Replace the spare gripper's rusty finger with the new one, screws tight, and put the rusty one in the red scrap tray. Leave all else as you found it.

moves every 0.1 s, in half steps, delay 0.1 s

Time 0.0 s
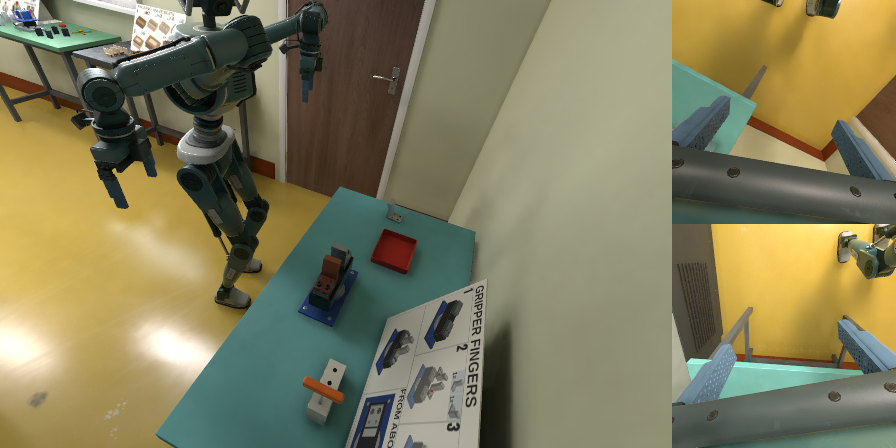C541 R401614394500600499508501600110e457545442 L485603532500600501508499600110e485555607

hold
B501499500
B502497498
B504493496
B506489495
B508485494
B509482492
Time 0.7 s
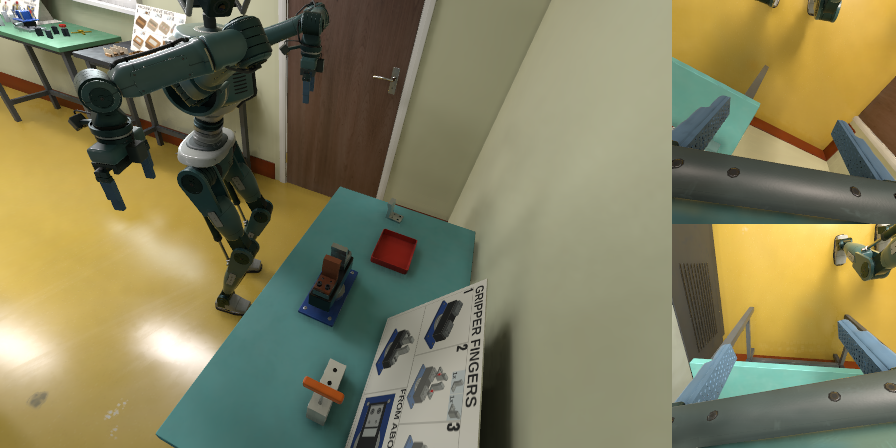C541 R401614389500600499510501600110e457545437 L487603526500600501509499600110e488555601

B511480490
B513477488
B515474487
B516471486
B517469485
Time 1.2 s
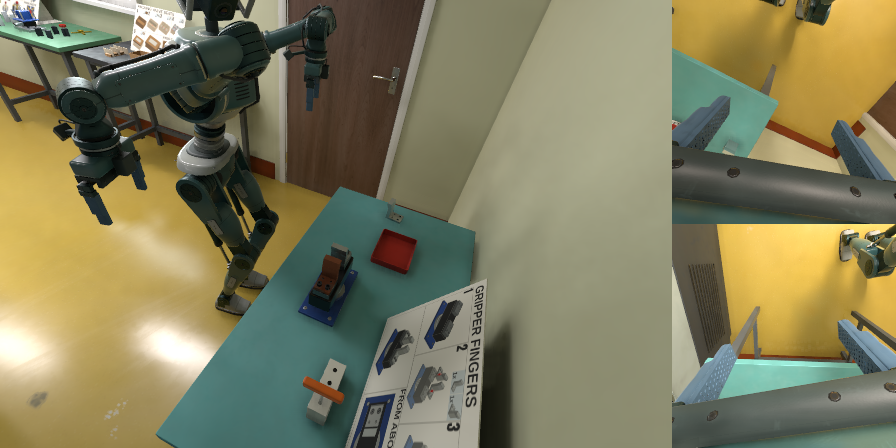C541 R400614376500600499514501599110e459545420 L492603509500600501514499599110e497555583

B518466484
B519465484
B520464483
B521463482
B521461481
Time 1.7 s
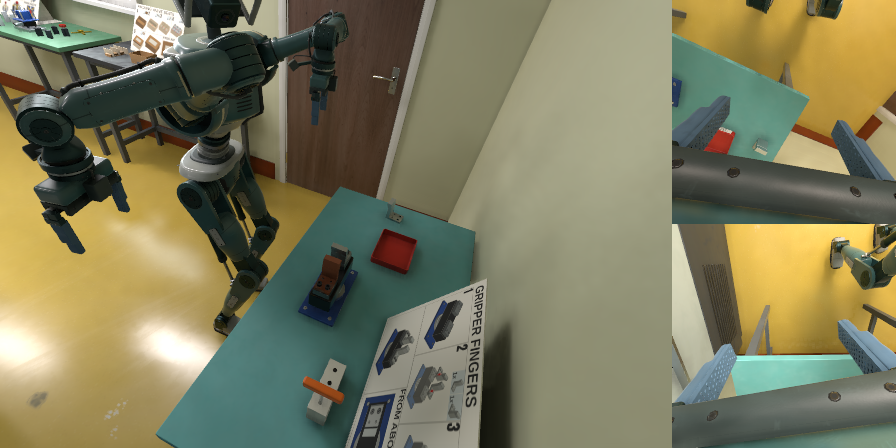C541 R398614358500600499520501598110e460545396 L498603485500600501519499598110e508555557

B521461481
B521461481
B521461481
B521462482
B521462482
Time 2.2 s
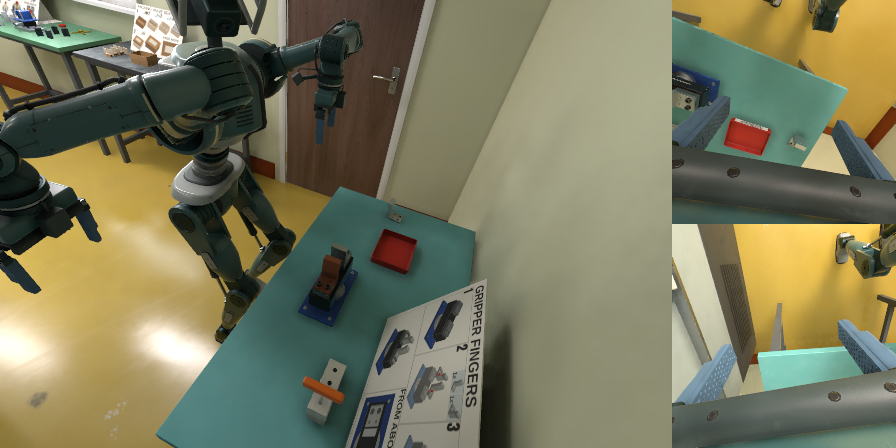C541 R394614334500600500527501596110e459545370 L504603453500600501527499596110e518555526

B520463482
B519465483
B518467484
B517469485
B516472487
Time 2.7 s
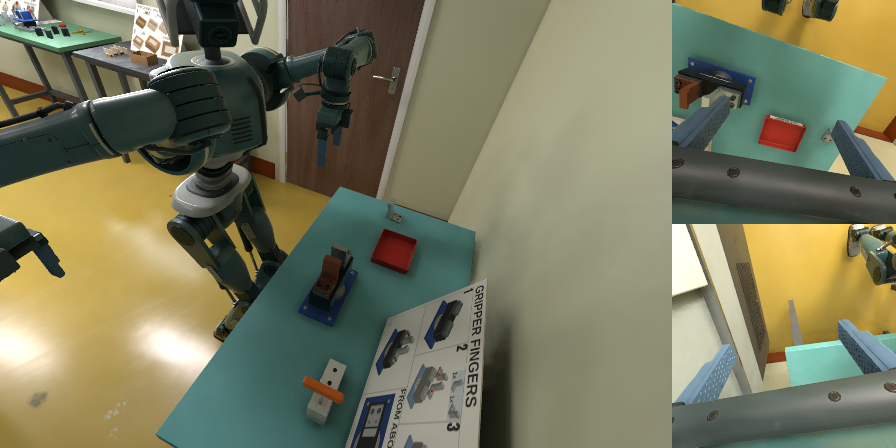C541 R390614315500600500534500594110e456545347 L507603427500600501533499594110e526555499

B514474488
B513477489
B511479490
B510482491
B508486493
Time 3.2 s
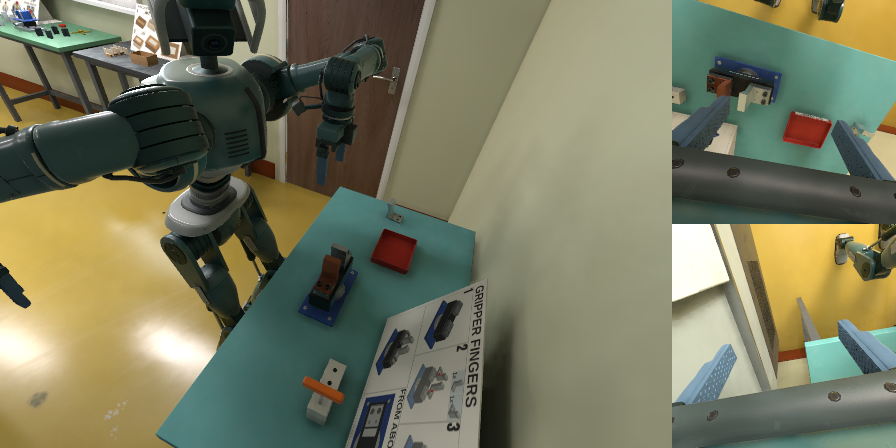C541 R386614303499600500537500593110e454545332 L507603411500600501536499593110e530555481

B506490495
B504493497
hold
hold
hold
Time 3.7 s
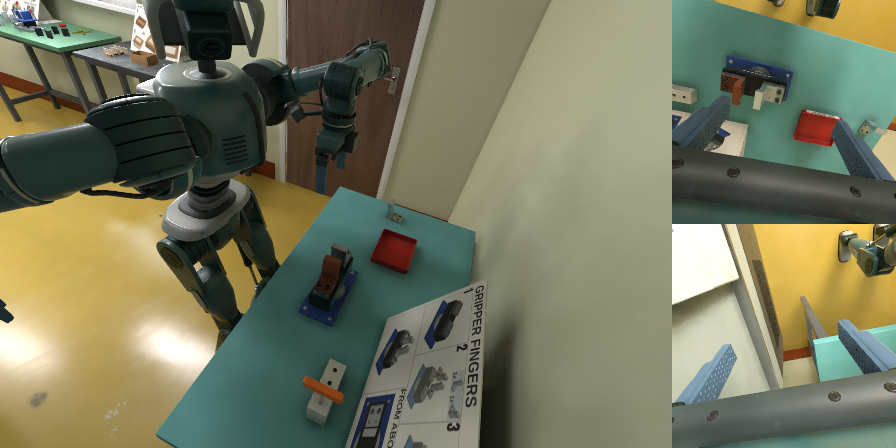C541 R385614299500600500538500592110e453545328 L508603405500600501538499593110e531555476

hold
hold
R504502499500502500460 L502502501500496500460
R525504502500518500460 L515514518500478500460
R549508504500536500460 L532528538500454500460
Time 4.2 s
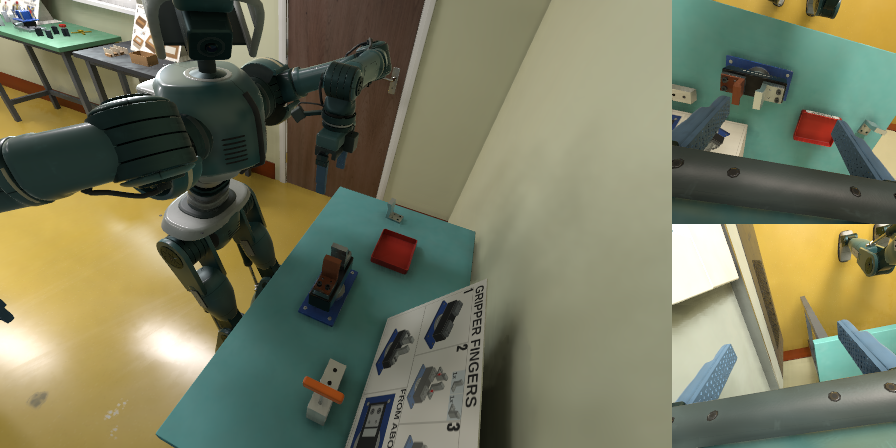C541 R387615299500600500543500590096e455546328 L509604406501600501531499595098e531555478

R580512505500556500460 L551544557500428500461
R601516506500572500460 L565556572499406502500
R615520508500582500460 L572562582499392502500e506520599
R619522509500586500467 L573564585500390500500e498520596
R620522508501588498500 L572562582500394500500e494524589
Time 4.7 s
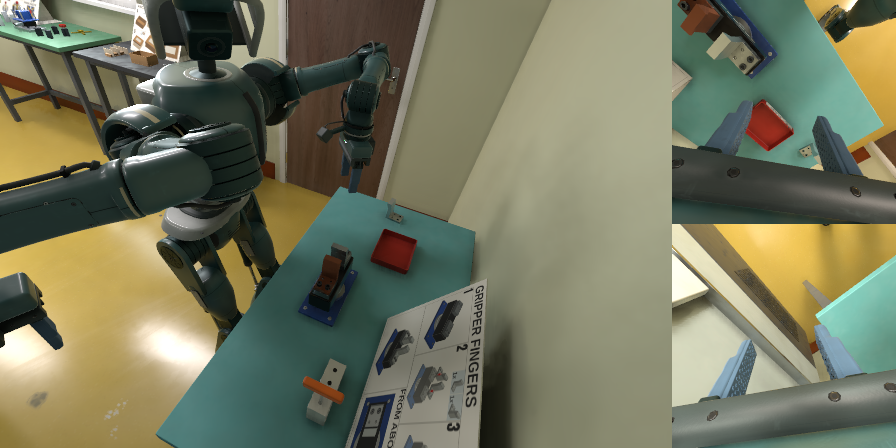C541 R411618301499600499586501551055e478559342 L524617423500600500456500590059e533561501

R618522505501588498500 L564558574500402500500
R620522506501588498500 L550544559500424500500
R620522506500588500500 L534530538500448500500
R620522506500586500500 L517514520500472500500
R618524505501586498500 L506504506
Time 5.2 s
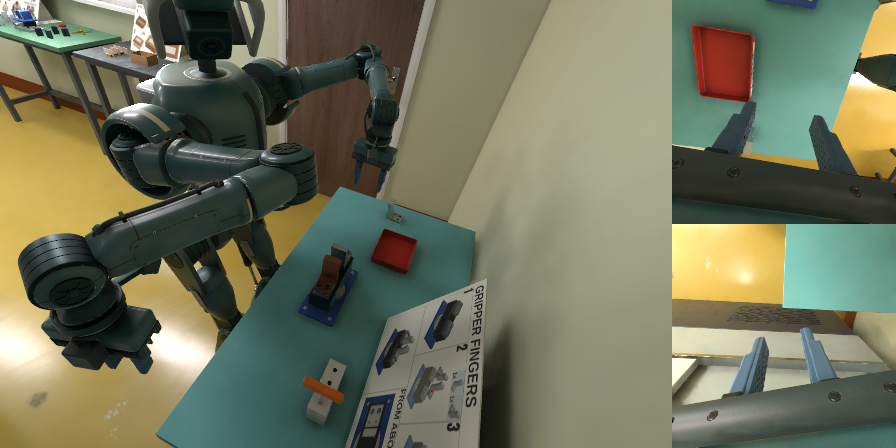C541 R444624303499600500596501472036e492574363 L537629439500600500408500540059e531566515

R618522505501586498500
R618522505500586500500e512524554
R620524506500586500500e508520547
R620524506498588499500e505518542
R616524506498586499500e504526533
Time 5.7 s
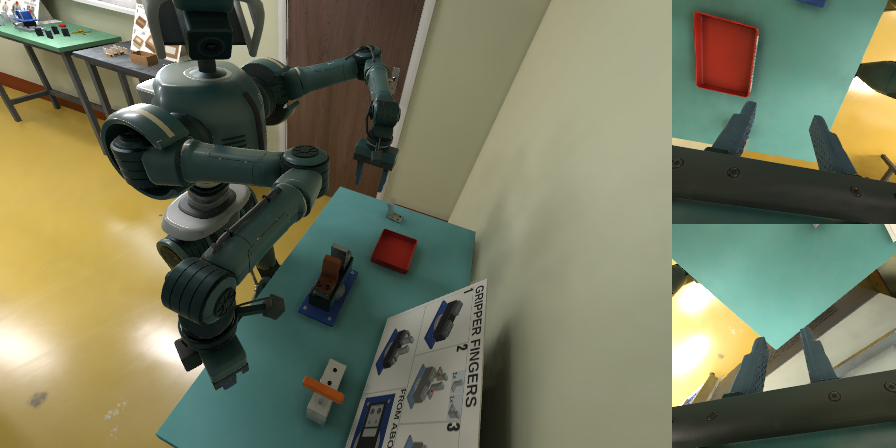C541 R476631304499600501547501412036e495581378 L538629439500600500408500539059e531566515

R614524504499584497500e501558515 Le500498500
R611524503501580498500e499568504
R602528504500574500500
R579524503498560499500
R554520503499542497500
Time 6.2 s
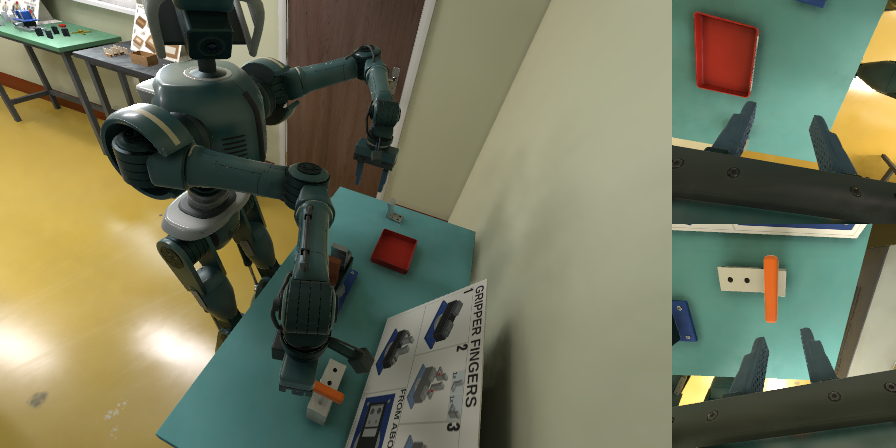C541 R505638306499600500476500403036e495593380 L538629439500600500408500539059e531566515

R530512499499522497500
hold
hold
R498498499500500500500
hold
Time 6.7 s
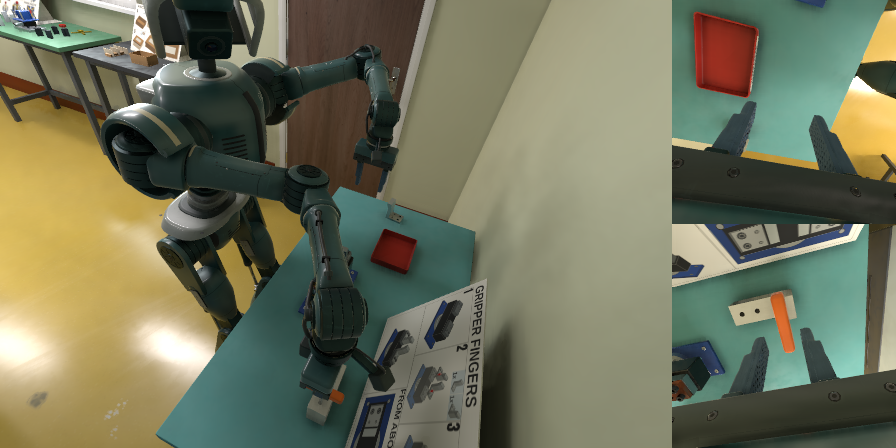C541 R510640306500600500462500407036e495593379 L538629439500600500408500539059e531566515

R501502498
R501520498
R501540498
R501556498500502500500
R501564498
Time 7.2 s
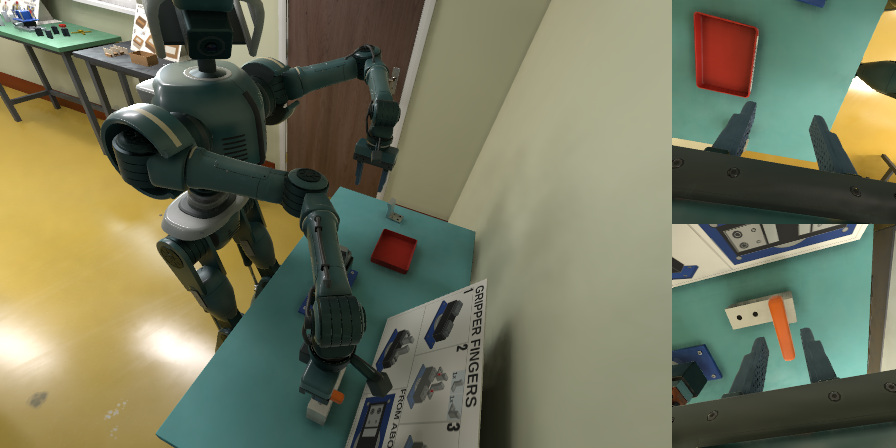C541 R511650306500600500461500408036e494597379 L538629439500600500408500539059e531566515

R500566500498502499500
R500560500
R502548501
R500532500
R500516500
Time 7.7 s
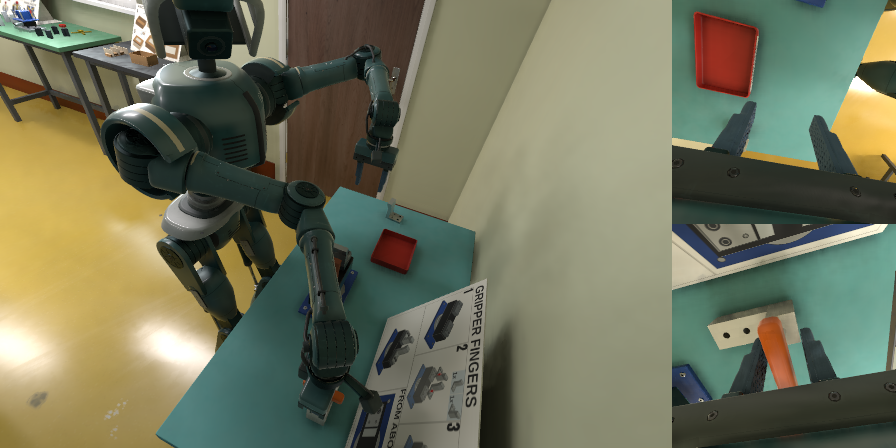C541 R511662306500600499461499408036e493604379 L538629439500600500408500539059e531566515

hold
hold
R500500500500500500464
hold
hold
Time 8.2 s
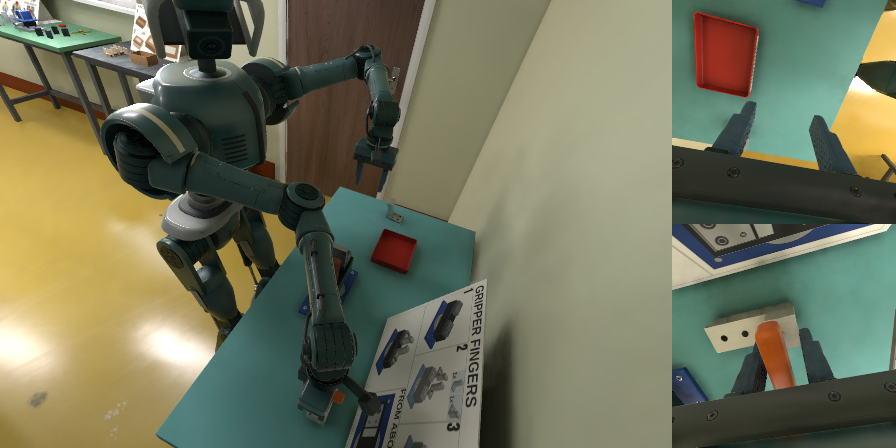C541 R511663306500600499461499408024e493604379 L538629439500600500408500539059e531566515

hold
hold
hold
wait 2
Re504482499
Re509458499
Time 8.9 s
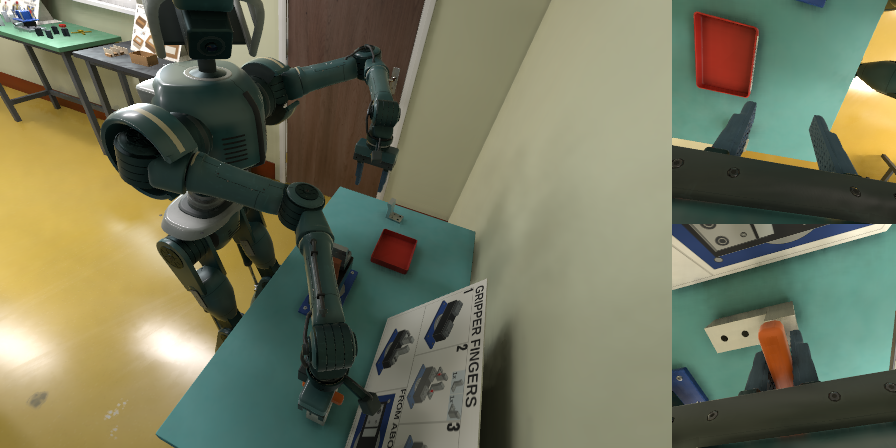C541 R511663306500600499461499408015e493603379 L538629439500600500408500539059e531566515

Re509442497
R502500501e508438490
Re504440489
Re502444488
R502498501e499444483 Le500502500
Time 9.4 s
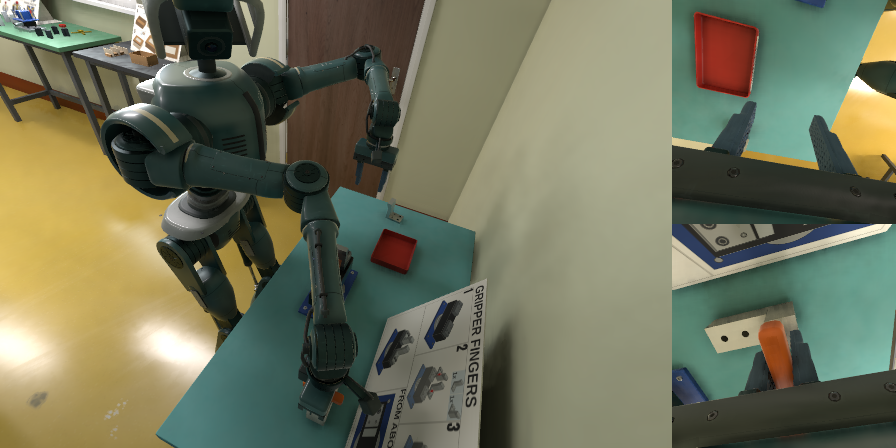C541 R511663306500600499461499408015e495587376 L538629439500600500408500539059e531566515

R502498501e495440475
R504498501e492438474
Re490446473
Re487448470
R504496501e483448467 L500500500
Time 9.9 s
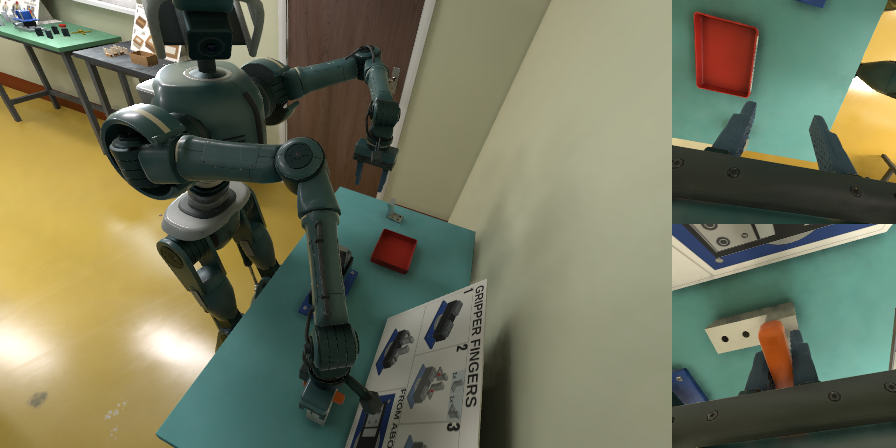C541 R510663306499600499461498408015e493572370 L538629439500600500408500539059e531566515

Re480450464
R504496501e479456462
R504484501e481460475 L500500500
R504456501
R504434501
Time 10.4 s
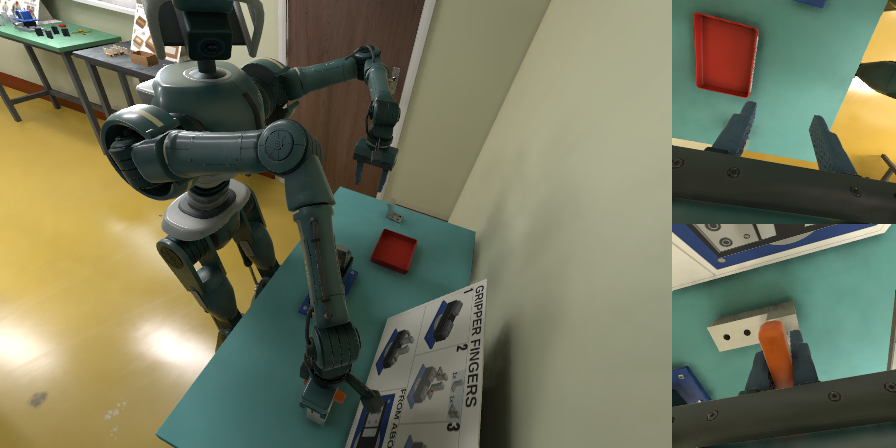C541 R510659306499600499461499408015e489561363 L538629439500600500408500539059e531566515

R504426501
R503432518501496498500e489456528
R500444551501486498500e486448550
R494454584501480498500e486448573
R490460600500478500500e481448584
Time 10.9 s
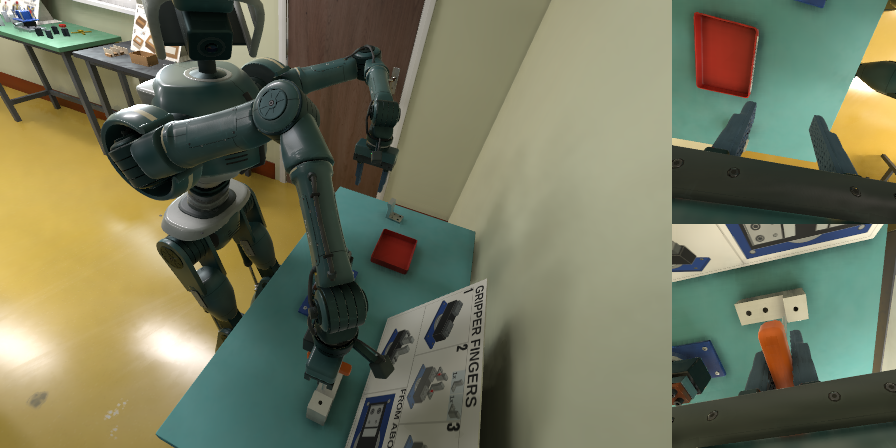C541 R510643316500600499469499405015e485549375 L538629439500600500408500539059e531566515

R493476572499484502500e483464553
R497492528501492503500e492486518
R499500502
hold
hold
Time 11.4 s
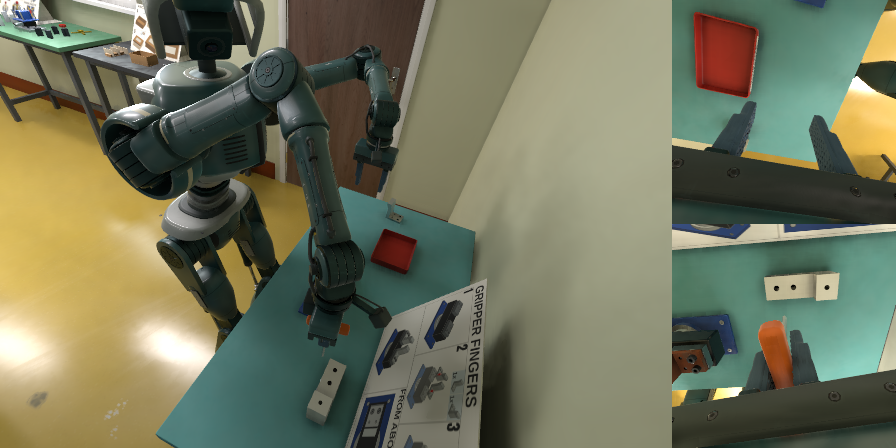C541 R509640325499600499476499403015e483544382 L538629439500600500408500539059e531566515

R499498502
hold
hold
hold
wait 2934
R502498494500502500500
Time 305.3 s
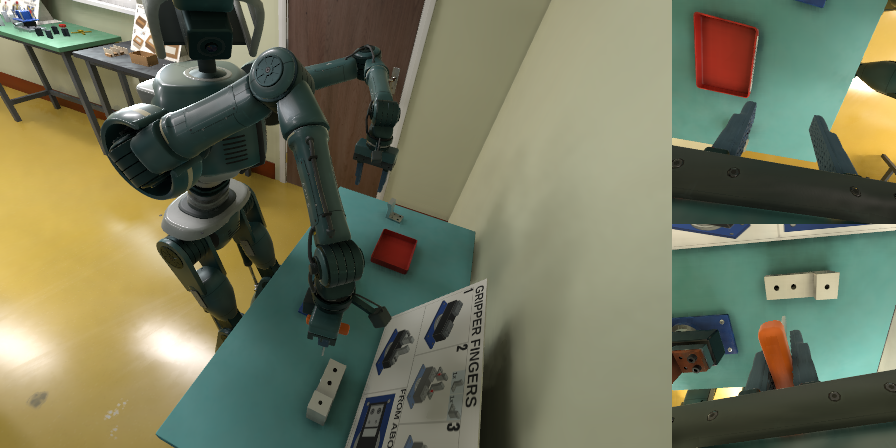C541 R509640325499600499476499403015e483544382 L538629439500600500408500539059e531566515

R503492484498504499500
R503486472496506501500e507512498
R503480459496510501500e511520497
R506472449494512500500e512522489
R507466439493512502500e513524485
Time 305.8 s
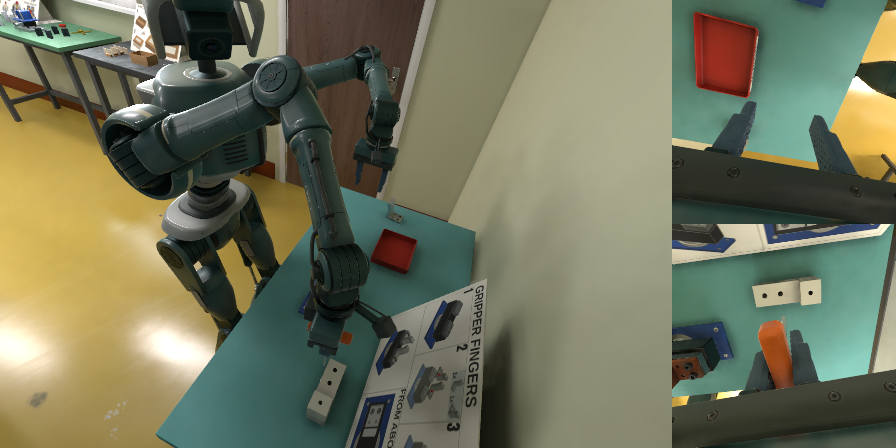C541 R511635316499600496469496405015e485548381 L538629439500600500408500539059e531566515

R505458432493512502500e515528480
R505450426491514501500e514530475
R506442424489512503500e512532470
R506434424489510503500e511534466
R509426427487506502500e509534465
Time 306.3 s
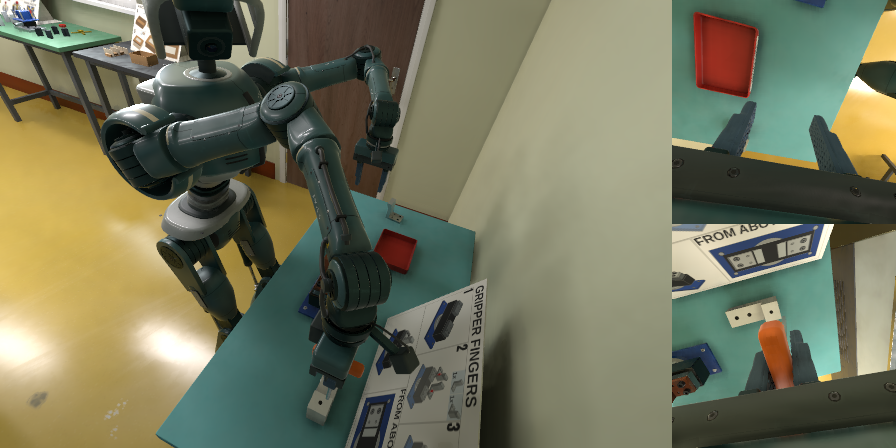C541 R512620297496599488459487410015e489556373 L538629439500600500408500539059e531566515

R512424432486502504500e505530459
R515420442486500504500e502530456
R517422453486496504500e500526460
R521428467486492504500e499522466
R525434481486488504500e499518472
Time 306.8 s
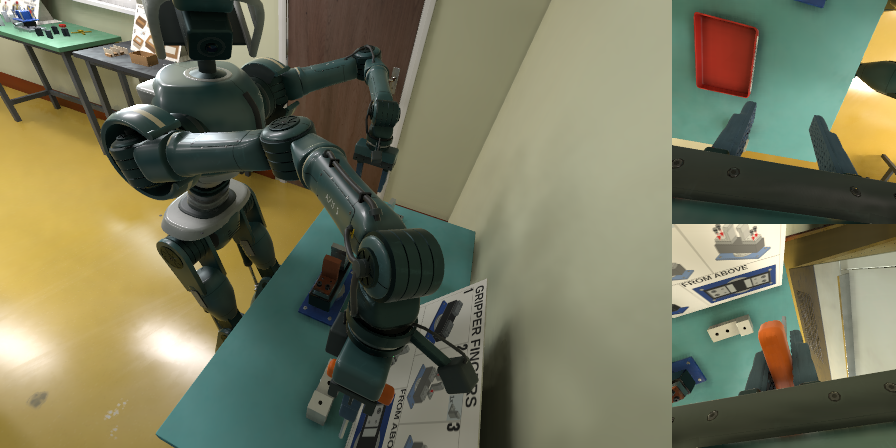C541 R517599283493596475461474412015e489563362 L538629439500600500408500539059e531566515

R530444493486486504500e500518481
R533456502487486502500e504520493
R533468509489486501500e505520497
R531480514491486501500e505522504
R528488518491486501500e509524511
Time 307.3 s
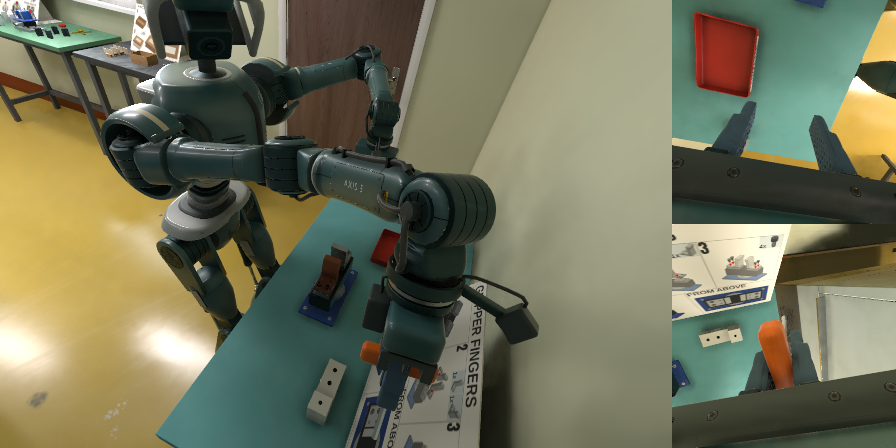C541 R526588285495592462475462411015e490569360 L538629439500600500408500539059e531566515

R524494518491488501500e511528512
R520500517494492500500e508524513
R516504516496494501500e506520513
R510502509496496501500e505514510
R504502506e503510505
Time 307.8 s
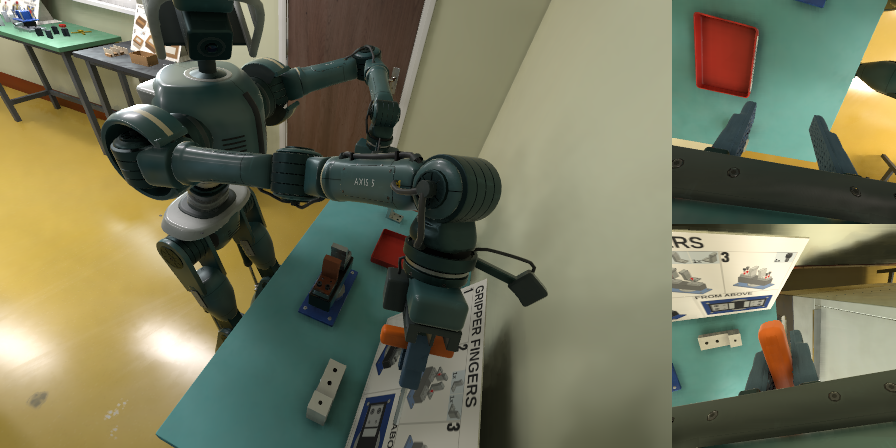C541 R531588289497590457481458411015e492575364 L538629439500600500408500539059e531566515

hold
hold
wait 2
R501498498501498498500
R503498497
R504496493501496498500e496504488
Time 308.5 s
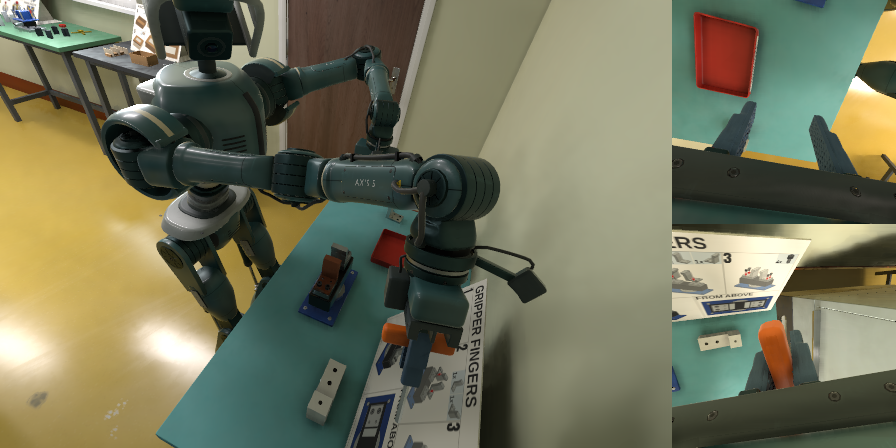C541 R531588289498590457482458411015e492575364 L538629439500600500408500539059e531566515

R507496492501496496500e495504482
R508496490501494496500e495502484
R512494489502492494500e492504479
R512494489502490492500e494504475
R514494488502488492500e492502474
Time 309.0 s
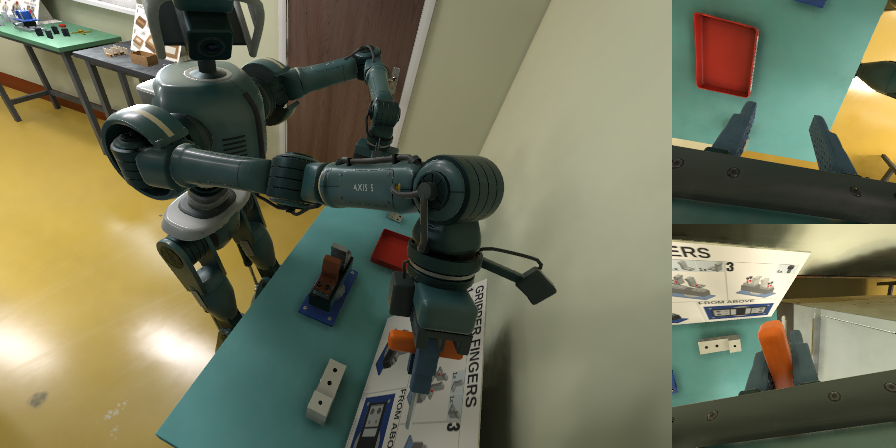C541 R533587286503591458485459410015e490576358 L538629439500600500408500539059e531566515

R517492487502486492500e489498469
R518492489502484492500e488500465
R518492491505482491500e484504465
R519494494506480489500e486504466
R523496495506480489500e485500470
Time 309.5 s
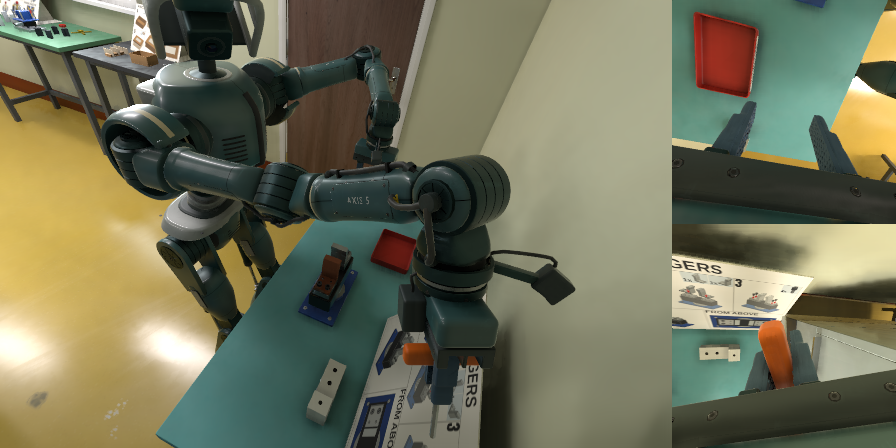C541 R539585283517592464498463407015e487576349 L538629439500600500408500539059e531566515

R524498497506478489500e485500470
R523502501508474490500e481506468
R522506505508472488500e485512470
R520510509510472489500e483512469
R520510511510474489500e483510469
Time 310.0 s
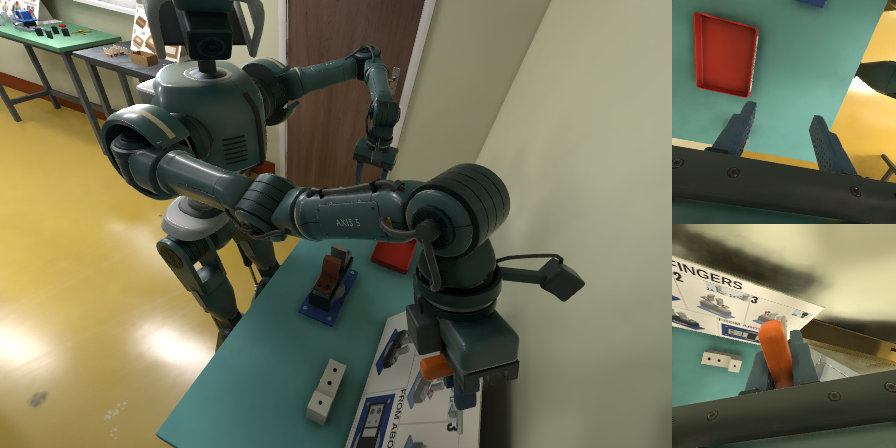C541 R545586284532591474515469406015e482578341 L538629439500600500408500539059e531566515

R516508509510474489500e480506466
R511500510512476489500e475498467
R507492511514478490500e471486467
R506486515514478490500e472478470
R502486520514478490500e476486475
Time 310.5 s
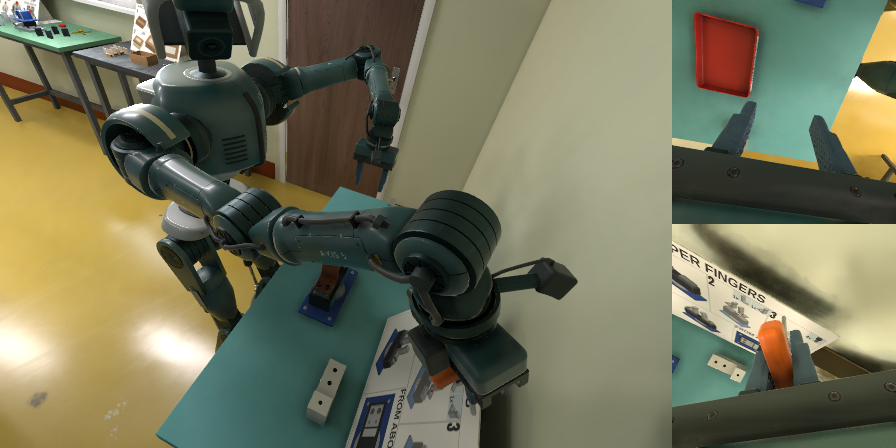C541 R548586287544590495535477409015e476576332 L538629439500600500408500539059e531566515

R500488527513478492500e478496478
R500494534513478492500e478510478
R496500539513478492500e480524477
R492508544513478494500e481532475
R491514547512476496500e476536477
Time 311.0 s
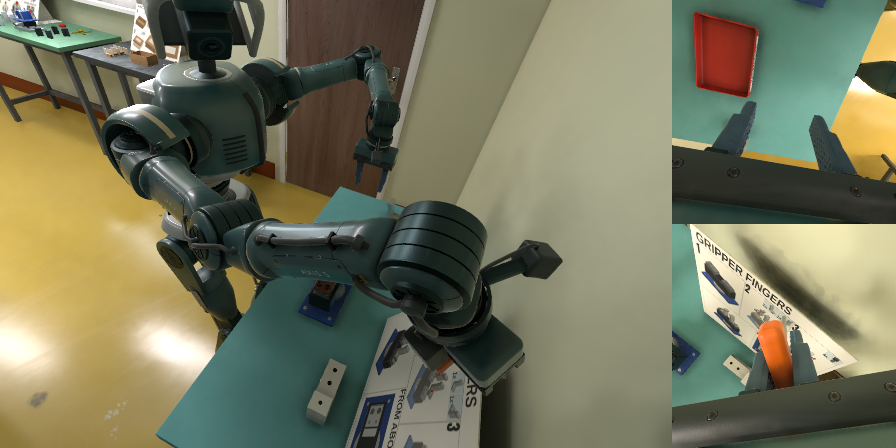C541 R547586296549586514552484416015e470580326 L538629439500600500408500539059e531566515

R486520550512476496500e473538472
R483524551511478497500e468538470
R479528552511478497500e463536471
R477530551511478497500e464538476
R476528549511480497500e463532477
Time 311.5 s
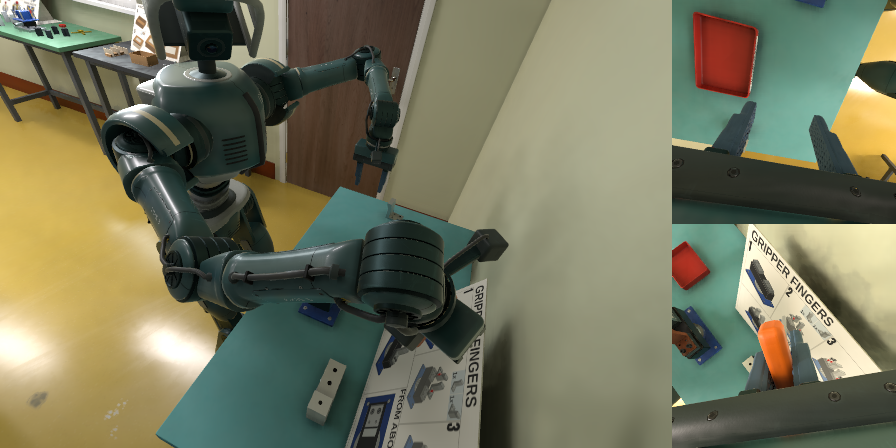C541 R543592309546583531567490427015e461590319 L538629439500600500408500539059e531566515

R472530548511482499500e459530478
R471530545511484499500e459524478
R470528541509484499500e460520481
R471526537507486498500e460512481
R472522533506488500500e465508484
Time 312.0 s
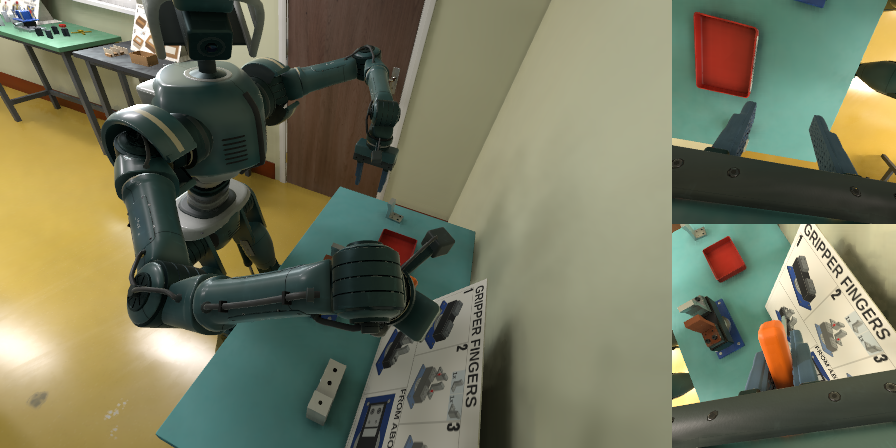C541 R534602322540579546579496439015e450597313 L538629439500600500408500539059e531566515

R476518528506490500500e470506488
R481514521504492499500e476502490
R484512516504496501500e481504494
R488506511502496501500e487502496
R494502504
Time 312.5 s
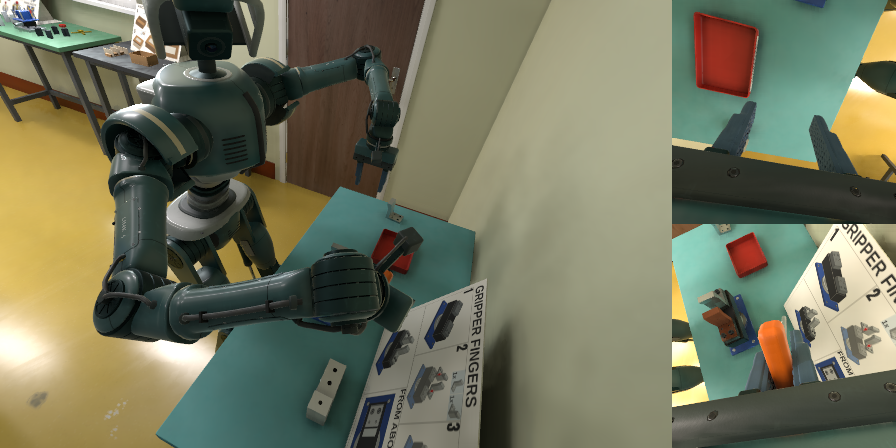C541 R530605328537577552582499443015e443598310 L538629439500600500408500539059e531566515

hold
hold
R500500500
R499500502
R501498509499498502500
R501494521497494503500e512488502
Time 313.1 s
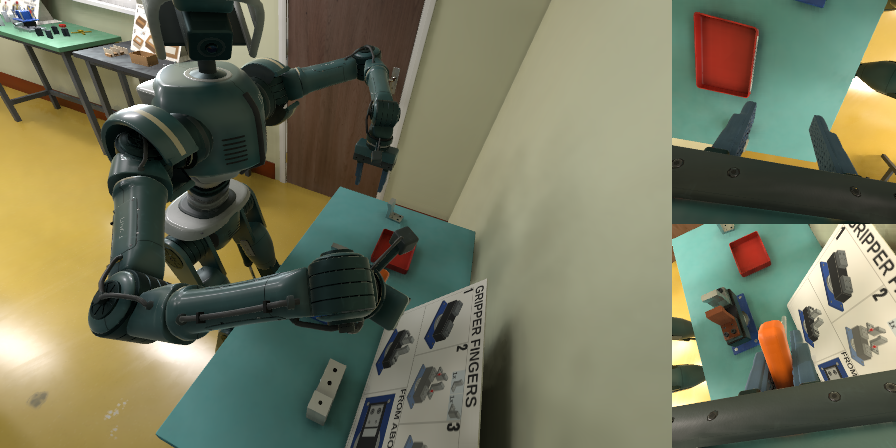C541 R529606329536577552583499445015e444598311 L538629439500600500408500539059e531566515

R503492535492490506500e514478502
R502490547487486506500e516472503
R498490556487484508500e518466504
R494494563484480510500e520456504
R489498566480478510500e520454504
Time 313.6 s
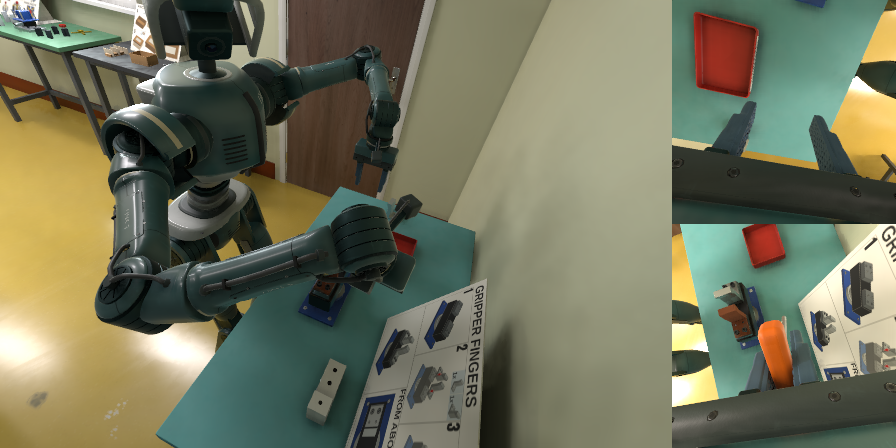C541 R528604343521586546591499459015e448589311 L538629439500600500408500539059e531566515

R482504568476476509500e516450507 Le500500500
R474512565473476510500e510444508
R468518559473476510500e506442508
R461522548474478508500e500446506
R456528538473480506500e491450503
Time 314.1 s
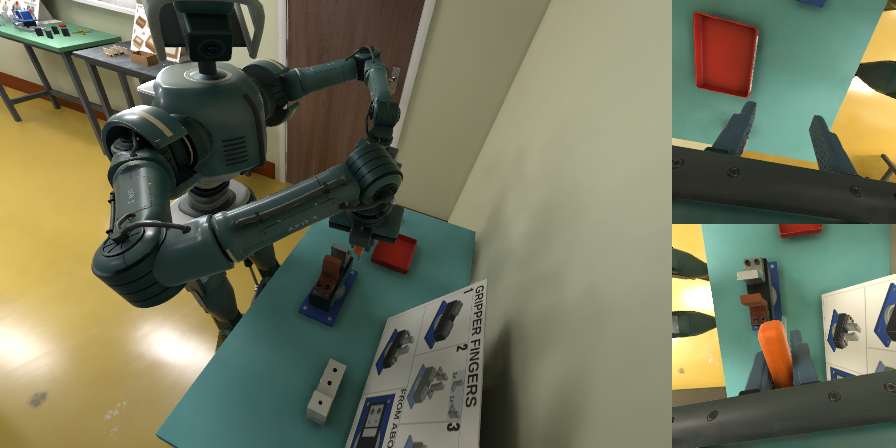C541 R521607358507596528597500478015e451575313 L538629439500600500408500539059e531566515

R451532526473482506500e486448504
R451532515475486505500e482450505
R453528508480488504500e480456504
R455526502482492503500e480462504
R462522500485494501500e482468505
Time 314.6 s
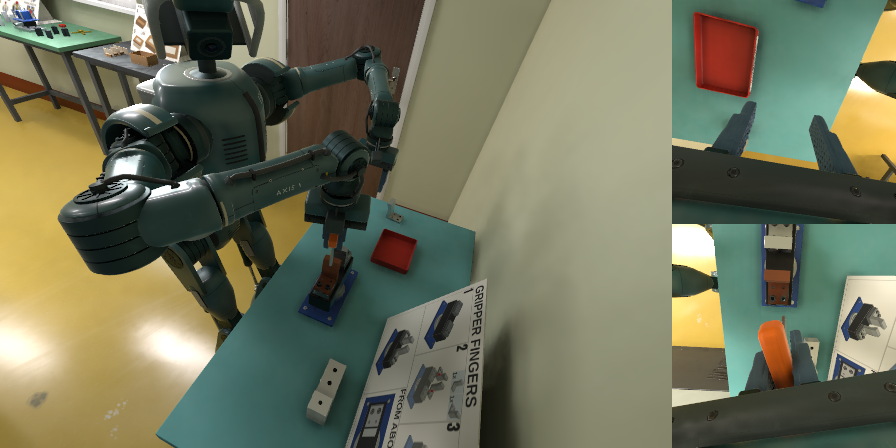C541 R508616361501600507600500490015e446562314 L538629439500600500408500539059e531566515

R471516499489496503500e486476504
R480510498493498502500e491484503
R488506498496500501500
hold
hold
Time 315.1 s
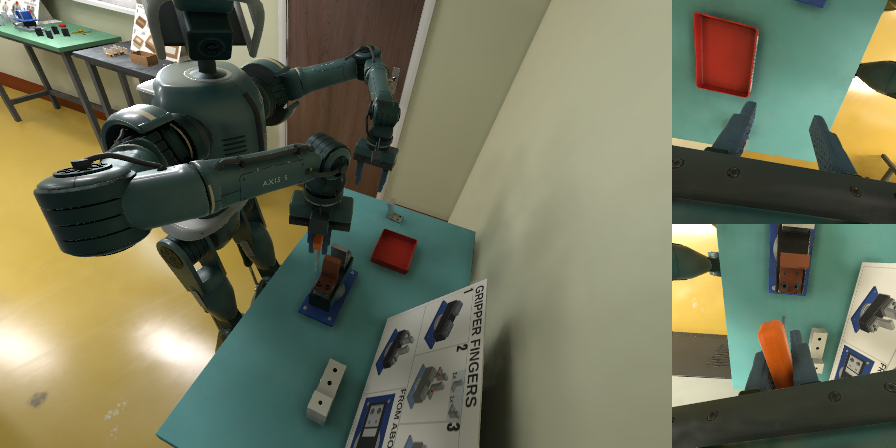C541 R503618361500600500600500492015e443559315 L538629439500600500408500539059e531566515

R507512511500512500500
R512528521500526500500
R514544528502532501500
R513552530502534501500
R510548520500526500500
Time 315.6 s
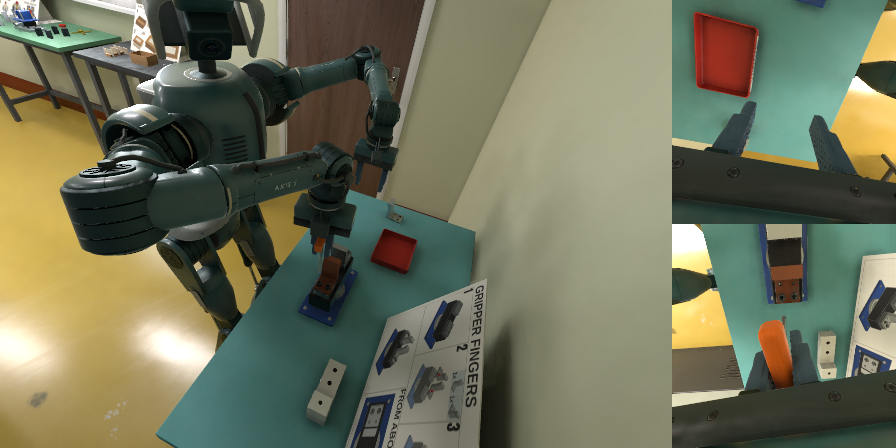C541 R505627366500600500595500470015e450560317 L538629439500600500408500539059e531566515

R507536511500514500500
R501520504
hold
hold
hold
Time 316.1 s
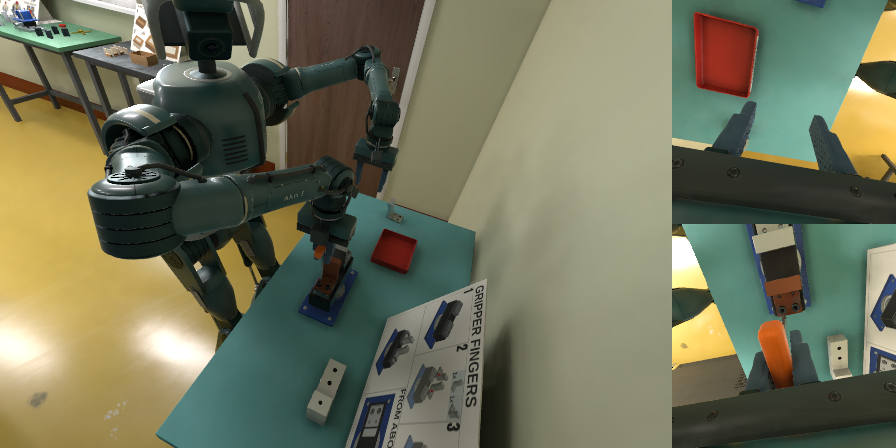C541 R506632368500600500593500464015e452562318 L538629439500600500408500539059e531566515

R501510503
R501520504
R501524504499498502500e513502506
R501522504
R499516504
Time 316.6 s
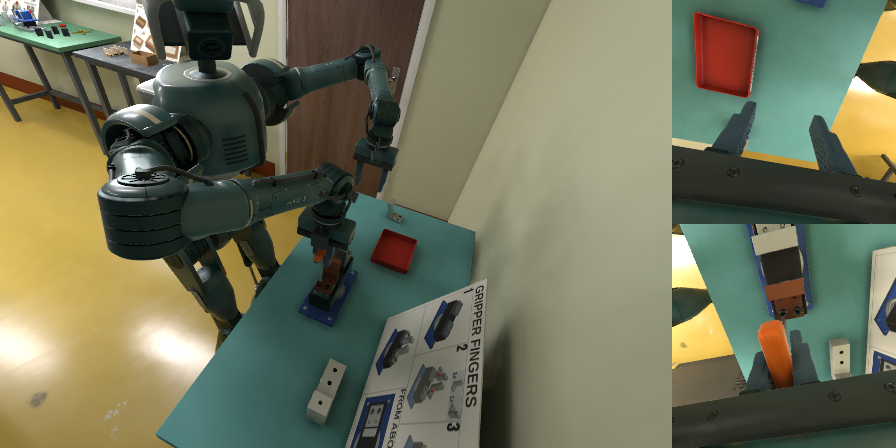C541 R506637369499600500594501465015e454563318 L538629439500600500408500539059e531566515

R499512502
R500510500
R500510500
R500508500
hold
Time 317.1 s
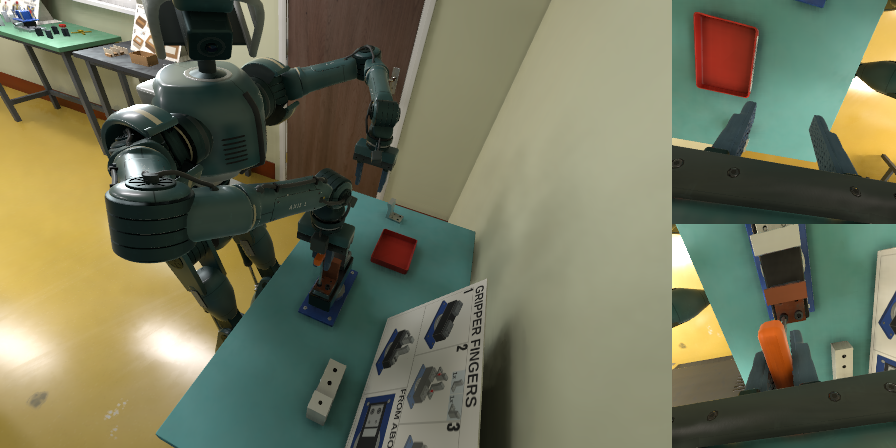C541 R506639369499600500594501465015e455564318 L538629439500600500408500539059e531566515

hold
R500502500500450500500
R500502500498402499500e503508499
R500502500500384500500
R501502498500382500500
R501502498500380500500e501508498
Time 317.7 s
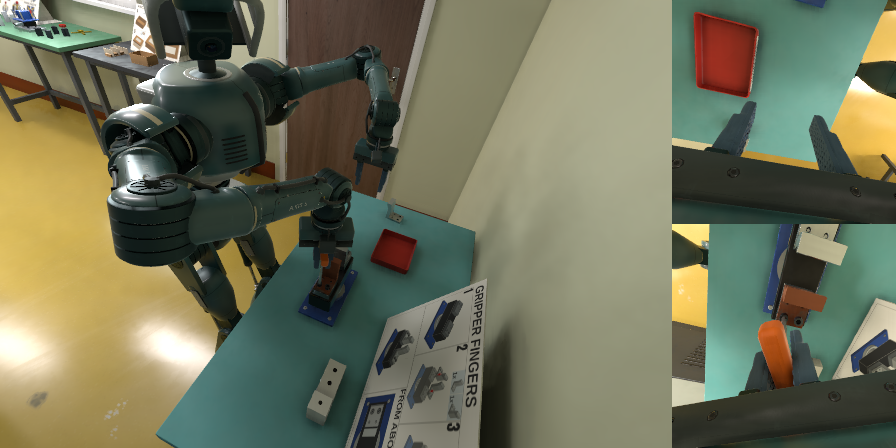C541 R506639369499600499591501542015e455567318 L538629439500600500408500539059e531566515

R500502500500380500500
R500502500500380500500
R500502500501382498500e499508497
R500502500501382498500
R500502500500382500500
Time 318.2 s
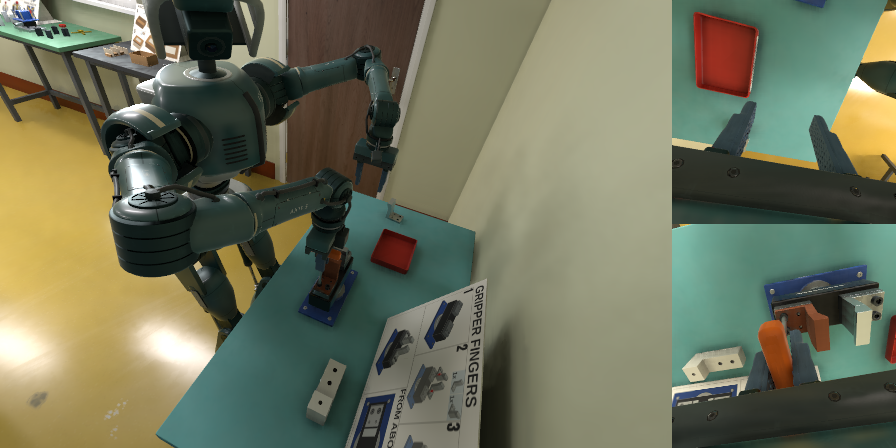C541 R506639369499600499502501600015e455568317 L538629439500600500408500539059e531566515

R500502500500382500500
R500502500500382500500e501508498
R498502499501382498500
R498502499501382498500
R500502500500382500500e502504501
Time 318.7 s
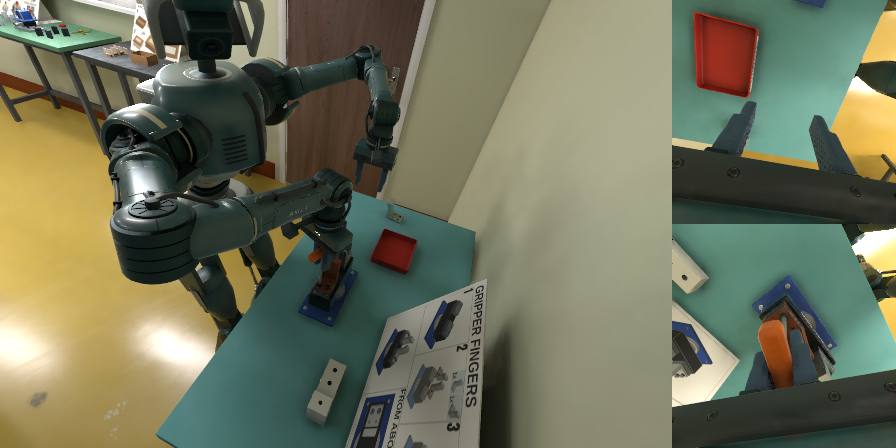C541 R506639369499600500417500555015e454572316 L538629439500600500408500539059e531566515

R500502500498382499500
R498502499498382499500
R499502497500382500500e499508497
R499502497500382500500
R499502497500382500500
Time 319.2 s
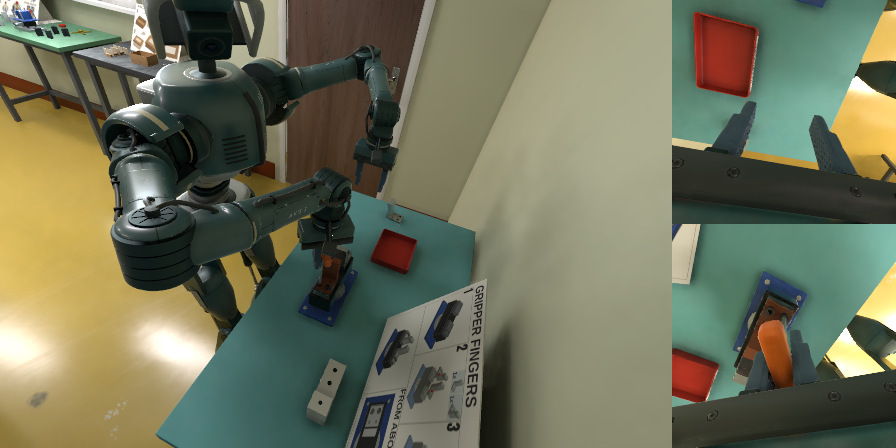C541 R506639369499600500420499441015e455573316 L538629439500600500408500539059e531566515

R499502497498382499500e500504500
R499500497498390499500
R499492497498436499500
R501484498499492502500
R501484498499550502500
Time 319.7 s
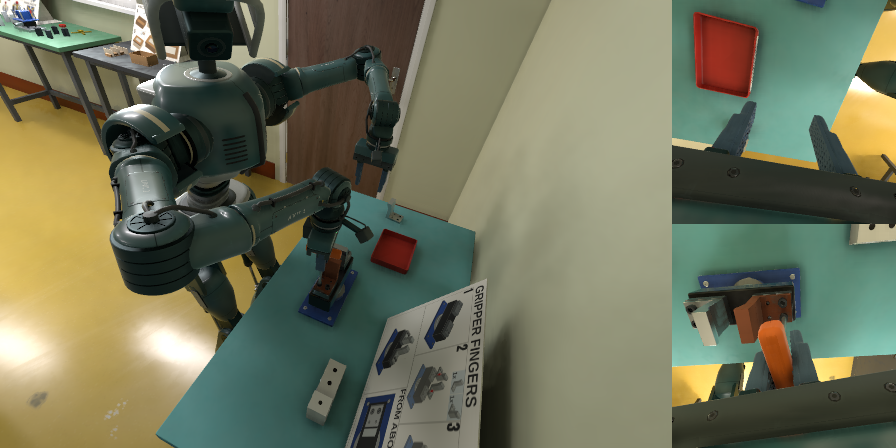C541 R506638369500600500479500402015e454574315 L538629439500600500408500539059e531566515

R500494500500592500500e499488502
R499498502500610500500
R499498502500612500500
R500500500499614502500e501490503
R500500500499612502500
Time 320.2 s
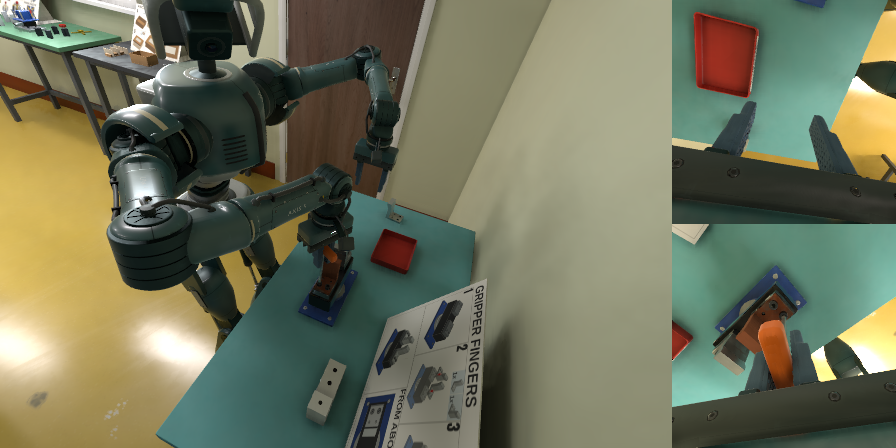C541 R506637369499600499407499464015e454572316 L538629439500600500408500539059e531566515

R502500501500612500500
R502500501500614500500e499488502
R500500500500614500500
R500498500500612500500
R500500500500612500500e503490505
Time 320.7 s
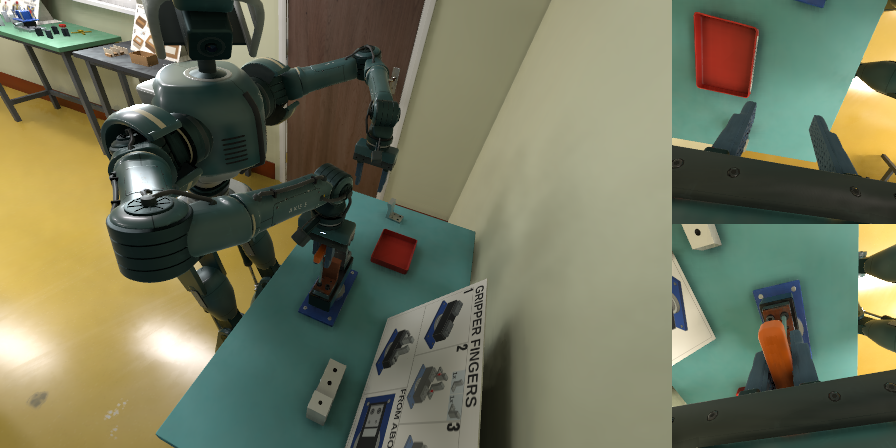C541 R506637369499600499423500564015e454569317 L538629439500600500408500539059e531566515

R500500500500612500500
R500500500502612501500
R500500500502612501500e501488504
R500500500500612500500
R502498501500614500500
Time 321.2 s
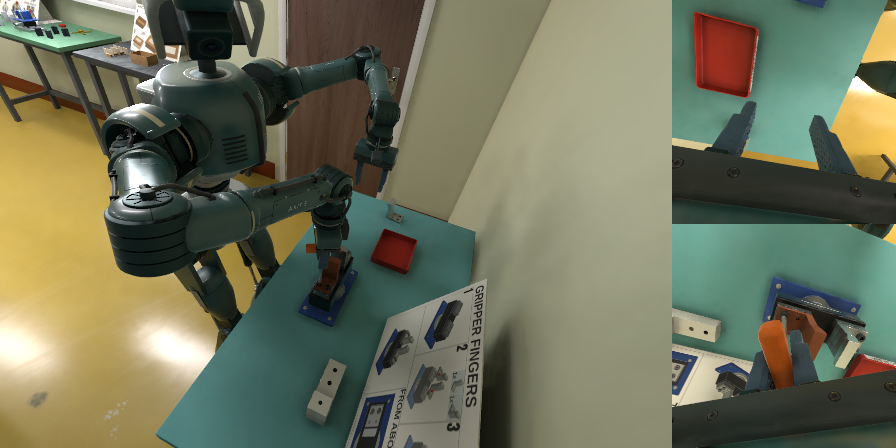C541 R506637369499600499507501600015e454566317 L538629439500600500408500539059e531566515

R500500500502614501500e502488507
R500500500502612501500
R500498500500612500500
R500500500500606500500
R500500500500568500500e501490504
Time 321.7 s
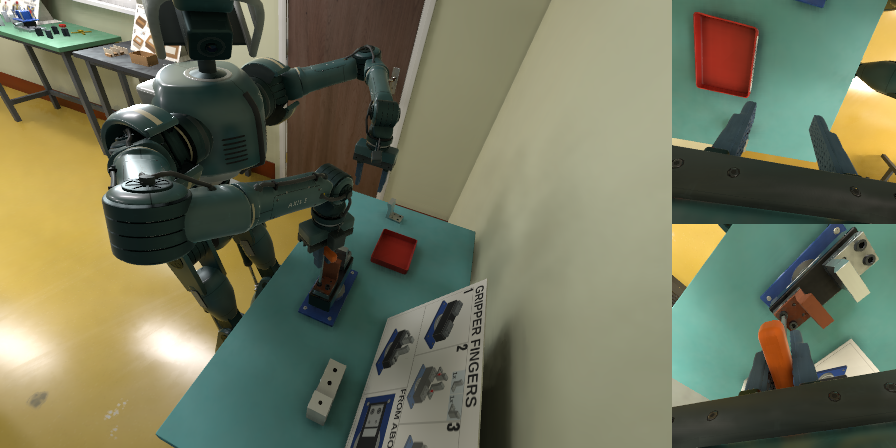C541 R506637369499600499590501543015e454564318 L538629439500600500408500539059e531566515

hold
hold
R500500500500500500500
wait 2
R500508500
R500516500499492502500
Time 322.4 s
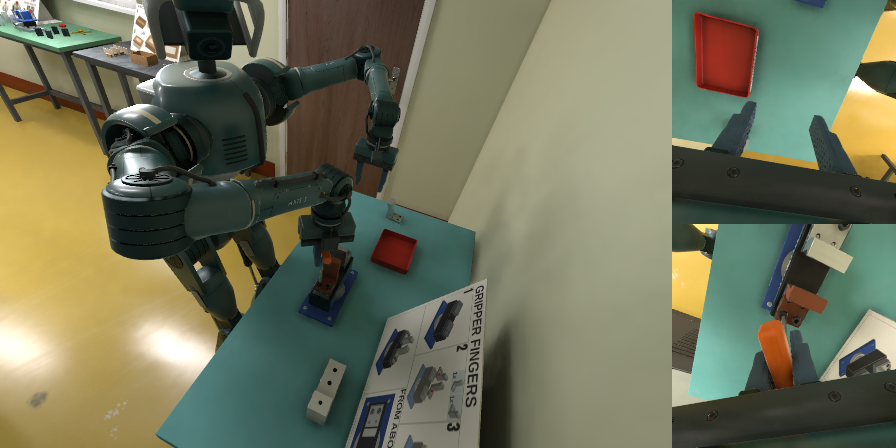C541 R506638369499600499597501525015e454563318 L538629439500600500408500539059e531566515

R500514500500454500500
R500506500500410500500
R500502500500390500500e503508499
R500500500500386500500
R500500500500386500500
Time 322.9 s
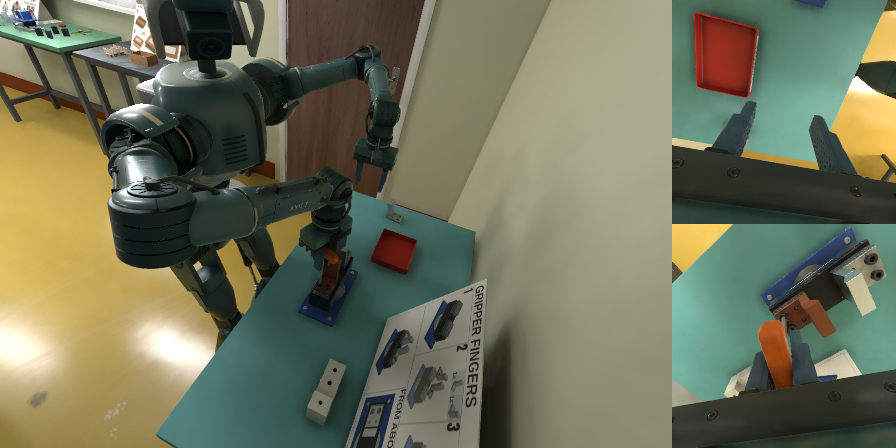C541 R506639369499600499543501590015e455566318 L538629439500600500408500539059e531566515

R500500500500386500500e501508498
R501500498500386500500
R500500500500386500500
R499502497500386500500e499508497
R499502497501386498500
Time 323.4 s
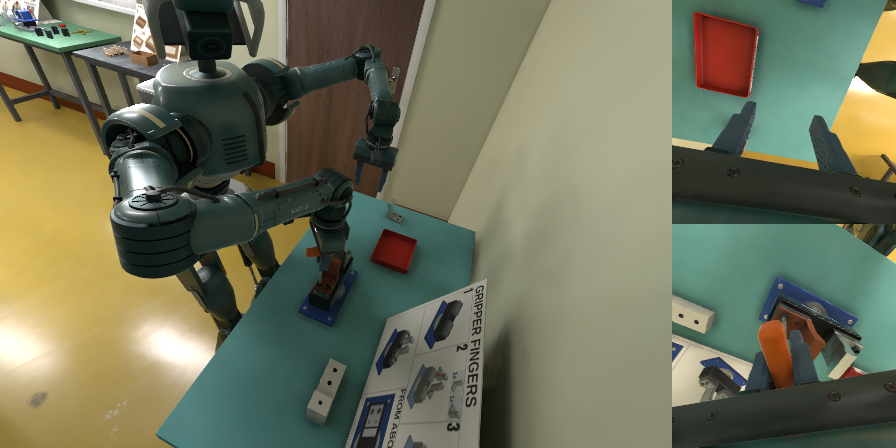C541 R506639369498600499450500587015e455569317 L538629439500600500408500539059e531566515

R498502499500386500500
R500502500498386499500e501504498
R500502500498386499500
R498502499500386500500
R499502497500386500500e502508501
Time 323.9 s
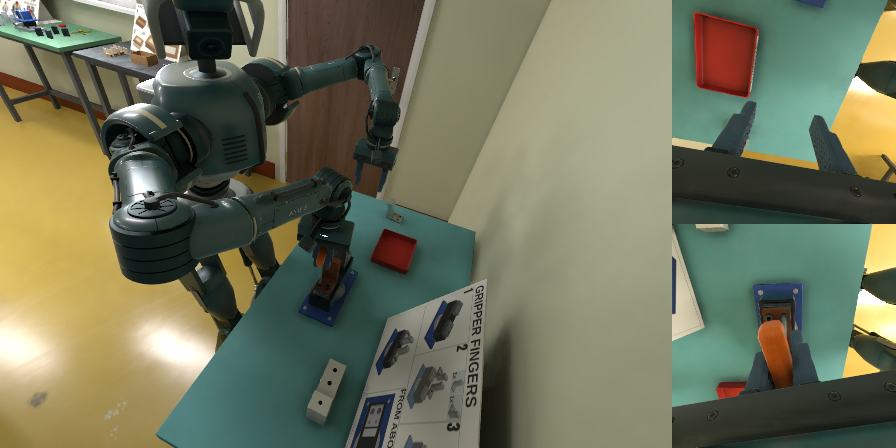C541 R506639369499600499400499498015e455571316 L538629439500600500408500539059e531566515

R499502497500386500500
R499502497498388499500
R499502497498388499500e502506501
R499502497500386500500
R499500497499394502500
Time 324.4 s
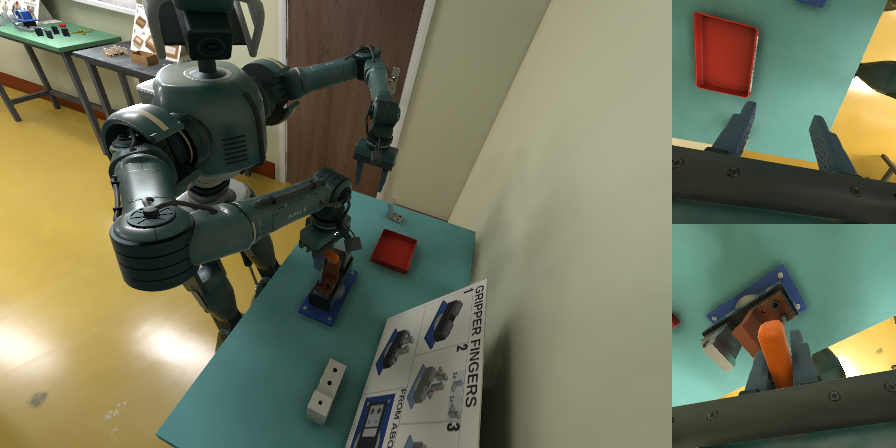C541 R506639369499600500462500407015e454573316 L538629439500600500408500539059e531566515

R499492497497438501500
R499484497498492499500e497486501
R498484499498550499500e501482504
R500492500500592500500e499488502
R502500501499608502500e503492503
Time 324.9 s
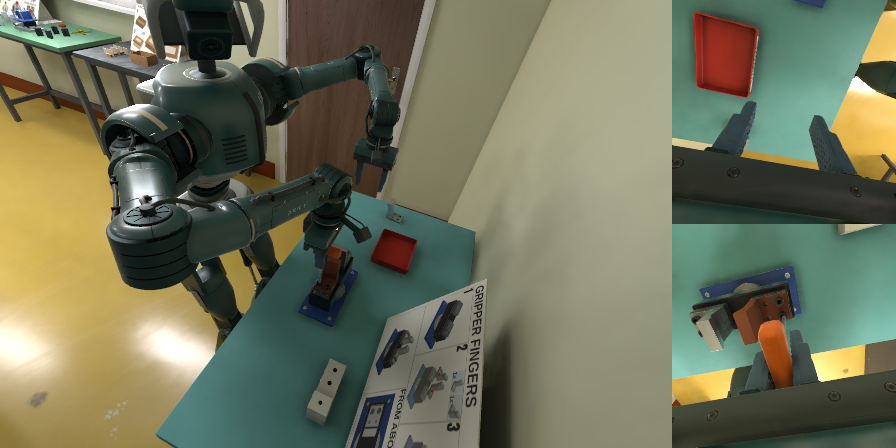C541 R506637369499600499446499416015e454572316 L538629439500600500408500539059e531566515

R502500501499612502500
R499498502500614500500e499490502
R499498502500614500500
R500500500500612500500
R502500501500610500500e499490502
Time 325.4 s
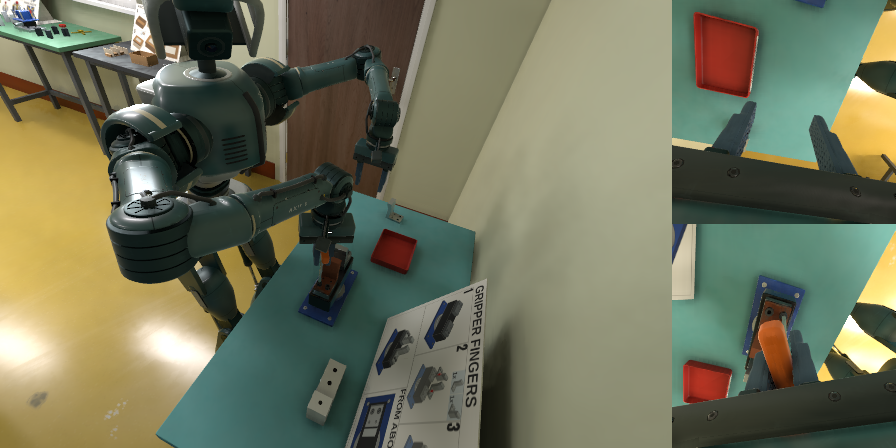C541 R506637369499600499401499516015e454570316 L538629439500600500408500539059e531566515

R502500501500612500500
R500500500500614500500e501486504
R500500500499614502500
R500498500500612500500
R500500500500614500500e499488504
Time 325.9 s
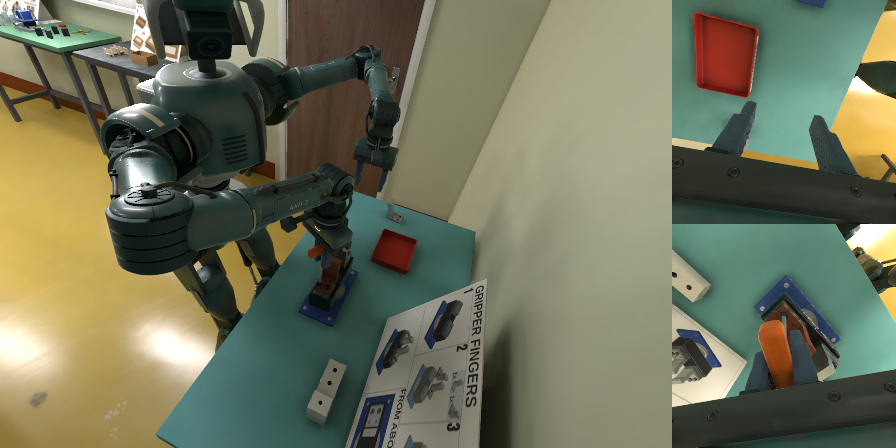C541 R506637369499600499466500594015e455567317 L538629439500600500408500539059e531566515

R500500500500612500500
R500498500500612500500
R500498500500614500500e501486504
R500500500500614500500
R500500500500612500500
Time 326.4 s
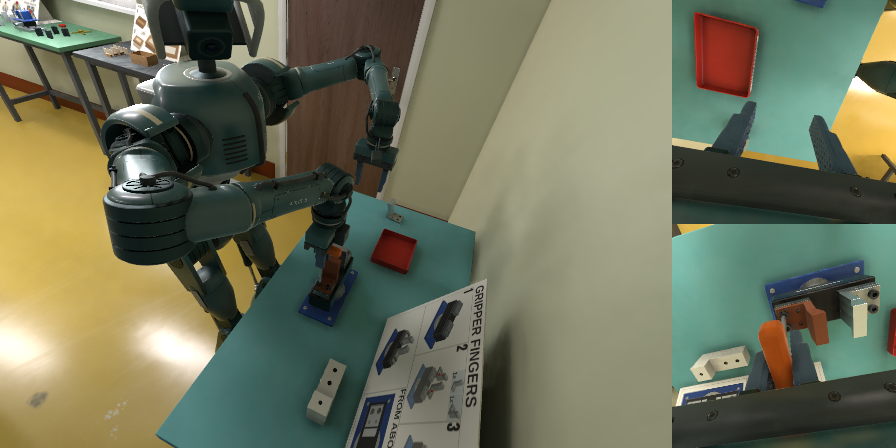C541 R506637369499600499557502582015e454564318 L538629439500600500408500539059e531566515

R500500500500614500500e500486506
R500500500500606500500
R500500500500566500500
hold
hold
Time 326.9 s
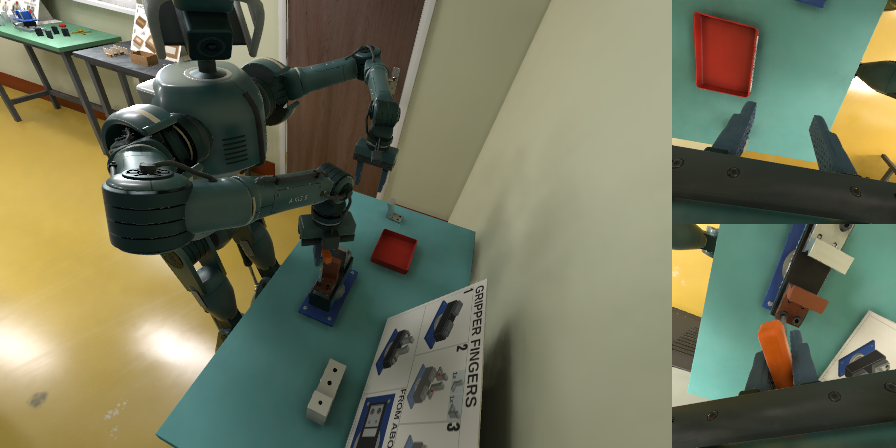C541 R506637369499600499597501524015e454561319 L538629439500600500408500539059e531566515

R500500500500500500500
hold
R500502500
R500510500
R500516500500492500500
R500512500500454500500e503506499
R500504500500410500500e503508499
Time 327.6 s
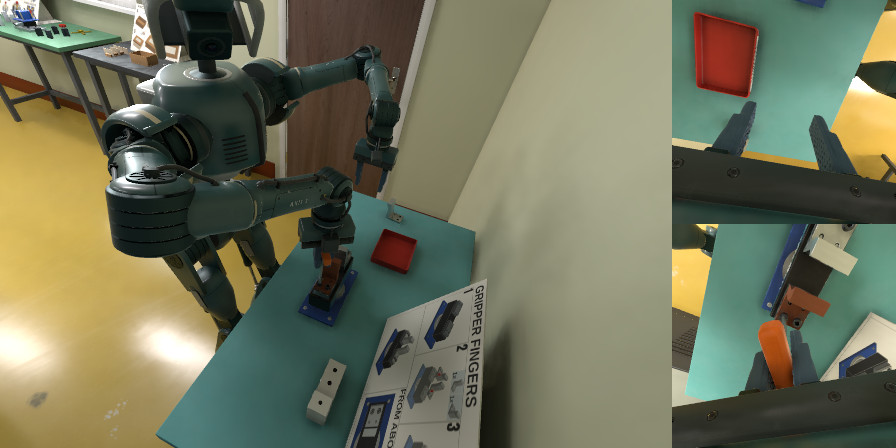C541 R506639369499600499589501546015e455563319 L538629439500600500408500539059e531566515

R500502500500390500500
R500502500500386500500
R500502500500388500500e499510496
R500502500500386500500
R500502500500386500500e501508498
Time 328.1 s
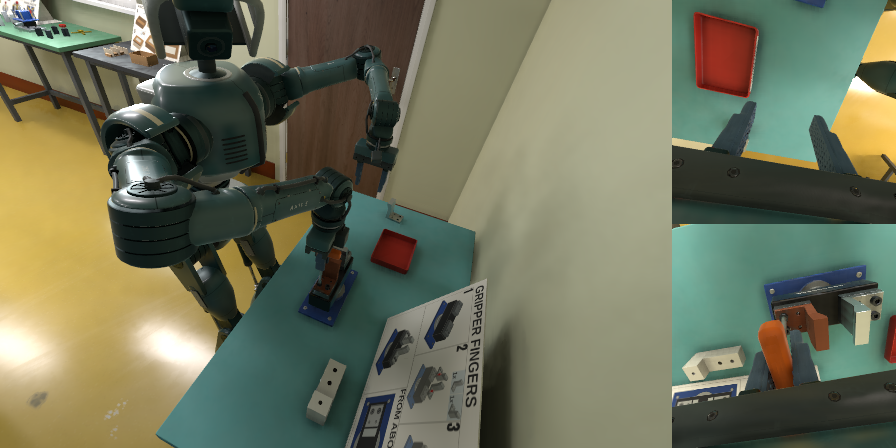C541 R506639369499600499513501599015e455566318 L538629439500600500408500539059e531566515

R501500498500386500500
R501500498500386500500
R499500497500386500500e499508497
R498500499500388500500
R498502499498386499500
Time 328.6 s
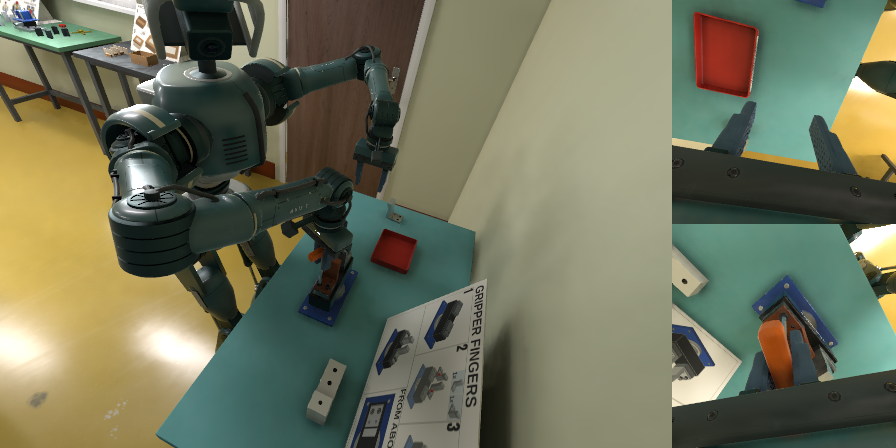C541 R506639369499600499413499550015e455569317 L538629439500600500408500539059e531566515

R500502500498384499500e503506499
R499502497500386500500
R499502497500386500500
R499502497500386500500e500504500
R501502498500386500500
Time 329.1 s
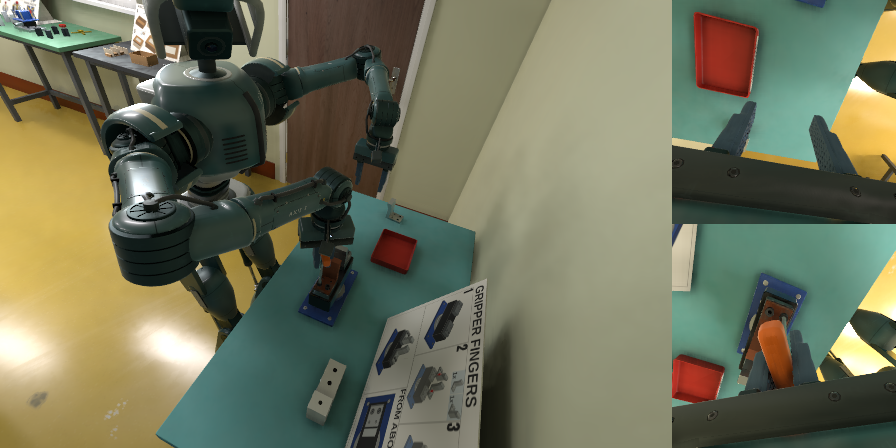C541 R506639369499600500410499457015e455571316 L538629439500600500408500539059e531566515

R501502498498386499500
R499502497498386499500e501508498
R499500497500394500500
R499492497500438500500
R500484500498492499500
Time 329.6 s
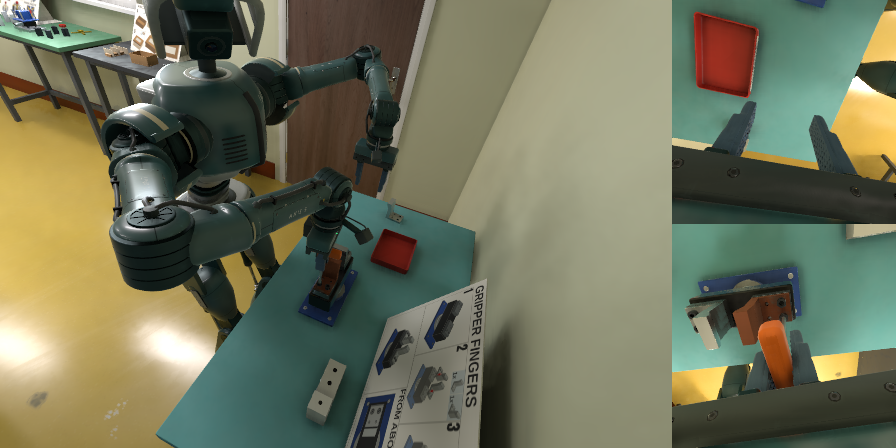C541 R506638369499600500479500402015e454573316 L538629439500600500408500539059e531566515

R500484500497550501500e503484505
R500494500497592501500e503484505
R500500500500608500500
R499498502500612500500
R499498502500612500500e499488502
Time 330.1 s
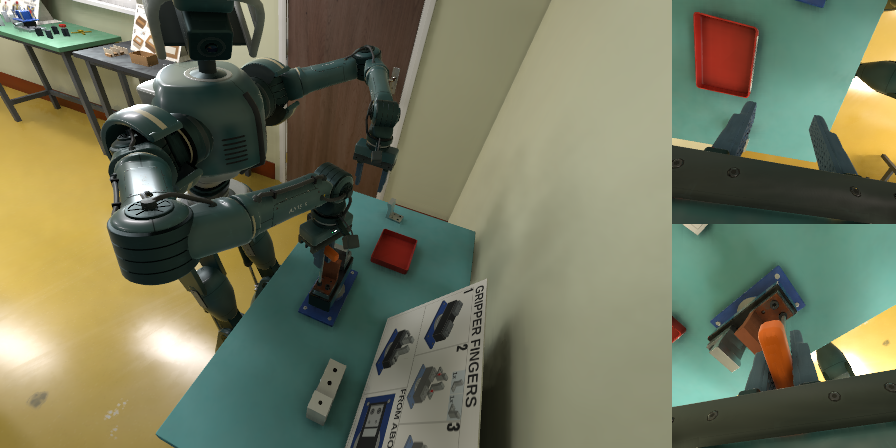C541 R506636369499600499411498455015e454570316 L538629439500600500408500539059e531566515

R502500501500614500500
R502500501500612500500e503488505
R500500500500612500500
R500500500500612500500
R500500500500612500500e501488504
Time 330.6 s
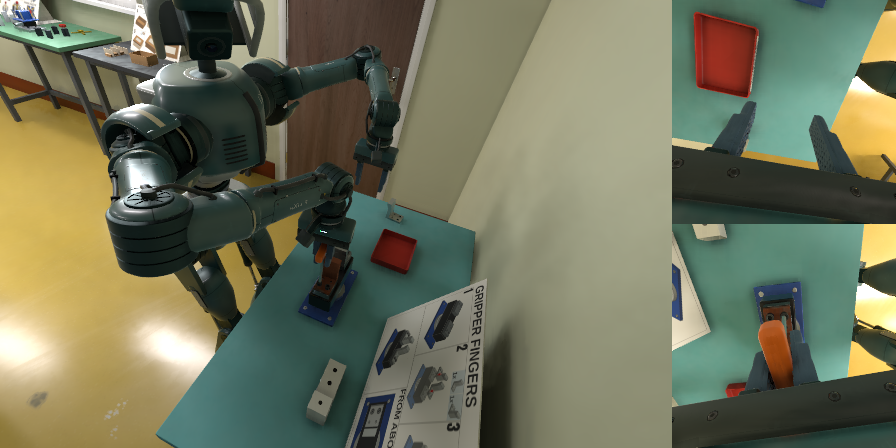C541 R506636369499600499412499547015e454568317 L538629439500600500408500539059e531566515

R502500501500612500500
R500498500500614500500e499486504
R500500500502614501500
R500500500502612501500e502486507
R500500500499612502500
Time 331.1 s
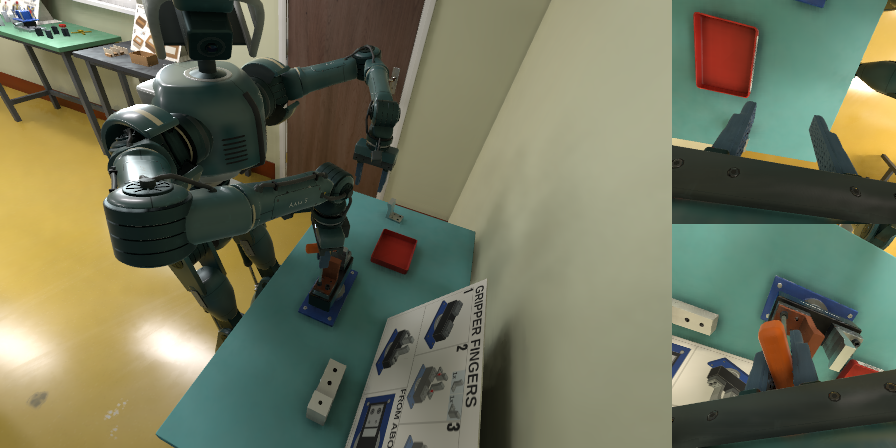C541 R506637369498600500497500600015e454564318 L538629439500600500408500539059e531566515

R500498500499612502500
R500500500500612500500e497486503
R500500500500612500500
R499500502500614500500
R500500500500606500500e500484506
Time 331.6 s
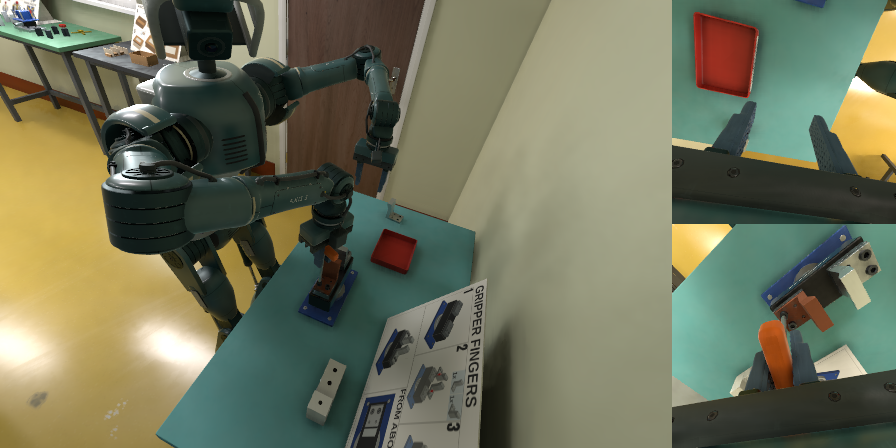C541 R506637369499600500591501542015e454561319 L538629439500600500408500539059e531566515

R500500500500566500500
hold
R500500500500504500500
hold
hold
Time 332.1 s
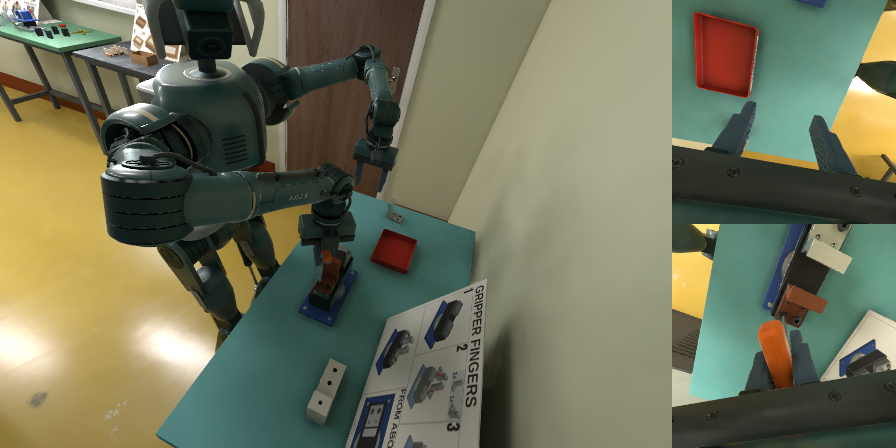C541 R506637369499600500597501524015e454559320 L538629439500600500408500539059e531566515

R500508500
R500516500500492500500
R500514500500452500500
R500504500500410500500
R500500500500390500500e499512496
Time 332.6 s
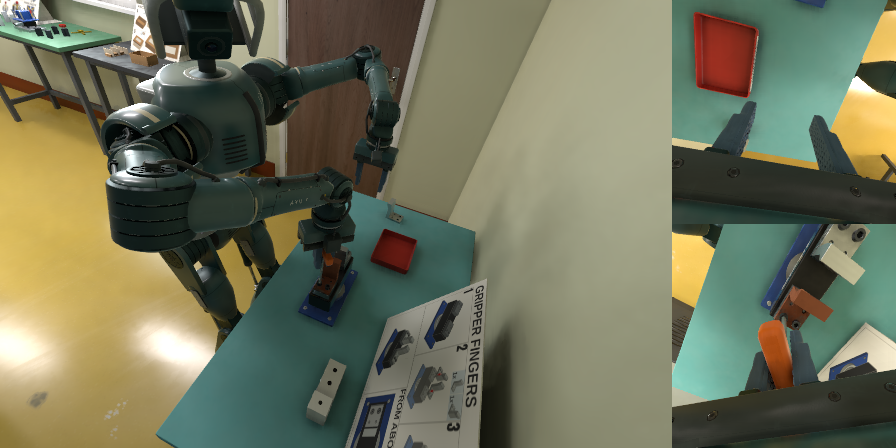C541 R506639369498600499577502564015e455562319 L538629439500600500408500539059e531566515

R500500500500386500500
R500500500500386500500
R498500499500388500500e499510496
R499500497500386500500
R500500500500386500500e501506498
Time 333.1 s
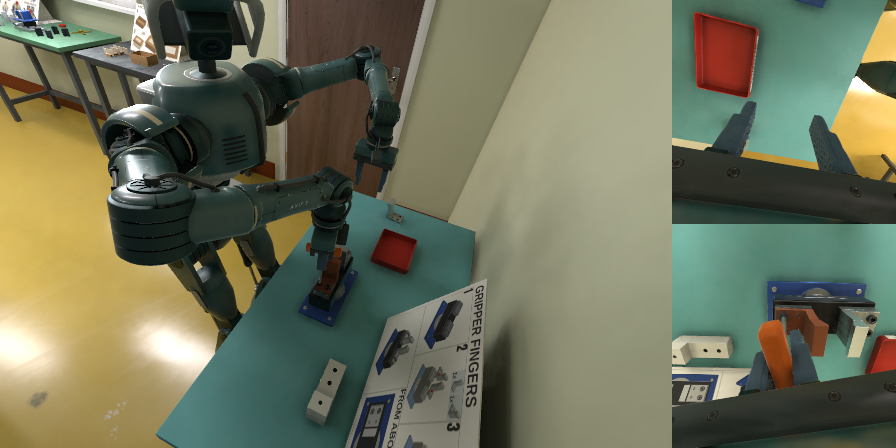C541 R506639369499600500492500600015e455565318 L538629439500600500408500539059e531566515

R500500500498386499500
R498500499498386499500
R499500497500384500500e497510495
R499500497500386500500
R499500497500386500500
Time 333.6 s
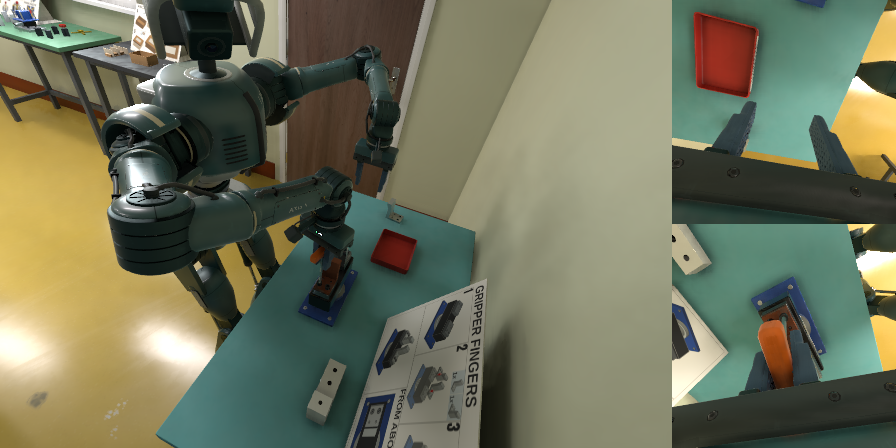C541 R506639369499600500405499530015e455568317 L538629439500600500408500539059e531566515

R499500497498386499500e502506501
R501500498497386501500
R501502498497386501500
R499502497498386499500e499504497
R499500497500386500500
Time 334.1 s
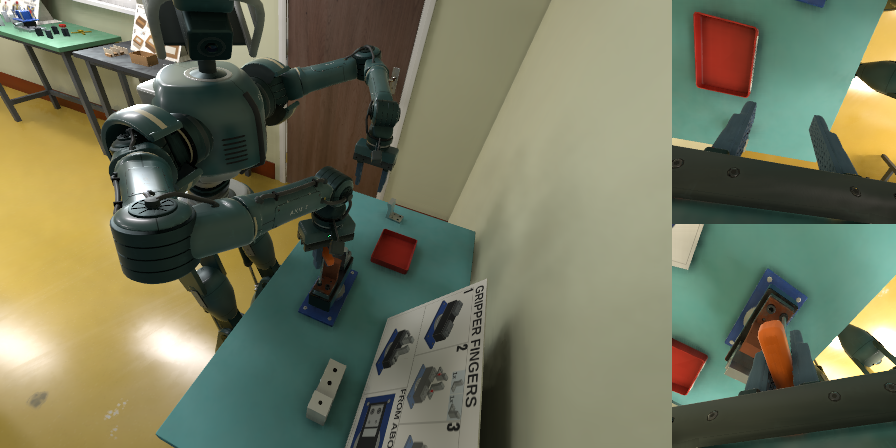C541 R506639369499600499428499431015e455570316 L538629439500600500408500539059e531566515

R499500497500386500500
R499500497498394499500e502506501
R499492497498438499500
R499484497497492501500
R499486497497550501500
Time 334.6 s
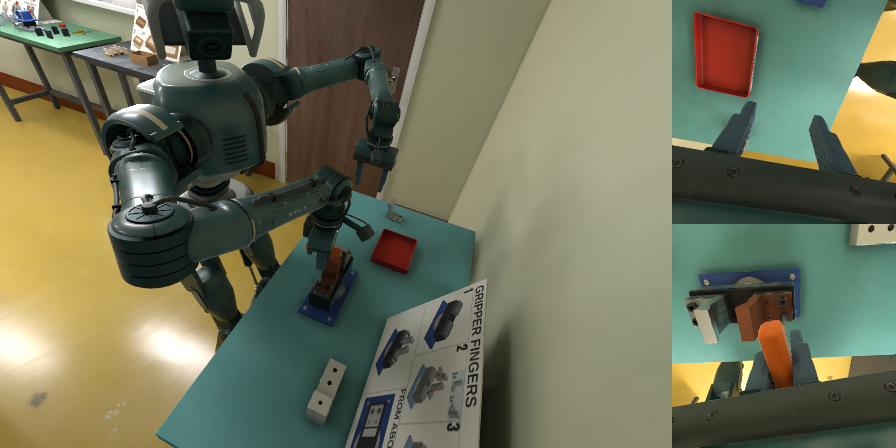C541 R506637369499600499476499403015e454571316 L538629439500600500408500539059e531566515

R499494502500592500500e501486504
R501498503500610500500
R501498503500612500500
R502500501500612500500e501490503
R500500500500612500500
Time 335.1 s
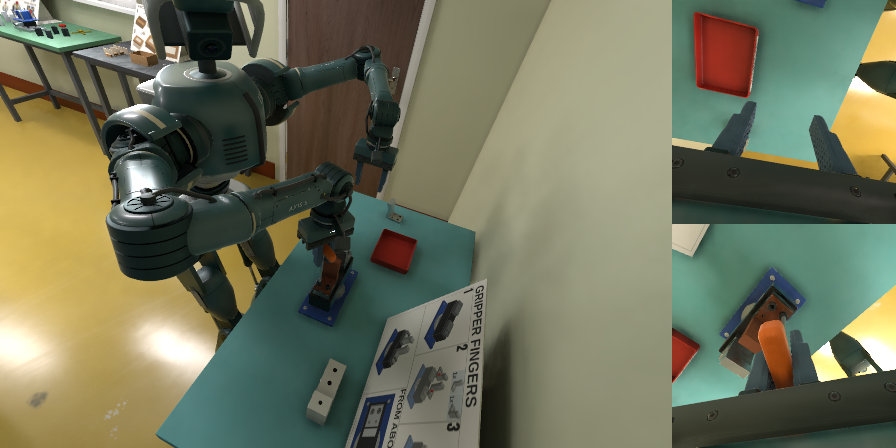C541 R506636369499600499407498464015e454568317 L538629439500600500408500539059e531566515

R500500500500612500500
R499500502500614500500e501486504
R500500500500612500500
R500498500500612500500
R500500500500614500500e499488504
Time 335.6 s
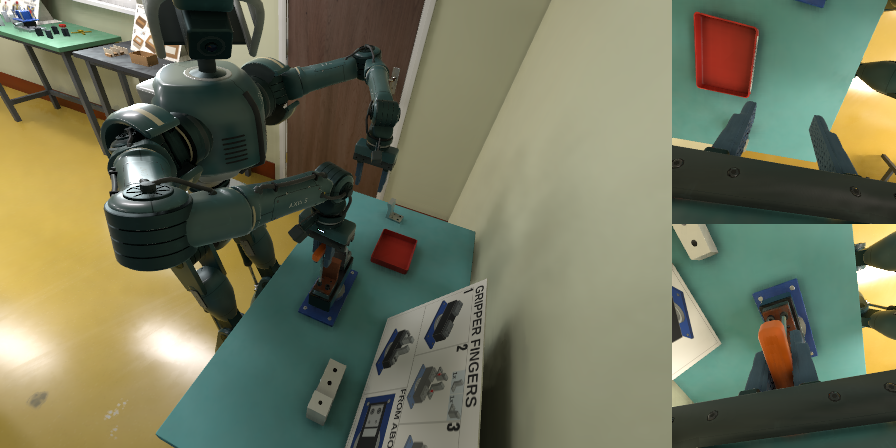C541 R506636369499600499430500572015e454566317 L538629439500600500408500539059e531566515

R500500500500612500500
R502498501500612500500e499486504
R500500500499612502500
R500500500500614500500e500484506
R500500500500614500500
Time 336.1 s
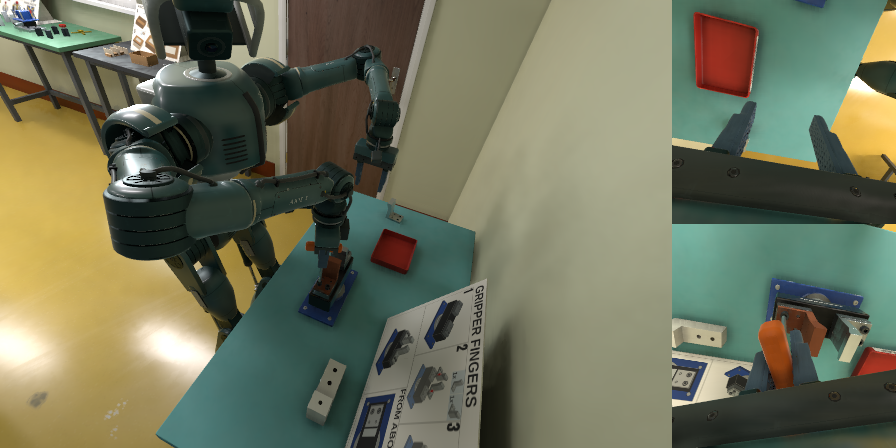C541 R506636369498600499518501598015e454562319 L538629439500600500408500539059e531566515

R500498500500614500500
R500500500500612500500e500484506
R500500500500612500500
R500498500500606500500
R500500500500566500500e500486506
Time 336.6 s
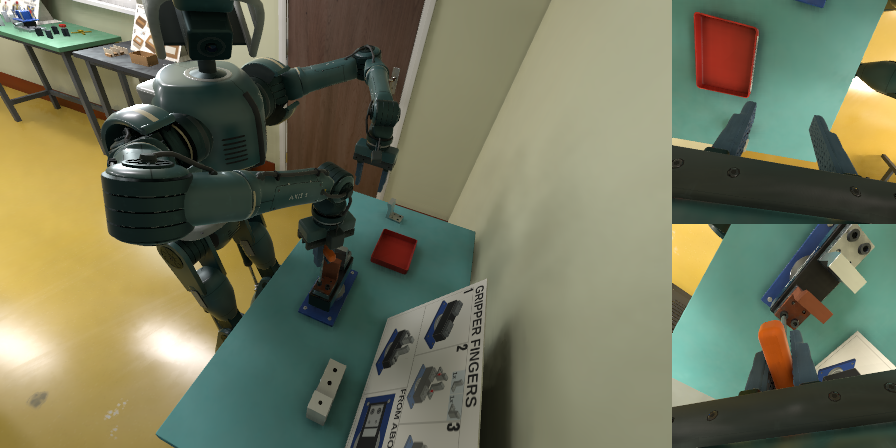C541 R506636369498600499594502534015e454559320 L538629439500600500408500539059e531566515

hold
hold
R500500500500500500500
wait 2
R500508500
R500518500501492498500
R500514500501454498500
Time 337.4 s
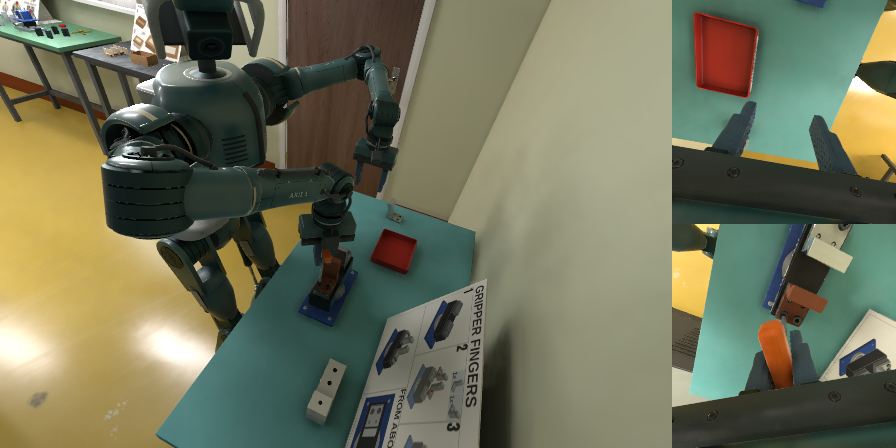C541 R506637369499600499597502525015e455558321 L538629439500600500408500539059e531566515

R500504500500412500500
R500502500500390500500e500514494
R500502500500386500500
R500502500500386500500
R500502500500386500500e501512496
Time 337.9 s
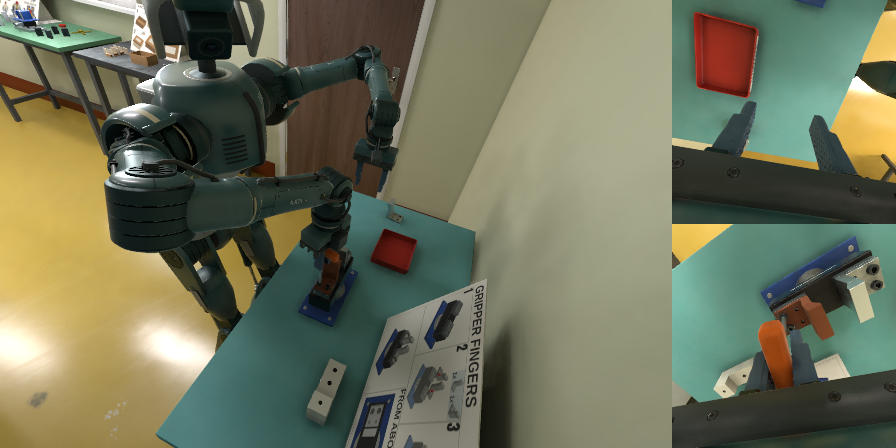C541 R506638369499600499534501594015e455563319 L538629439500600500408500539059e531566515

R500502500500384500500
R500502500498386499500
R501502498500386500500e499510496
R499502497500386500500
R499502497500386500500
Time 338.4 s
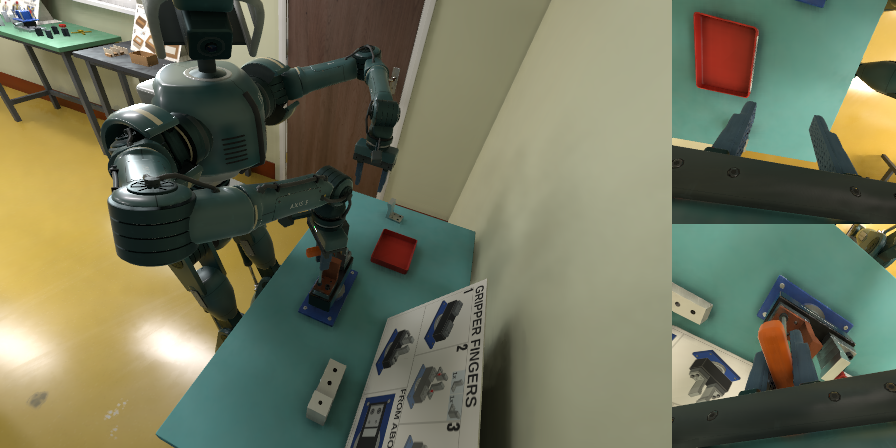C541 R506638369498600500441499581015e455566318 L538629439500600500408500539059e531566515

R499502497498386499500e501508498
R499502497500386500500
R499502497500386500500
R499502497498384499500e501510498
R498502499498384499500
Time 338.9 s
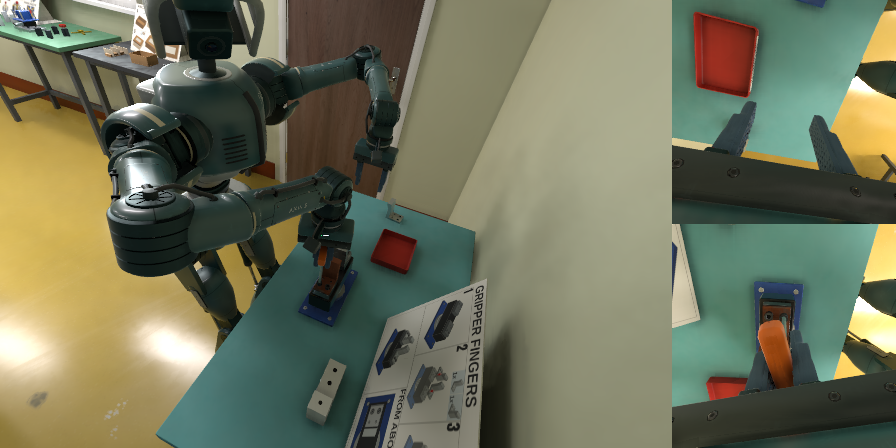C541 R506638369499600500401499487015e455569317 L538629439500600500408500539059e531566515

R501502498498386499500e502504501
R499502497500388500500
R499502497500386500500
R499500497498394499500e502504501
R501492498497438501500
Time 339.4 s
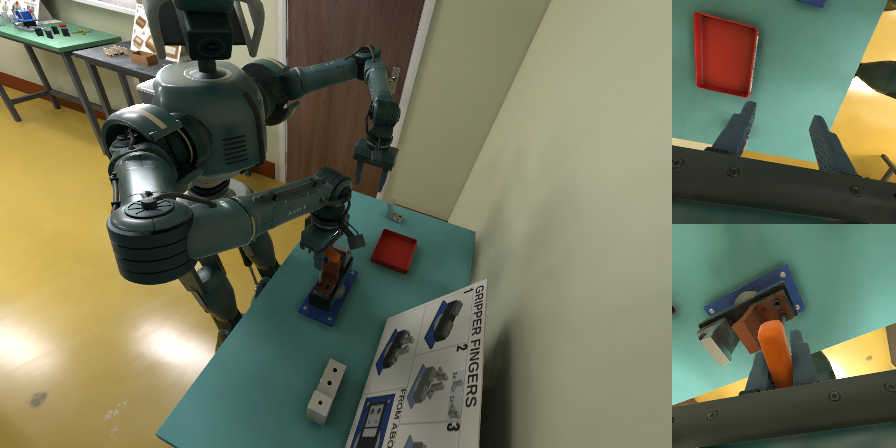C541 R506638369499600500471499404015e454571316 L538629439500600500408500539059e531566515

R501484498497492501500
R498484499498550499500
R500494500498592499500
R502500501500608500500e503488505
R501500503500610500500
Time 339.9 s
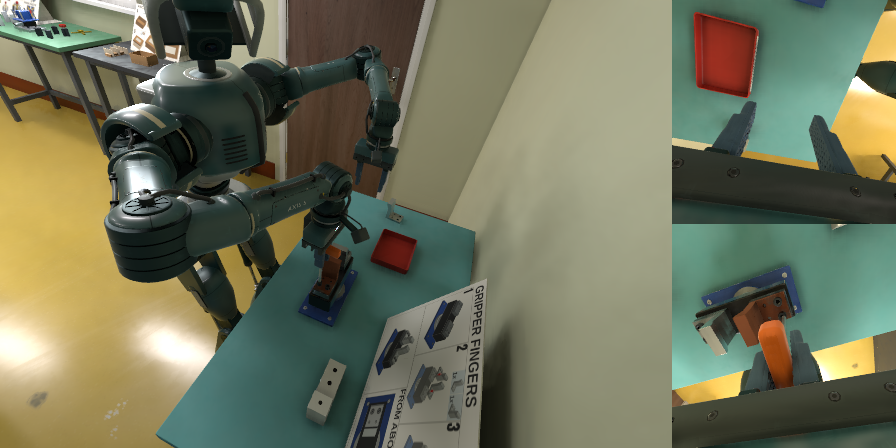C541 R506636369499600498437498422015e454569317 L538629439500600500408500539059e531566515

R499498502500614500500
R497500501500612500500e497488501
R500500500500612500500
R502498501500614500500e501486504
R502500501500612500500
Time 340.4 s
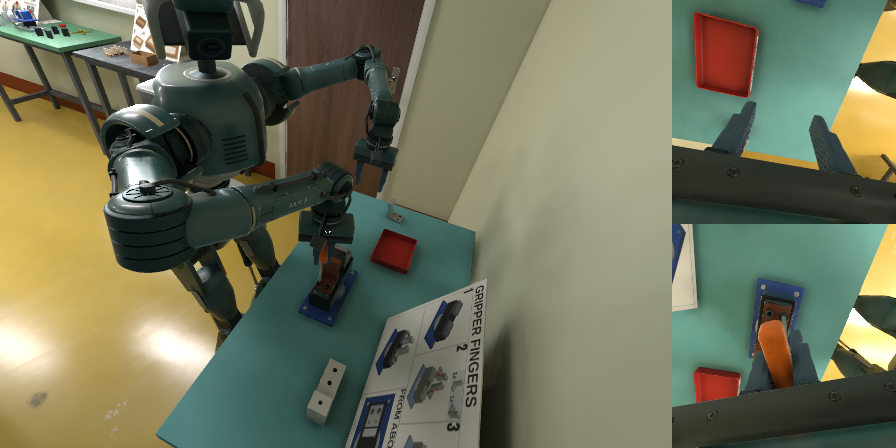C541 R506636369499600499404499527015e455566318 L538629439500600500408500539059e531566515

R500500500500612500500e499486504
R500500500500614500500
R500498500500612500500
R500500500500612500500e499486504
R500500500500612500500
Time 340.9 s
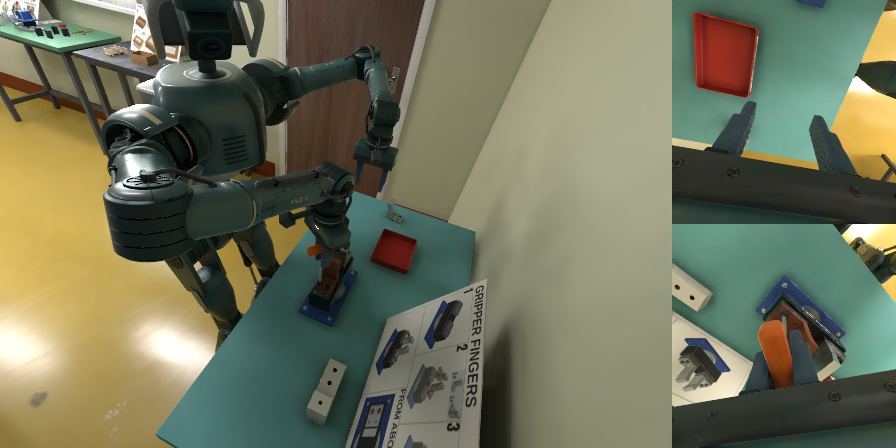C541 R506636369498600499476501597015e454562319 L538629439500600500408500539059e531566515

R500500500500614500500e498482506
R502500501500614500500
R502500501500612500500
R500498500500612500500e498482506
R498500499500614500500
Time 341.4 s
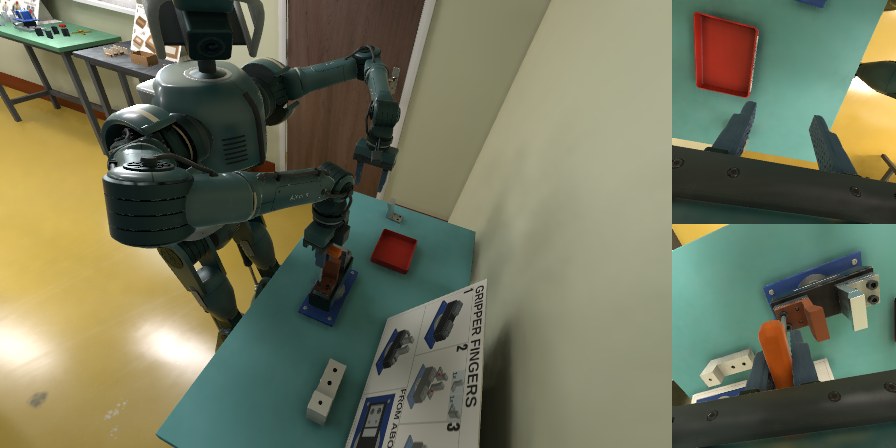C541 R506636369498600499565502576015e454558320 L538629439500600500408500539059e531566515

R500500500500606500500
R500500500500566500500e498488506
hold
hold
R500500500500500500500
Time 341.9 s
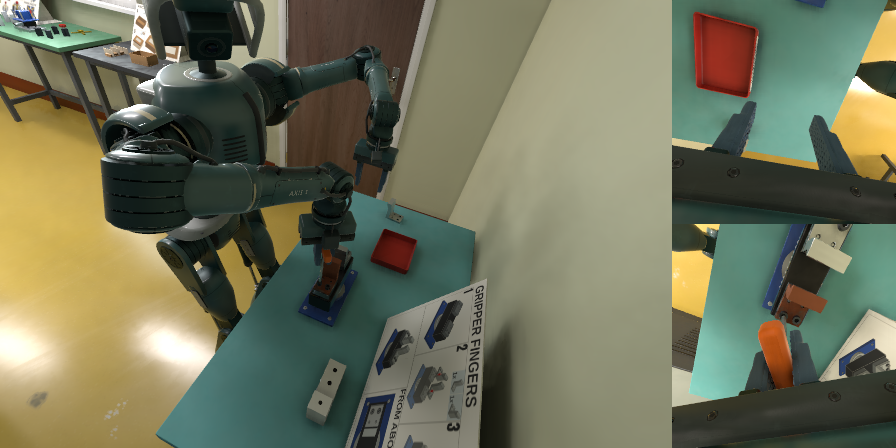C541 R506636369499600499597501524015e454556322 L538629439500600500408500539059e531566515

R500500500
hold
R500508500
R500516500500494500500
R500514500500456500500
R500504500501414498500e500514494
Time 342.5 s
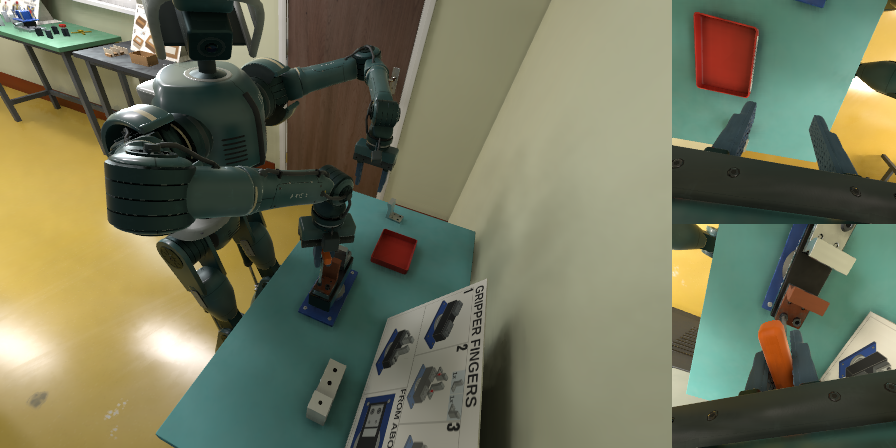C541 R506638369499600499589502545015e455558321 L538629439500600500408500539059e531566515

R500502500500392500500
R500502500500390500500
R500502500500390500500e500514494
R501502498500390500500
R501502498500390500500
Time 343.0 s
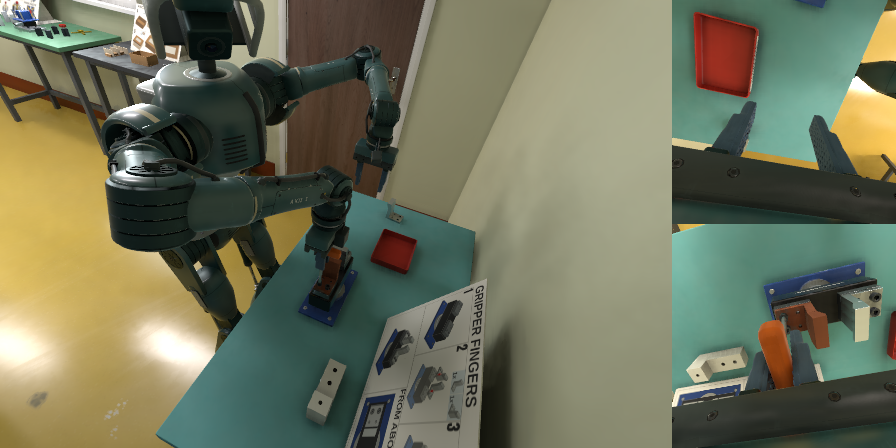C541 R506638369499600499517501599015e455562319 L538629439500600500408500539059e531566515

R501502498500390500500e499510496
R500502500500390500500
R500502500498390499500
R499502497498392499500e499512496
R499502497500390500500
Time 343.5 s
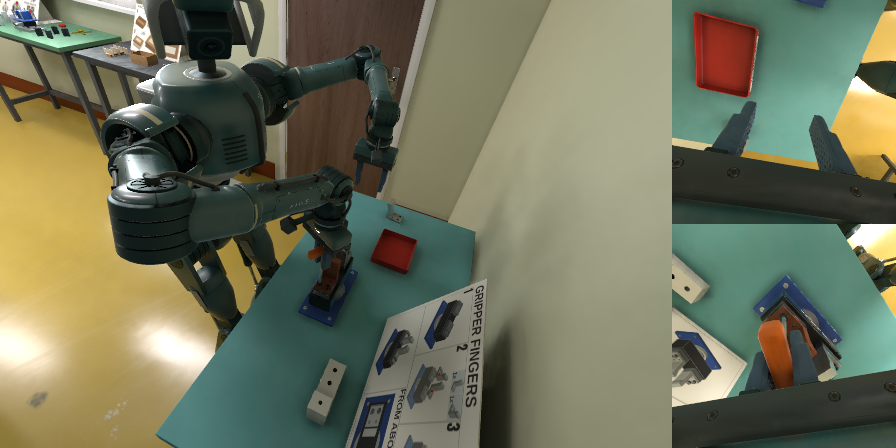C541 R506638369499600499418499557015e455565318 L538629439500600500408500539059e531566515

R499502497500390500500e499508497
R501502498500390500500
R501502498500390500500
R499502497498390499500e501508498
R499502497498390499500
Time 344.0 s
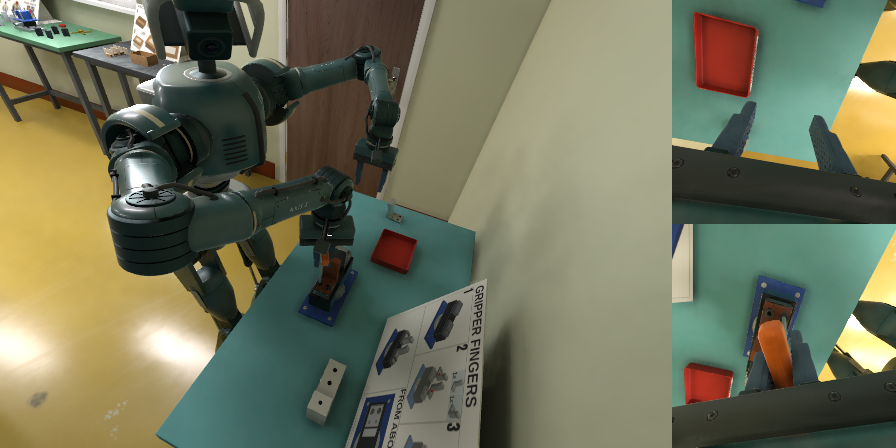C541 R506638369499600499405499468015e455568317 L538629439500600500408500539059e531566515

R499502497500390500500e499506497
R499502497500390500500
R499502497498396499500
R500502500498436499500
R501502498499476502500
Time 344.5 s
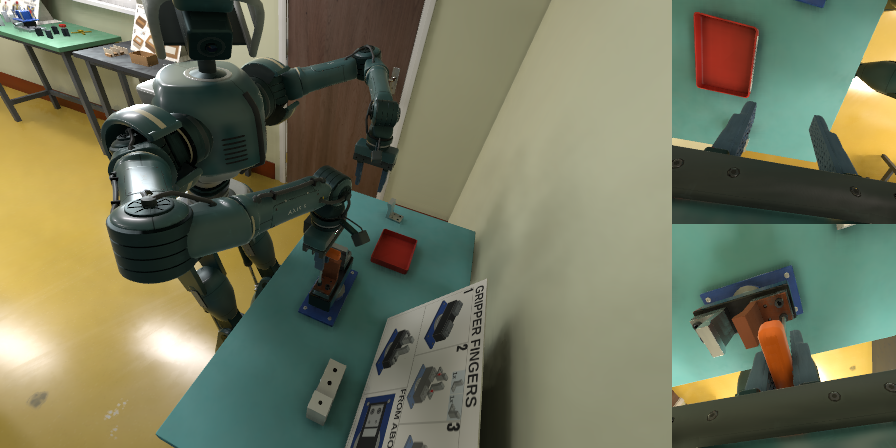C541 R506638369499600499466499406015e454570316 L538629439500600500408500539059e531566515

hold
hold
R498492499498512499500
R500482500498528499500e499482504
R503478499498560499500e500478506
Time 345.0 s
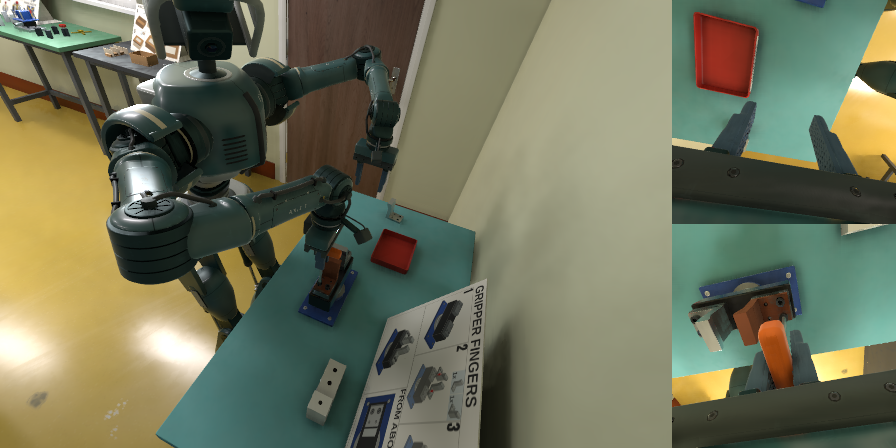C541 R506636369499600499459499409015e454569316 L538629439500600500408500539059e531566515

R505482497500590500500e500480506
R505490497500604500500e501486504
R507492498500608500500e503486505
R505496497500606500500e503488505
R505496497500606500500
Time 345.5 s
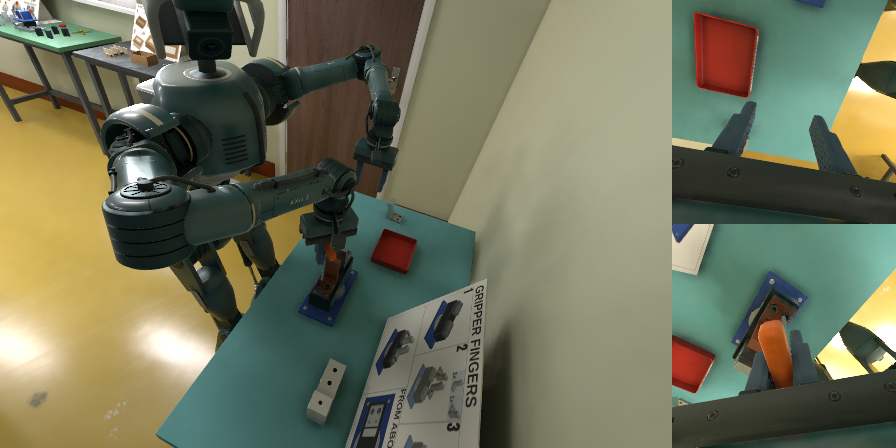C541 R507634368499600498402499479015e454565318 L538629439500600500408500539059e531566515

R507498498500606500500e501488504
R507498498500608500500
R505498497500608500500e499486504
R504500499500608500500
R507502498500610500500e504486508
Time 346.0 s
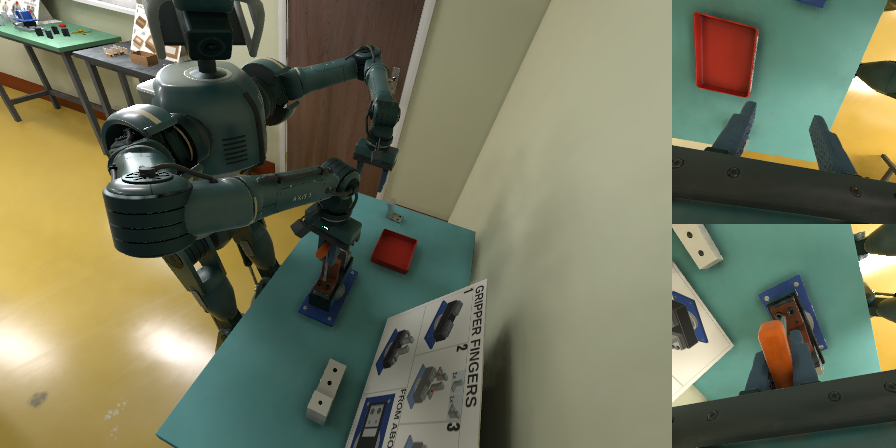C541 R509633367498600499438500579015e455562319 L538629439500600500408500539059e531566515

R507500498500608500500
R505500497500608500500e500484506
R505502497501606498500
R507502498500606500500e502486507
R507502498502608501500
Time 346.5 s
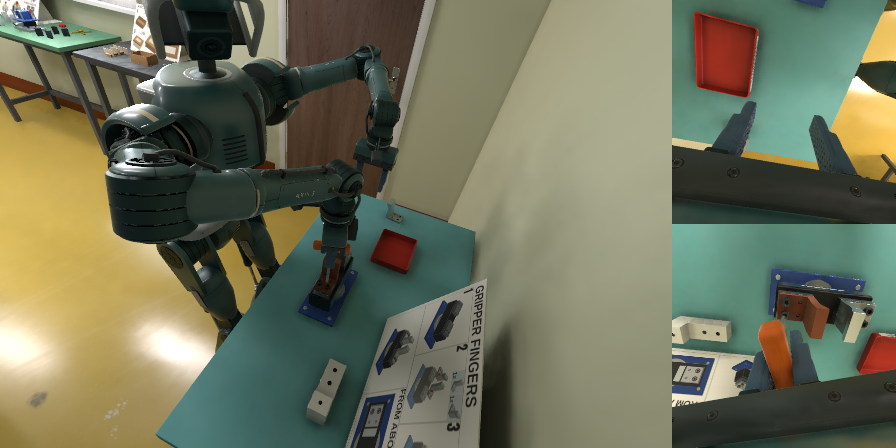C541 R511634367499600499524501597015e456558321 L538629439500600500408500539059e531566515

R505504497500606500500e501484509
R505508497500598500500
R503506499500560500500
R501502498500520500500
R500498500
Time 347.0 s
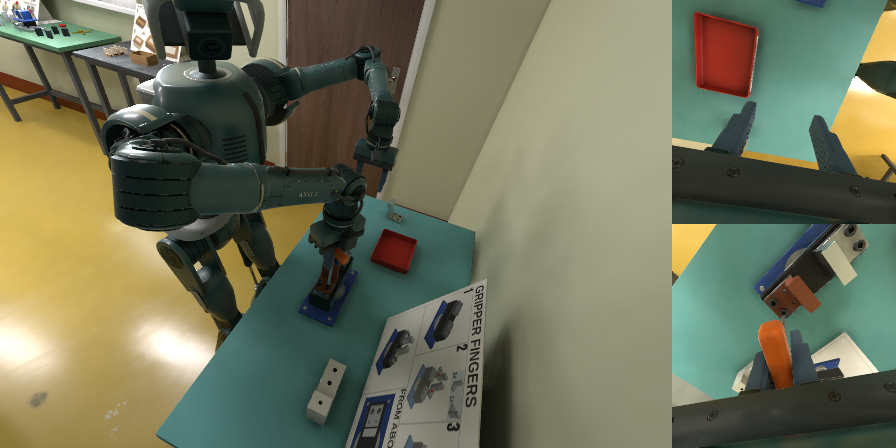C541 R512635366499600499579502561015e456556323 L538629439500600500408500539059e531566515

R500498500500500500500
R499500502
R499510502500502500500
R499518504
R499516504
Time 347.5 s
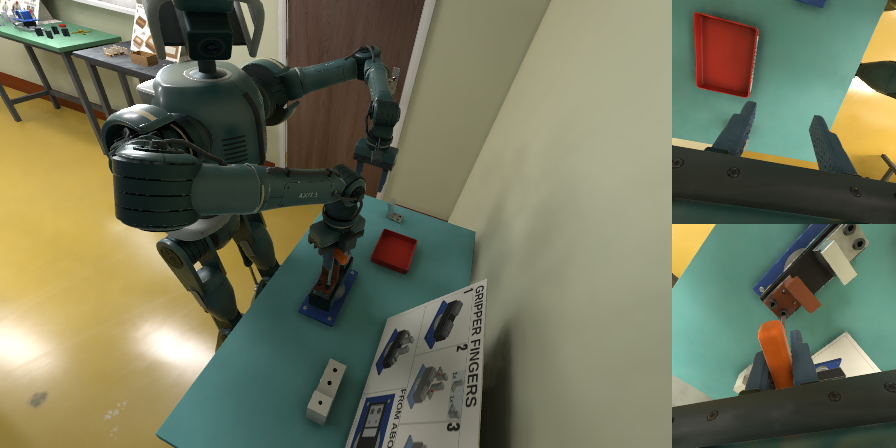C541 R511637367499600499580502560015e457557323 L538629439500600500408500539059e531566515

R499512502
R498512499
R498512499
R500508500
hold
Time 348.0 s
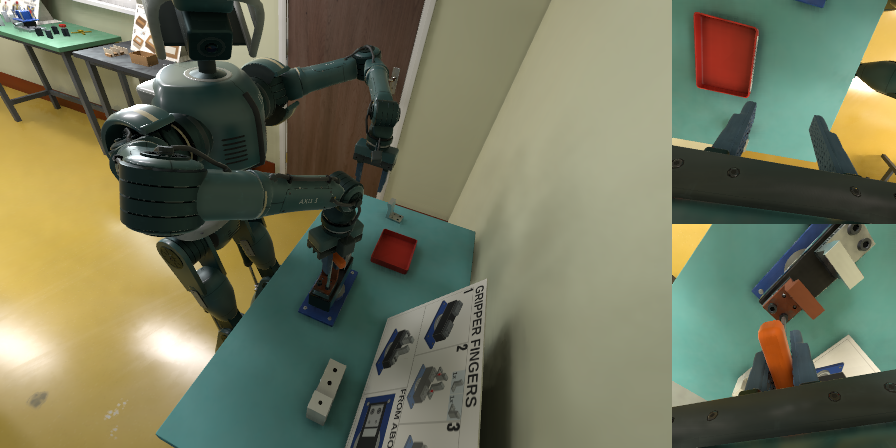C541 R511639367499600499580502560015e457558323 L538629439500600500408500539059e531566515

hold
R500502500502452501500e499504497
R500502500502404501500
R500502500500388500500e501516492
R500500500500386500500
R500500500500384500500e500514494
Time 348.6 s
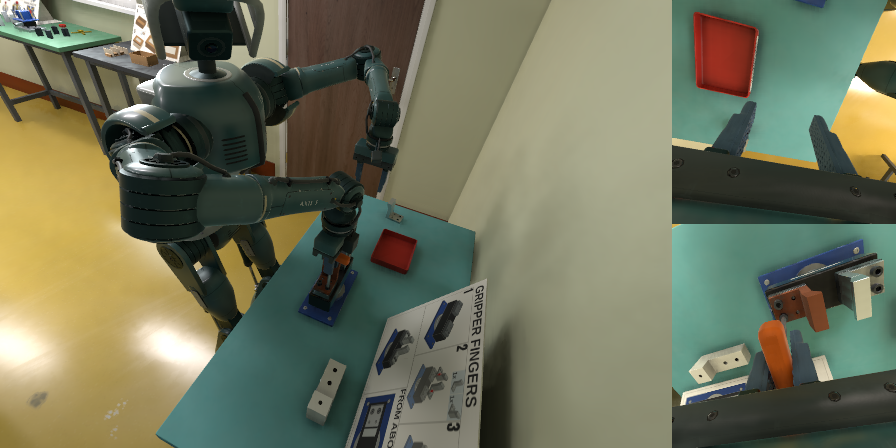C541 R511639367498600499526501597015e457561321 L538629439500600500408500539059e531566515

R500500500500384500500
R500500500500386500500e496512492
R499500497500386500500
R499500497501384498500e497512495
R501500498500384500500
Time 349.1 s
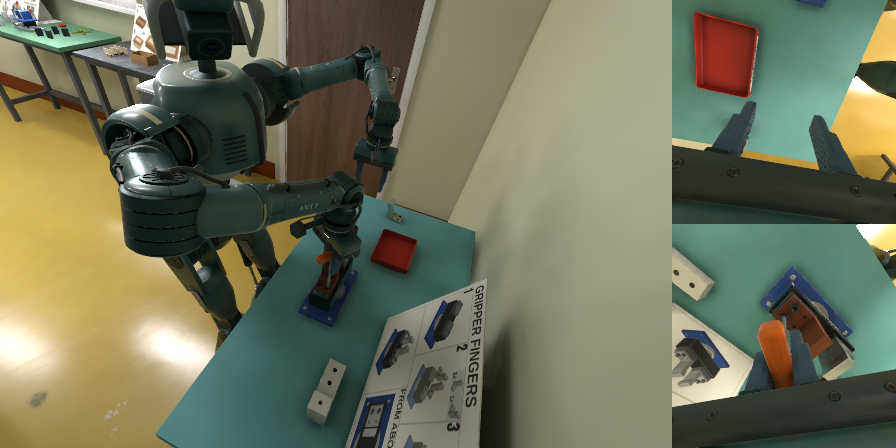C541 R511639367498600499427499568015e457564319 L538629439500600500408500539059e531566515

R500500500498384499500e499510496
R500500500498386499500
R499500497500386500500e499506497
R499500497500386500500
R499500497500386500500
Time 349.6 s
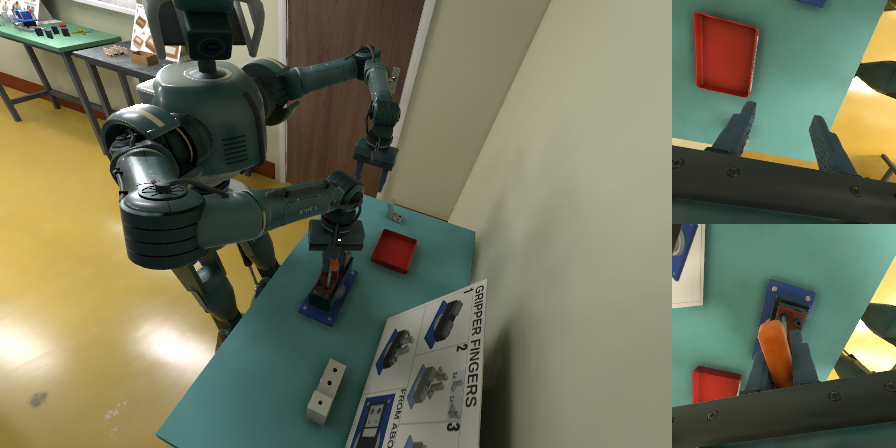C541 R511639367499600499405498468015e457567318 L538629439500600500408500539059e531566515

R499500497498384499500e501510498
R499500497500384500500
R499500497498384499500e499506497
R501500498498386499500
R501500498498394499500e502502501
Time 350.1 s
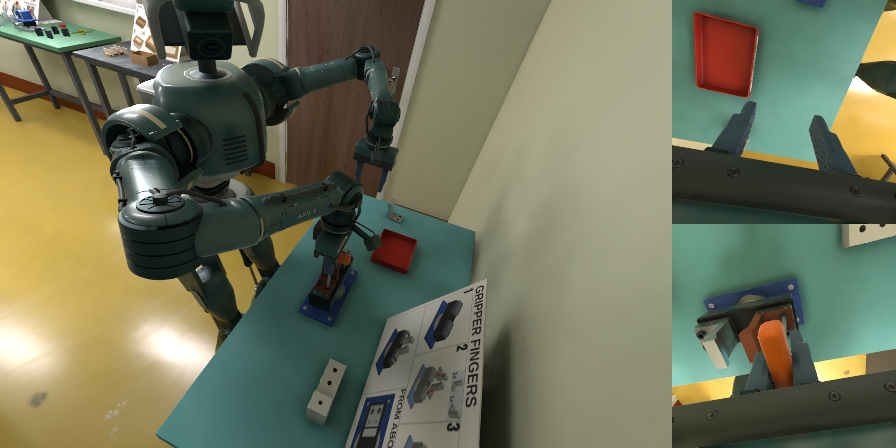C541 R511639367499600499484499401015e456570317 L538629439500600500408500539059e531566515

R501492498497438501500
R501484498498492499500
R499484497498548499500
R497494501500592500500
R499500502500610500500e503488505
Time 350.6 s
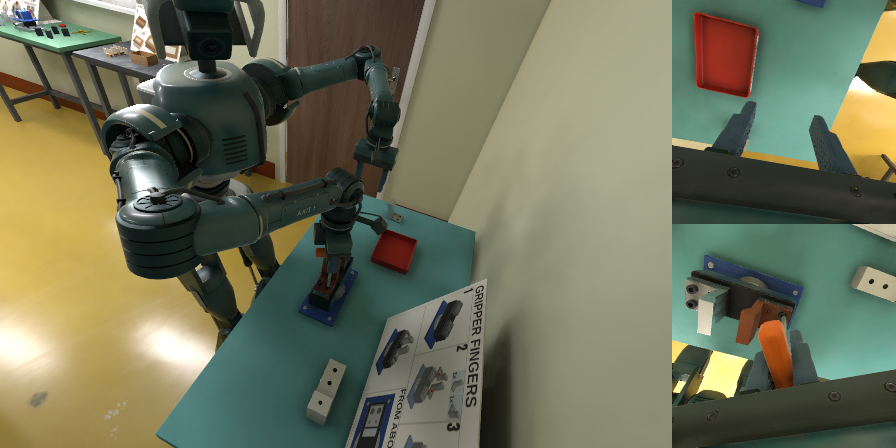C541 R511637366499600499497499400015e456569318 L538629439500600500408500539059e531566515

R501500503499612502500
R501498503500612500500
R500500500500614500500e497488501
R500500500500614500500
R500498500500612500500e501486504
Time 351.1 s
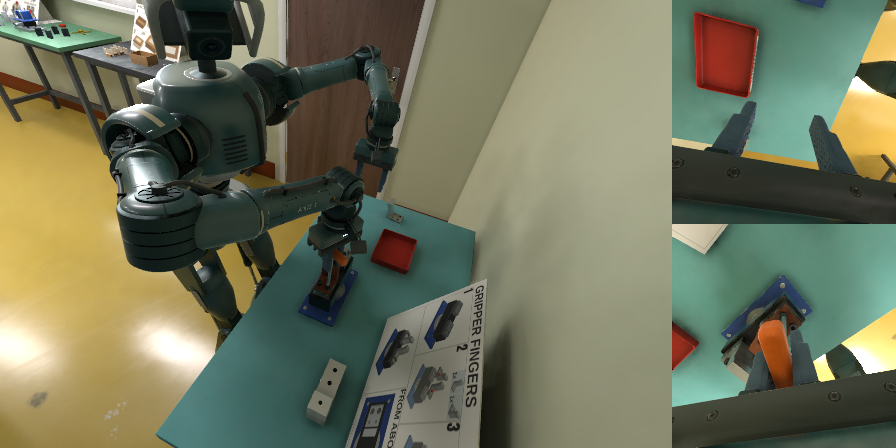C541 R511637367499600499407498463015e457566319 L538629439500600500408500539059e531566515

R500500500500612500500
R499500502500612500500e502486507
R500500500500612500500
R502498501500612500500e500484506
R502500501500614500500
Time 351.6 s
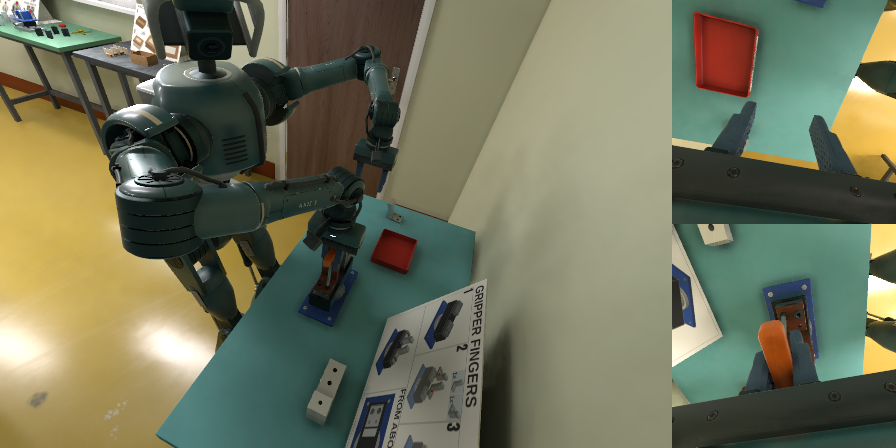C541 R511637367499600499422500563015e457562320 L538629439500600500408500539059e531566515

R500500500500612500500
R500500500500612500500e500484506
R500498500500612500500
R500500500500612500500e499482508
R502500501500612500500
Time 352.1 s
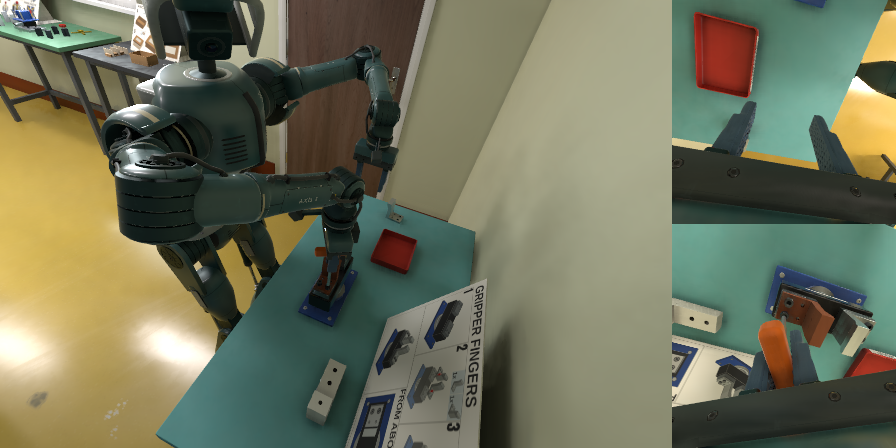C541 R511637367498600499507501600015e457558322 L538629439500600500408500539059e531566515

R500500500500612500500e499480508
R500498500500606500500
R500500500500566500500
R500500500
R500500500500504500500
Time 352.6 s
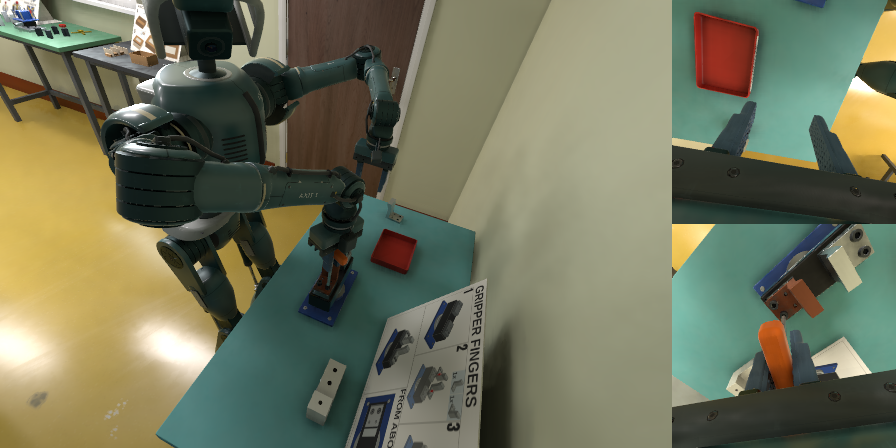C541 R511637367498600499577502563015e457555323 L538629439500600500408500539059e531566515

hold
hold
R500508500
R499516502501490498500
R499514502501452498500e501510496
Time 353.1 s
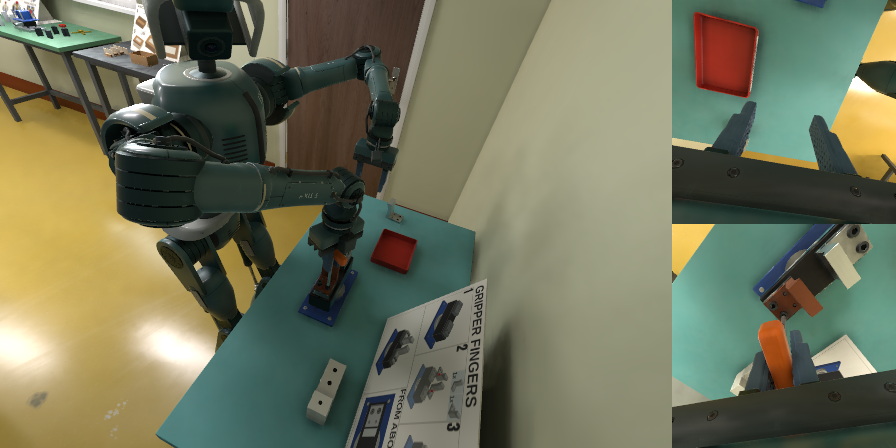C541 R511639367499600499576501565015e457556323 L538629439500600500408500539059e531566515

R500504500500410500500e500514494
R500500500500390500500
R500500500500388500500e499518491
R500500500500388500500
R500500500500386500500e500514494
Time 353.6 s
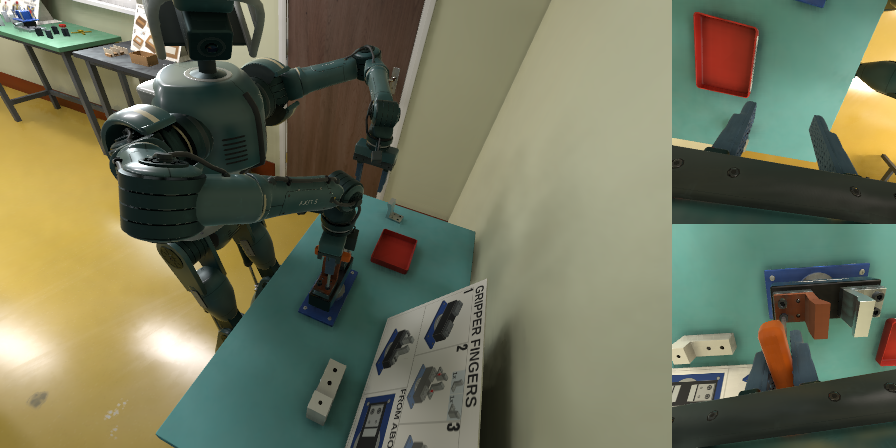C541 R511639367499600499490501600015e457561321 L538629439500600500408500539059e531566515

R500500500500386500500
R500500500500386500500e501512496
R501500498500386500500
R499500497500384500500e499512496
R499500497501386498500
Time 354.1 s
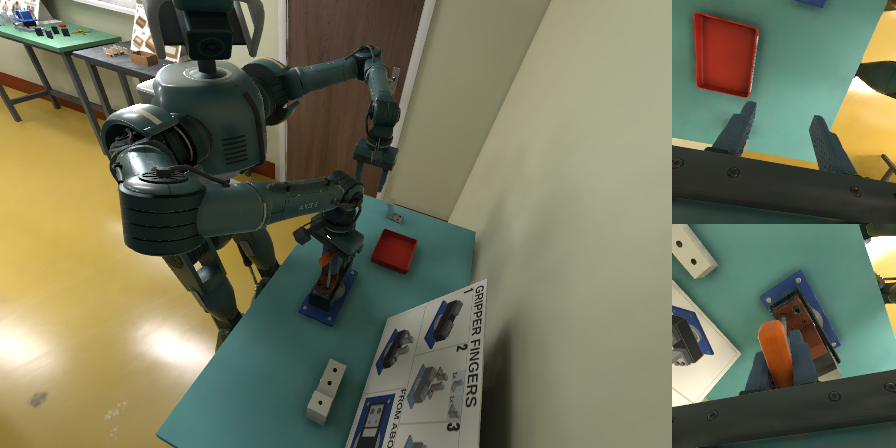C541 R511639367498600499413499549015e457564320 L538629439500600500408500539059e531566515

R498500499500386500500e499510496
R500500500498386499500
R500500500498386499500e501508498
R499500497500386500500
R499500497500386500500e499510497
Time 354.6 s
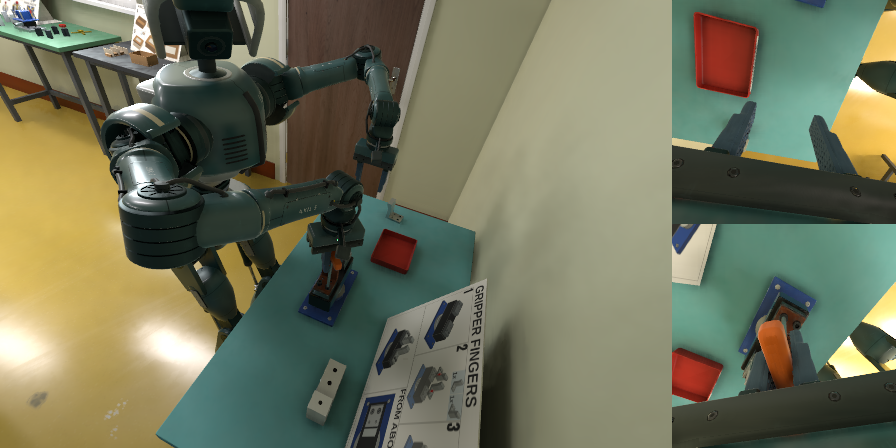C541 R511639367499600499422499438015e457567318 L538629439500600500408500539059e531566515

R499500497500386500500
R499500497500386500500e501508498
R499500497498386499500
R498500499498394499500
R501492498497438501500
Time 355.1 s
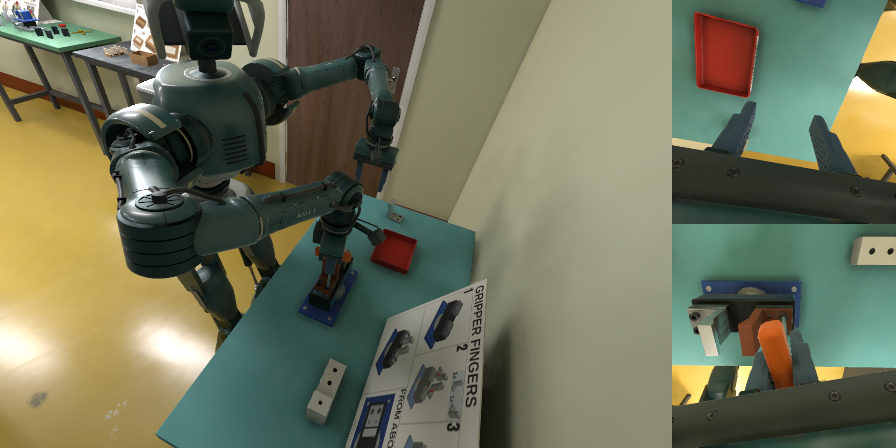C541 R511639367500600500505500400015e456570317 L538629439500600500408500539059e531566515

R501484498499492502500e501486504
R498484499498550499500
R499494502498592499500
R499500502500610500500e503490505
R500500500500610500500
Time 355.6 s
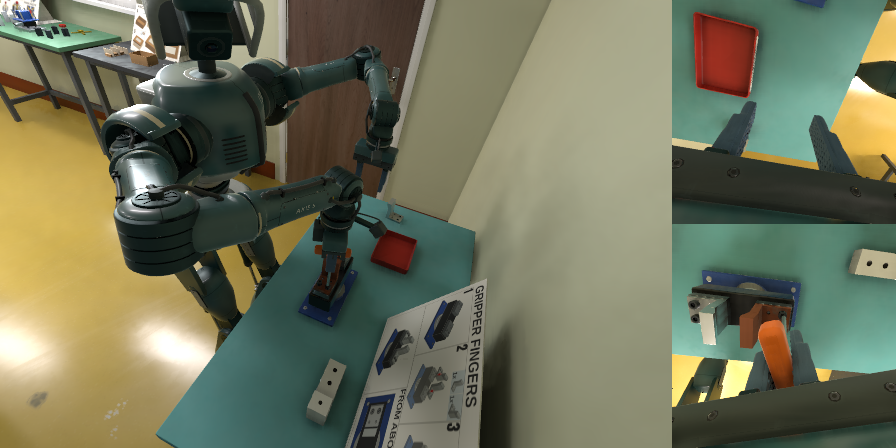C541 R511637367499600499466498406015e456568318 L538629439500600500408500539059e531566515

R500498500500612500500e501486504
R499498502500614500500
R501500503500612500500e503488505
R502500501500610500500
R500500500500612500500e501486504
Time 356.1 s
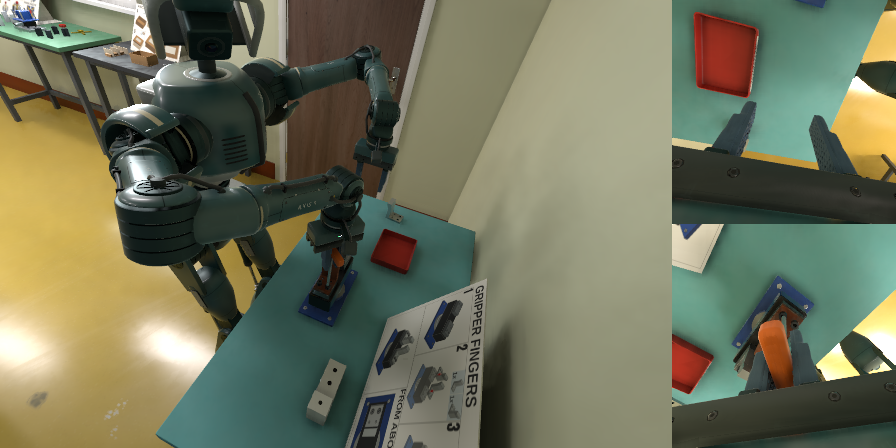C541 R511637367499600498401499483015e457565319 L538629439500600500408500539059e531566515

R500500500500612500500
R500500500500614500500e500484506
R500500500500614500500
R499498502500612500500e500484506
R502498501500612500500
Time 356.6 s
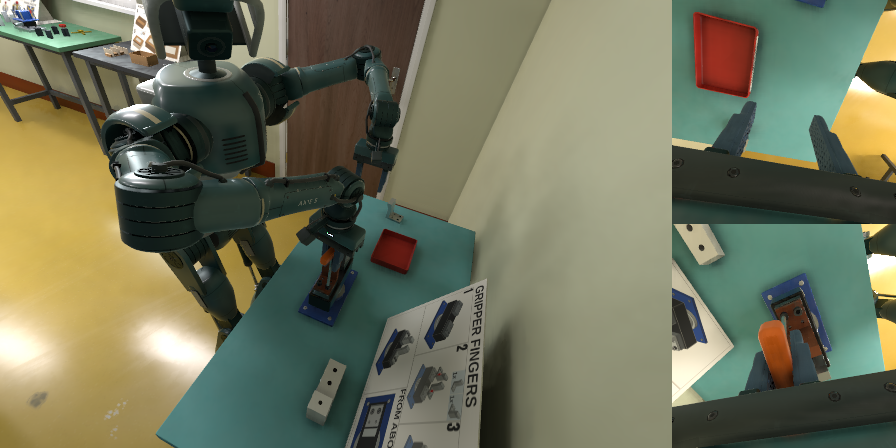C541 R511637367498600499429500571015e457560321 L538629439500600500408500539059e531566515

R502500501502612501500e500484506
R500502500502612501500
R500498500500614500500e499478510
R500500500500614500500
R502500501500612500500
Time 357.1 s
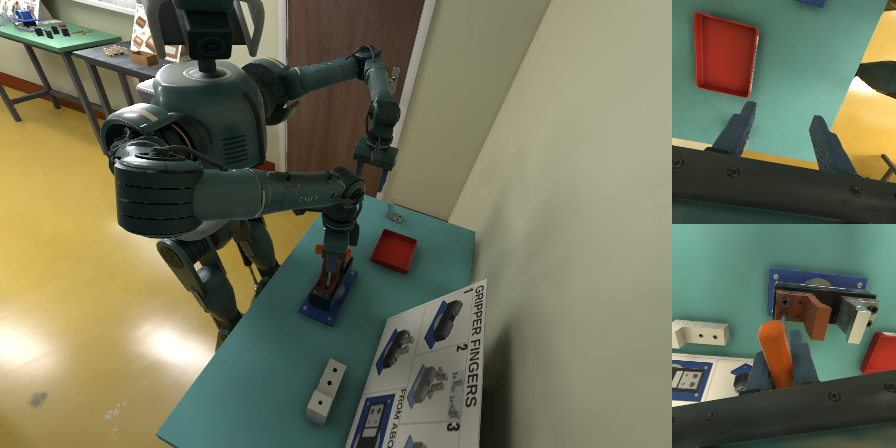C541 R511637367498600499527501596015e457556323 L538629439500600500408500539059e531566515

R500500500500604500500e501482511
R500498500500564500500
R500498500500524500500
R500500500
hold
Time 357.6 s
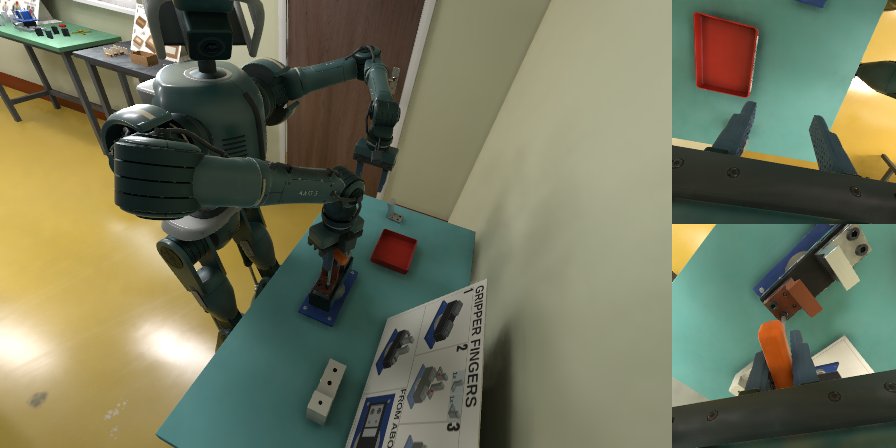C541 R511637367499600500578501563015e457553324 L538629439500600500408500539059e531566515

R500502500500500500500
R500508500
R500516500500494500500
R500514500500454500500
R500506500500410500500e502516492
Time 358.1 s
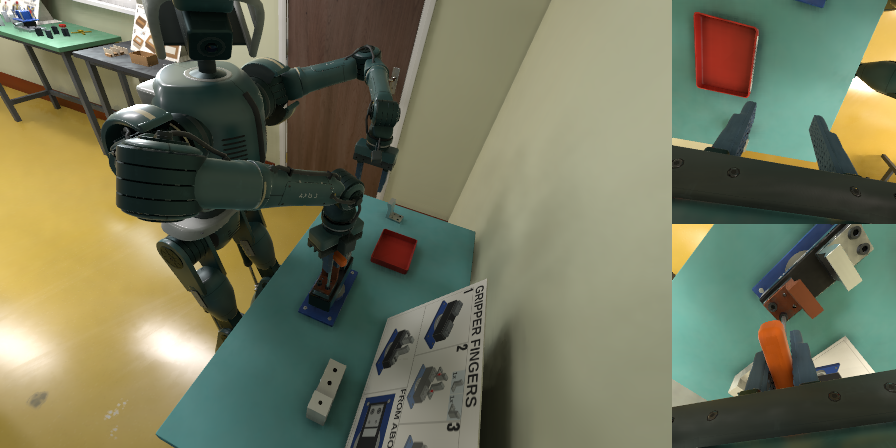C541 R511639367499600499573501568015e457555324 L538629439500600500408500539059e531566515

R500502500500390500500
R500502500500384500500
R498502499500386500500e500516494
R499502497500386500500
R499502497500388500500
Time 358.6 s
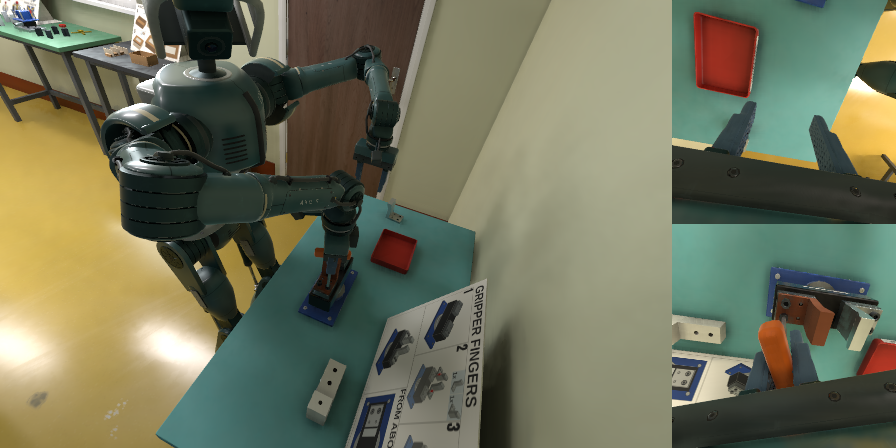C541 R511639367499600499469500595015e457560321 L538629439500600500408500539059e531566515

R501502498500388500500e500514494
R501502498500386500500
R499502497498386499500
R499502497498386499500e499512496
R499502497500386500500
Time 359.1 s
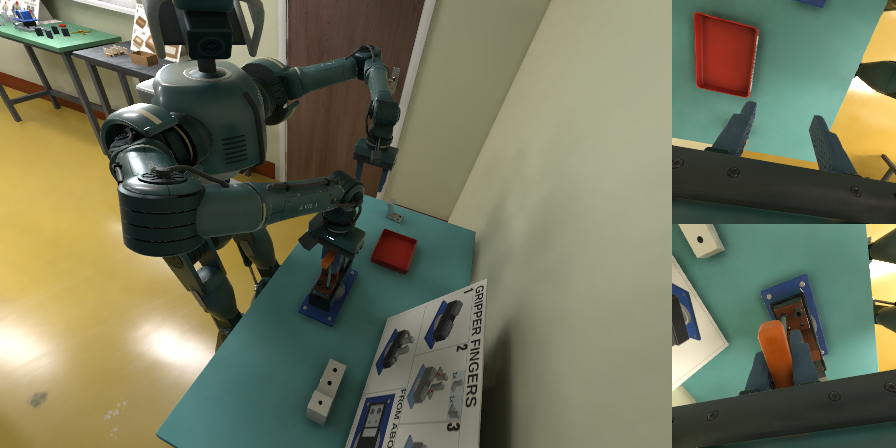C541 R511639367499600499402499519015e457564320 L538629439500600500408500539059e531566515

R499502497500386500500e501510498
R499502497500388500500
R499502497498386499500e501508498
R499502497498386499500
R499502497500386500500
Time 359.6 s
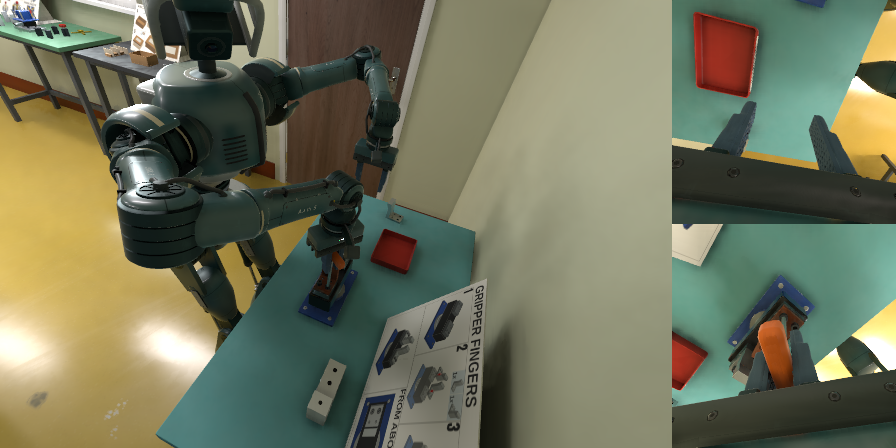C541 R511639367499600499428499430015e457567318 L538629439500600500408500539059e531566515

R499502497499386502500e501508498
R499502497497386501500
R499500497498394499500
R499492497498438499500
R499484497497492501500
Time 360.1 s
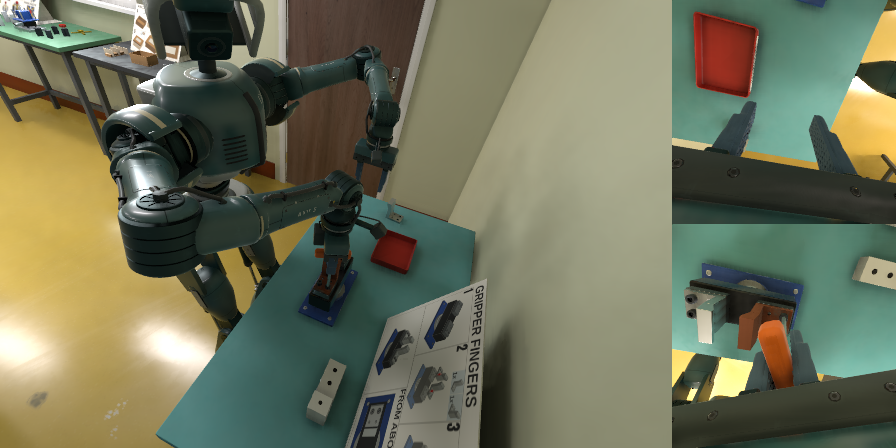C541 R511638367499600499522500402015e456570317 L538629439500600500408500539059e531566515

R499484497497550501500e502480507
R500492500500592500500e502480507
R501498503500610500500e501486504
R501500503500612500500
R500500500500612500500e501488504
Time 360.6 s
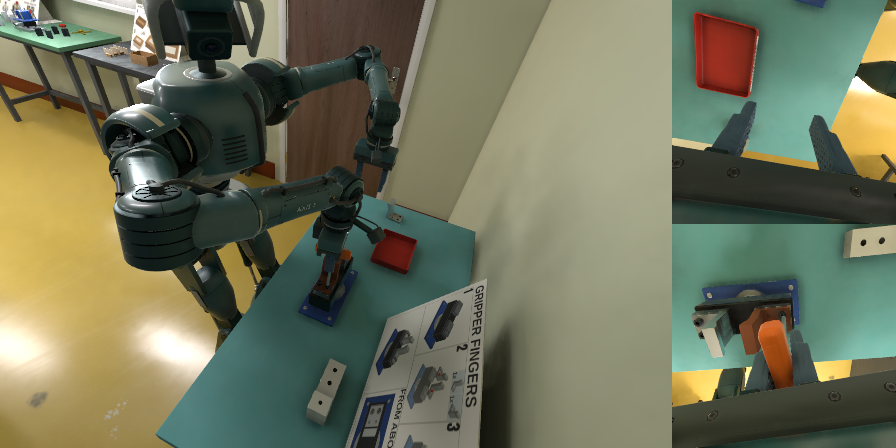C541 R511637367499600498456498410015e456566319 L538629439500600500408500539059e531567515

R500500500500612500500
R499498502500612500500
R499500502500614500500e502486507
R500500500500612500500
R500498500500614500500e502484507
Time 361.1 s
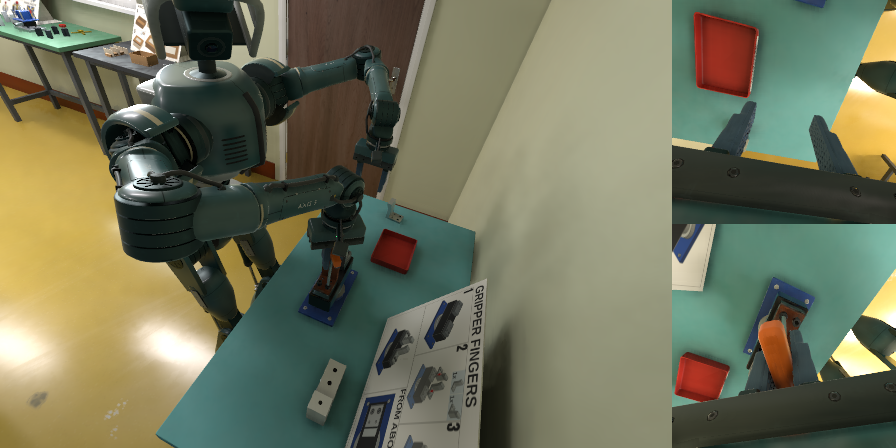C541 R511637367499600499400499505015e456563320 L538629439500600500408500539059e531566515

R500500500500612500500
R502500501500612500500e502484507
R502500501500612500500
R500498500500614500500e501482509
R500500500500612500500
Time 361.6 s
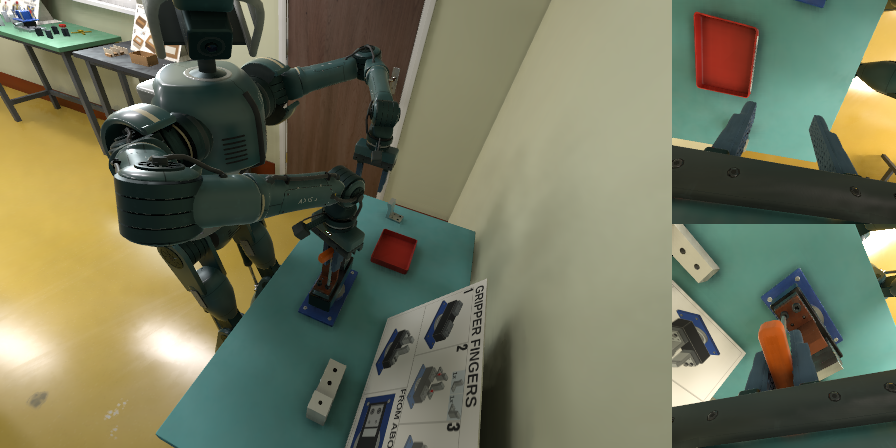C541 R511637367498600499446500584015e457559322 L538629439500600500408500539059e531566515

R500500500500612500500e501482511
R500500500500614500500
R502498501500612500500e501480511
R500498500500610500500
R500500500500606500500
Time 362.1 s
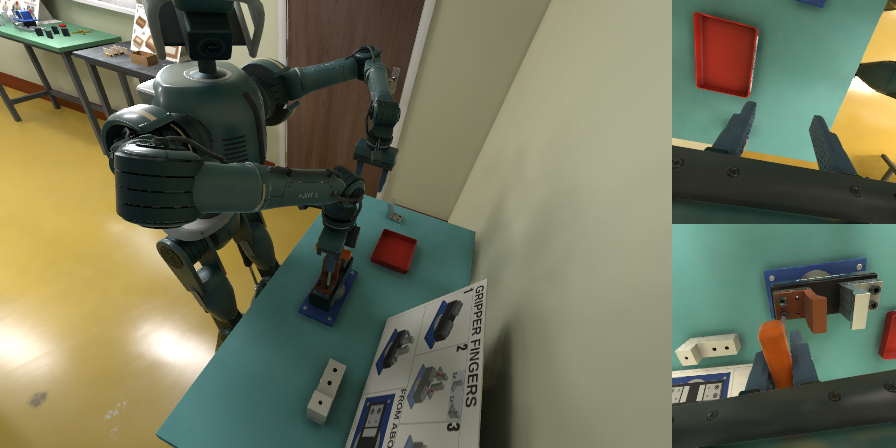C541 R511636367499600499555502583015e457554324 L538629439500600500408500539059e531566515

R500500500500568500500e499486508
hold
hold
R500500500500500500500
hold
R500502500
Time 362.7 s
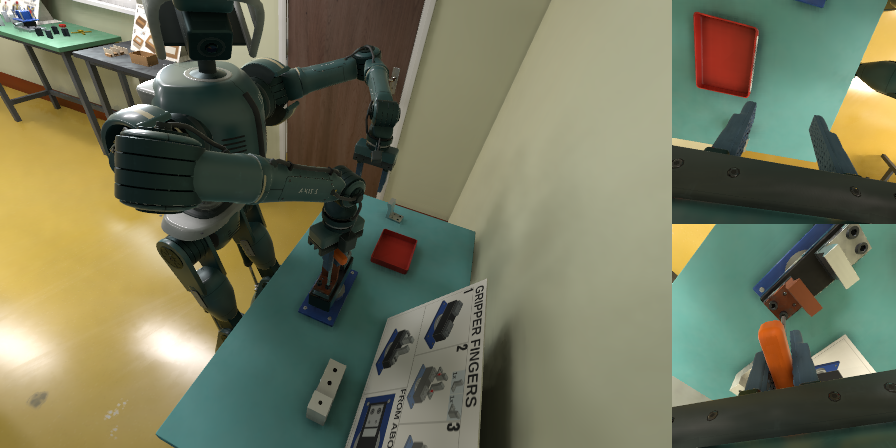C541 R511636367499600499578502563015e457552325 L538629439500600500408500539059e531566515

R500510500
R498516499500492500500e504522489
R498512499500454500500e502534482
R498506499500412500500e499530485
R500502500500390500500
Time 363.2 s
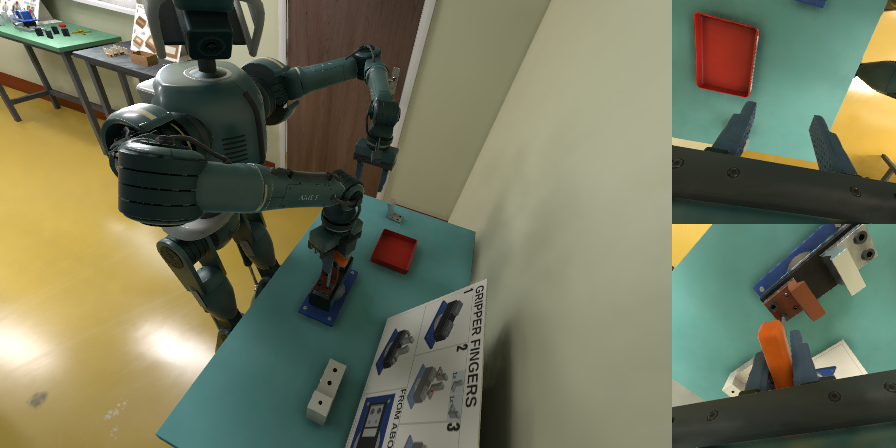C541 R511639367499600499561501579015e457557323 L538629439500600500408500539059e531566515

R500502500500386500500e501518492
R499502497500384500500
R499502497500386500500e500514494
R499502497500386500500
R500502500498386499500
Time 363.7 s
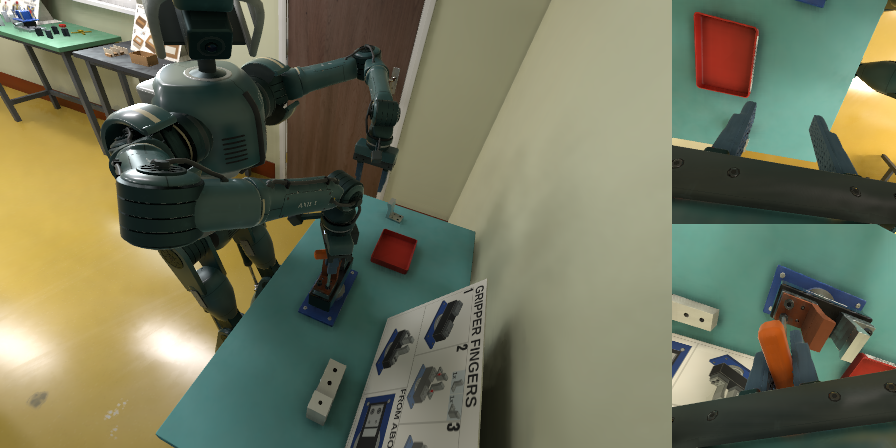C541 R511639367499600500460500592015e457562320 L538629439500600500408500539059e531566515

R500502500498386499500e503510499
R499502497498386499500
R499502497500386500500
R499502497500386500500e501510498
R499502497498386499500
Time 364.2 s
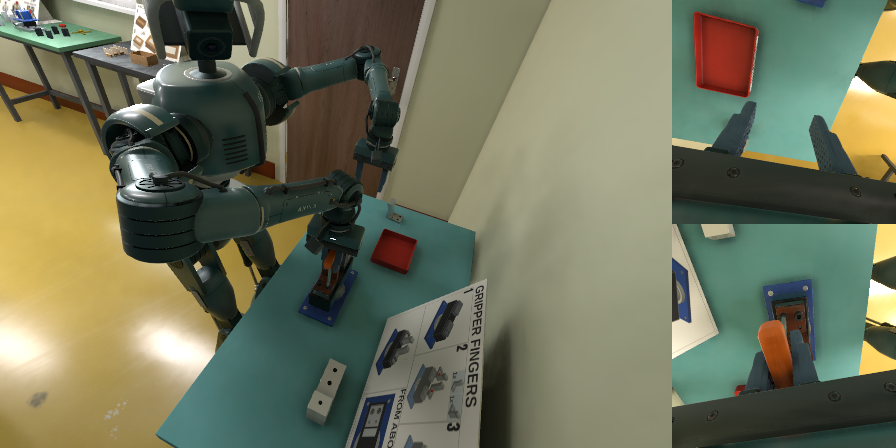C541 R511639367499600500400499497015e456566319 L538629439500600500408500539059e531566515

R499502497498386499500
R499502497497386501500e503508499
R499502497499386502500
R499502497497384501500e503506499
R499502497498386499500
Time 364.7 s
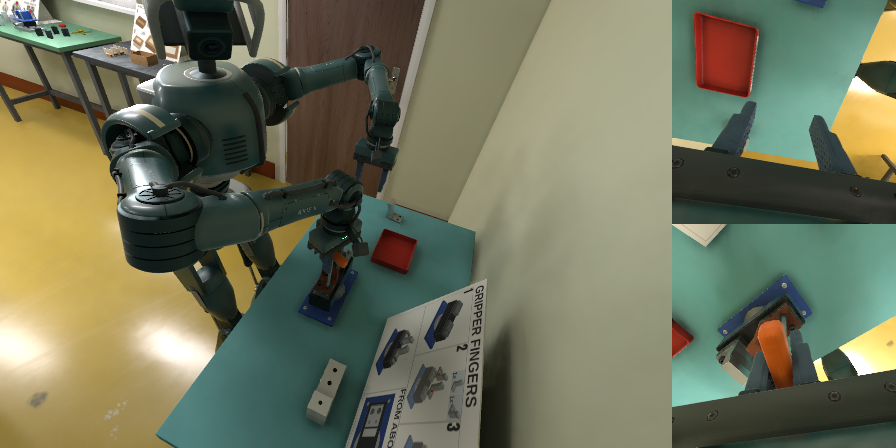C541 R511639367499600499454499411015e457568318 L538629439500600500408500539059e531566515

R499502497499386502500
R499500497499396502500e502506501
R499492497497438501500
R499484497498492499500
R499486497498550499500
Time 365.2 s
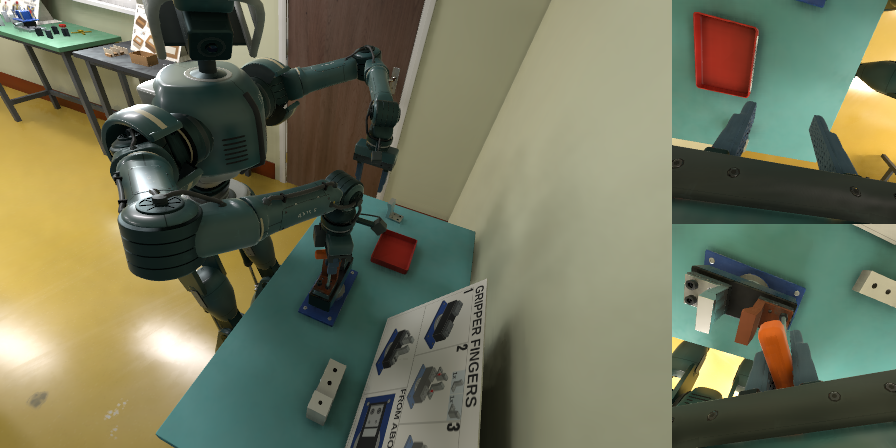C541 R511638367499600499521499402015e456569317 L538629439500600500408500539059e531566515

R500494500498592499500e503486505
R499498502499610502500
R501498503500612500500e503486505
R499500502500612500500
R499500502500612500500e501486504
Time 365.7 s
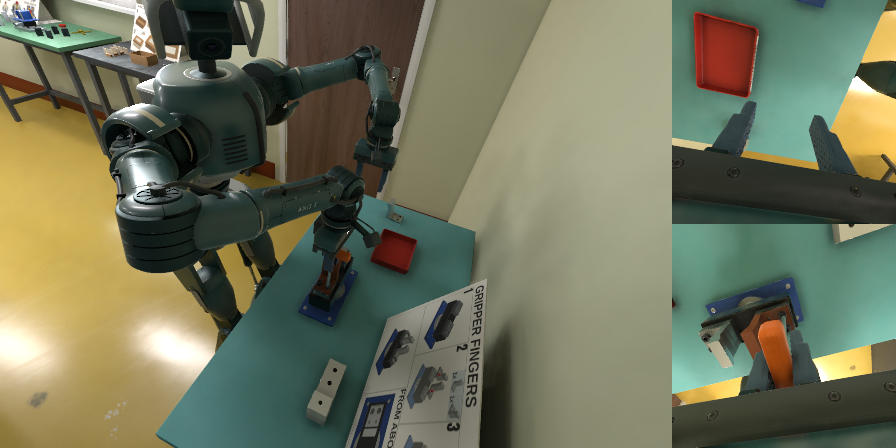C541 R511636367499600498430498428015e457566319 L538629439500600500408500539059e531566515

R500500500500612500500
R500500500500612500500e502486507
R500500500500614500500
R500498500500612500500
R502498501500614500500e500484506
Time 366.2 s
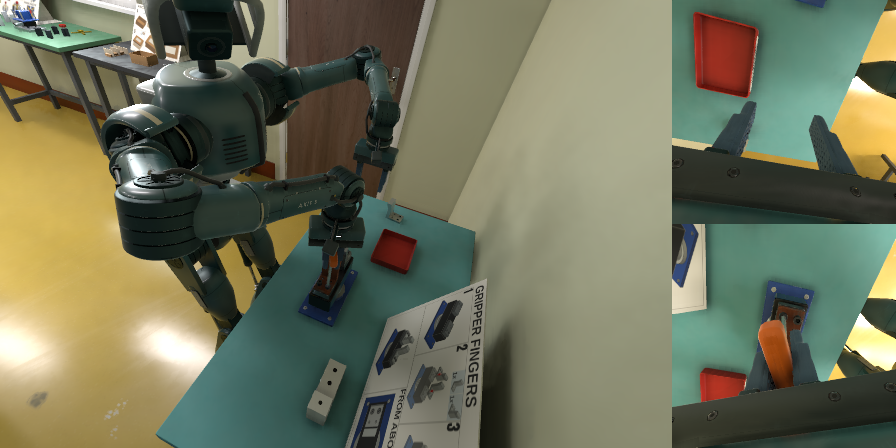C541 R511636367498600499403499526015e456563320 L538629439500600500408500539059e531566515

R502500501500612500500
R501500503500612500500
R500500500500612500500e500484506
R500500500500614500500
R500500500500614500500e499480508
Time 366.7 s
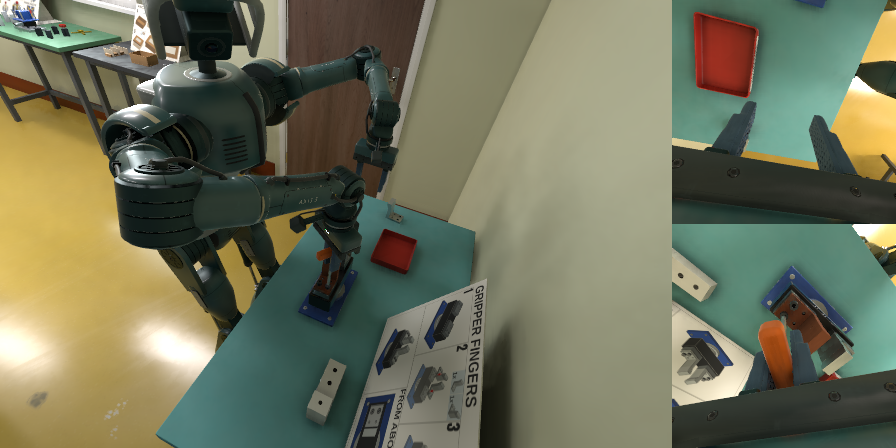C541 R511636367498600499475500597015e457559321 L538629439500600500408500539059e531566515

R500500500500612500500
R500498500500612500500
R500500500500612500500e501480511
R500500500500606500500
R500498500500566500500
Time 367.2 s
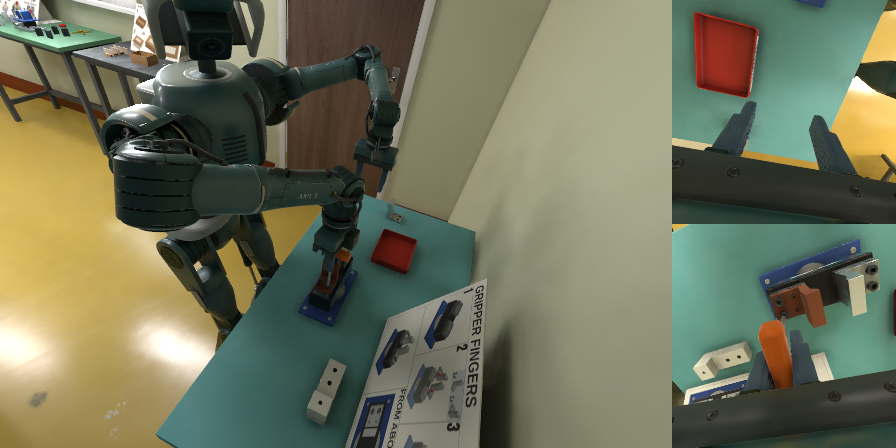C541 R511636366499600499564502577015e457554324 L538629439500600500408500539059e531566515

R500500500500524500500
R500500500
hold
R500500500
R500508500
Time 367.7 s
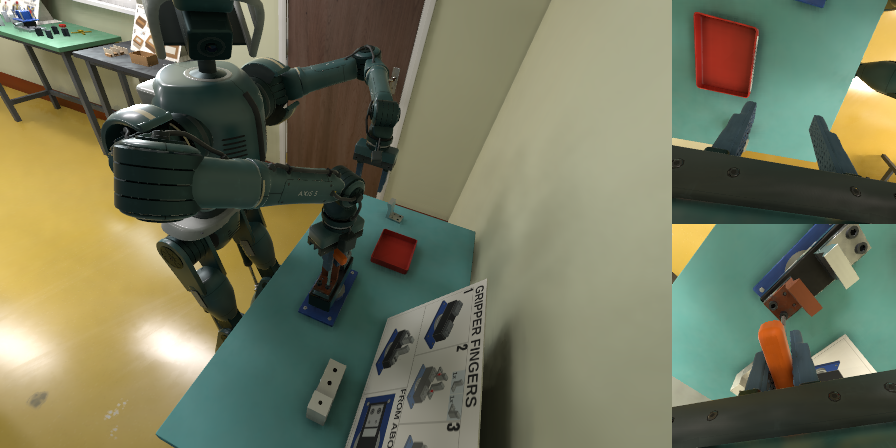C541 R511637367499600499578501563015e457554324 L538629439500600500408500539059e531566515

R500516500500492500500
R500514500500452500500e505510497
R500506500500410500500e502514494
R500502500500390500500
R498502499500386500500e501520492
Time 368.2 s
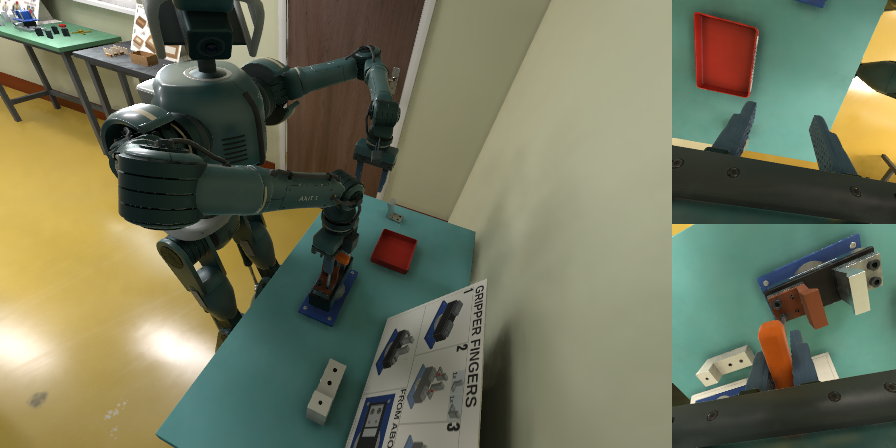C541 R511638367499600499532501595015e457557323 L538629439500600500408500539059e531566515

R498502499500386500500
R498502499500388500500e500516494
R499502497499388502500
R501502498499386502500e502514494
R499502497500386500500
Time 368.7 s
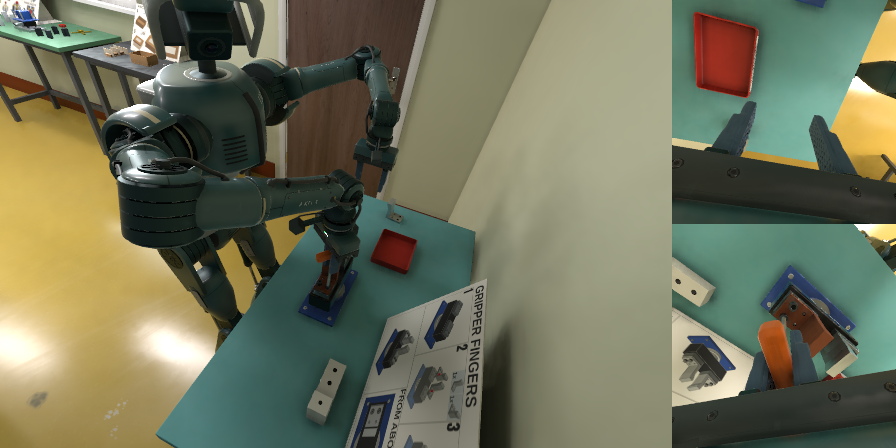C541 R511638367498600499425499566015e457562321 L538629439500600500408500539059e531566515

R499502497500388500500
R499502497498386499500e499512496
R499502497498386499500
R499502497500384500500e501508498
R499502497499386502500
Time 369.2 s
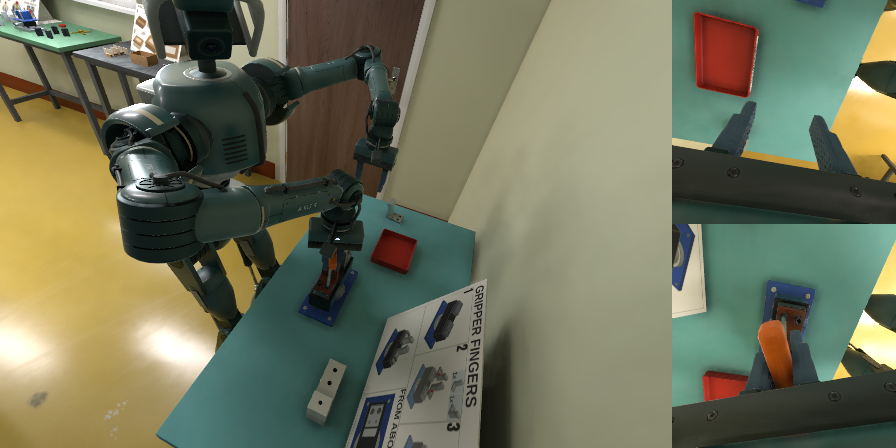C541 R511638367499600499403499476015e457565319 L538629439500600500408500539059e531566515

R499502497497386501500
R499502497498386499500e501510498
R499502497500386500500
R499502497499386502500
R499502497499386502500e501508498
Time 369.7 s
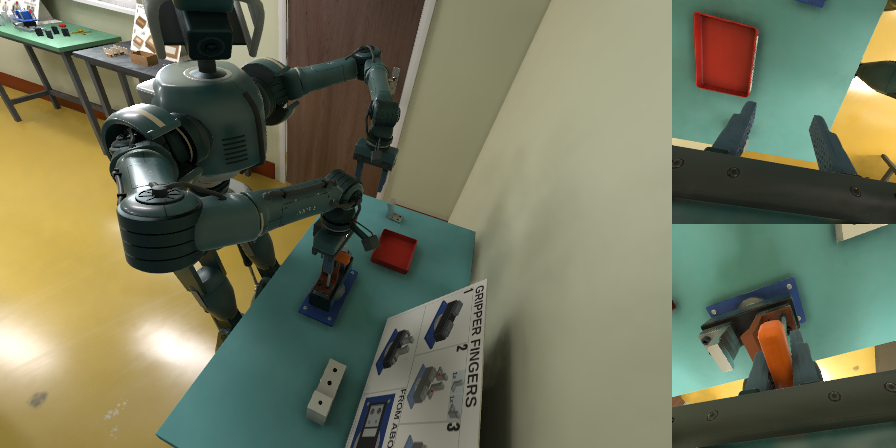C541 R511638367499600499475499403015e457569318 L538629439500600500408500539059e531566515

R499500497499396502500
R499492497498438499500
R499484497498492499500
R499484497497552501500e501482504
R500492500497596501500e504482508
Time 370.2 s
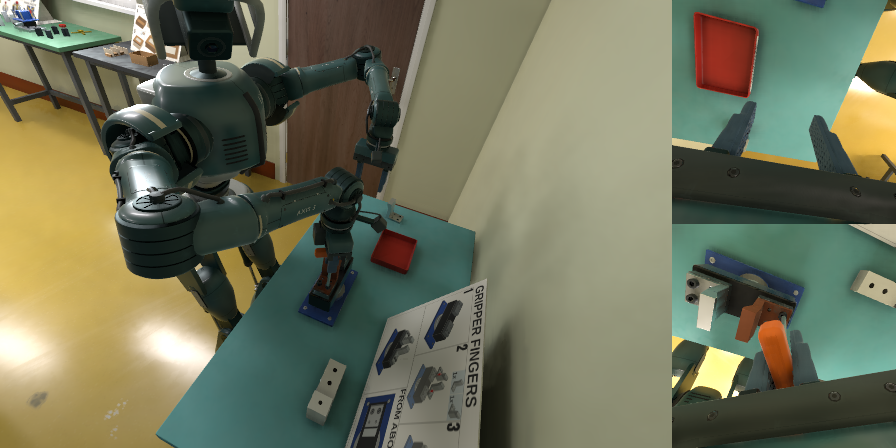C541 R511636366499600498496498400015e456568318 L538629439500600500408500539059e531566515

R501498503498614499500e503486505
R501500503500616500500
R499500502501616498500e501486504
R498500499500616500500
R500498500500616500500
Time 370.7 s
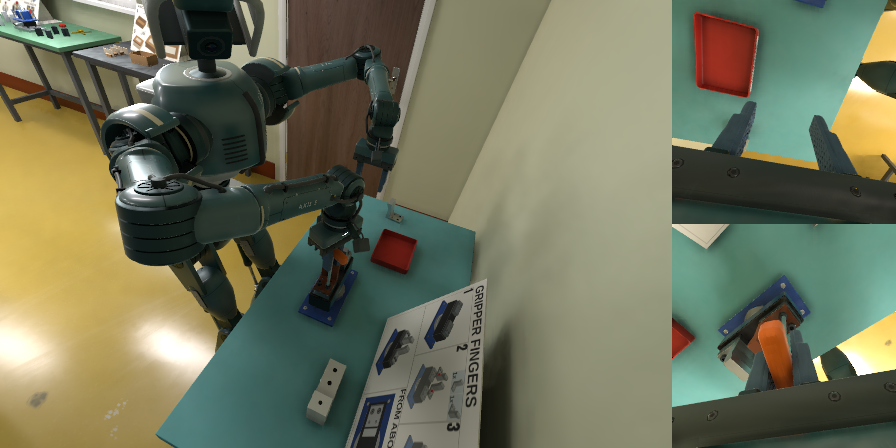C541 R511636367498600498415498448015e457565319 L538629439500600500408500539059e531566515

R502500501500618500500e502486507
R501500503500618500500
R499498502500618500500e500484506
R500500500500618500500
R500500500500616500500e501482509
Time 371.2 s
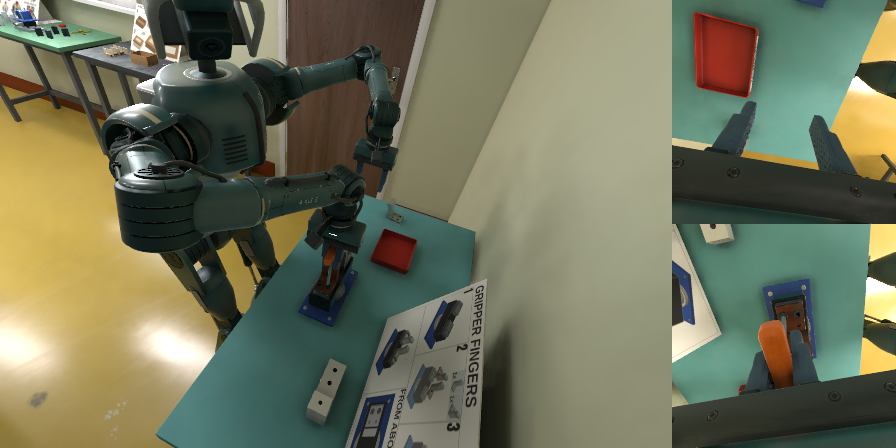C541 R511636367498600499415499553015e457561320 L538629439500600500408500539059e531566515

R500500500500618500500
R502498501500618500500
R500500500500618500500e501482509
R500500500500616500500
R499500502500616500500e500476513
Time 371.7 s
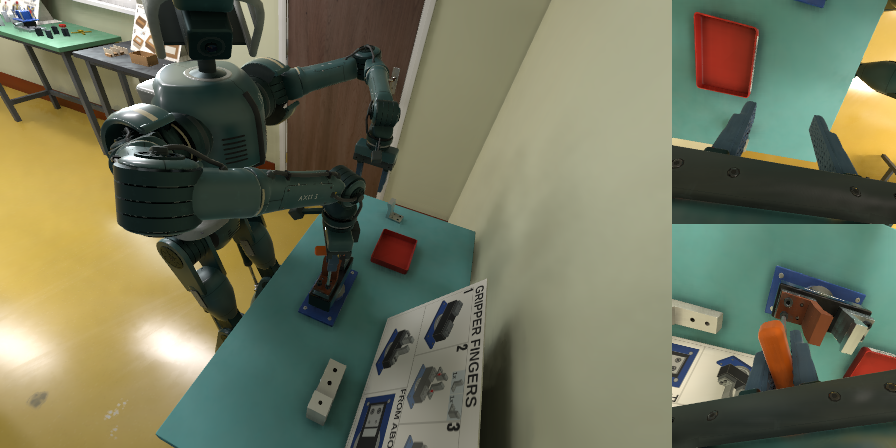C541 R511636367498600499519501598015e457556323 L538629439500600500408500539059e531566515

R502500501500618500500
R500498500500618500500
R500500500500618500500e499496502
R500500500500618500500
R501500498500618500500e500500500
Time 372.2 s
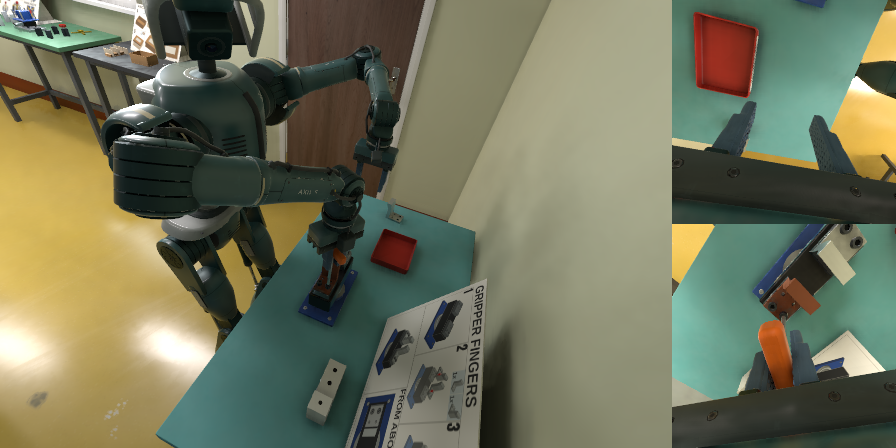C541 R511636367499600499596501527015e457553325 L538629439500600500408500539059e531566515

R500498500500616500500e499502497
R500500500500610500500
R500500500498568499500
R500500500498526499500
R498500499500504500500
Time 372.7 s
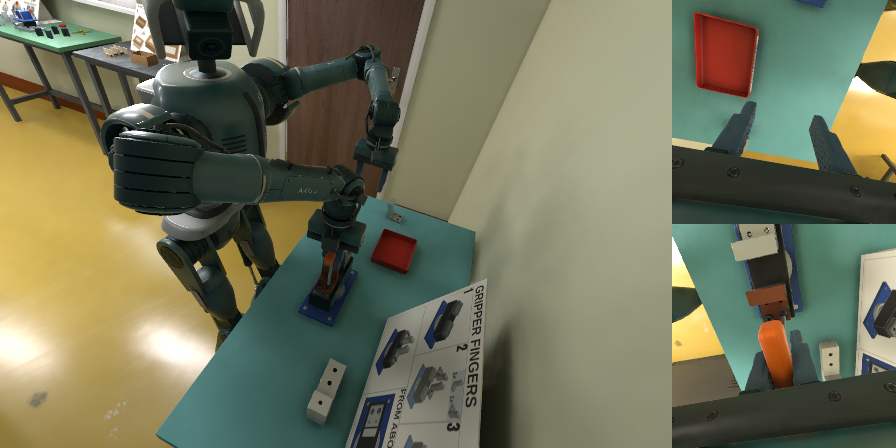C541 R511636367499600498593500464015e457552325 L538629439500600500408500539059e531566515

hold
R500502500
R500510500
R500516500500494500500
R498512499500454500500
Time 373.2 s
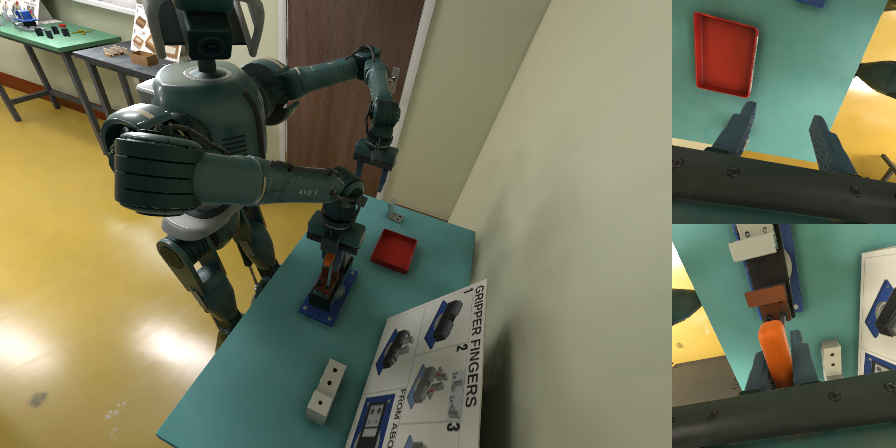C541 R511638367499600499595500470015e457553325 L538629439500600500408500539059e531566515

R498504499500410500500e497518489
R500502500500390500500
R500502500499386502500e501518492
R500502500499386502500
R498502499499386502500e501516492
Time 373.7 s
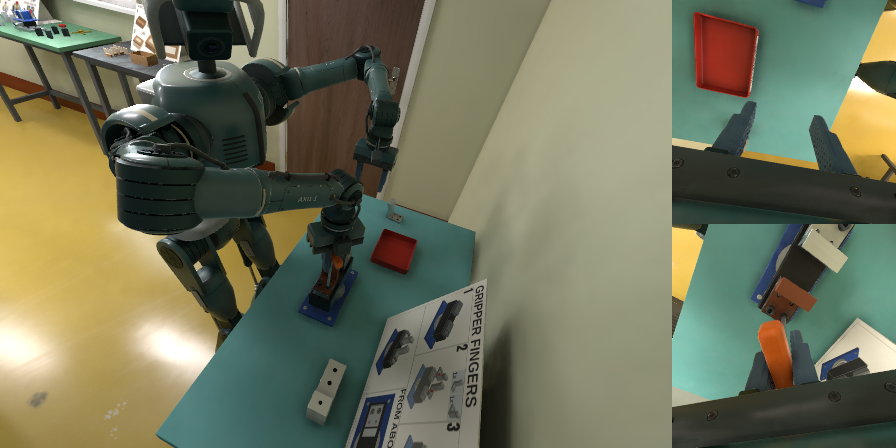C541 R511638367499600499581501558015e457558322 L538629439500600500408500539059e531566515

R499502497500388500500
R499502497500388500500e500516494
R498502499499384502500
R498502499497384501500e503514497
R499502497497386501500
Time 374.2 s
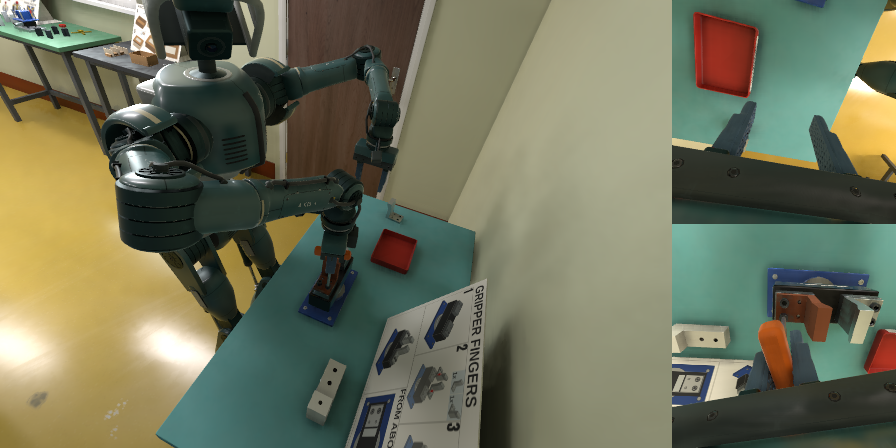C541 R511638367499600499488501599015e457562320 L538629439500600500408500539059e531566515

R499502497499386502500e501512496
R499502497499388502500
R499502497500386500500e501508498
R499502497500386500500
R498502499498386499500
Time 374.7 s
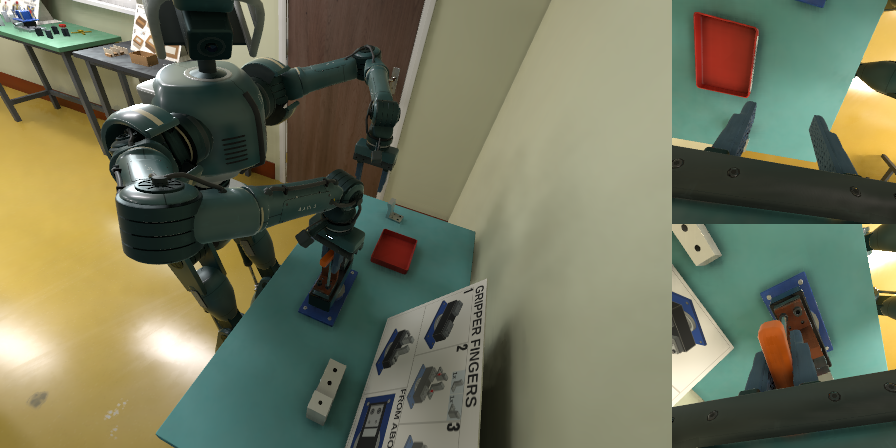C541 R511638367499600500404499527015e456566319 L538629439500600500408500539059e531566515

R498502499498388499500e503510499
R499502497497386501500
R499502497499386502500
R499502497499386502500e501510498
R499502497500386500500
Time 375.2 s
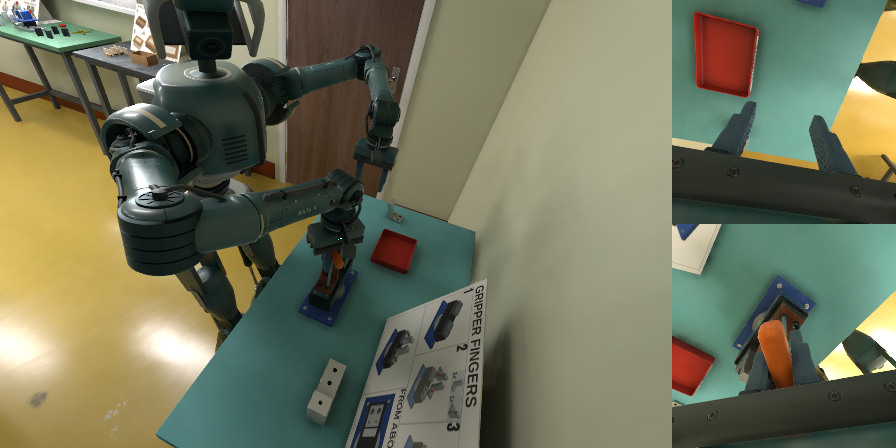C541 R511638367499600499430499429015e456569318 L538629439500600500408500539059e531566515

R499502497498394499500e501508498
R498502499497432501500
R498502499499476502500
R499502497499496502500
hold
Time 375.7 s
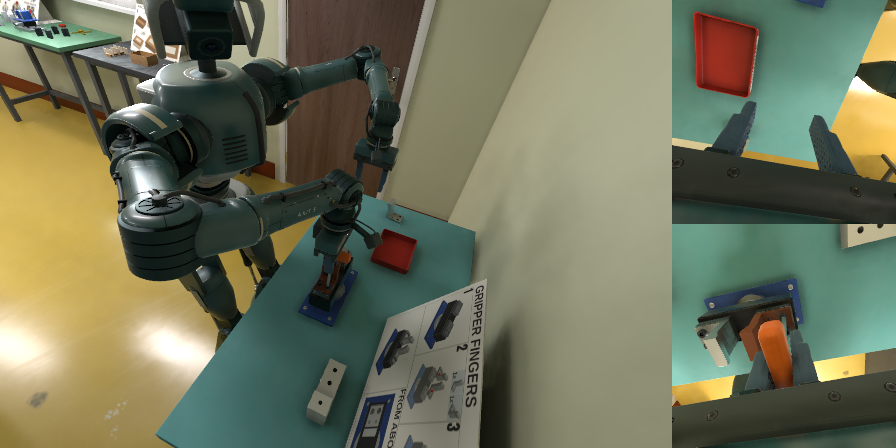C541 R511638367499600499464499407015e456570317 L538629439500600500408500539059e531566515

hold
R498492499497512501500
R497484495497520501500
R497482476497514501500
R499488451
R502498423500500500500e459502478
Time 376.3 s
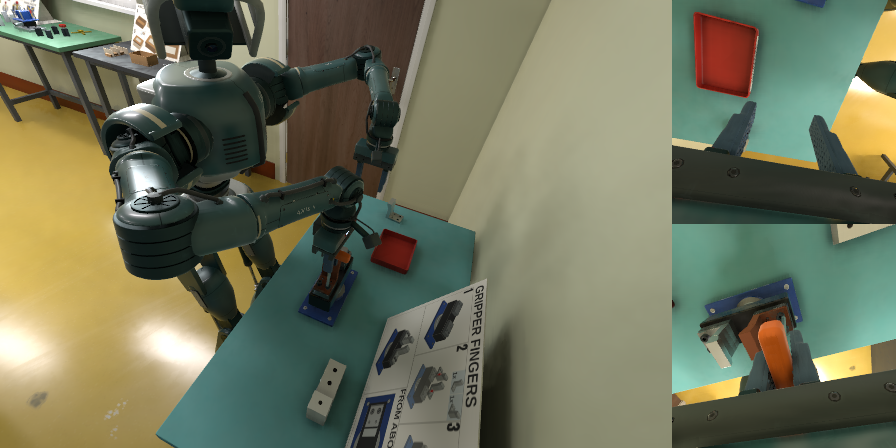C541 R511635362498600498455498411015e453570316 L538629439500600500408500539059e531566515

R501506399500496500500e449506475
R499512386
R498516384498496499500
R500518384498496499500
R499520386498496499500e468514488
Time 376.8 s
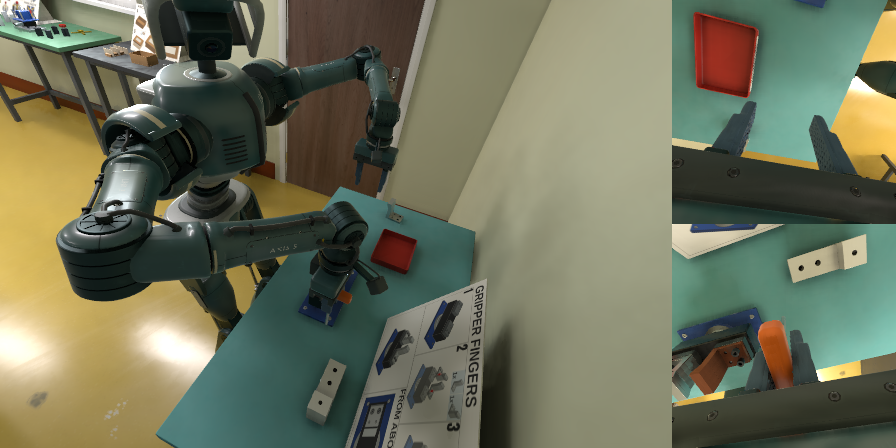C541 R511639332498600499459498409015e441574310 L538629439500600500408500539059e531566515

R499524388498496499500e478514491
R501526395499496497500e487516494
R500528418500496500500e490514497
R499526445
R502514473
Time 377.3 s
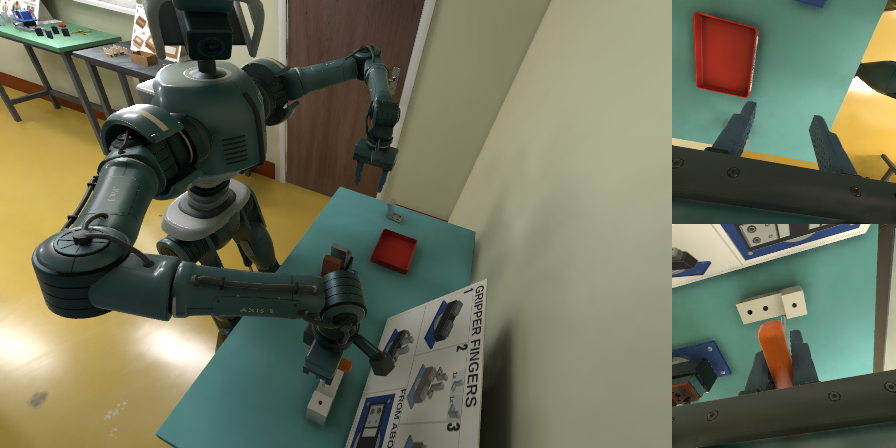C541 R511646308498600499462498408015e437578308 L538629439500600500408500539059e531566515

R501504492498500499500
hold
hold
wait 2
R501500503
hold
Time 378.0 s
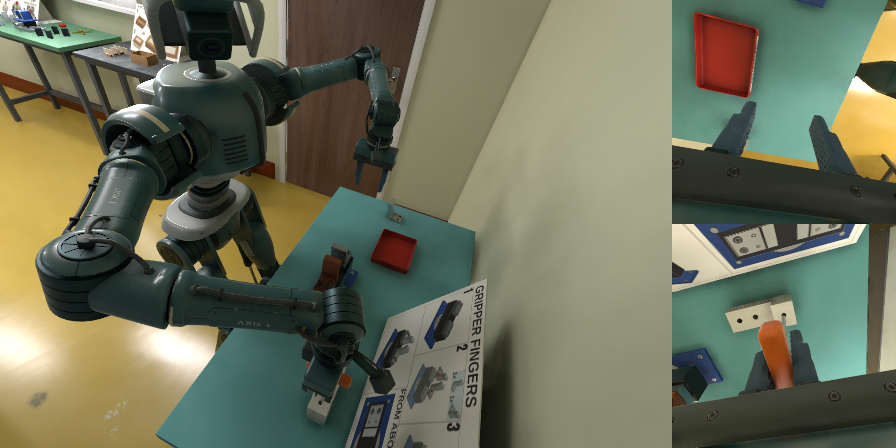C541 R511646307498600498462498408015e438578308 L538629439500600500408500539059e531566515

R501500503
hold
hold
hold
R498508499
R496516499503500499500
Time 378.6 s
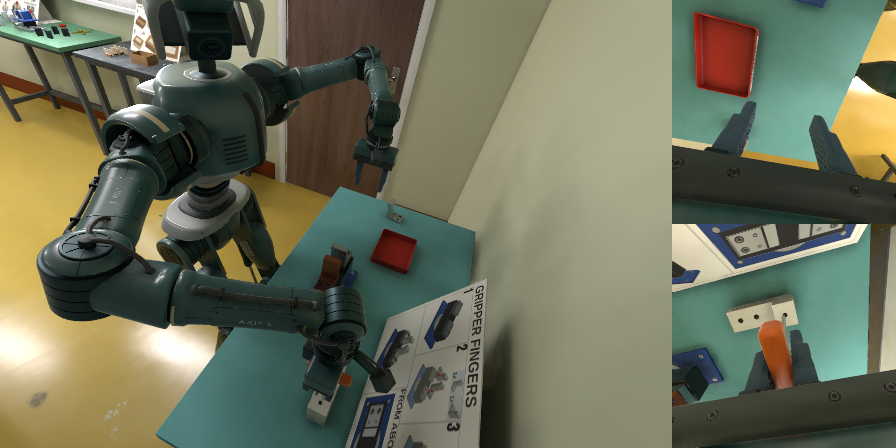C541 R511646307498600498462498408015e438578308 L538629439500600500408500539059e531566515

R494518498
R495516496
R496514499
R498512499
R500512500
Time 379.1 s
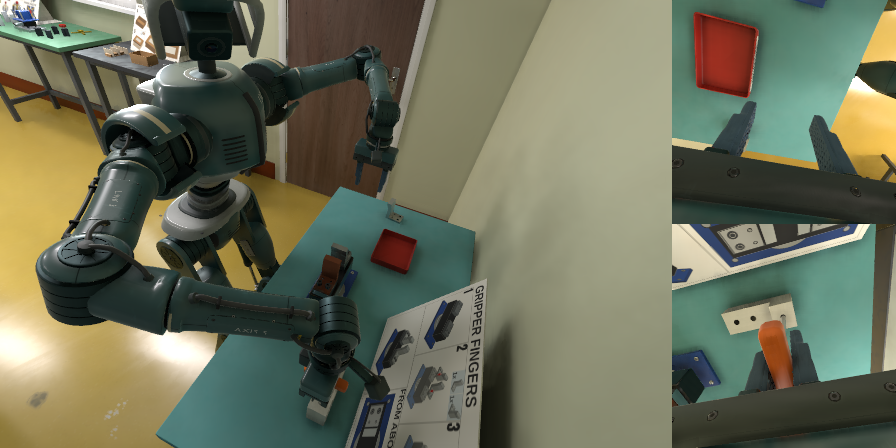C541 R510651307499600499462499408015e437580308 L538629439500600500408500539059e531566515

R500512500
hold
R500502500
hold
hold
R500518500
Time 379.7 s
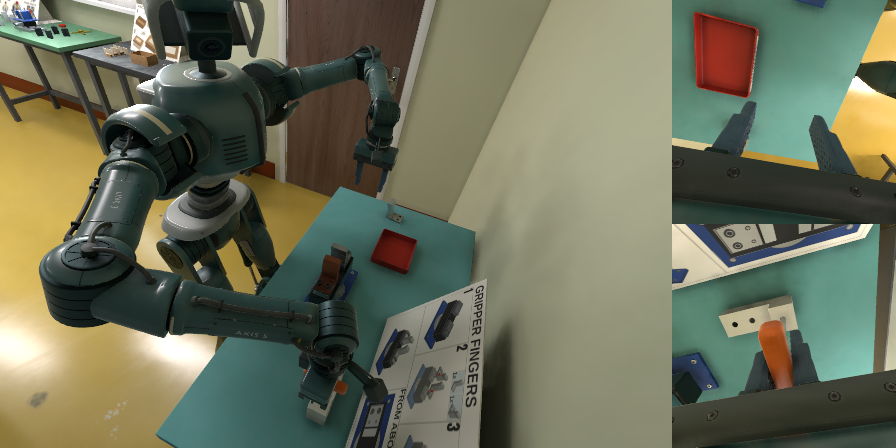C541 R510653307499600499462499408015e437581308 L538629439500600500408500539059e531566515

R500536500
R500548500
R500548500e512514502
R500538500e508506502
R500524500
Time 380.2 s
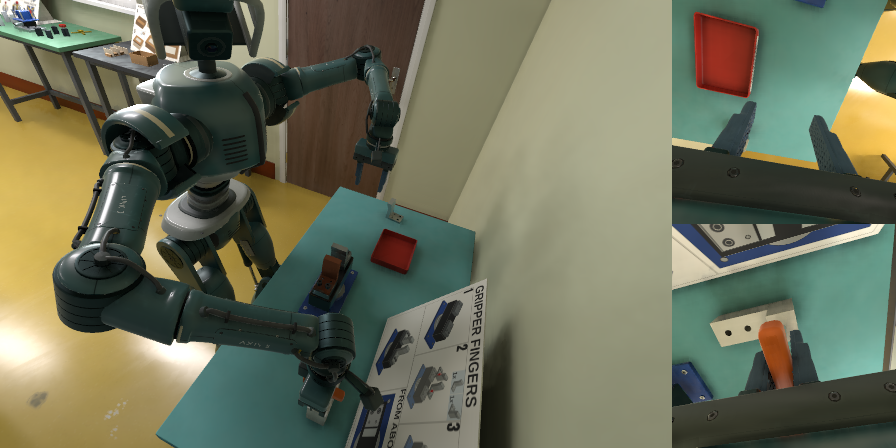C541 R510663307499600500462499408015e439584308 L538629439500600500408500539059e531566515

R500510500
hold
hold
R500504500500502500521
hold
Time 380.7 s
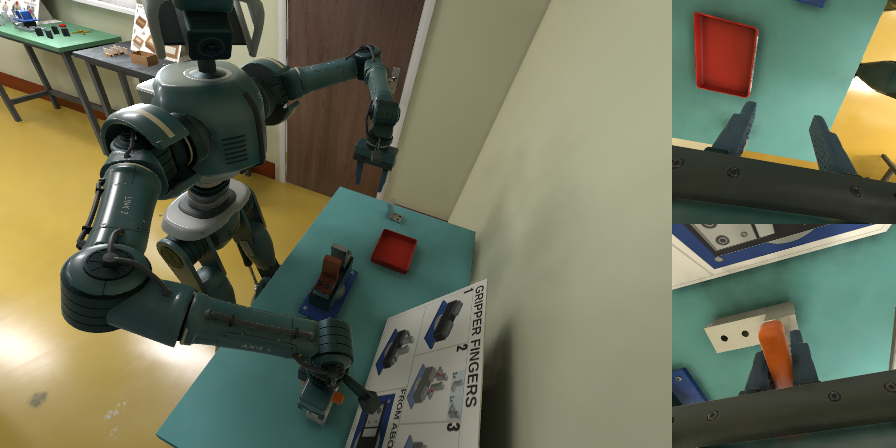C541 R510665307499600499461499408019e440585308 L538629439500600500408500539059e531566515

hold
hold
R498494499
R498468499
R500438500
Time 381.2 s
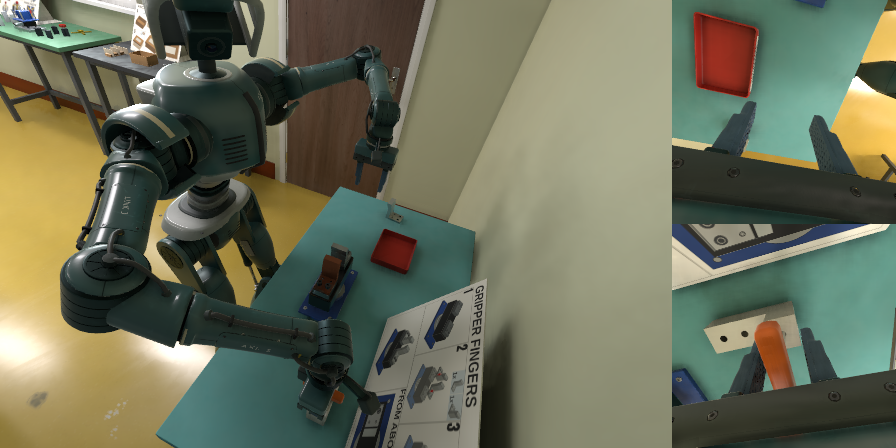C541 R510663307499600499461499408036e439584308 L538629439500600500408500539059e531566515

R502424501
R499426508502498501500
R497438547
R495454591501500503486e503476503
R496474621e513474506
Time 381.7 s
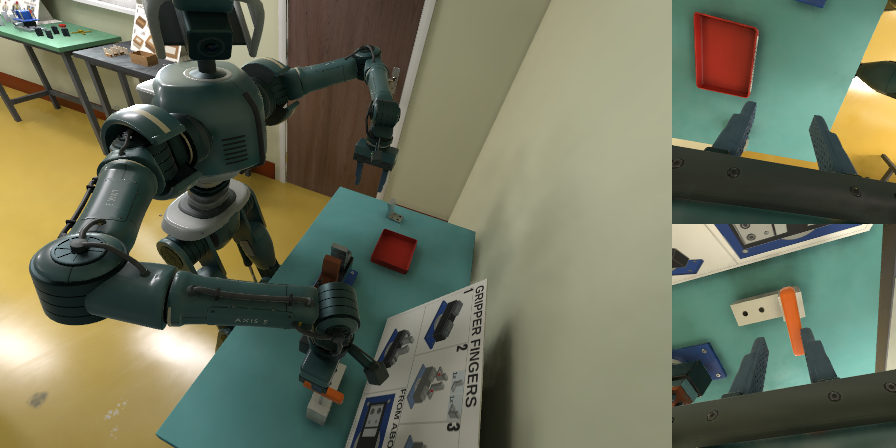C541 R509645317499600500462500408035e436578308 L538629439500600500408500539059e531566515

R495492631
R494504633501500503500
R494510633501500504500
R494516633e563492525
R494522627503500503500e568496531
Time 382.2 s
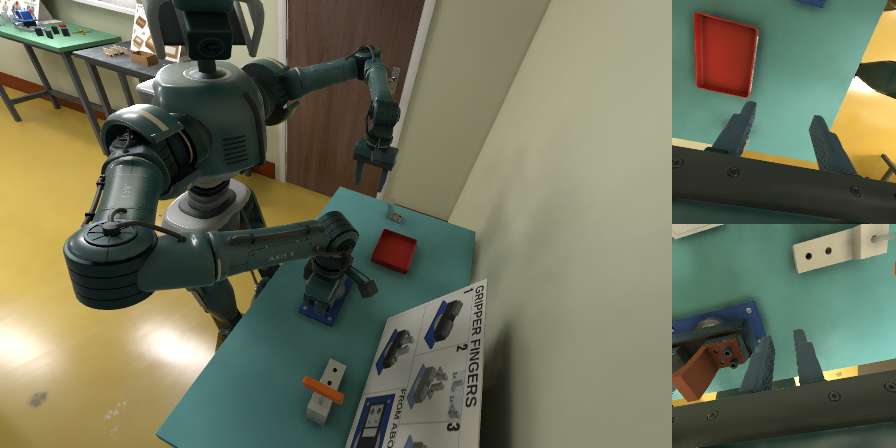C541 R507647356496600499462498408022e448575312 L538629439500600500408500539059e531566515

R496524602e556500527
R498526571
R498518533
R499506510
hold
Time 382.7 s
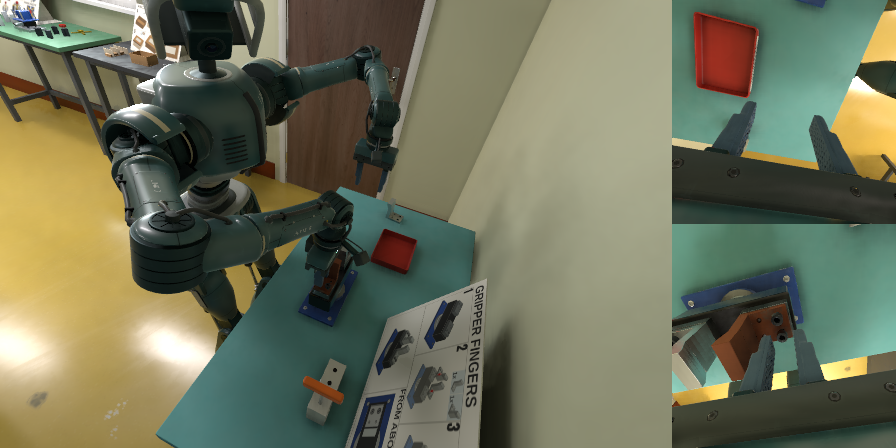C541 R506651368496600500462499408022e457575317 L538629439500600500408500539059e531566515

hold
R502514501500498500500
R503526503
R503526503
R502518501
R500510500
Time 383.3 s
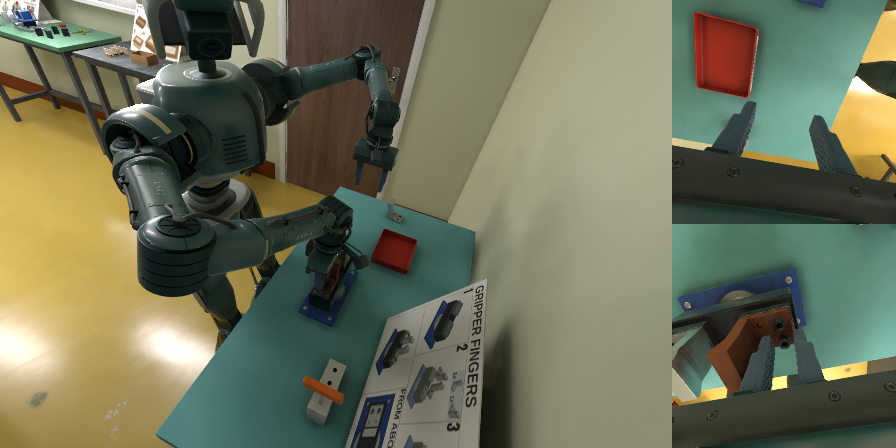C541 R507655369496600500462499407022e459578317 L538629439500600500408500539059e531566515

hold
hold
R500500500499500502478
hold
R500500500500500500500
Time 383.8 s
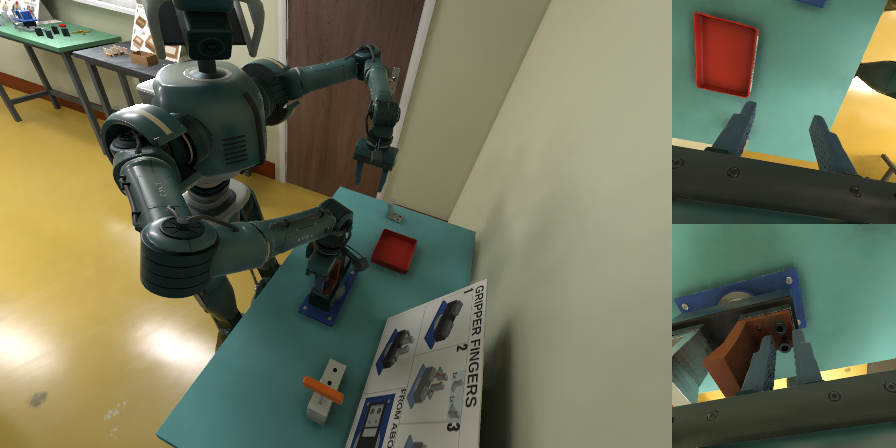C541 R507656369495600500462498407013e459578318 L538629439500600500408500539059e531566515

hold
hold
hold
R500490500
R500482500
R500478500
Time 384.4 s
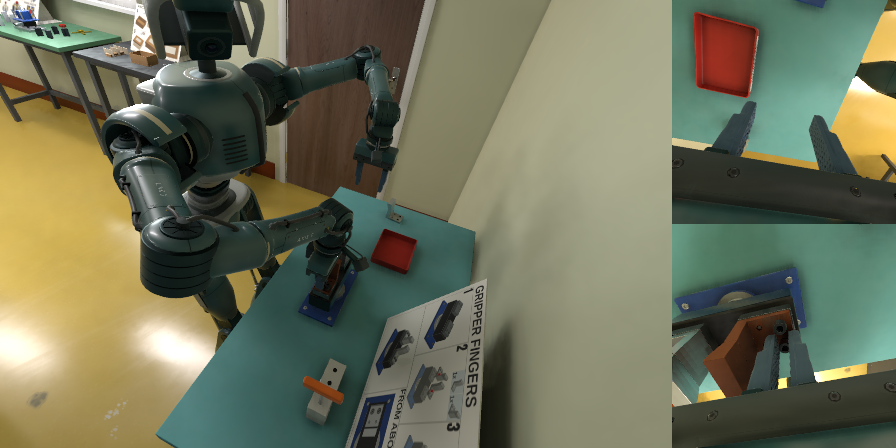C541 R507654369495600500462498407012e459577317 L538629439500600500408500539059e531566515

R500478500500502500500
R501470492500518500500
R503464484497542501500
R504472474497574501500e485480495
R505484464496600501500e483480494
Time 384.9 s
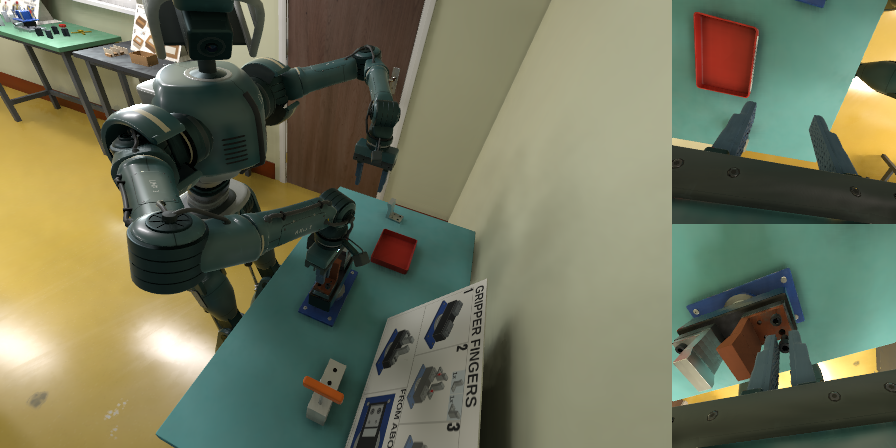C541 R508647365495600500436497424012e456574316 L538629439500600500408500539059e531566515

R507494458496612501500
R507502458494614500500
R507510458494616500500
R507512458494614500500e487498494
R505514459496614499500e490496497
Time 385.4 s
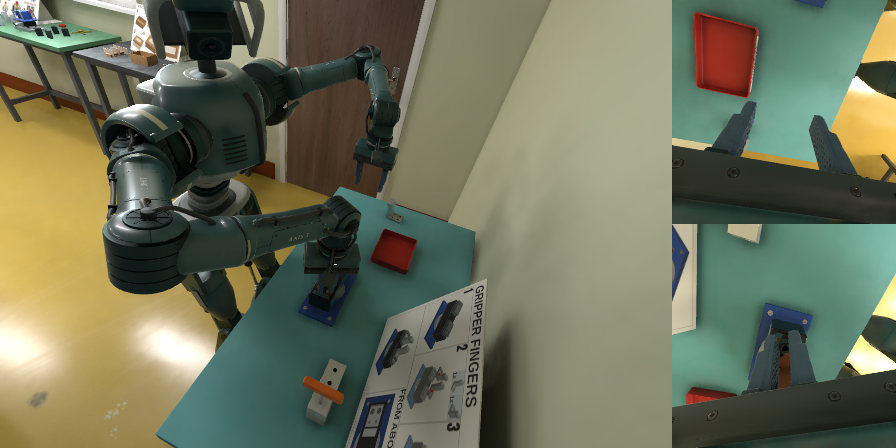C541 R509647355496600499401496510012e452573314 L538629439500600500408500539059e531566515

R507516460496614499500e489502494
R507518458496616499500e491504495
R507518458494614498500e493504496
R507520458494616498500e493506496
R507522458497616497500e493508496
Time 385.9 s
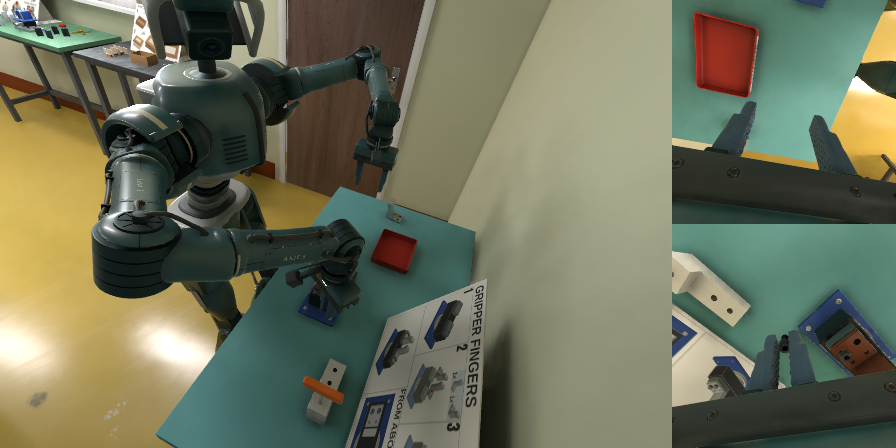C541 R511652344496600498462501592012e449574313 L538629439500600500408500539059e531566515

R507524458497614497500e495508496
R507524460497614497500e495510496
R507524460497616497500e497510497
R505526458497616497500e502506501
R507528458497614497500
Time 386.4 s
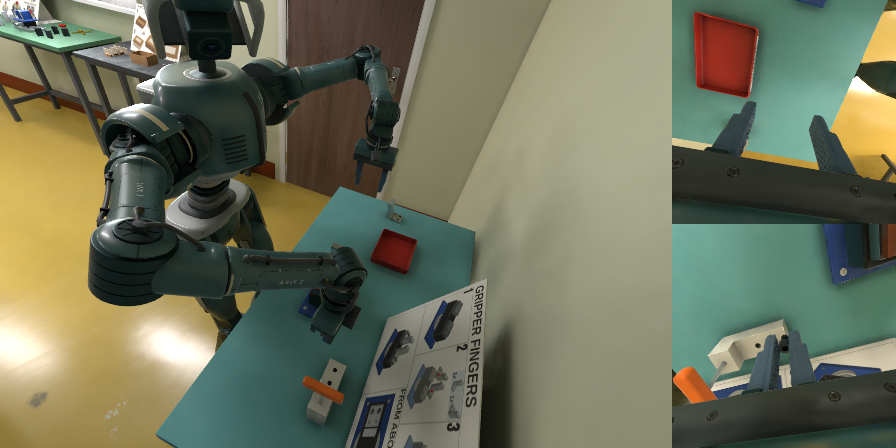C541 R513658333497600497564504577012e448576312 L538629439500600500408500539059e531566515

R507530458495616496500
R507530460495614496500
R506532462497608495500e510512501
R506530468497590495500e506506502
R505528478497562497500
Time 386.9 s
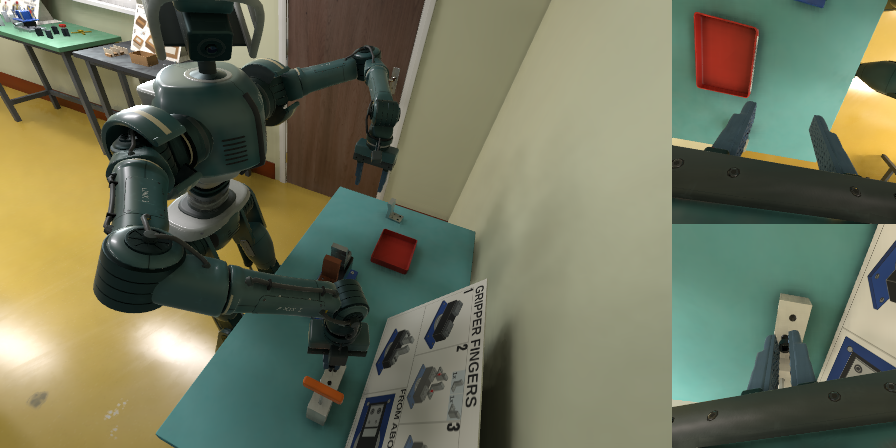C541 R515667321497600496597502477012e450579313 L538629439500600500408500539059e531566515

R501518490498532499500
R499504496
R501498498501502498500
R500498500
hold
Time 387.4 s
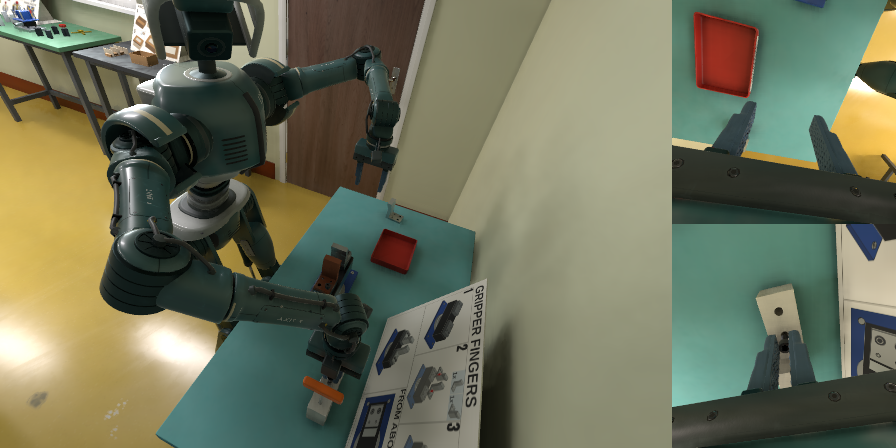C541 R516670320498600496593500462012e450581313 L538629439500600500408500539059e531566515

R500500500
R500504500504500501500
R499508497506500502500
R499510497504500501500
R500510500
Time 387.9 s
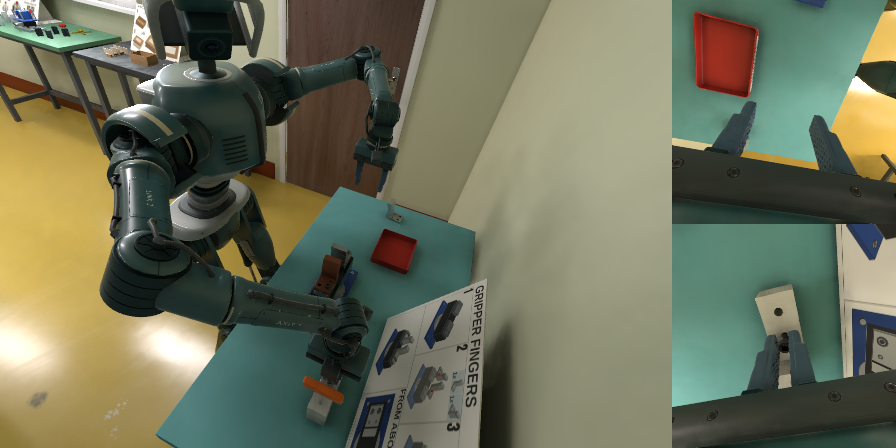C541 R515671320497600498593502462012e450582313 L538629439500600500408500539059e531566515

R499514502
R500516500
R500516500
R500514500
R500510500
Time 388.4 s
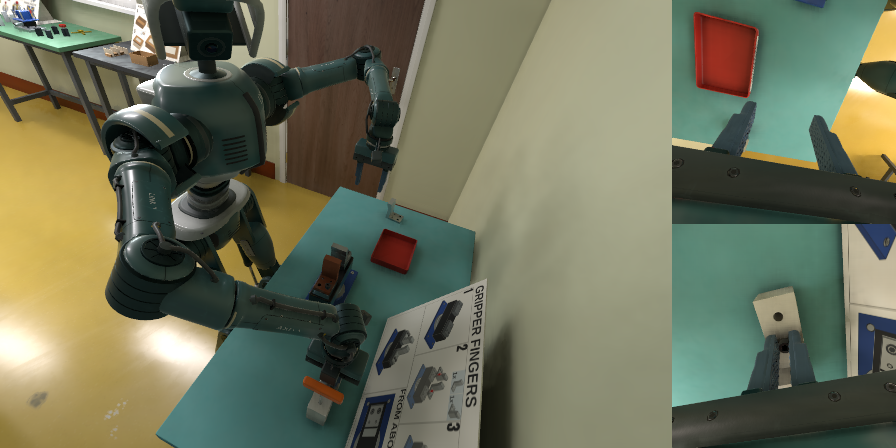C541 R515675320497600498593502462012e451584313 L538629439500600500408500539059e531566515

hold
hold
R500506500502500501515
R500506500500500500510
R500504500500500500500
hold
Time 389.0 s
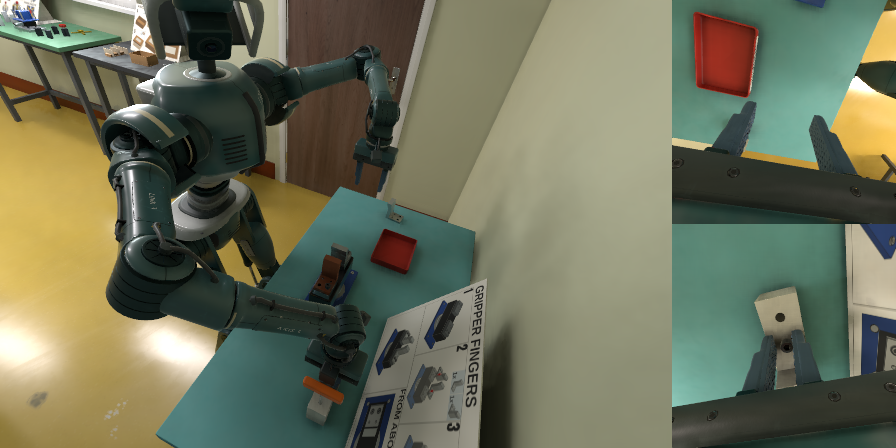C541 R515675320497600498593502462022e451584313 L537629439500600500408500539059e531566515

R503502499
R503490499
R502474501500496500500
R501468511500472500500
R498472520502442501500e498486499
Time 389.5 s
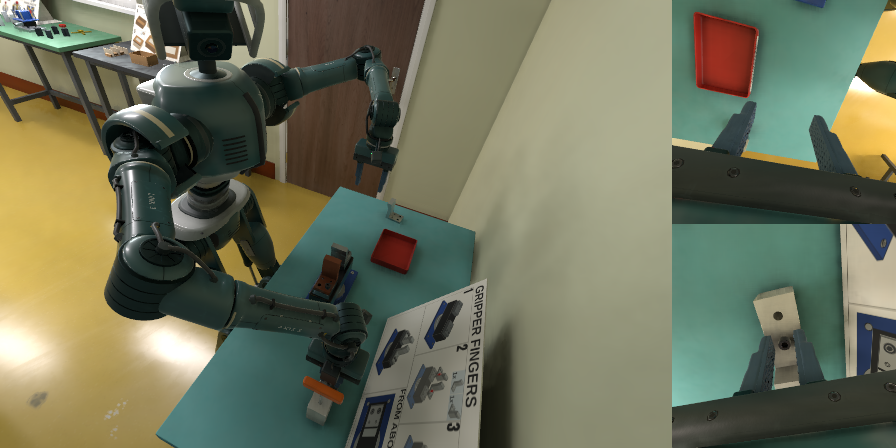C541 R515671320497600499594503466022e450582312 L538629439500600500408500539059e531566515

R499476529502414501500e502486501
R499478535502398501500e499484502
R498478539504390501500 Le499498497
R495478541503388503500
R498476539504388501500
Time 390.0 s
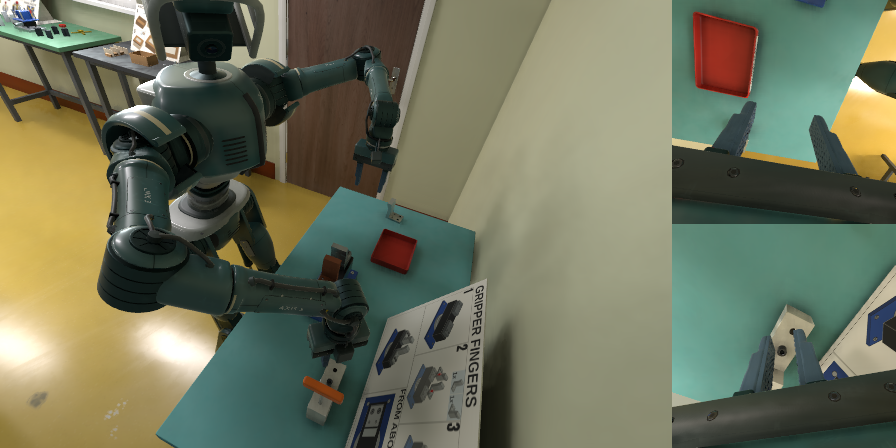C541 R515665329496600499586504551022e450578313 L538629439500600500408500539059e531566514

R498482539504388501500
R498482537504386501500e505492504
R498482539504386501500
R498480539504388499500
R498482539504388499500e507492504
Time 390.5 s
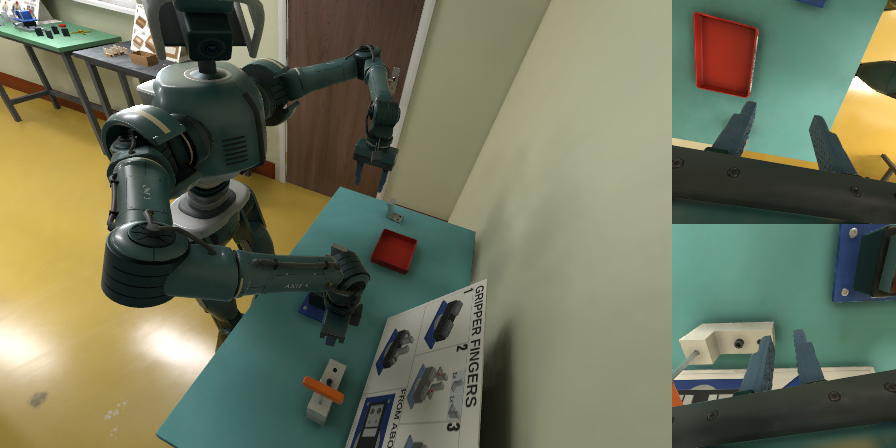C541 R514659341496600500488500599022e451578313 L538629439500600500408500539059e531566515

R498482539504386499500
R498482539502388501500
R496484539502386501500e511496506
R498484539504388499500e511496506
R498484539504388499500e514494509
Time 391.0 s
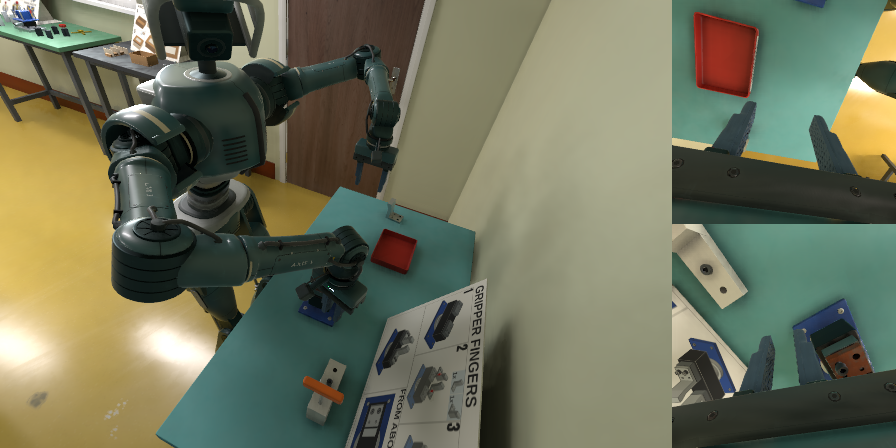C541 R513654351496600500407496537022e454576315 L538629439500600500408500539059e531566514

R498486539504388499500e516498509
R498486537504388499500e516498509
R498488539504388499500e516498509
R498488539504388499500e516500509
R496492537504392499500e514498509
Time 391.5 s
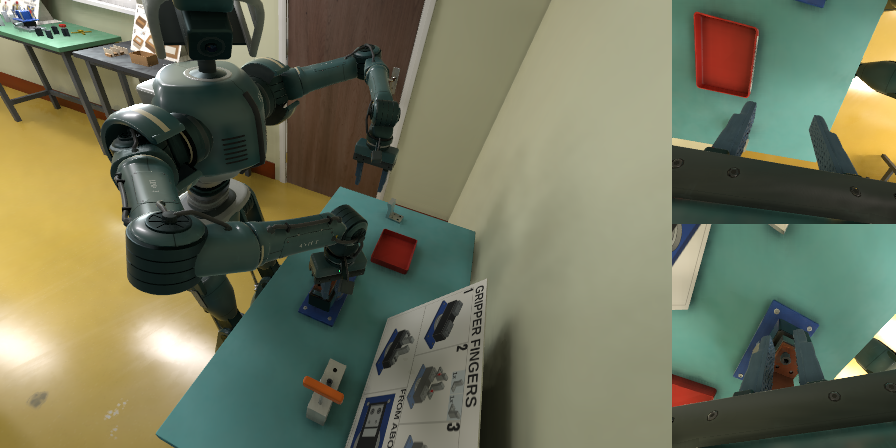C541 R513651361496600500416496446022e458575317 L538629439500600500408500539059e531566514

R498498531504412499500
R499504523502436501500
R499504510502466501500
hold
R500500500
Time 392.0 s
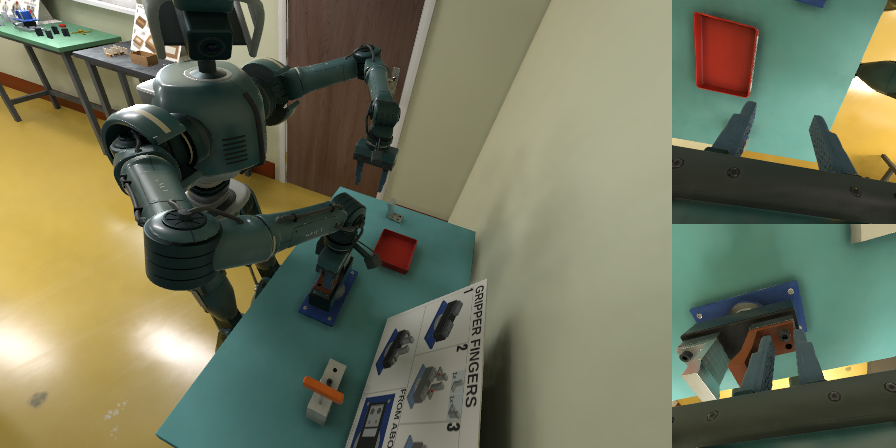C541 R512651367495600500462498407022e460576319 L538629439500600500408500539059e531566514

R500500500500500500500
hold
R500502500
R500514500
R500526500
R500526500
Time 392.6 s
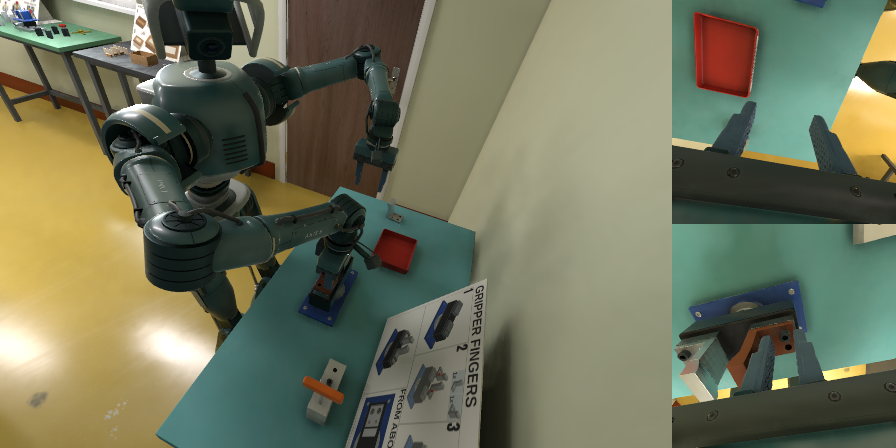C541 R512654367495600500462498407022e461578319 L538629439500600500408500539059e531566514

R500518500
R501510498
hold
R500500500501500498500
R500500500501500498478
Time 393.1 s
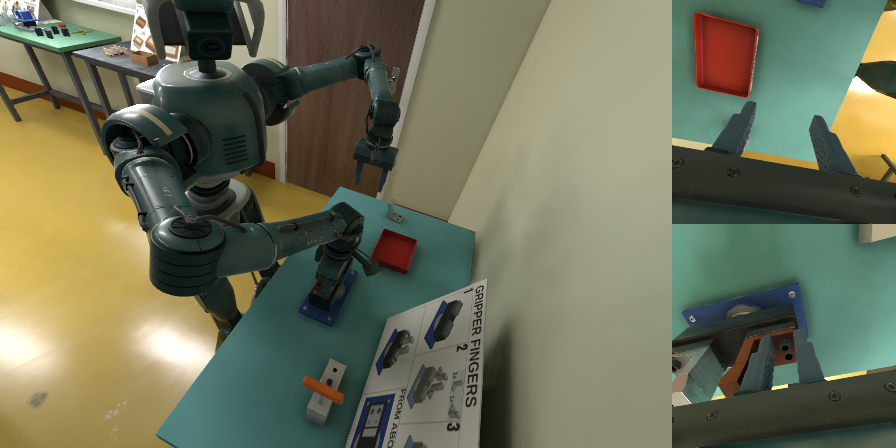C541 R512656367495600500462498407022e461579319 L538629439500600500408500539059e531566514

hold
hold
hold
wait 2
R500492500
R500482500 L497500495
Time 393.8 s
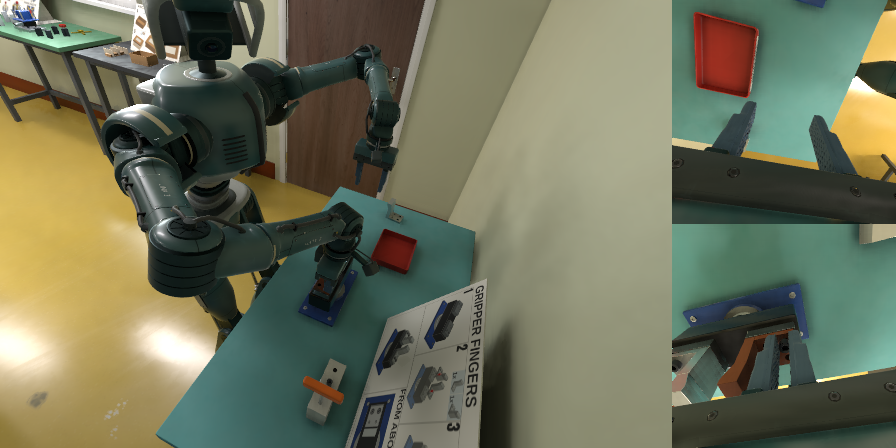C541 R512656367496600501462499407012e460579318 L538629439500600500408500539059e531566515

R500478500 L488496471
R497478497 L476494444
R488478477 L465500415
R479476455e459484478 L457508393
R465476427e435486468 L453514386
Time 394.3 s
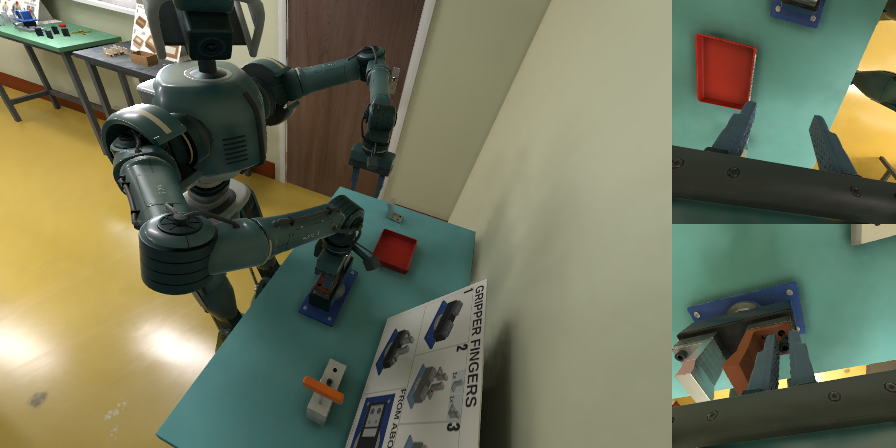C541 R511650363496600501462499407012e455576316 L532629425500600500408500539059e535564497

R453476405e412494461 L451516385
R446478394e402500464 L453518386499498502500
R445478392497500501500 L453520386
R446482394 L456524389
R449482399 L458526396e467516395
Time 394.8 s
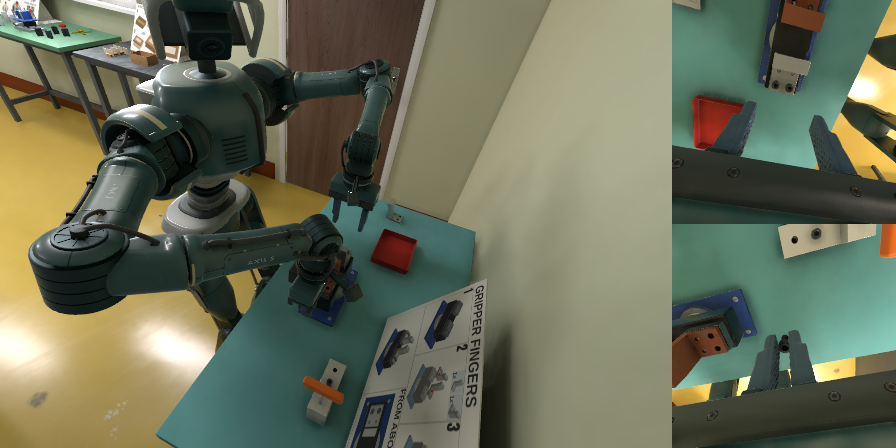C541 R496643334495600501462499407012e430576307 L518635391498600500407498538059e532567464

R458486417 L466528417
R469490441 L477526442
R485496470 L492516472
L500506494
L502500501498500499500
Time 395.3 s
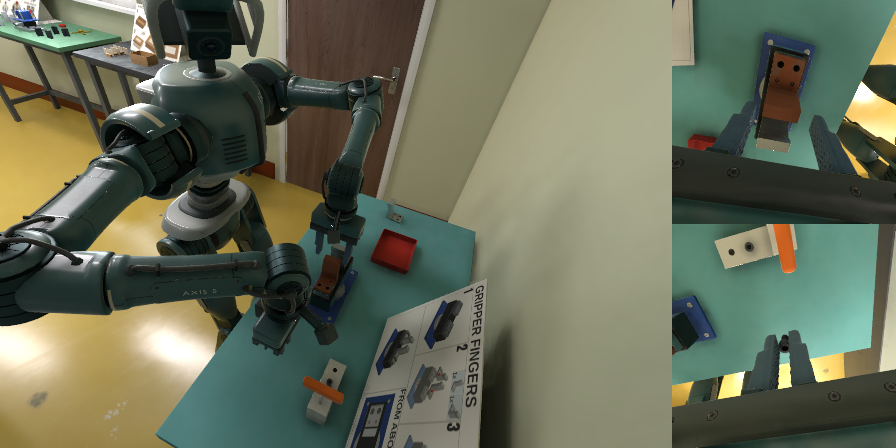C541 R489641321495600500462499407012e419578306 L512640377499600500407499538059e526571451

hold
hold
hold
L502526501501502498500
L502550501
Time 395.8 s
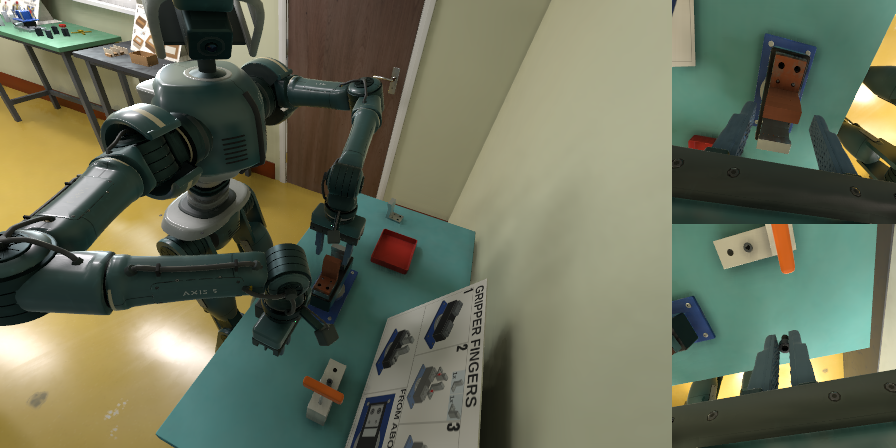C541 R490641321495600500462498407012e419578306 L512642378499600500408500538059e527571451

L502550501503502499500
L502538501
L499520502
hold
L500500500
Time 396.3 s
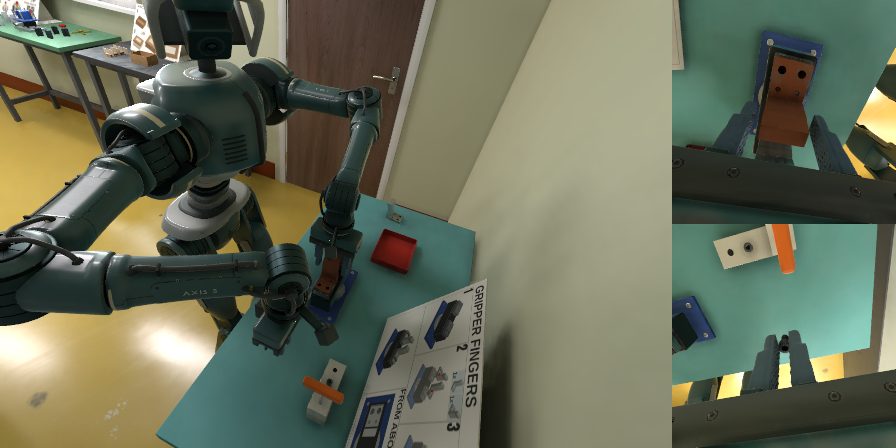C541 R490641321495600500462498407012e419578306 L512650378500600501408500539059e527576449

L501500498500500500460
L500500500500500500460
L498500499500500500460
L500500500500500500460
L500500500500500500490
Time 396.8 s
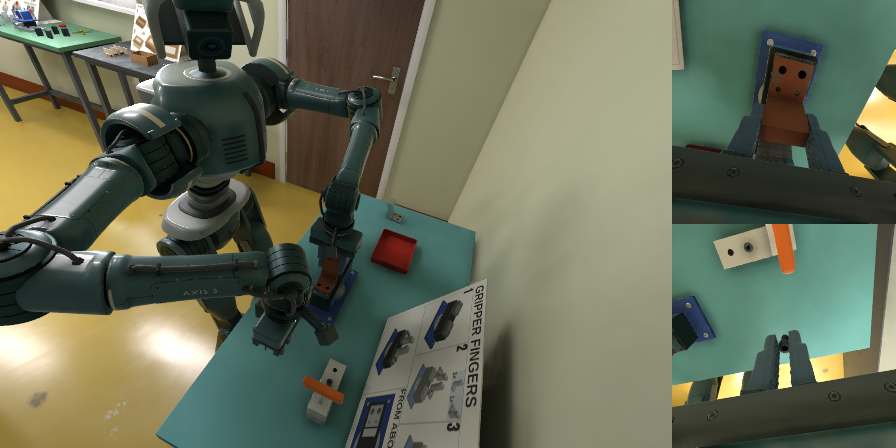C541 R490641321495600500462498407012e419578306 L512650378500600501408500539042e526576449

L500500500500500500490
L500500500500500500490
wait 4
L500494500
L500488500
L500482500
L500480500
L500464500
L503442503
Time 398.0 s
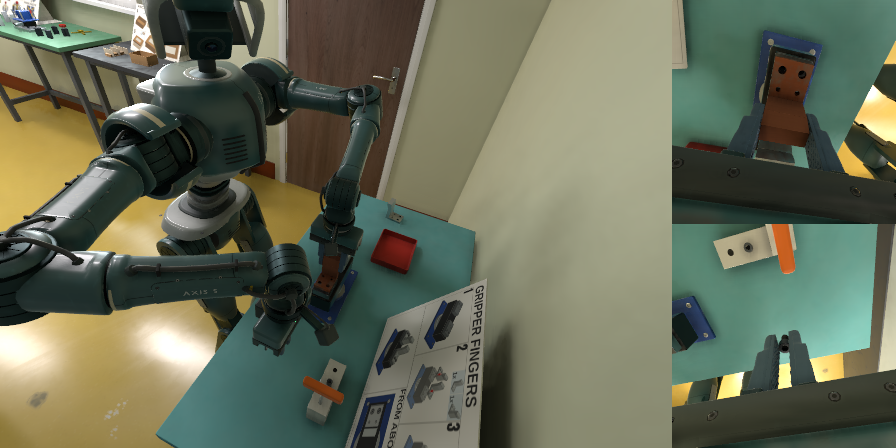C541 R490641321495600500462498407012e419578306 L513647378500600501408499539042e526573450

L517418514
L531406529
L553422551
L572452568
L584488578
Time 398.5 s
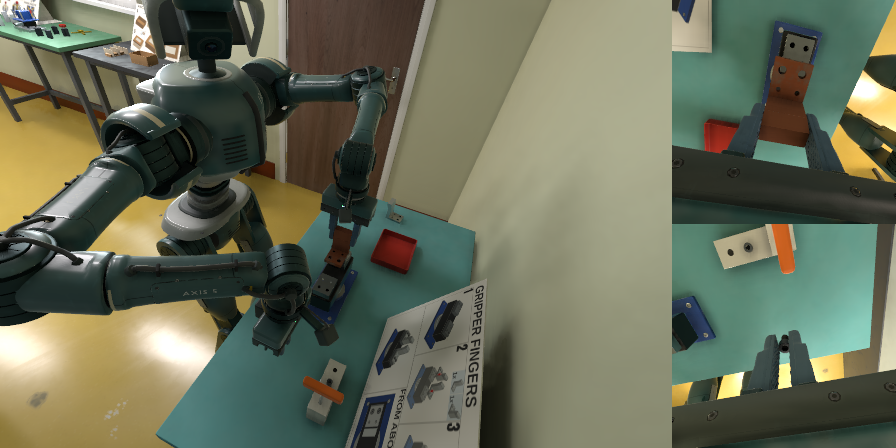C541 R489641321495600500462498407012e419578306 L521627386500600501408500539042e530564463

L585516580
L582536577500500500500e522518575
L581548575e517522569
L576554571e515530564
L574560570e512536559
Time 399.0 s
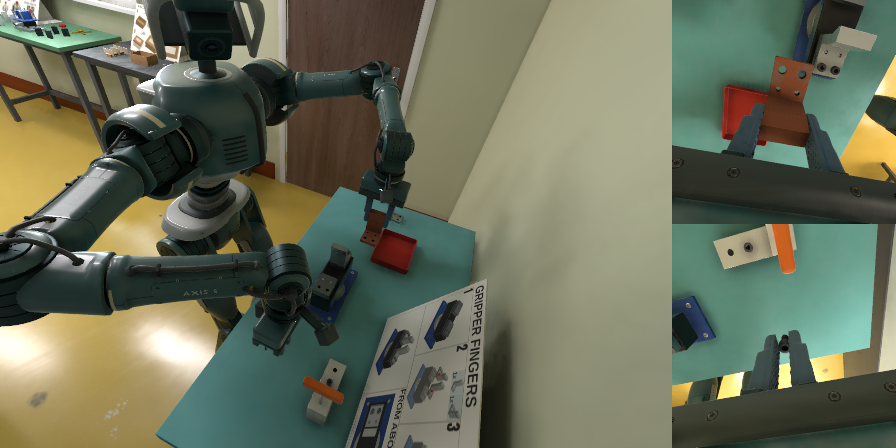C541 R490641321495600500462498407012e419578306 L546636409500600501408499539042e536570483

L574566570e509534551
L572570568
L568570562
L563570558
L548560547
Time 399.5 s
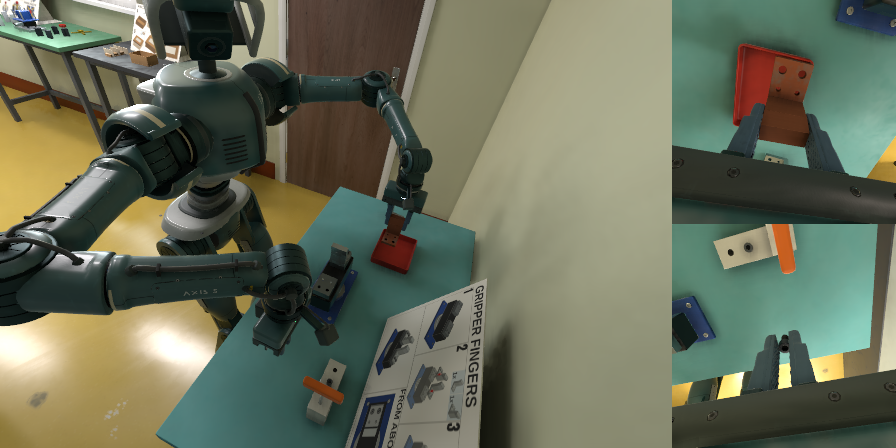C541 R490641321495600500462498407012e419578306 L565655427499600501408499539042e538581494

L532546531
L517524514
hold
hold
hold
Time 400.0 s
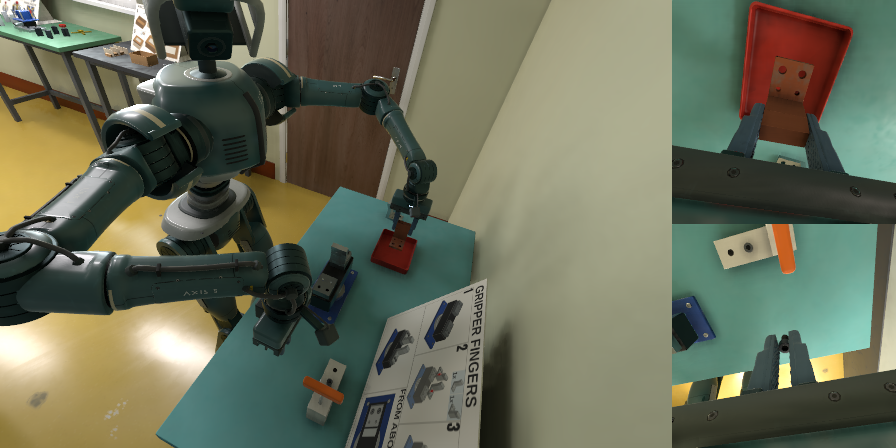C541 R490641321495600500462498407012e419578306 L569662431499600501408499539042e538584495

hold
hold
L499514497501500498500
L497532497
L496542499503502499500
L498540499
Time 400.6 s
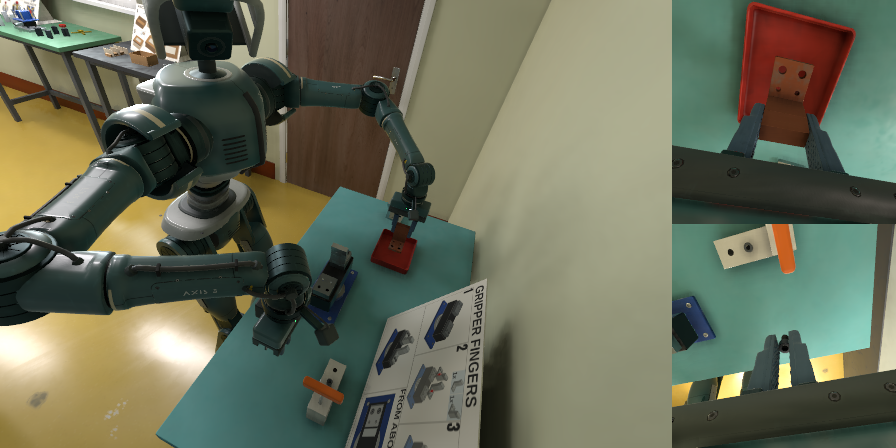C541 R490641321495600500462498407012e419578306 L569667430500600501408500539042e538587494

L498532499
L500520500
L500508500
hold
hold
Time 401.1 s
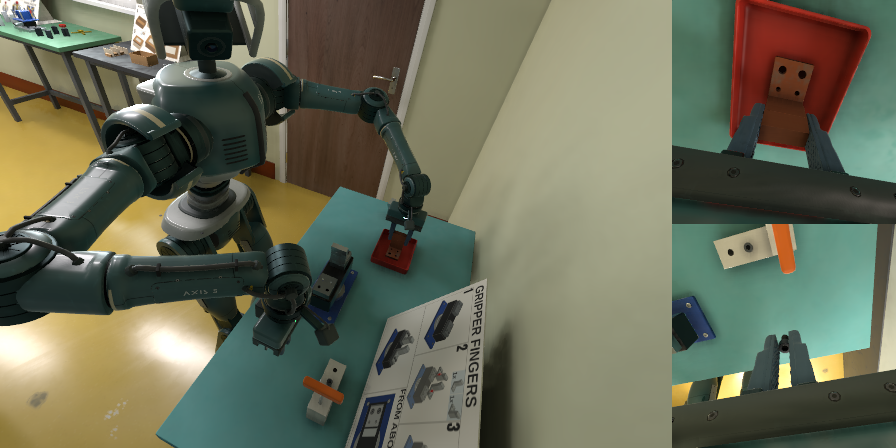C541 R490641321495600500462498407012e419578306 L569673430500600502408500540042e538590493

L500504500501500498516
hold
hold
L500500500
L500478500
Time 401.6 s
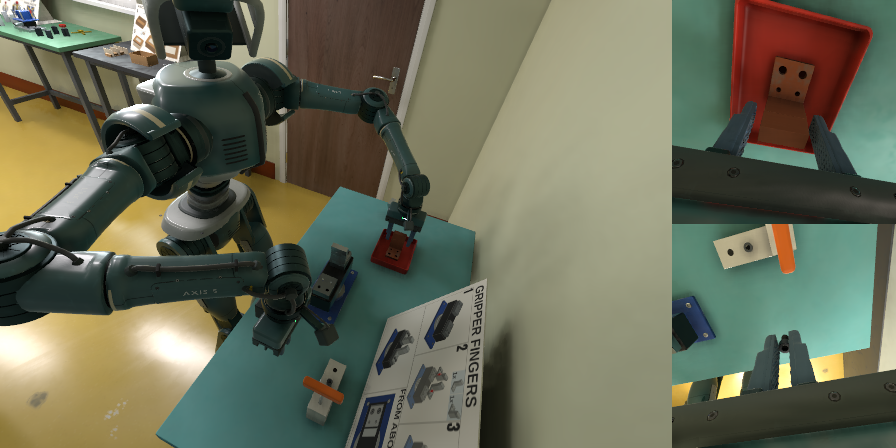C541 R490641321495600500462498407012e419578306 L569674430501600502408500540058e538590493

L500438500
L498426518499482502500
L498450550499452502500e494464551
L499478580498426499500e489476572
L498490596498410499500e483484585
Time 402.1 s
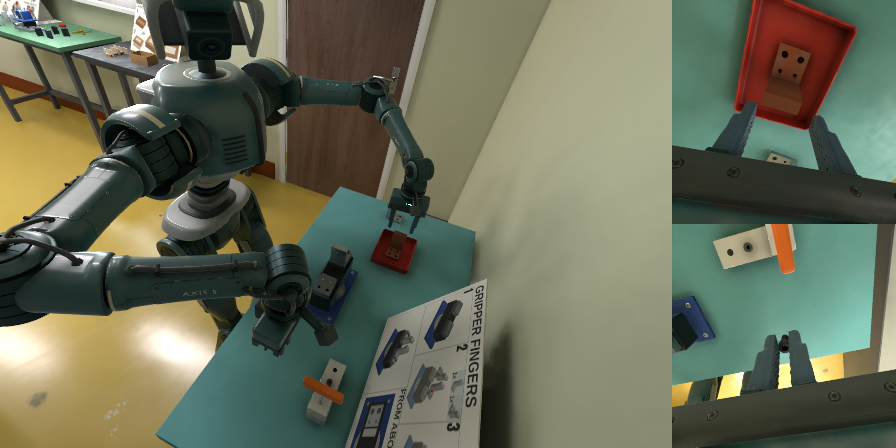C541 R490641321495600500462498407012e419578306 L569661440501600502400501509058e537582504

L498496602497402501500e475488591
L497502604497400501500
L497504598499406502500
L499508588499414502500
L498512571500430500500
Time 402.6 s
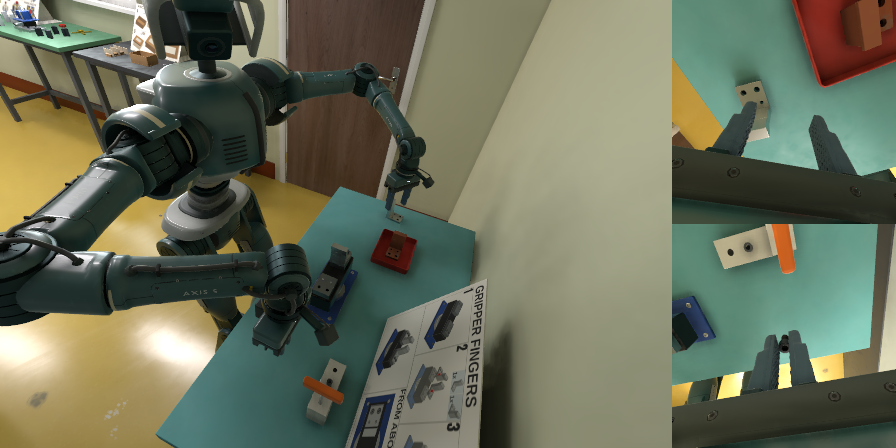C541 R490641321495600500462498407012e419578306 L568661464500600500424500434058e529581526

L498516550500452500500
L499516529500472500500
L500508513
L499502502502498501500
hold
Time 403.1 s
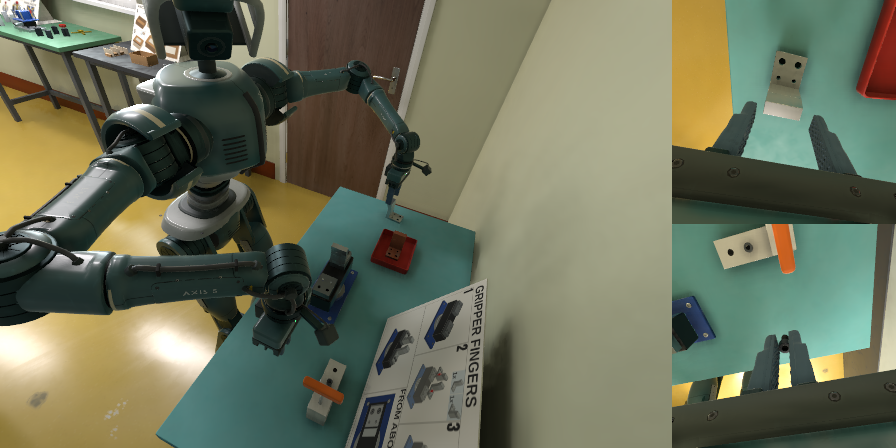C541 R490641321495600500462498407012e419578306 L568664474501600500449501414058e526582531

hold
L504524499
L506548500
L504550499
L504536499
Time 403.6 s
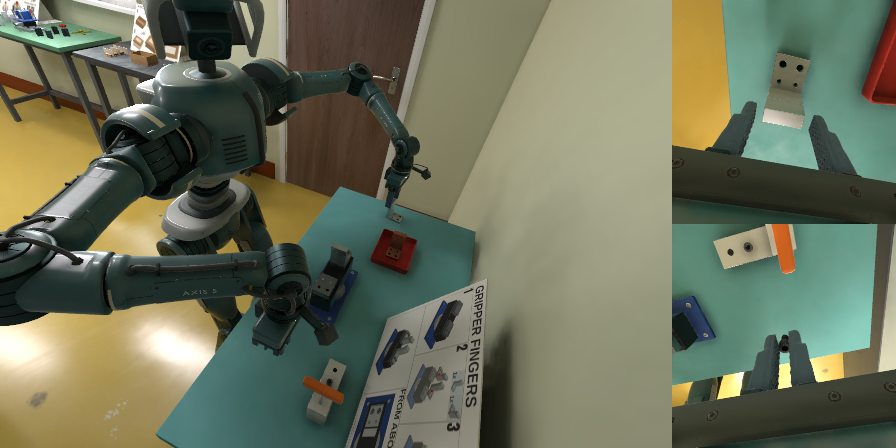C541 R490641321495600500462498407012e419578306 L569671474500600501449501414058e527585529

L500518500e504502495
L500506500e501498498
Le500498500
L500500500500500500460
L500500500500500500460
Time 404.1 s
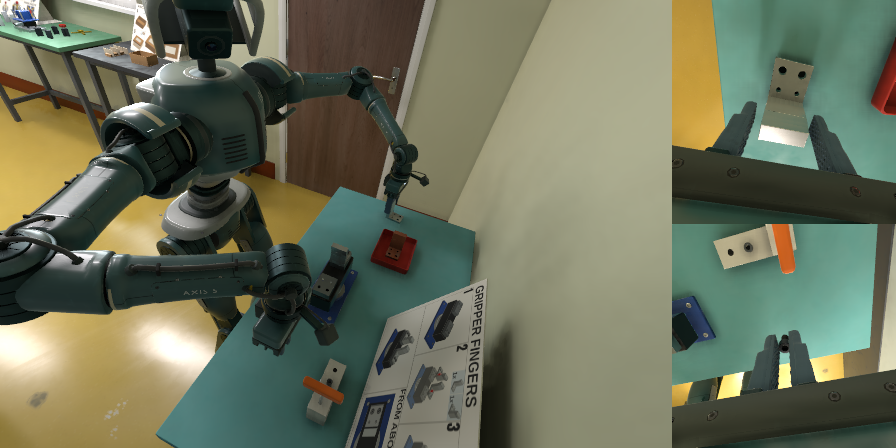C541 R490641321495600500462498407012e419578306 L569674474500600501449501414058e528586528

L499500502500500500460
L500500500500500500460
L500500500500500500490
L500500500500500500490
L500500500500500500490
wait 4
L500486500
L499470497
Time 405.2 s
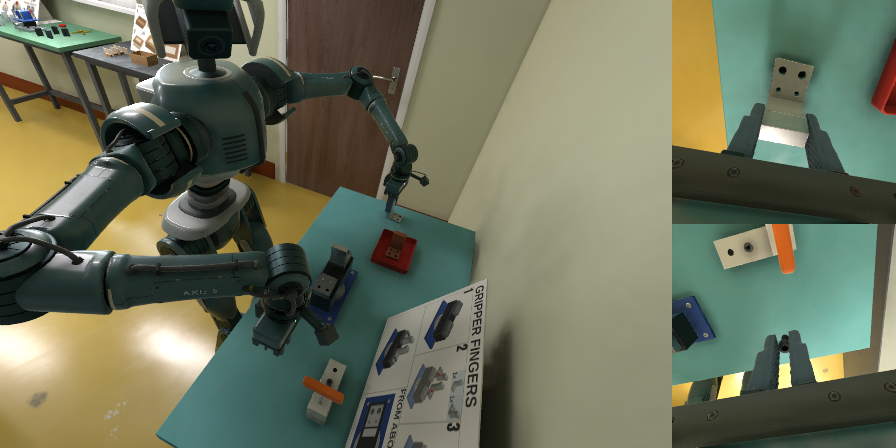C541 R490641321495600500462498407012e419578306 L569673474500600501449501414042e528585528

L489450484500506500500
L475438467500514500500
L458428442500526500500
L444426427500534500500e510464476
L437424416500538500500e512460470
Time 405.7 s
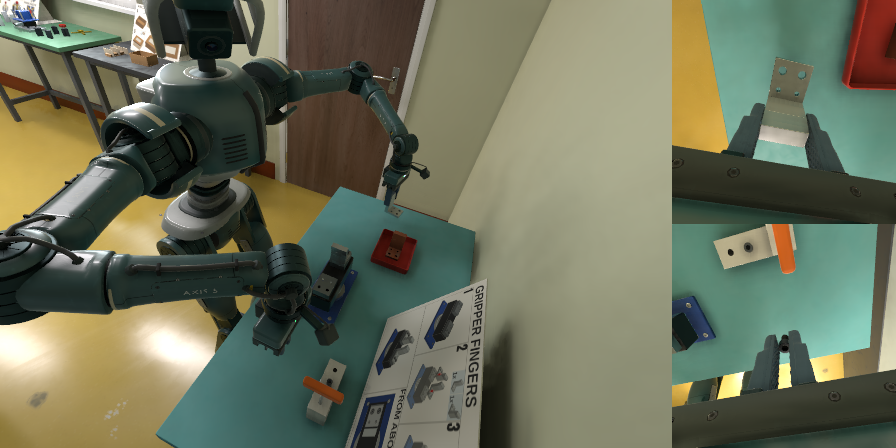C541 R490641321495600500462498407012e419578306 L562659465500600501437501422042e528579527

L435428416499538502500e515464461
L432432412499540502500e517468453
L432434412500540500500e518464439
L431438410500540500500
L429440407499542502500
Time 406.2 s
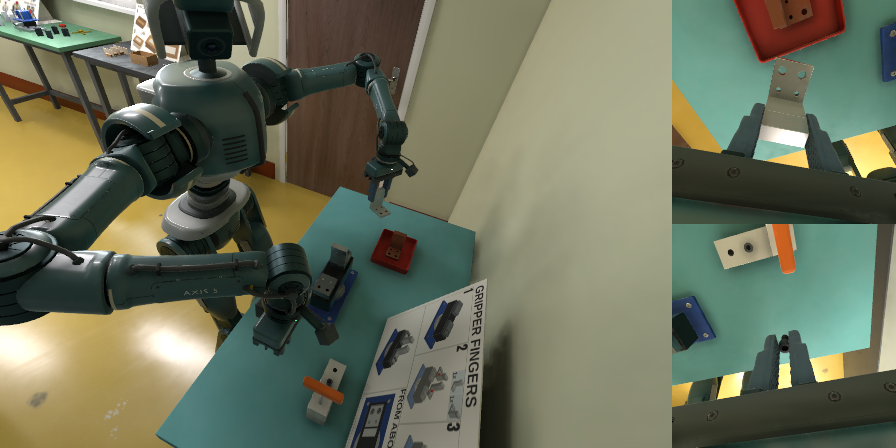C541 R490641321495600500462498407012e419578306 L544640442501600501413501450042e533569512

L429446407499542502500
L427448407498542499500
L426454404498544499500e501470406
L426458404500544500500e495472399
L425468402500544500500e489480393
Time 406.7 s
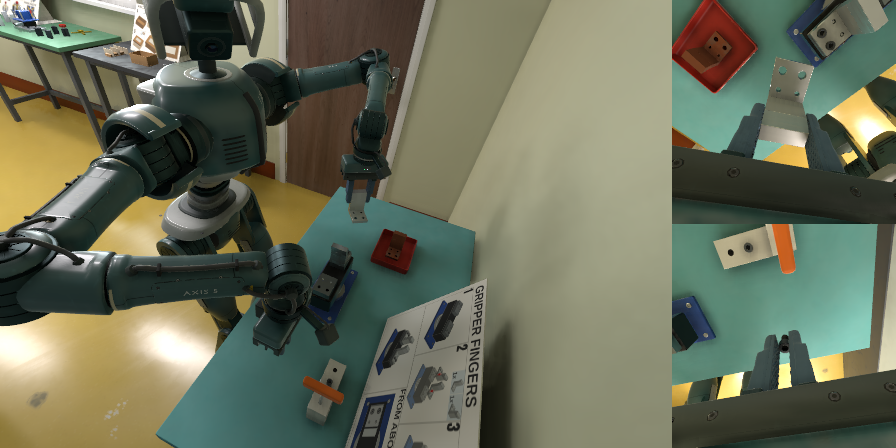C541 R490641321495600500462498407012e419578306 L524627416500600501401501489042e534561487

L425480402497544501500e483490391
L424498399497546501500
L426520404498544499500
L439556421500536500500
L455582439500528500500
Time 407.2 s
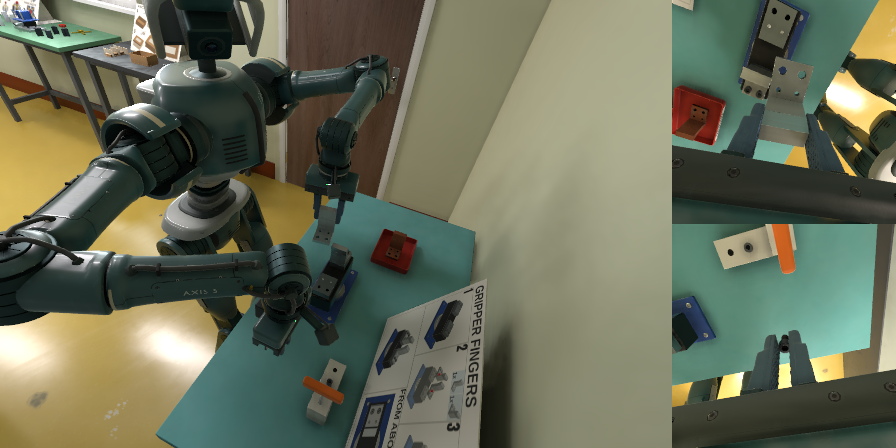C541 R490641321495600500462498407012e419578306 L504627390500600501405500530042e528564458

L475582467498516499500
L492568487
L501538498
L502512501500500500500
hold
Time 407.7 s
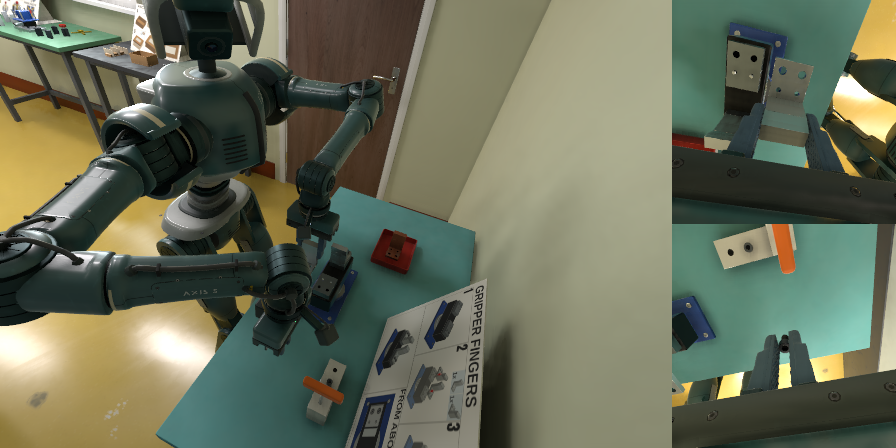C541 R490641321495600500462498407012e419578306 L499644383500600501408500539042e527572451

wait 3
L499498502
hold
hold
L502498501
hold
hold
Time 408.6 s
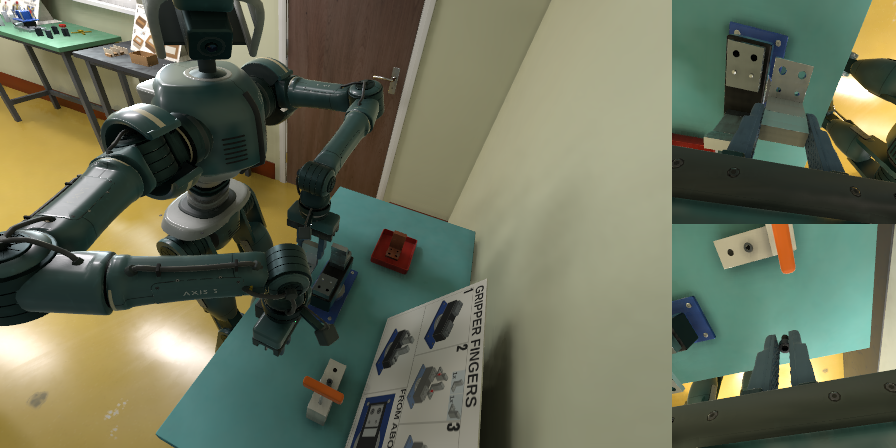C541 R490641321495600500462498407012e419578306 L499644383500600501408500539042e527572451

L520500492
L539502483
L549506478
L549508478
L542510482498498499500
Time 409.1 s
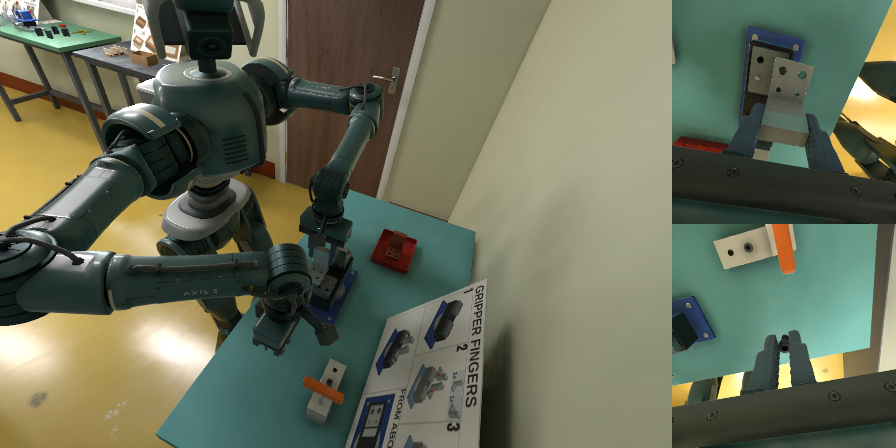C541 R490641321495600500462498407012e419578306 L509645379500600501408499539042e527575451

L529514488
L515508494
L505500497
hold
hold
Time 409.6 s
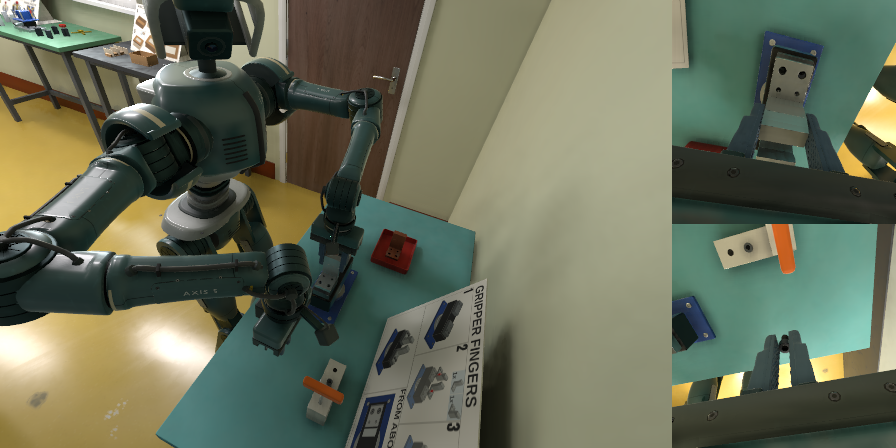C541 R490641321495600500462498407012e419578306 L513647378500600500408500538042e527577450

hold
hold
L498498499
hold
L498498499
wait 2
L500500500
L497502501501502503500
L497504501
L500506500500500500500
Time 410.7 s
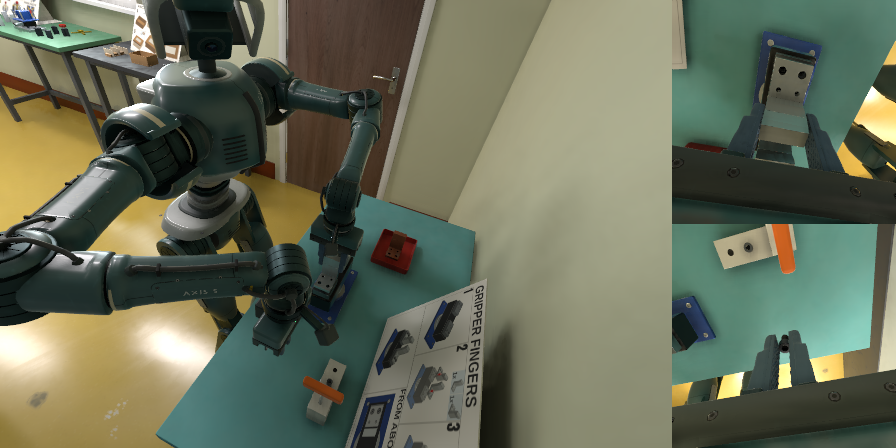C541 R490641321495600500462498407012e419578306 L512648378499600501408499539042e527577450

L500506500
L500506500
L500506500
L500504500
L499504502
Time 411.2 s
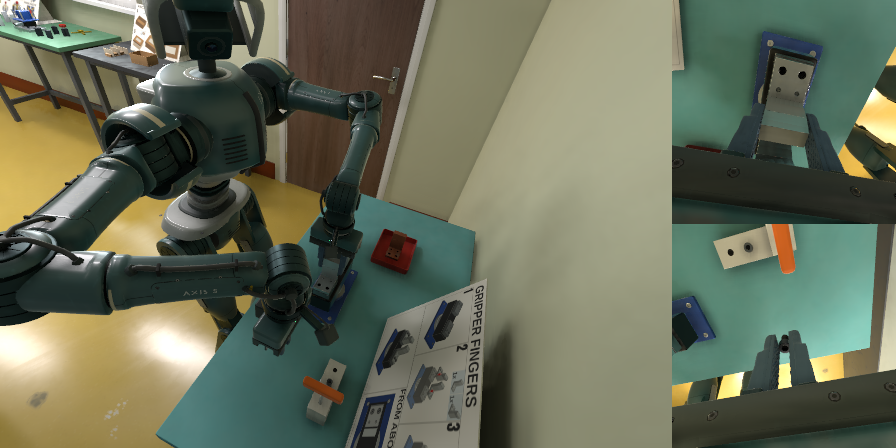C541 R490641321495600500462498407012e419578306 L512650377499600500408499539042e527578450

hold
hold
L500504500502500501518
hold
hold
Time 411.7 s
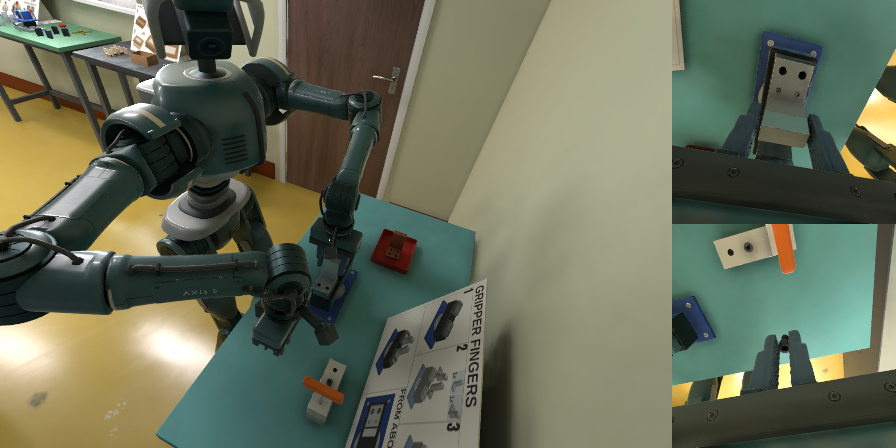C541 R490641321495600500462498407012e419578306 L513650377500600501408500539057e527578450

hold
L500478500
L500440500
R506502513 L508422520
R518504535 L521430553
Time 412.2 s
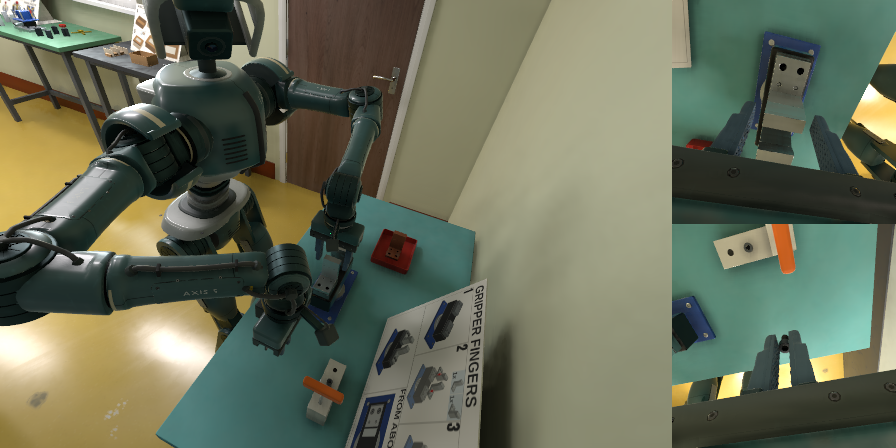C541 R490641322495600500462498407012e420578306 L513640379500600501408500539060e528573452

R533508566 L534450583499500502500e531462586
R547512589e571486508 L541468600
R552516603e589484517 L543478607
R555518608e596488523 L542484609
R553520608e599492532 L544490611
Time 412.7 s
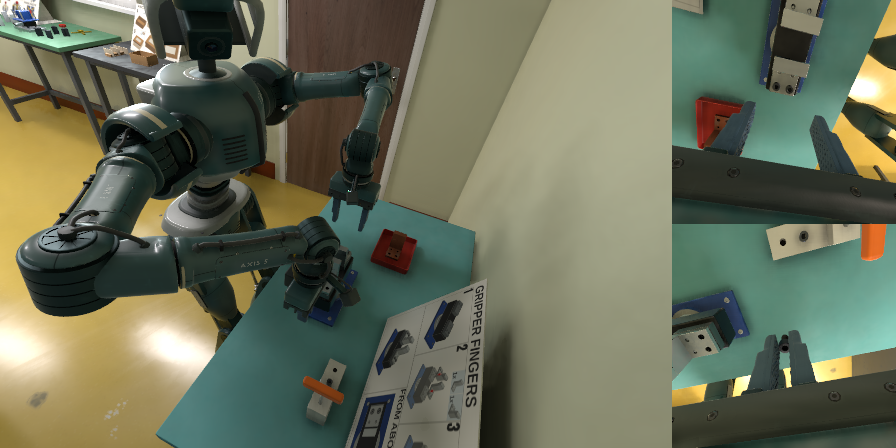C541 R502645346495600500462498407012e440575309 L524631405499600500408500539060e535566479

R552522605503500499500 L544492609
R545526593 L544494609
R535526566 L543494607
R519522538 L537496592
L528498570
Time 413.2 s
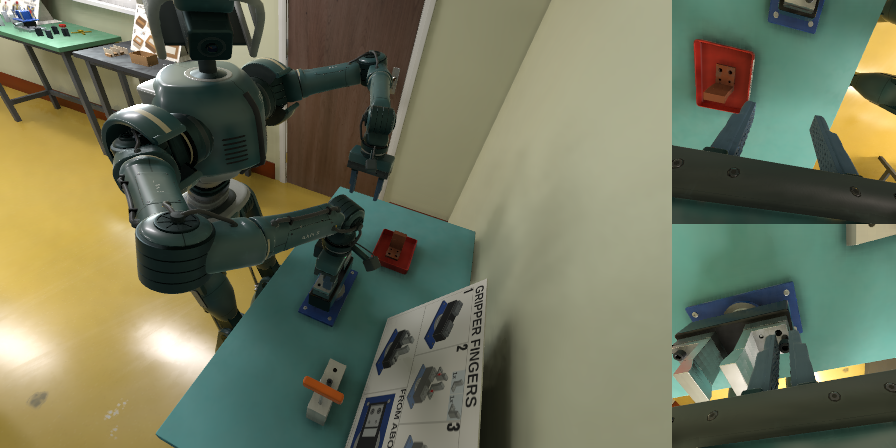C541 R512652367495600500462498407012e460577318 L536629435499600500408499539060e533568509

R501502503 L515498543
L506500519
hold
hold
hold
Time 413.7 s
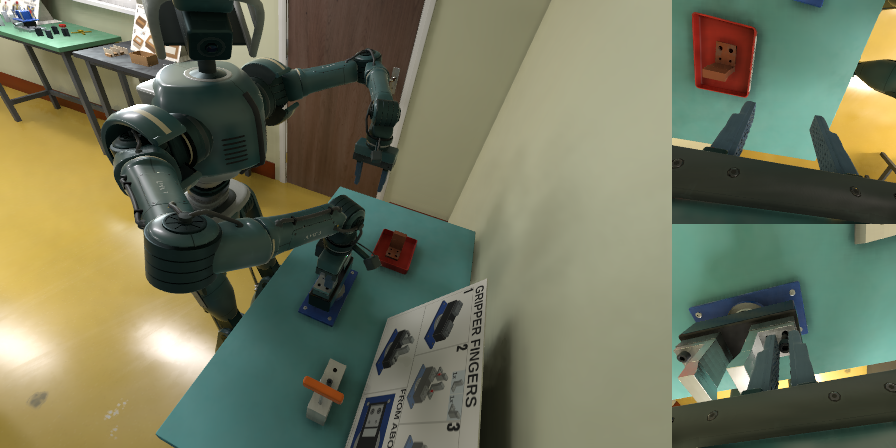C541 R512652367495600500462499407012e460577319 L537629439499600501408499539060e532569514

hold
hold
R499498497
hold
R501500498
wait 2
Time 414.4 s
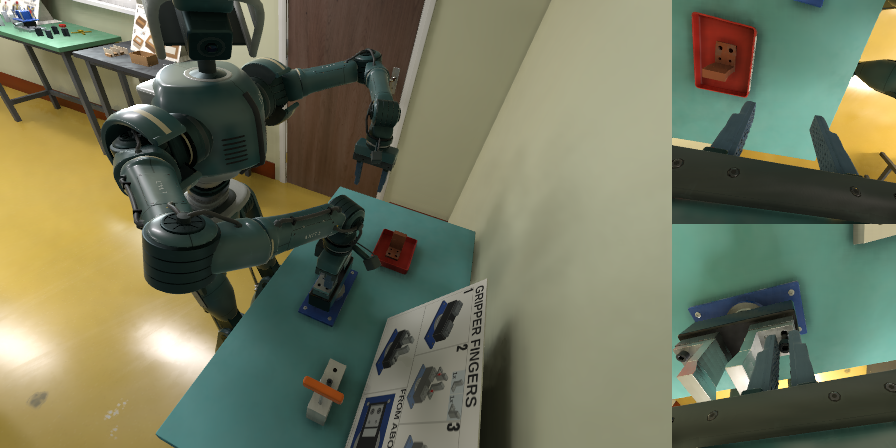C541 R512652366495600500462499407012e460577318 L537629439499600501408499539060e532569514

R500504500
R500510500499500502500
R500512500
R500510500
R500510500
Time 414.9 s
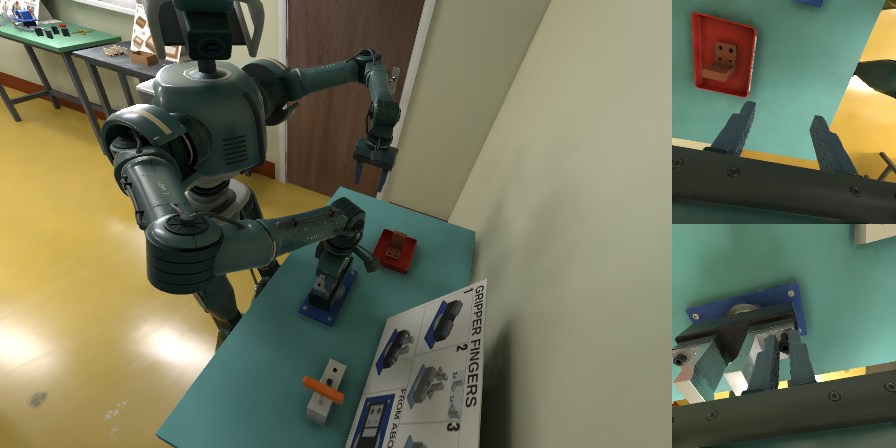C541 R512654366495600500462498407012e461578319 L537629439499600501408499539060e532569514

R500512500
R500512500
R500510500
R501506498
hold
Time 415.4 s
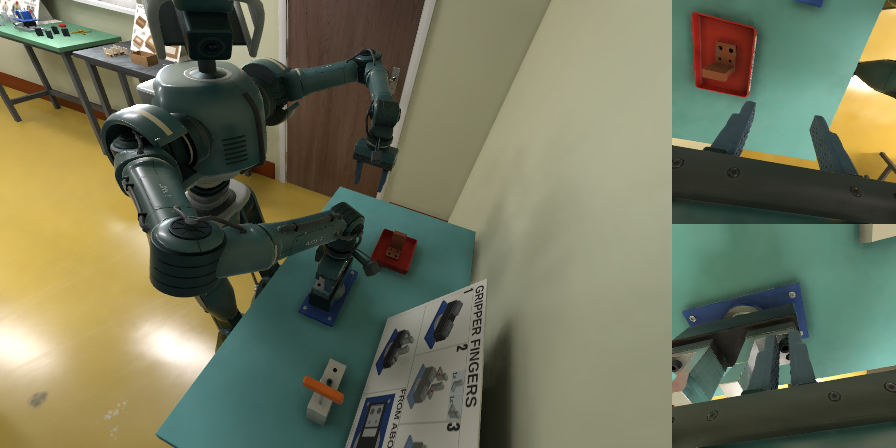C541 R512656367495600500462498407012e461579319 L537629439499600501408499539060e532569514

hold
R501504498498500499515
R501504498498500499510
hold
hold
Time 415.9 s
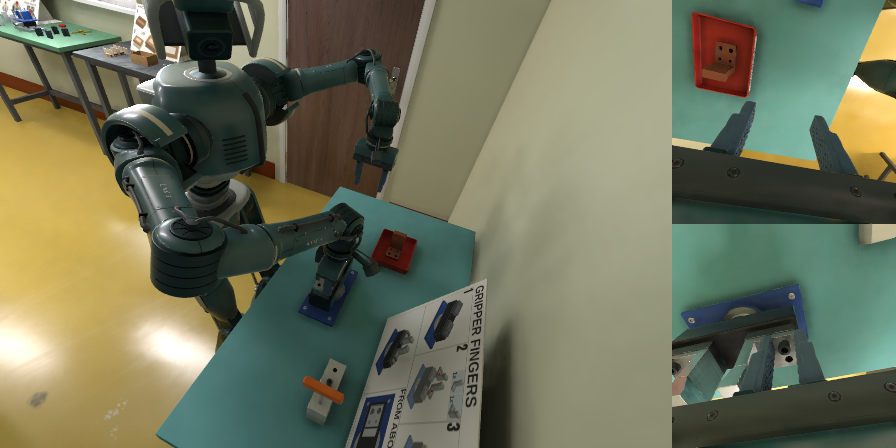C541 R512657366495600500462498407022e461579319 L537629439499600501408499539060e532569514

R500496500
R500484500e496484499
R499472497500504500500
R499476489498530499500 L500500500
R500488481497560501500
R504496470497586501500e484494491
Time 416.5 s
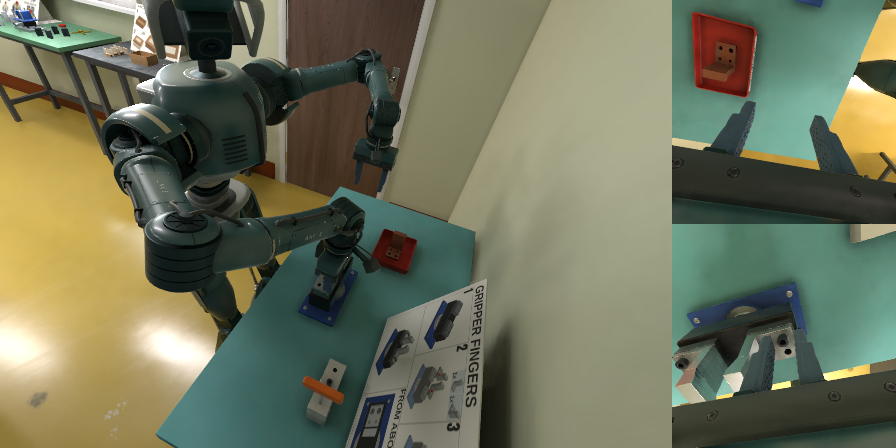C541 R512652365495600499449497414022e459577318 L537629439499600501408499539060e532569514

R504500463496606501500e482492490
R502504461494612500500e482494490
R502506461494612500500e482496490
R502506461494614498500e482500490
R502506461494614498500e487498494
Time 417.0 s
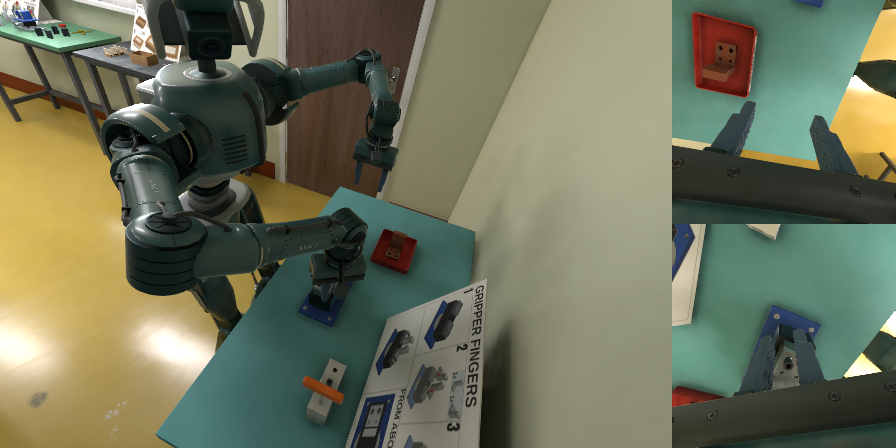C541 R513653354496600499400496507022e455576316 L537629439499600501408499539060e532569514

R502508461496614499500e487500494
R504510461496614499500e487502494 Le498492499
R502510461496614499500e489502494
R500510460496614499500e489502494
R502510461496614499500e491502495
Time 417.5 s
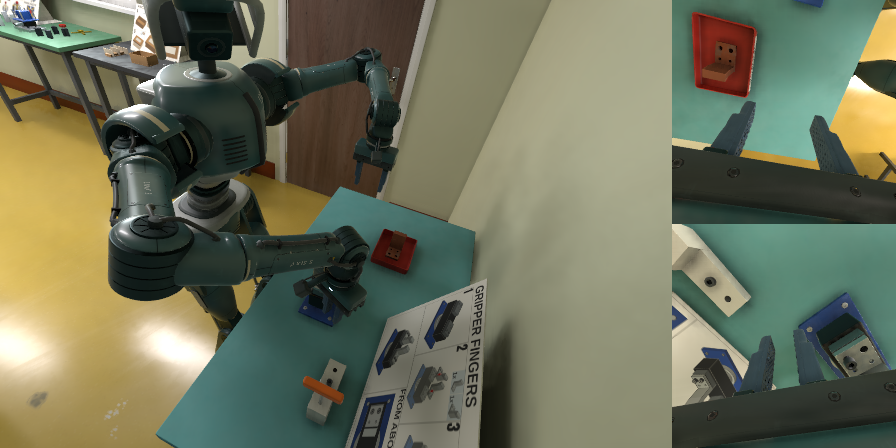C541 R514655343496600498459500591022e451576314 L537629439499600501408499539060e532568514

R502512461496612499500e491504495
R502514461495614496500e491506495
R502516461495614496500e491506495
R502514461497614497500e494500498
R502516461497614497500
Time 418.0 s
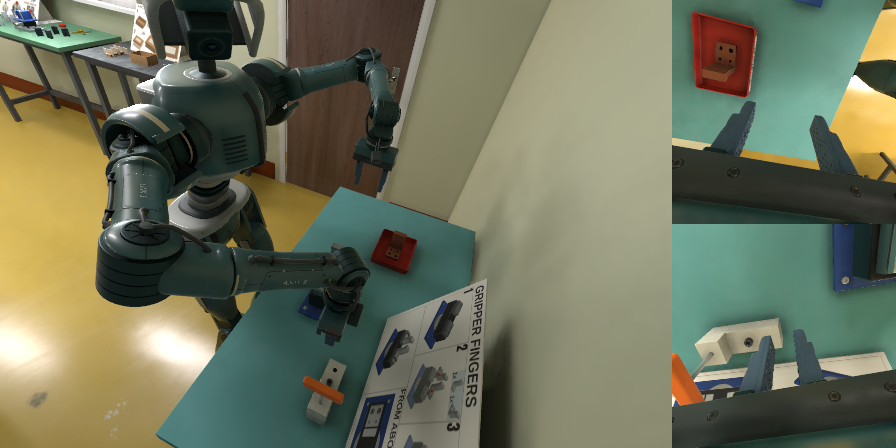C541 R514659332497600497560505580022e449577313 L537629439499600501408499539060e532568514

R504516463497612497500
R502520461497612497500
R502524461497612495500e503508499
R501530465497608495500e502504501
R502532473497584497500
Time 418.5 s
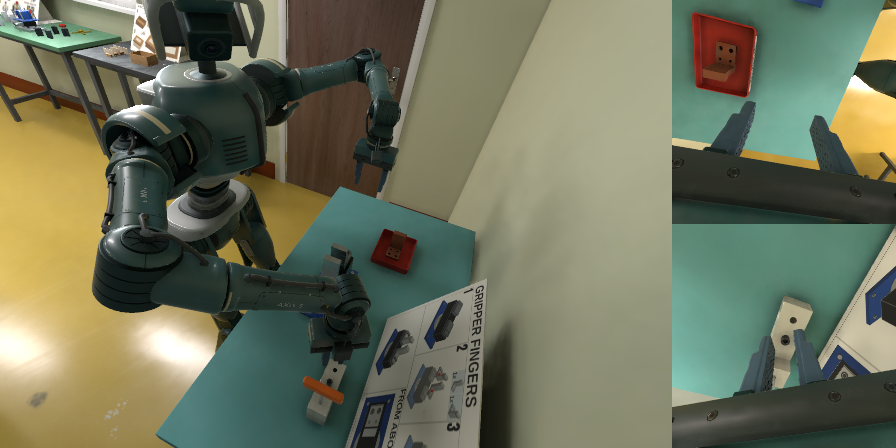C541 R515664323497600496600503497022e449579312 L537628439499600501408499539060e532568514

R502530480499556497500
R501518490499528497500
hold
hold
R500500500
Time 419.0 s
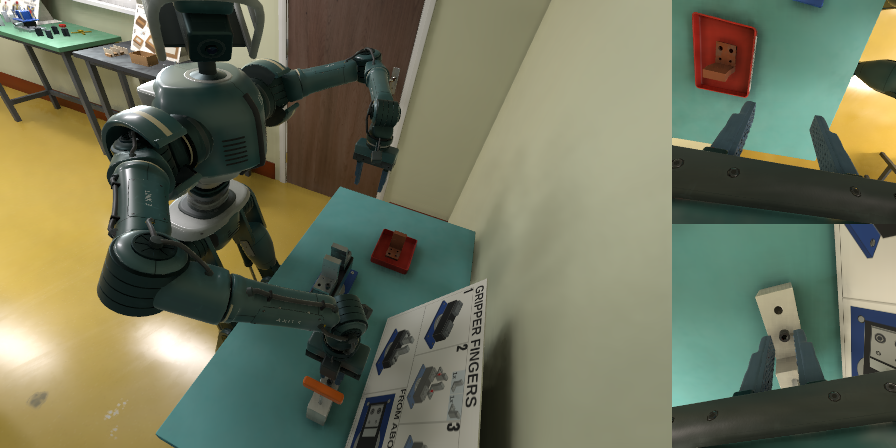C541 R515670320498600496593501462022e450581312 L537629439499600501408499539060e532568514

R500502500
R500514500
R500524500
R500524500
R500518500
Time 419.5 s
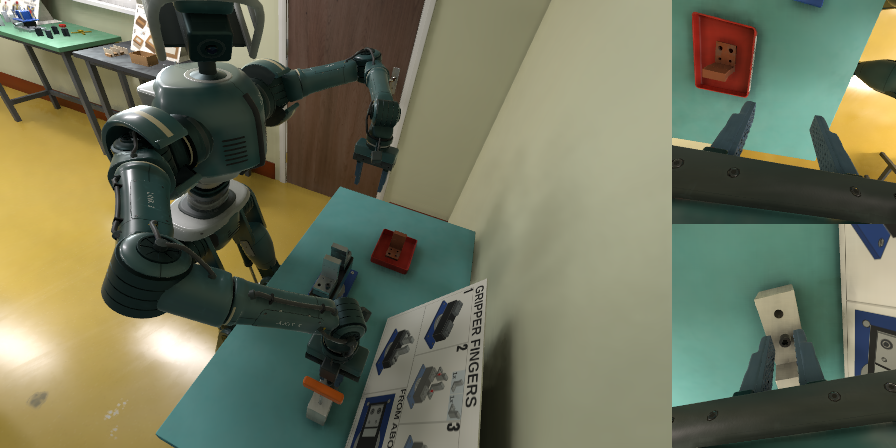C541 R515674320498600496593501462022e451583313 L537629439499600501408499539060e532568514

R500510500
hold
hold
R499500502499500502478
hold
R500500500500500500500
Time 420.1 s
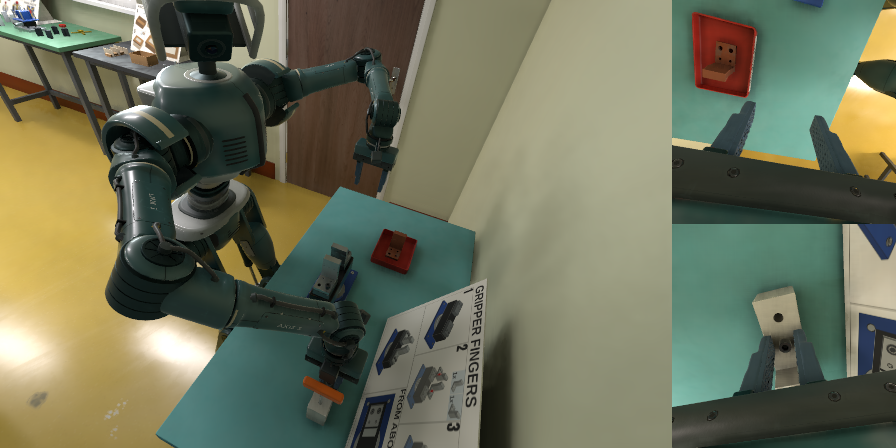C541 R515675320497600495593501462013e451584313 L537629439499600501408499539060e532568514

hold
hold
hold
R500492500
R500484500
R502478501
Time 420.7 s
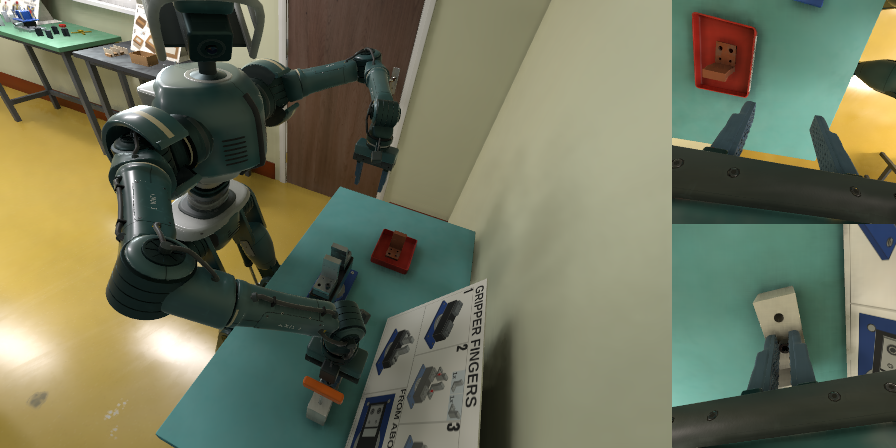C541 R515674320497600495593501462012e451583313 L537629439499600501408499539060e532568514

R501476503500498500500
R498466506502484501500
R496454511501464503500e492476498
R496448526501430503500e490470499
R495452536503402503500e494474500
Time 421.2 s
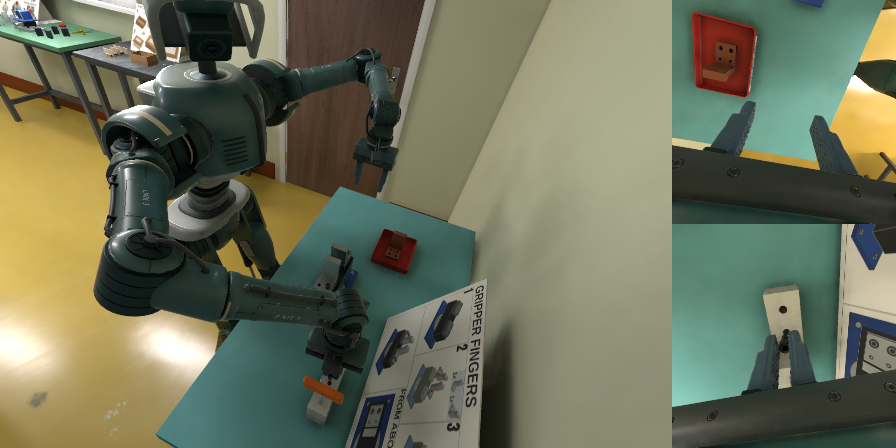C541 R515663323498600496600502491012e448578312 L537629439499600501408499539060e532568514

R493462540503390505500
R495466542503384505500
R493472542503382505500
R493476542505384504500e501488503
R493480542505384504500
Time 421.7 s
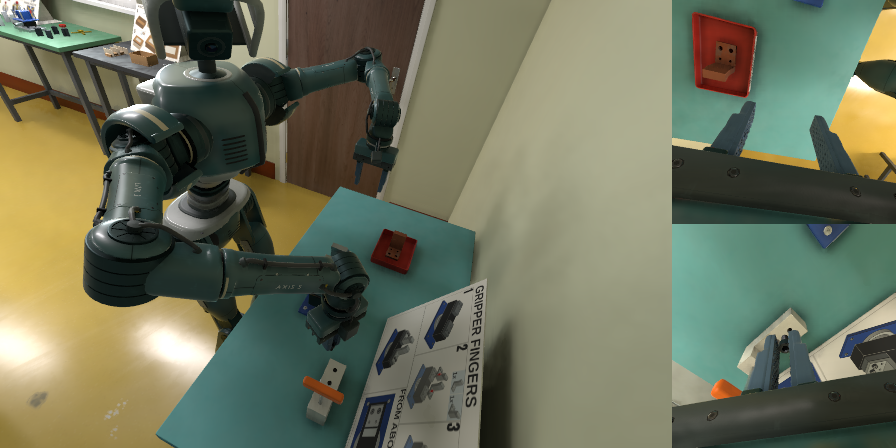C541 R513654333497600497564505577012e447575312 L537629439499600501408499539060e532568514

R493482542503384503500
R493484542503384503500
R495486542505384504500e509492505
R495488542506384502500e509492505
R493488542504384501500e509496505
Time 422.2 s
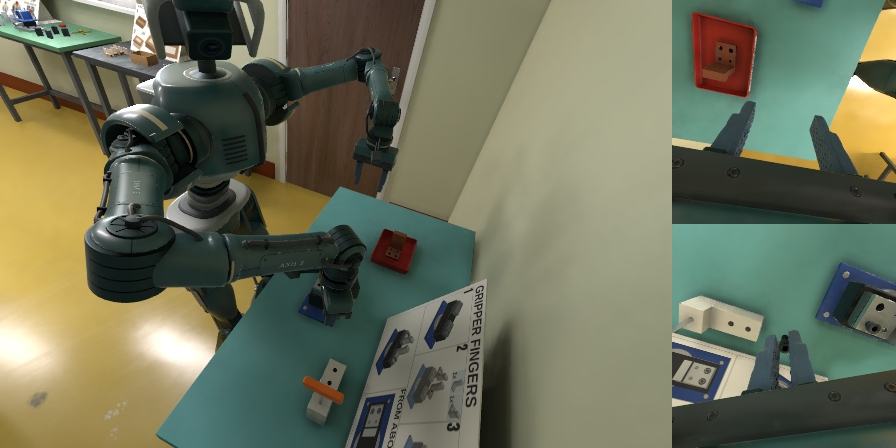C541 R511650344496600498461500592012e449573313 L537629439499600501408499539060e532568514

R493490540504384501500e511498506
R493490540504384501500e513498506
R495492542504384501500e515500507
R493496542506382500500e515504507
R493498542506384500500e515504507
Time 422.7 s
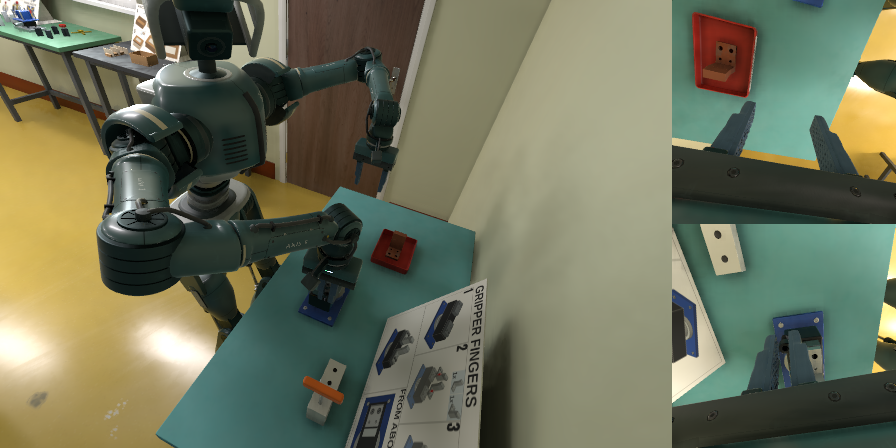C541 R509647356496600499400496507012e452573315 L537629439499600501408499539060e532568514

R493500542504386499500e516504507
R493506542504384499500e518510508
R493510540506390500500e520508511
R494520530504414499500
R498524520503440499500
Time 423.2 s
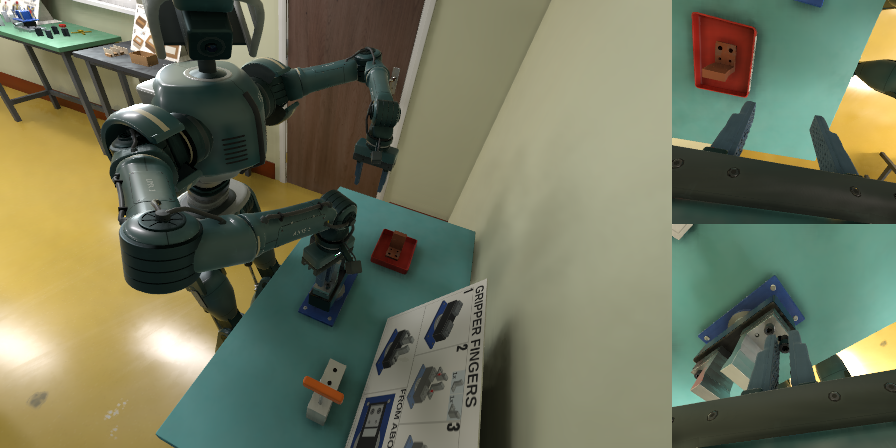C541 R507649367495600500444498417012e457575317 L537629439499600501408499539060e532568514

R499516510502468501500
hold
R499500502500498500500
hold
hold
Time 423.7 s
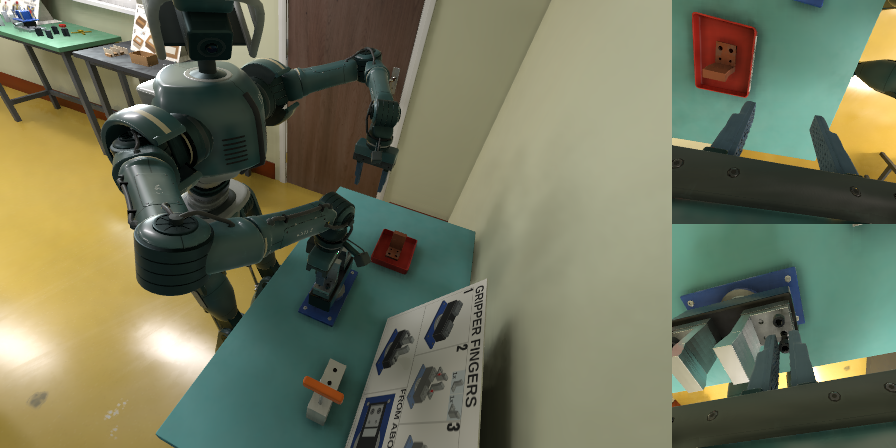C541 R507652369495600500463498407012e458577317 L537629439499600501408499539060e532568514

R502506501
R502510501497500501500
R500512500
R500510500
R500510500
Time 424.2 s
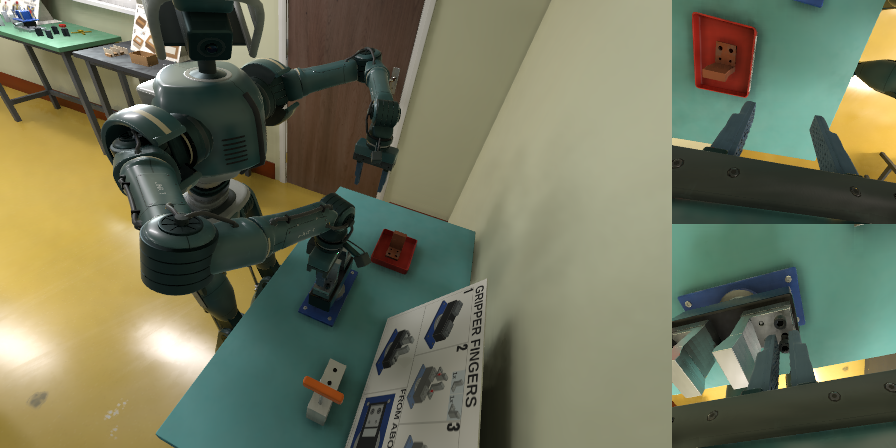C541 R507654369494600499463497407012e459578318 L537629439499600501408499539060e532568514

R500510500
R500512500
R500512500
hold
R500504500
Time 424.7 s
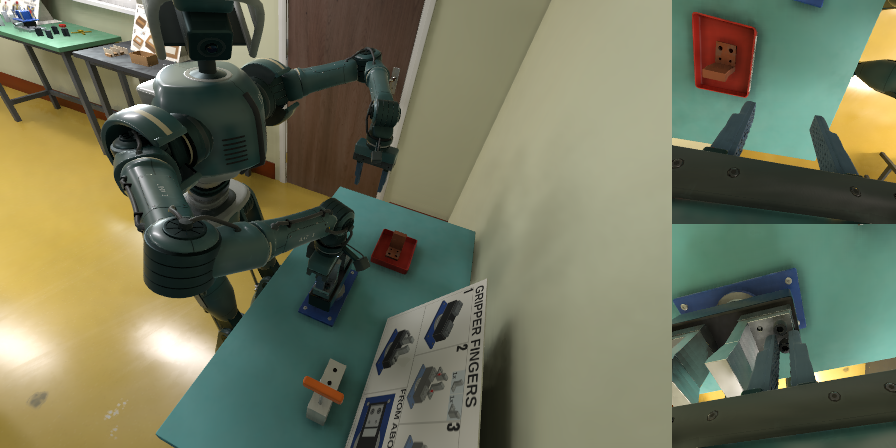C541 R507656369494600499462497407012e460579318 L537629439499600501408499539060e532568514

hold
hold
R500504500500500500514
R500504500500500500510
hold
hold
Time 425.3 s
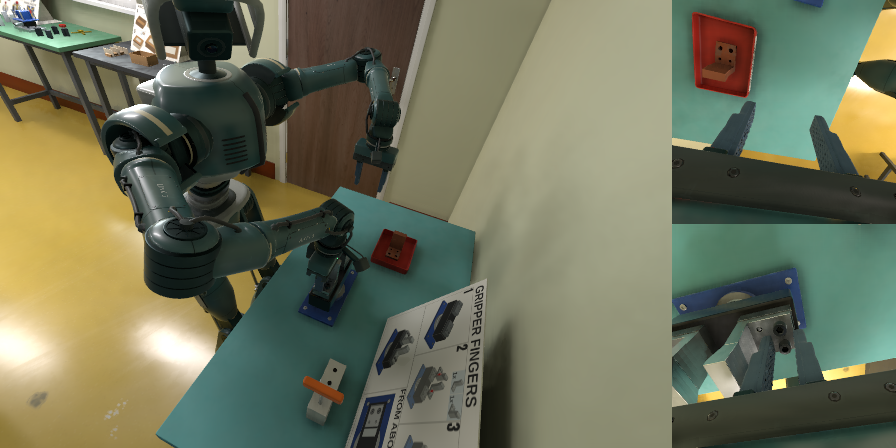C541 R507657369494600499462497407022e460579318 L537629439499600501408499539060e532568514

R500492500
R500476500
R501468485
R500470460
R502474431e457486477
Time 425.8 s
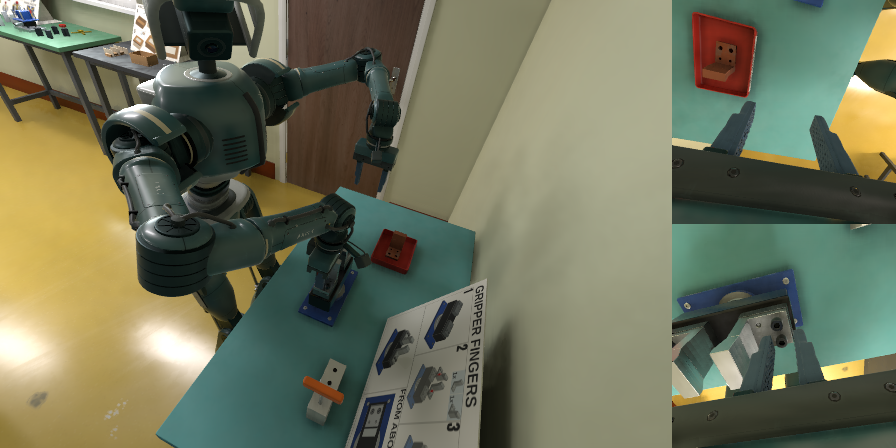C541 R507650363495600499462497407022e456577316 L537629439499600501408499539060e532568514

R504476404501500498500e445490474
R504480390499500497514e438498471
R504484384499500497500e446500478
R504486384499500497500
R505488382499500497500
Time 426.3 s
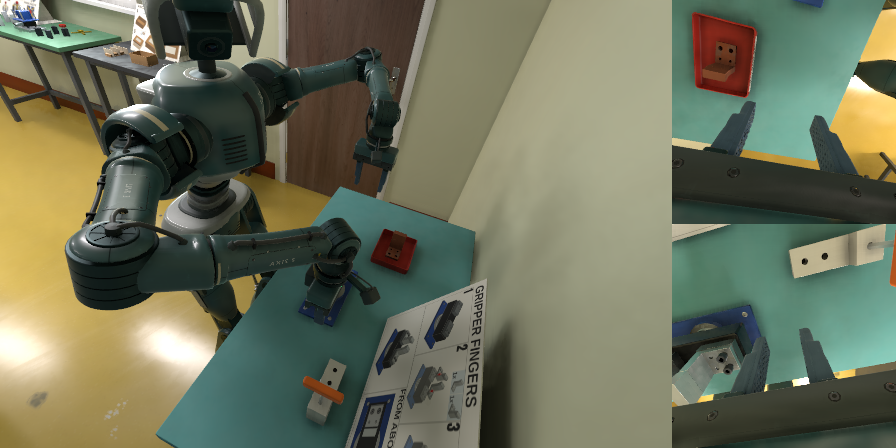C541 R509646336496600499462498407036e442576310 L537629439499600501408499539060e532568514

R504490384499500497500
R504494386499500497500
R503500402499500497500e489504496
R503508427e496502499
R502508456e498504499
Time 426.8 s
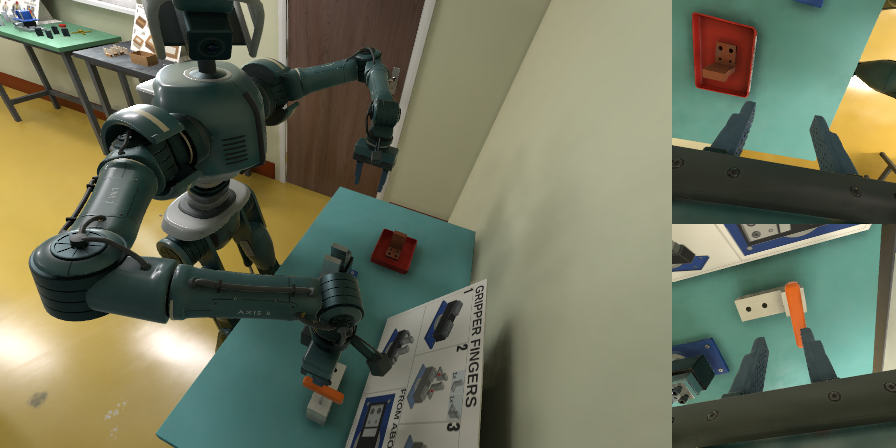C541 R510645309498600500462499407036e436578308 L537629439499600501408499539060e532568514

R502506482e500504500
Re498498499
hold
hold
hold
R500528500500502500500
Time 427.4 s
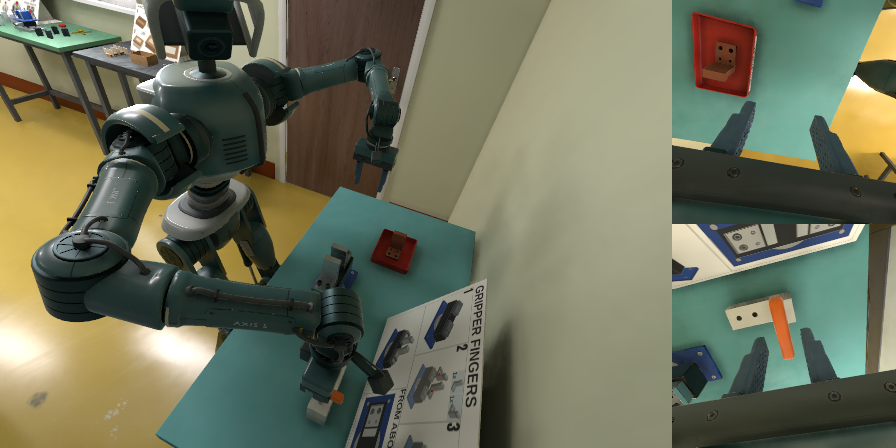C541 R510646307498600499462498407036e437578308 L537629439499600501408499539060e532568514

R500556500
R500572500
R502572501499502497500
R500560500e512516502
R500540500
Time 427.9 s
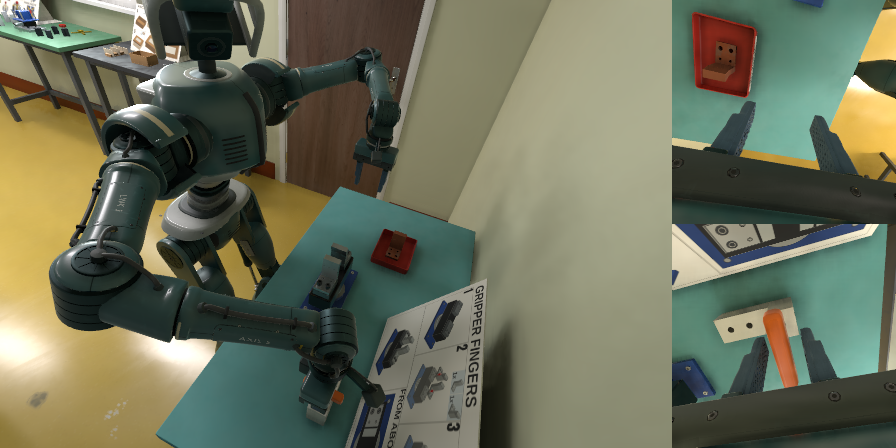C541 R510661307499600499461498408036e439584308 L537629439499600501408499539060e532567514

R502520501
hold
hold
R498500499500500500464
hold
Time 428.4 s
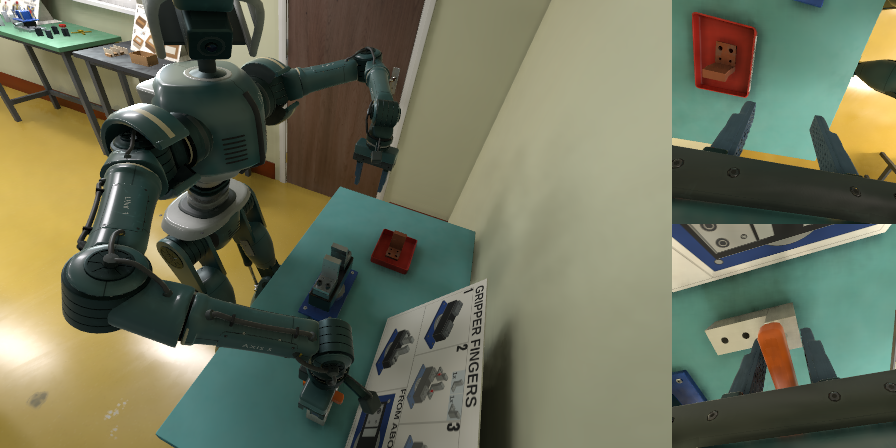C541 R510665307499600499461498408036e440585308 L537629439499600501408499539060e532567514

hold
hold
hold
hold
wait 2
R500470500
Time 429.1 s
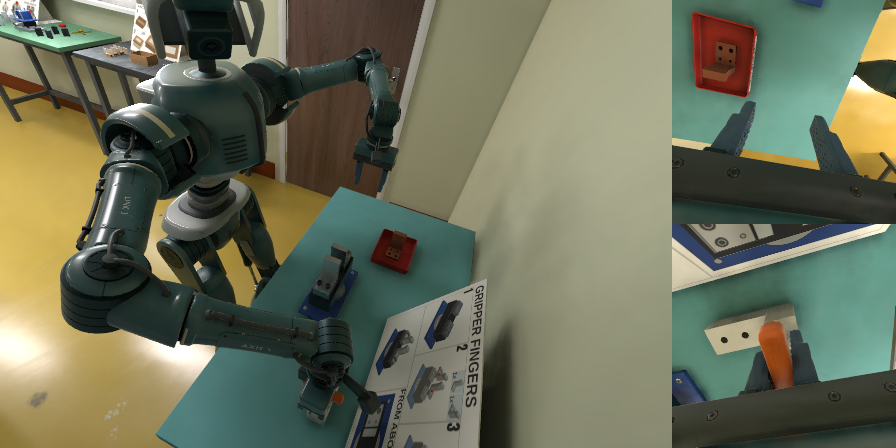C541 R510665307499600499461498408015e439585308 L537629439499600501408499539060e532567514

R500440500
R499426502
R498430508
R498440537
R495452572e499476502
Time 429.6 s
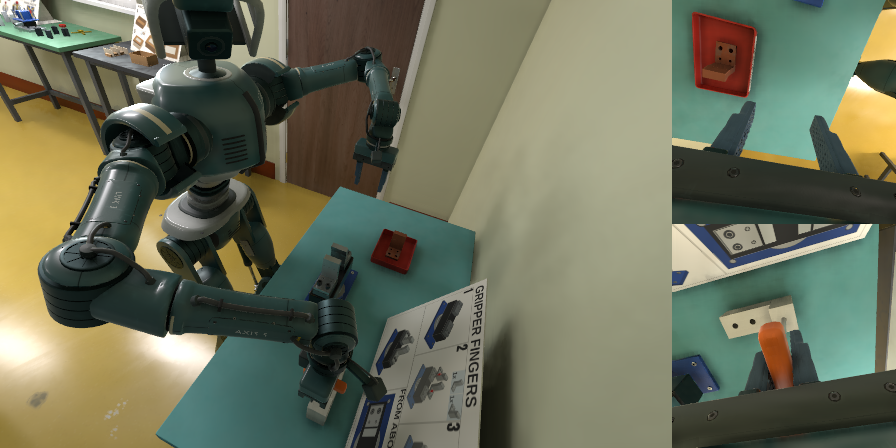C541 R510648310500600499461499408015e436579308 L537629439499600501408499539060e532567514

R494460595e505476504
R494462608502500501500e511478506
R493466611e518480508
R493470611502502501500e526480511
R492472613e534480513
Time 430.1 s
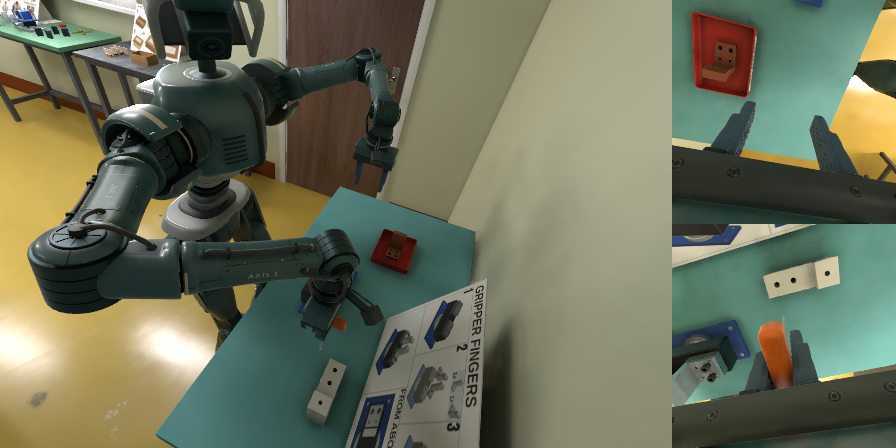C541 R508639338500600498460498408015e439573309 L537629439499600501408499539060e532568514

R492472613e541478517
R493476611e548480522
R492482607e552478528
R495492585502502501500
R498502558
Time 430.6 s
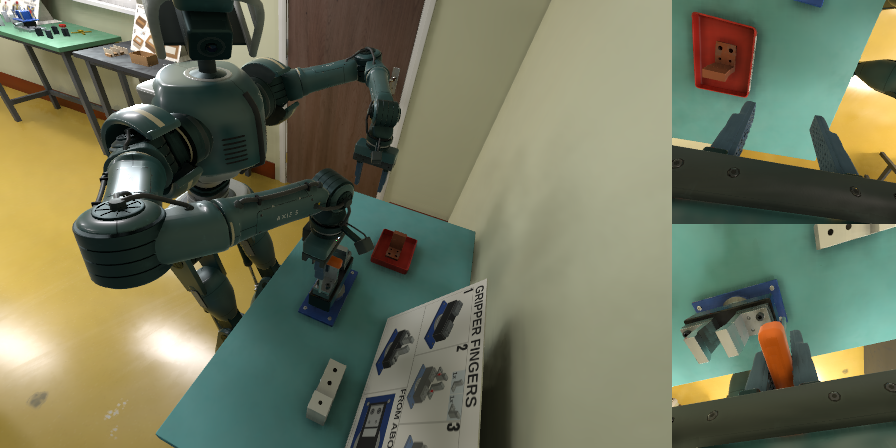C541 R506633366500600498459498409015e452568316 L537629439499600501408499539060e532568514

R499504529
hold
hold
R500500500
hold
R501504498
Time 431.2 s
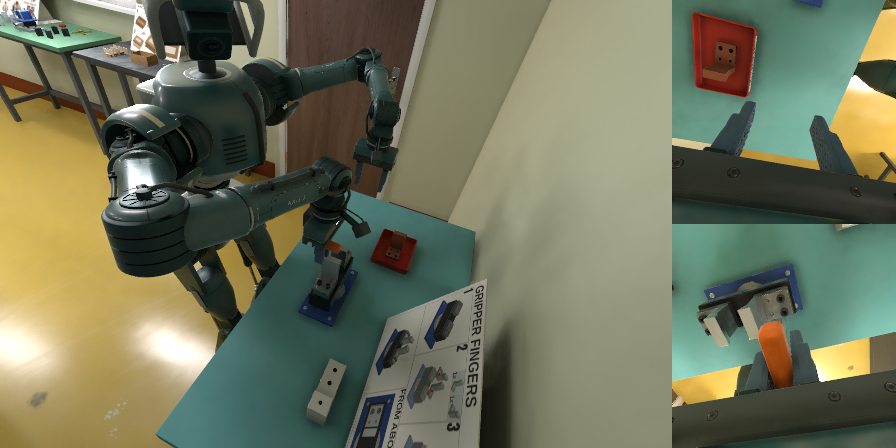C541 R506634370499600499459499409015e454568317 L537629439499600501408499539060e532568514

R503510497
R503512497497500501500
R503512497
R503510499
R501510498
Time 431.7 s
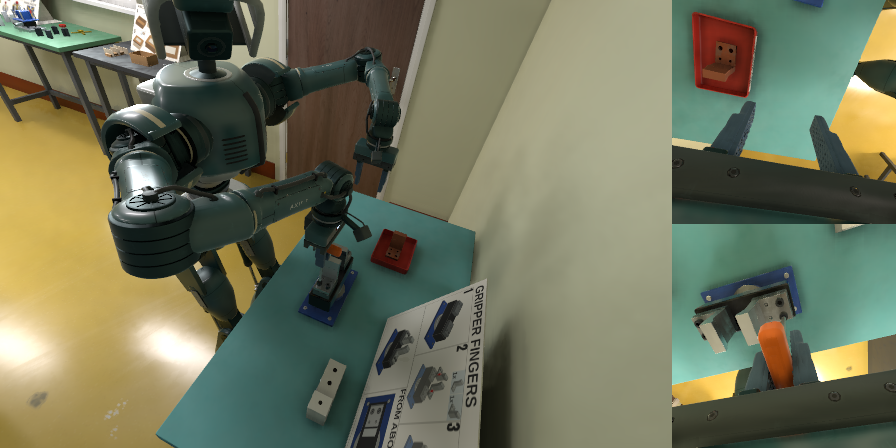C541 R506637369499600498459498409015e455569317 L537629439499600501408499539060e532568514

R501510498
R500512500
R500508500
hold
hold
R500502500500544500500
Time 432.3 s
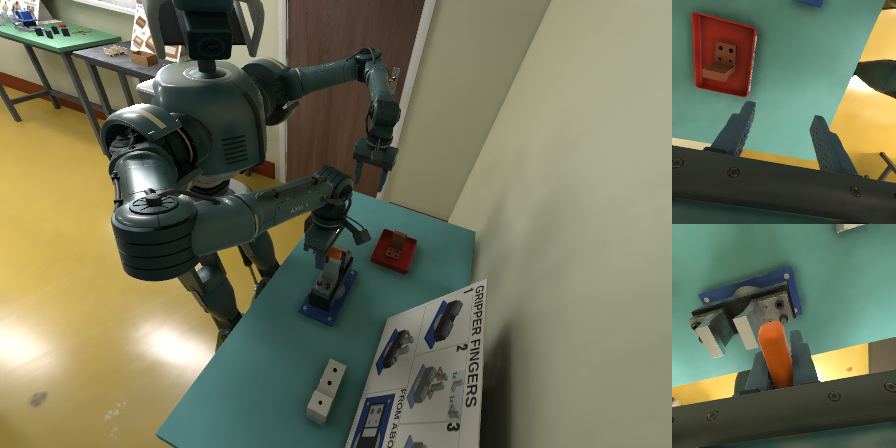C541 R506638369499600498459498409015e455570317 L537629439499600501408499539060e532568514

R500502500501590498500e499490502
R500502500501608498500
R500502500500610500500
R500502500502610501500e501490504
R500502500502610501500
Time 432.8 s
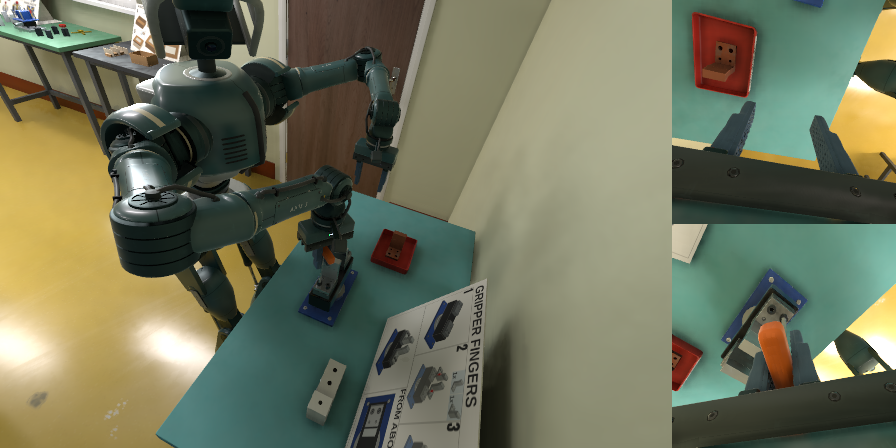C541 R506638369498600498402498480015e455567317 L537629439499600501408499539060e532568514

R499502502500610500500
R501502503500610500500e503490505
R502502501501610498500
R502502501501610498500
R502502501501608498500e499488504
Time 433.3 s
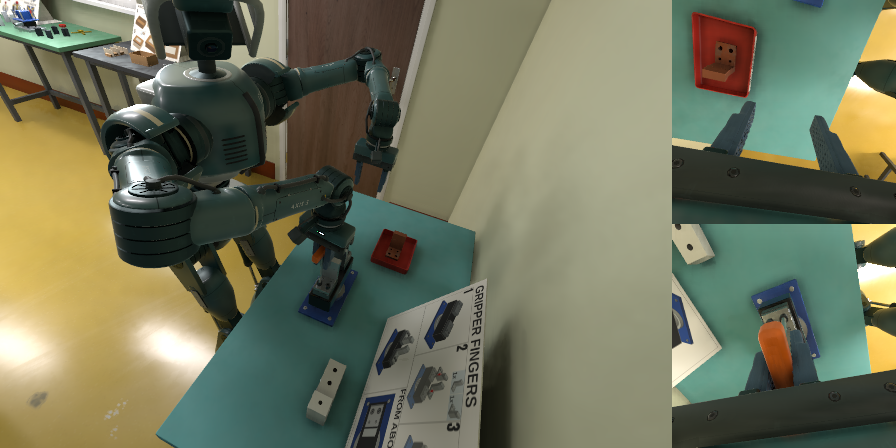C541 R506638369498600498425500566015e455565318 L537629439499600501408499539060e532568514

R502502501501608498500
R502502501501608498500e499486504
R502502501501610498500
R502502501500610500500
R502502501500608500500e502486507
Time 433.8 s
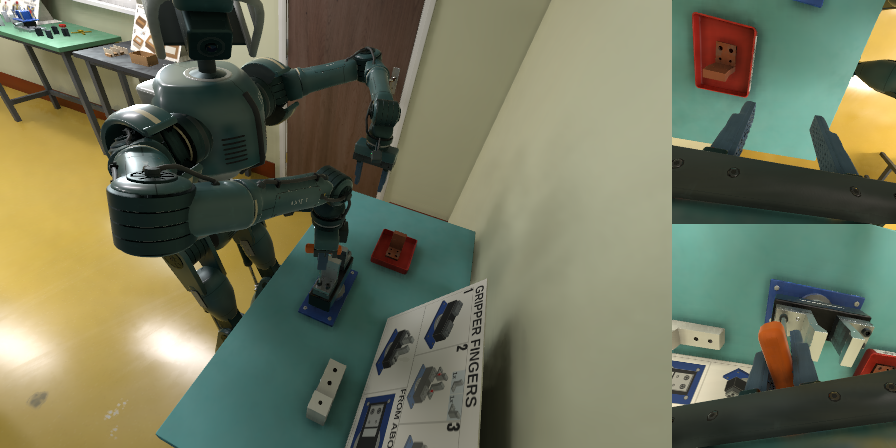C541 R506638369498600499527502596015e455562319 L537629439499600501408499539060e532568514

R502502501501608498500
R502502501501610498500
R502502501500610500500e502484507
R502502501500610500500
R500502500500610500500e499482508
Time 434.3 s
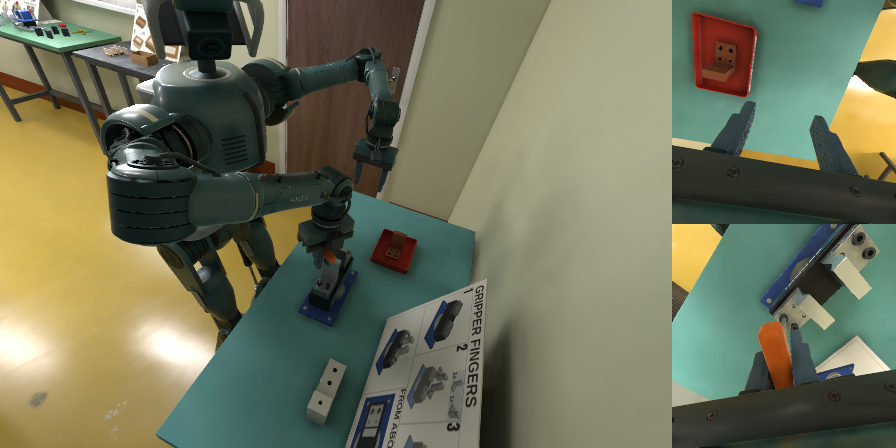C541 R506639369498600499593502536015e456558321 L537629439499600501408499539060e532567514

R500500500501600498500
R500492500501558498500
R501484503501506498500
R501486503500450500500
R500494500500410500500e498512493
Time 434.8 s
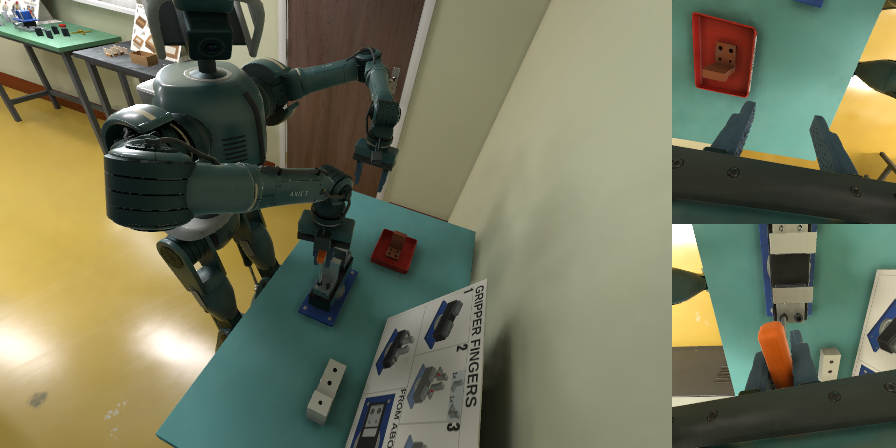C541 R506636369500600499599500489015e455556322 L537629439499600501408499539060e532568514

R501500498500392500500
R498500499500388500500e500516494
R500500500500388500500
R500500500500388500500e502514494
R500500500500388500500
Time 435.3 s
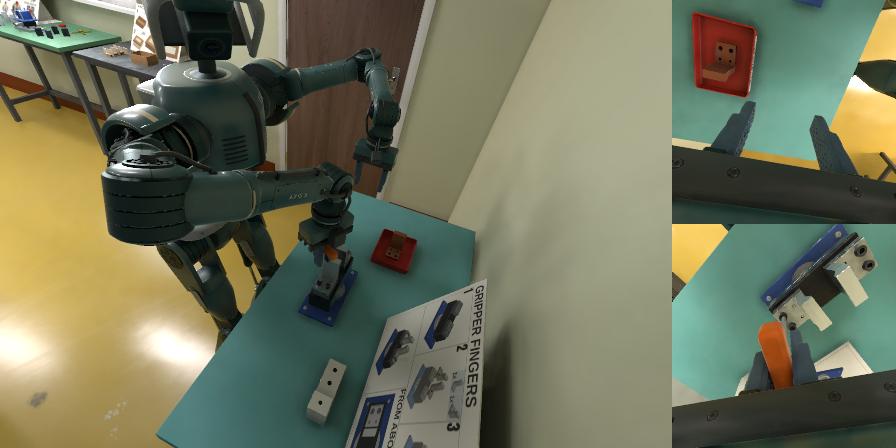C541 R506636369499600500562501579015e455560320 L537629439499600501408499539060e532567514

R500500500500388500500
R498500499499388502500e501512496
R499500497500388500500
R500500500500388500500e503510499
R500500500500386500500
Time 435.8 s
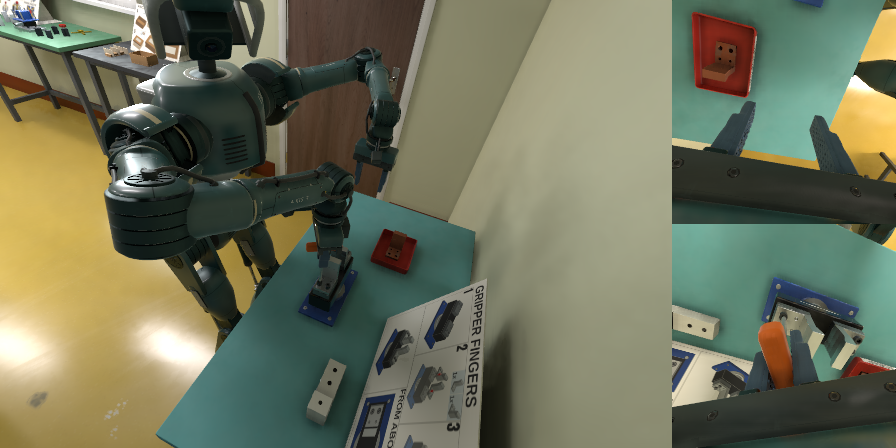C541 R506636369498600499453500588015e455564318 L537629439499600501408499539060e532568514

R500500500500386500500e501508498
R500500500500388500500
R500498500500388500500
R501500498500386500500e499510496
R501500498500386500500
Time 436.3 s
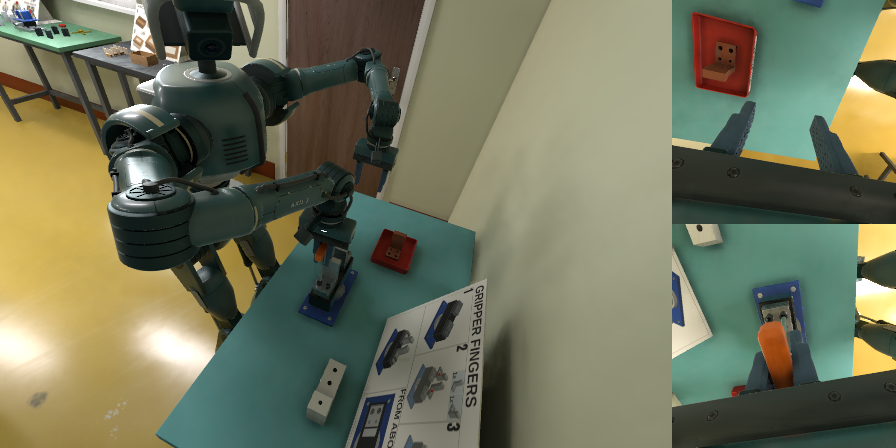C541 R506636369498600498401498512015e455567318 L537629439499600501408499539060e532568514

R500500500500388500500e499504497
R500500500500388500500
R500500500500394500500
R500500500500434500500
R500500500501476498500
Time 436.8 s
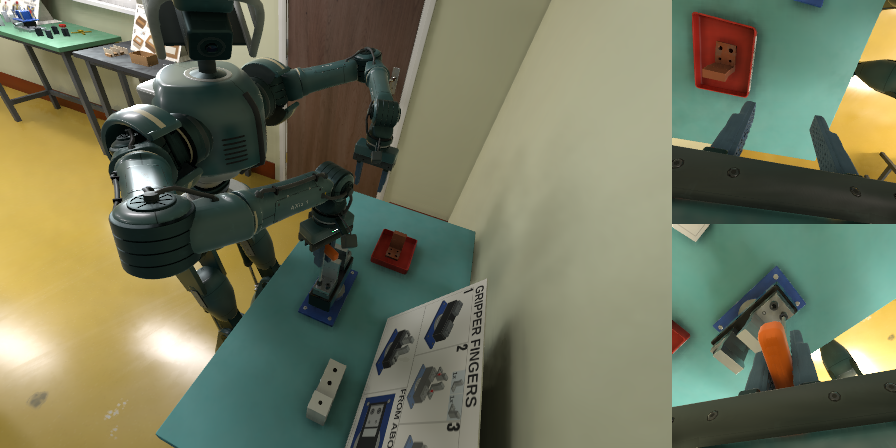C541 R506636369499600498438497422015e455570317 L537629439499600501408499539060e532568514

hold
hold
R500508500
R500516500500508500500
R500514500500548500500e503496503
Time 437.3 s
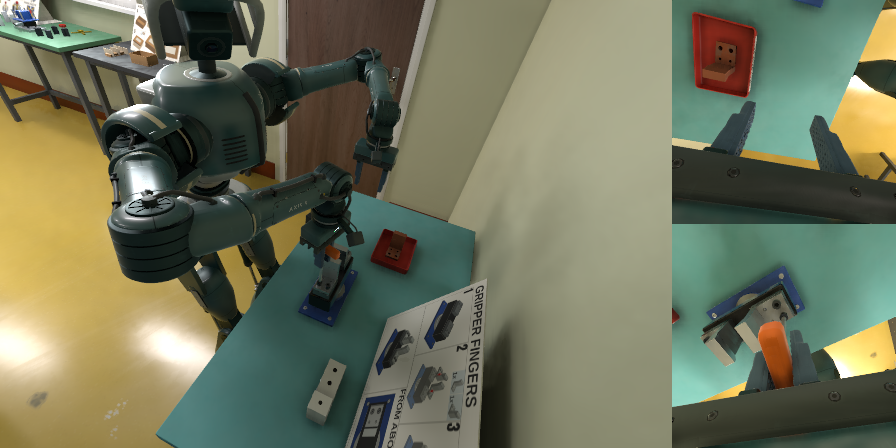C541 R506638369499600498439498421015e455571317 L537629439499600501408499539060e532568514

R500506500500590500500e501490503
R500502500500610500500
R500502500502614501500e499492502
R500502500502614501500
R501502503500612500500
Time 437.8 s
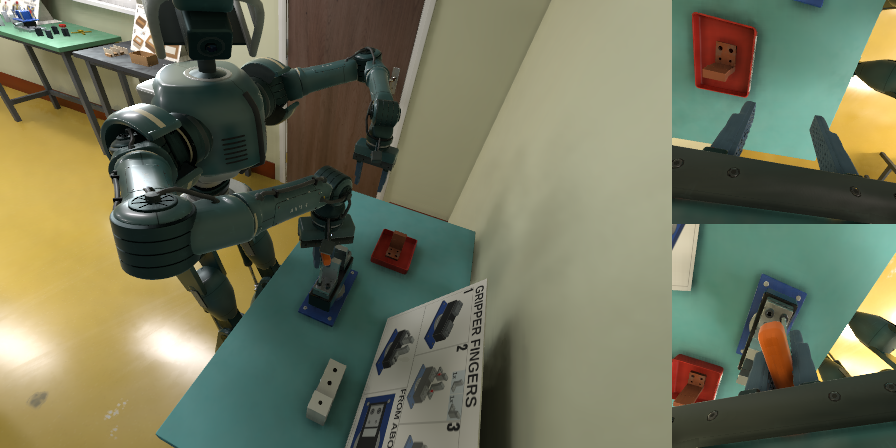C541 R506639369499600499400499496015e455568317 L537629439499600501408499539060e532568514

R501502503500614500500e501492503
R502502501502614501500
R502502501503614499500e496488501
R502502501501614498500
R502502501501614498500
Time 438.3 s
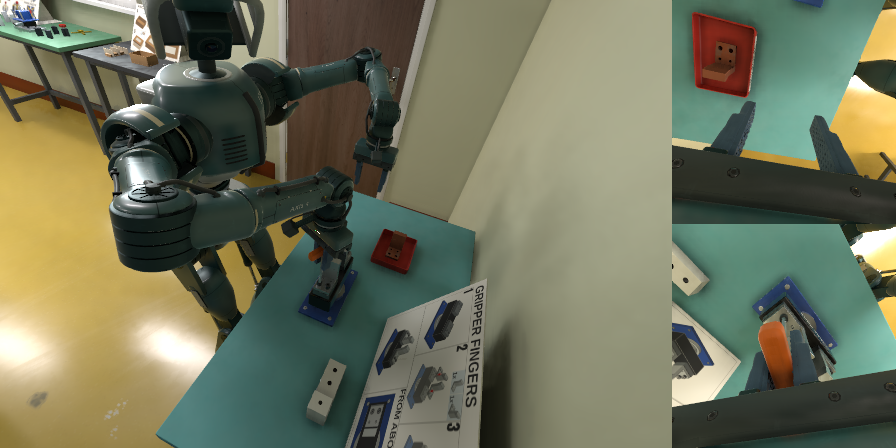C541 R506639369498600499449500586015e455566318 L537629439499600501408499539060e532568514

R502502501500614500500e501486504
R502502501500614500500
R502502501500614500500
R502502501501614498500e498486506
R502502501501614498500
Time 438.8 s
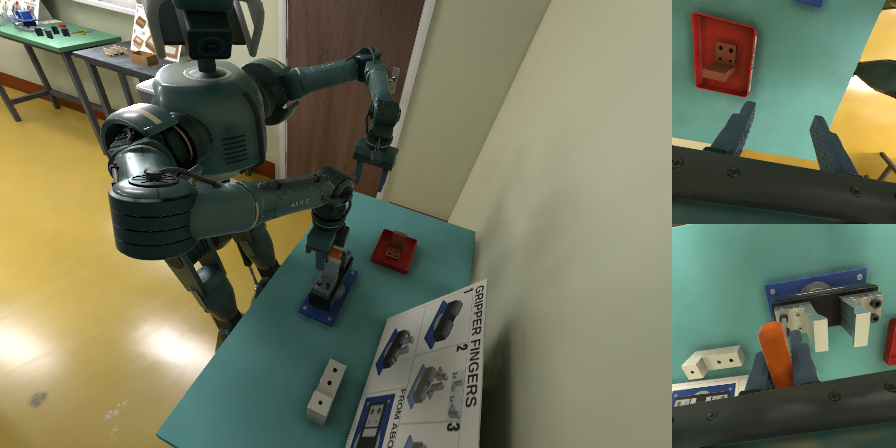C541 R506639369498600499551502586015e455562319 L537629439499600501408499539060e532568514

R502502501500614500500
R502502501500614500500e502484507
R500502500500614500500
R500500500500606500500
R499492502501562498500
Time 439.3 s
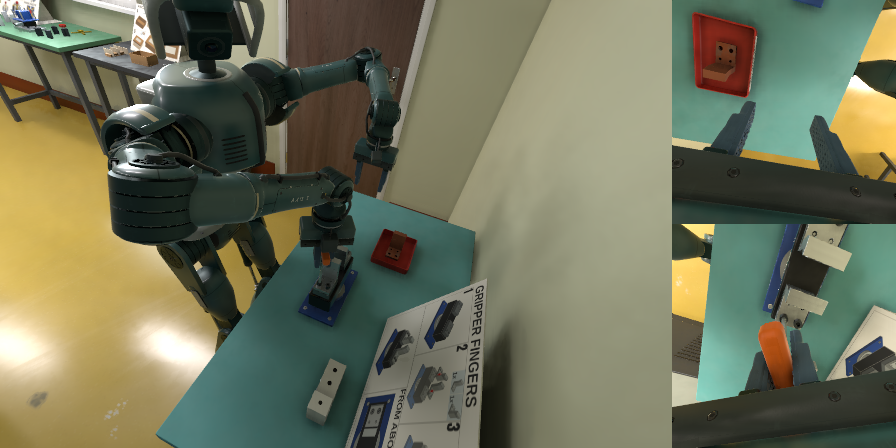C541 R506639369498600499600502497015e455558321 L537629439499600501408499539060e532568514

R499484502501508498500
R501484503501450498500e494498498
R502494501502408501500e499508496
R500500500500390500500
R499500497500388500500
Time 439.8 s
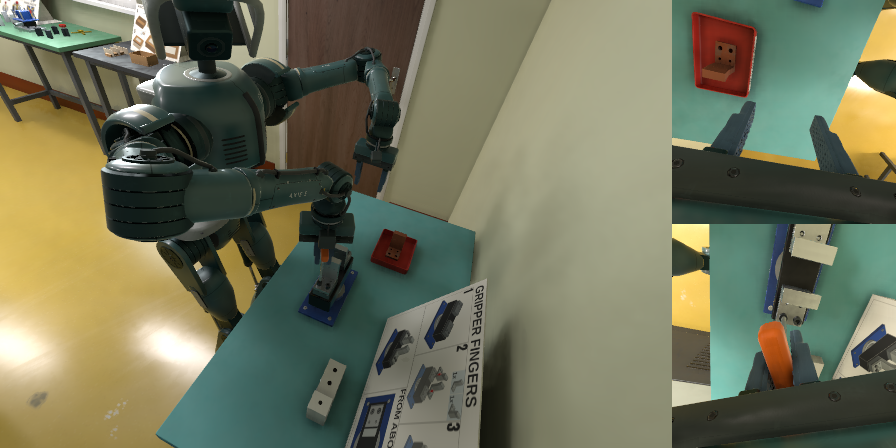C541 R506637369499600500593501537015e454560320 L537629439499600501408499539060e532567514

R498500499500388500500e501514496
R500500500500388500500
R500500500500388500500
R501500498500388500500e501512496
R499500497500386500500
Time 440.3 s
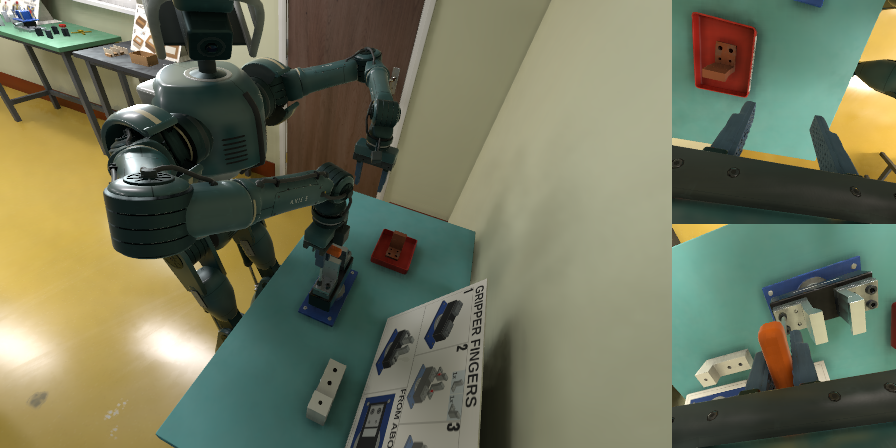C541 R506637369498600500525501597015e455564318 L537629439499600501408499539060e532568514

R500500500500386500500e503508499
R500500500500388500500
R500500500500386500500
R500500500500386500500e503508499
R498500499500386500500
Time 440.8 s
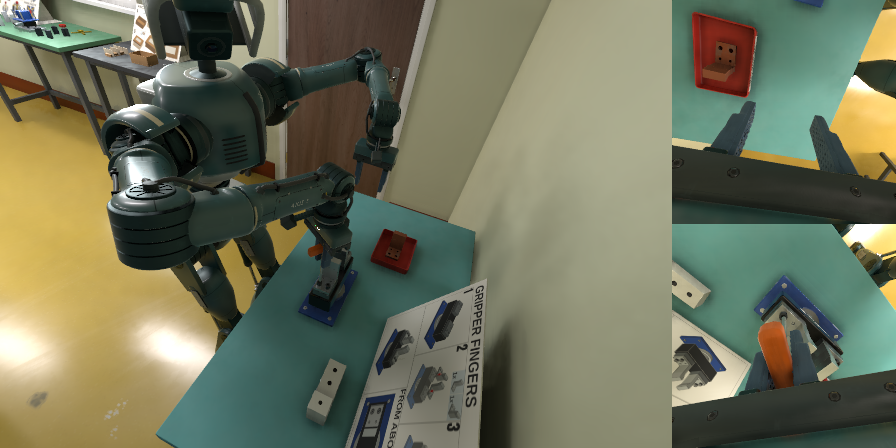C541 R506637369497600499420499561015e455567318 L537629439499600501408499539060e532568514

R500500500501388498500
R501500498501388498500e499508497
R501500498500386500500
R500500500500386500500
R500500500500388500500e499508497
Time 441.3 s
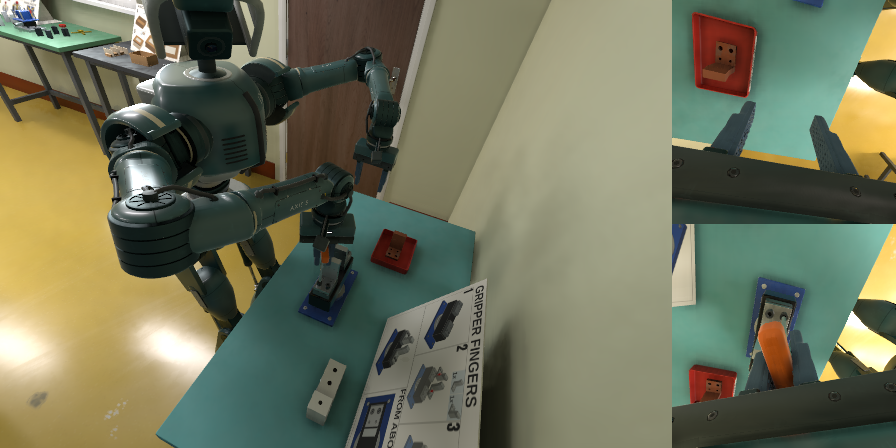C541 R506637369498600498405498470015e455570317 L537629439499600501408499539060e532567514

R500500500500396500500
R500500500500436500500
R500500500500476500500
hold
hold
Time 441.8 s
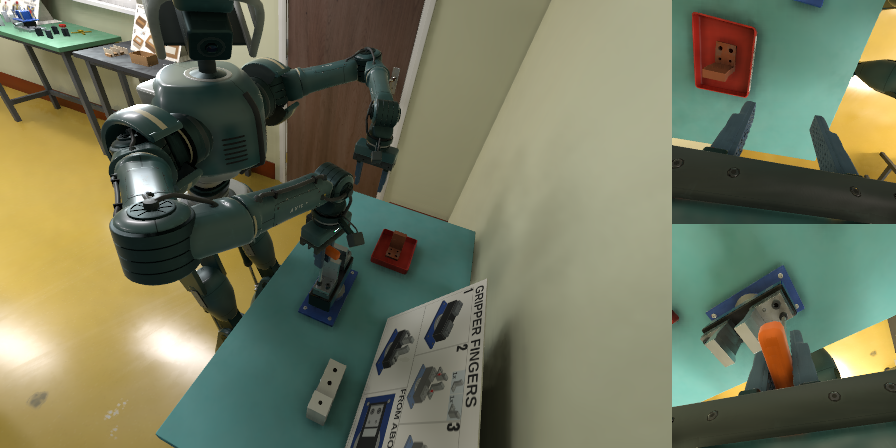C541 R506637369499600498439498421015e455571316 L537629439499600501408499539060e532568514

R500508500501500498500
R500516500501506498500
R500514500500546500500e502498501
R500504500500590500500e504490506
R500502500500612500500
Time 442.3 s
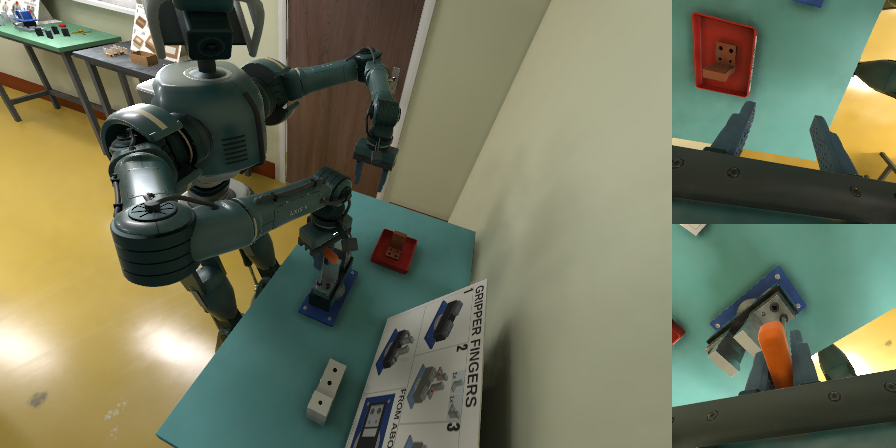C541 R506639369499600498416498446015e455571317 L537629439499600501408499539060e532567514

R500502500500614500500
R500502500502614501500e499492502
R502502501502614501500
R501502503500614500500
R501502503500614500500e499490502
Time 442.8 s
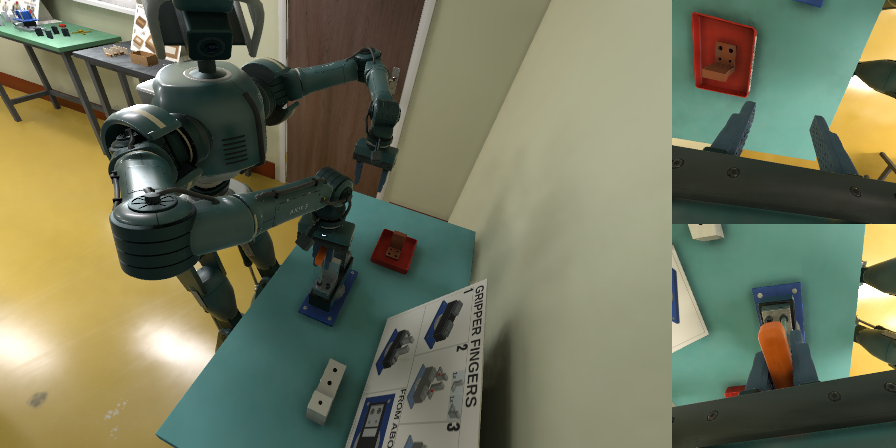C541 R506639369498600498418500557015e455569317 L537629439499600501408499539060e532568514

R502502501501614498500
R502502501501614498500e497490501
R502502501501614498500
R502502501501614498500e497488501
R502502501501614498500
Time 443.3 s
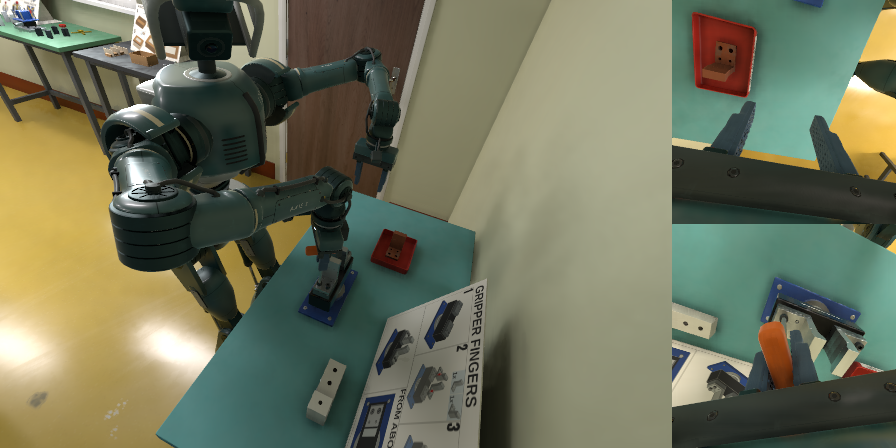C541 R506639369498600499500501600015e455566318 L537629439499600501408499539060e532568514

R502502501501614498500
R502502501500614500500e501488504
R502502501500616500500
R502502501500614500500e501486504
R500502500501614498500
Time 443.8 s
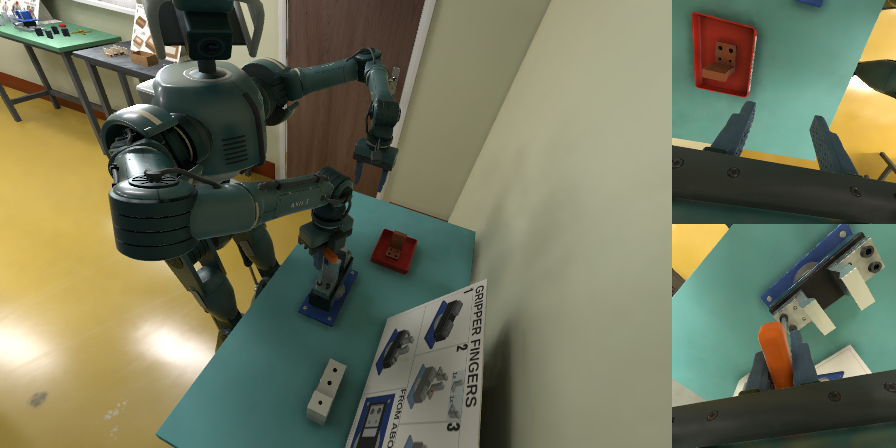C541 R506639369498600499592502539015e455563319 L537629439499600501408499539060e532568514

R500502500501616498500
R500500500500604500500e500486506
R502492501502562501500
R502484501503508499500
R499484502501450498500
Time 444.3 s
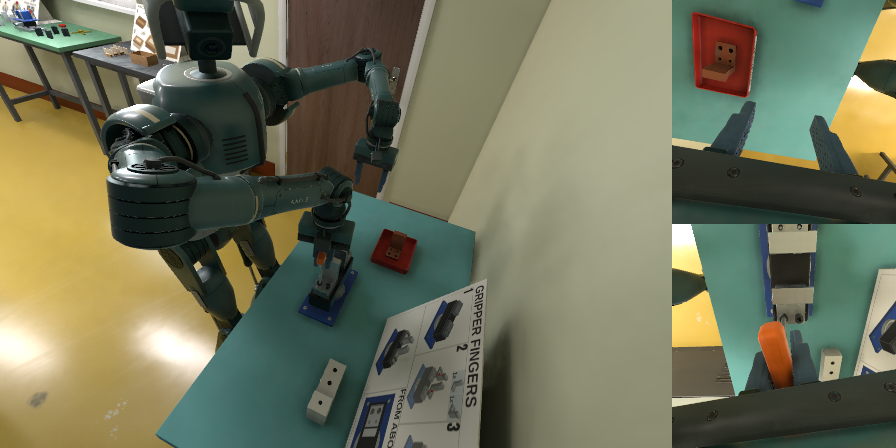C541 R506638369499600500599501483015e455560320 L537629439499600501408499539060e532568514

R499494502501408498500
R500500500500392500500e501512496
R501500498500390500500
R500498500500388500500
R498500499500388500500e503510499
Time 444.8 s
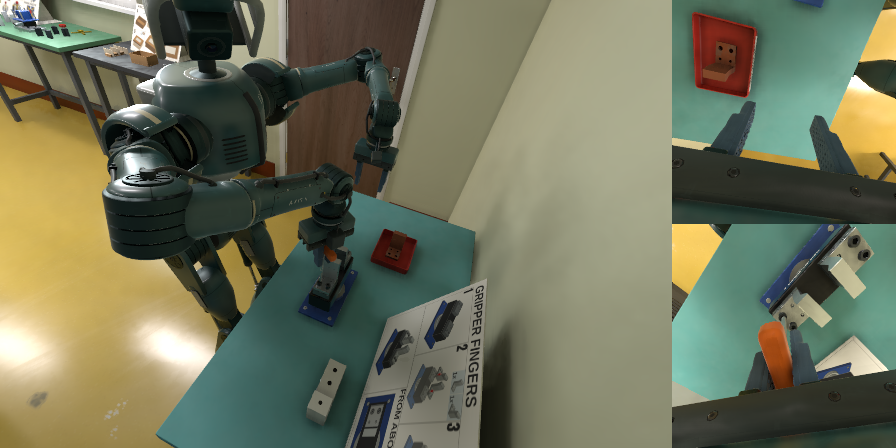C541 R506637369498600500562501579015e454564318 L537629439499600501408499539060e532568514

R500500500498388499500
R500500500498388499500
R498500499500386500500e503510499
R499500497500386500500
R501500498500388500500
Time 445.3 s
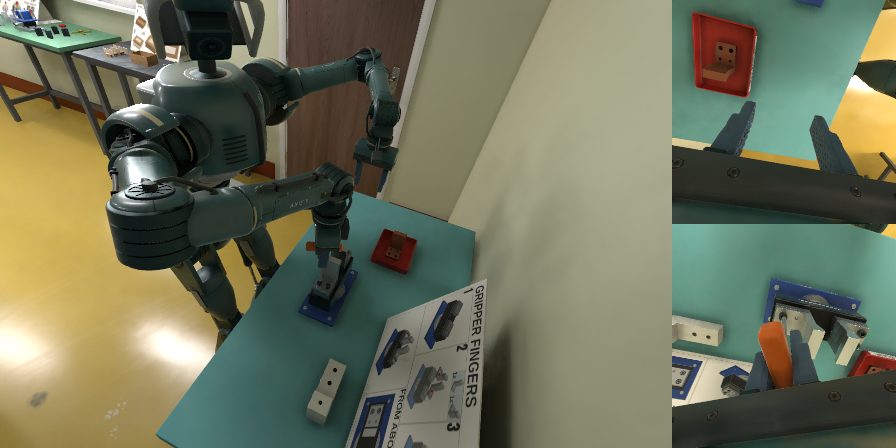C541 R506637369498600499462500593015e455566317 L537629439499600501408499539060e532567514

R500500500500386500500e501510498
R500500500500388500500
R500500500500386500500e501506498
R500500500500386500500
R500500500500388500500
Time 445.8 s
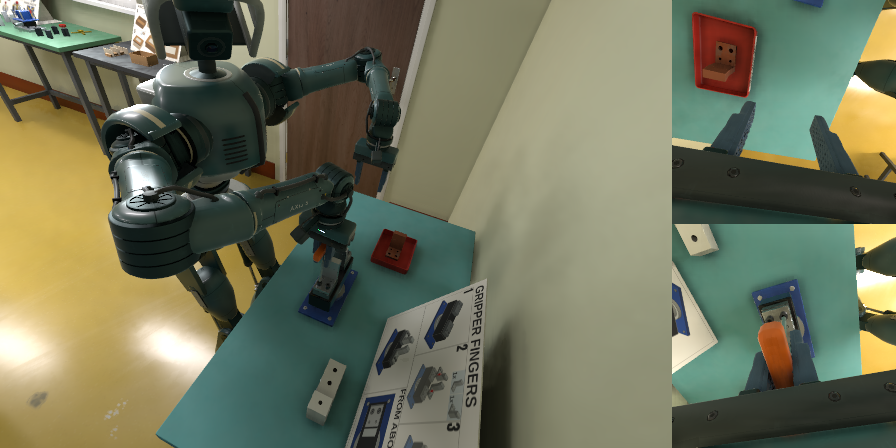C541 R506637369498600499402498522015e455569317 L537629439499600501408499539060e532567514

R501500498500388500500e499506497
R501500498501386498500
R500500500501388498500
R499500502500396500500e499506497
R500500500498434499500
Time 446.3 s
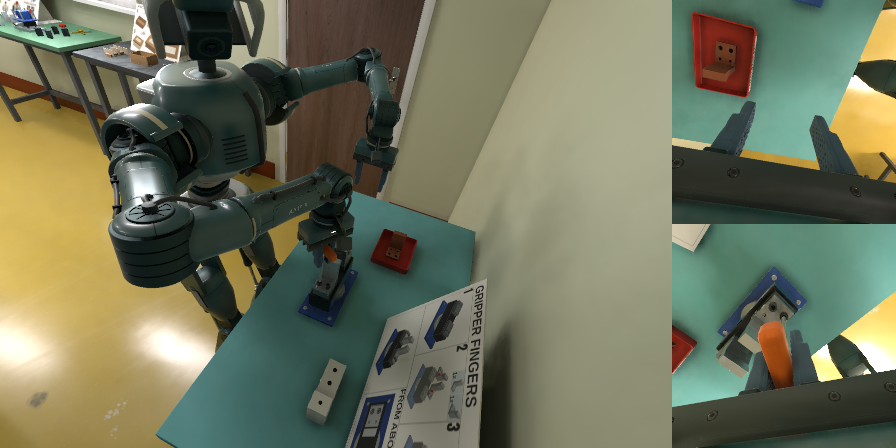C541 R506637369499600499431498427015e455572316 L537629439499600501408499539060e532568514

hold
R500500500500496500500
hold
hold
R500508500
R500516500500508500500
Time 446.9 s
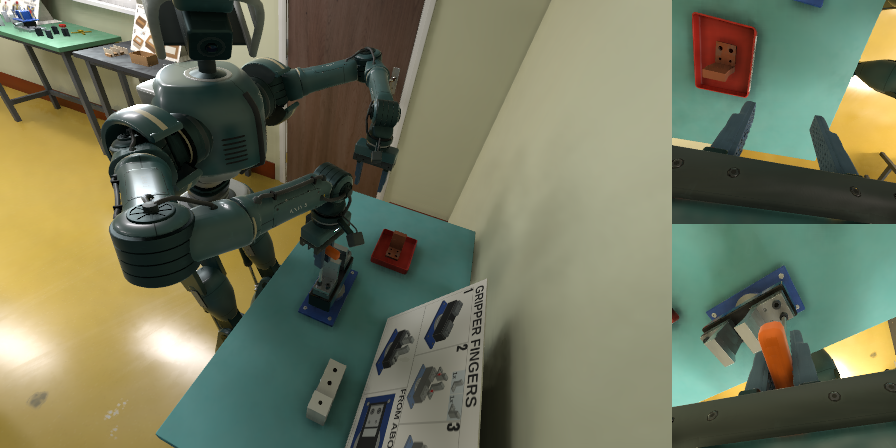C541 R506637369499600498439498421015e455572316 L537629439499600501408499539060e532568514

R500514500500548500500
R500506500500590500500e503496503
R500502500500608500500
R500502500500614500500e501492503
R500502500502614501500
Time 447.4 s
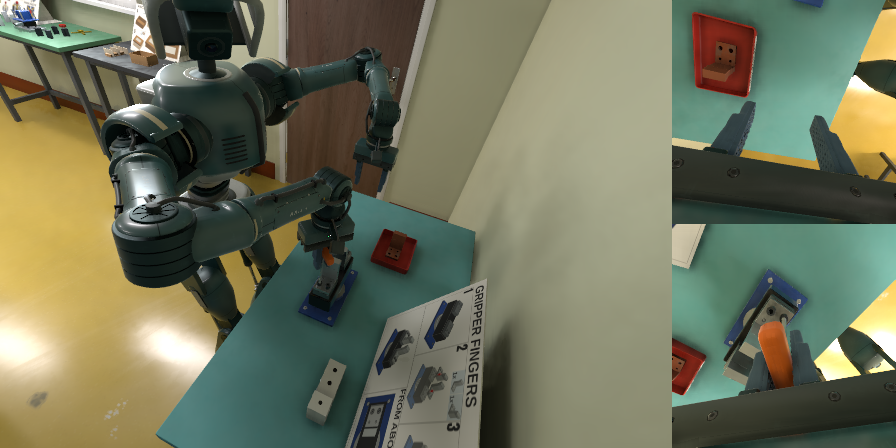C541 R506639369499600498403498475015e455571316 L537629439499600501408499539060e532568514

R500502500502614501500e499490502
R501502503500614500500
R501502503500614500500
R502502501501614498500e497492501
R502502501503614499500
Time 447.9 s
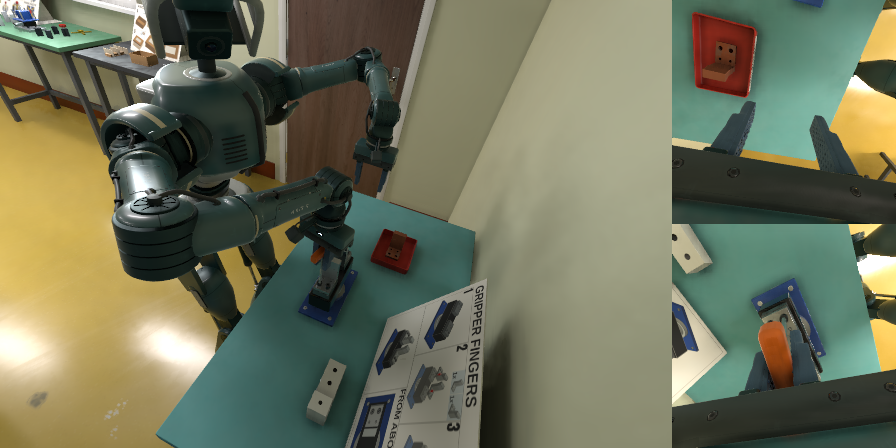C541 R506639369498600499440500580015e455569317 L537629439499600501408499539060e532568514

R502502501501614498500
R502502501501614498500e499490502
R502502501501614498500
R502502501501614498500
R502502501500616500500e501488504
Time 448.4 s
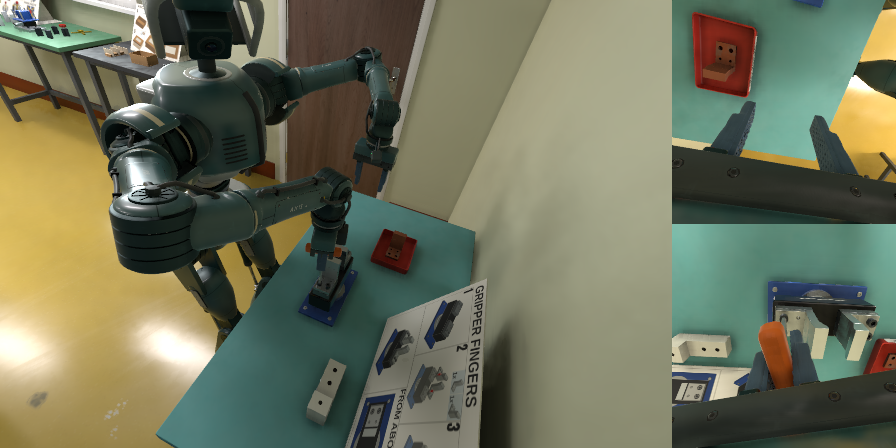C541 R506639369499600499542502591015e455567318 L537629439499600501408499539060e532567514

R502502501500614500500
R502502501500612500500
R500502500501612498500e499488504
R500502500501614498500
R502500501500604500500
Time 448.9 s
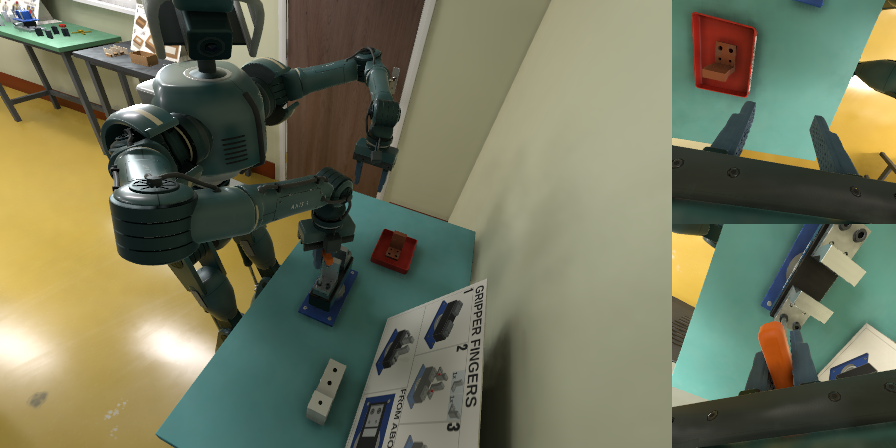C541 R506639369499600499600501508015e455564319 L537629439499600501408499539060e532568514

R502492501502562501500
R500484500503510499500
R499484502501452498500e494496498
R499494502501408498500e497502497
R500500500500390500500
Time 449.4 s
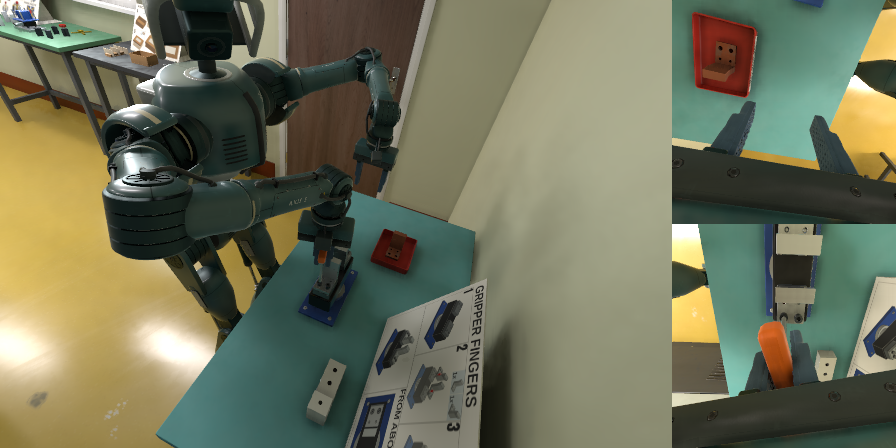C541 R506637369499600500600501506015e454563318 L537629439499600501408499539060e532568514

R501500498500388500500
R501500498500386500500e503510499
R500500500500388500500
R500500500500388500500
R498500499500388500500e501508498
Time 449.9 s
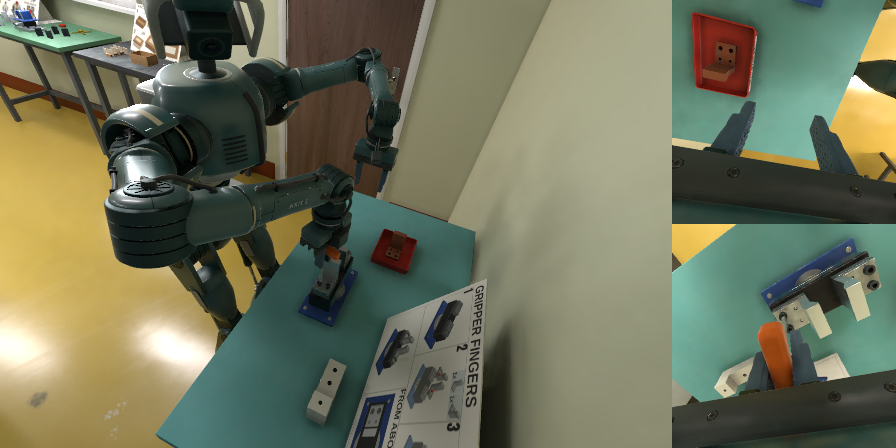C541 R506637369498600500535501594015e455567317 L537629439499600501408499539060e532568514

R498500499500386500500
R500498500498386499500
R501500498498388499500
R500500500500388500500e501506498
R500500500500386500500
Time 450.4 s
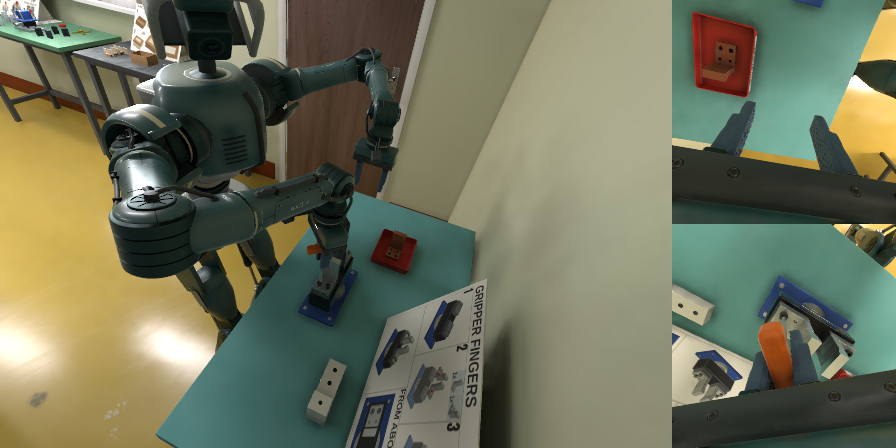C541 R506637369498600499435500576015e455569317 L537629439499600501408499539060e532568514

R500500500500388500500
R500500500500388500500e499506497
R501500498500388500500
R500500500500388500500
R500500500500386500500e499506497
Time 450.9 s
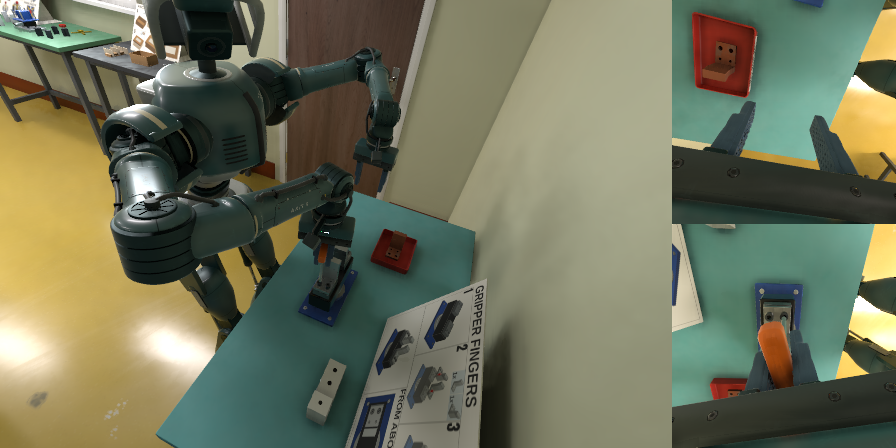C541 R506637369498600498400498491015e455572316 L537629439499600501408499539060e532568514

R500500500501388498500
R500500500501396498500
R500500500500434500500
R500500500500476500500
R500500500
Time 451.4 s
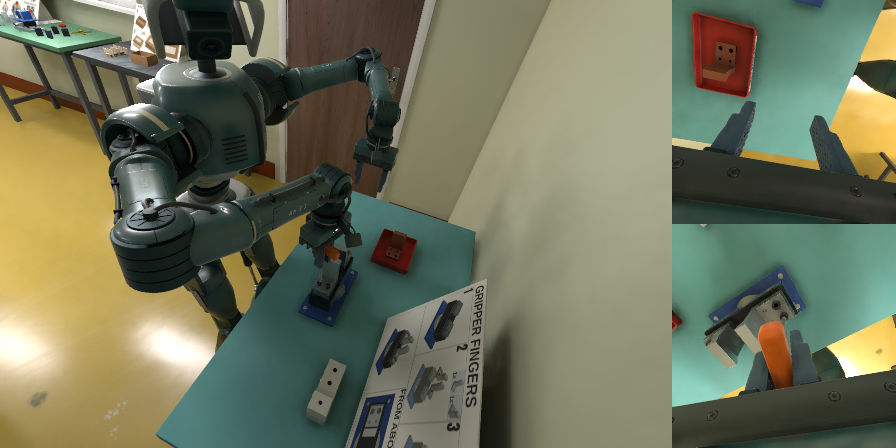C541 R506637369500600498439499421015e455574316 L537629439499600501408499539060e532567514

hold
R500500500500500500500
R500510500e503498503
R500518500499508502500e502498501
R500512500500548500500
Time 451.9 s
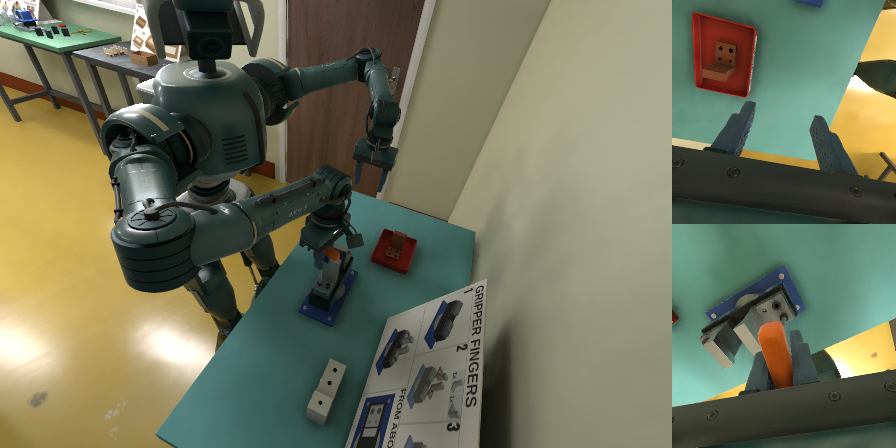C541 R506639369499600498437498422015e455573316 L537629439499600501408499539060e532568514

R500504500500590500500
R500502500500608500500e503496503
R500502500502612501500
R500502500502614501500e499492502
R499502502500616500500
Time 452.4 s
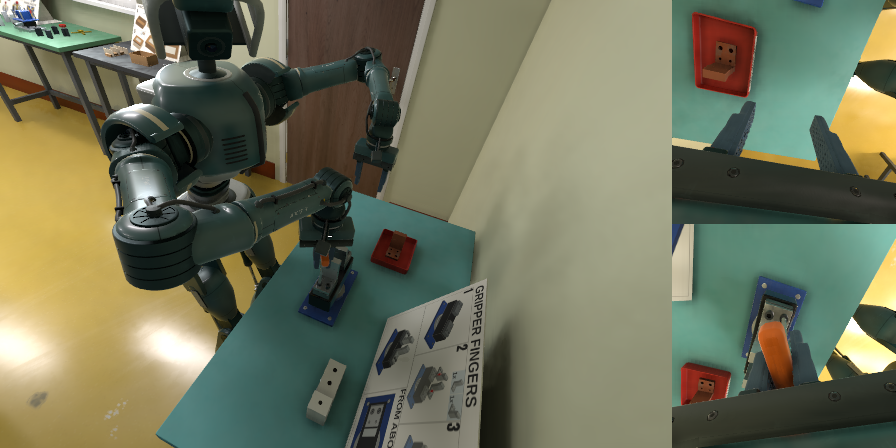C541 R506639369499600499400499506015e455572316 L537629439499600501408499539060e532568514

R499502502500616500500
R501502503500614500500e501490503
R502502501502612501500
R502502501501612498500
R502502501501614498500e499492502
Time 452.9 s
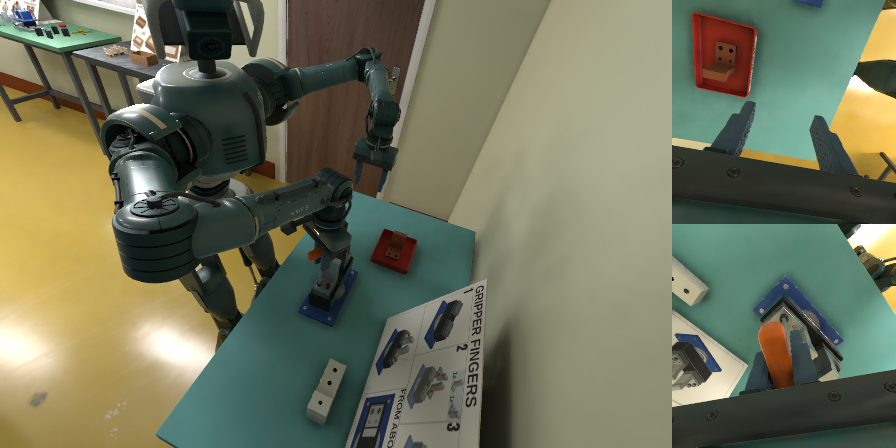C541 R506639369498600499468501595015e455570317 L537629439499600501408499539060e532568514

R502502501501614498500
R502502501500614500500
R502502501500614500500e499492502
R502502501501614498500
R500502500501614498500
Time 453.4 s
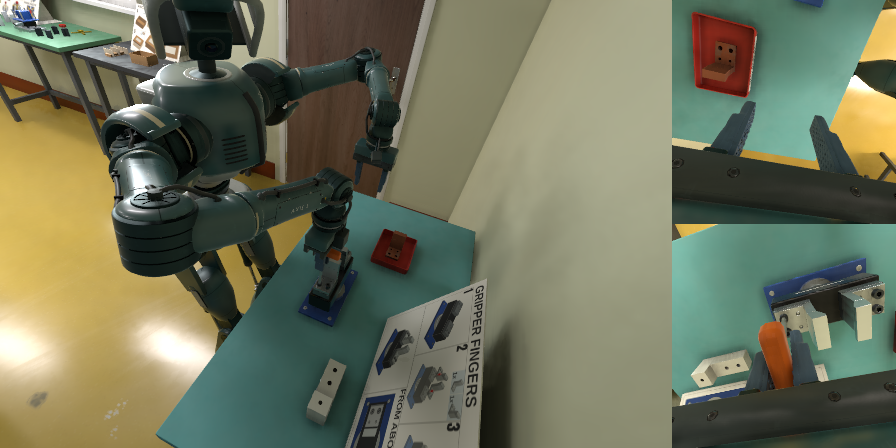C541 R506639369498600499568502574015e455568318 L537629439499600501408499539060e532568514

R500502500501616498500e497490501
R502502501500614500500
R502502501500612500500e501486504
R500500500500606500500
R500492500501562498500
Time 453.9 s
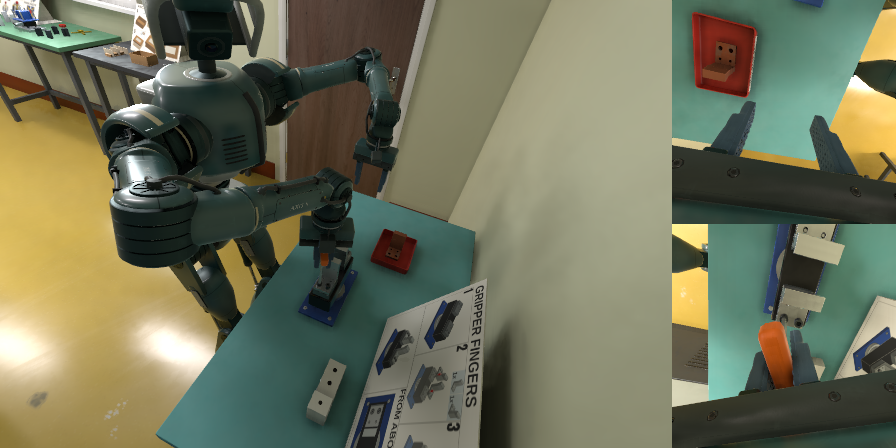C541 R506639369499600499599501488015e455565318 L537629439499600501408499539060e532568514

R500484500503506499500
R500484500502448501500
R500494500500404500500e499504497
R500500500500386500500
R500500500500384500500
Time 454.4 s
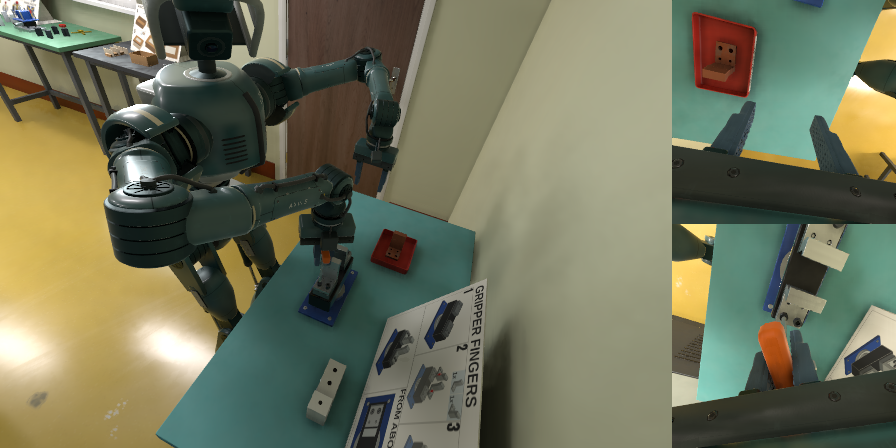C541 R506637369498600500587501548015e455566318 L537629439499600501408499539060e532568514

R500500500500384500500e503508499
R500500500500384500500
R500498500500382500500
R498500499500384500500e497510495
R500500500500382500500
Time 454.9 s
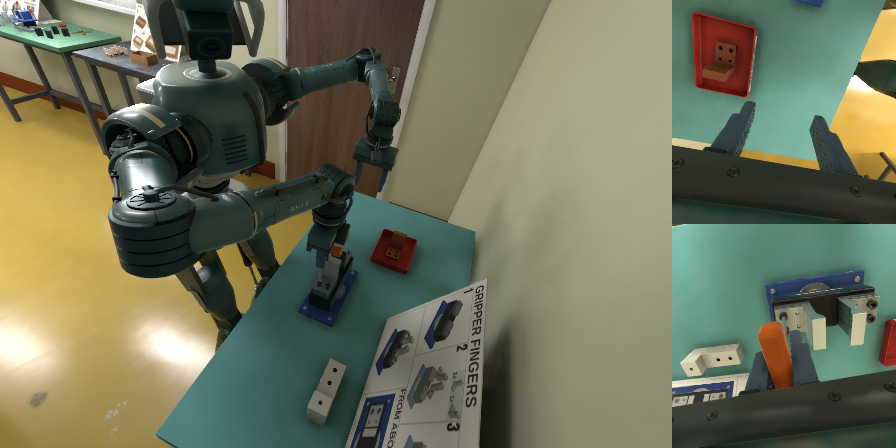C541 R506637369498600499508501600015e455569317 L537629439499600501408499539060e532568514

R500500500500382500500
R501500498500382500500e501508498
R501500498500384500500
R500500500500382500500e502502501
R500500500500382500500
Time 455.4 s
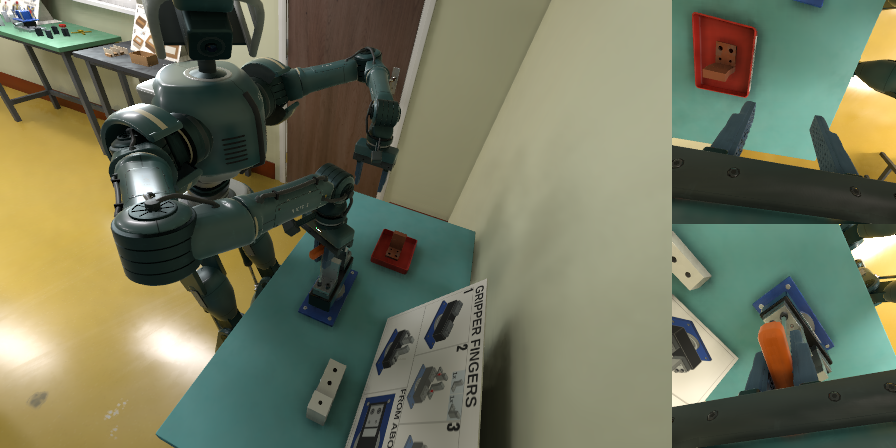C541 R506637369498600498415499552015e455571317 L537629439499600501408499539060e532568514

R500500500500382500500
R500500500500382500500e499508497
R500500500501384498500
R500498500501382498500e495502496
R500500500500382500500
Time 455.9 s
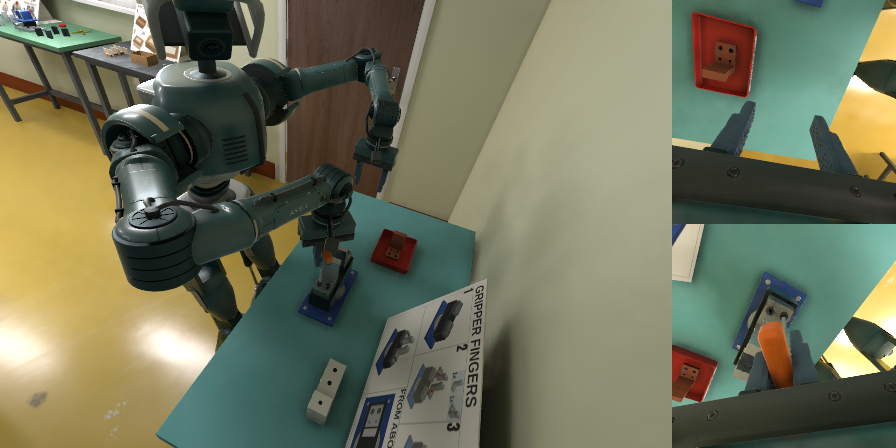C541 R506637369499600498415498447015e455573316 L537629439499600501408499539060e532568514

R500500500500384500500
R500500500500384500500
R500500500500384500500e500504500
R500500500500382500500
R502500501500392500500
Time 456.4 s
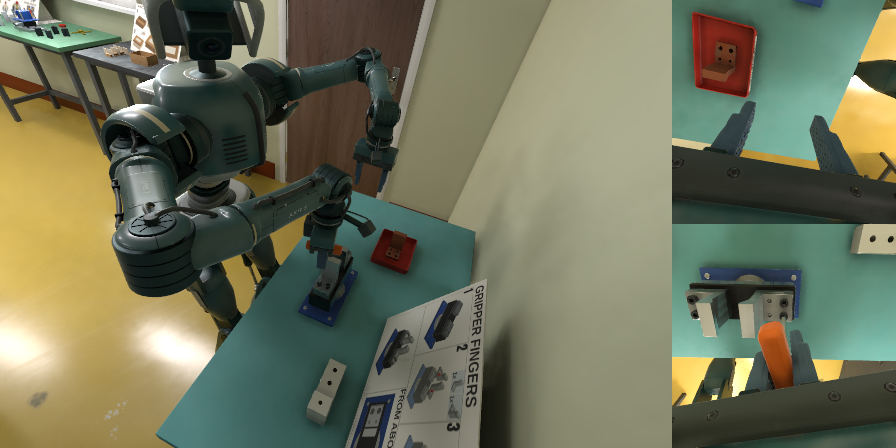C541 R506637369500600499509499400015e455575315 L537629439499600501408499539060e532568514

R500500500500432500500
R500500500500474500500
hold
hold
R500508500e500496500
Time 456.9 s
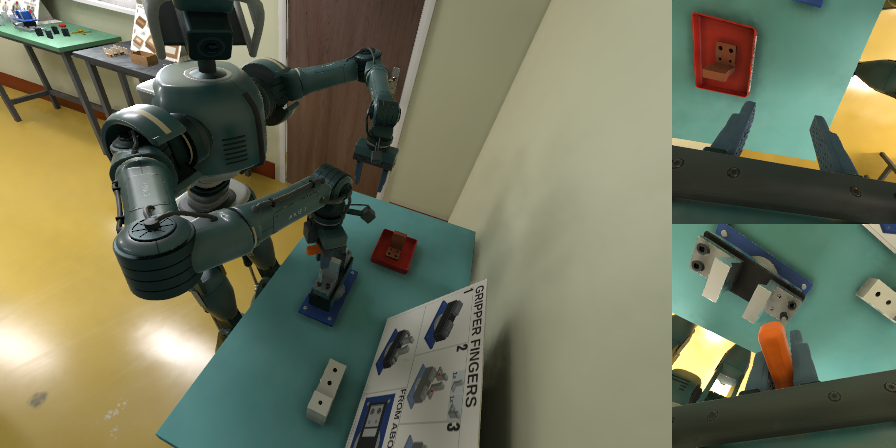C541 R506637369500600499539499408015e455576315 L537629439499600501408499539060e532568514

R500516500500508500500
R500514500500548500500
R498506499500592500500
R498502499500612500500e501494503
R500502500502616501500
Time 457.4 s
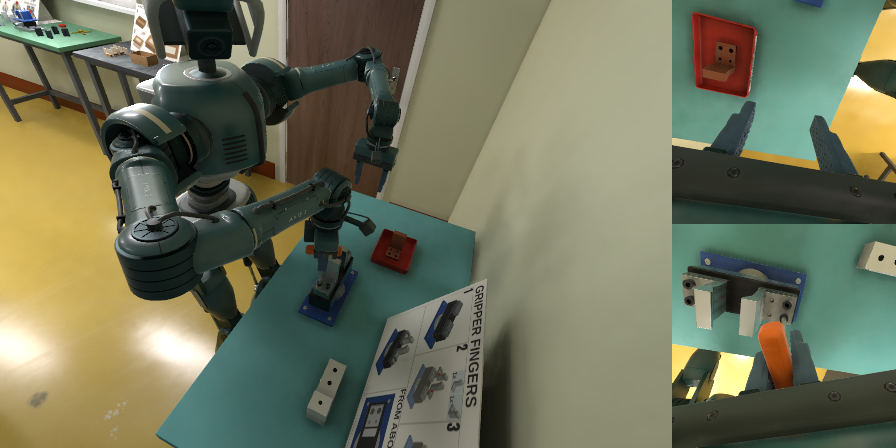C541 R506639369500600499483499402015e455576315 L537629439499600501408499539060e532568514

R500502500502616501500
R500502500501616503500e503494503
R500502500499616502500
R499502502500614500500
R499502502500616500500e498492499
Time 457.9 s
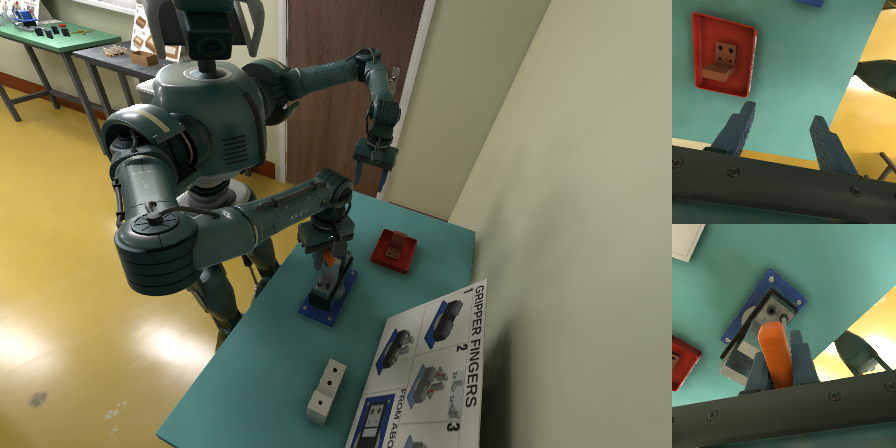C541 R506639369499600498405499469015e455575316 L537629439499600501408499539060e532568514

R499502502502616501500
R499502502502616501500
R499502502502616501500e498496499
R501502503502614501500
R501502503500616500500e501490503
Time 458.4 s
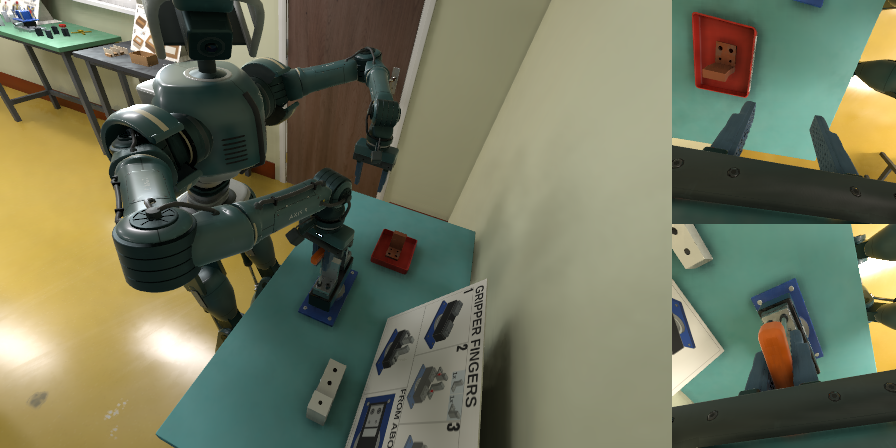C541 R506640369498600499436500577015e455573316 L537629439499600501408499539060e532567514

R502502501500616500500
R502502501503616499500
R502502501501616498500e496490499
R502502501500616500500
R502502501500616500500
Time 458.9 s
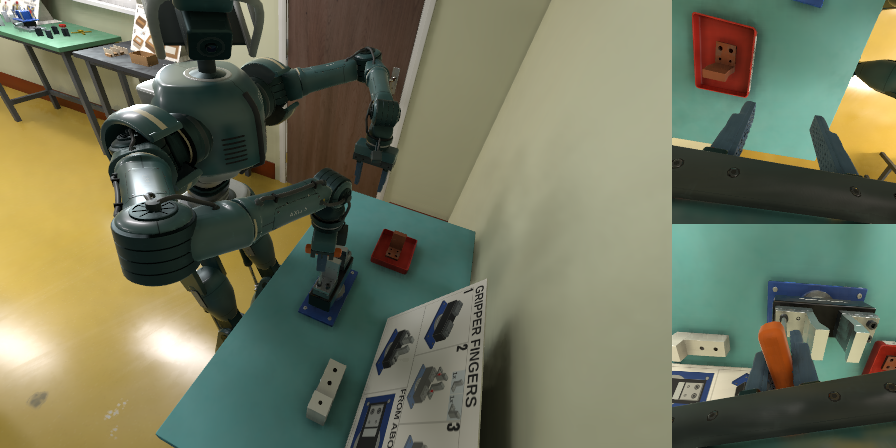C541 R506640369498600499539502592015e455571317 L537629439499600501408499539060e532567514

R502502501500616500500e499490502
R500502500501616498500
R500502500500614500500
R500502500500604500500
R500502500500590500500e503490505
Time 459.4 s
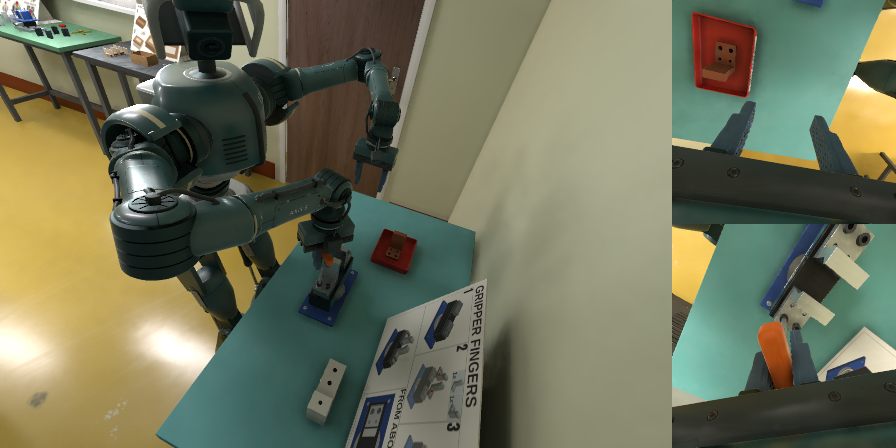C541 R506640369499600499597501526015e455569317 L537629439499600501408499539060e532568514

R500502500500570500500
R500502500500554500500
R500502500500534500500
hold
hold
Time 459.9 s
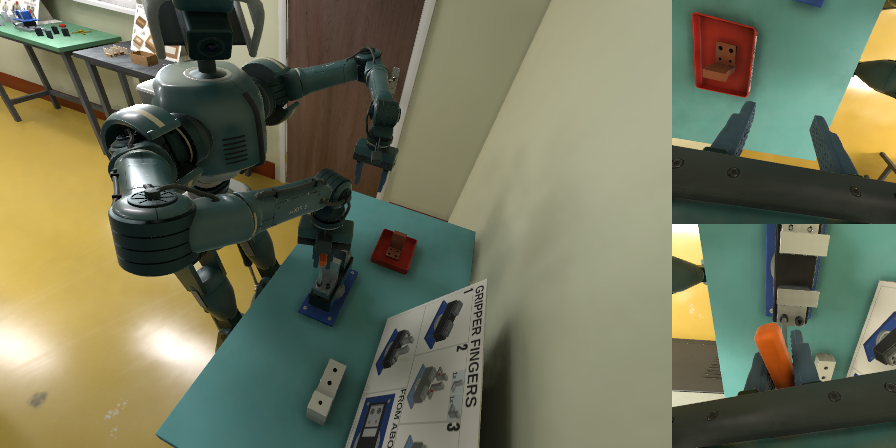C541 R506640369499600500600501491016e455568317 L537629439499600501408499539060e532568514

R500500500500486500500
R500498500500464500500
R500490500500472500500
R502482501500482500500
R503480499501452498500
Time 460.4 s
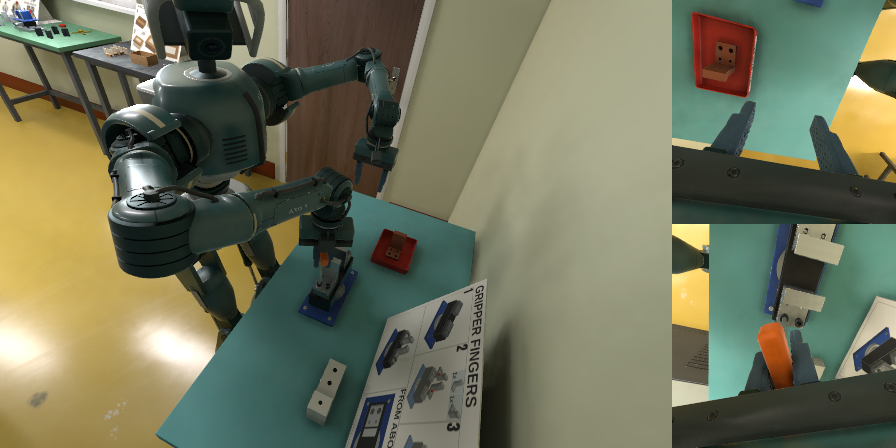C541 R506637369499600500599501515015e455568317 L537629439499600501408499539060e532568514

R503482499501412498500e496498499
R503486499500392500500
R504490499498388499500
R505494497498386499500e503508499
R505496497499388497500
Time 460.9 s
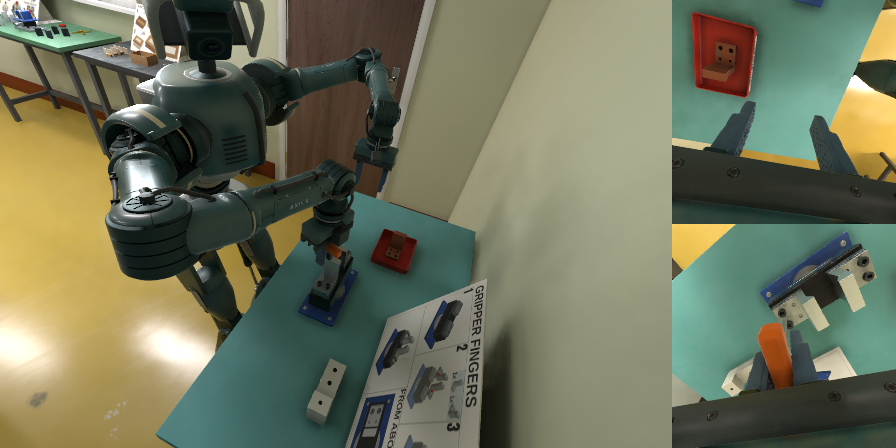C541 R507634369499600500550501587015e455569317 L537629439499600501408499539060e532568514

R505496497500388500500e501506498
R503496499500388500500
R503496499498388499500e502502501
R505498497498388499500
R505498497498388499500
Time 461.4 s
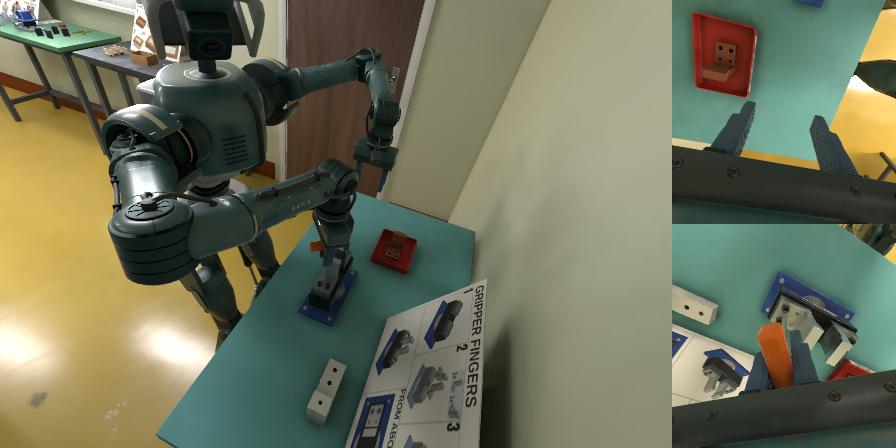C541 R508633368499600499449500586015e455571317 L537629439499600501408499539060e532568514

R505498497500388500500e501506498
R505498497500388500500
R504498499499388497500
R503500499499388497500e502508501
R503500497500388500500
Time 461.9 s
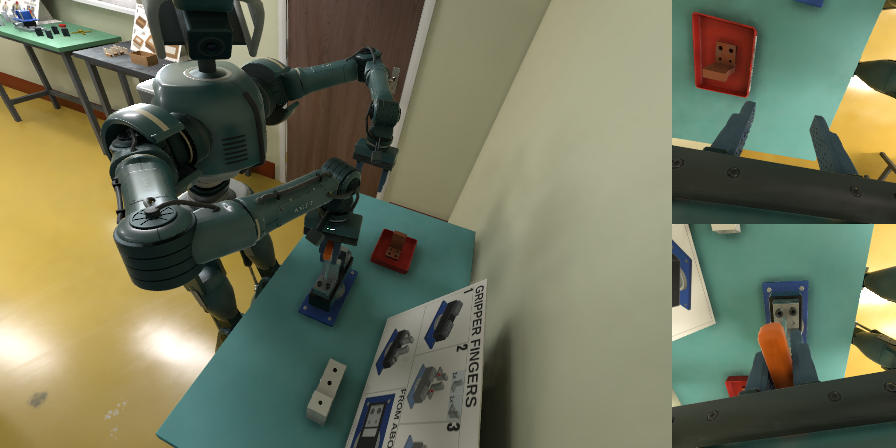C541 R510633368500600499400500499015e456573316 L537629439499600501408499539060e532568514

R505498497500388500500e502504501
R505500497498388499500
R504504499498388499500
R503506499498398499500e504508501
R501504498500436500500
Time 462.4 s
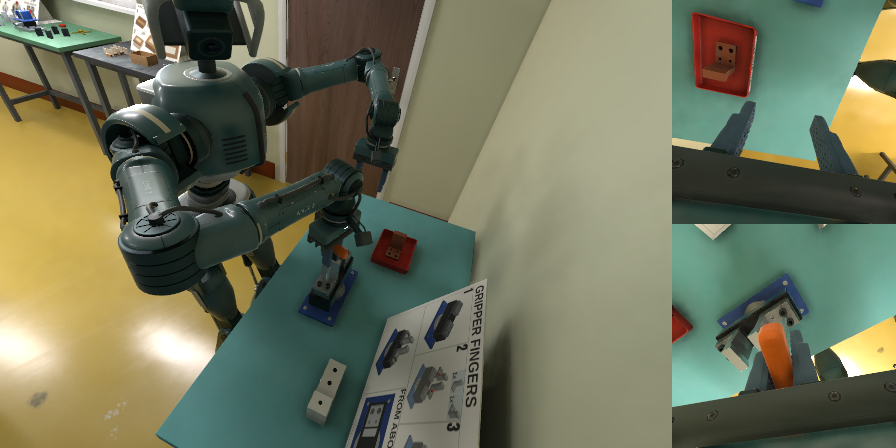C541 R511634367500600498454498411015e456576316 L537629439499600501408499539060e532568514

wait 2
R500498500500500500500
hold
R502500501
R502506501
R503510499
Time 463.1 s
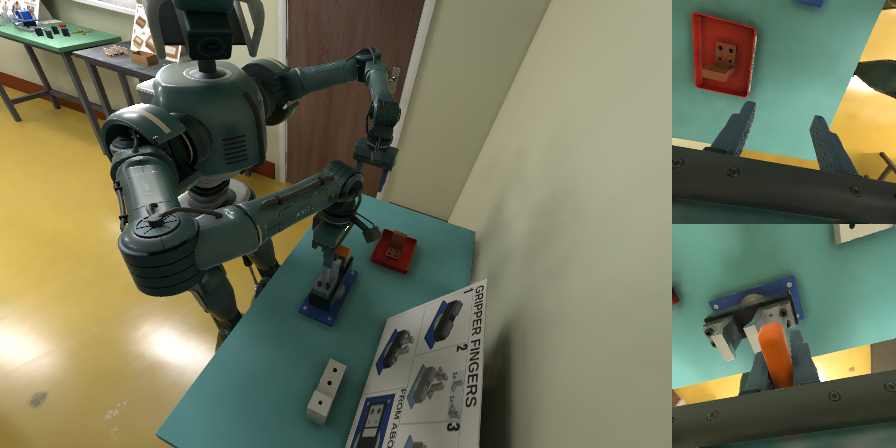C541 R511634367500600499458499409015e456576316 L537629439499600501408499539060e532568514

R505512497
R504510499500502500500
R502510501
R500510500
R500512500
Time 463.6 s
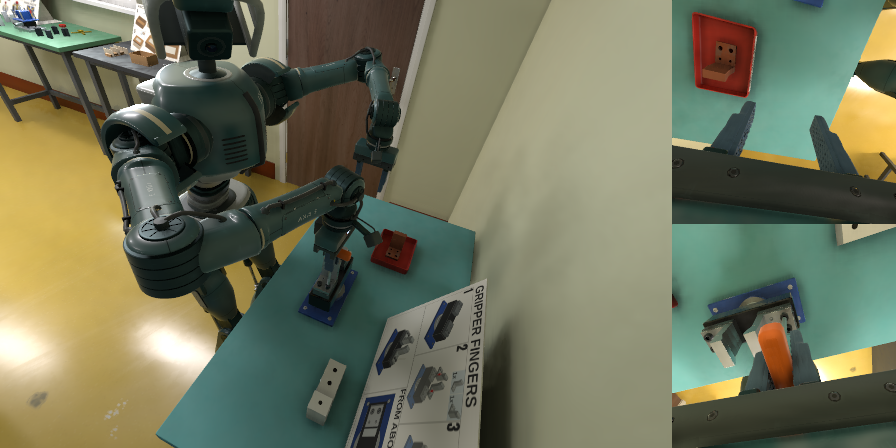C541 R512637367499600499457499410015e457577316 L537629439499600501408499539060e532568514

R500512500
hold
hold
R501502498500546500500
R501502498500592500500e498494499
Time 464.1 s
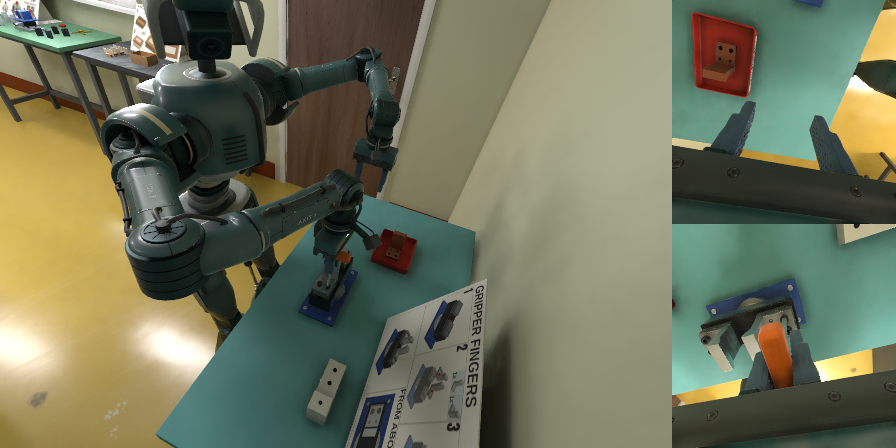C541 R512638367499600499446499416015e457578316 L537629439499600501408499539060e532568514

R498502499500610500500
R498502499500612500500
R500502500500608500500e498492499
R500502500502608501500
R500502500502612501500
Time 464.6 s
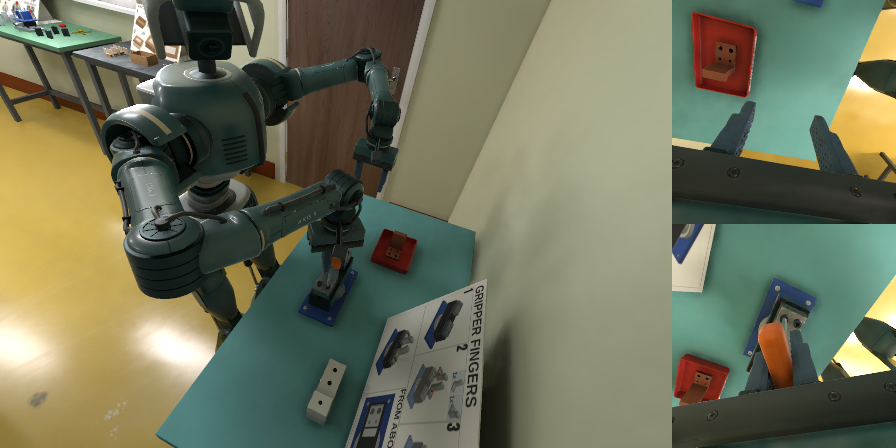C541 R511638367499600498400499493015e457576317 L537629439499600501408499539060e532568514

R500500500500610500500e498494499
R499500502500610500500
R501500503500610500500e498492499
R501500503500610500500
R501502503501612498500
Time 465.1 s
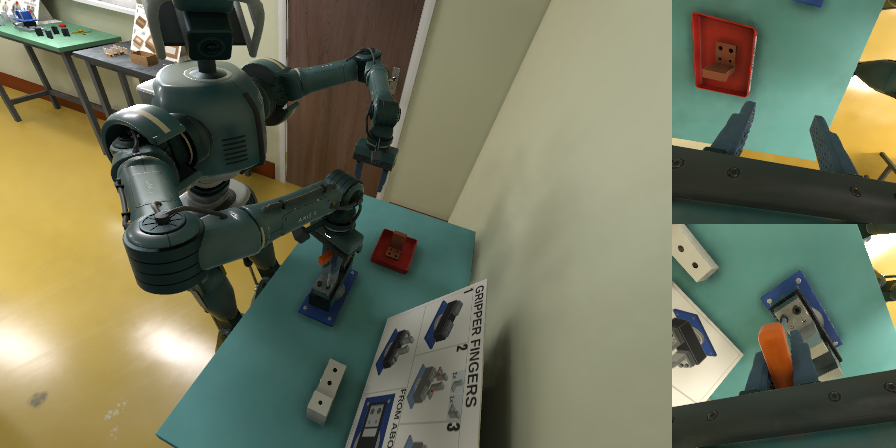C541 R511638367498600498451501587015e457575317 L537629439499600501408499539060e532568514

R502502501501610498500e496492499
R502500501503608499500
R502500501501610498500
R502500501501610498500e499492502
R502500501501610498500
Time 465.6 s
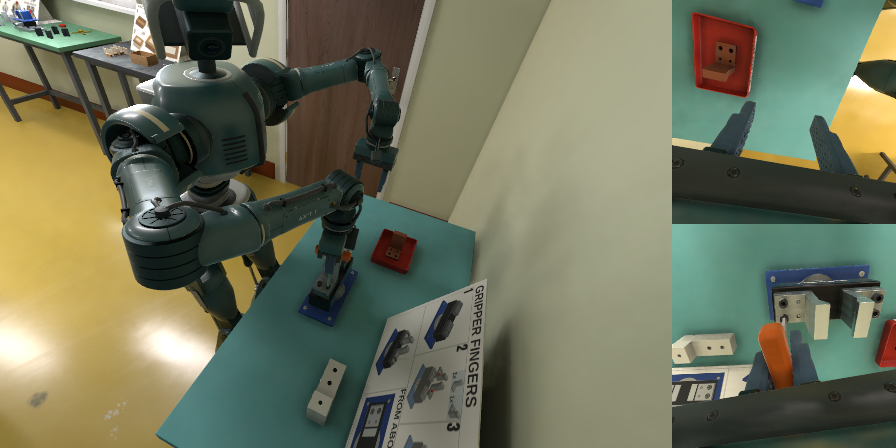C541 R511639367498600499550502587015e457573317 L537629439499600501408499539060e532568514

R502500501500610500500
R502500501500612500500e501490503
R502500501500610500500
R502500501498610499500
R502500501498602499500
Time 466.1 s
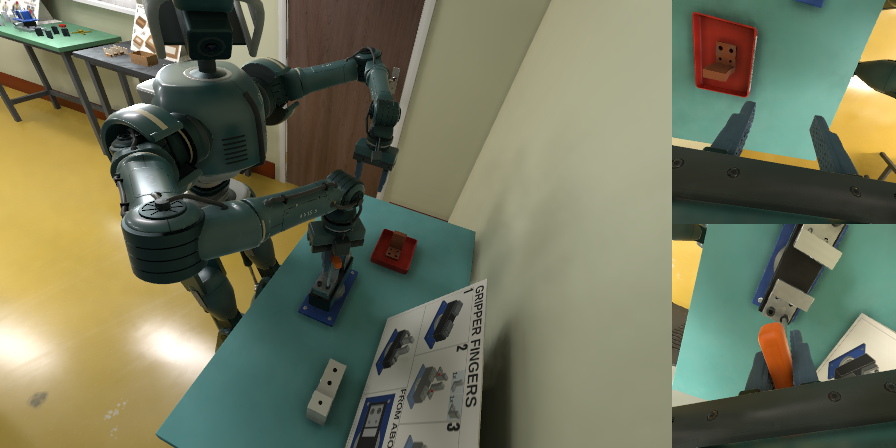C541 R511639367498600499600502501015e457571318 L537629439499600501408499539060e532567514

R502492501501558498500e496488501
R500484500503506499500
R500484500501450498500
R500494500501408498500
R498500499500392500500e501508498
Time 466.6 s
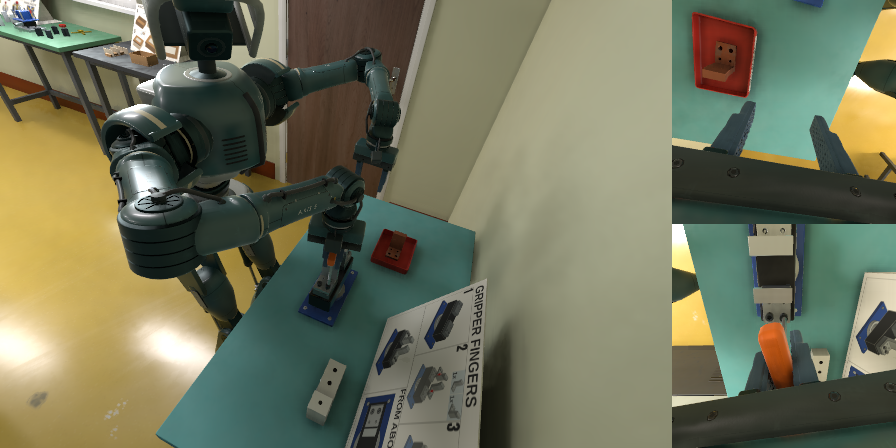C541 R511636368499600500599501511015e456571317 L537629439499600501408499539060e532568514

R498500499500388500500
R498500499500386500500
R498500499499386502500e504506501
R501500498500388500500
R501500498500388500500
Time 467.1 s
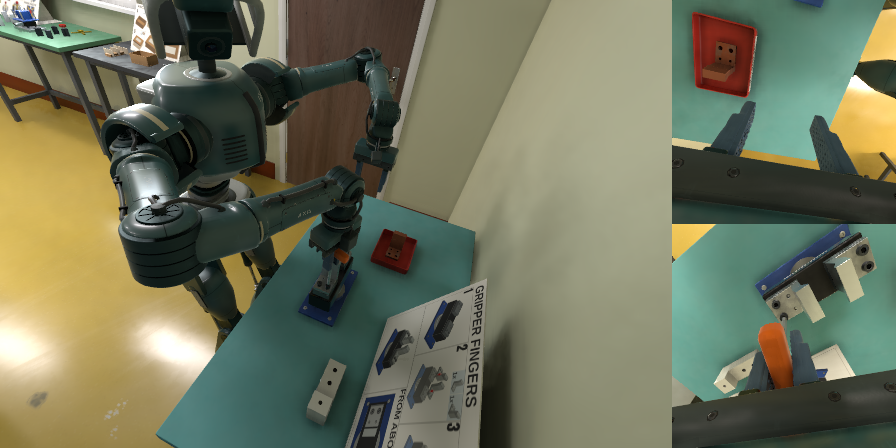C541 R511636367498600500548501588015e457573317 L537629439499600501408499539060e532568514

R499500497500388500500e502504501
R500500500500388500500
R500500500500388500500
R500500500500388500500
R501500498501388498500e500504500
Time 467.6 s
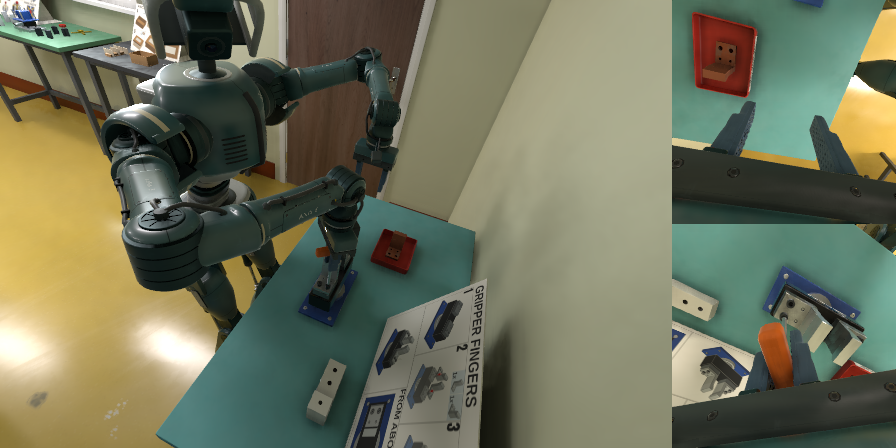C541 R511636367498600499448500585015e457575317 L537629439499600501408499539060e532568514

R501500498501386498500
R501498498500386500500
R500500500498386499500e502504501
R502500501501388498500
R502500501500388500500e497502497
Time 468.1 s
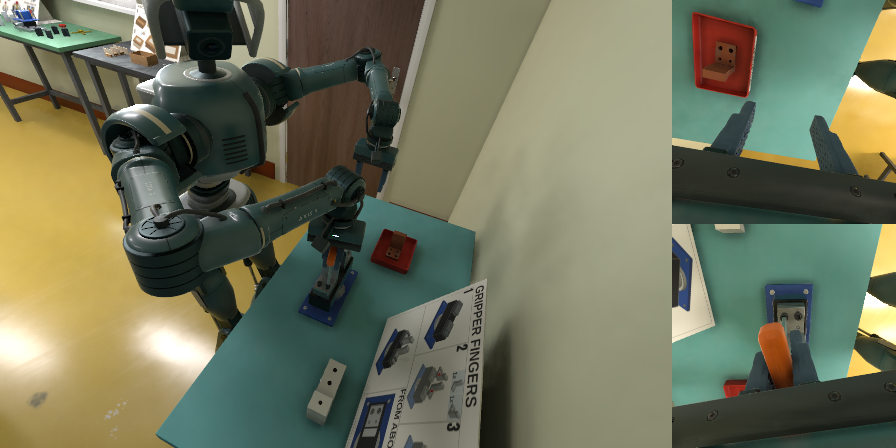C541 R511636367499600498400499496015e457577316 L537629439499600501408499539060e532568514

R500500500500386500500
R502500501500396500500
R500500500500434500500
hold
hold
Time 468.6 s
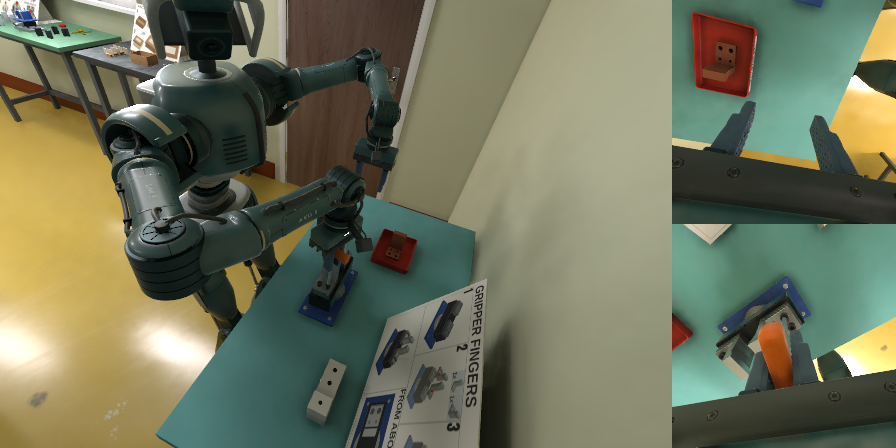C541 R512636367499600499435498424015e457578316 L537629439499600501408499539060e532568514

R500500500500500500500
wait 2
R500508500
R500516500500506500500
R500514500500546500500e500498500
R500506500500590500500e498490499
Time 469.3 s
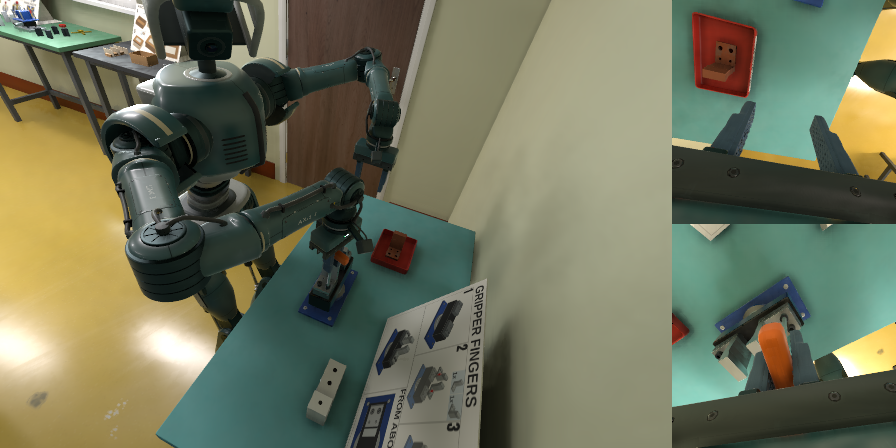C541 R512639367499600499425499434015e457578316 L537629439499600501408499539060e532568514

R500502500500610500500
R500502500500614500500
R500502500500614500500
R500502500500614500500e498494499
R500502500501614498500
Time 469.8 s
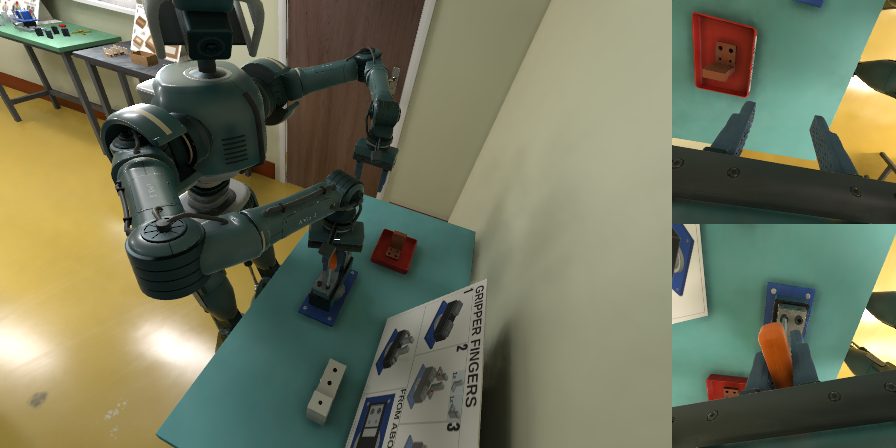C541 R511639367499600498405499533015e457577317 L537629439499600501408499539060e532568514

R499502502501614498500
R502502501503616499500e496492499
R502502501503614499500
R501502503500614500500
R501502503500614500500
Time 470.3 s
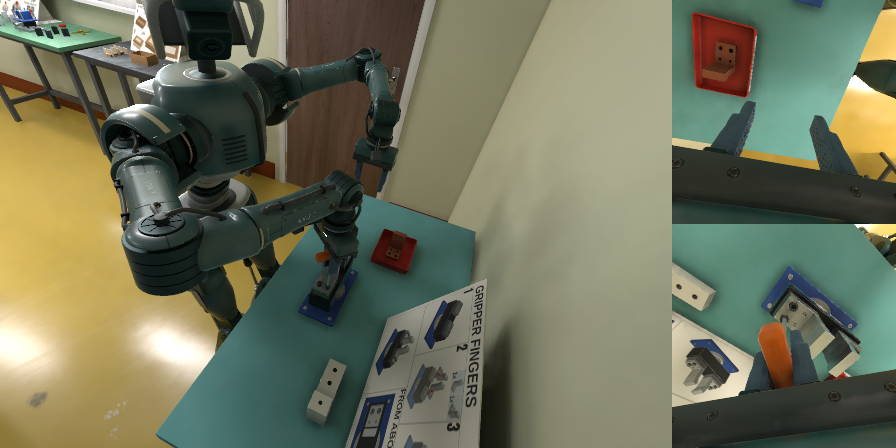C541 R511639367499600499483501599015e457576317 L537629439499600501408499539060e532568514

R502502501501614498500e501492503
R502502501501614498500
R502502501501616498500
R502502501501614498500e499492502
R502502501500614500500
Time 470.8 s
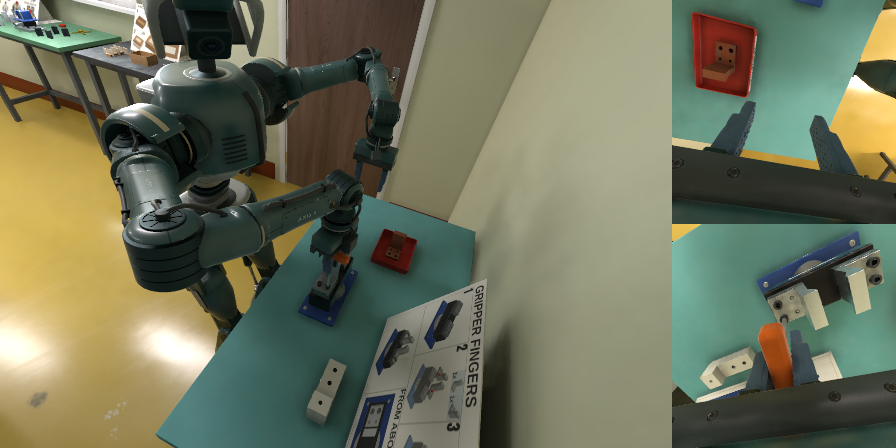C541 R511639367499600499572502570015e457574317 L537629439499600501408499539060e532568514

R502502501500614500500
R503502499500614500500
R503500499501604498500e499490502
R502492501501562498500
R502484501501508498500
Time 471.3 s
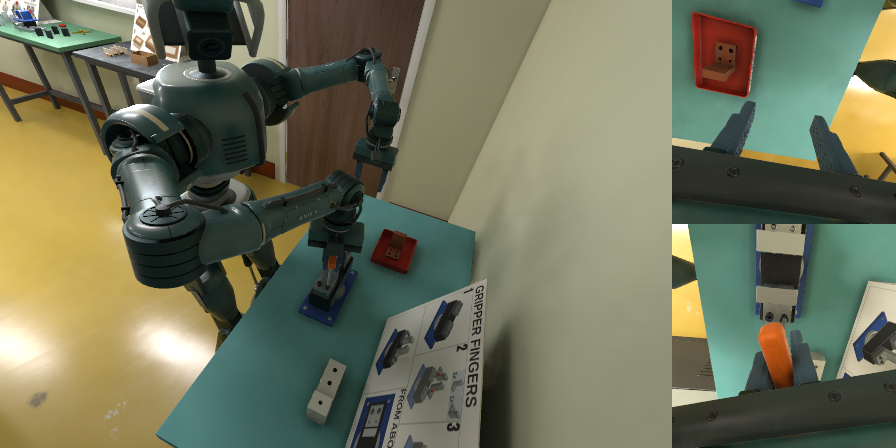C541 R511639367499600500598501478015e457572317 L537629439499600501408499539060e532568514

R500484500501452498500
R498494499500410500500
R498500499500390500500
R500500500500386500500e502504501
R498500499500388500500
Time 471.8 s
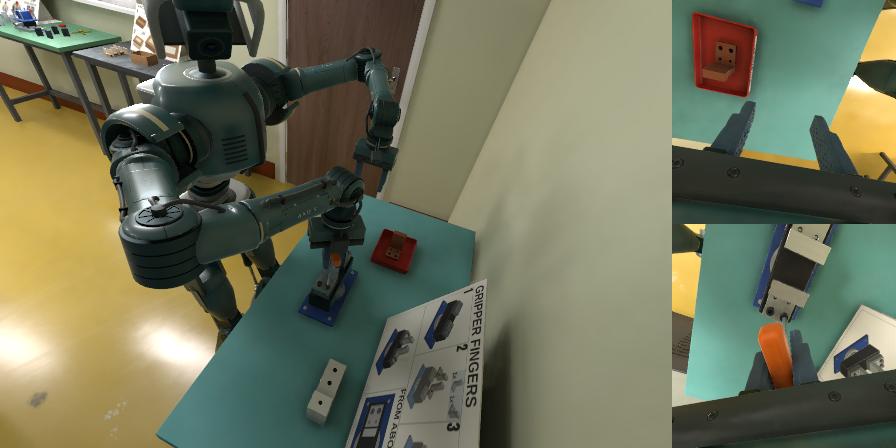C541 R511637367499600500586501551015e456573317 L537629439499600501408499539060e532568514

R498500499500388500500
R498500499500388500500e502506501
R501500498498386499500
R501498498498386499500
R500498500500388500500e502502501
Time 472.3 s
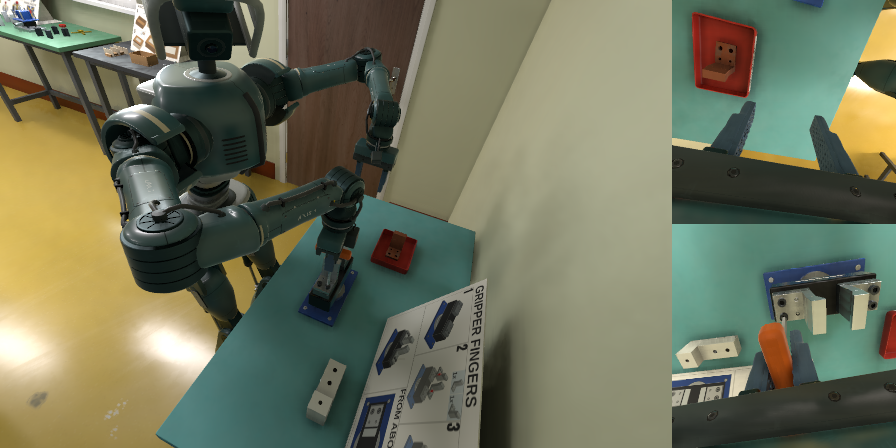C541 R511637367498600499507501600015e457575317 L537629439499600501408499539060e532568514

R500500500500390500500
R501500498500388500500
R501502498500386500500e502506501
R501500498500386500500
R500500500498388499500
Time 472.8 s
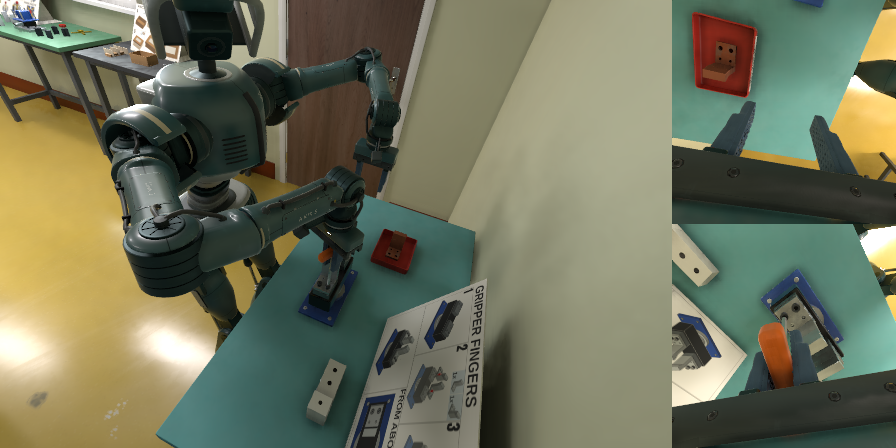C541 R511637367498600499417499556015e457577316 L537629439499600501408499539060e532568514

R500500500501388498500e500504500
R502500501500386500500
R502498501500388500500
R502500501500386500500e500500500
R500500500501394498500
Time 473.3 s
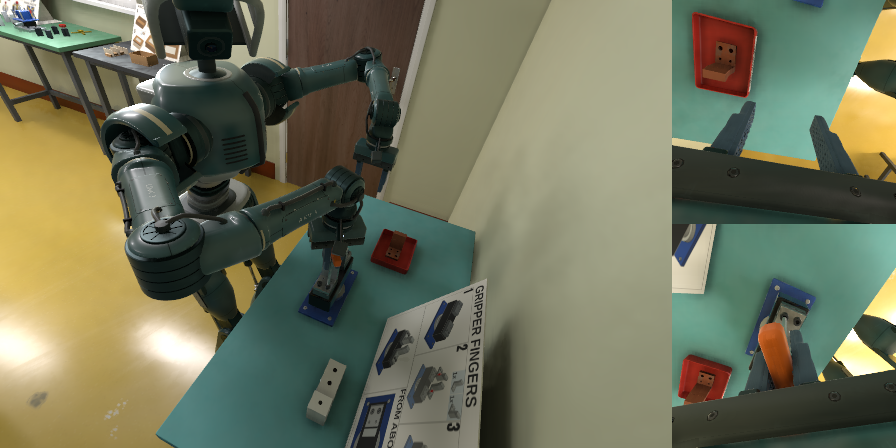C541 R512637367499600498416498445015e457578316 L537629439499600501408499539060e532568514

R500500500501434498500
hold
hold
hold
R500508500
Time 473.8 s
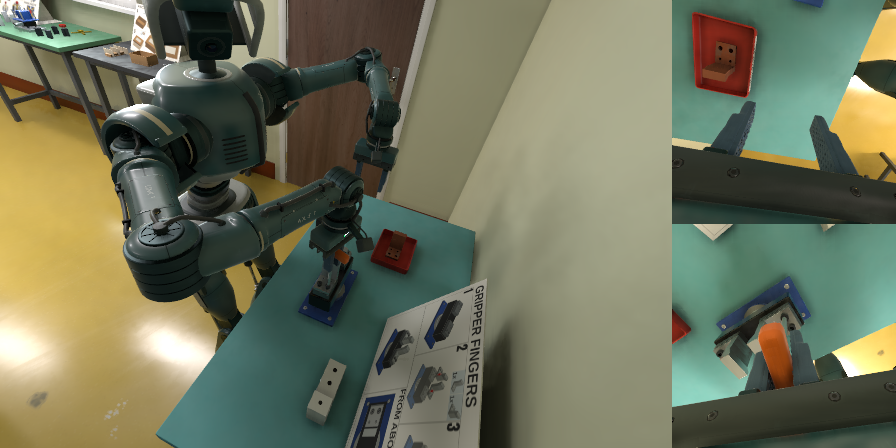C541 R512637367500600499435499424015e457578316 L537629439499600501408499539060e532568514

R500516500499506502500
R498514499499546502500
R500506500500590500500
R498502499500610500500e498494499
R500502500500614500500
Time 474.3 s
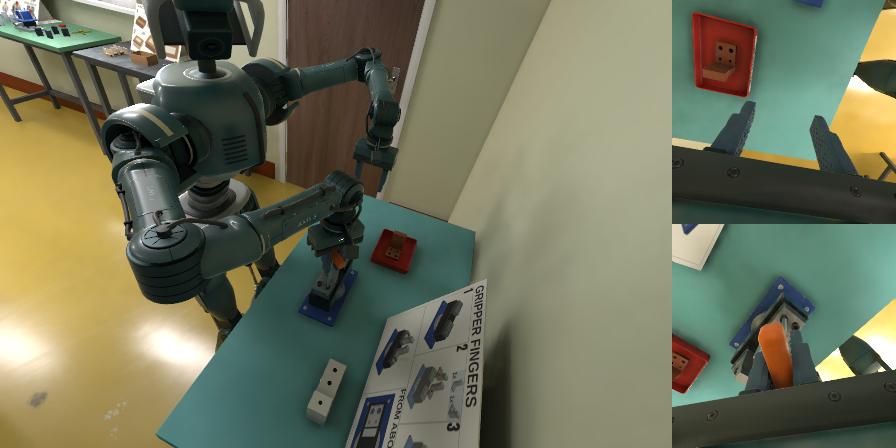C541 R511639367499600499405499469015e457579316 L537629439499600501408499539060e532568514

R500502500500614500500
R500502500500614500500e500496500
R500502500500612500500
R499502502500614500500
R499502502500614500500e498494499
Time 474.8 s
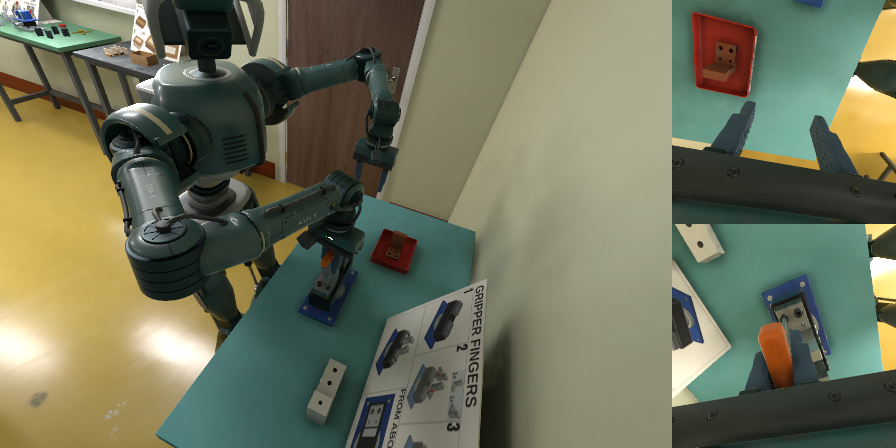C541 R511639367499600498427500568015e457578316 L537629439499600501408499539060e532567514

R500502500501616498500
R502502501501614498500
R502500501501614498500e498494499
R502500501500614500500
R502500501500616500500
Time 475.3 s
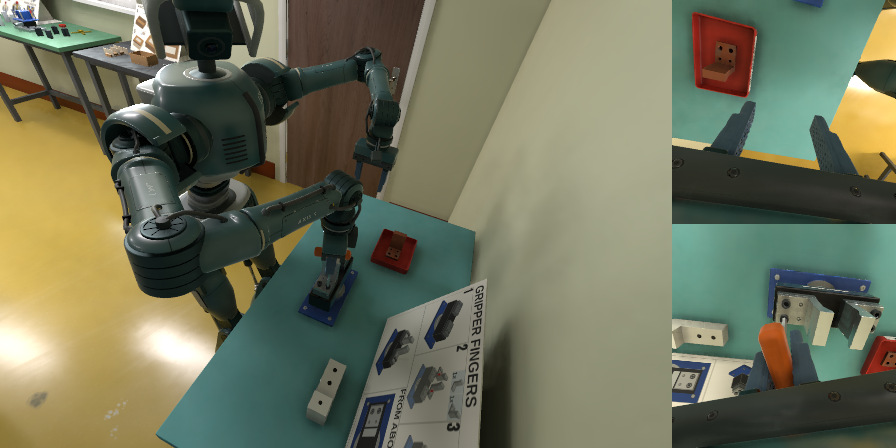C541 R511639367498600499536502593015e457576317 L537629439499600501408499539060e532567514

R502502501501614498500e499490502
R502502501501612498500
R502500501500614500500
R503500499500614500500
R503502499498614499500
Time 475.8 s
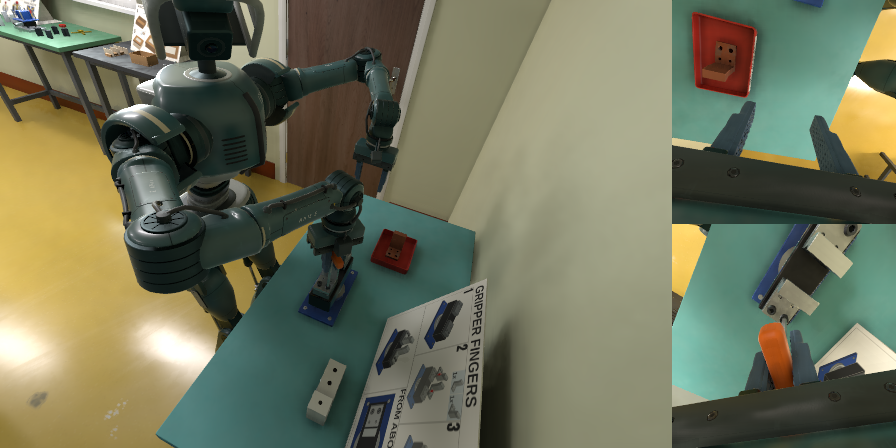C541 R511639367498600499599502514015e457575317 L537629439499600501408499539060e532568514

R503500499498606499500e498490499
R500492500501562498500
R500484500501508498500
R500484500501452498500
R499494502500408500500
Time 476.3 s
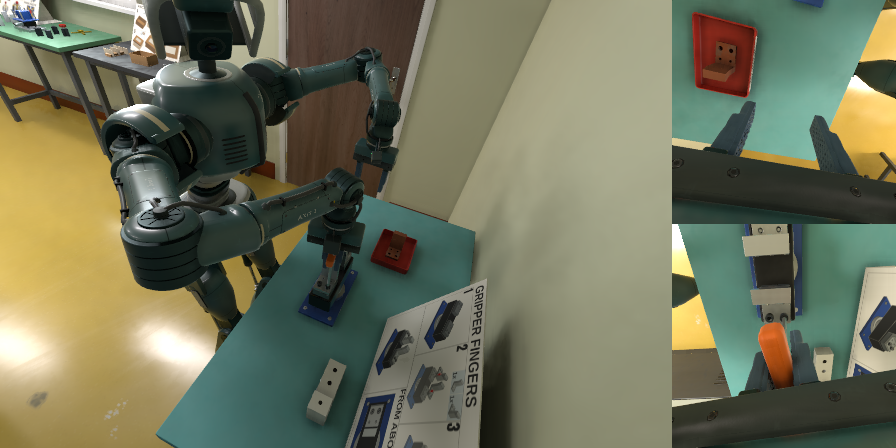C541 R511637367500600500600500491015e457574317 L537629439499600501408499539060e532568514

R498500499499390502500e502504501
R500500500500388500500
R500498500500388500500
R498500499500388500500e502502501
R499500497500388500500
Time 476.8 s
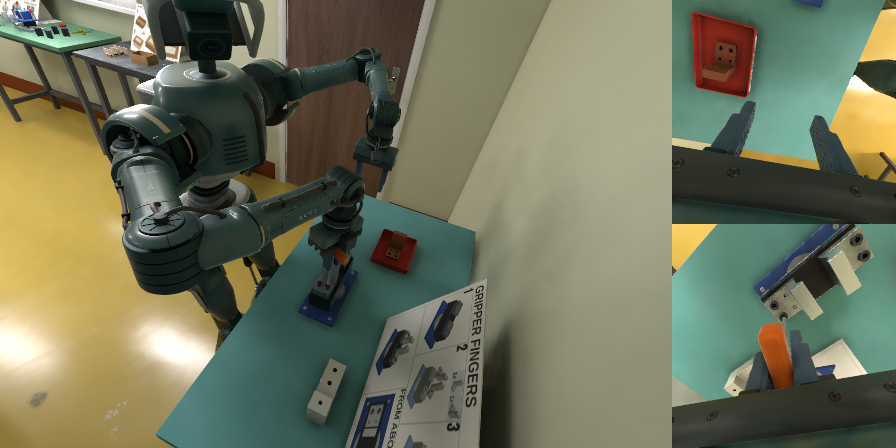C541 R511637367498600499549501587015e457575317 L537629439499600501408499539060e532568514

R499500497500386500500
R498500499500386500500
R500500500500386500500e502504501
R500500500500386500500
R501500498500386500500
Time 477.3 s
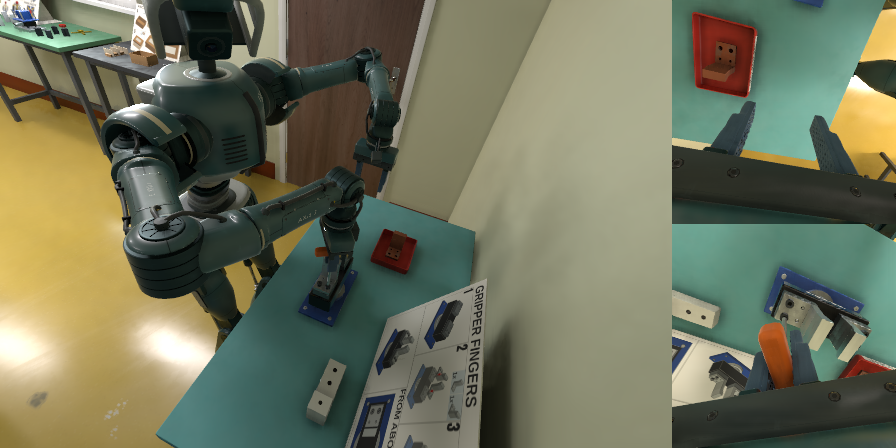C541 R511637367498600499447500585015e457577316 L537629439499600501408499539060e532567514

R501500498500388500500e500502500
R503500499500388500500
R502500501498388499500
R500500500498386499500e502504501
R500500500500388500500
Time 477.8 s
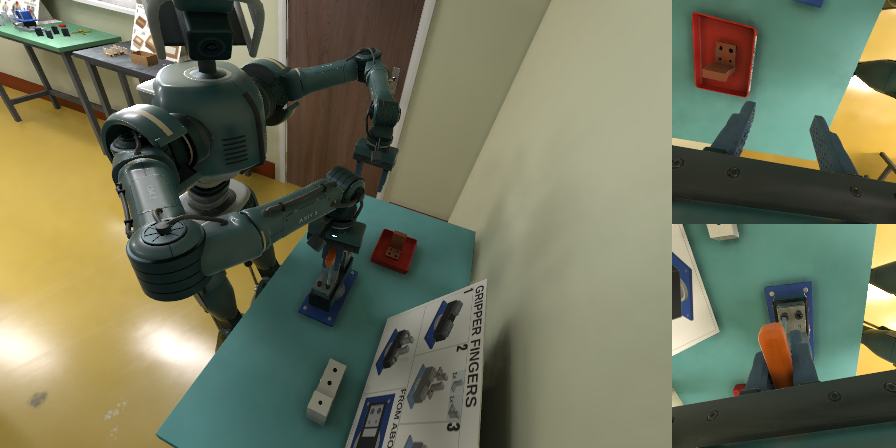C541 R511637367499600498400499495015e457579316 L537629439499600501408499539060e532568514

R502500501502388501500e500502500
R502500501500388500500
R502498501501394498500
R500500500500432500500
hold
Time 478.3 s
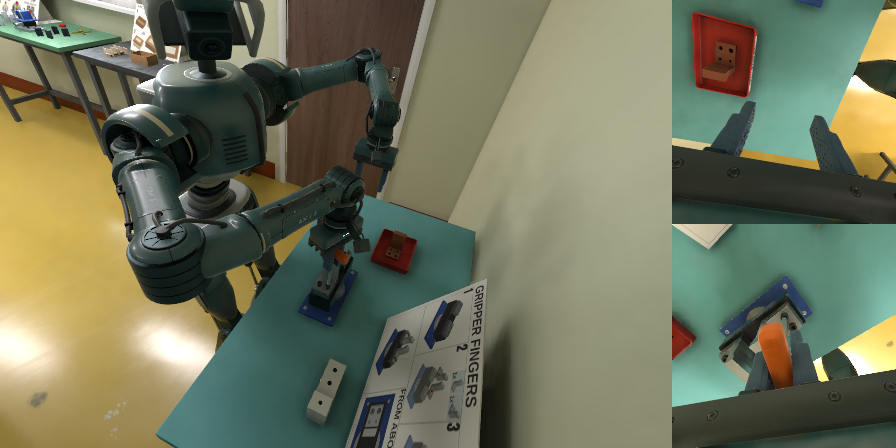C541 R512637367499600498435498424015e457580316 L537629439499600501408499539060e532568514

hold
R500498500500500500500
hold
R500500500
R500510500
R500518500501508498500
R498512499503548499500e496496499
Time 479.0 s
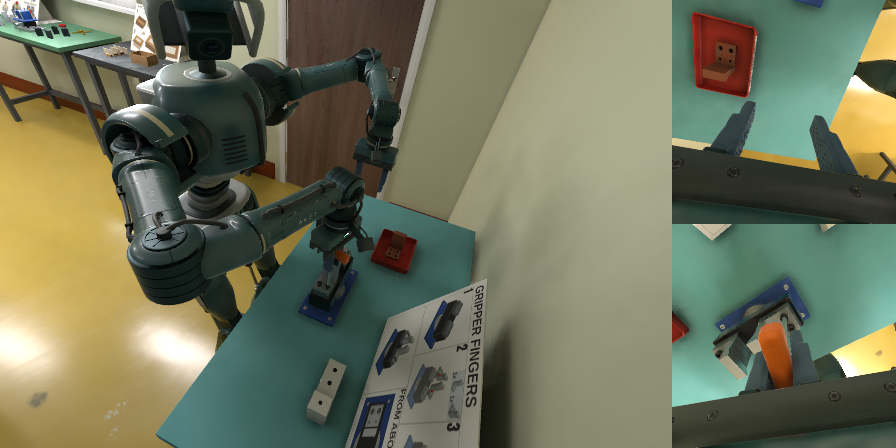C541 R512638367499600498435498424015e457581316 L537629439499600501408499539060e532568514

R498504499502590501500
R500500500499610502500
R499500502499612502500
R498500499500614500500e500498500
R498500499502614501500
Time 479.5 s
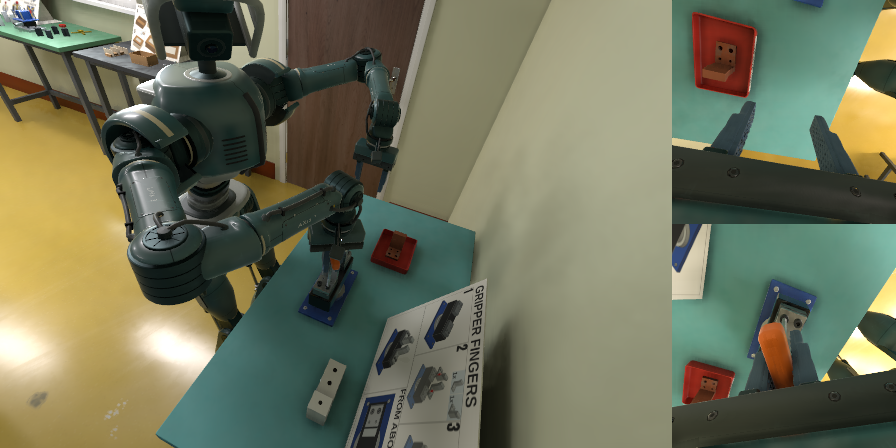C541 R511639367499600498400499500015e457580316 L537629439499600501408499539060e532568514

R499500502502614501500e498494499
R499500502500614500500
R499500502500616500500
R499500502502614501500e498492499
R501500503502614501500
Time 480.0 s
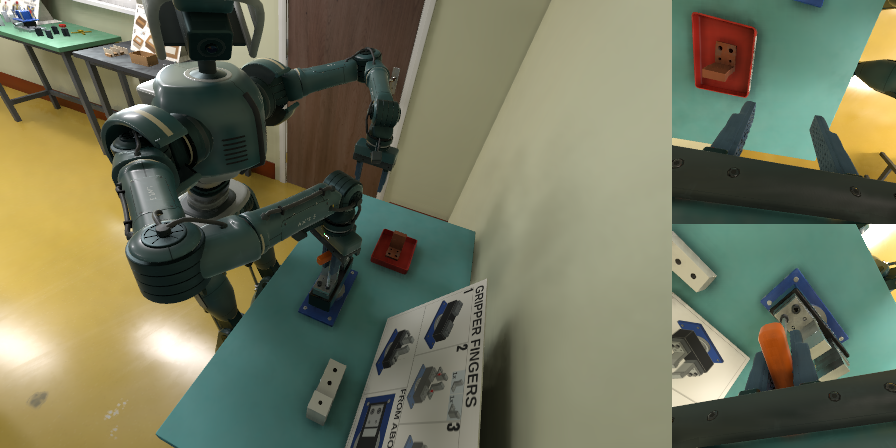C541 R511639367499600499452500588015e457579316 L537629439499600501408499539060e532568514

R501500503500614500500
R501500503500614500500
R502500501501614498500e498496499
R502500501501614498500
R502500501501614498500
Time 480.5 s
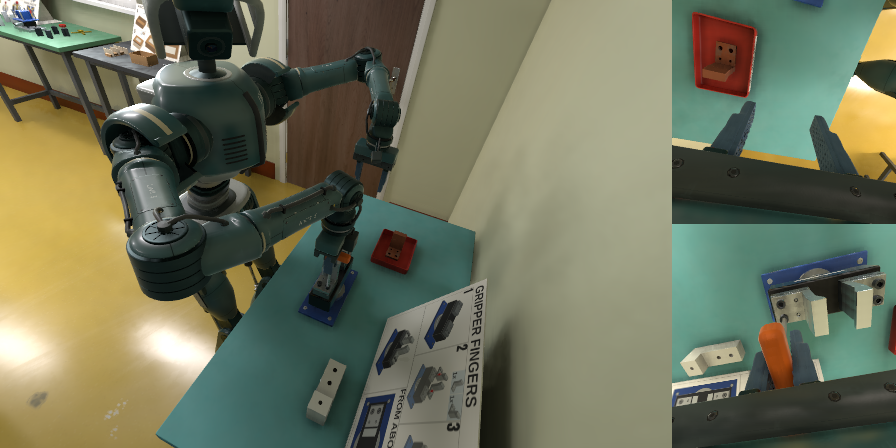C541 R511639367499600499563502578015e457578316 L537629439499600501408499539060e532567514

R502500501500616500500e498492499
R502500501500614500500
R502500501500614500500
R501500498501604498500e496496499
R500492500501560498500
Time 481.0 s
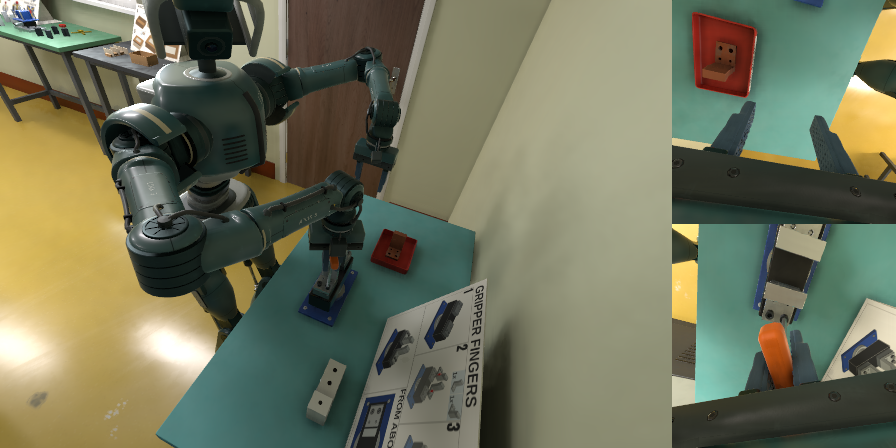C541 R511639368499600499600501493015e457576317 L537629439499600501408499539060e532568514

R500482500501508498500
R500484500500450500500
R498496499500410500500
R499500502500390500500e502502501
R500500500500388500500
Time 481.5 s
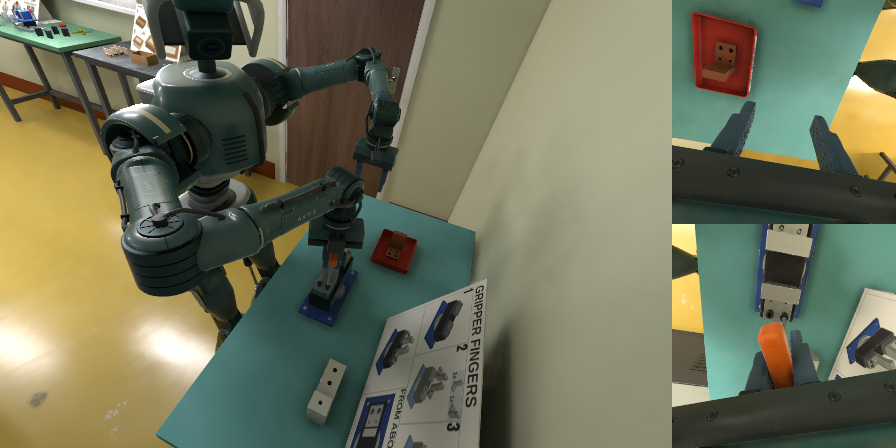C541 R511637367499600500597501522015e456576316 L537629439499600501408499539060e532567514

R498500499500390500500
R498500499500388500500e500504500
R499500497500386500500
R501500498498386499500
R500500500498388499500e502502501
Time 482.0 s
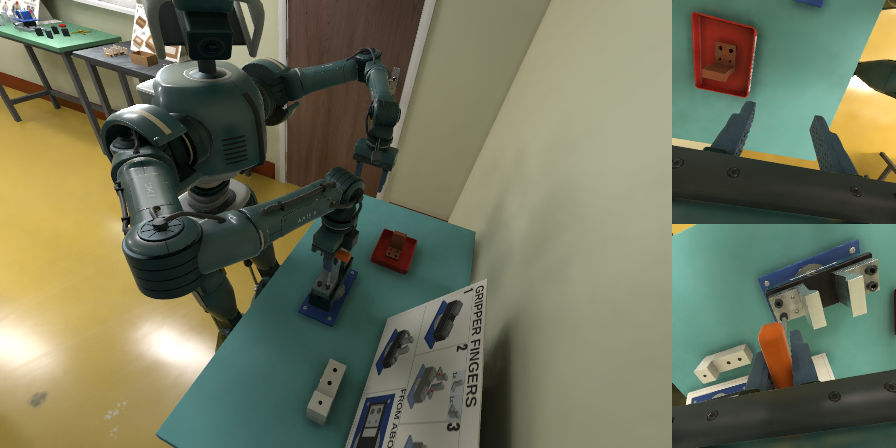C541 R511637367498600500518501598015e457578316 L537629439499600501408499539060e532568514

R500500500500388500500
R501500498500388500500
R501500498500388500500e502504501
R500500500500388500500
R500500500500386500500
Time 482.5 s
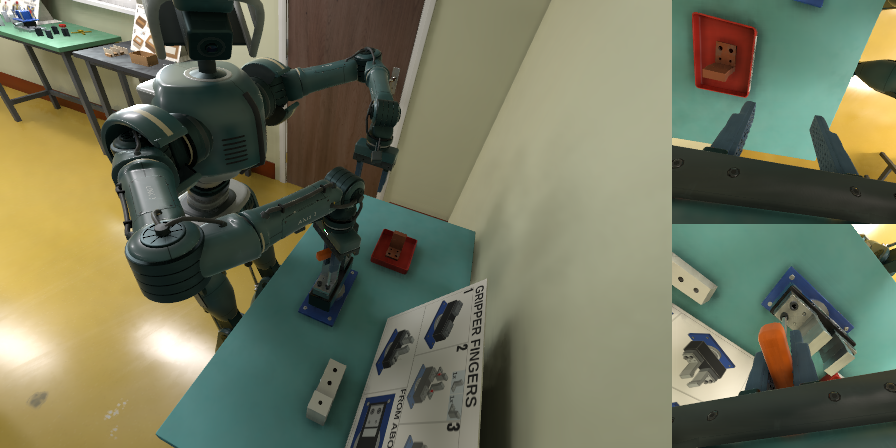C541 R511637367498600499423499564015e457579316 L537629439499600501408499539060e532567514

R501500498500386500500e500502500
R501498498499386497500
R502498501501388498500
R502500501500388500500e500500500
R502500501500388500500
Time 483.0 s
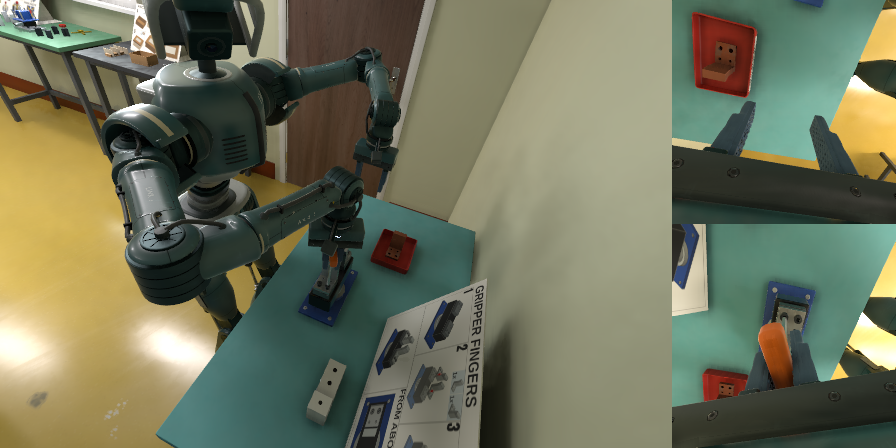C541 R511637367499600499403499474015e457580316 L537629439499600501408499539060e532568514

R502500501500396500500
R500500500500434500500
R500500500501476498500
hold
R500500500500500500500
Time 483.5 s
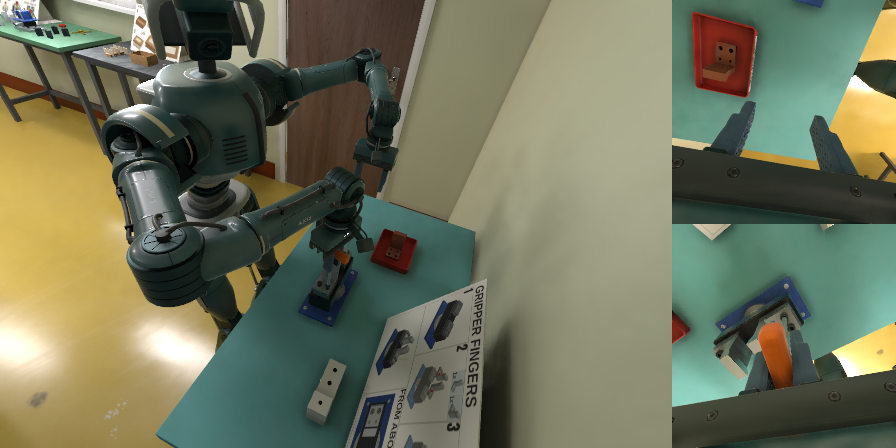C541 R512637367500600499435499424015e457581316 L537629439499600501408499539060e532568514

R500502500
R498510499
R498516499500506500500
R500512500500546500500
R500506500499590502500e505492504
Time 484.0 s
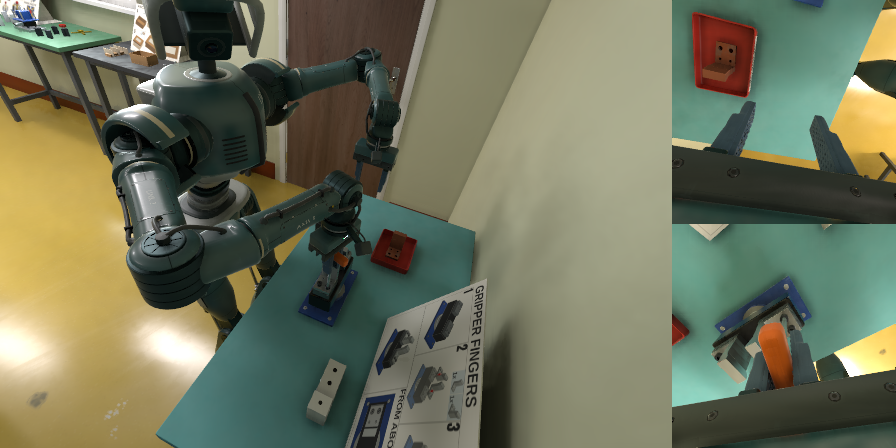C541 R511639367500600499419499441015e457582316 L537629439499600501408499539060e532568514

R500502500499610502500
R498502499500614500500
R498502499500614500500
R497502501500614500500e500498500
R499502502500614500500
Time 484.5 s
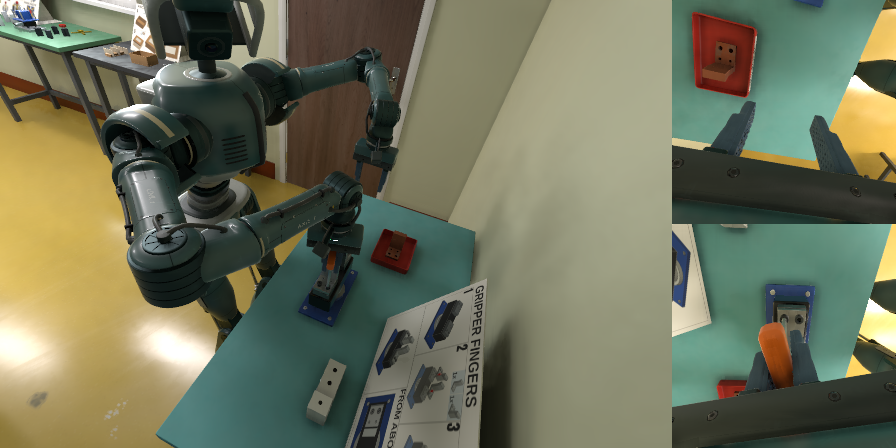C541 R511639367499600498406500533015e457581316 L537629439499600501408499539060e532568514

R499502502502612501500e498492499
R500502500502614501500
R499502502502614501500
R499502502500614500500
R502502501500614500500e500496500
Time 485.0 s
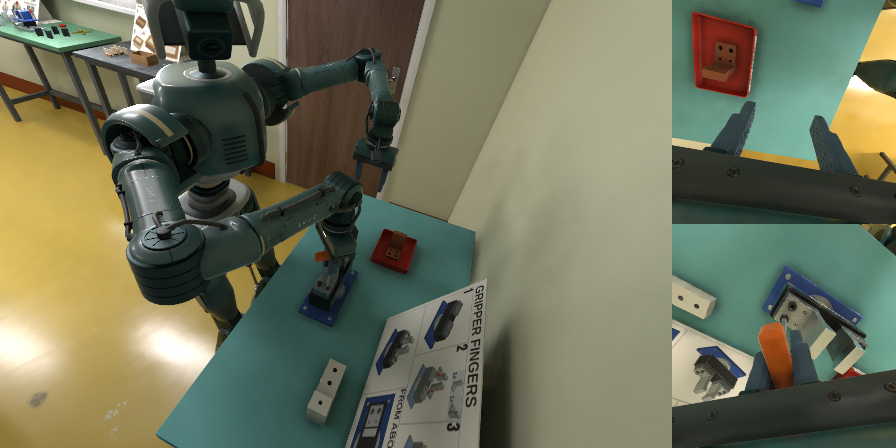C541 R511639367499600499483501599015e457580316 L537629439499600501408499539060e532568514

R502502501500614500500
R502502501500614500500
R502502501501614498500e498496499
R500502500501614498500
R500502500500614500500
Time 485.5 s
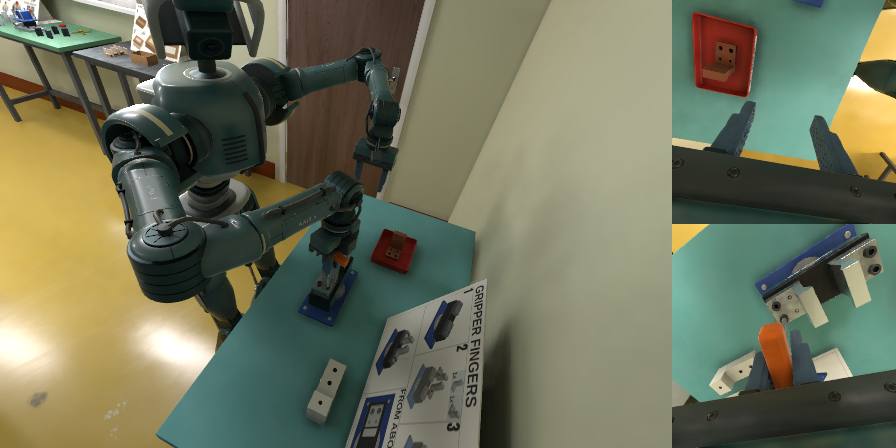C541 R511639368499600499578501562015e457579316 L537629439499600501408499539060e532568514

R503502499500614500500e503494503
R503502499500614500500
R501500498500606500500
R500492500500562500500
R500484500500506500500
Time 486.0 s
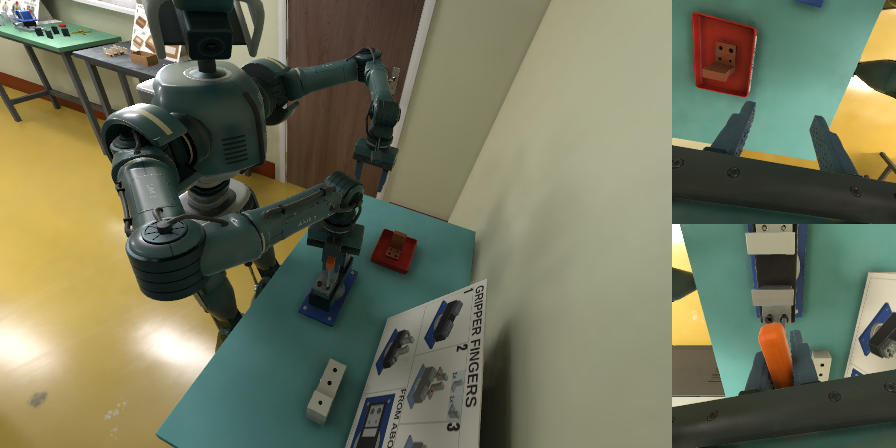C541 R511639367499600500597501476015e457578316 L537629439499600501408499539060e532568514

R500484500500448500500
R499492502500406500500e500498500
R500498500500386500500e500498500
R498500499500384500500
R498500499500384500500
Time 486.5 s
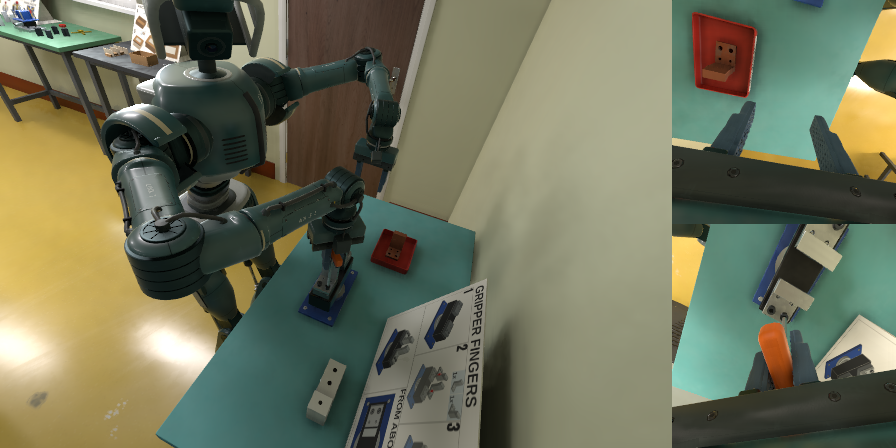C541 R511637368498600499584502554015e457578316 L537629439499600501408499539060e532567514

R498500499500384500500e500504500
R500500500500384500500
R500500500500384500500
R501500498500382500500e500500500
R501500498500382500500
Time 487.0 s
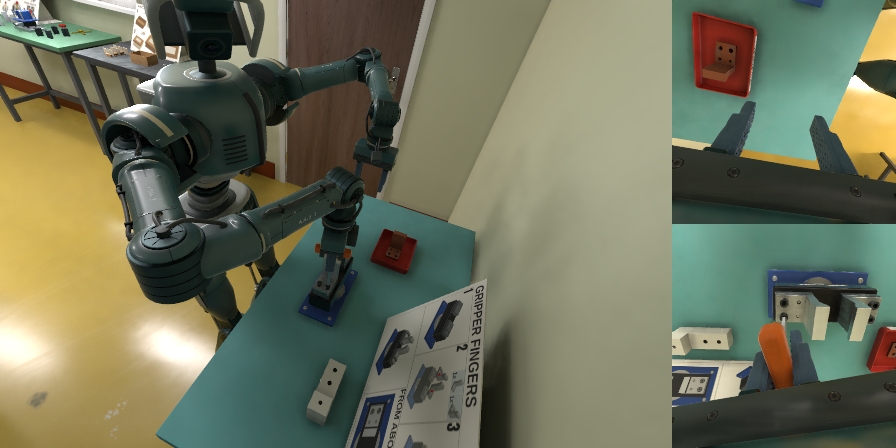C541 R511637367498600499480501598015e457579316 L537629439499600501408499539060e532568514

R501500498500382500500
R500500500500382500500
R501500498500382500500e500500500
R501500498500382500500
R501500498500382500500
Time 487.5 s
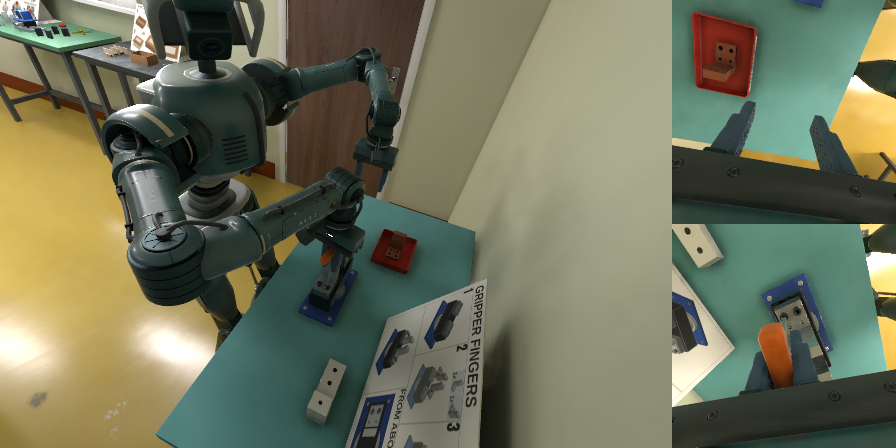C541 R511637367498600499403499525015e457580316 L537629439499600501408499539060e532567514

R500500500498384499500e500500500
R502500501500384500500
R502498501500382500500
R502500501500382500500
R500500500501384498500e498500499
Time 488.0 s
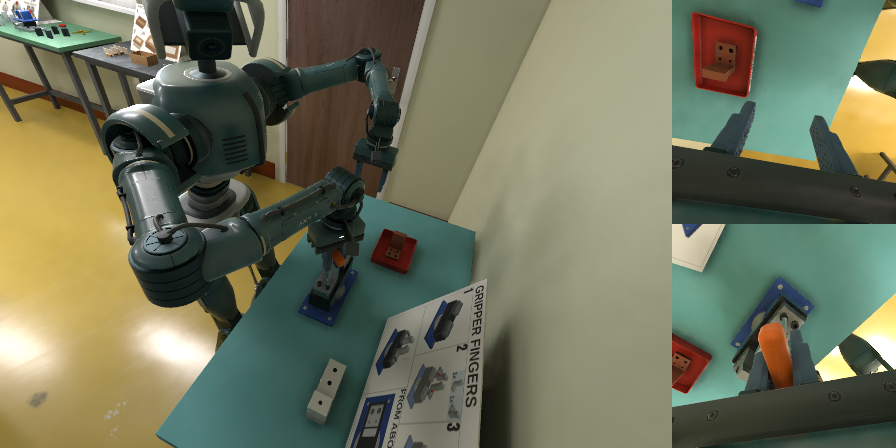C541 R512637367499600498433498425015e457582316 L537629439499600501408499539060e532568514

R499500502501384498500
R499500502500382500500
R502500501500382500500e500504500
R502500501500392500500
R500500500500432500500
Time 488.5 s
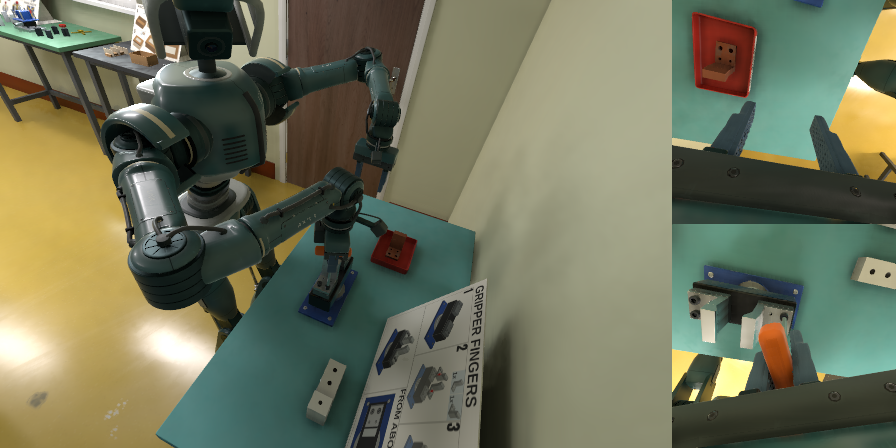C541 R512637367500600499530499404015e457582316 L537629439499600501408499539060e532568514

R499500502500476500500
hold
hold
R500508500500500500500
R500516500500506500500
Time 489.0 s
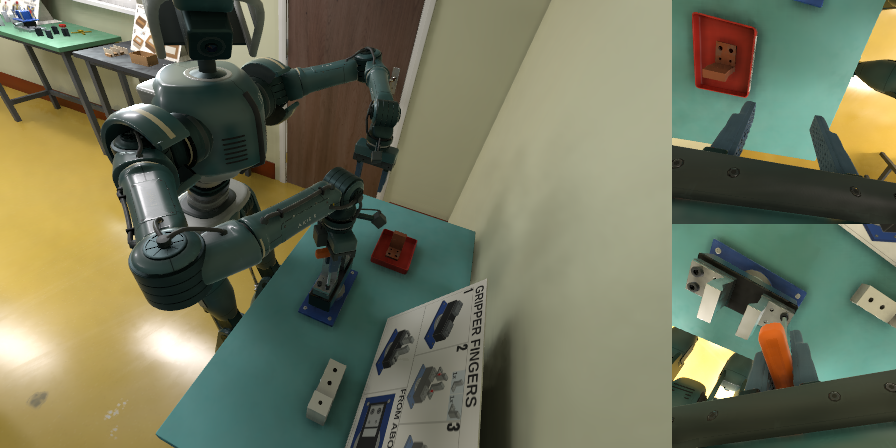C541 R512638367500600499534499406015e457583316 L537629439499600501408499539060e532567514

R498514499500546500500
R498504499500592500500e498494499
R499502497500612500500
R498502499501614503500
R498502499501614503500
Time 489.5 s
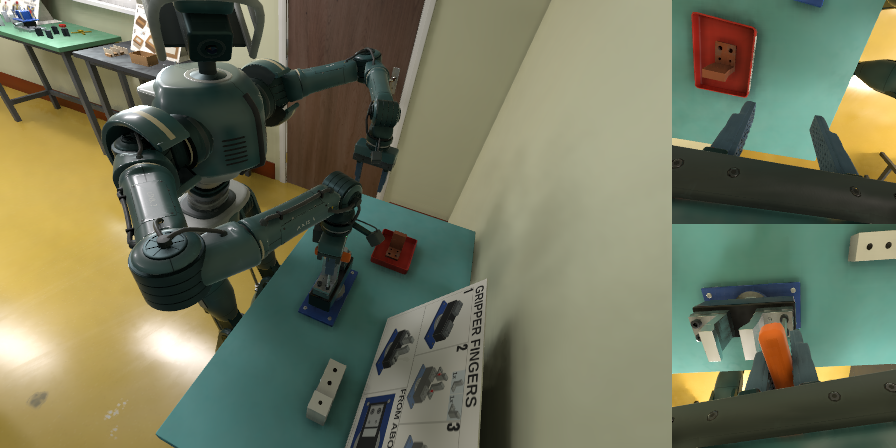C541 R512639367500600499458499409015e457583316 L537629439499600501408499539060e532568514

R498502499499614502500e502496501
R498502499499614502500
R497502501502616501500
R497502501502616501500e498494499
R499502502502614501500
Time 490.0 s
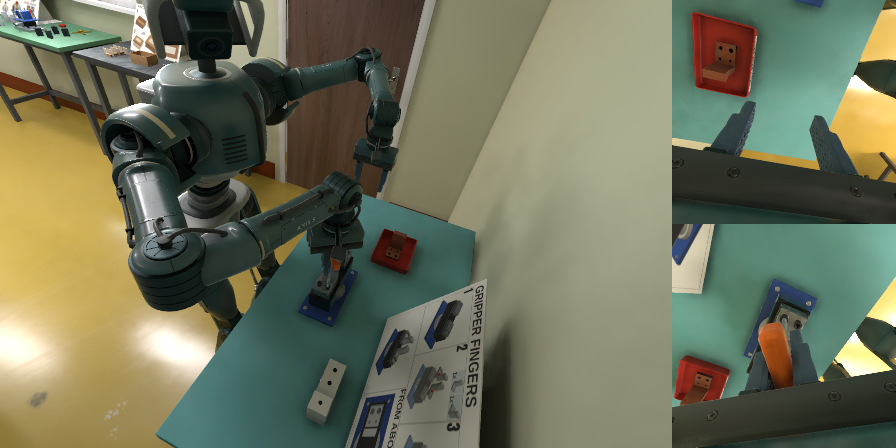C541 R511639367500600499400500505015e457582316 L537629439499600501408499539060e532568514

R499502502501614503500
R499502502502614501500
R499502502502616501500e500500500
R499502502502614501500
R499502502502614501500
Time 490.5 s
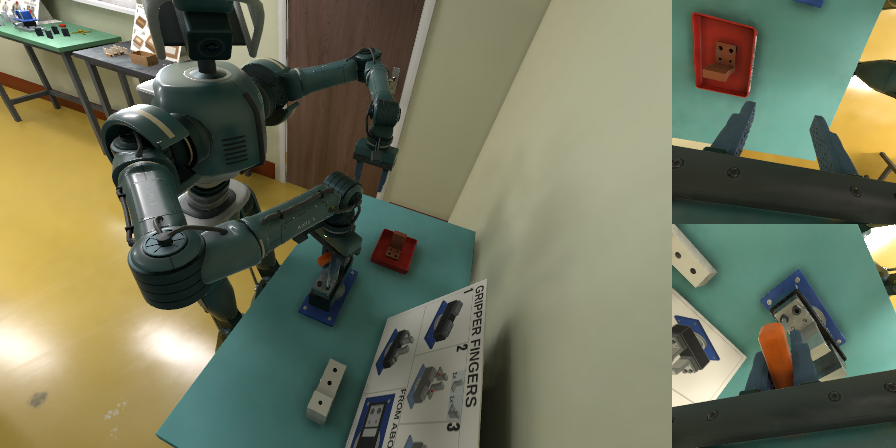C541 R511640367499600499448501585015e457582316 L537629439499600501408499539060e532568514

R501502503500616500500e500494500
R501502503500616500500
R502502501500616500500
R500502500503614499500
R500502500501614498500e498496499
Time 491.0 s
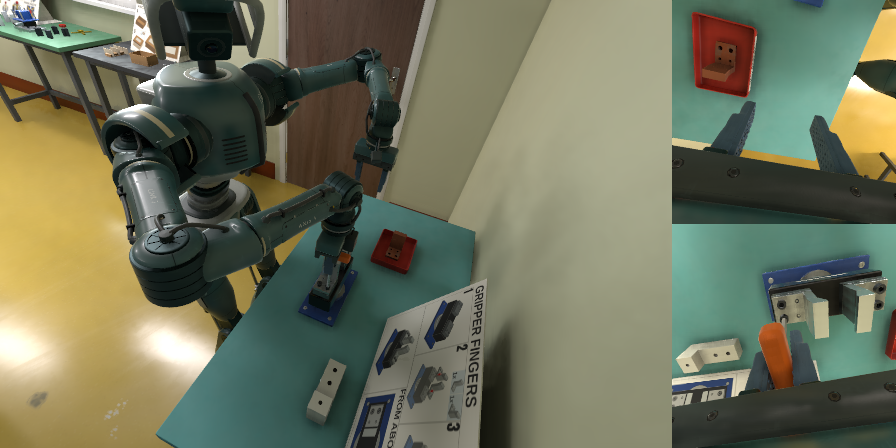C541 R511640367499600499559501581015e457582316 L537629439499600501408499539060e532568514

R502502501500614500500
R502502501500614500500
R500502500500604500500e500498500
R500502500500590500500
R500502500500570500500
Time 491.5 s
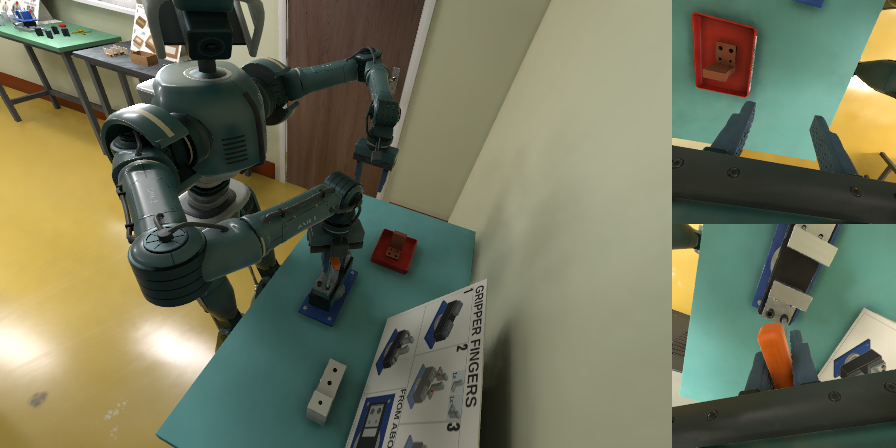C541 R511640368499600499600501505015e457581316 L537629439499600501408499539060e532567514

R500502500500554500500
R500502500500534500500
hold
hold
R500500500500486500500
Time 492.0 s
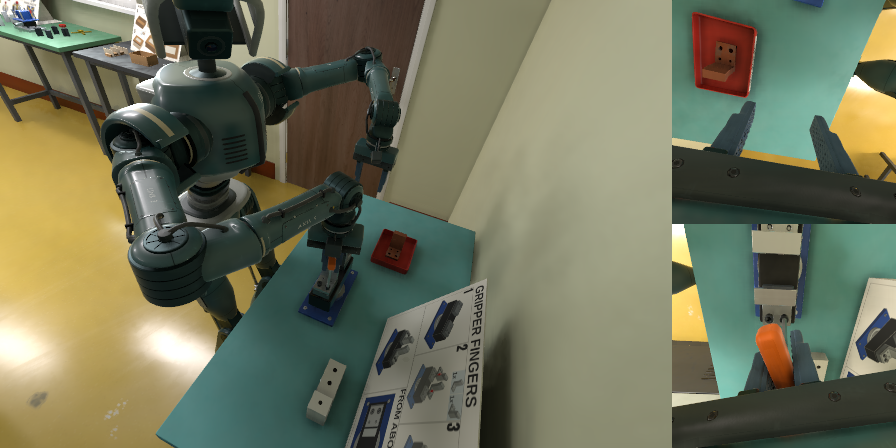C541 R511640368499600500599501489016e457581316 L537629439499600501408499539060e532567514

R500498500500466500500e498492499
R500490500500472500500
R500482500500484500500
R499484489500474500500
R500490475501452498500
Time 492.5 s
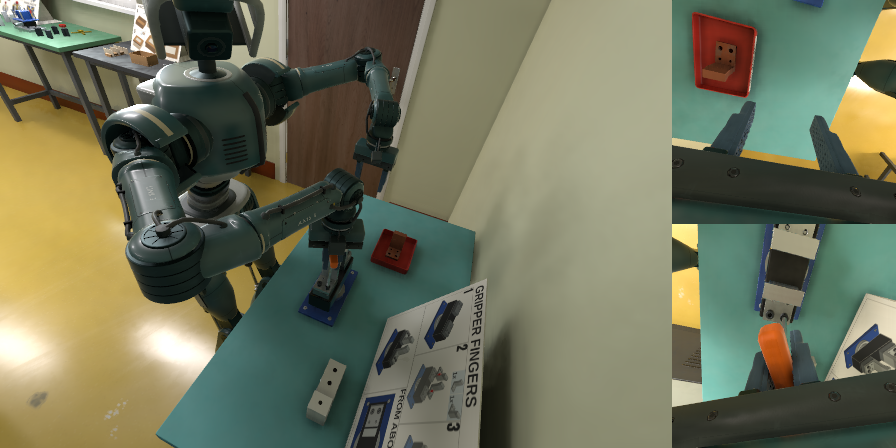C541 R511637367499600500599501514015e456579316 L537629439499600501408499539060e532568514

R499496460501424498500
R500500449498400499500
R500504443498390499500e473502487
R500504443498388499500
R500506443498386499500
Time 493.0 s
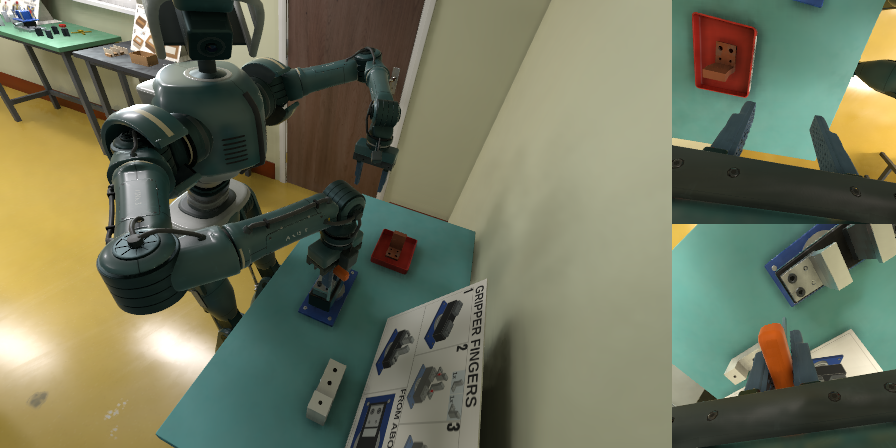C541 R511637352499600500542501591015e449581312 L537629439499600501408499539060e532568514

R500508443498386499500
R498508442498386499500
R498506442498386499500e475500492
R498508442498384499500e479498493
R500508443498384499500e479502493
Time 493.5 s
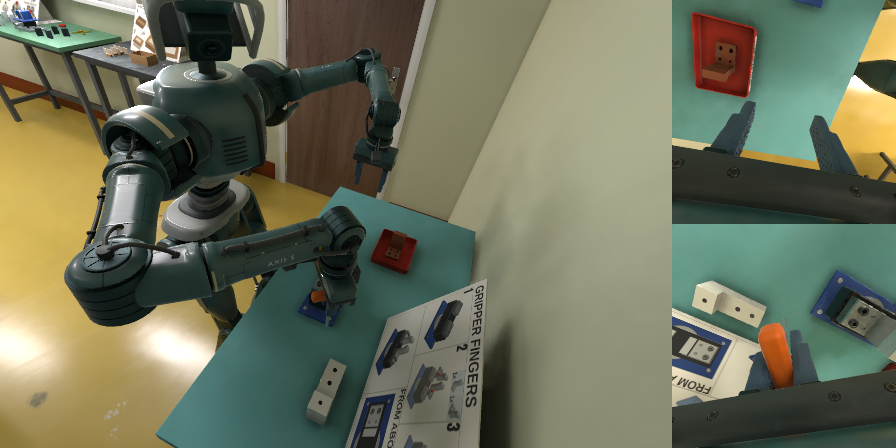C541 R511639338499600499449500586015e442583309 L537629439499600501408499539060e532568514

R500510443498386499500
R499512445498386499500
R499510445498386499500
R500512443498384499500e489504496
R500512443498386499500e486500498
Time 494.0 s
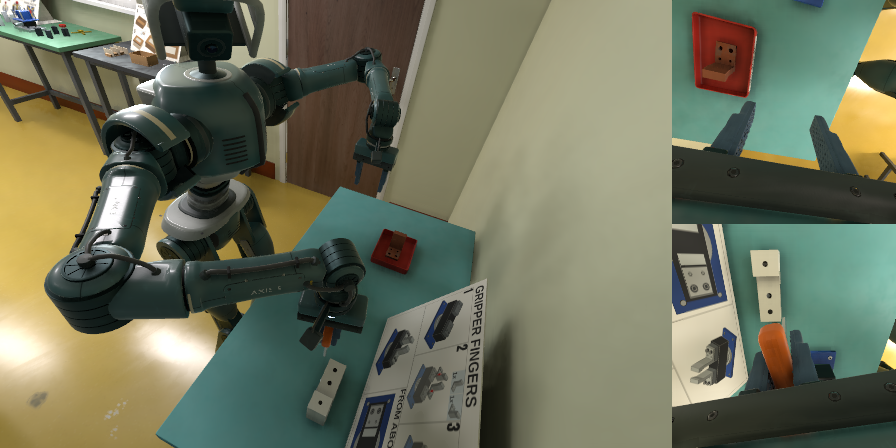C541 R511642323500600499400500496015e437585308 L537629439499600501408499539060e532567514

R498514442498384499500e490504497
R497516444497386501500e494510498
R500516448498392499500e496506499
R499520458498412499500e498506499
R500518468498436499500e498504499
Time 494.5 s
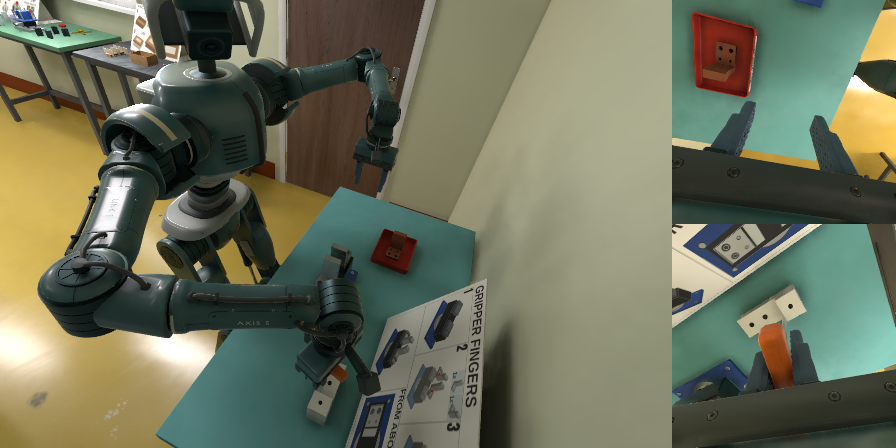C541 R511647309500600499448499414015e436586307 L537629439499600501408499539060e532567514

R499510485498466499500
R499502496
hold
hold
R502510501502500501500
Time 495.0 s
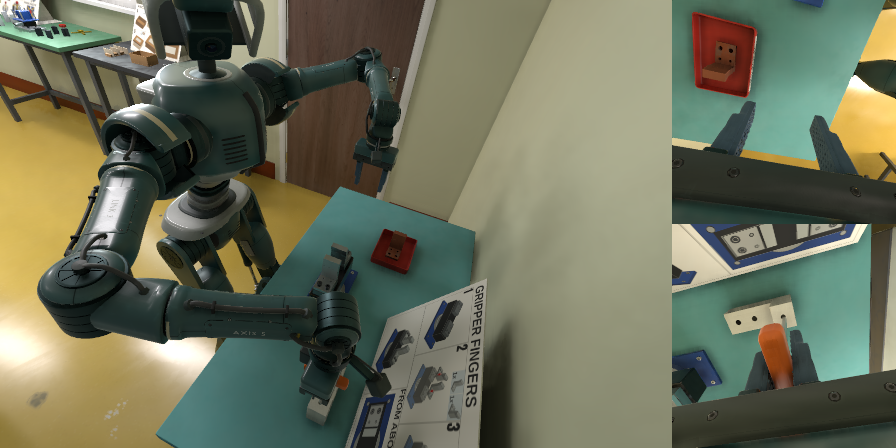C541 R511648307500600499462499408015e435586307 L537629439499600501408499539060e532568514

R502518501504502501500
R502516501
R500510500
R500510500
R500512500
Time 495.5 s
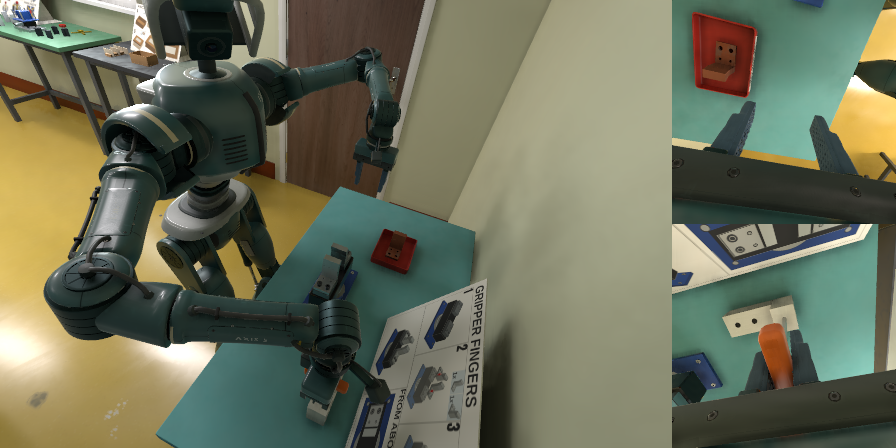C541 R511652307499600500461500408015e436588307 L537629439499600501408499539060e532568514

R500508500
hold
hold
R500518500
R500536500
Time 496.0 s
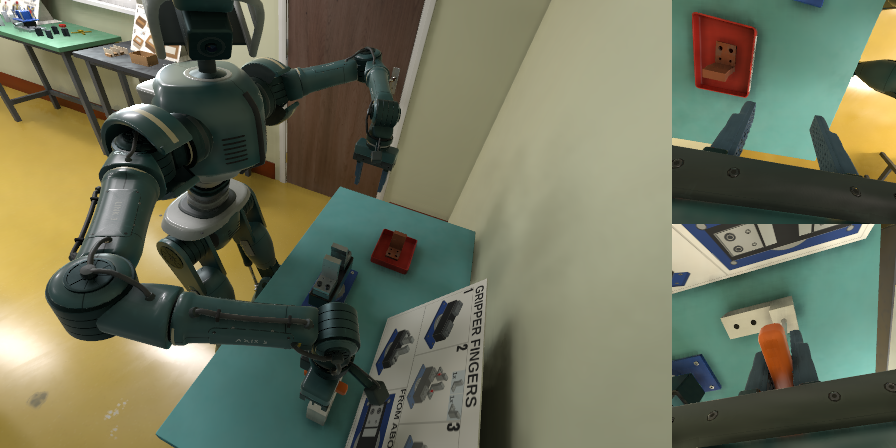C541 R511656307499600500461500408015e436589308 L537629439499600501408499539060e532568514

R500548500
R500548500
R498538499
R498524499
R500512500
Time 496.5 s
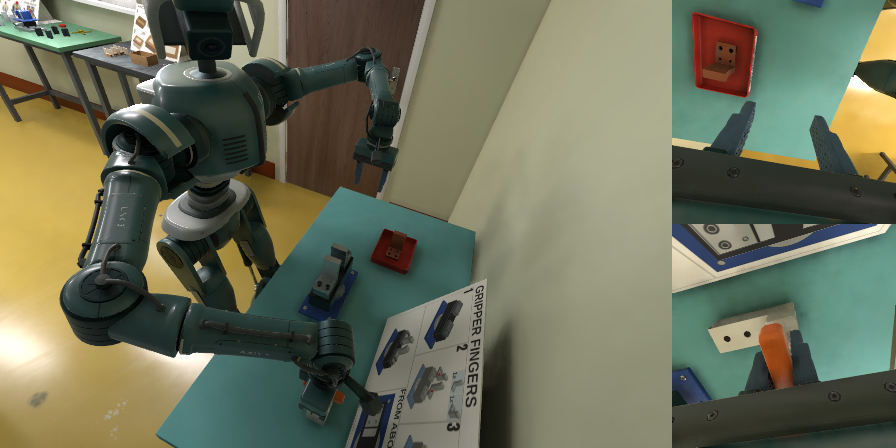C541 R511665307500600500461500408015e437593308 L537629439499600501408499539060e532568514

hold
hold
R500502500500500500521
hold
hold
hold
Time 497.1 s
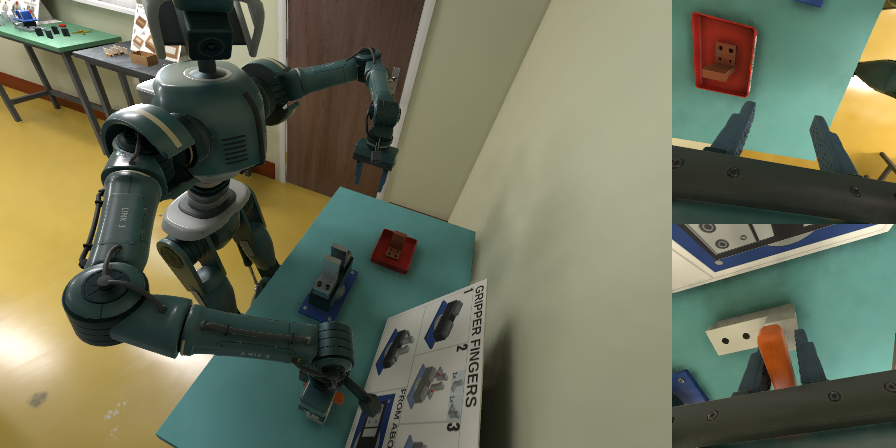C541 R511666307499600500461500408036e438593308 L537629439499600501408499539060e532568514

hold
hold
R501482498
R500452500
R500430500e495472496
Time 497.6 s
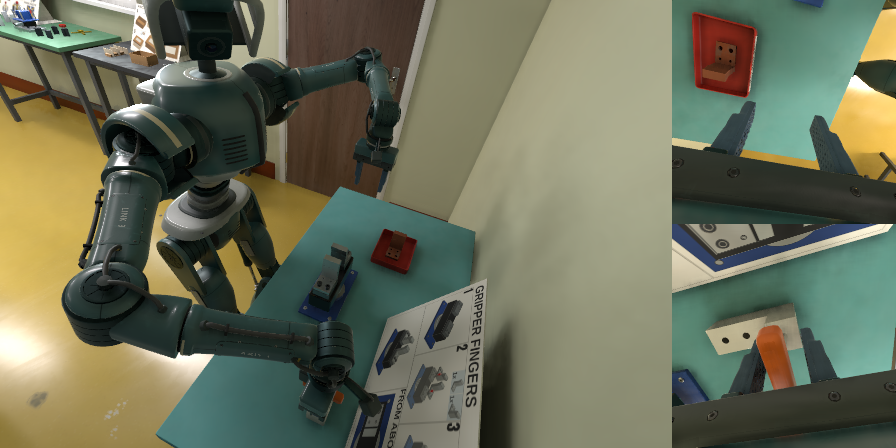C541 R511663307499600500461500408036e437592308 L537629439499600501408499539060e532568514

R498424499e495468496
R488424504e483470494
R468424515
R447430521
R430448528
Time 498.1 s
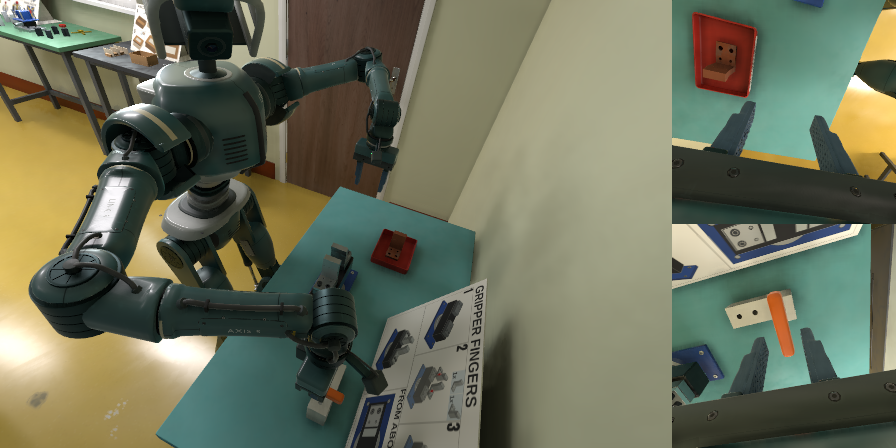C541 R506642309500600500461500408036e429584306 L537629439499600501408499539060e532567514

R432466528
R446482522
R466492514
R485496506
hold
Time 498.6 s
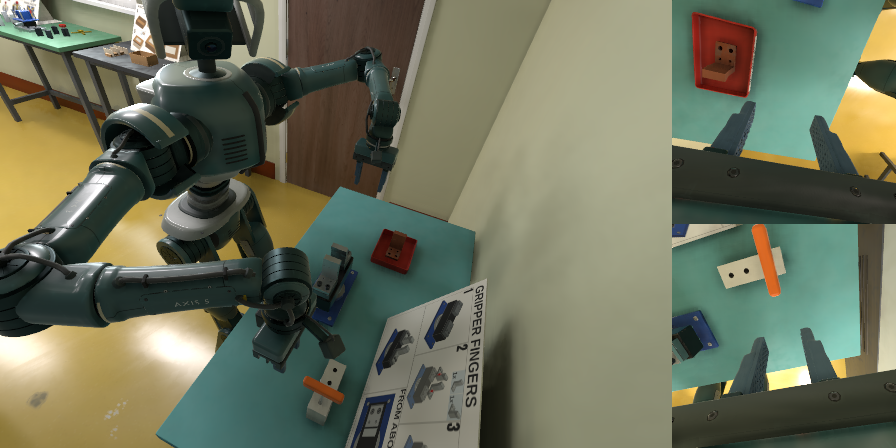C541 R492635314500600500461500408036e417584305 L537629439499600501408499539060e532567514

hold
hold
hold
hold
hold
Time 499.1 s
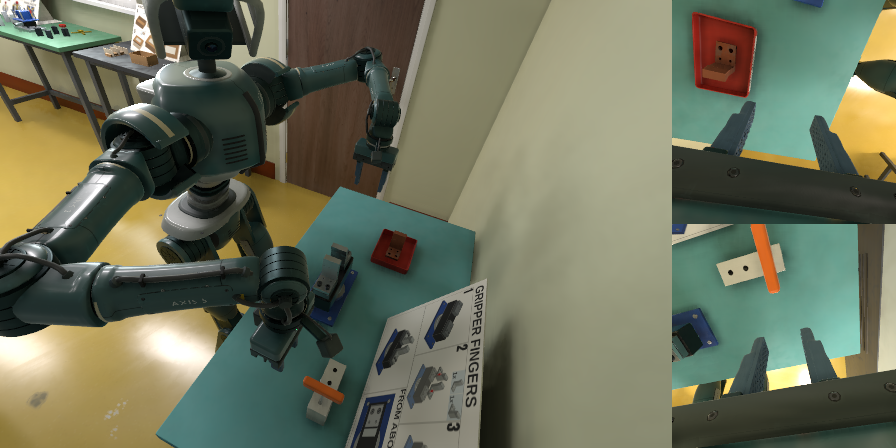C541 R492635314499600500461500408036e418584305 L537629439499600501408499539060e532567514

hold
hold
hold
hold
hold
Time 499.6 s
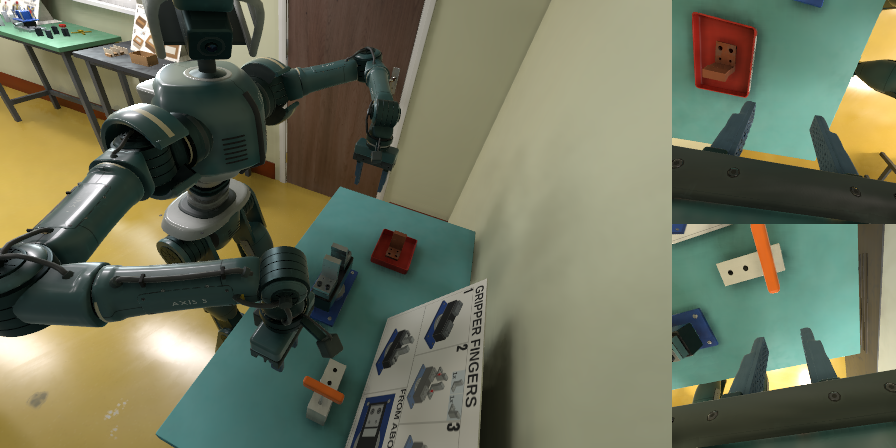C541 R492635314499600500461500408036e418584305 L537629439499600501408499539060e532567514

done
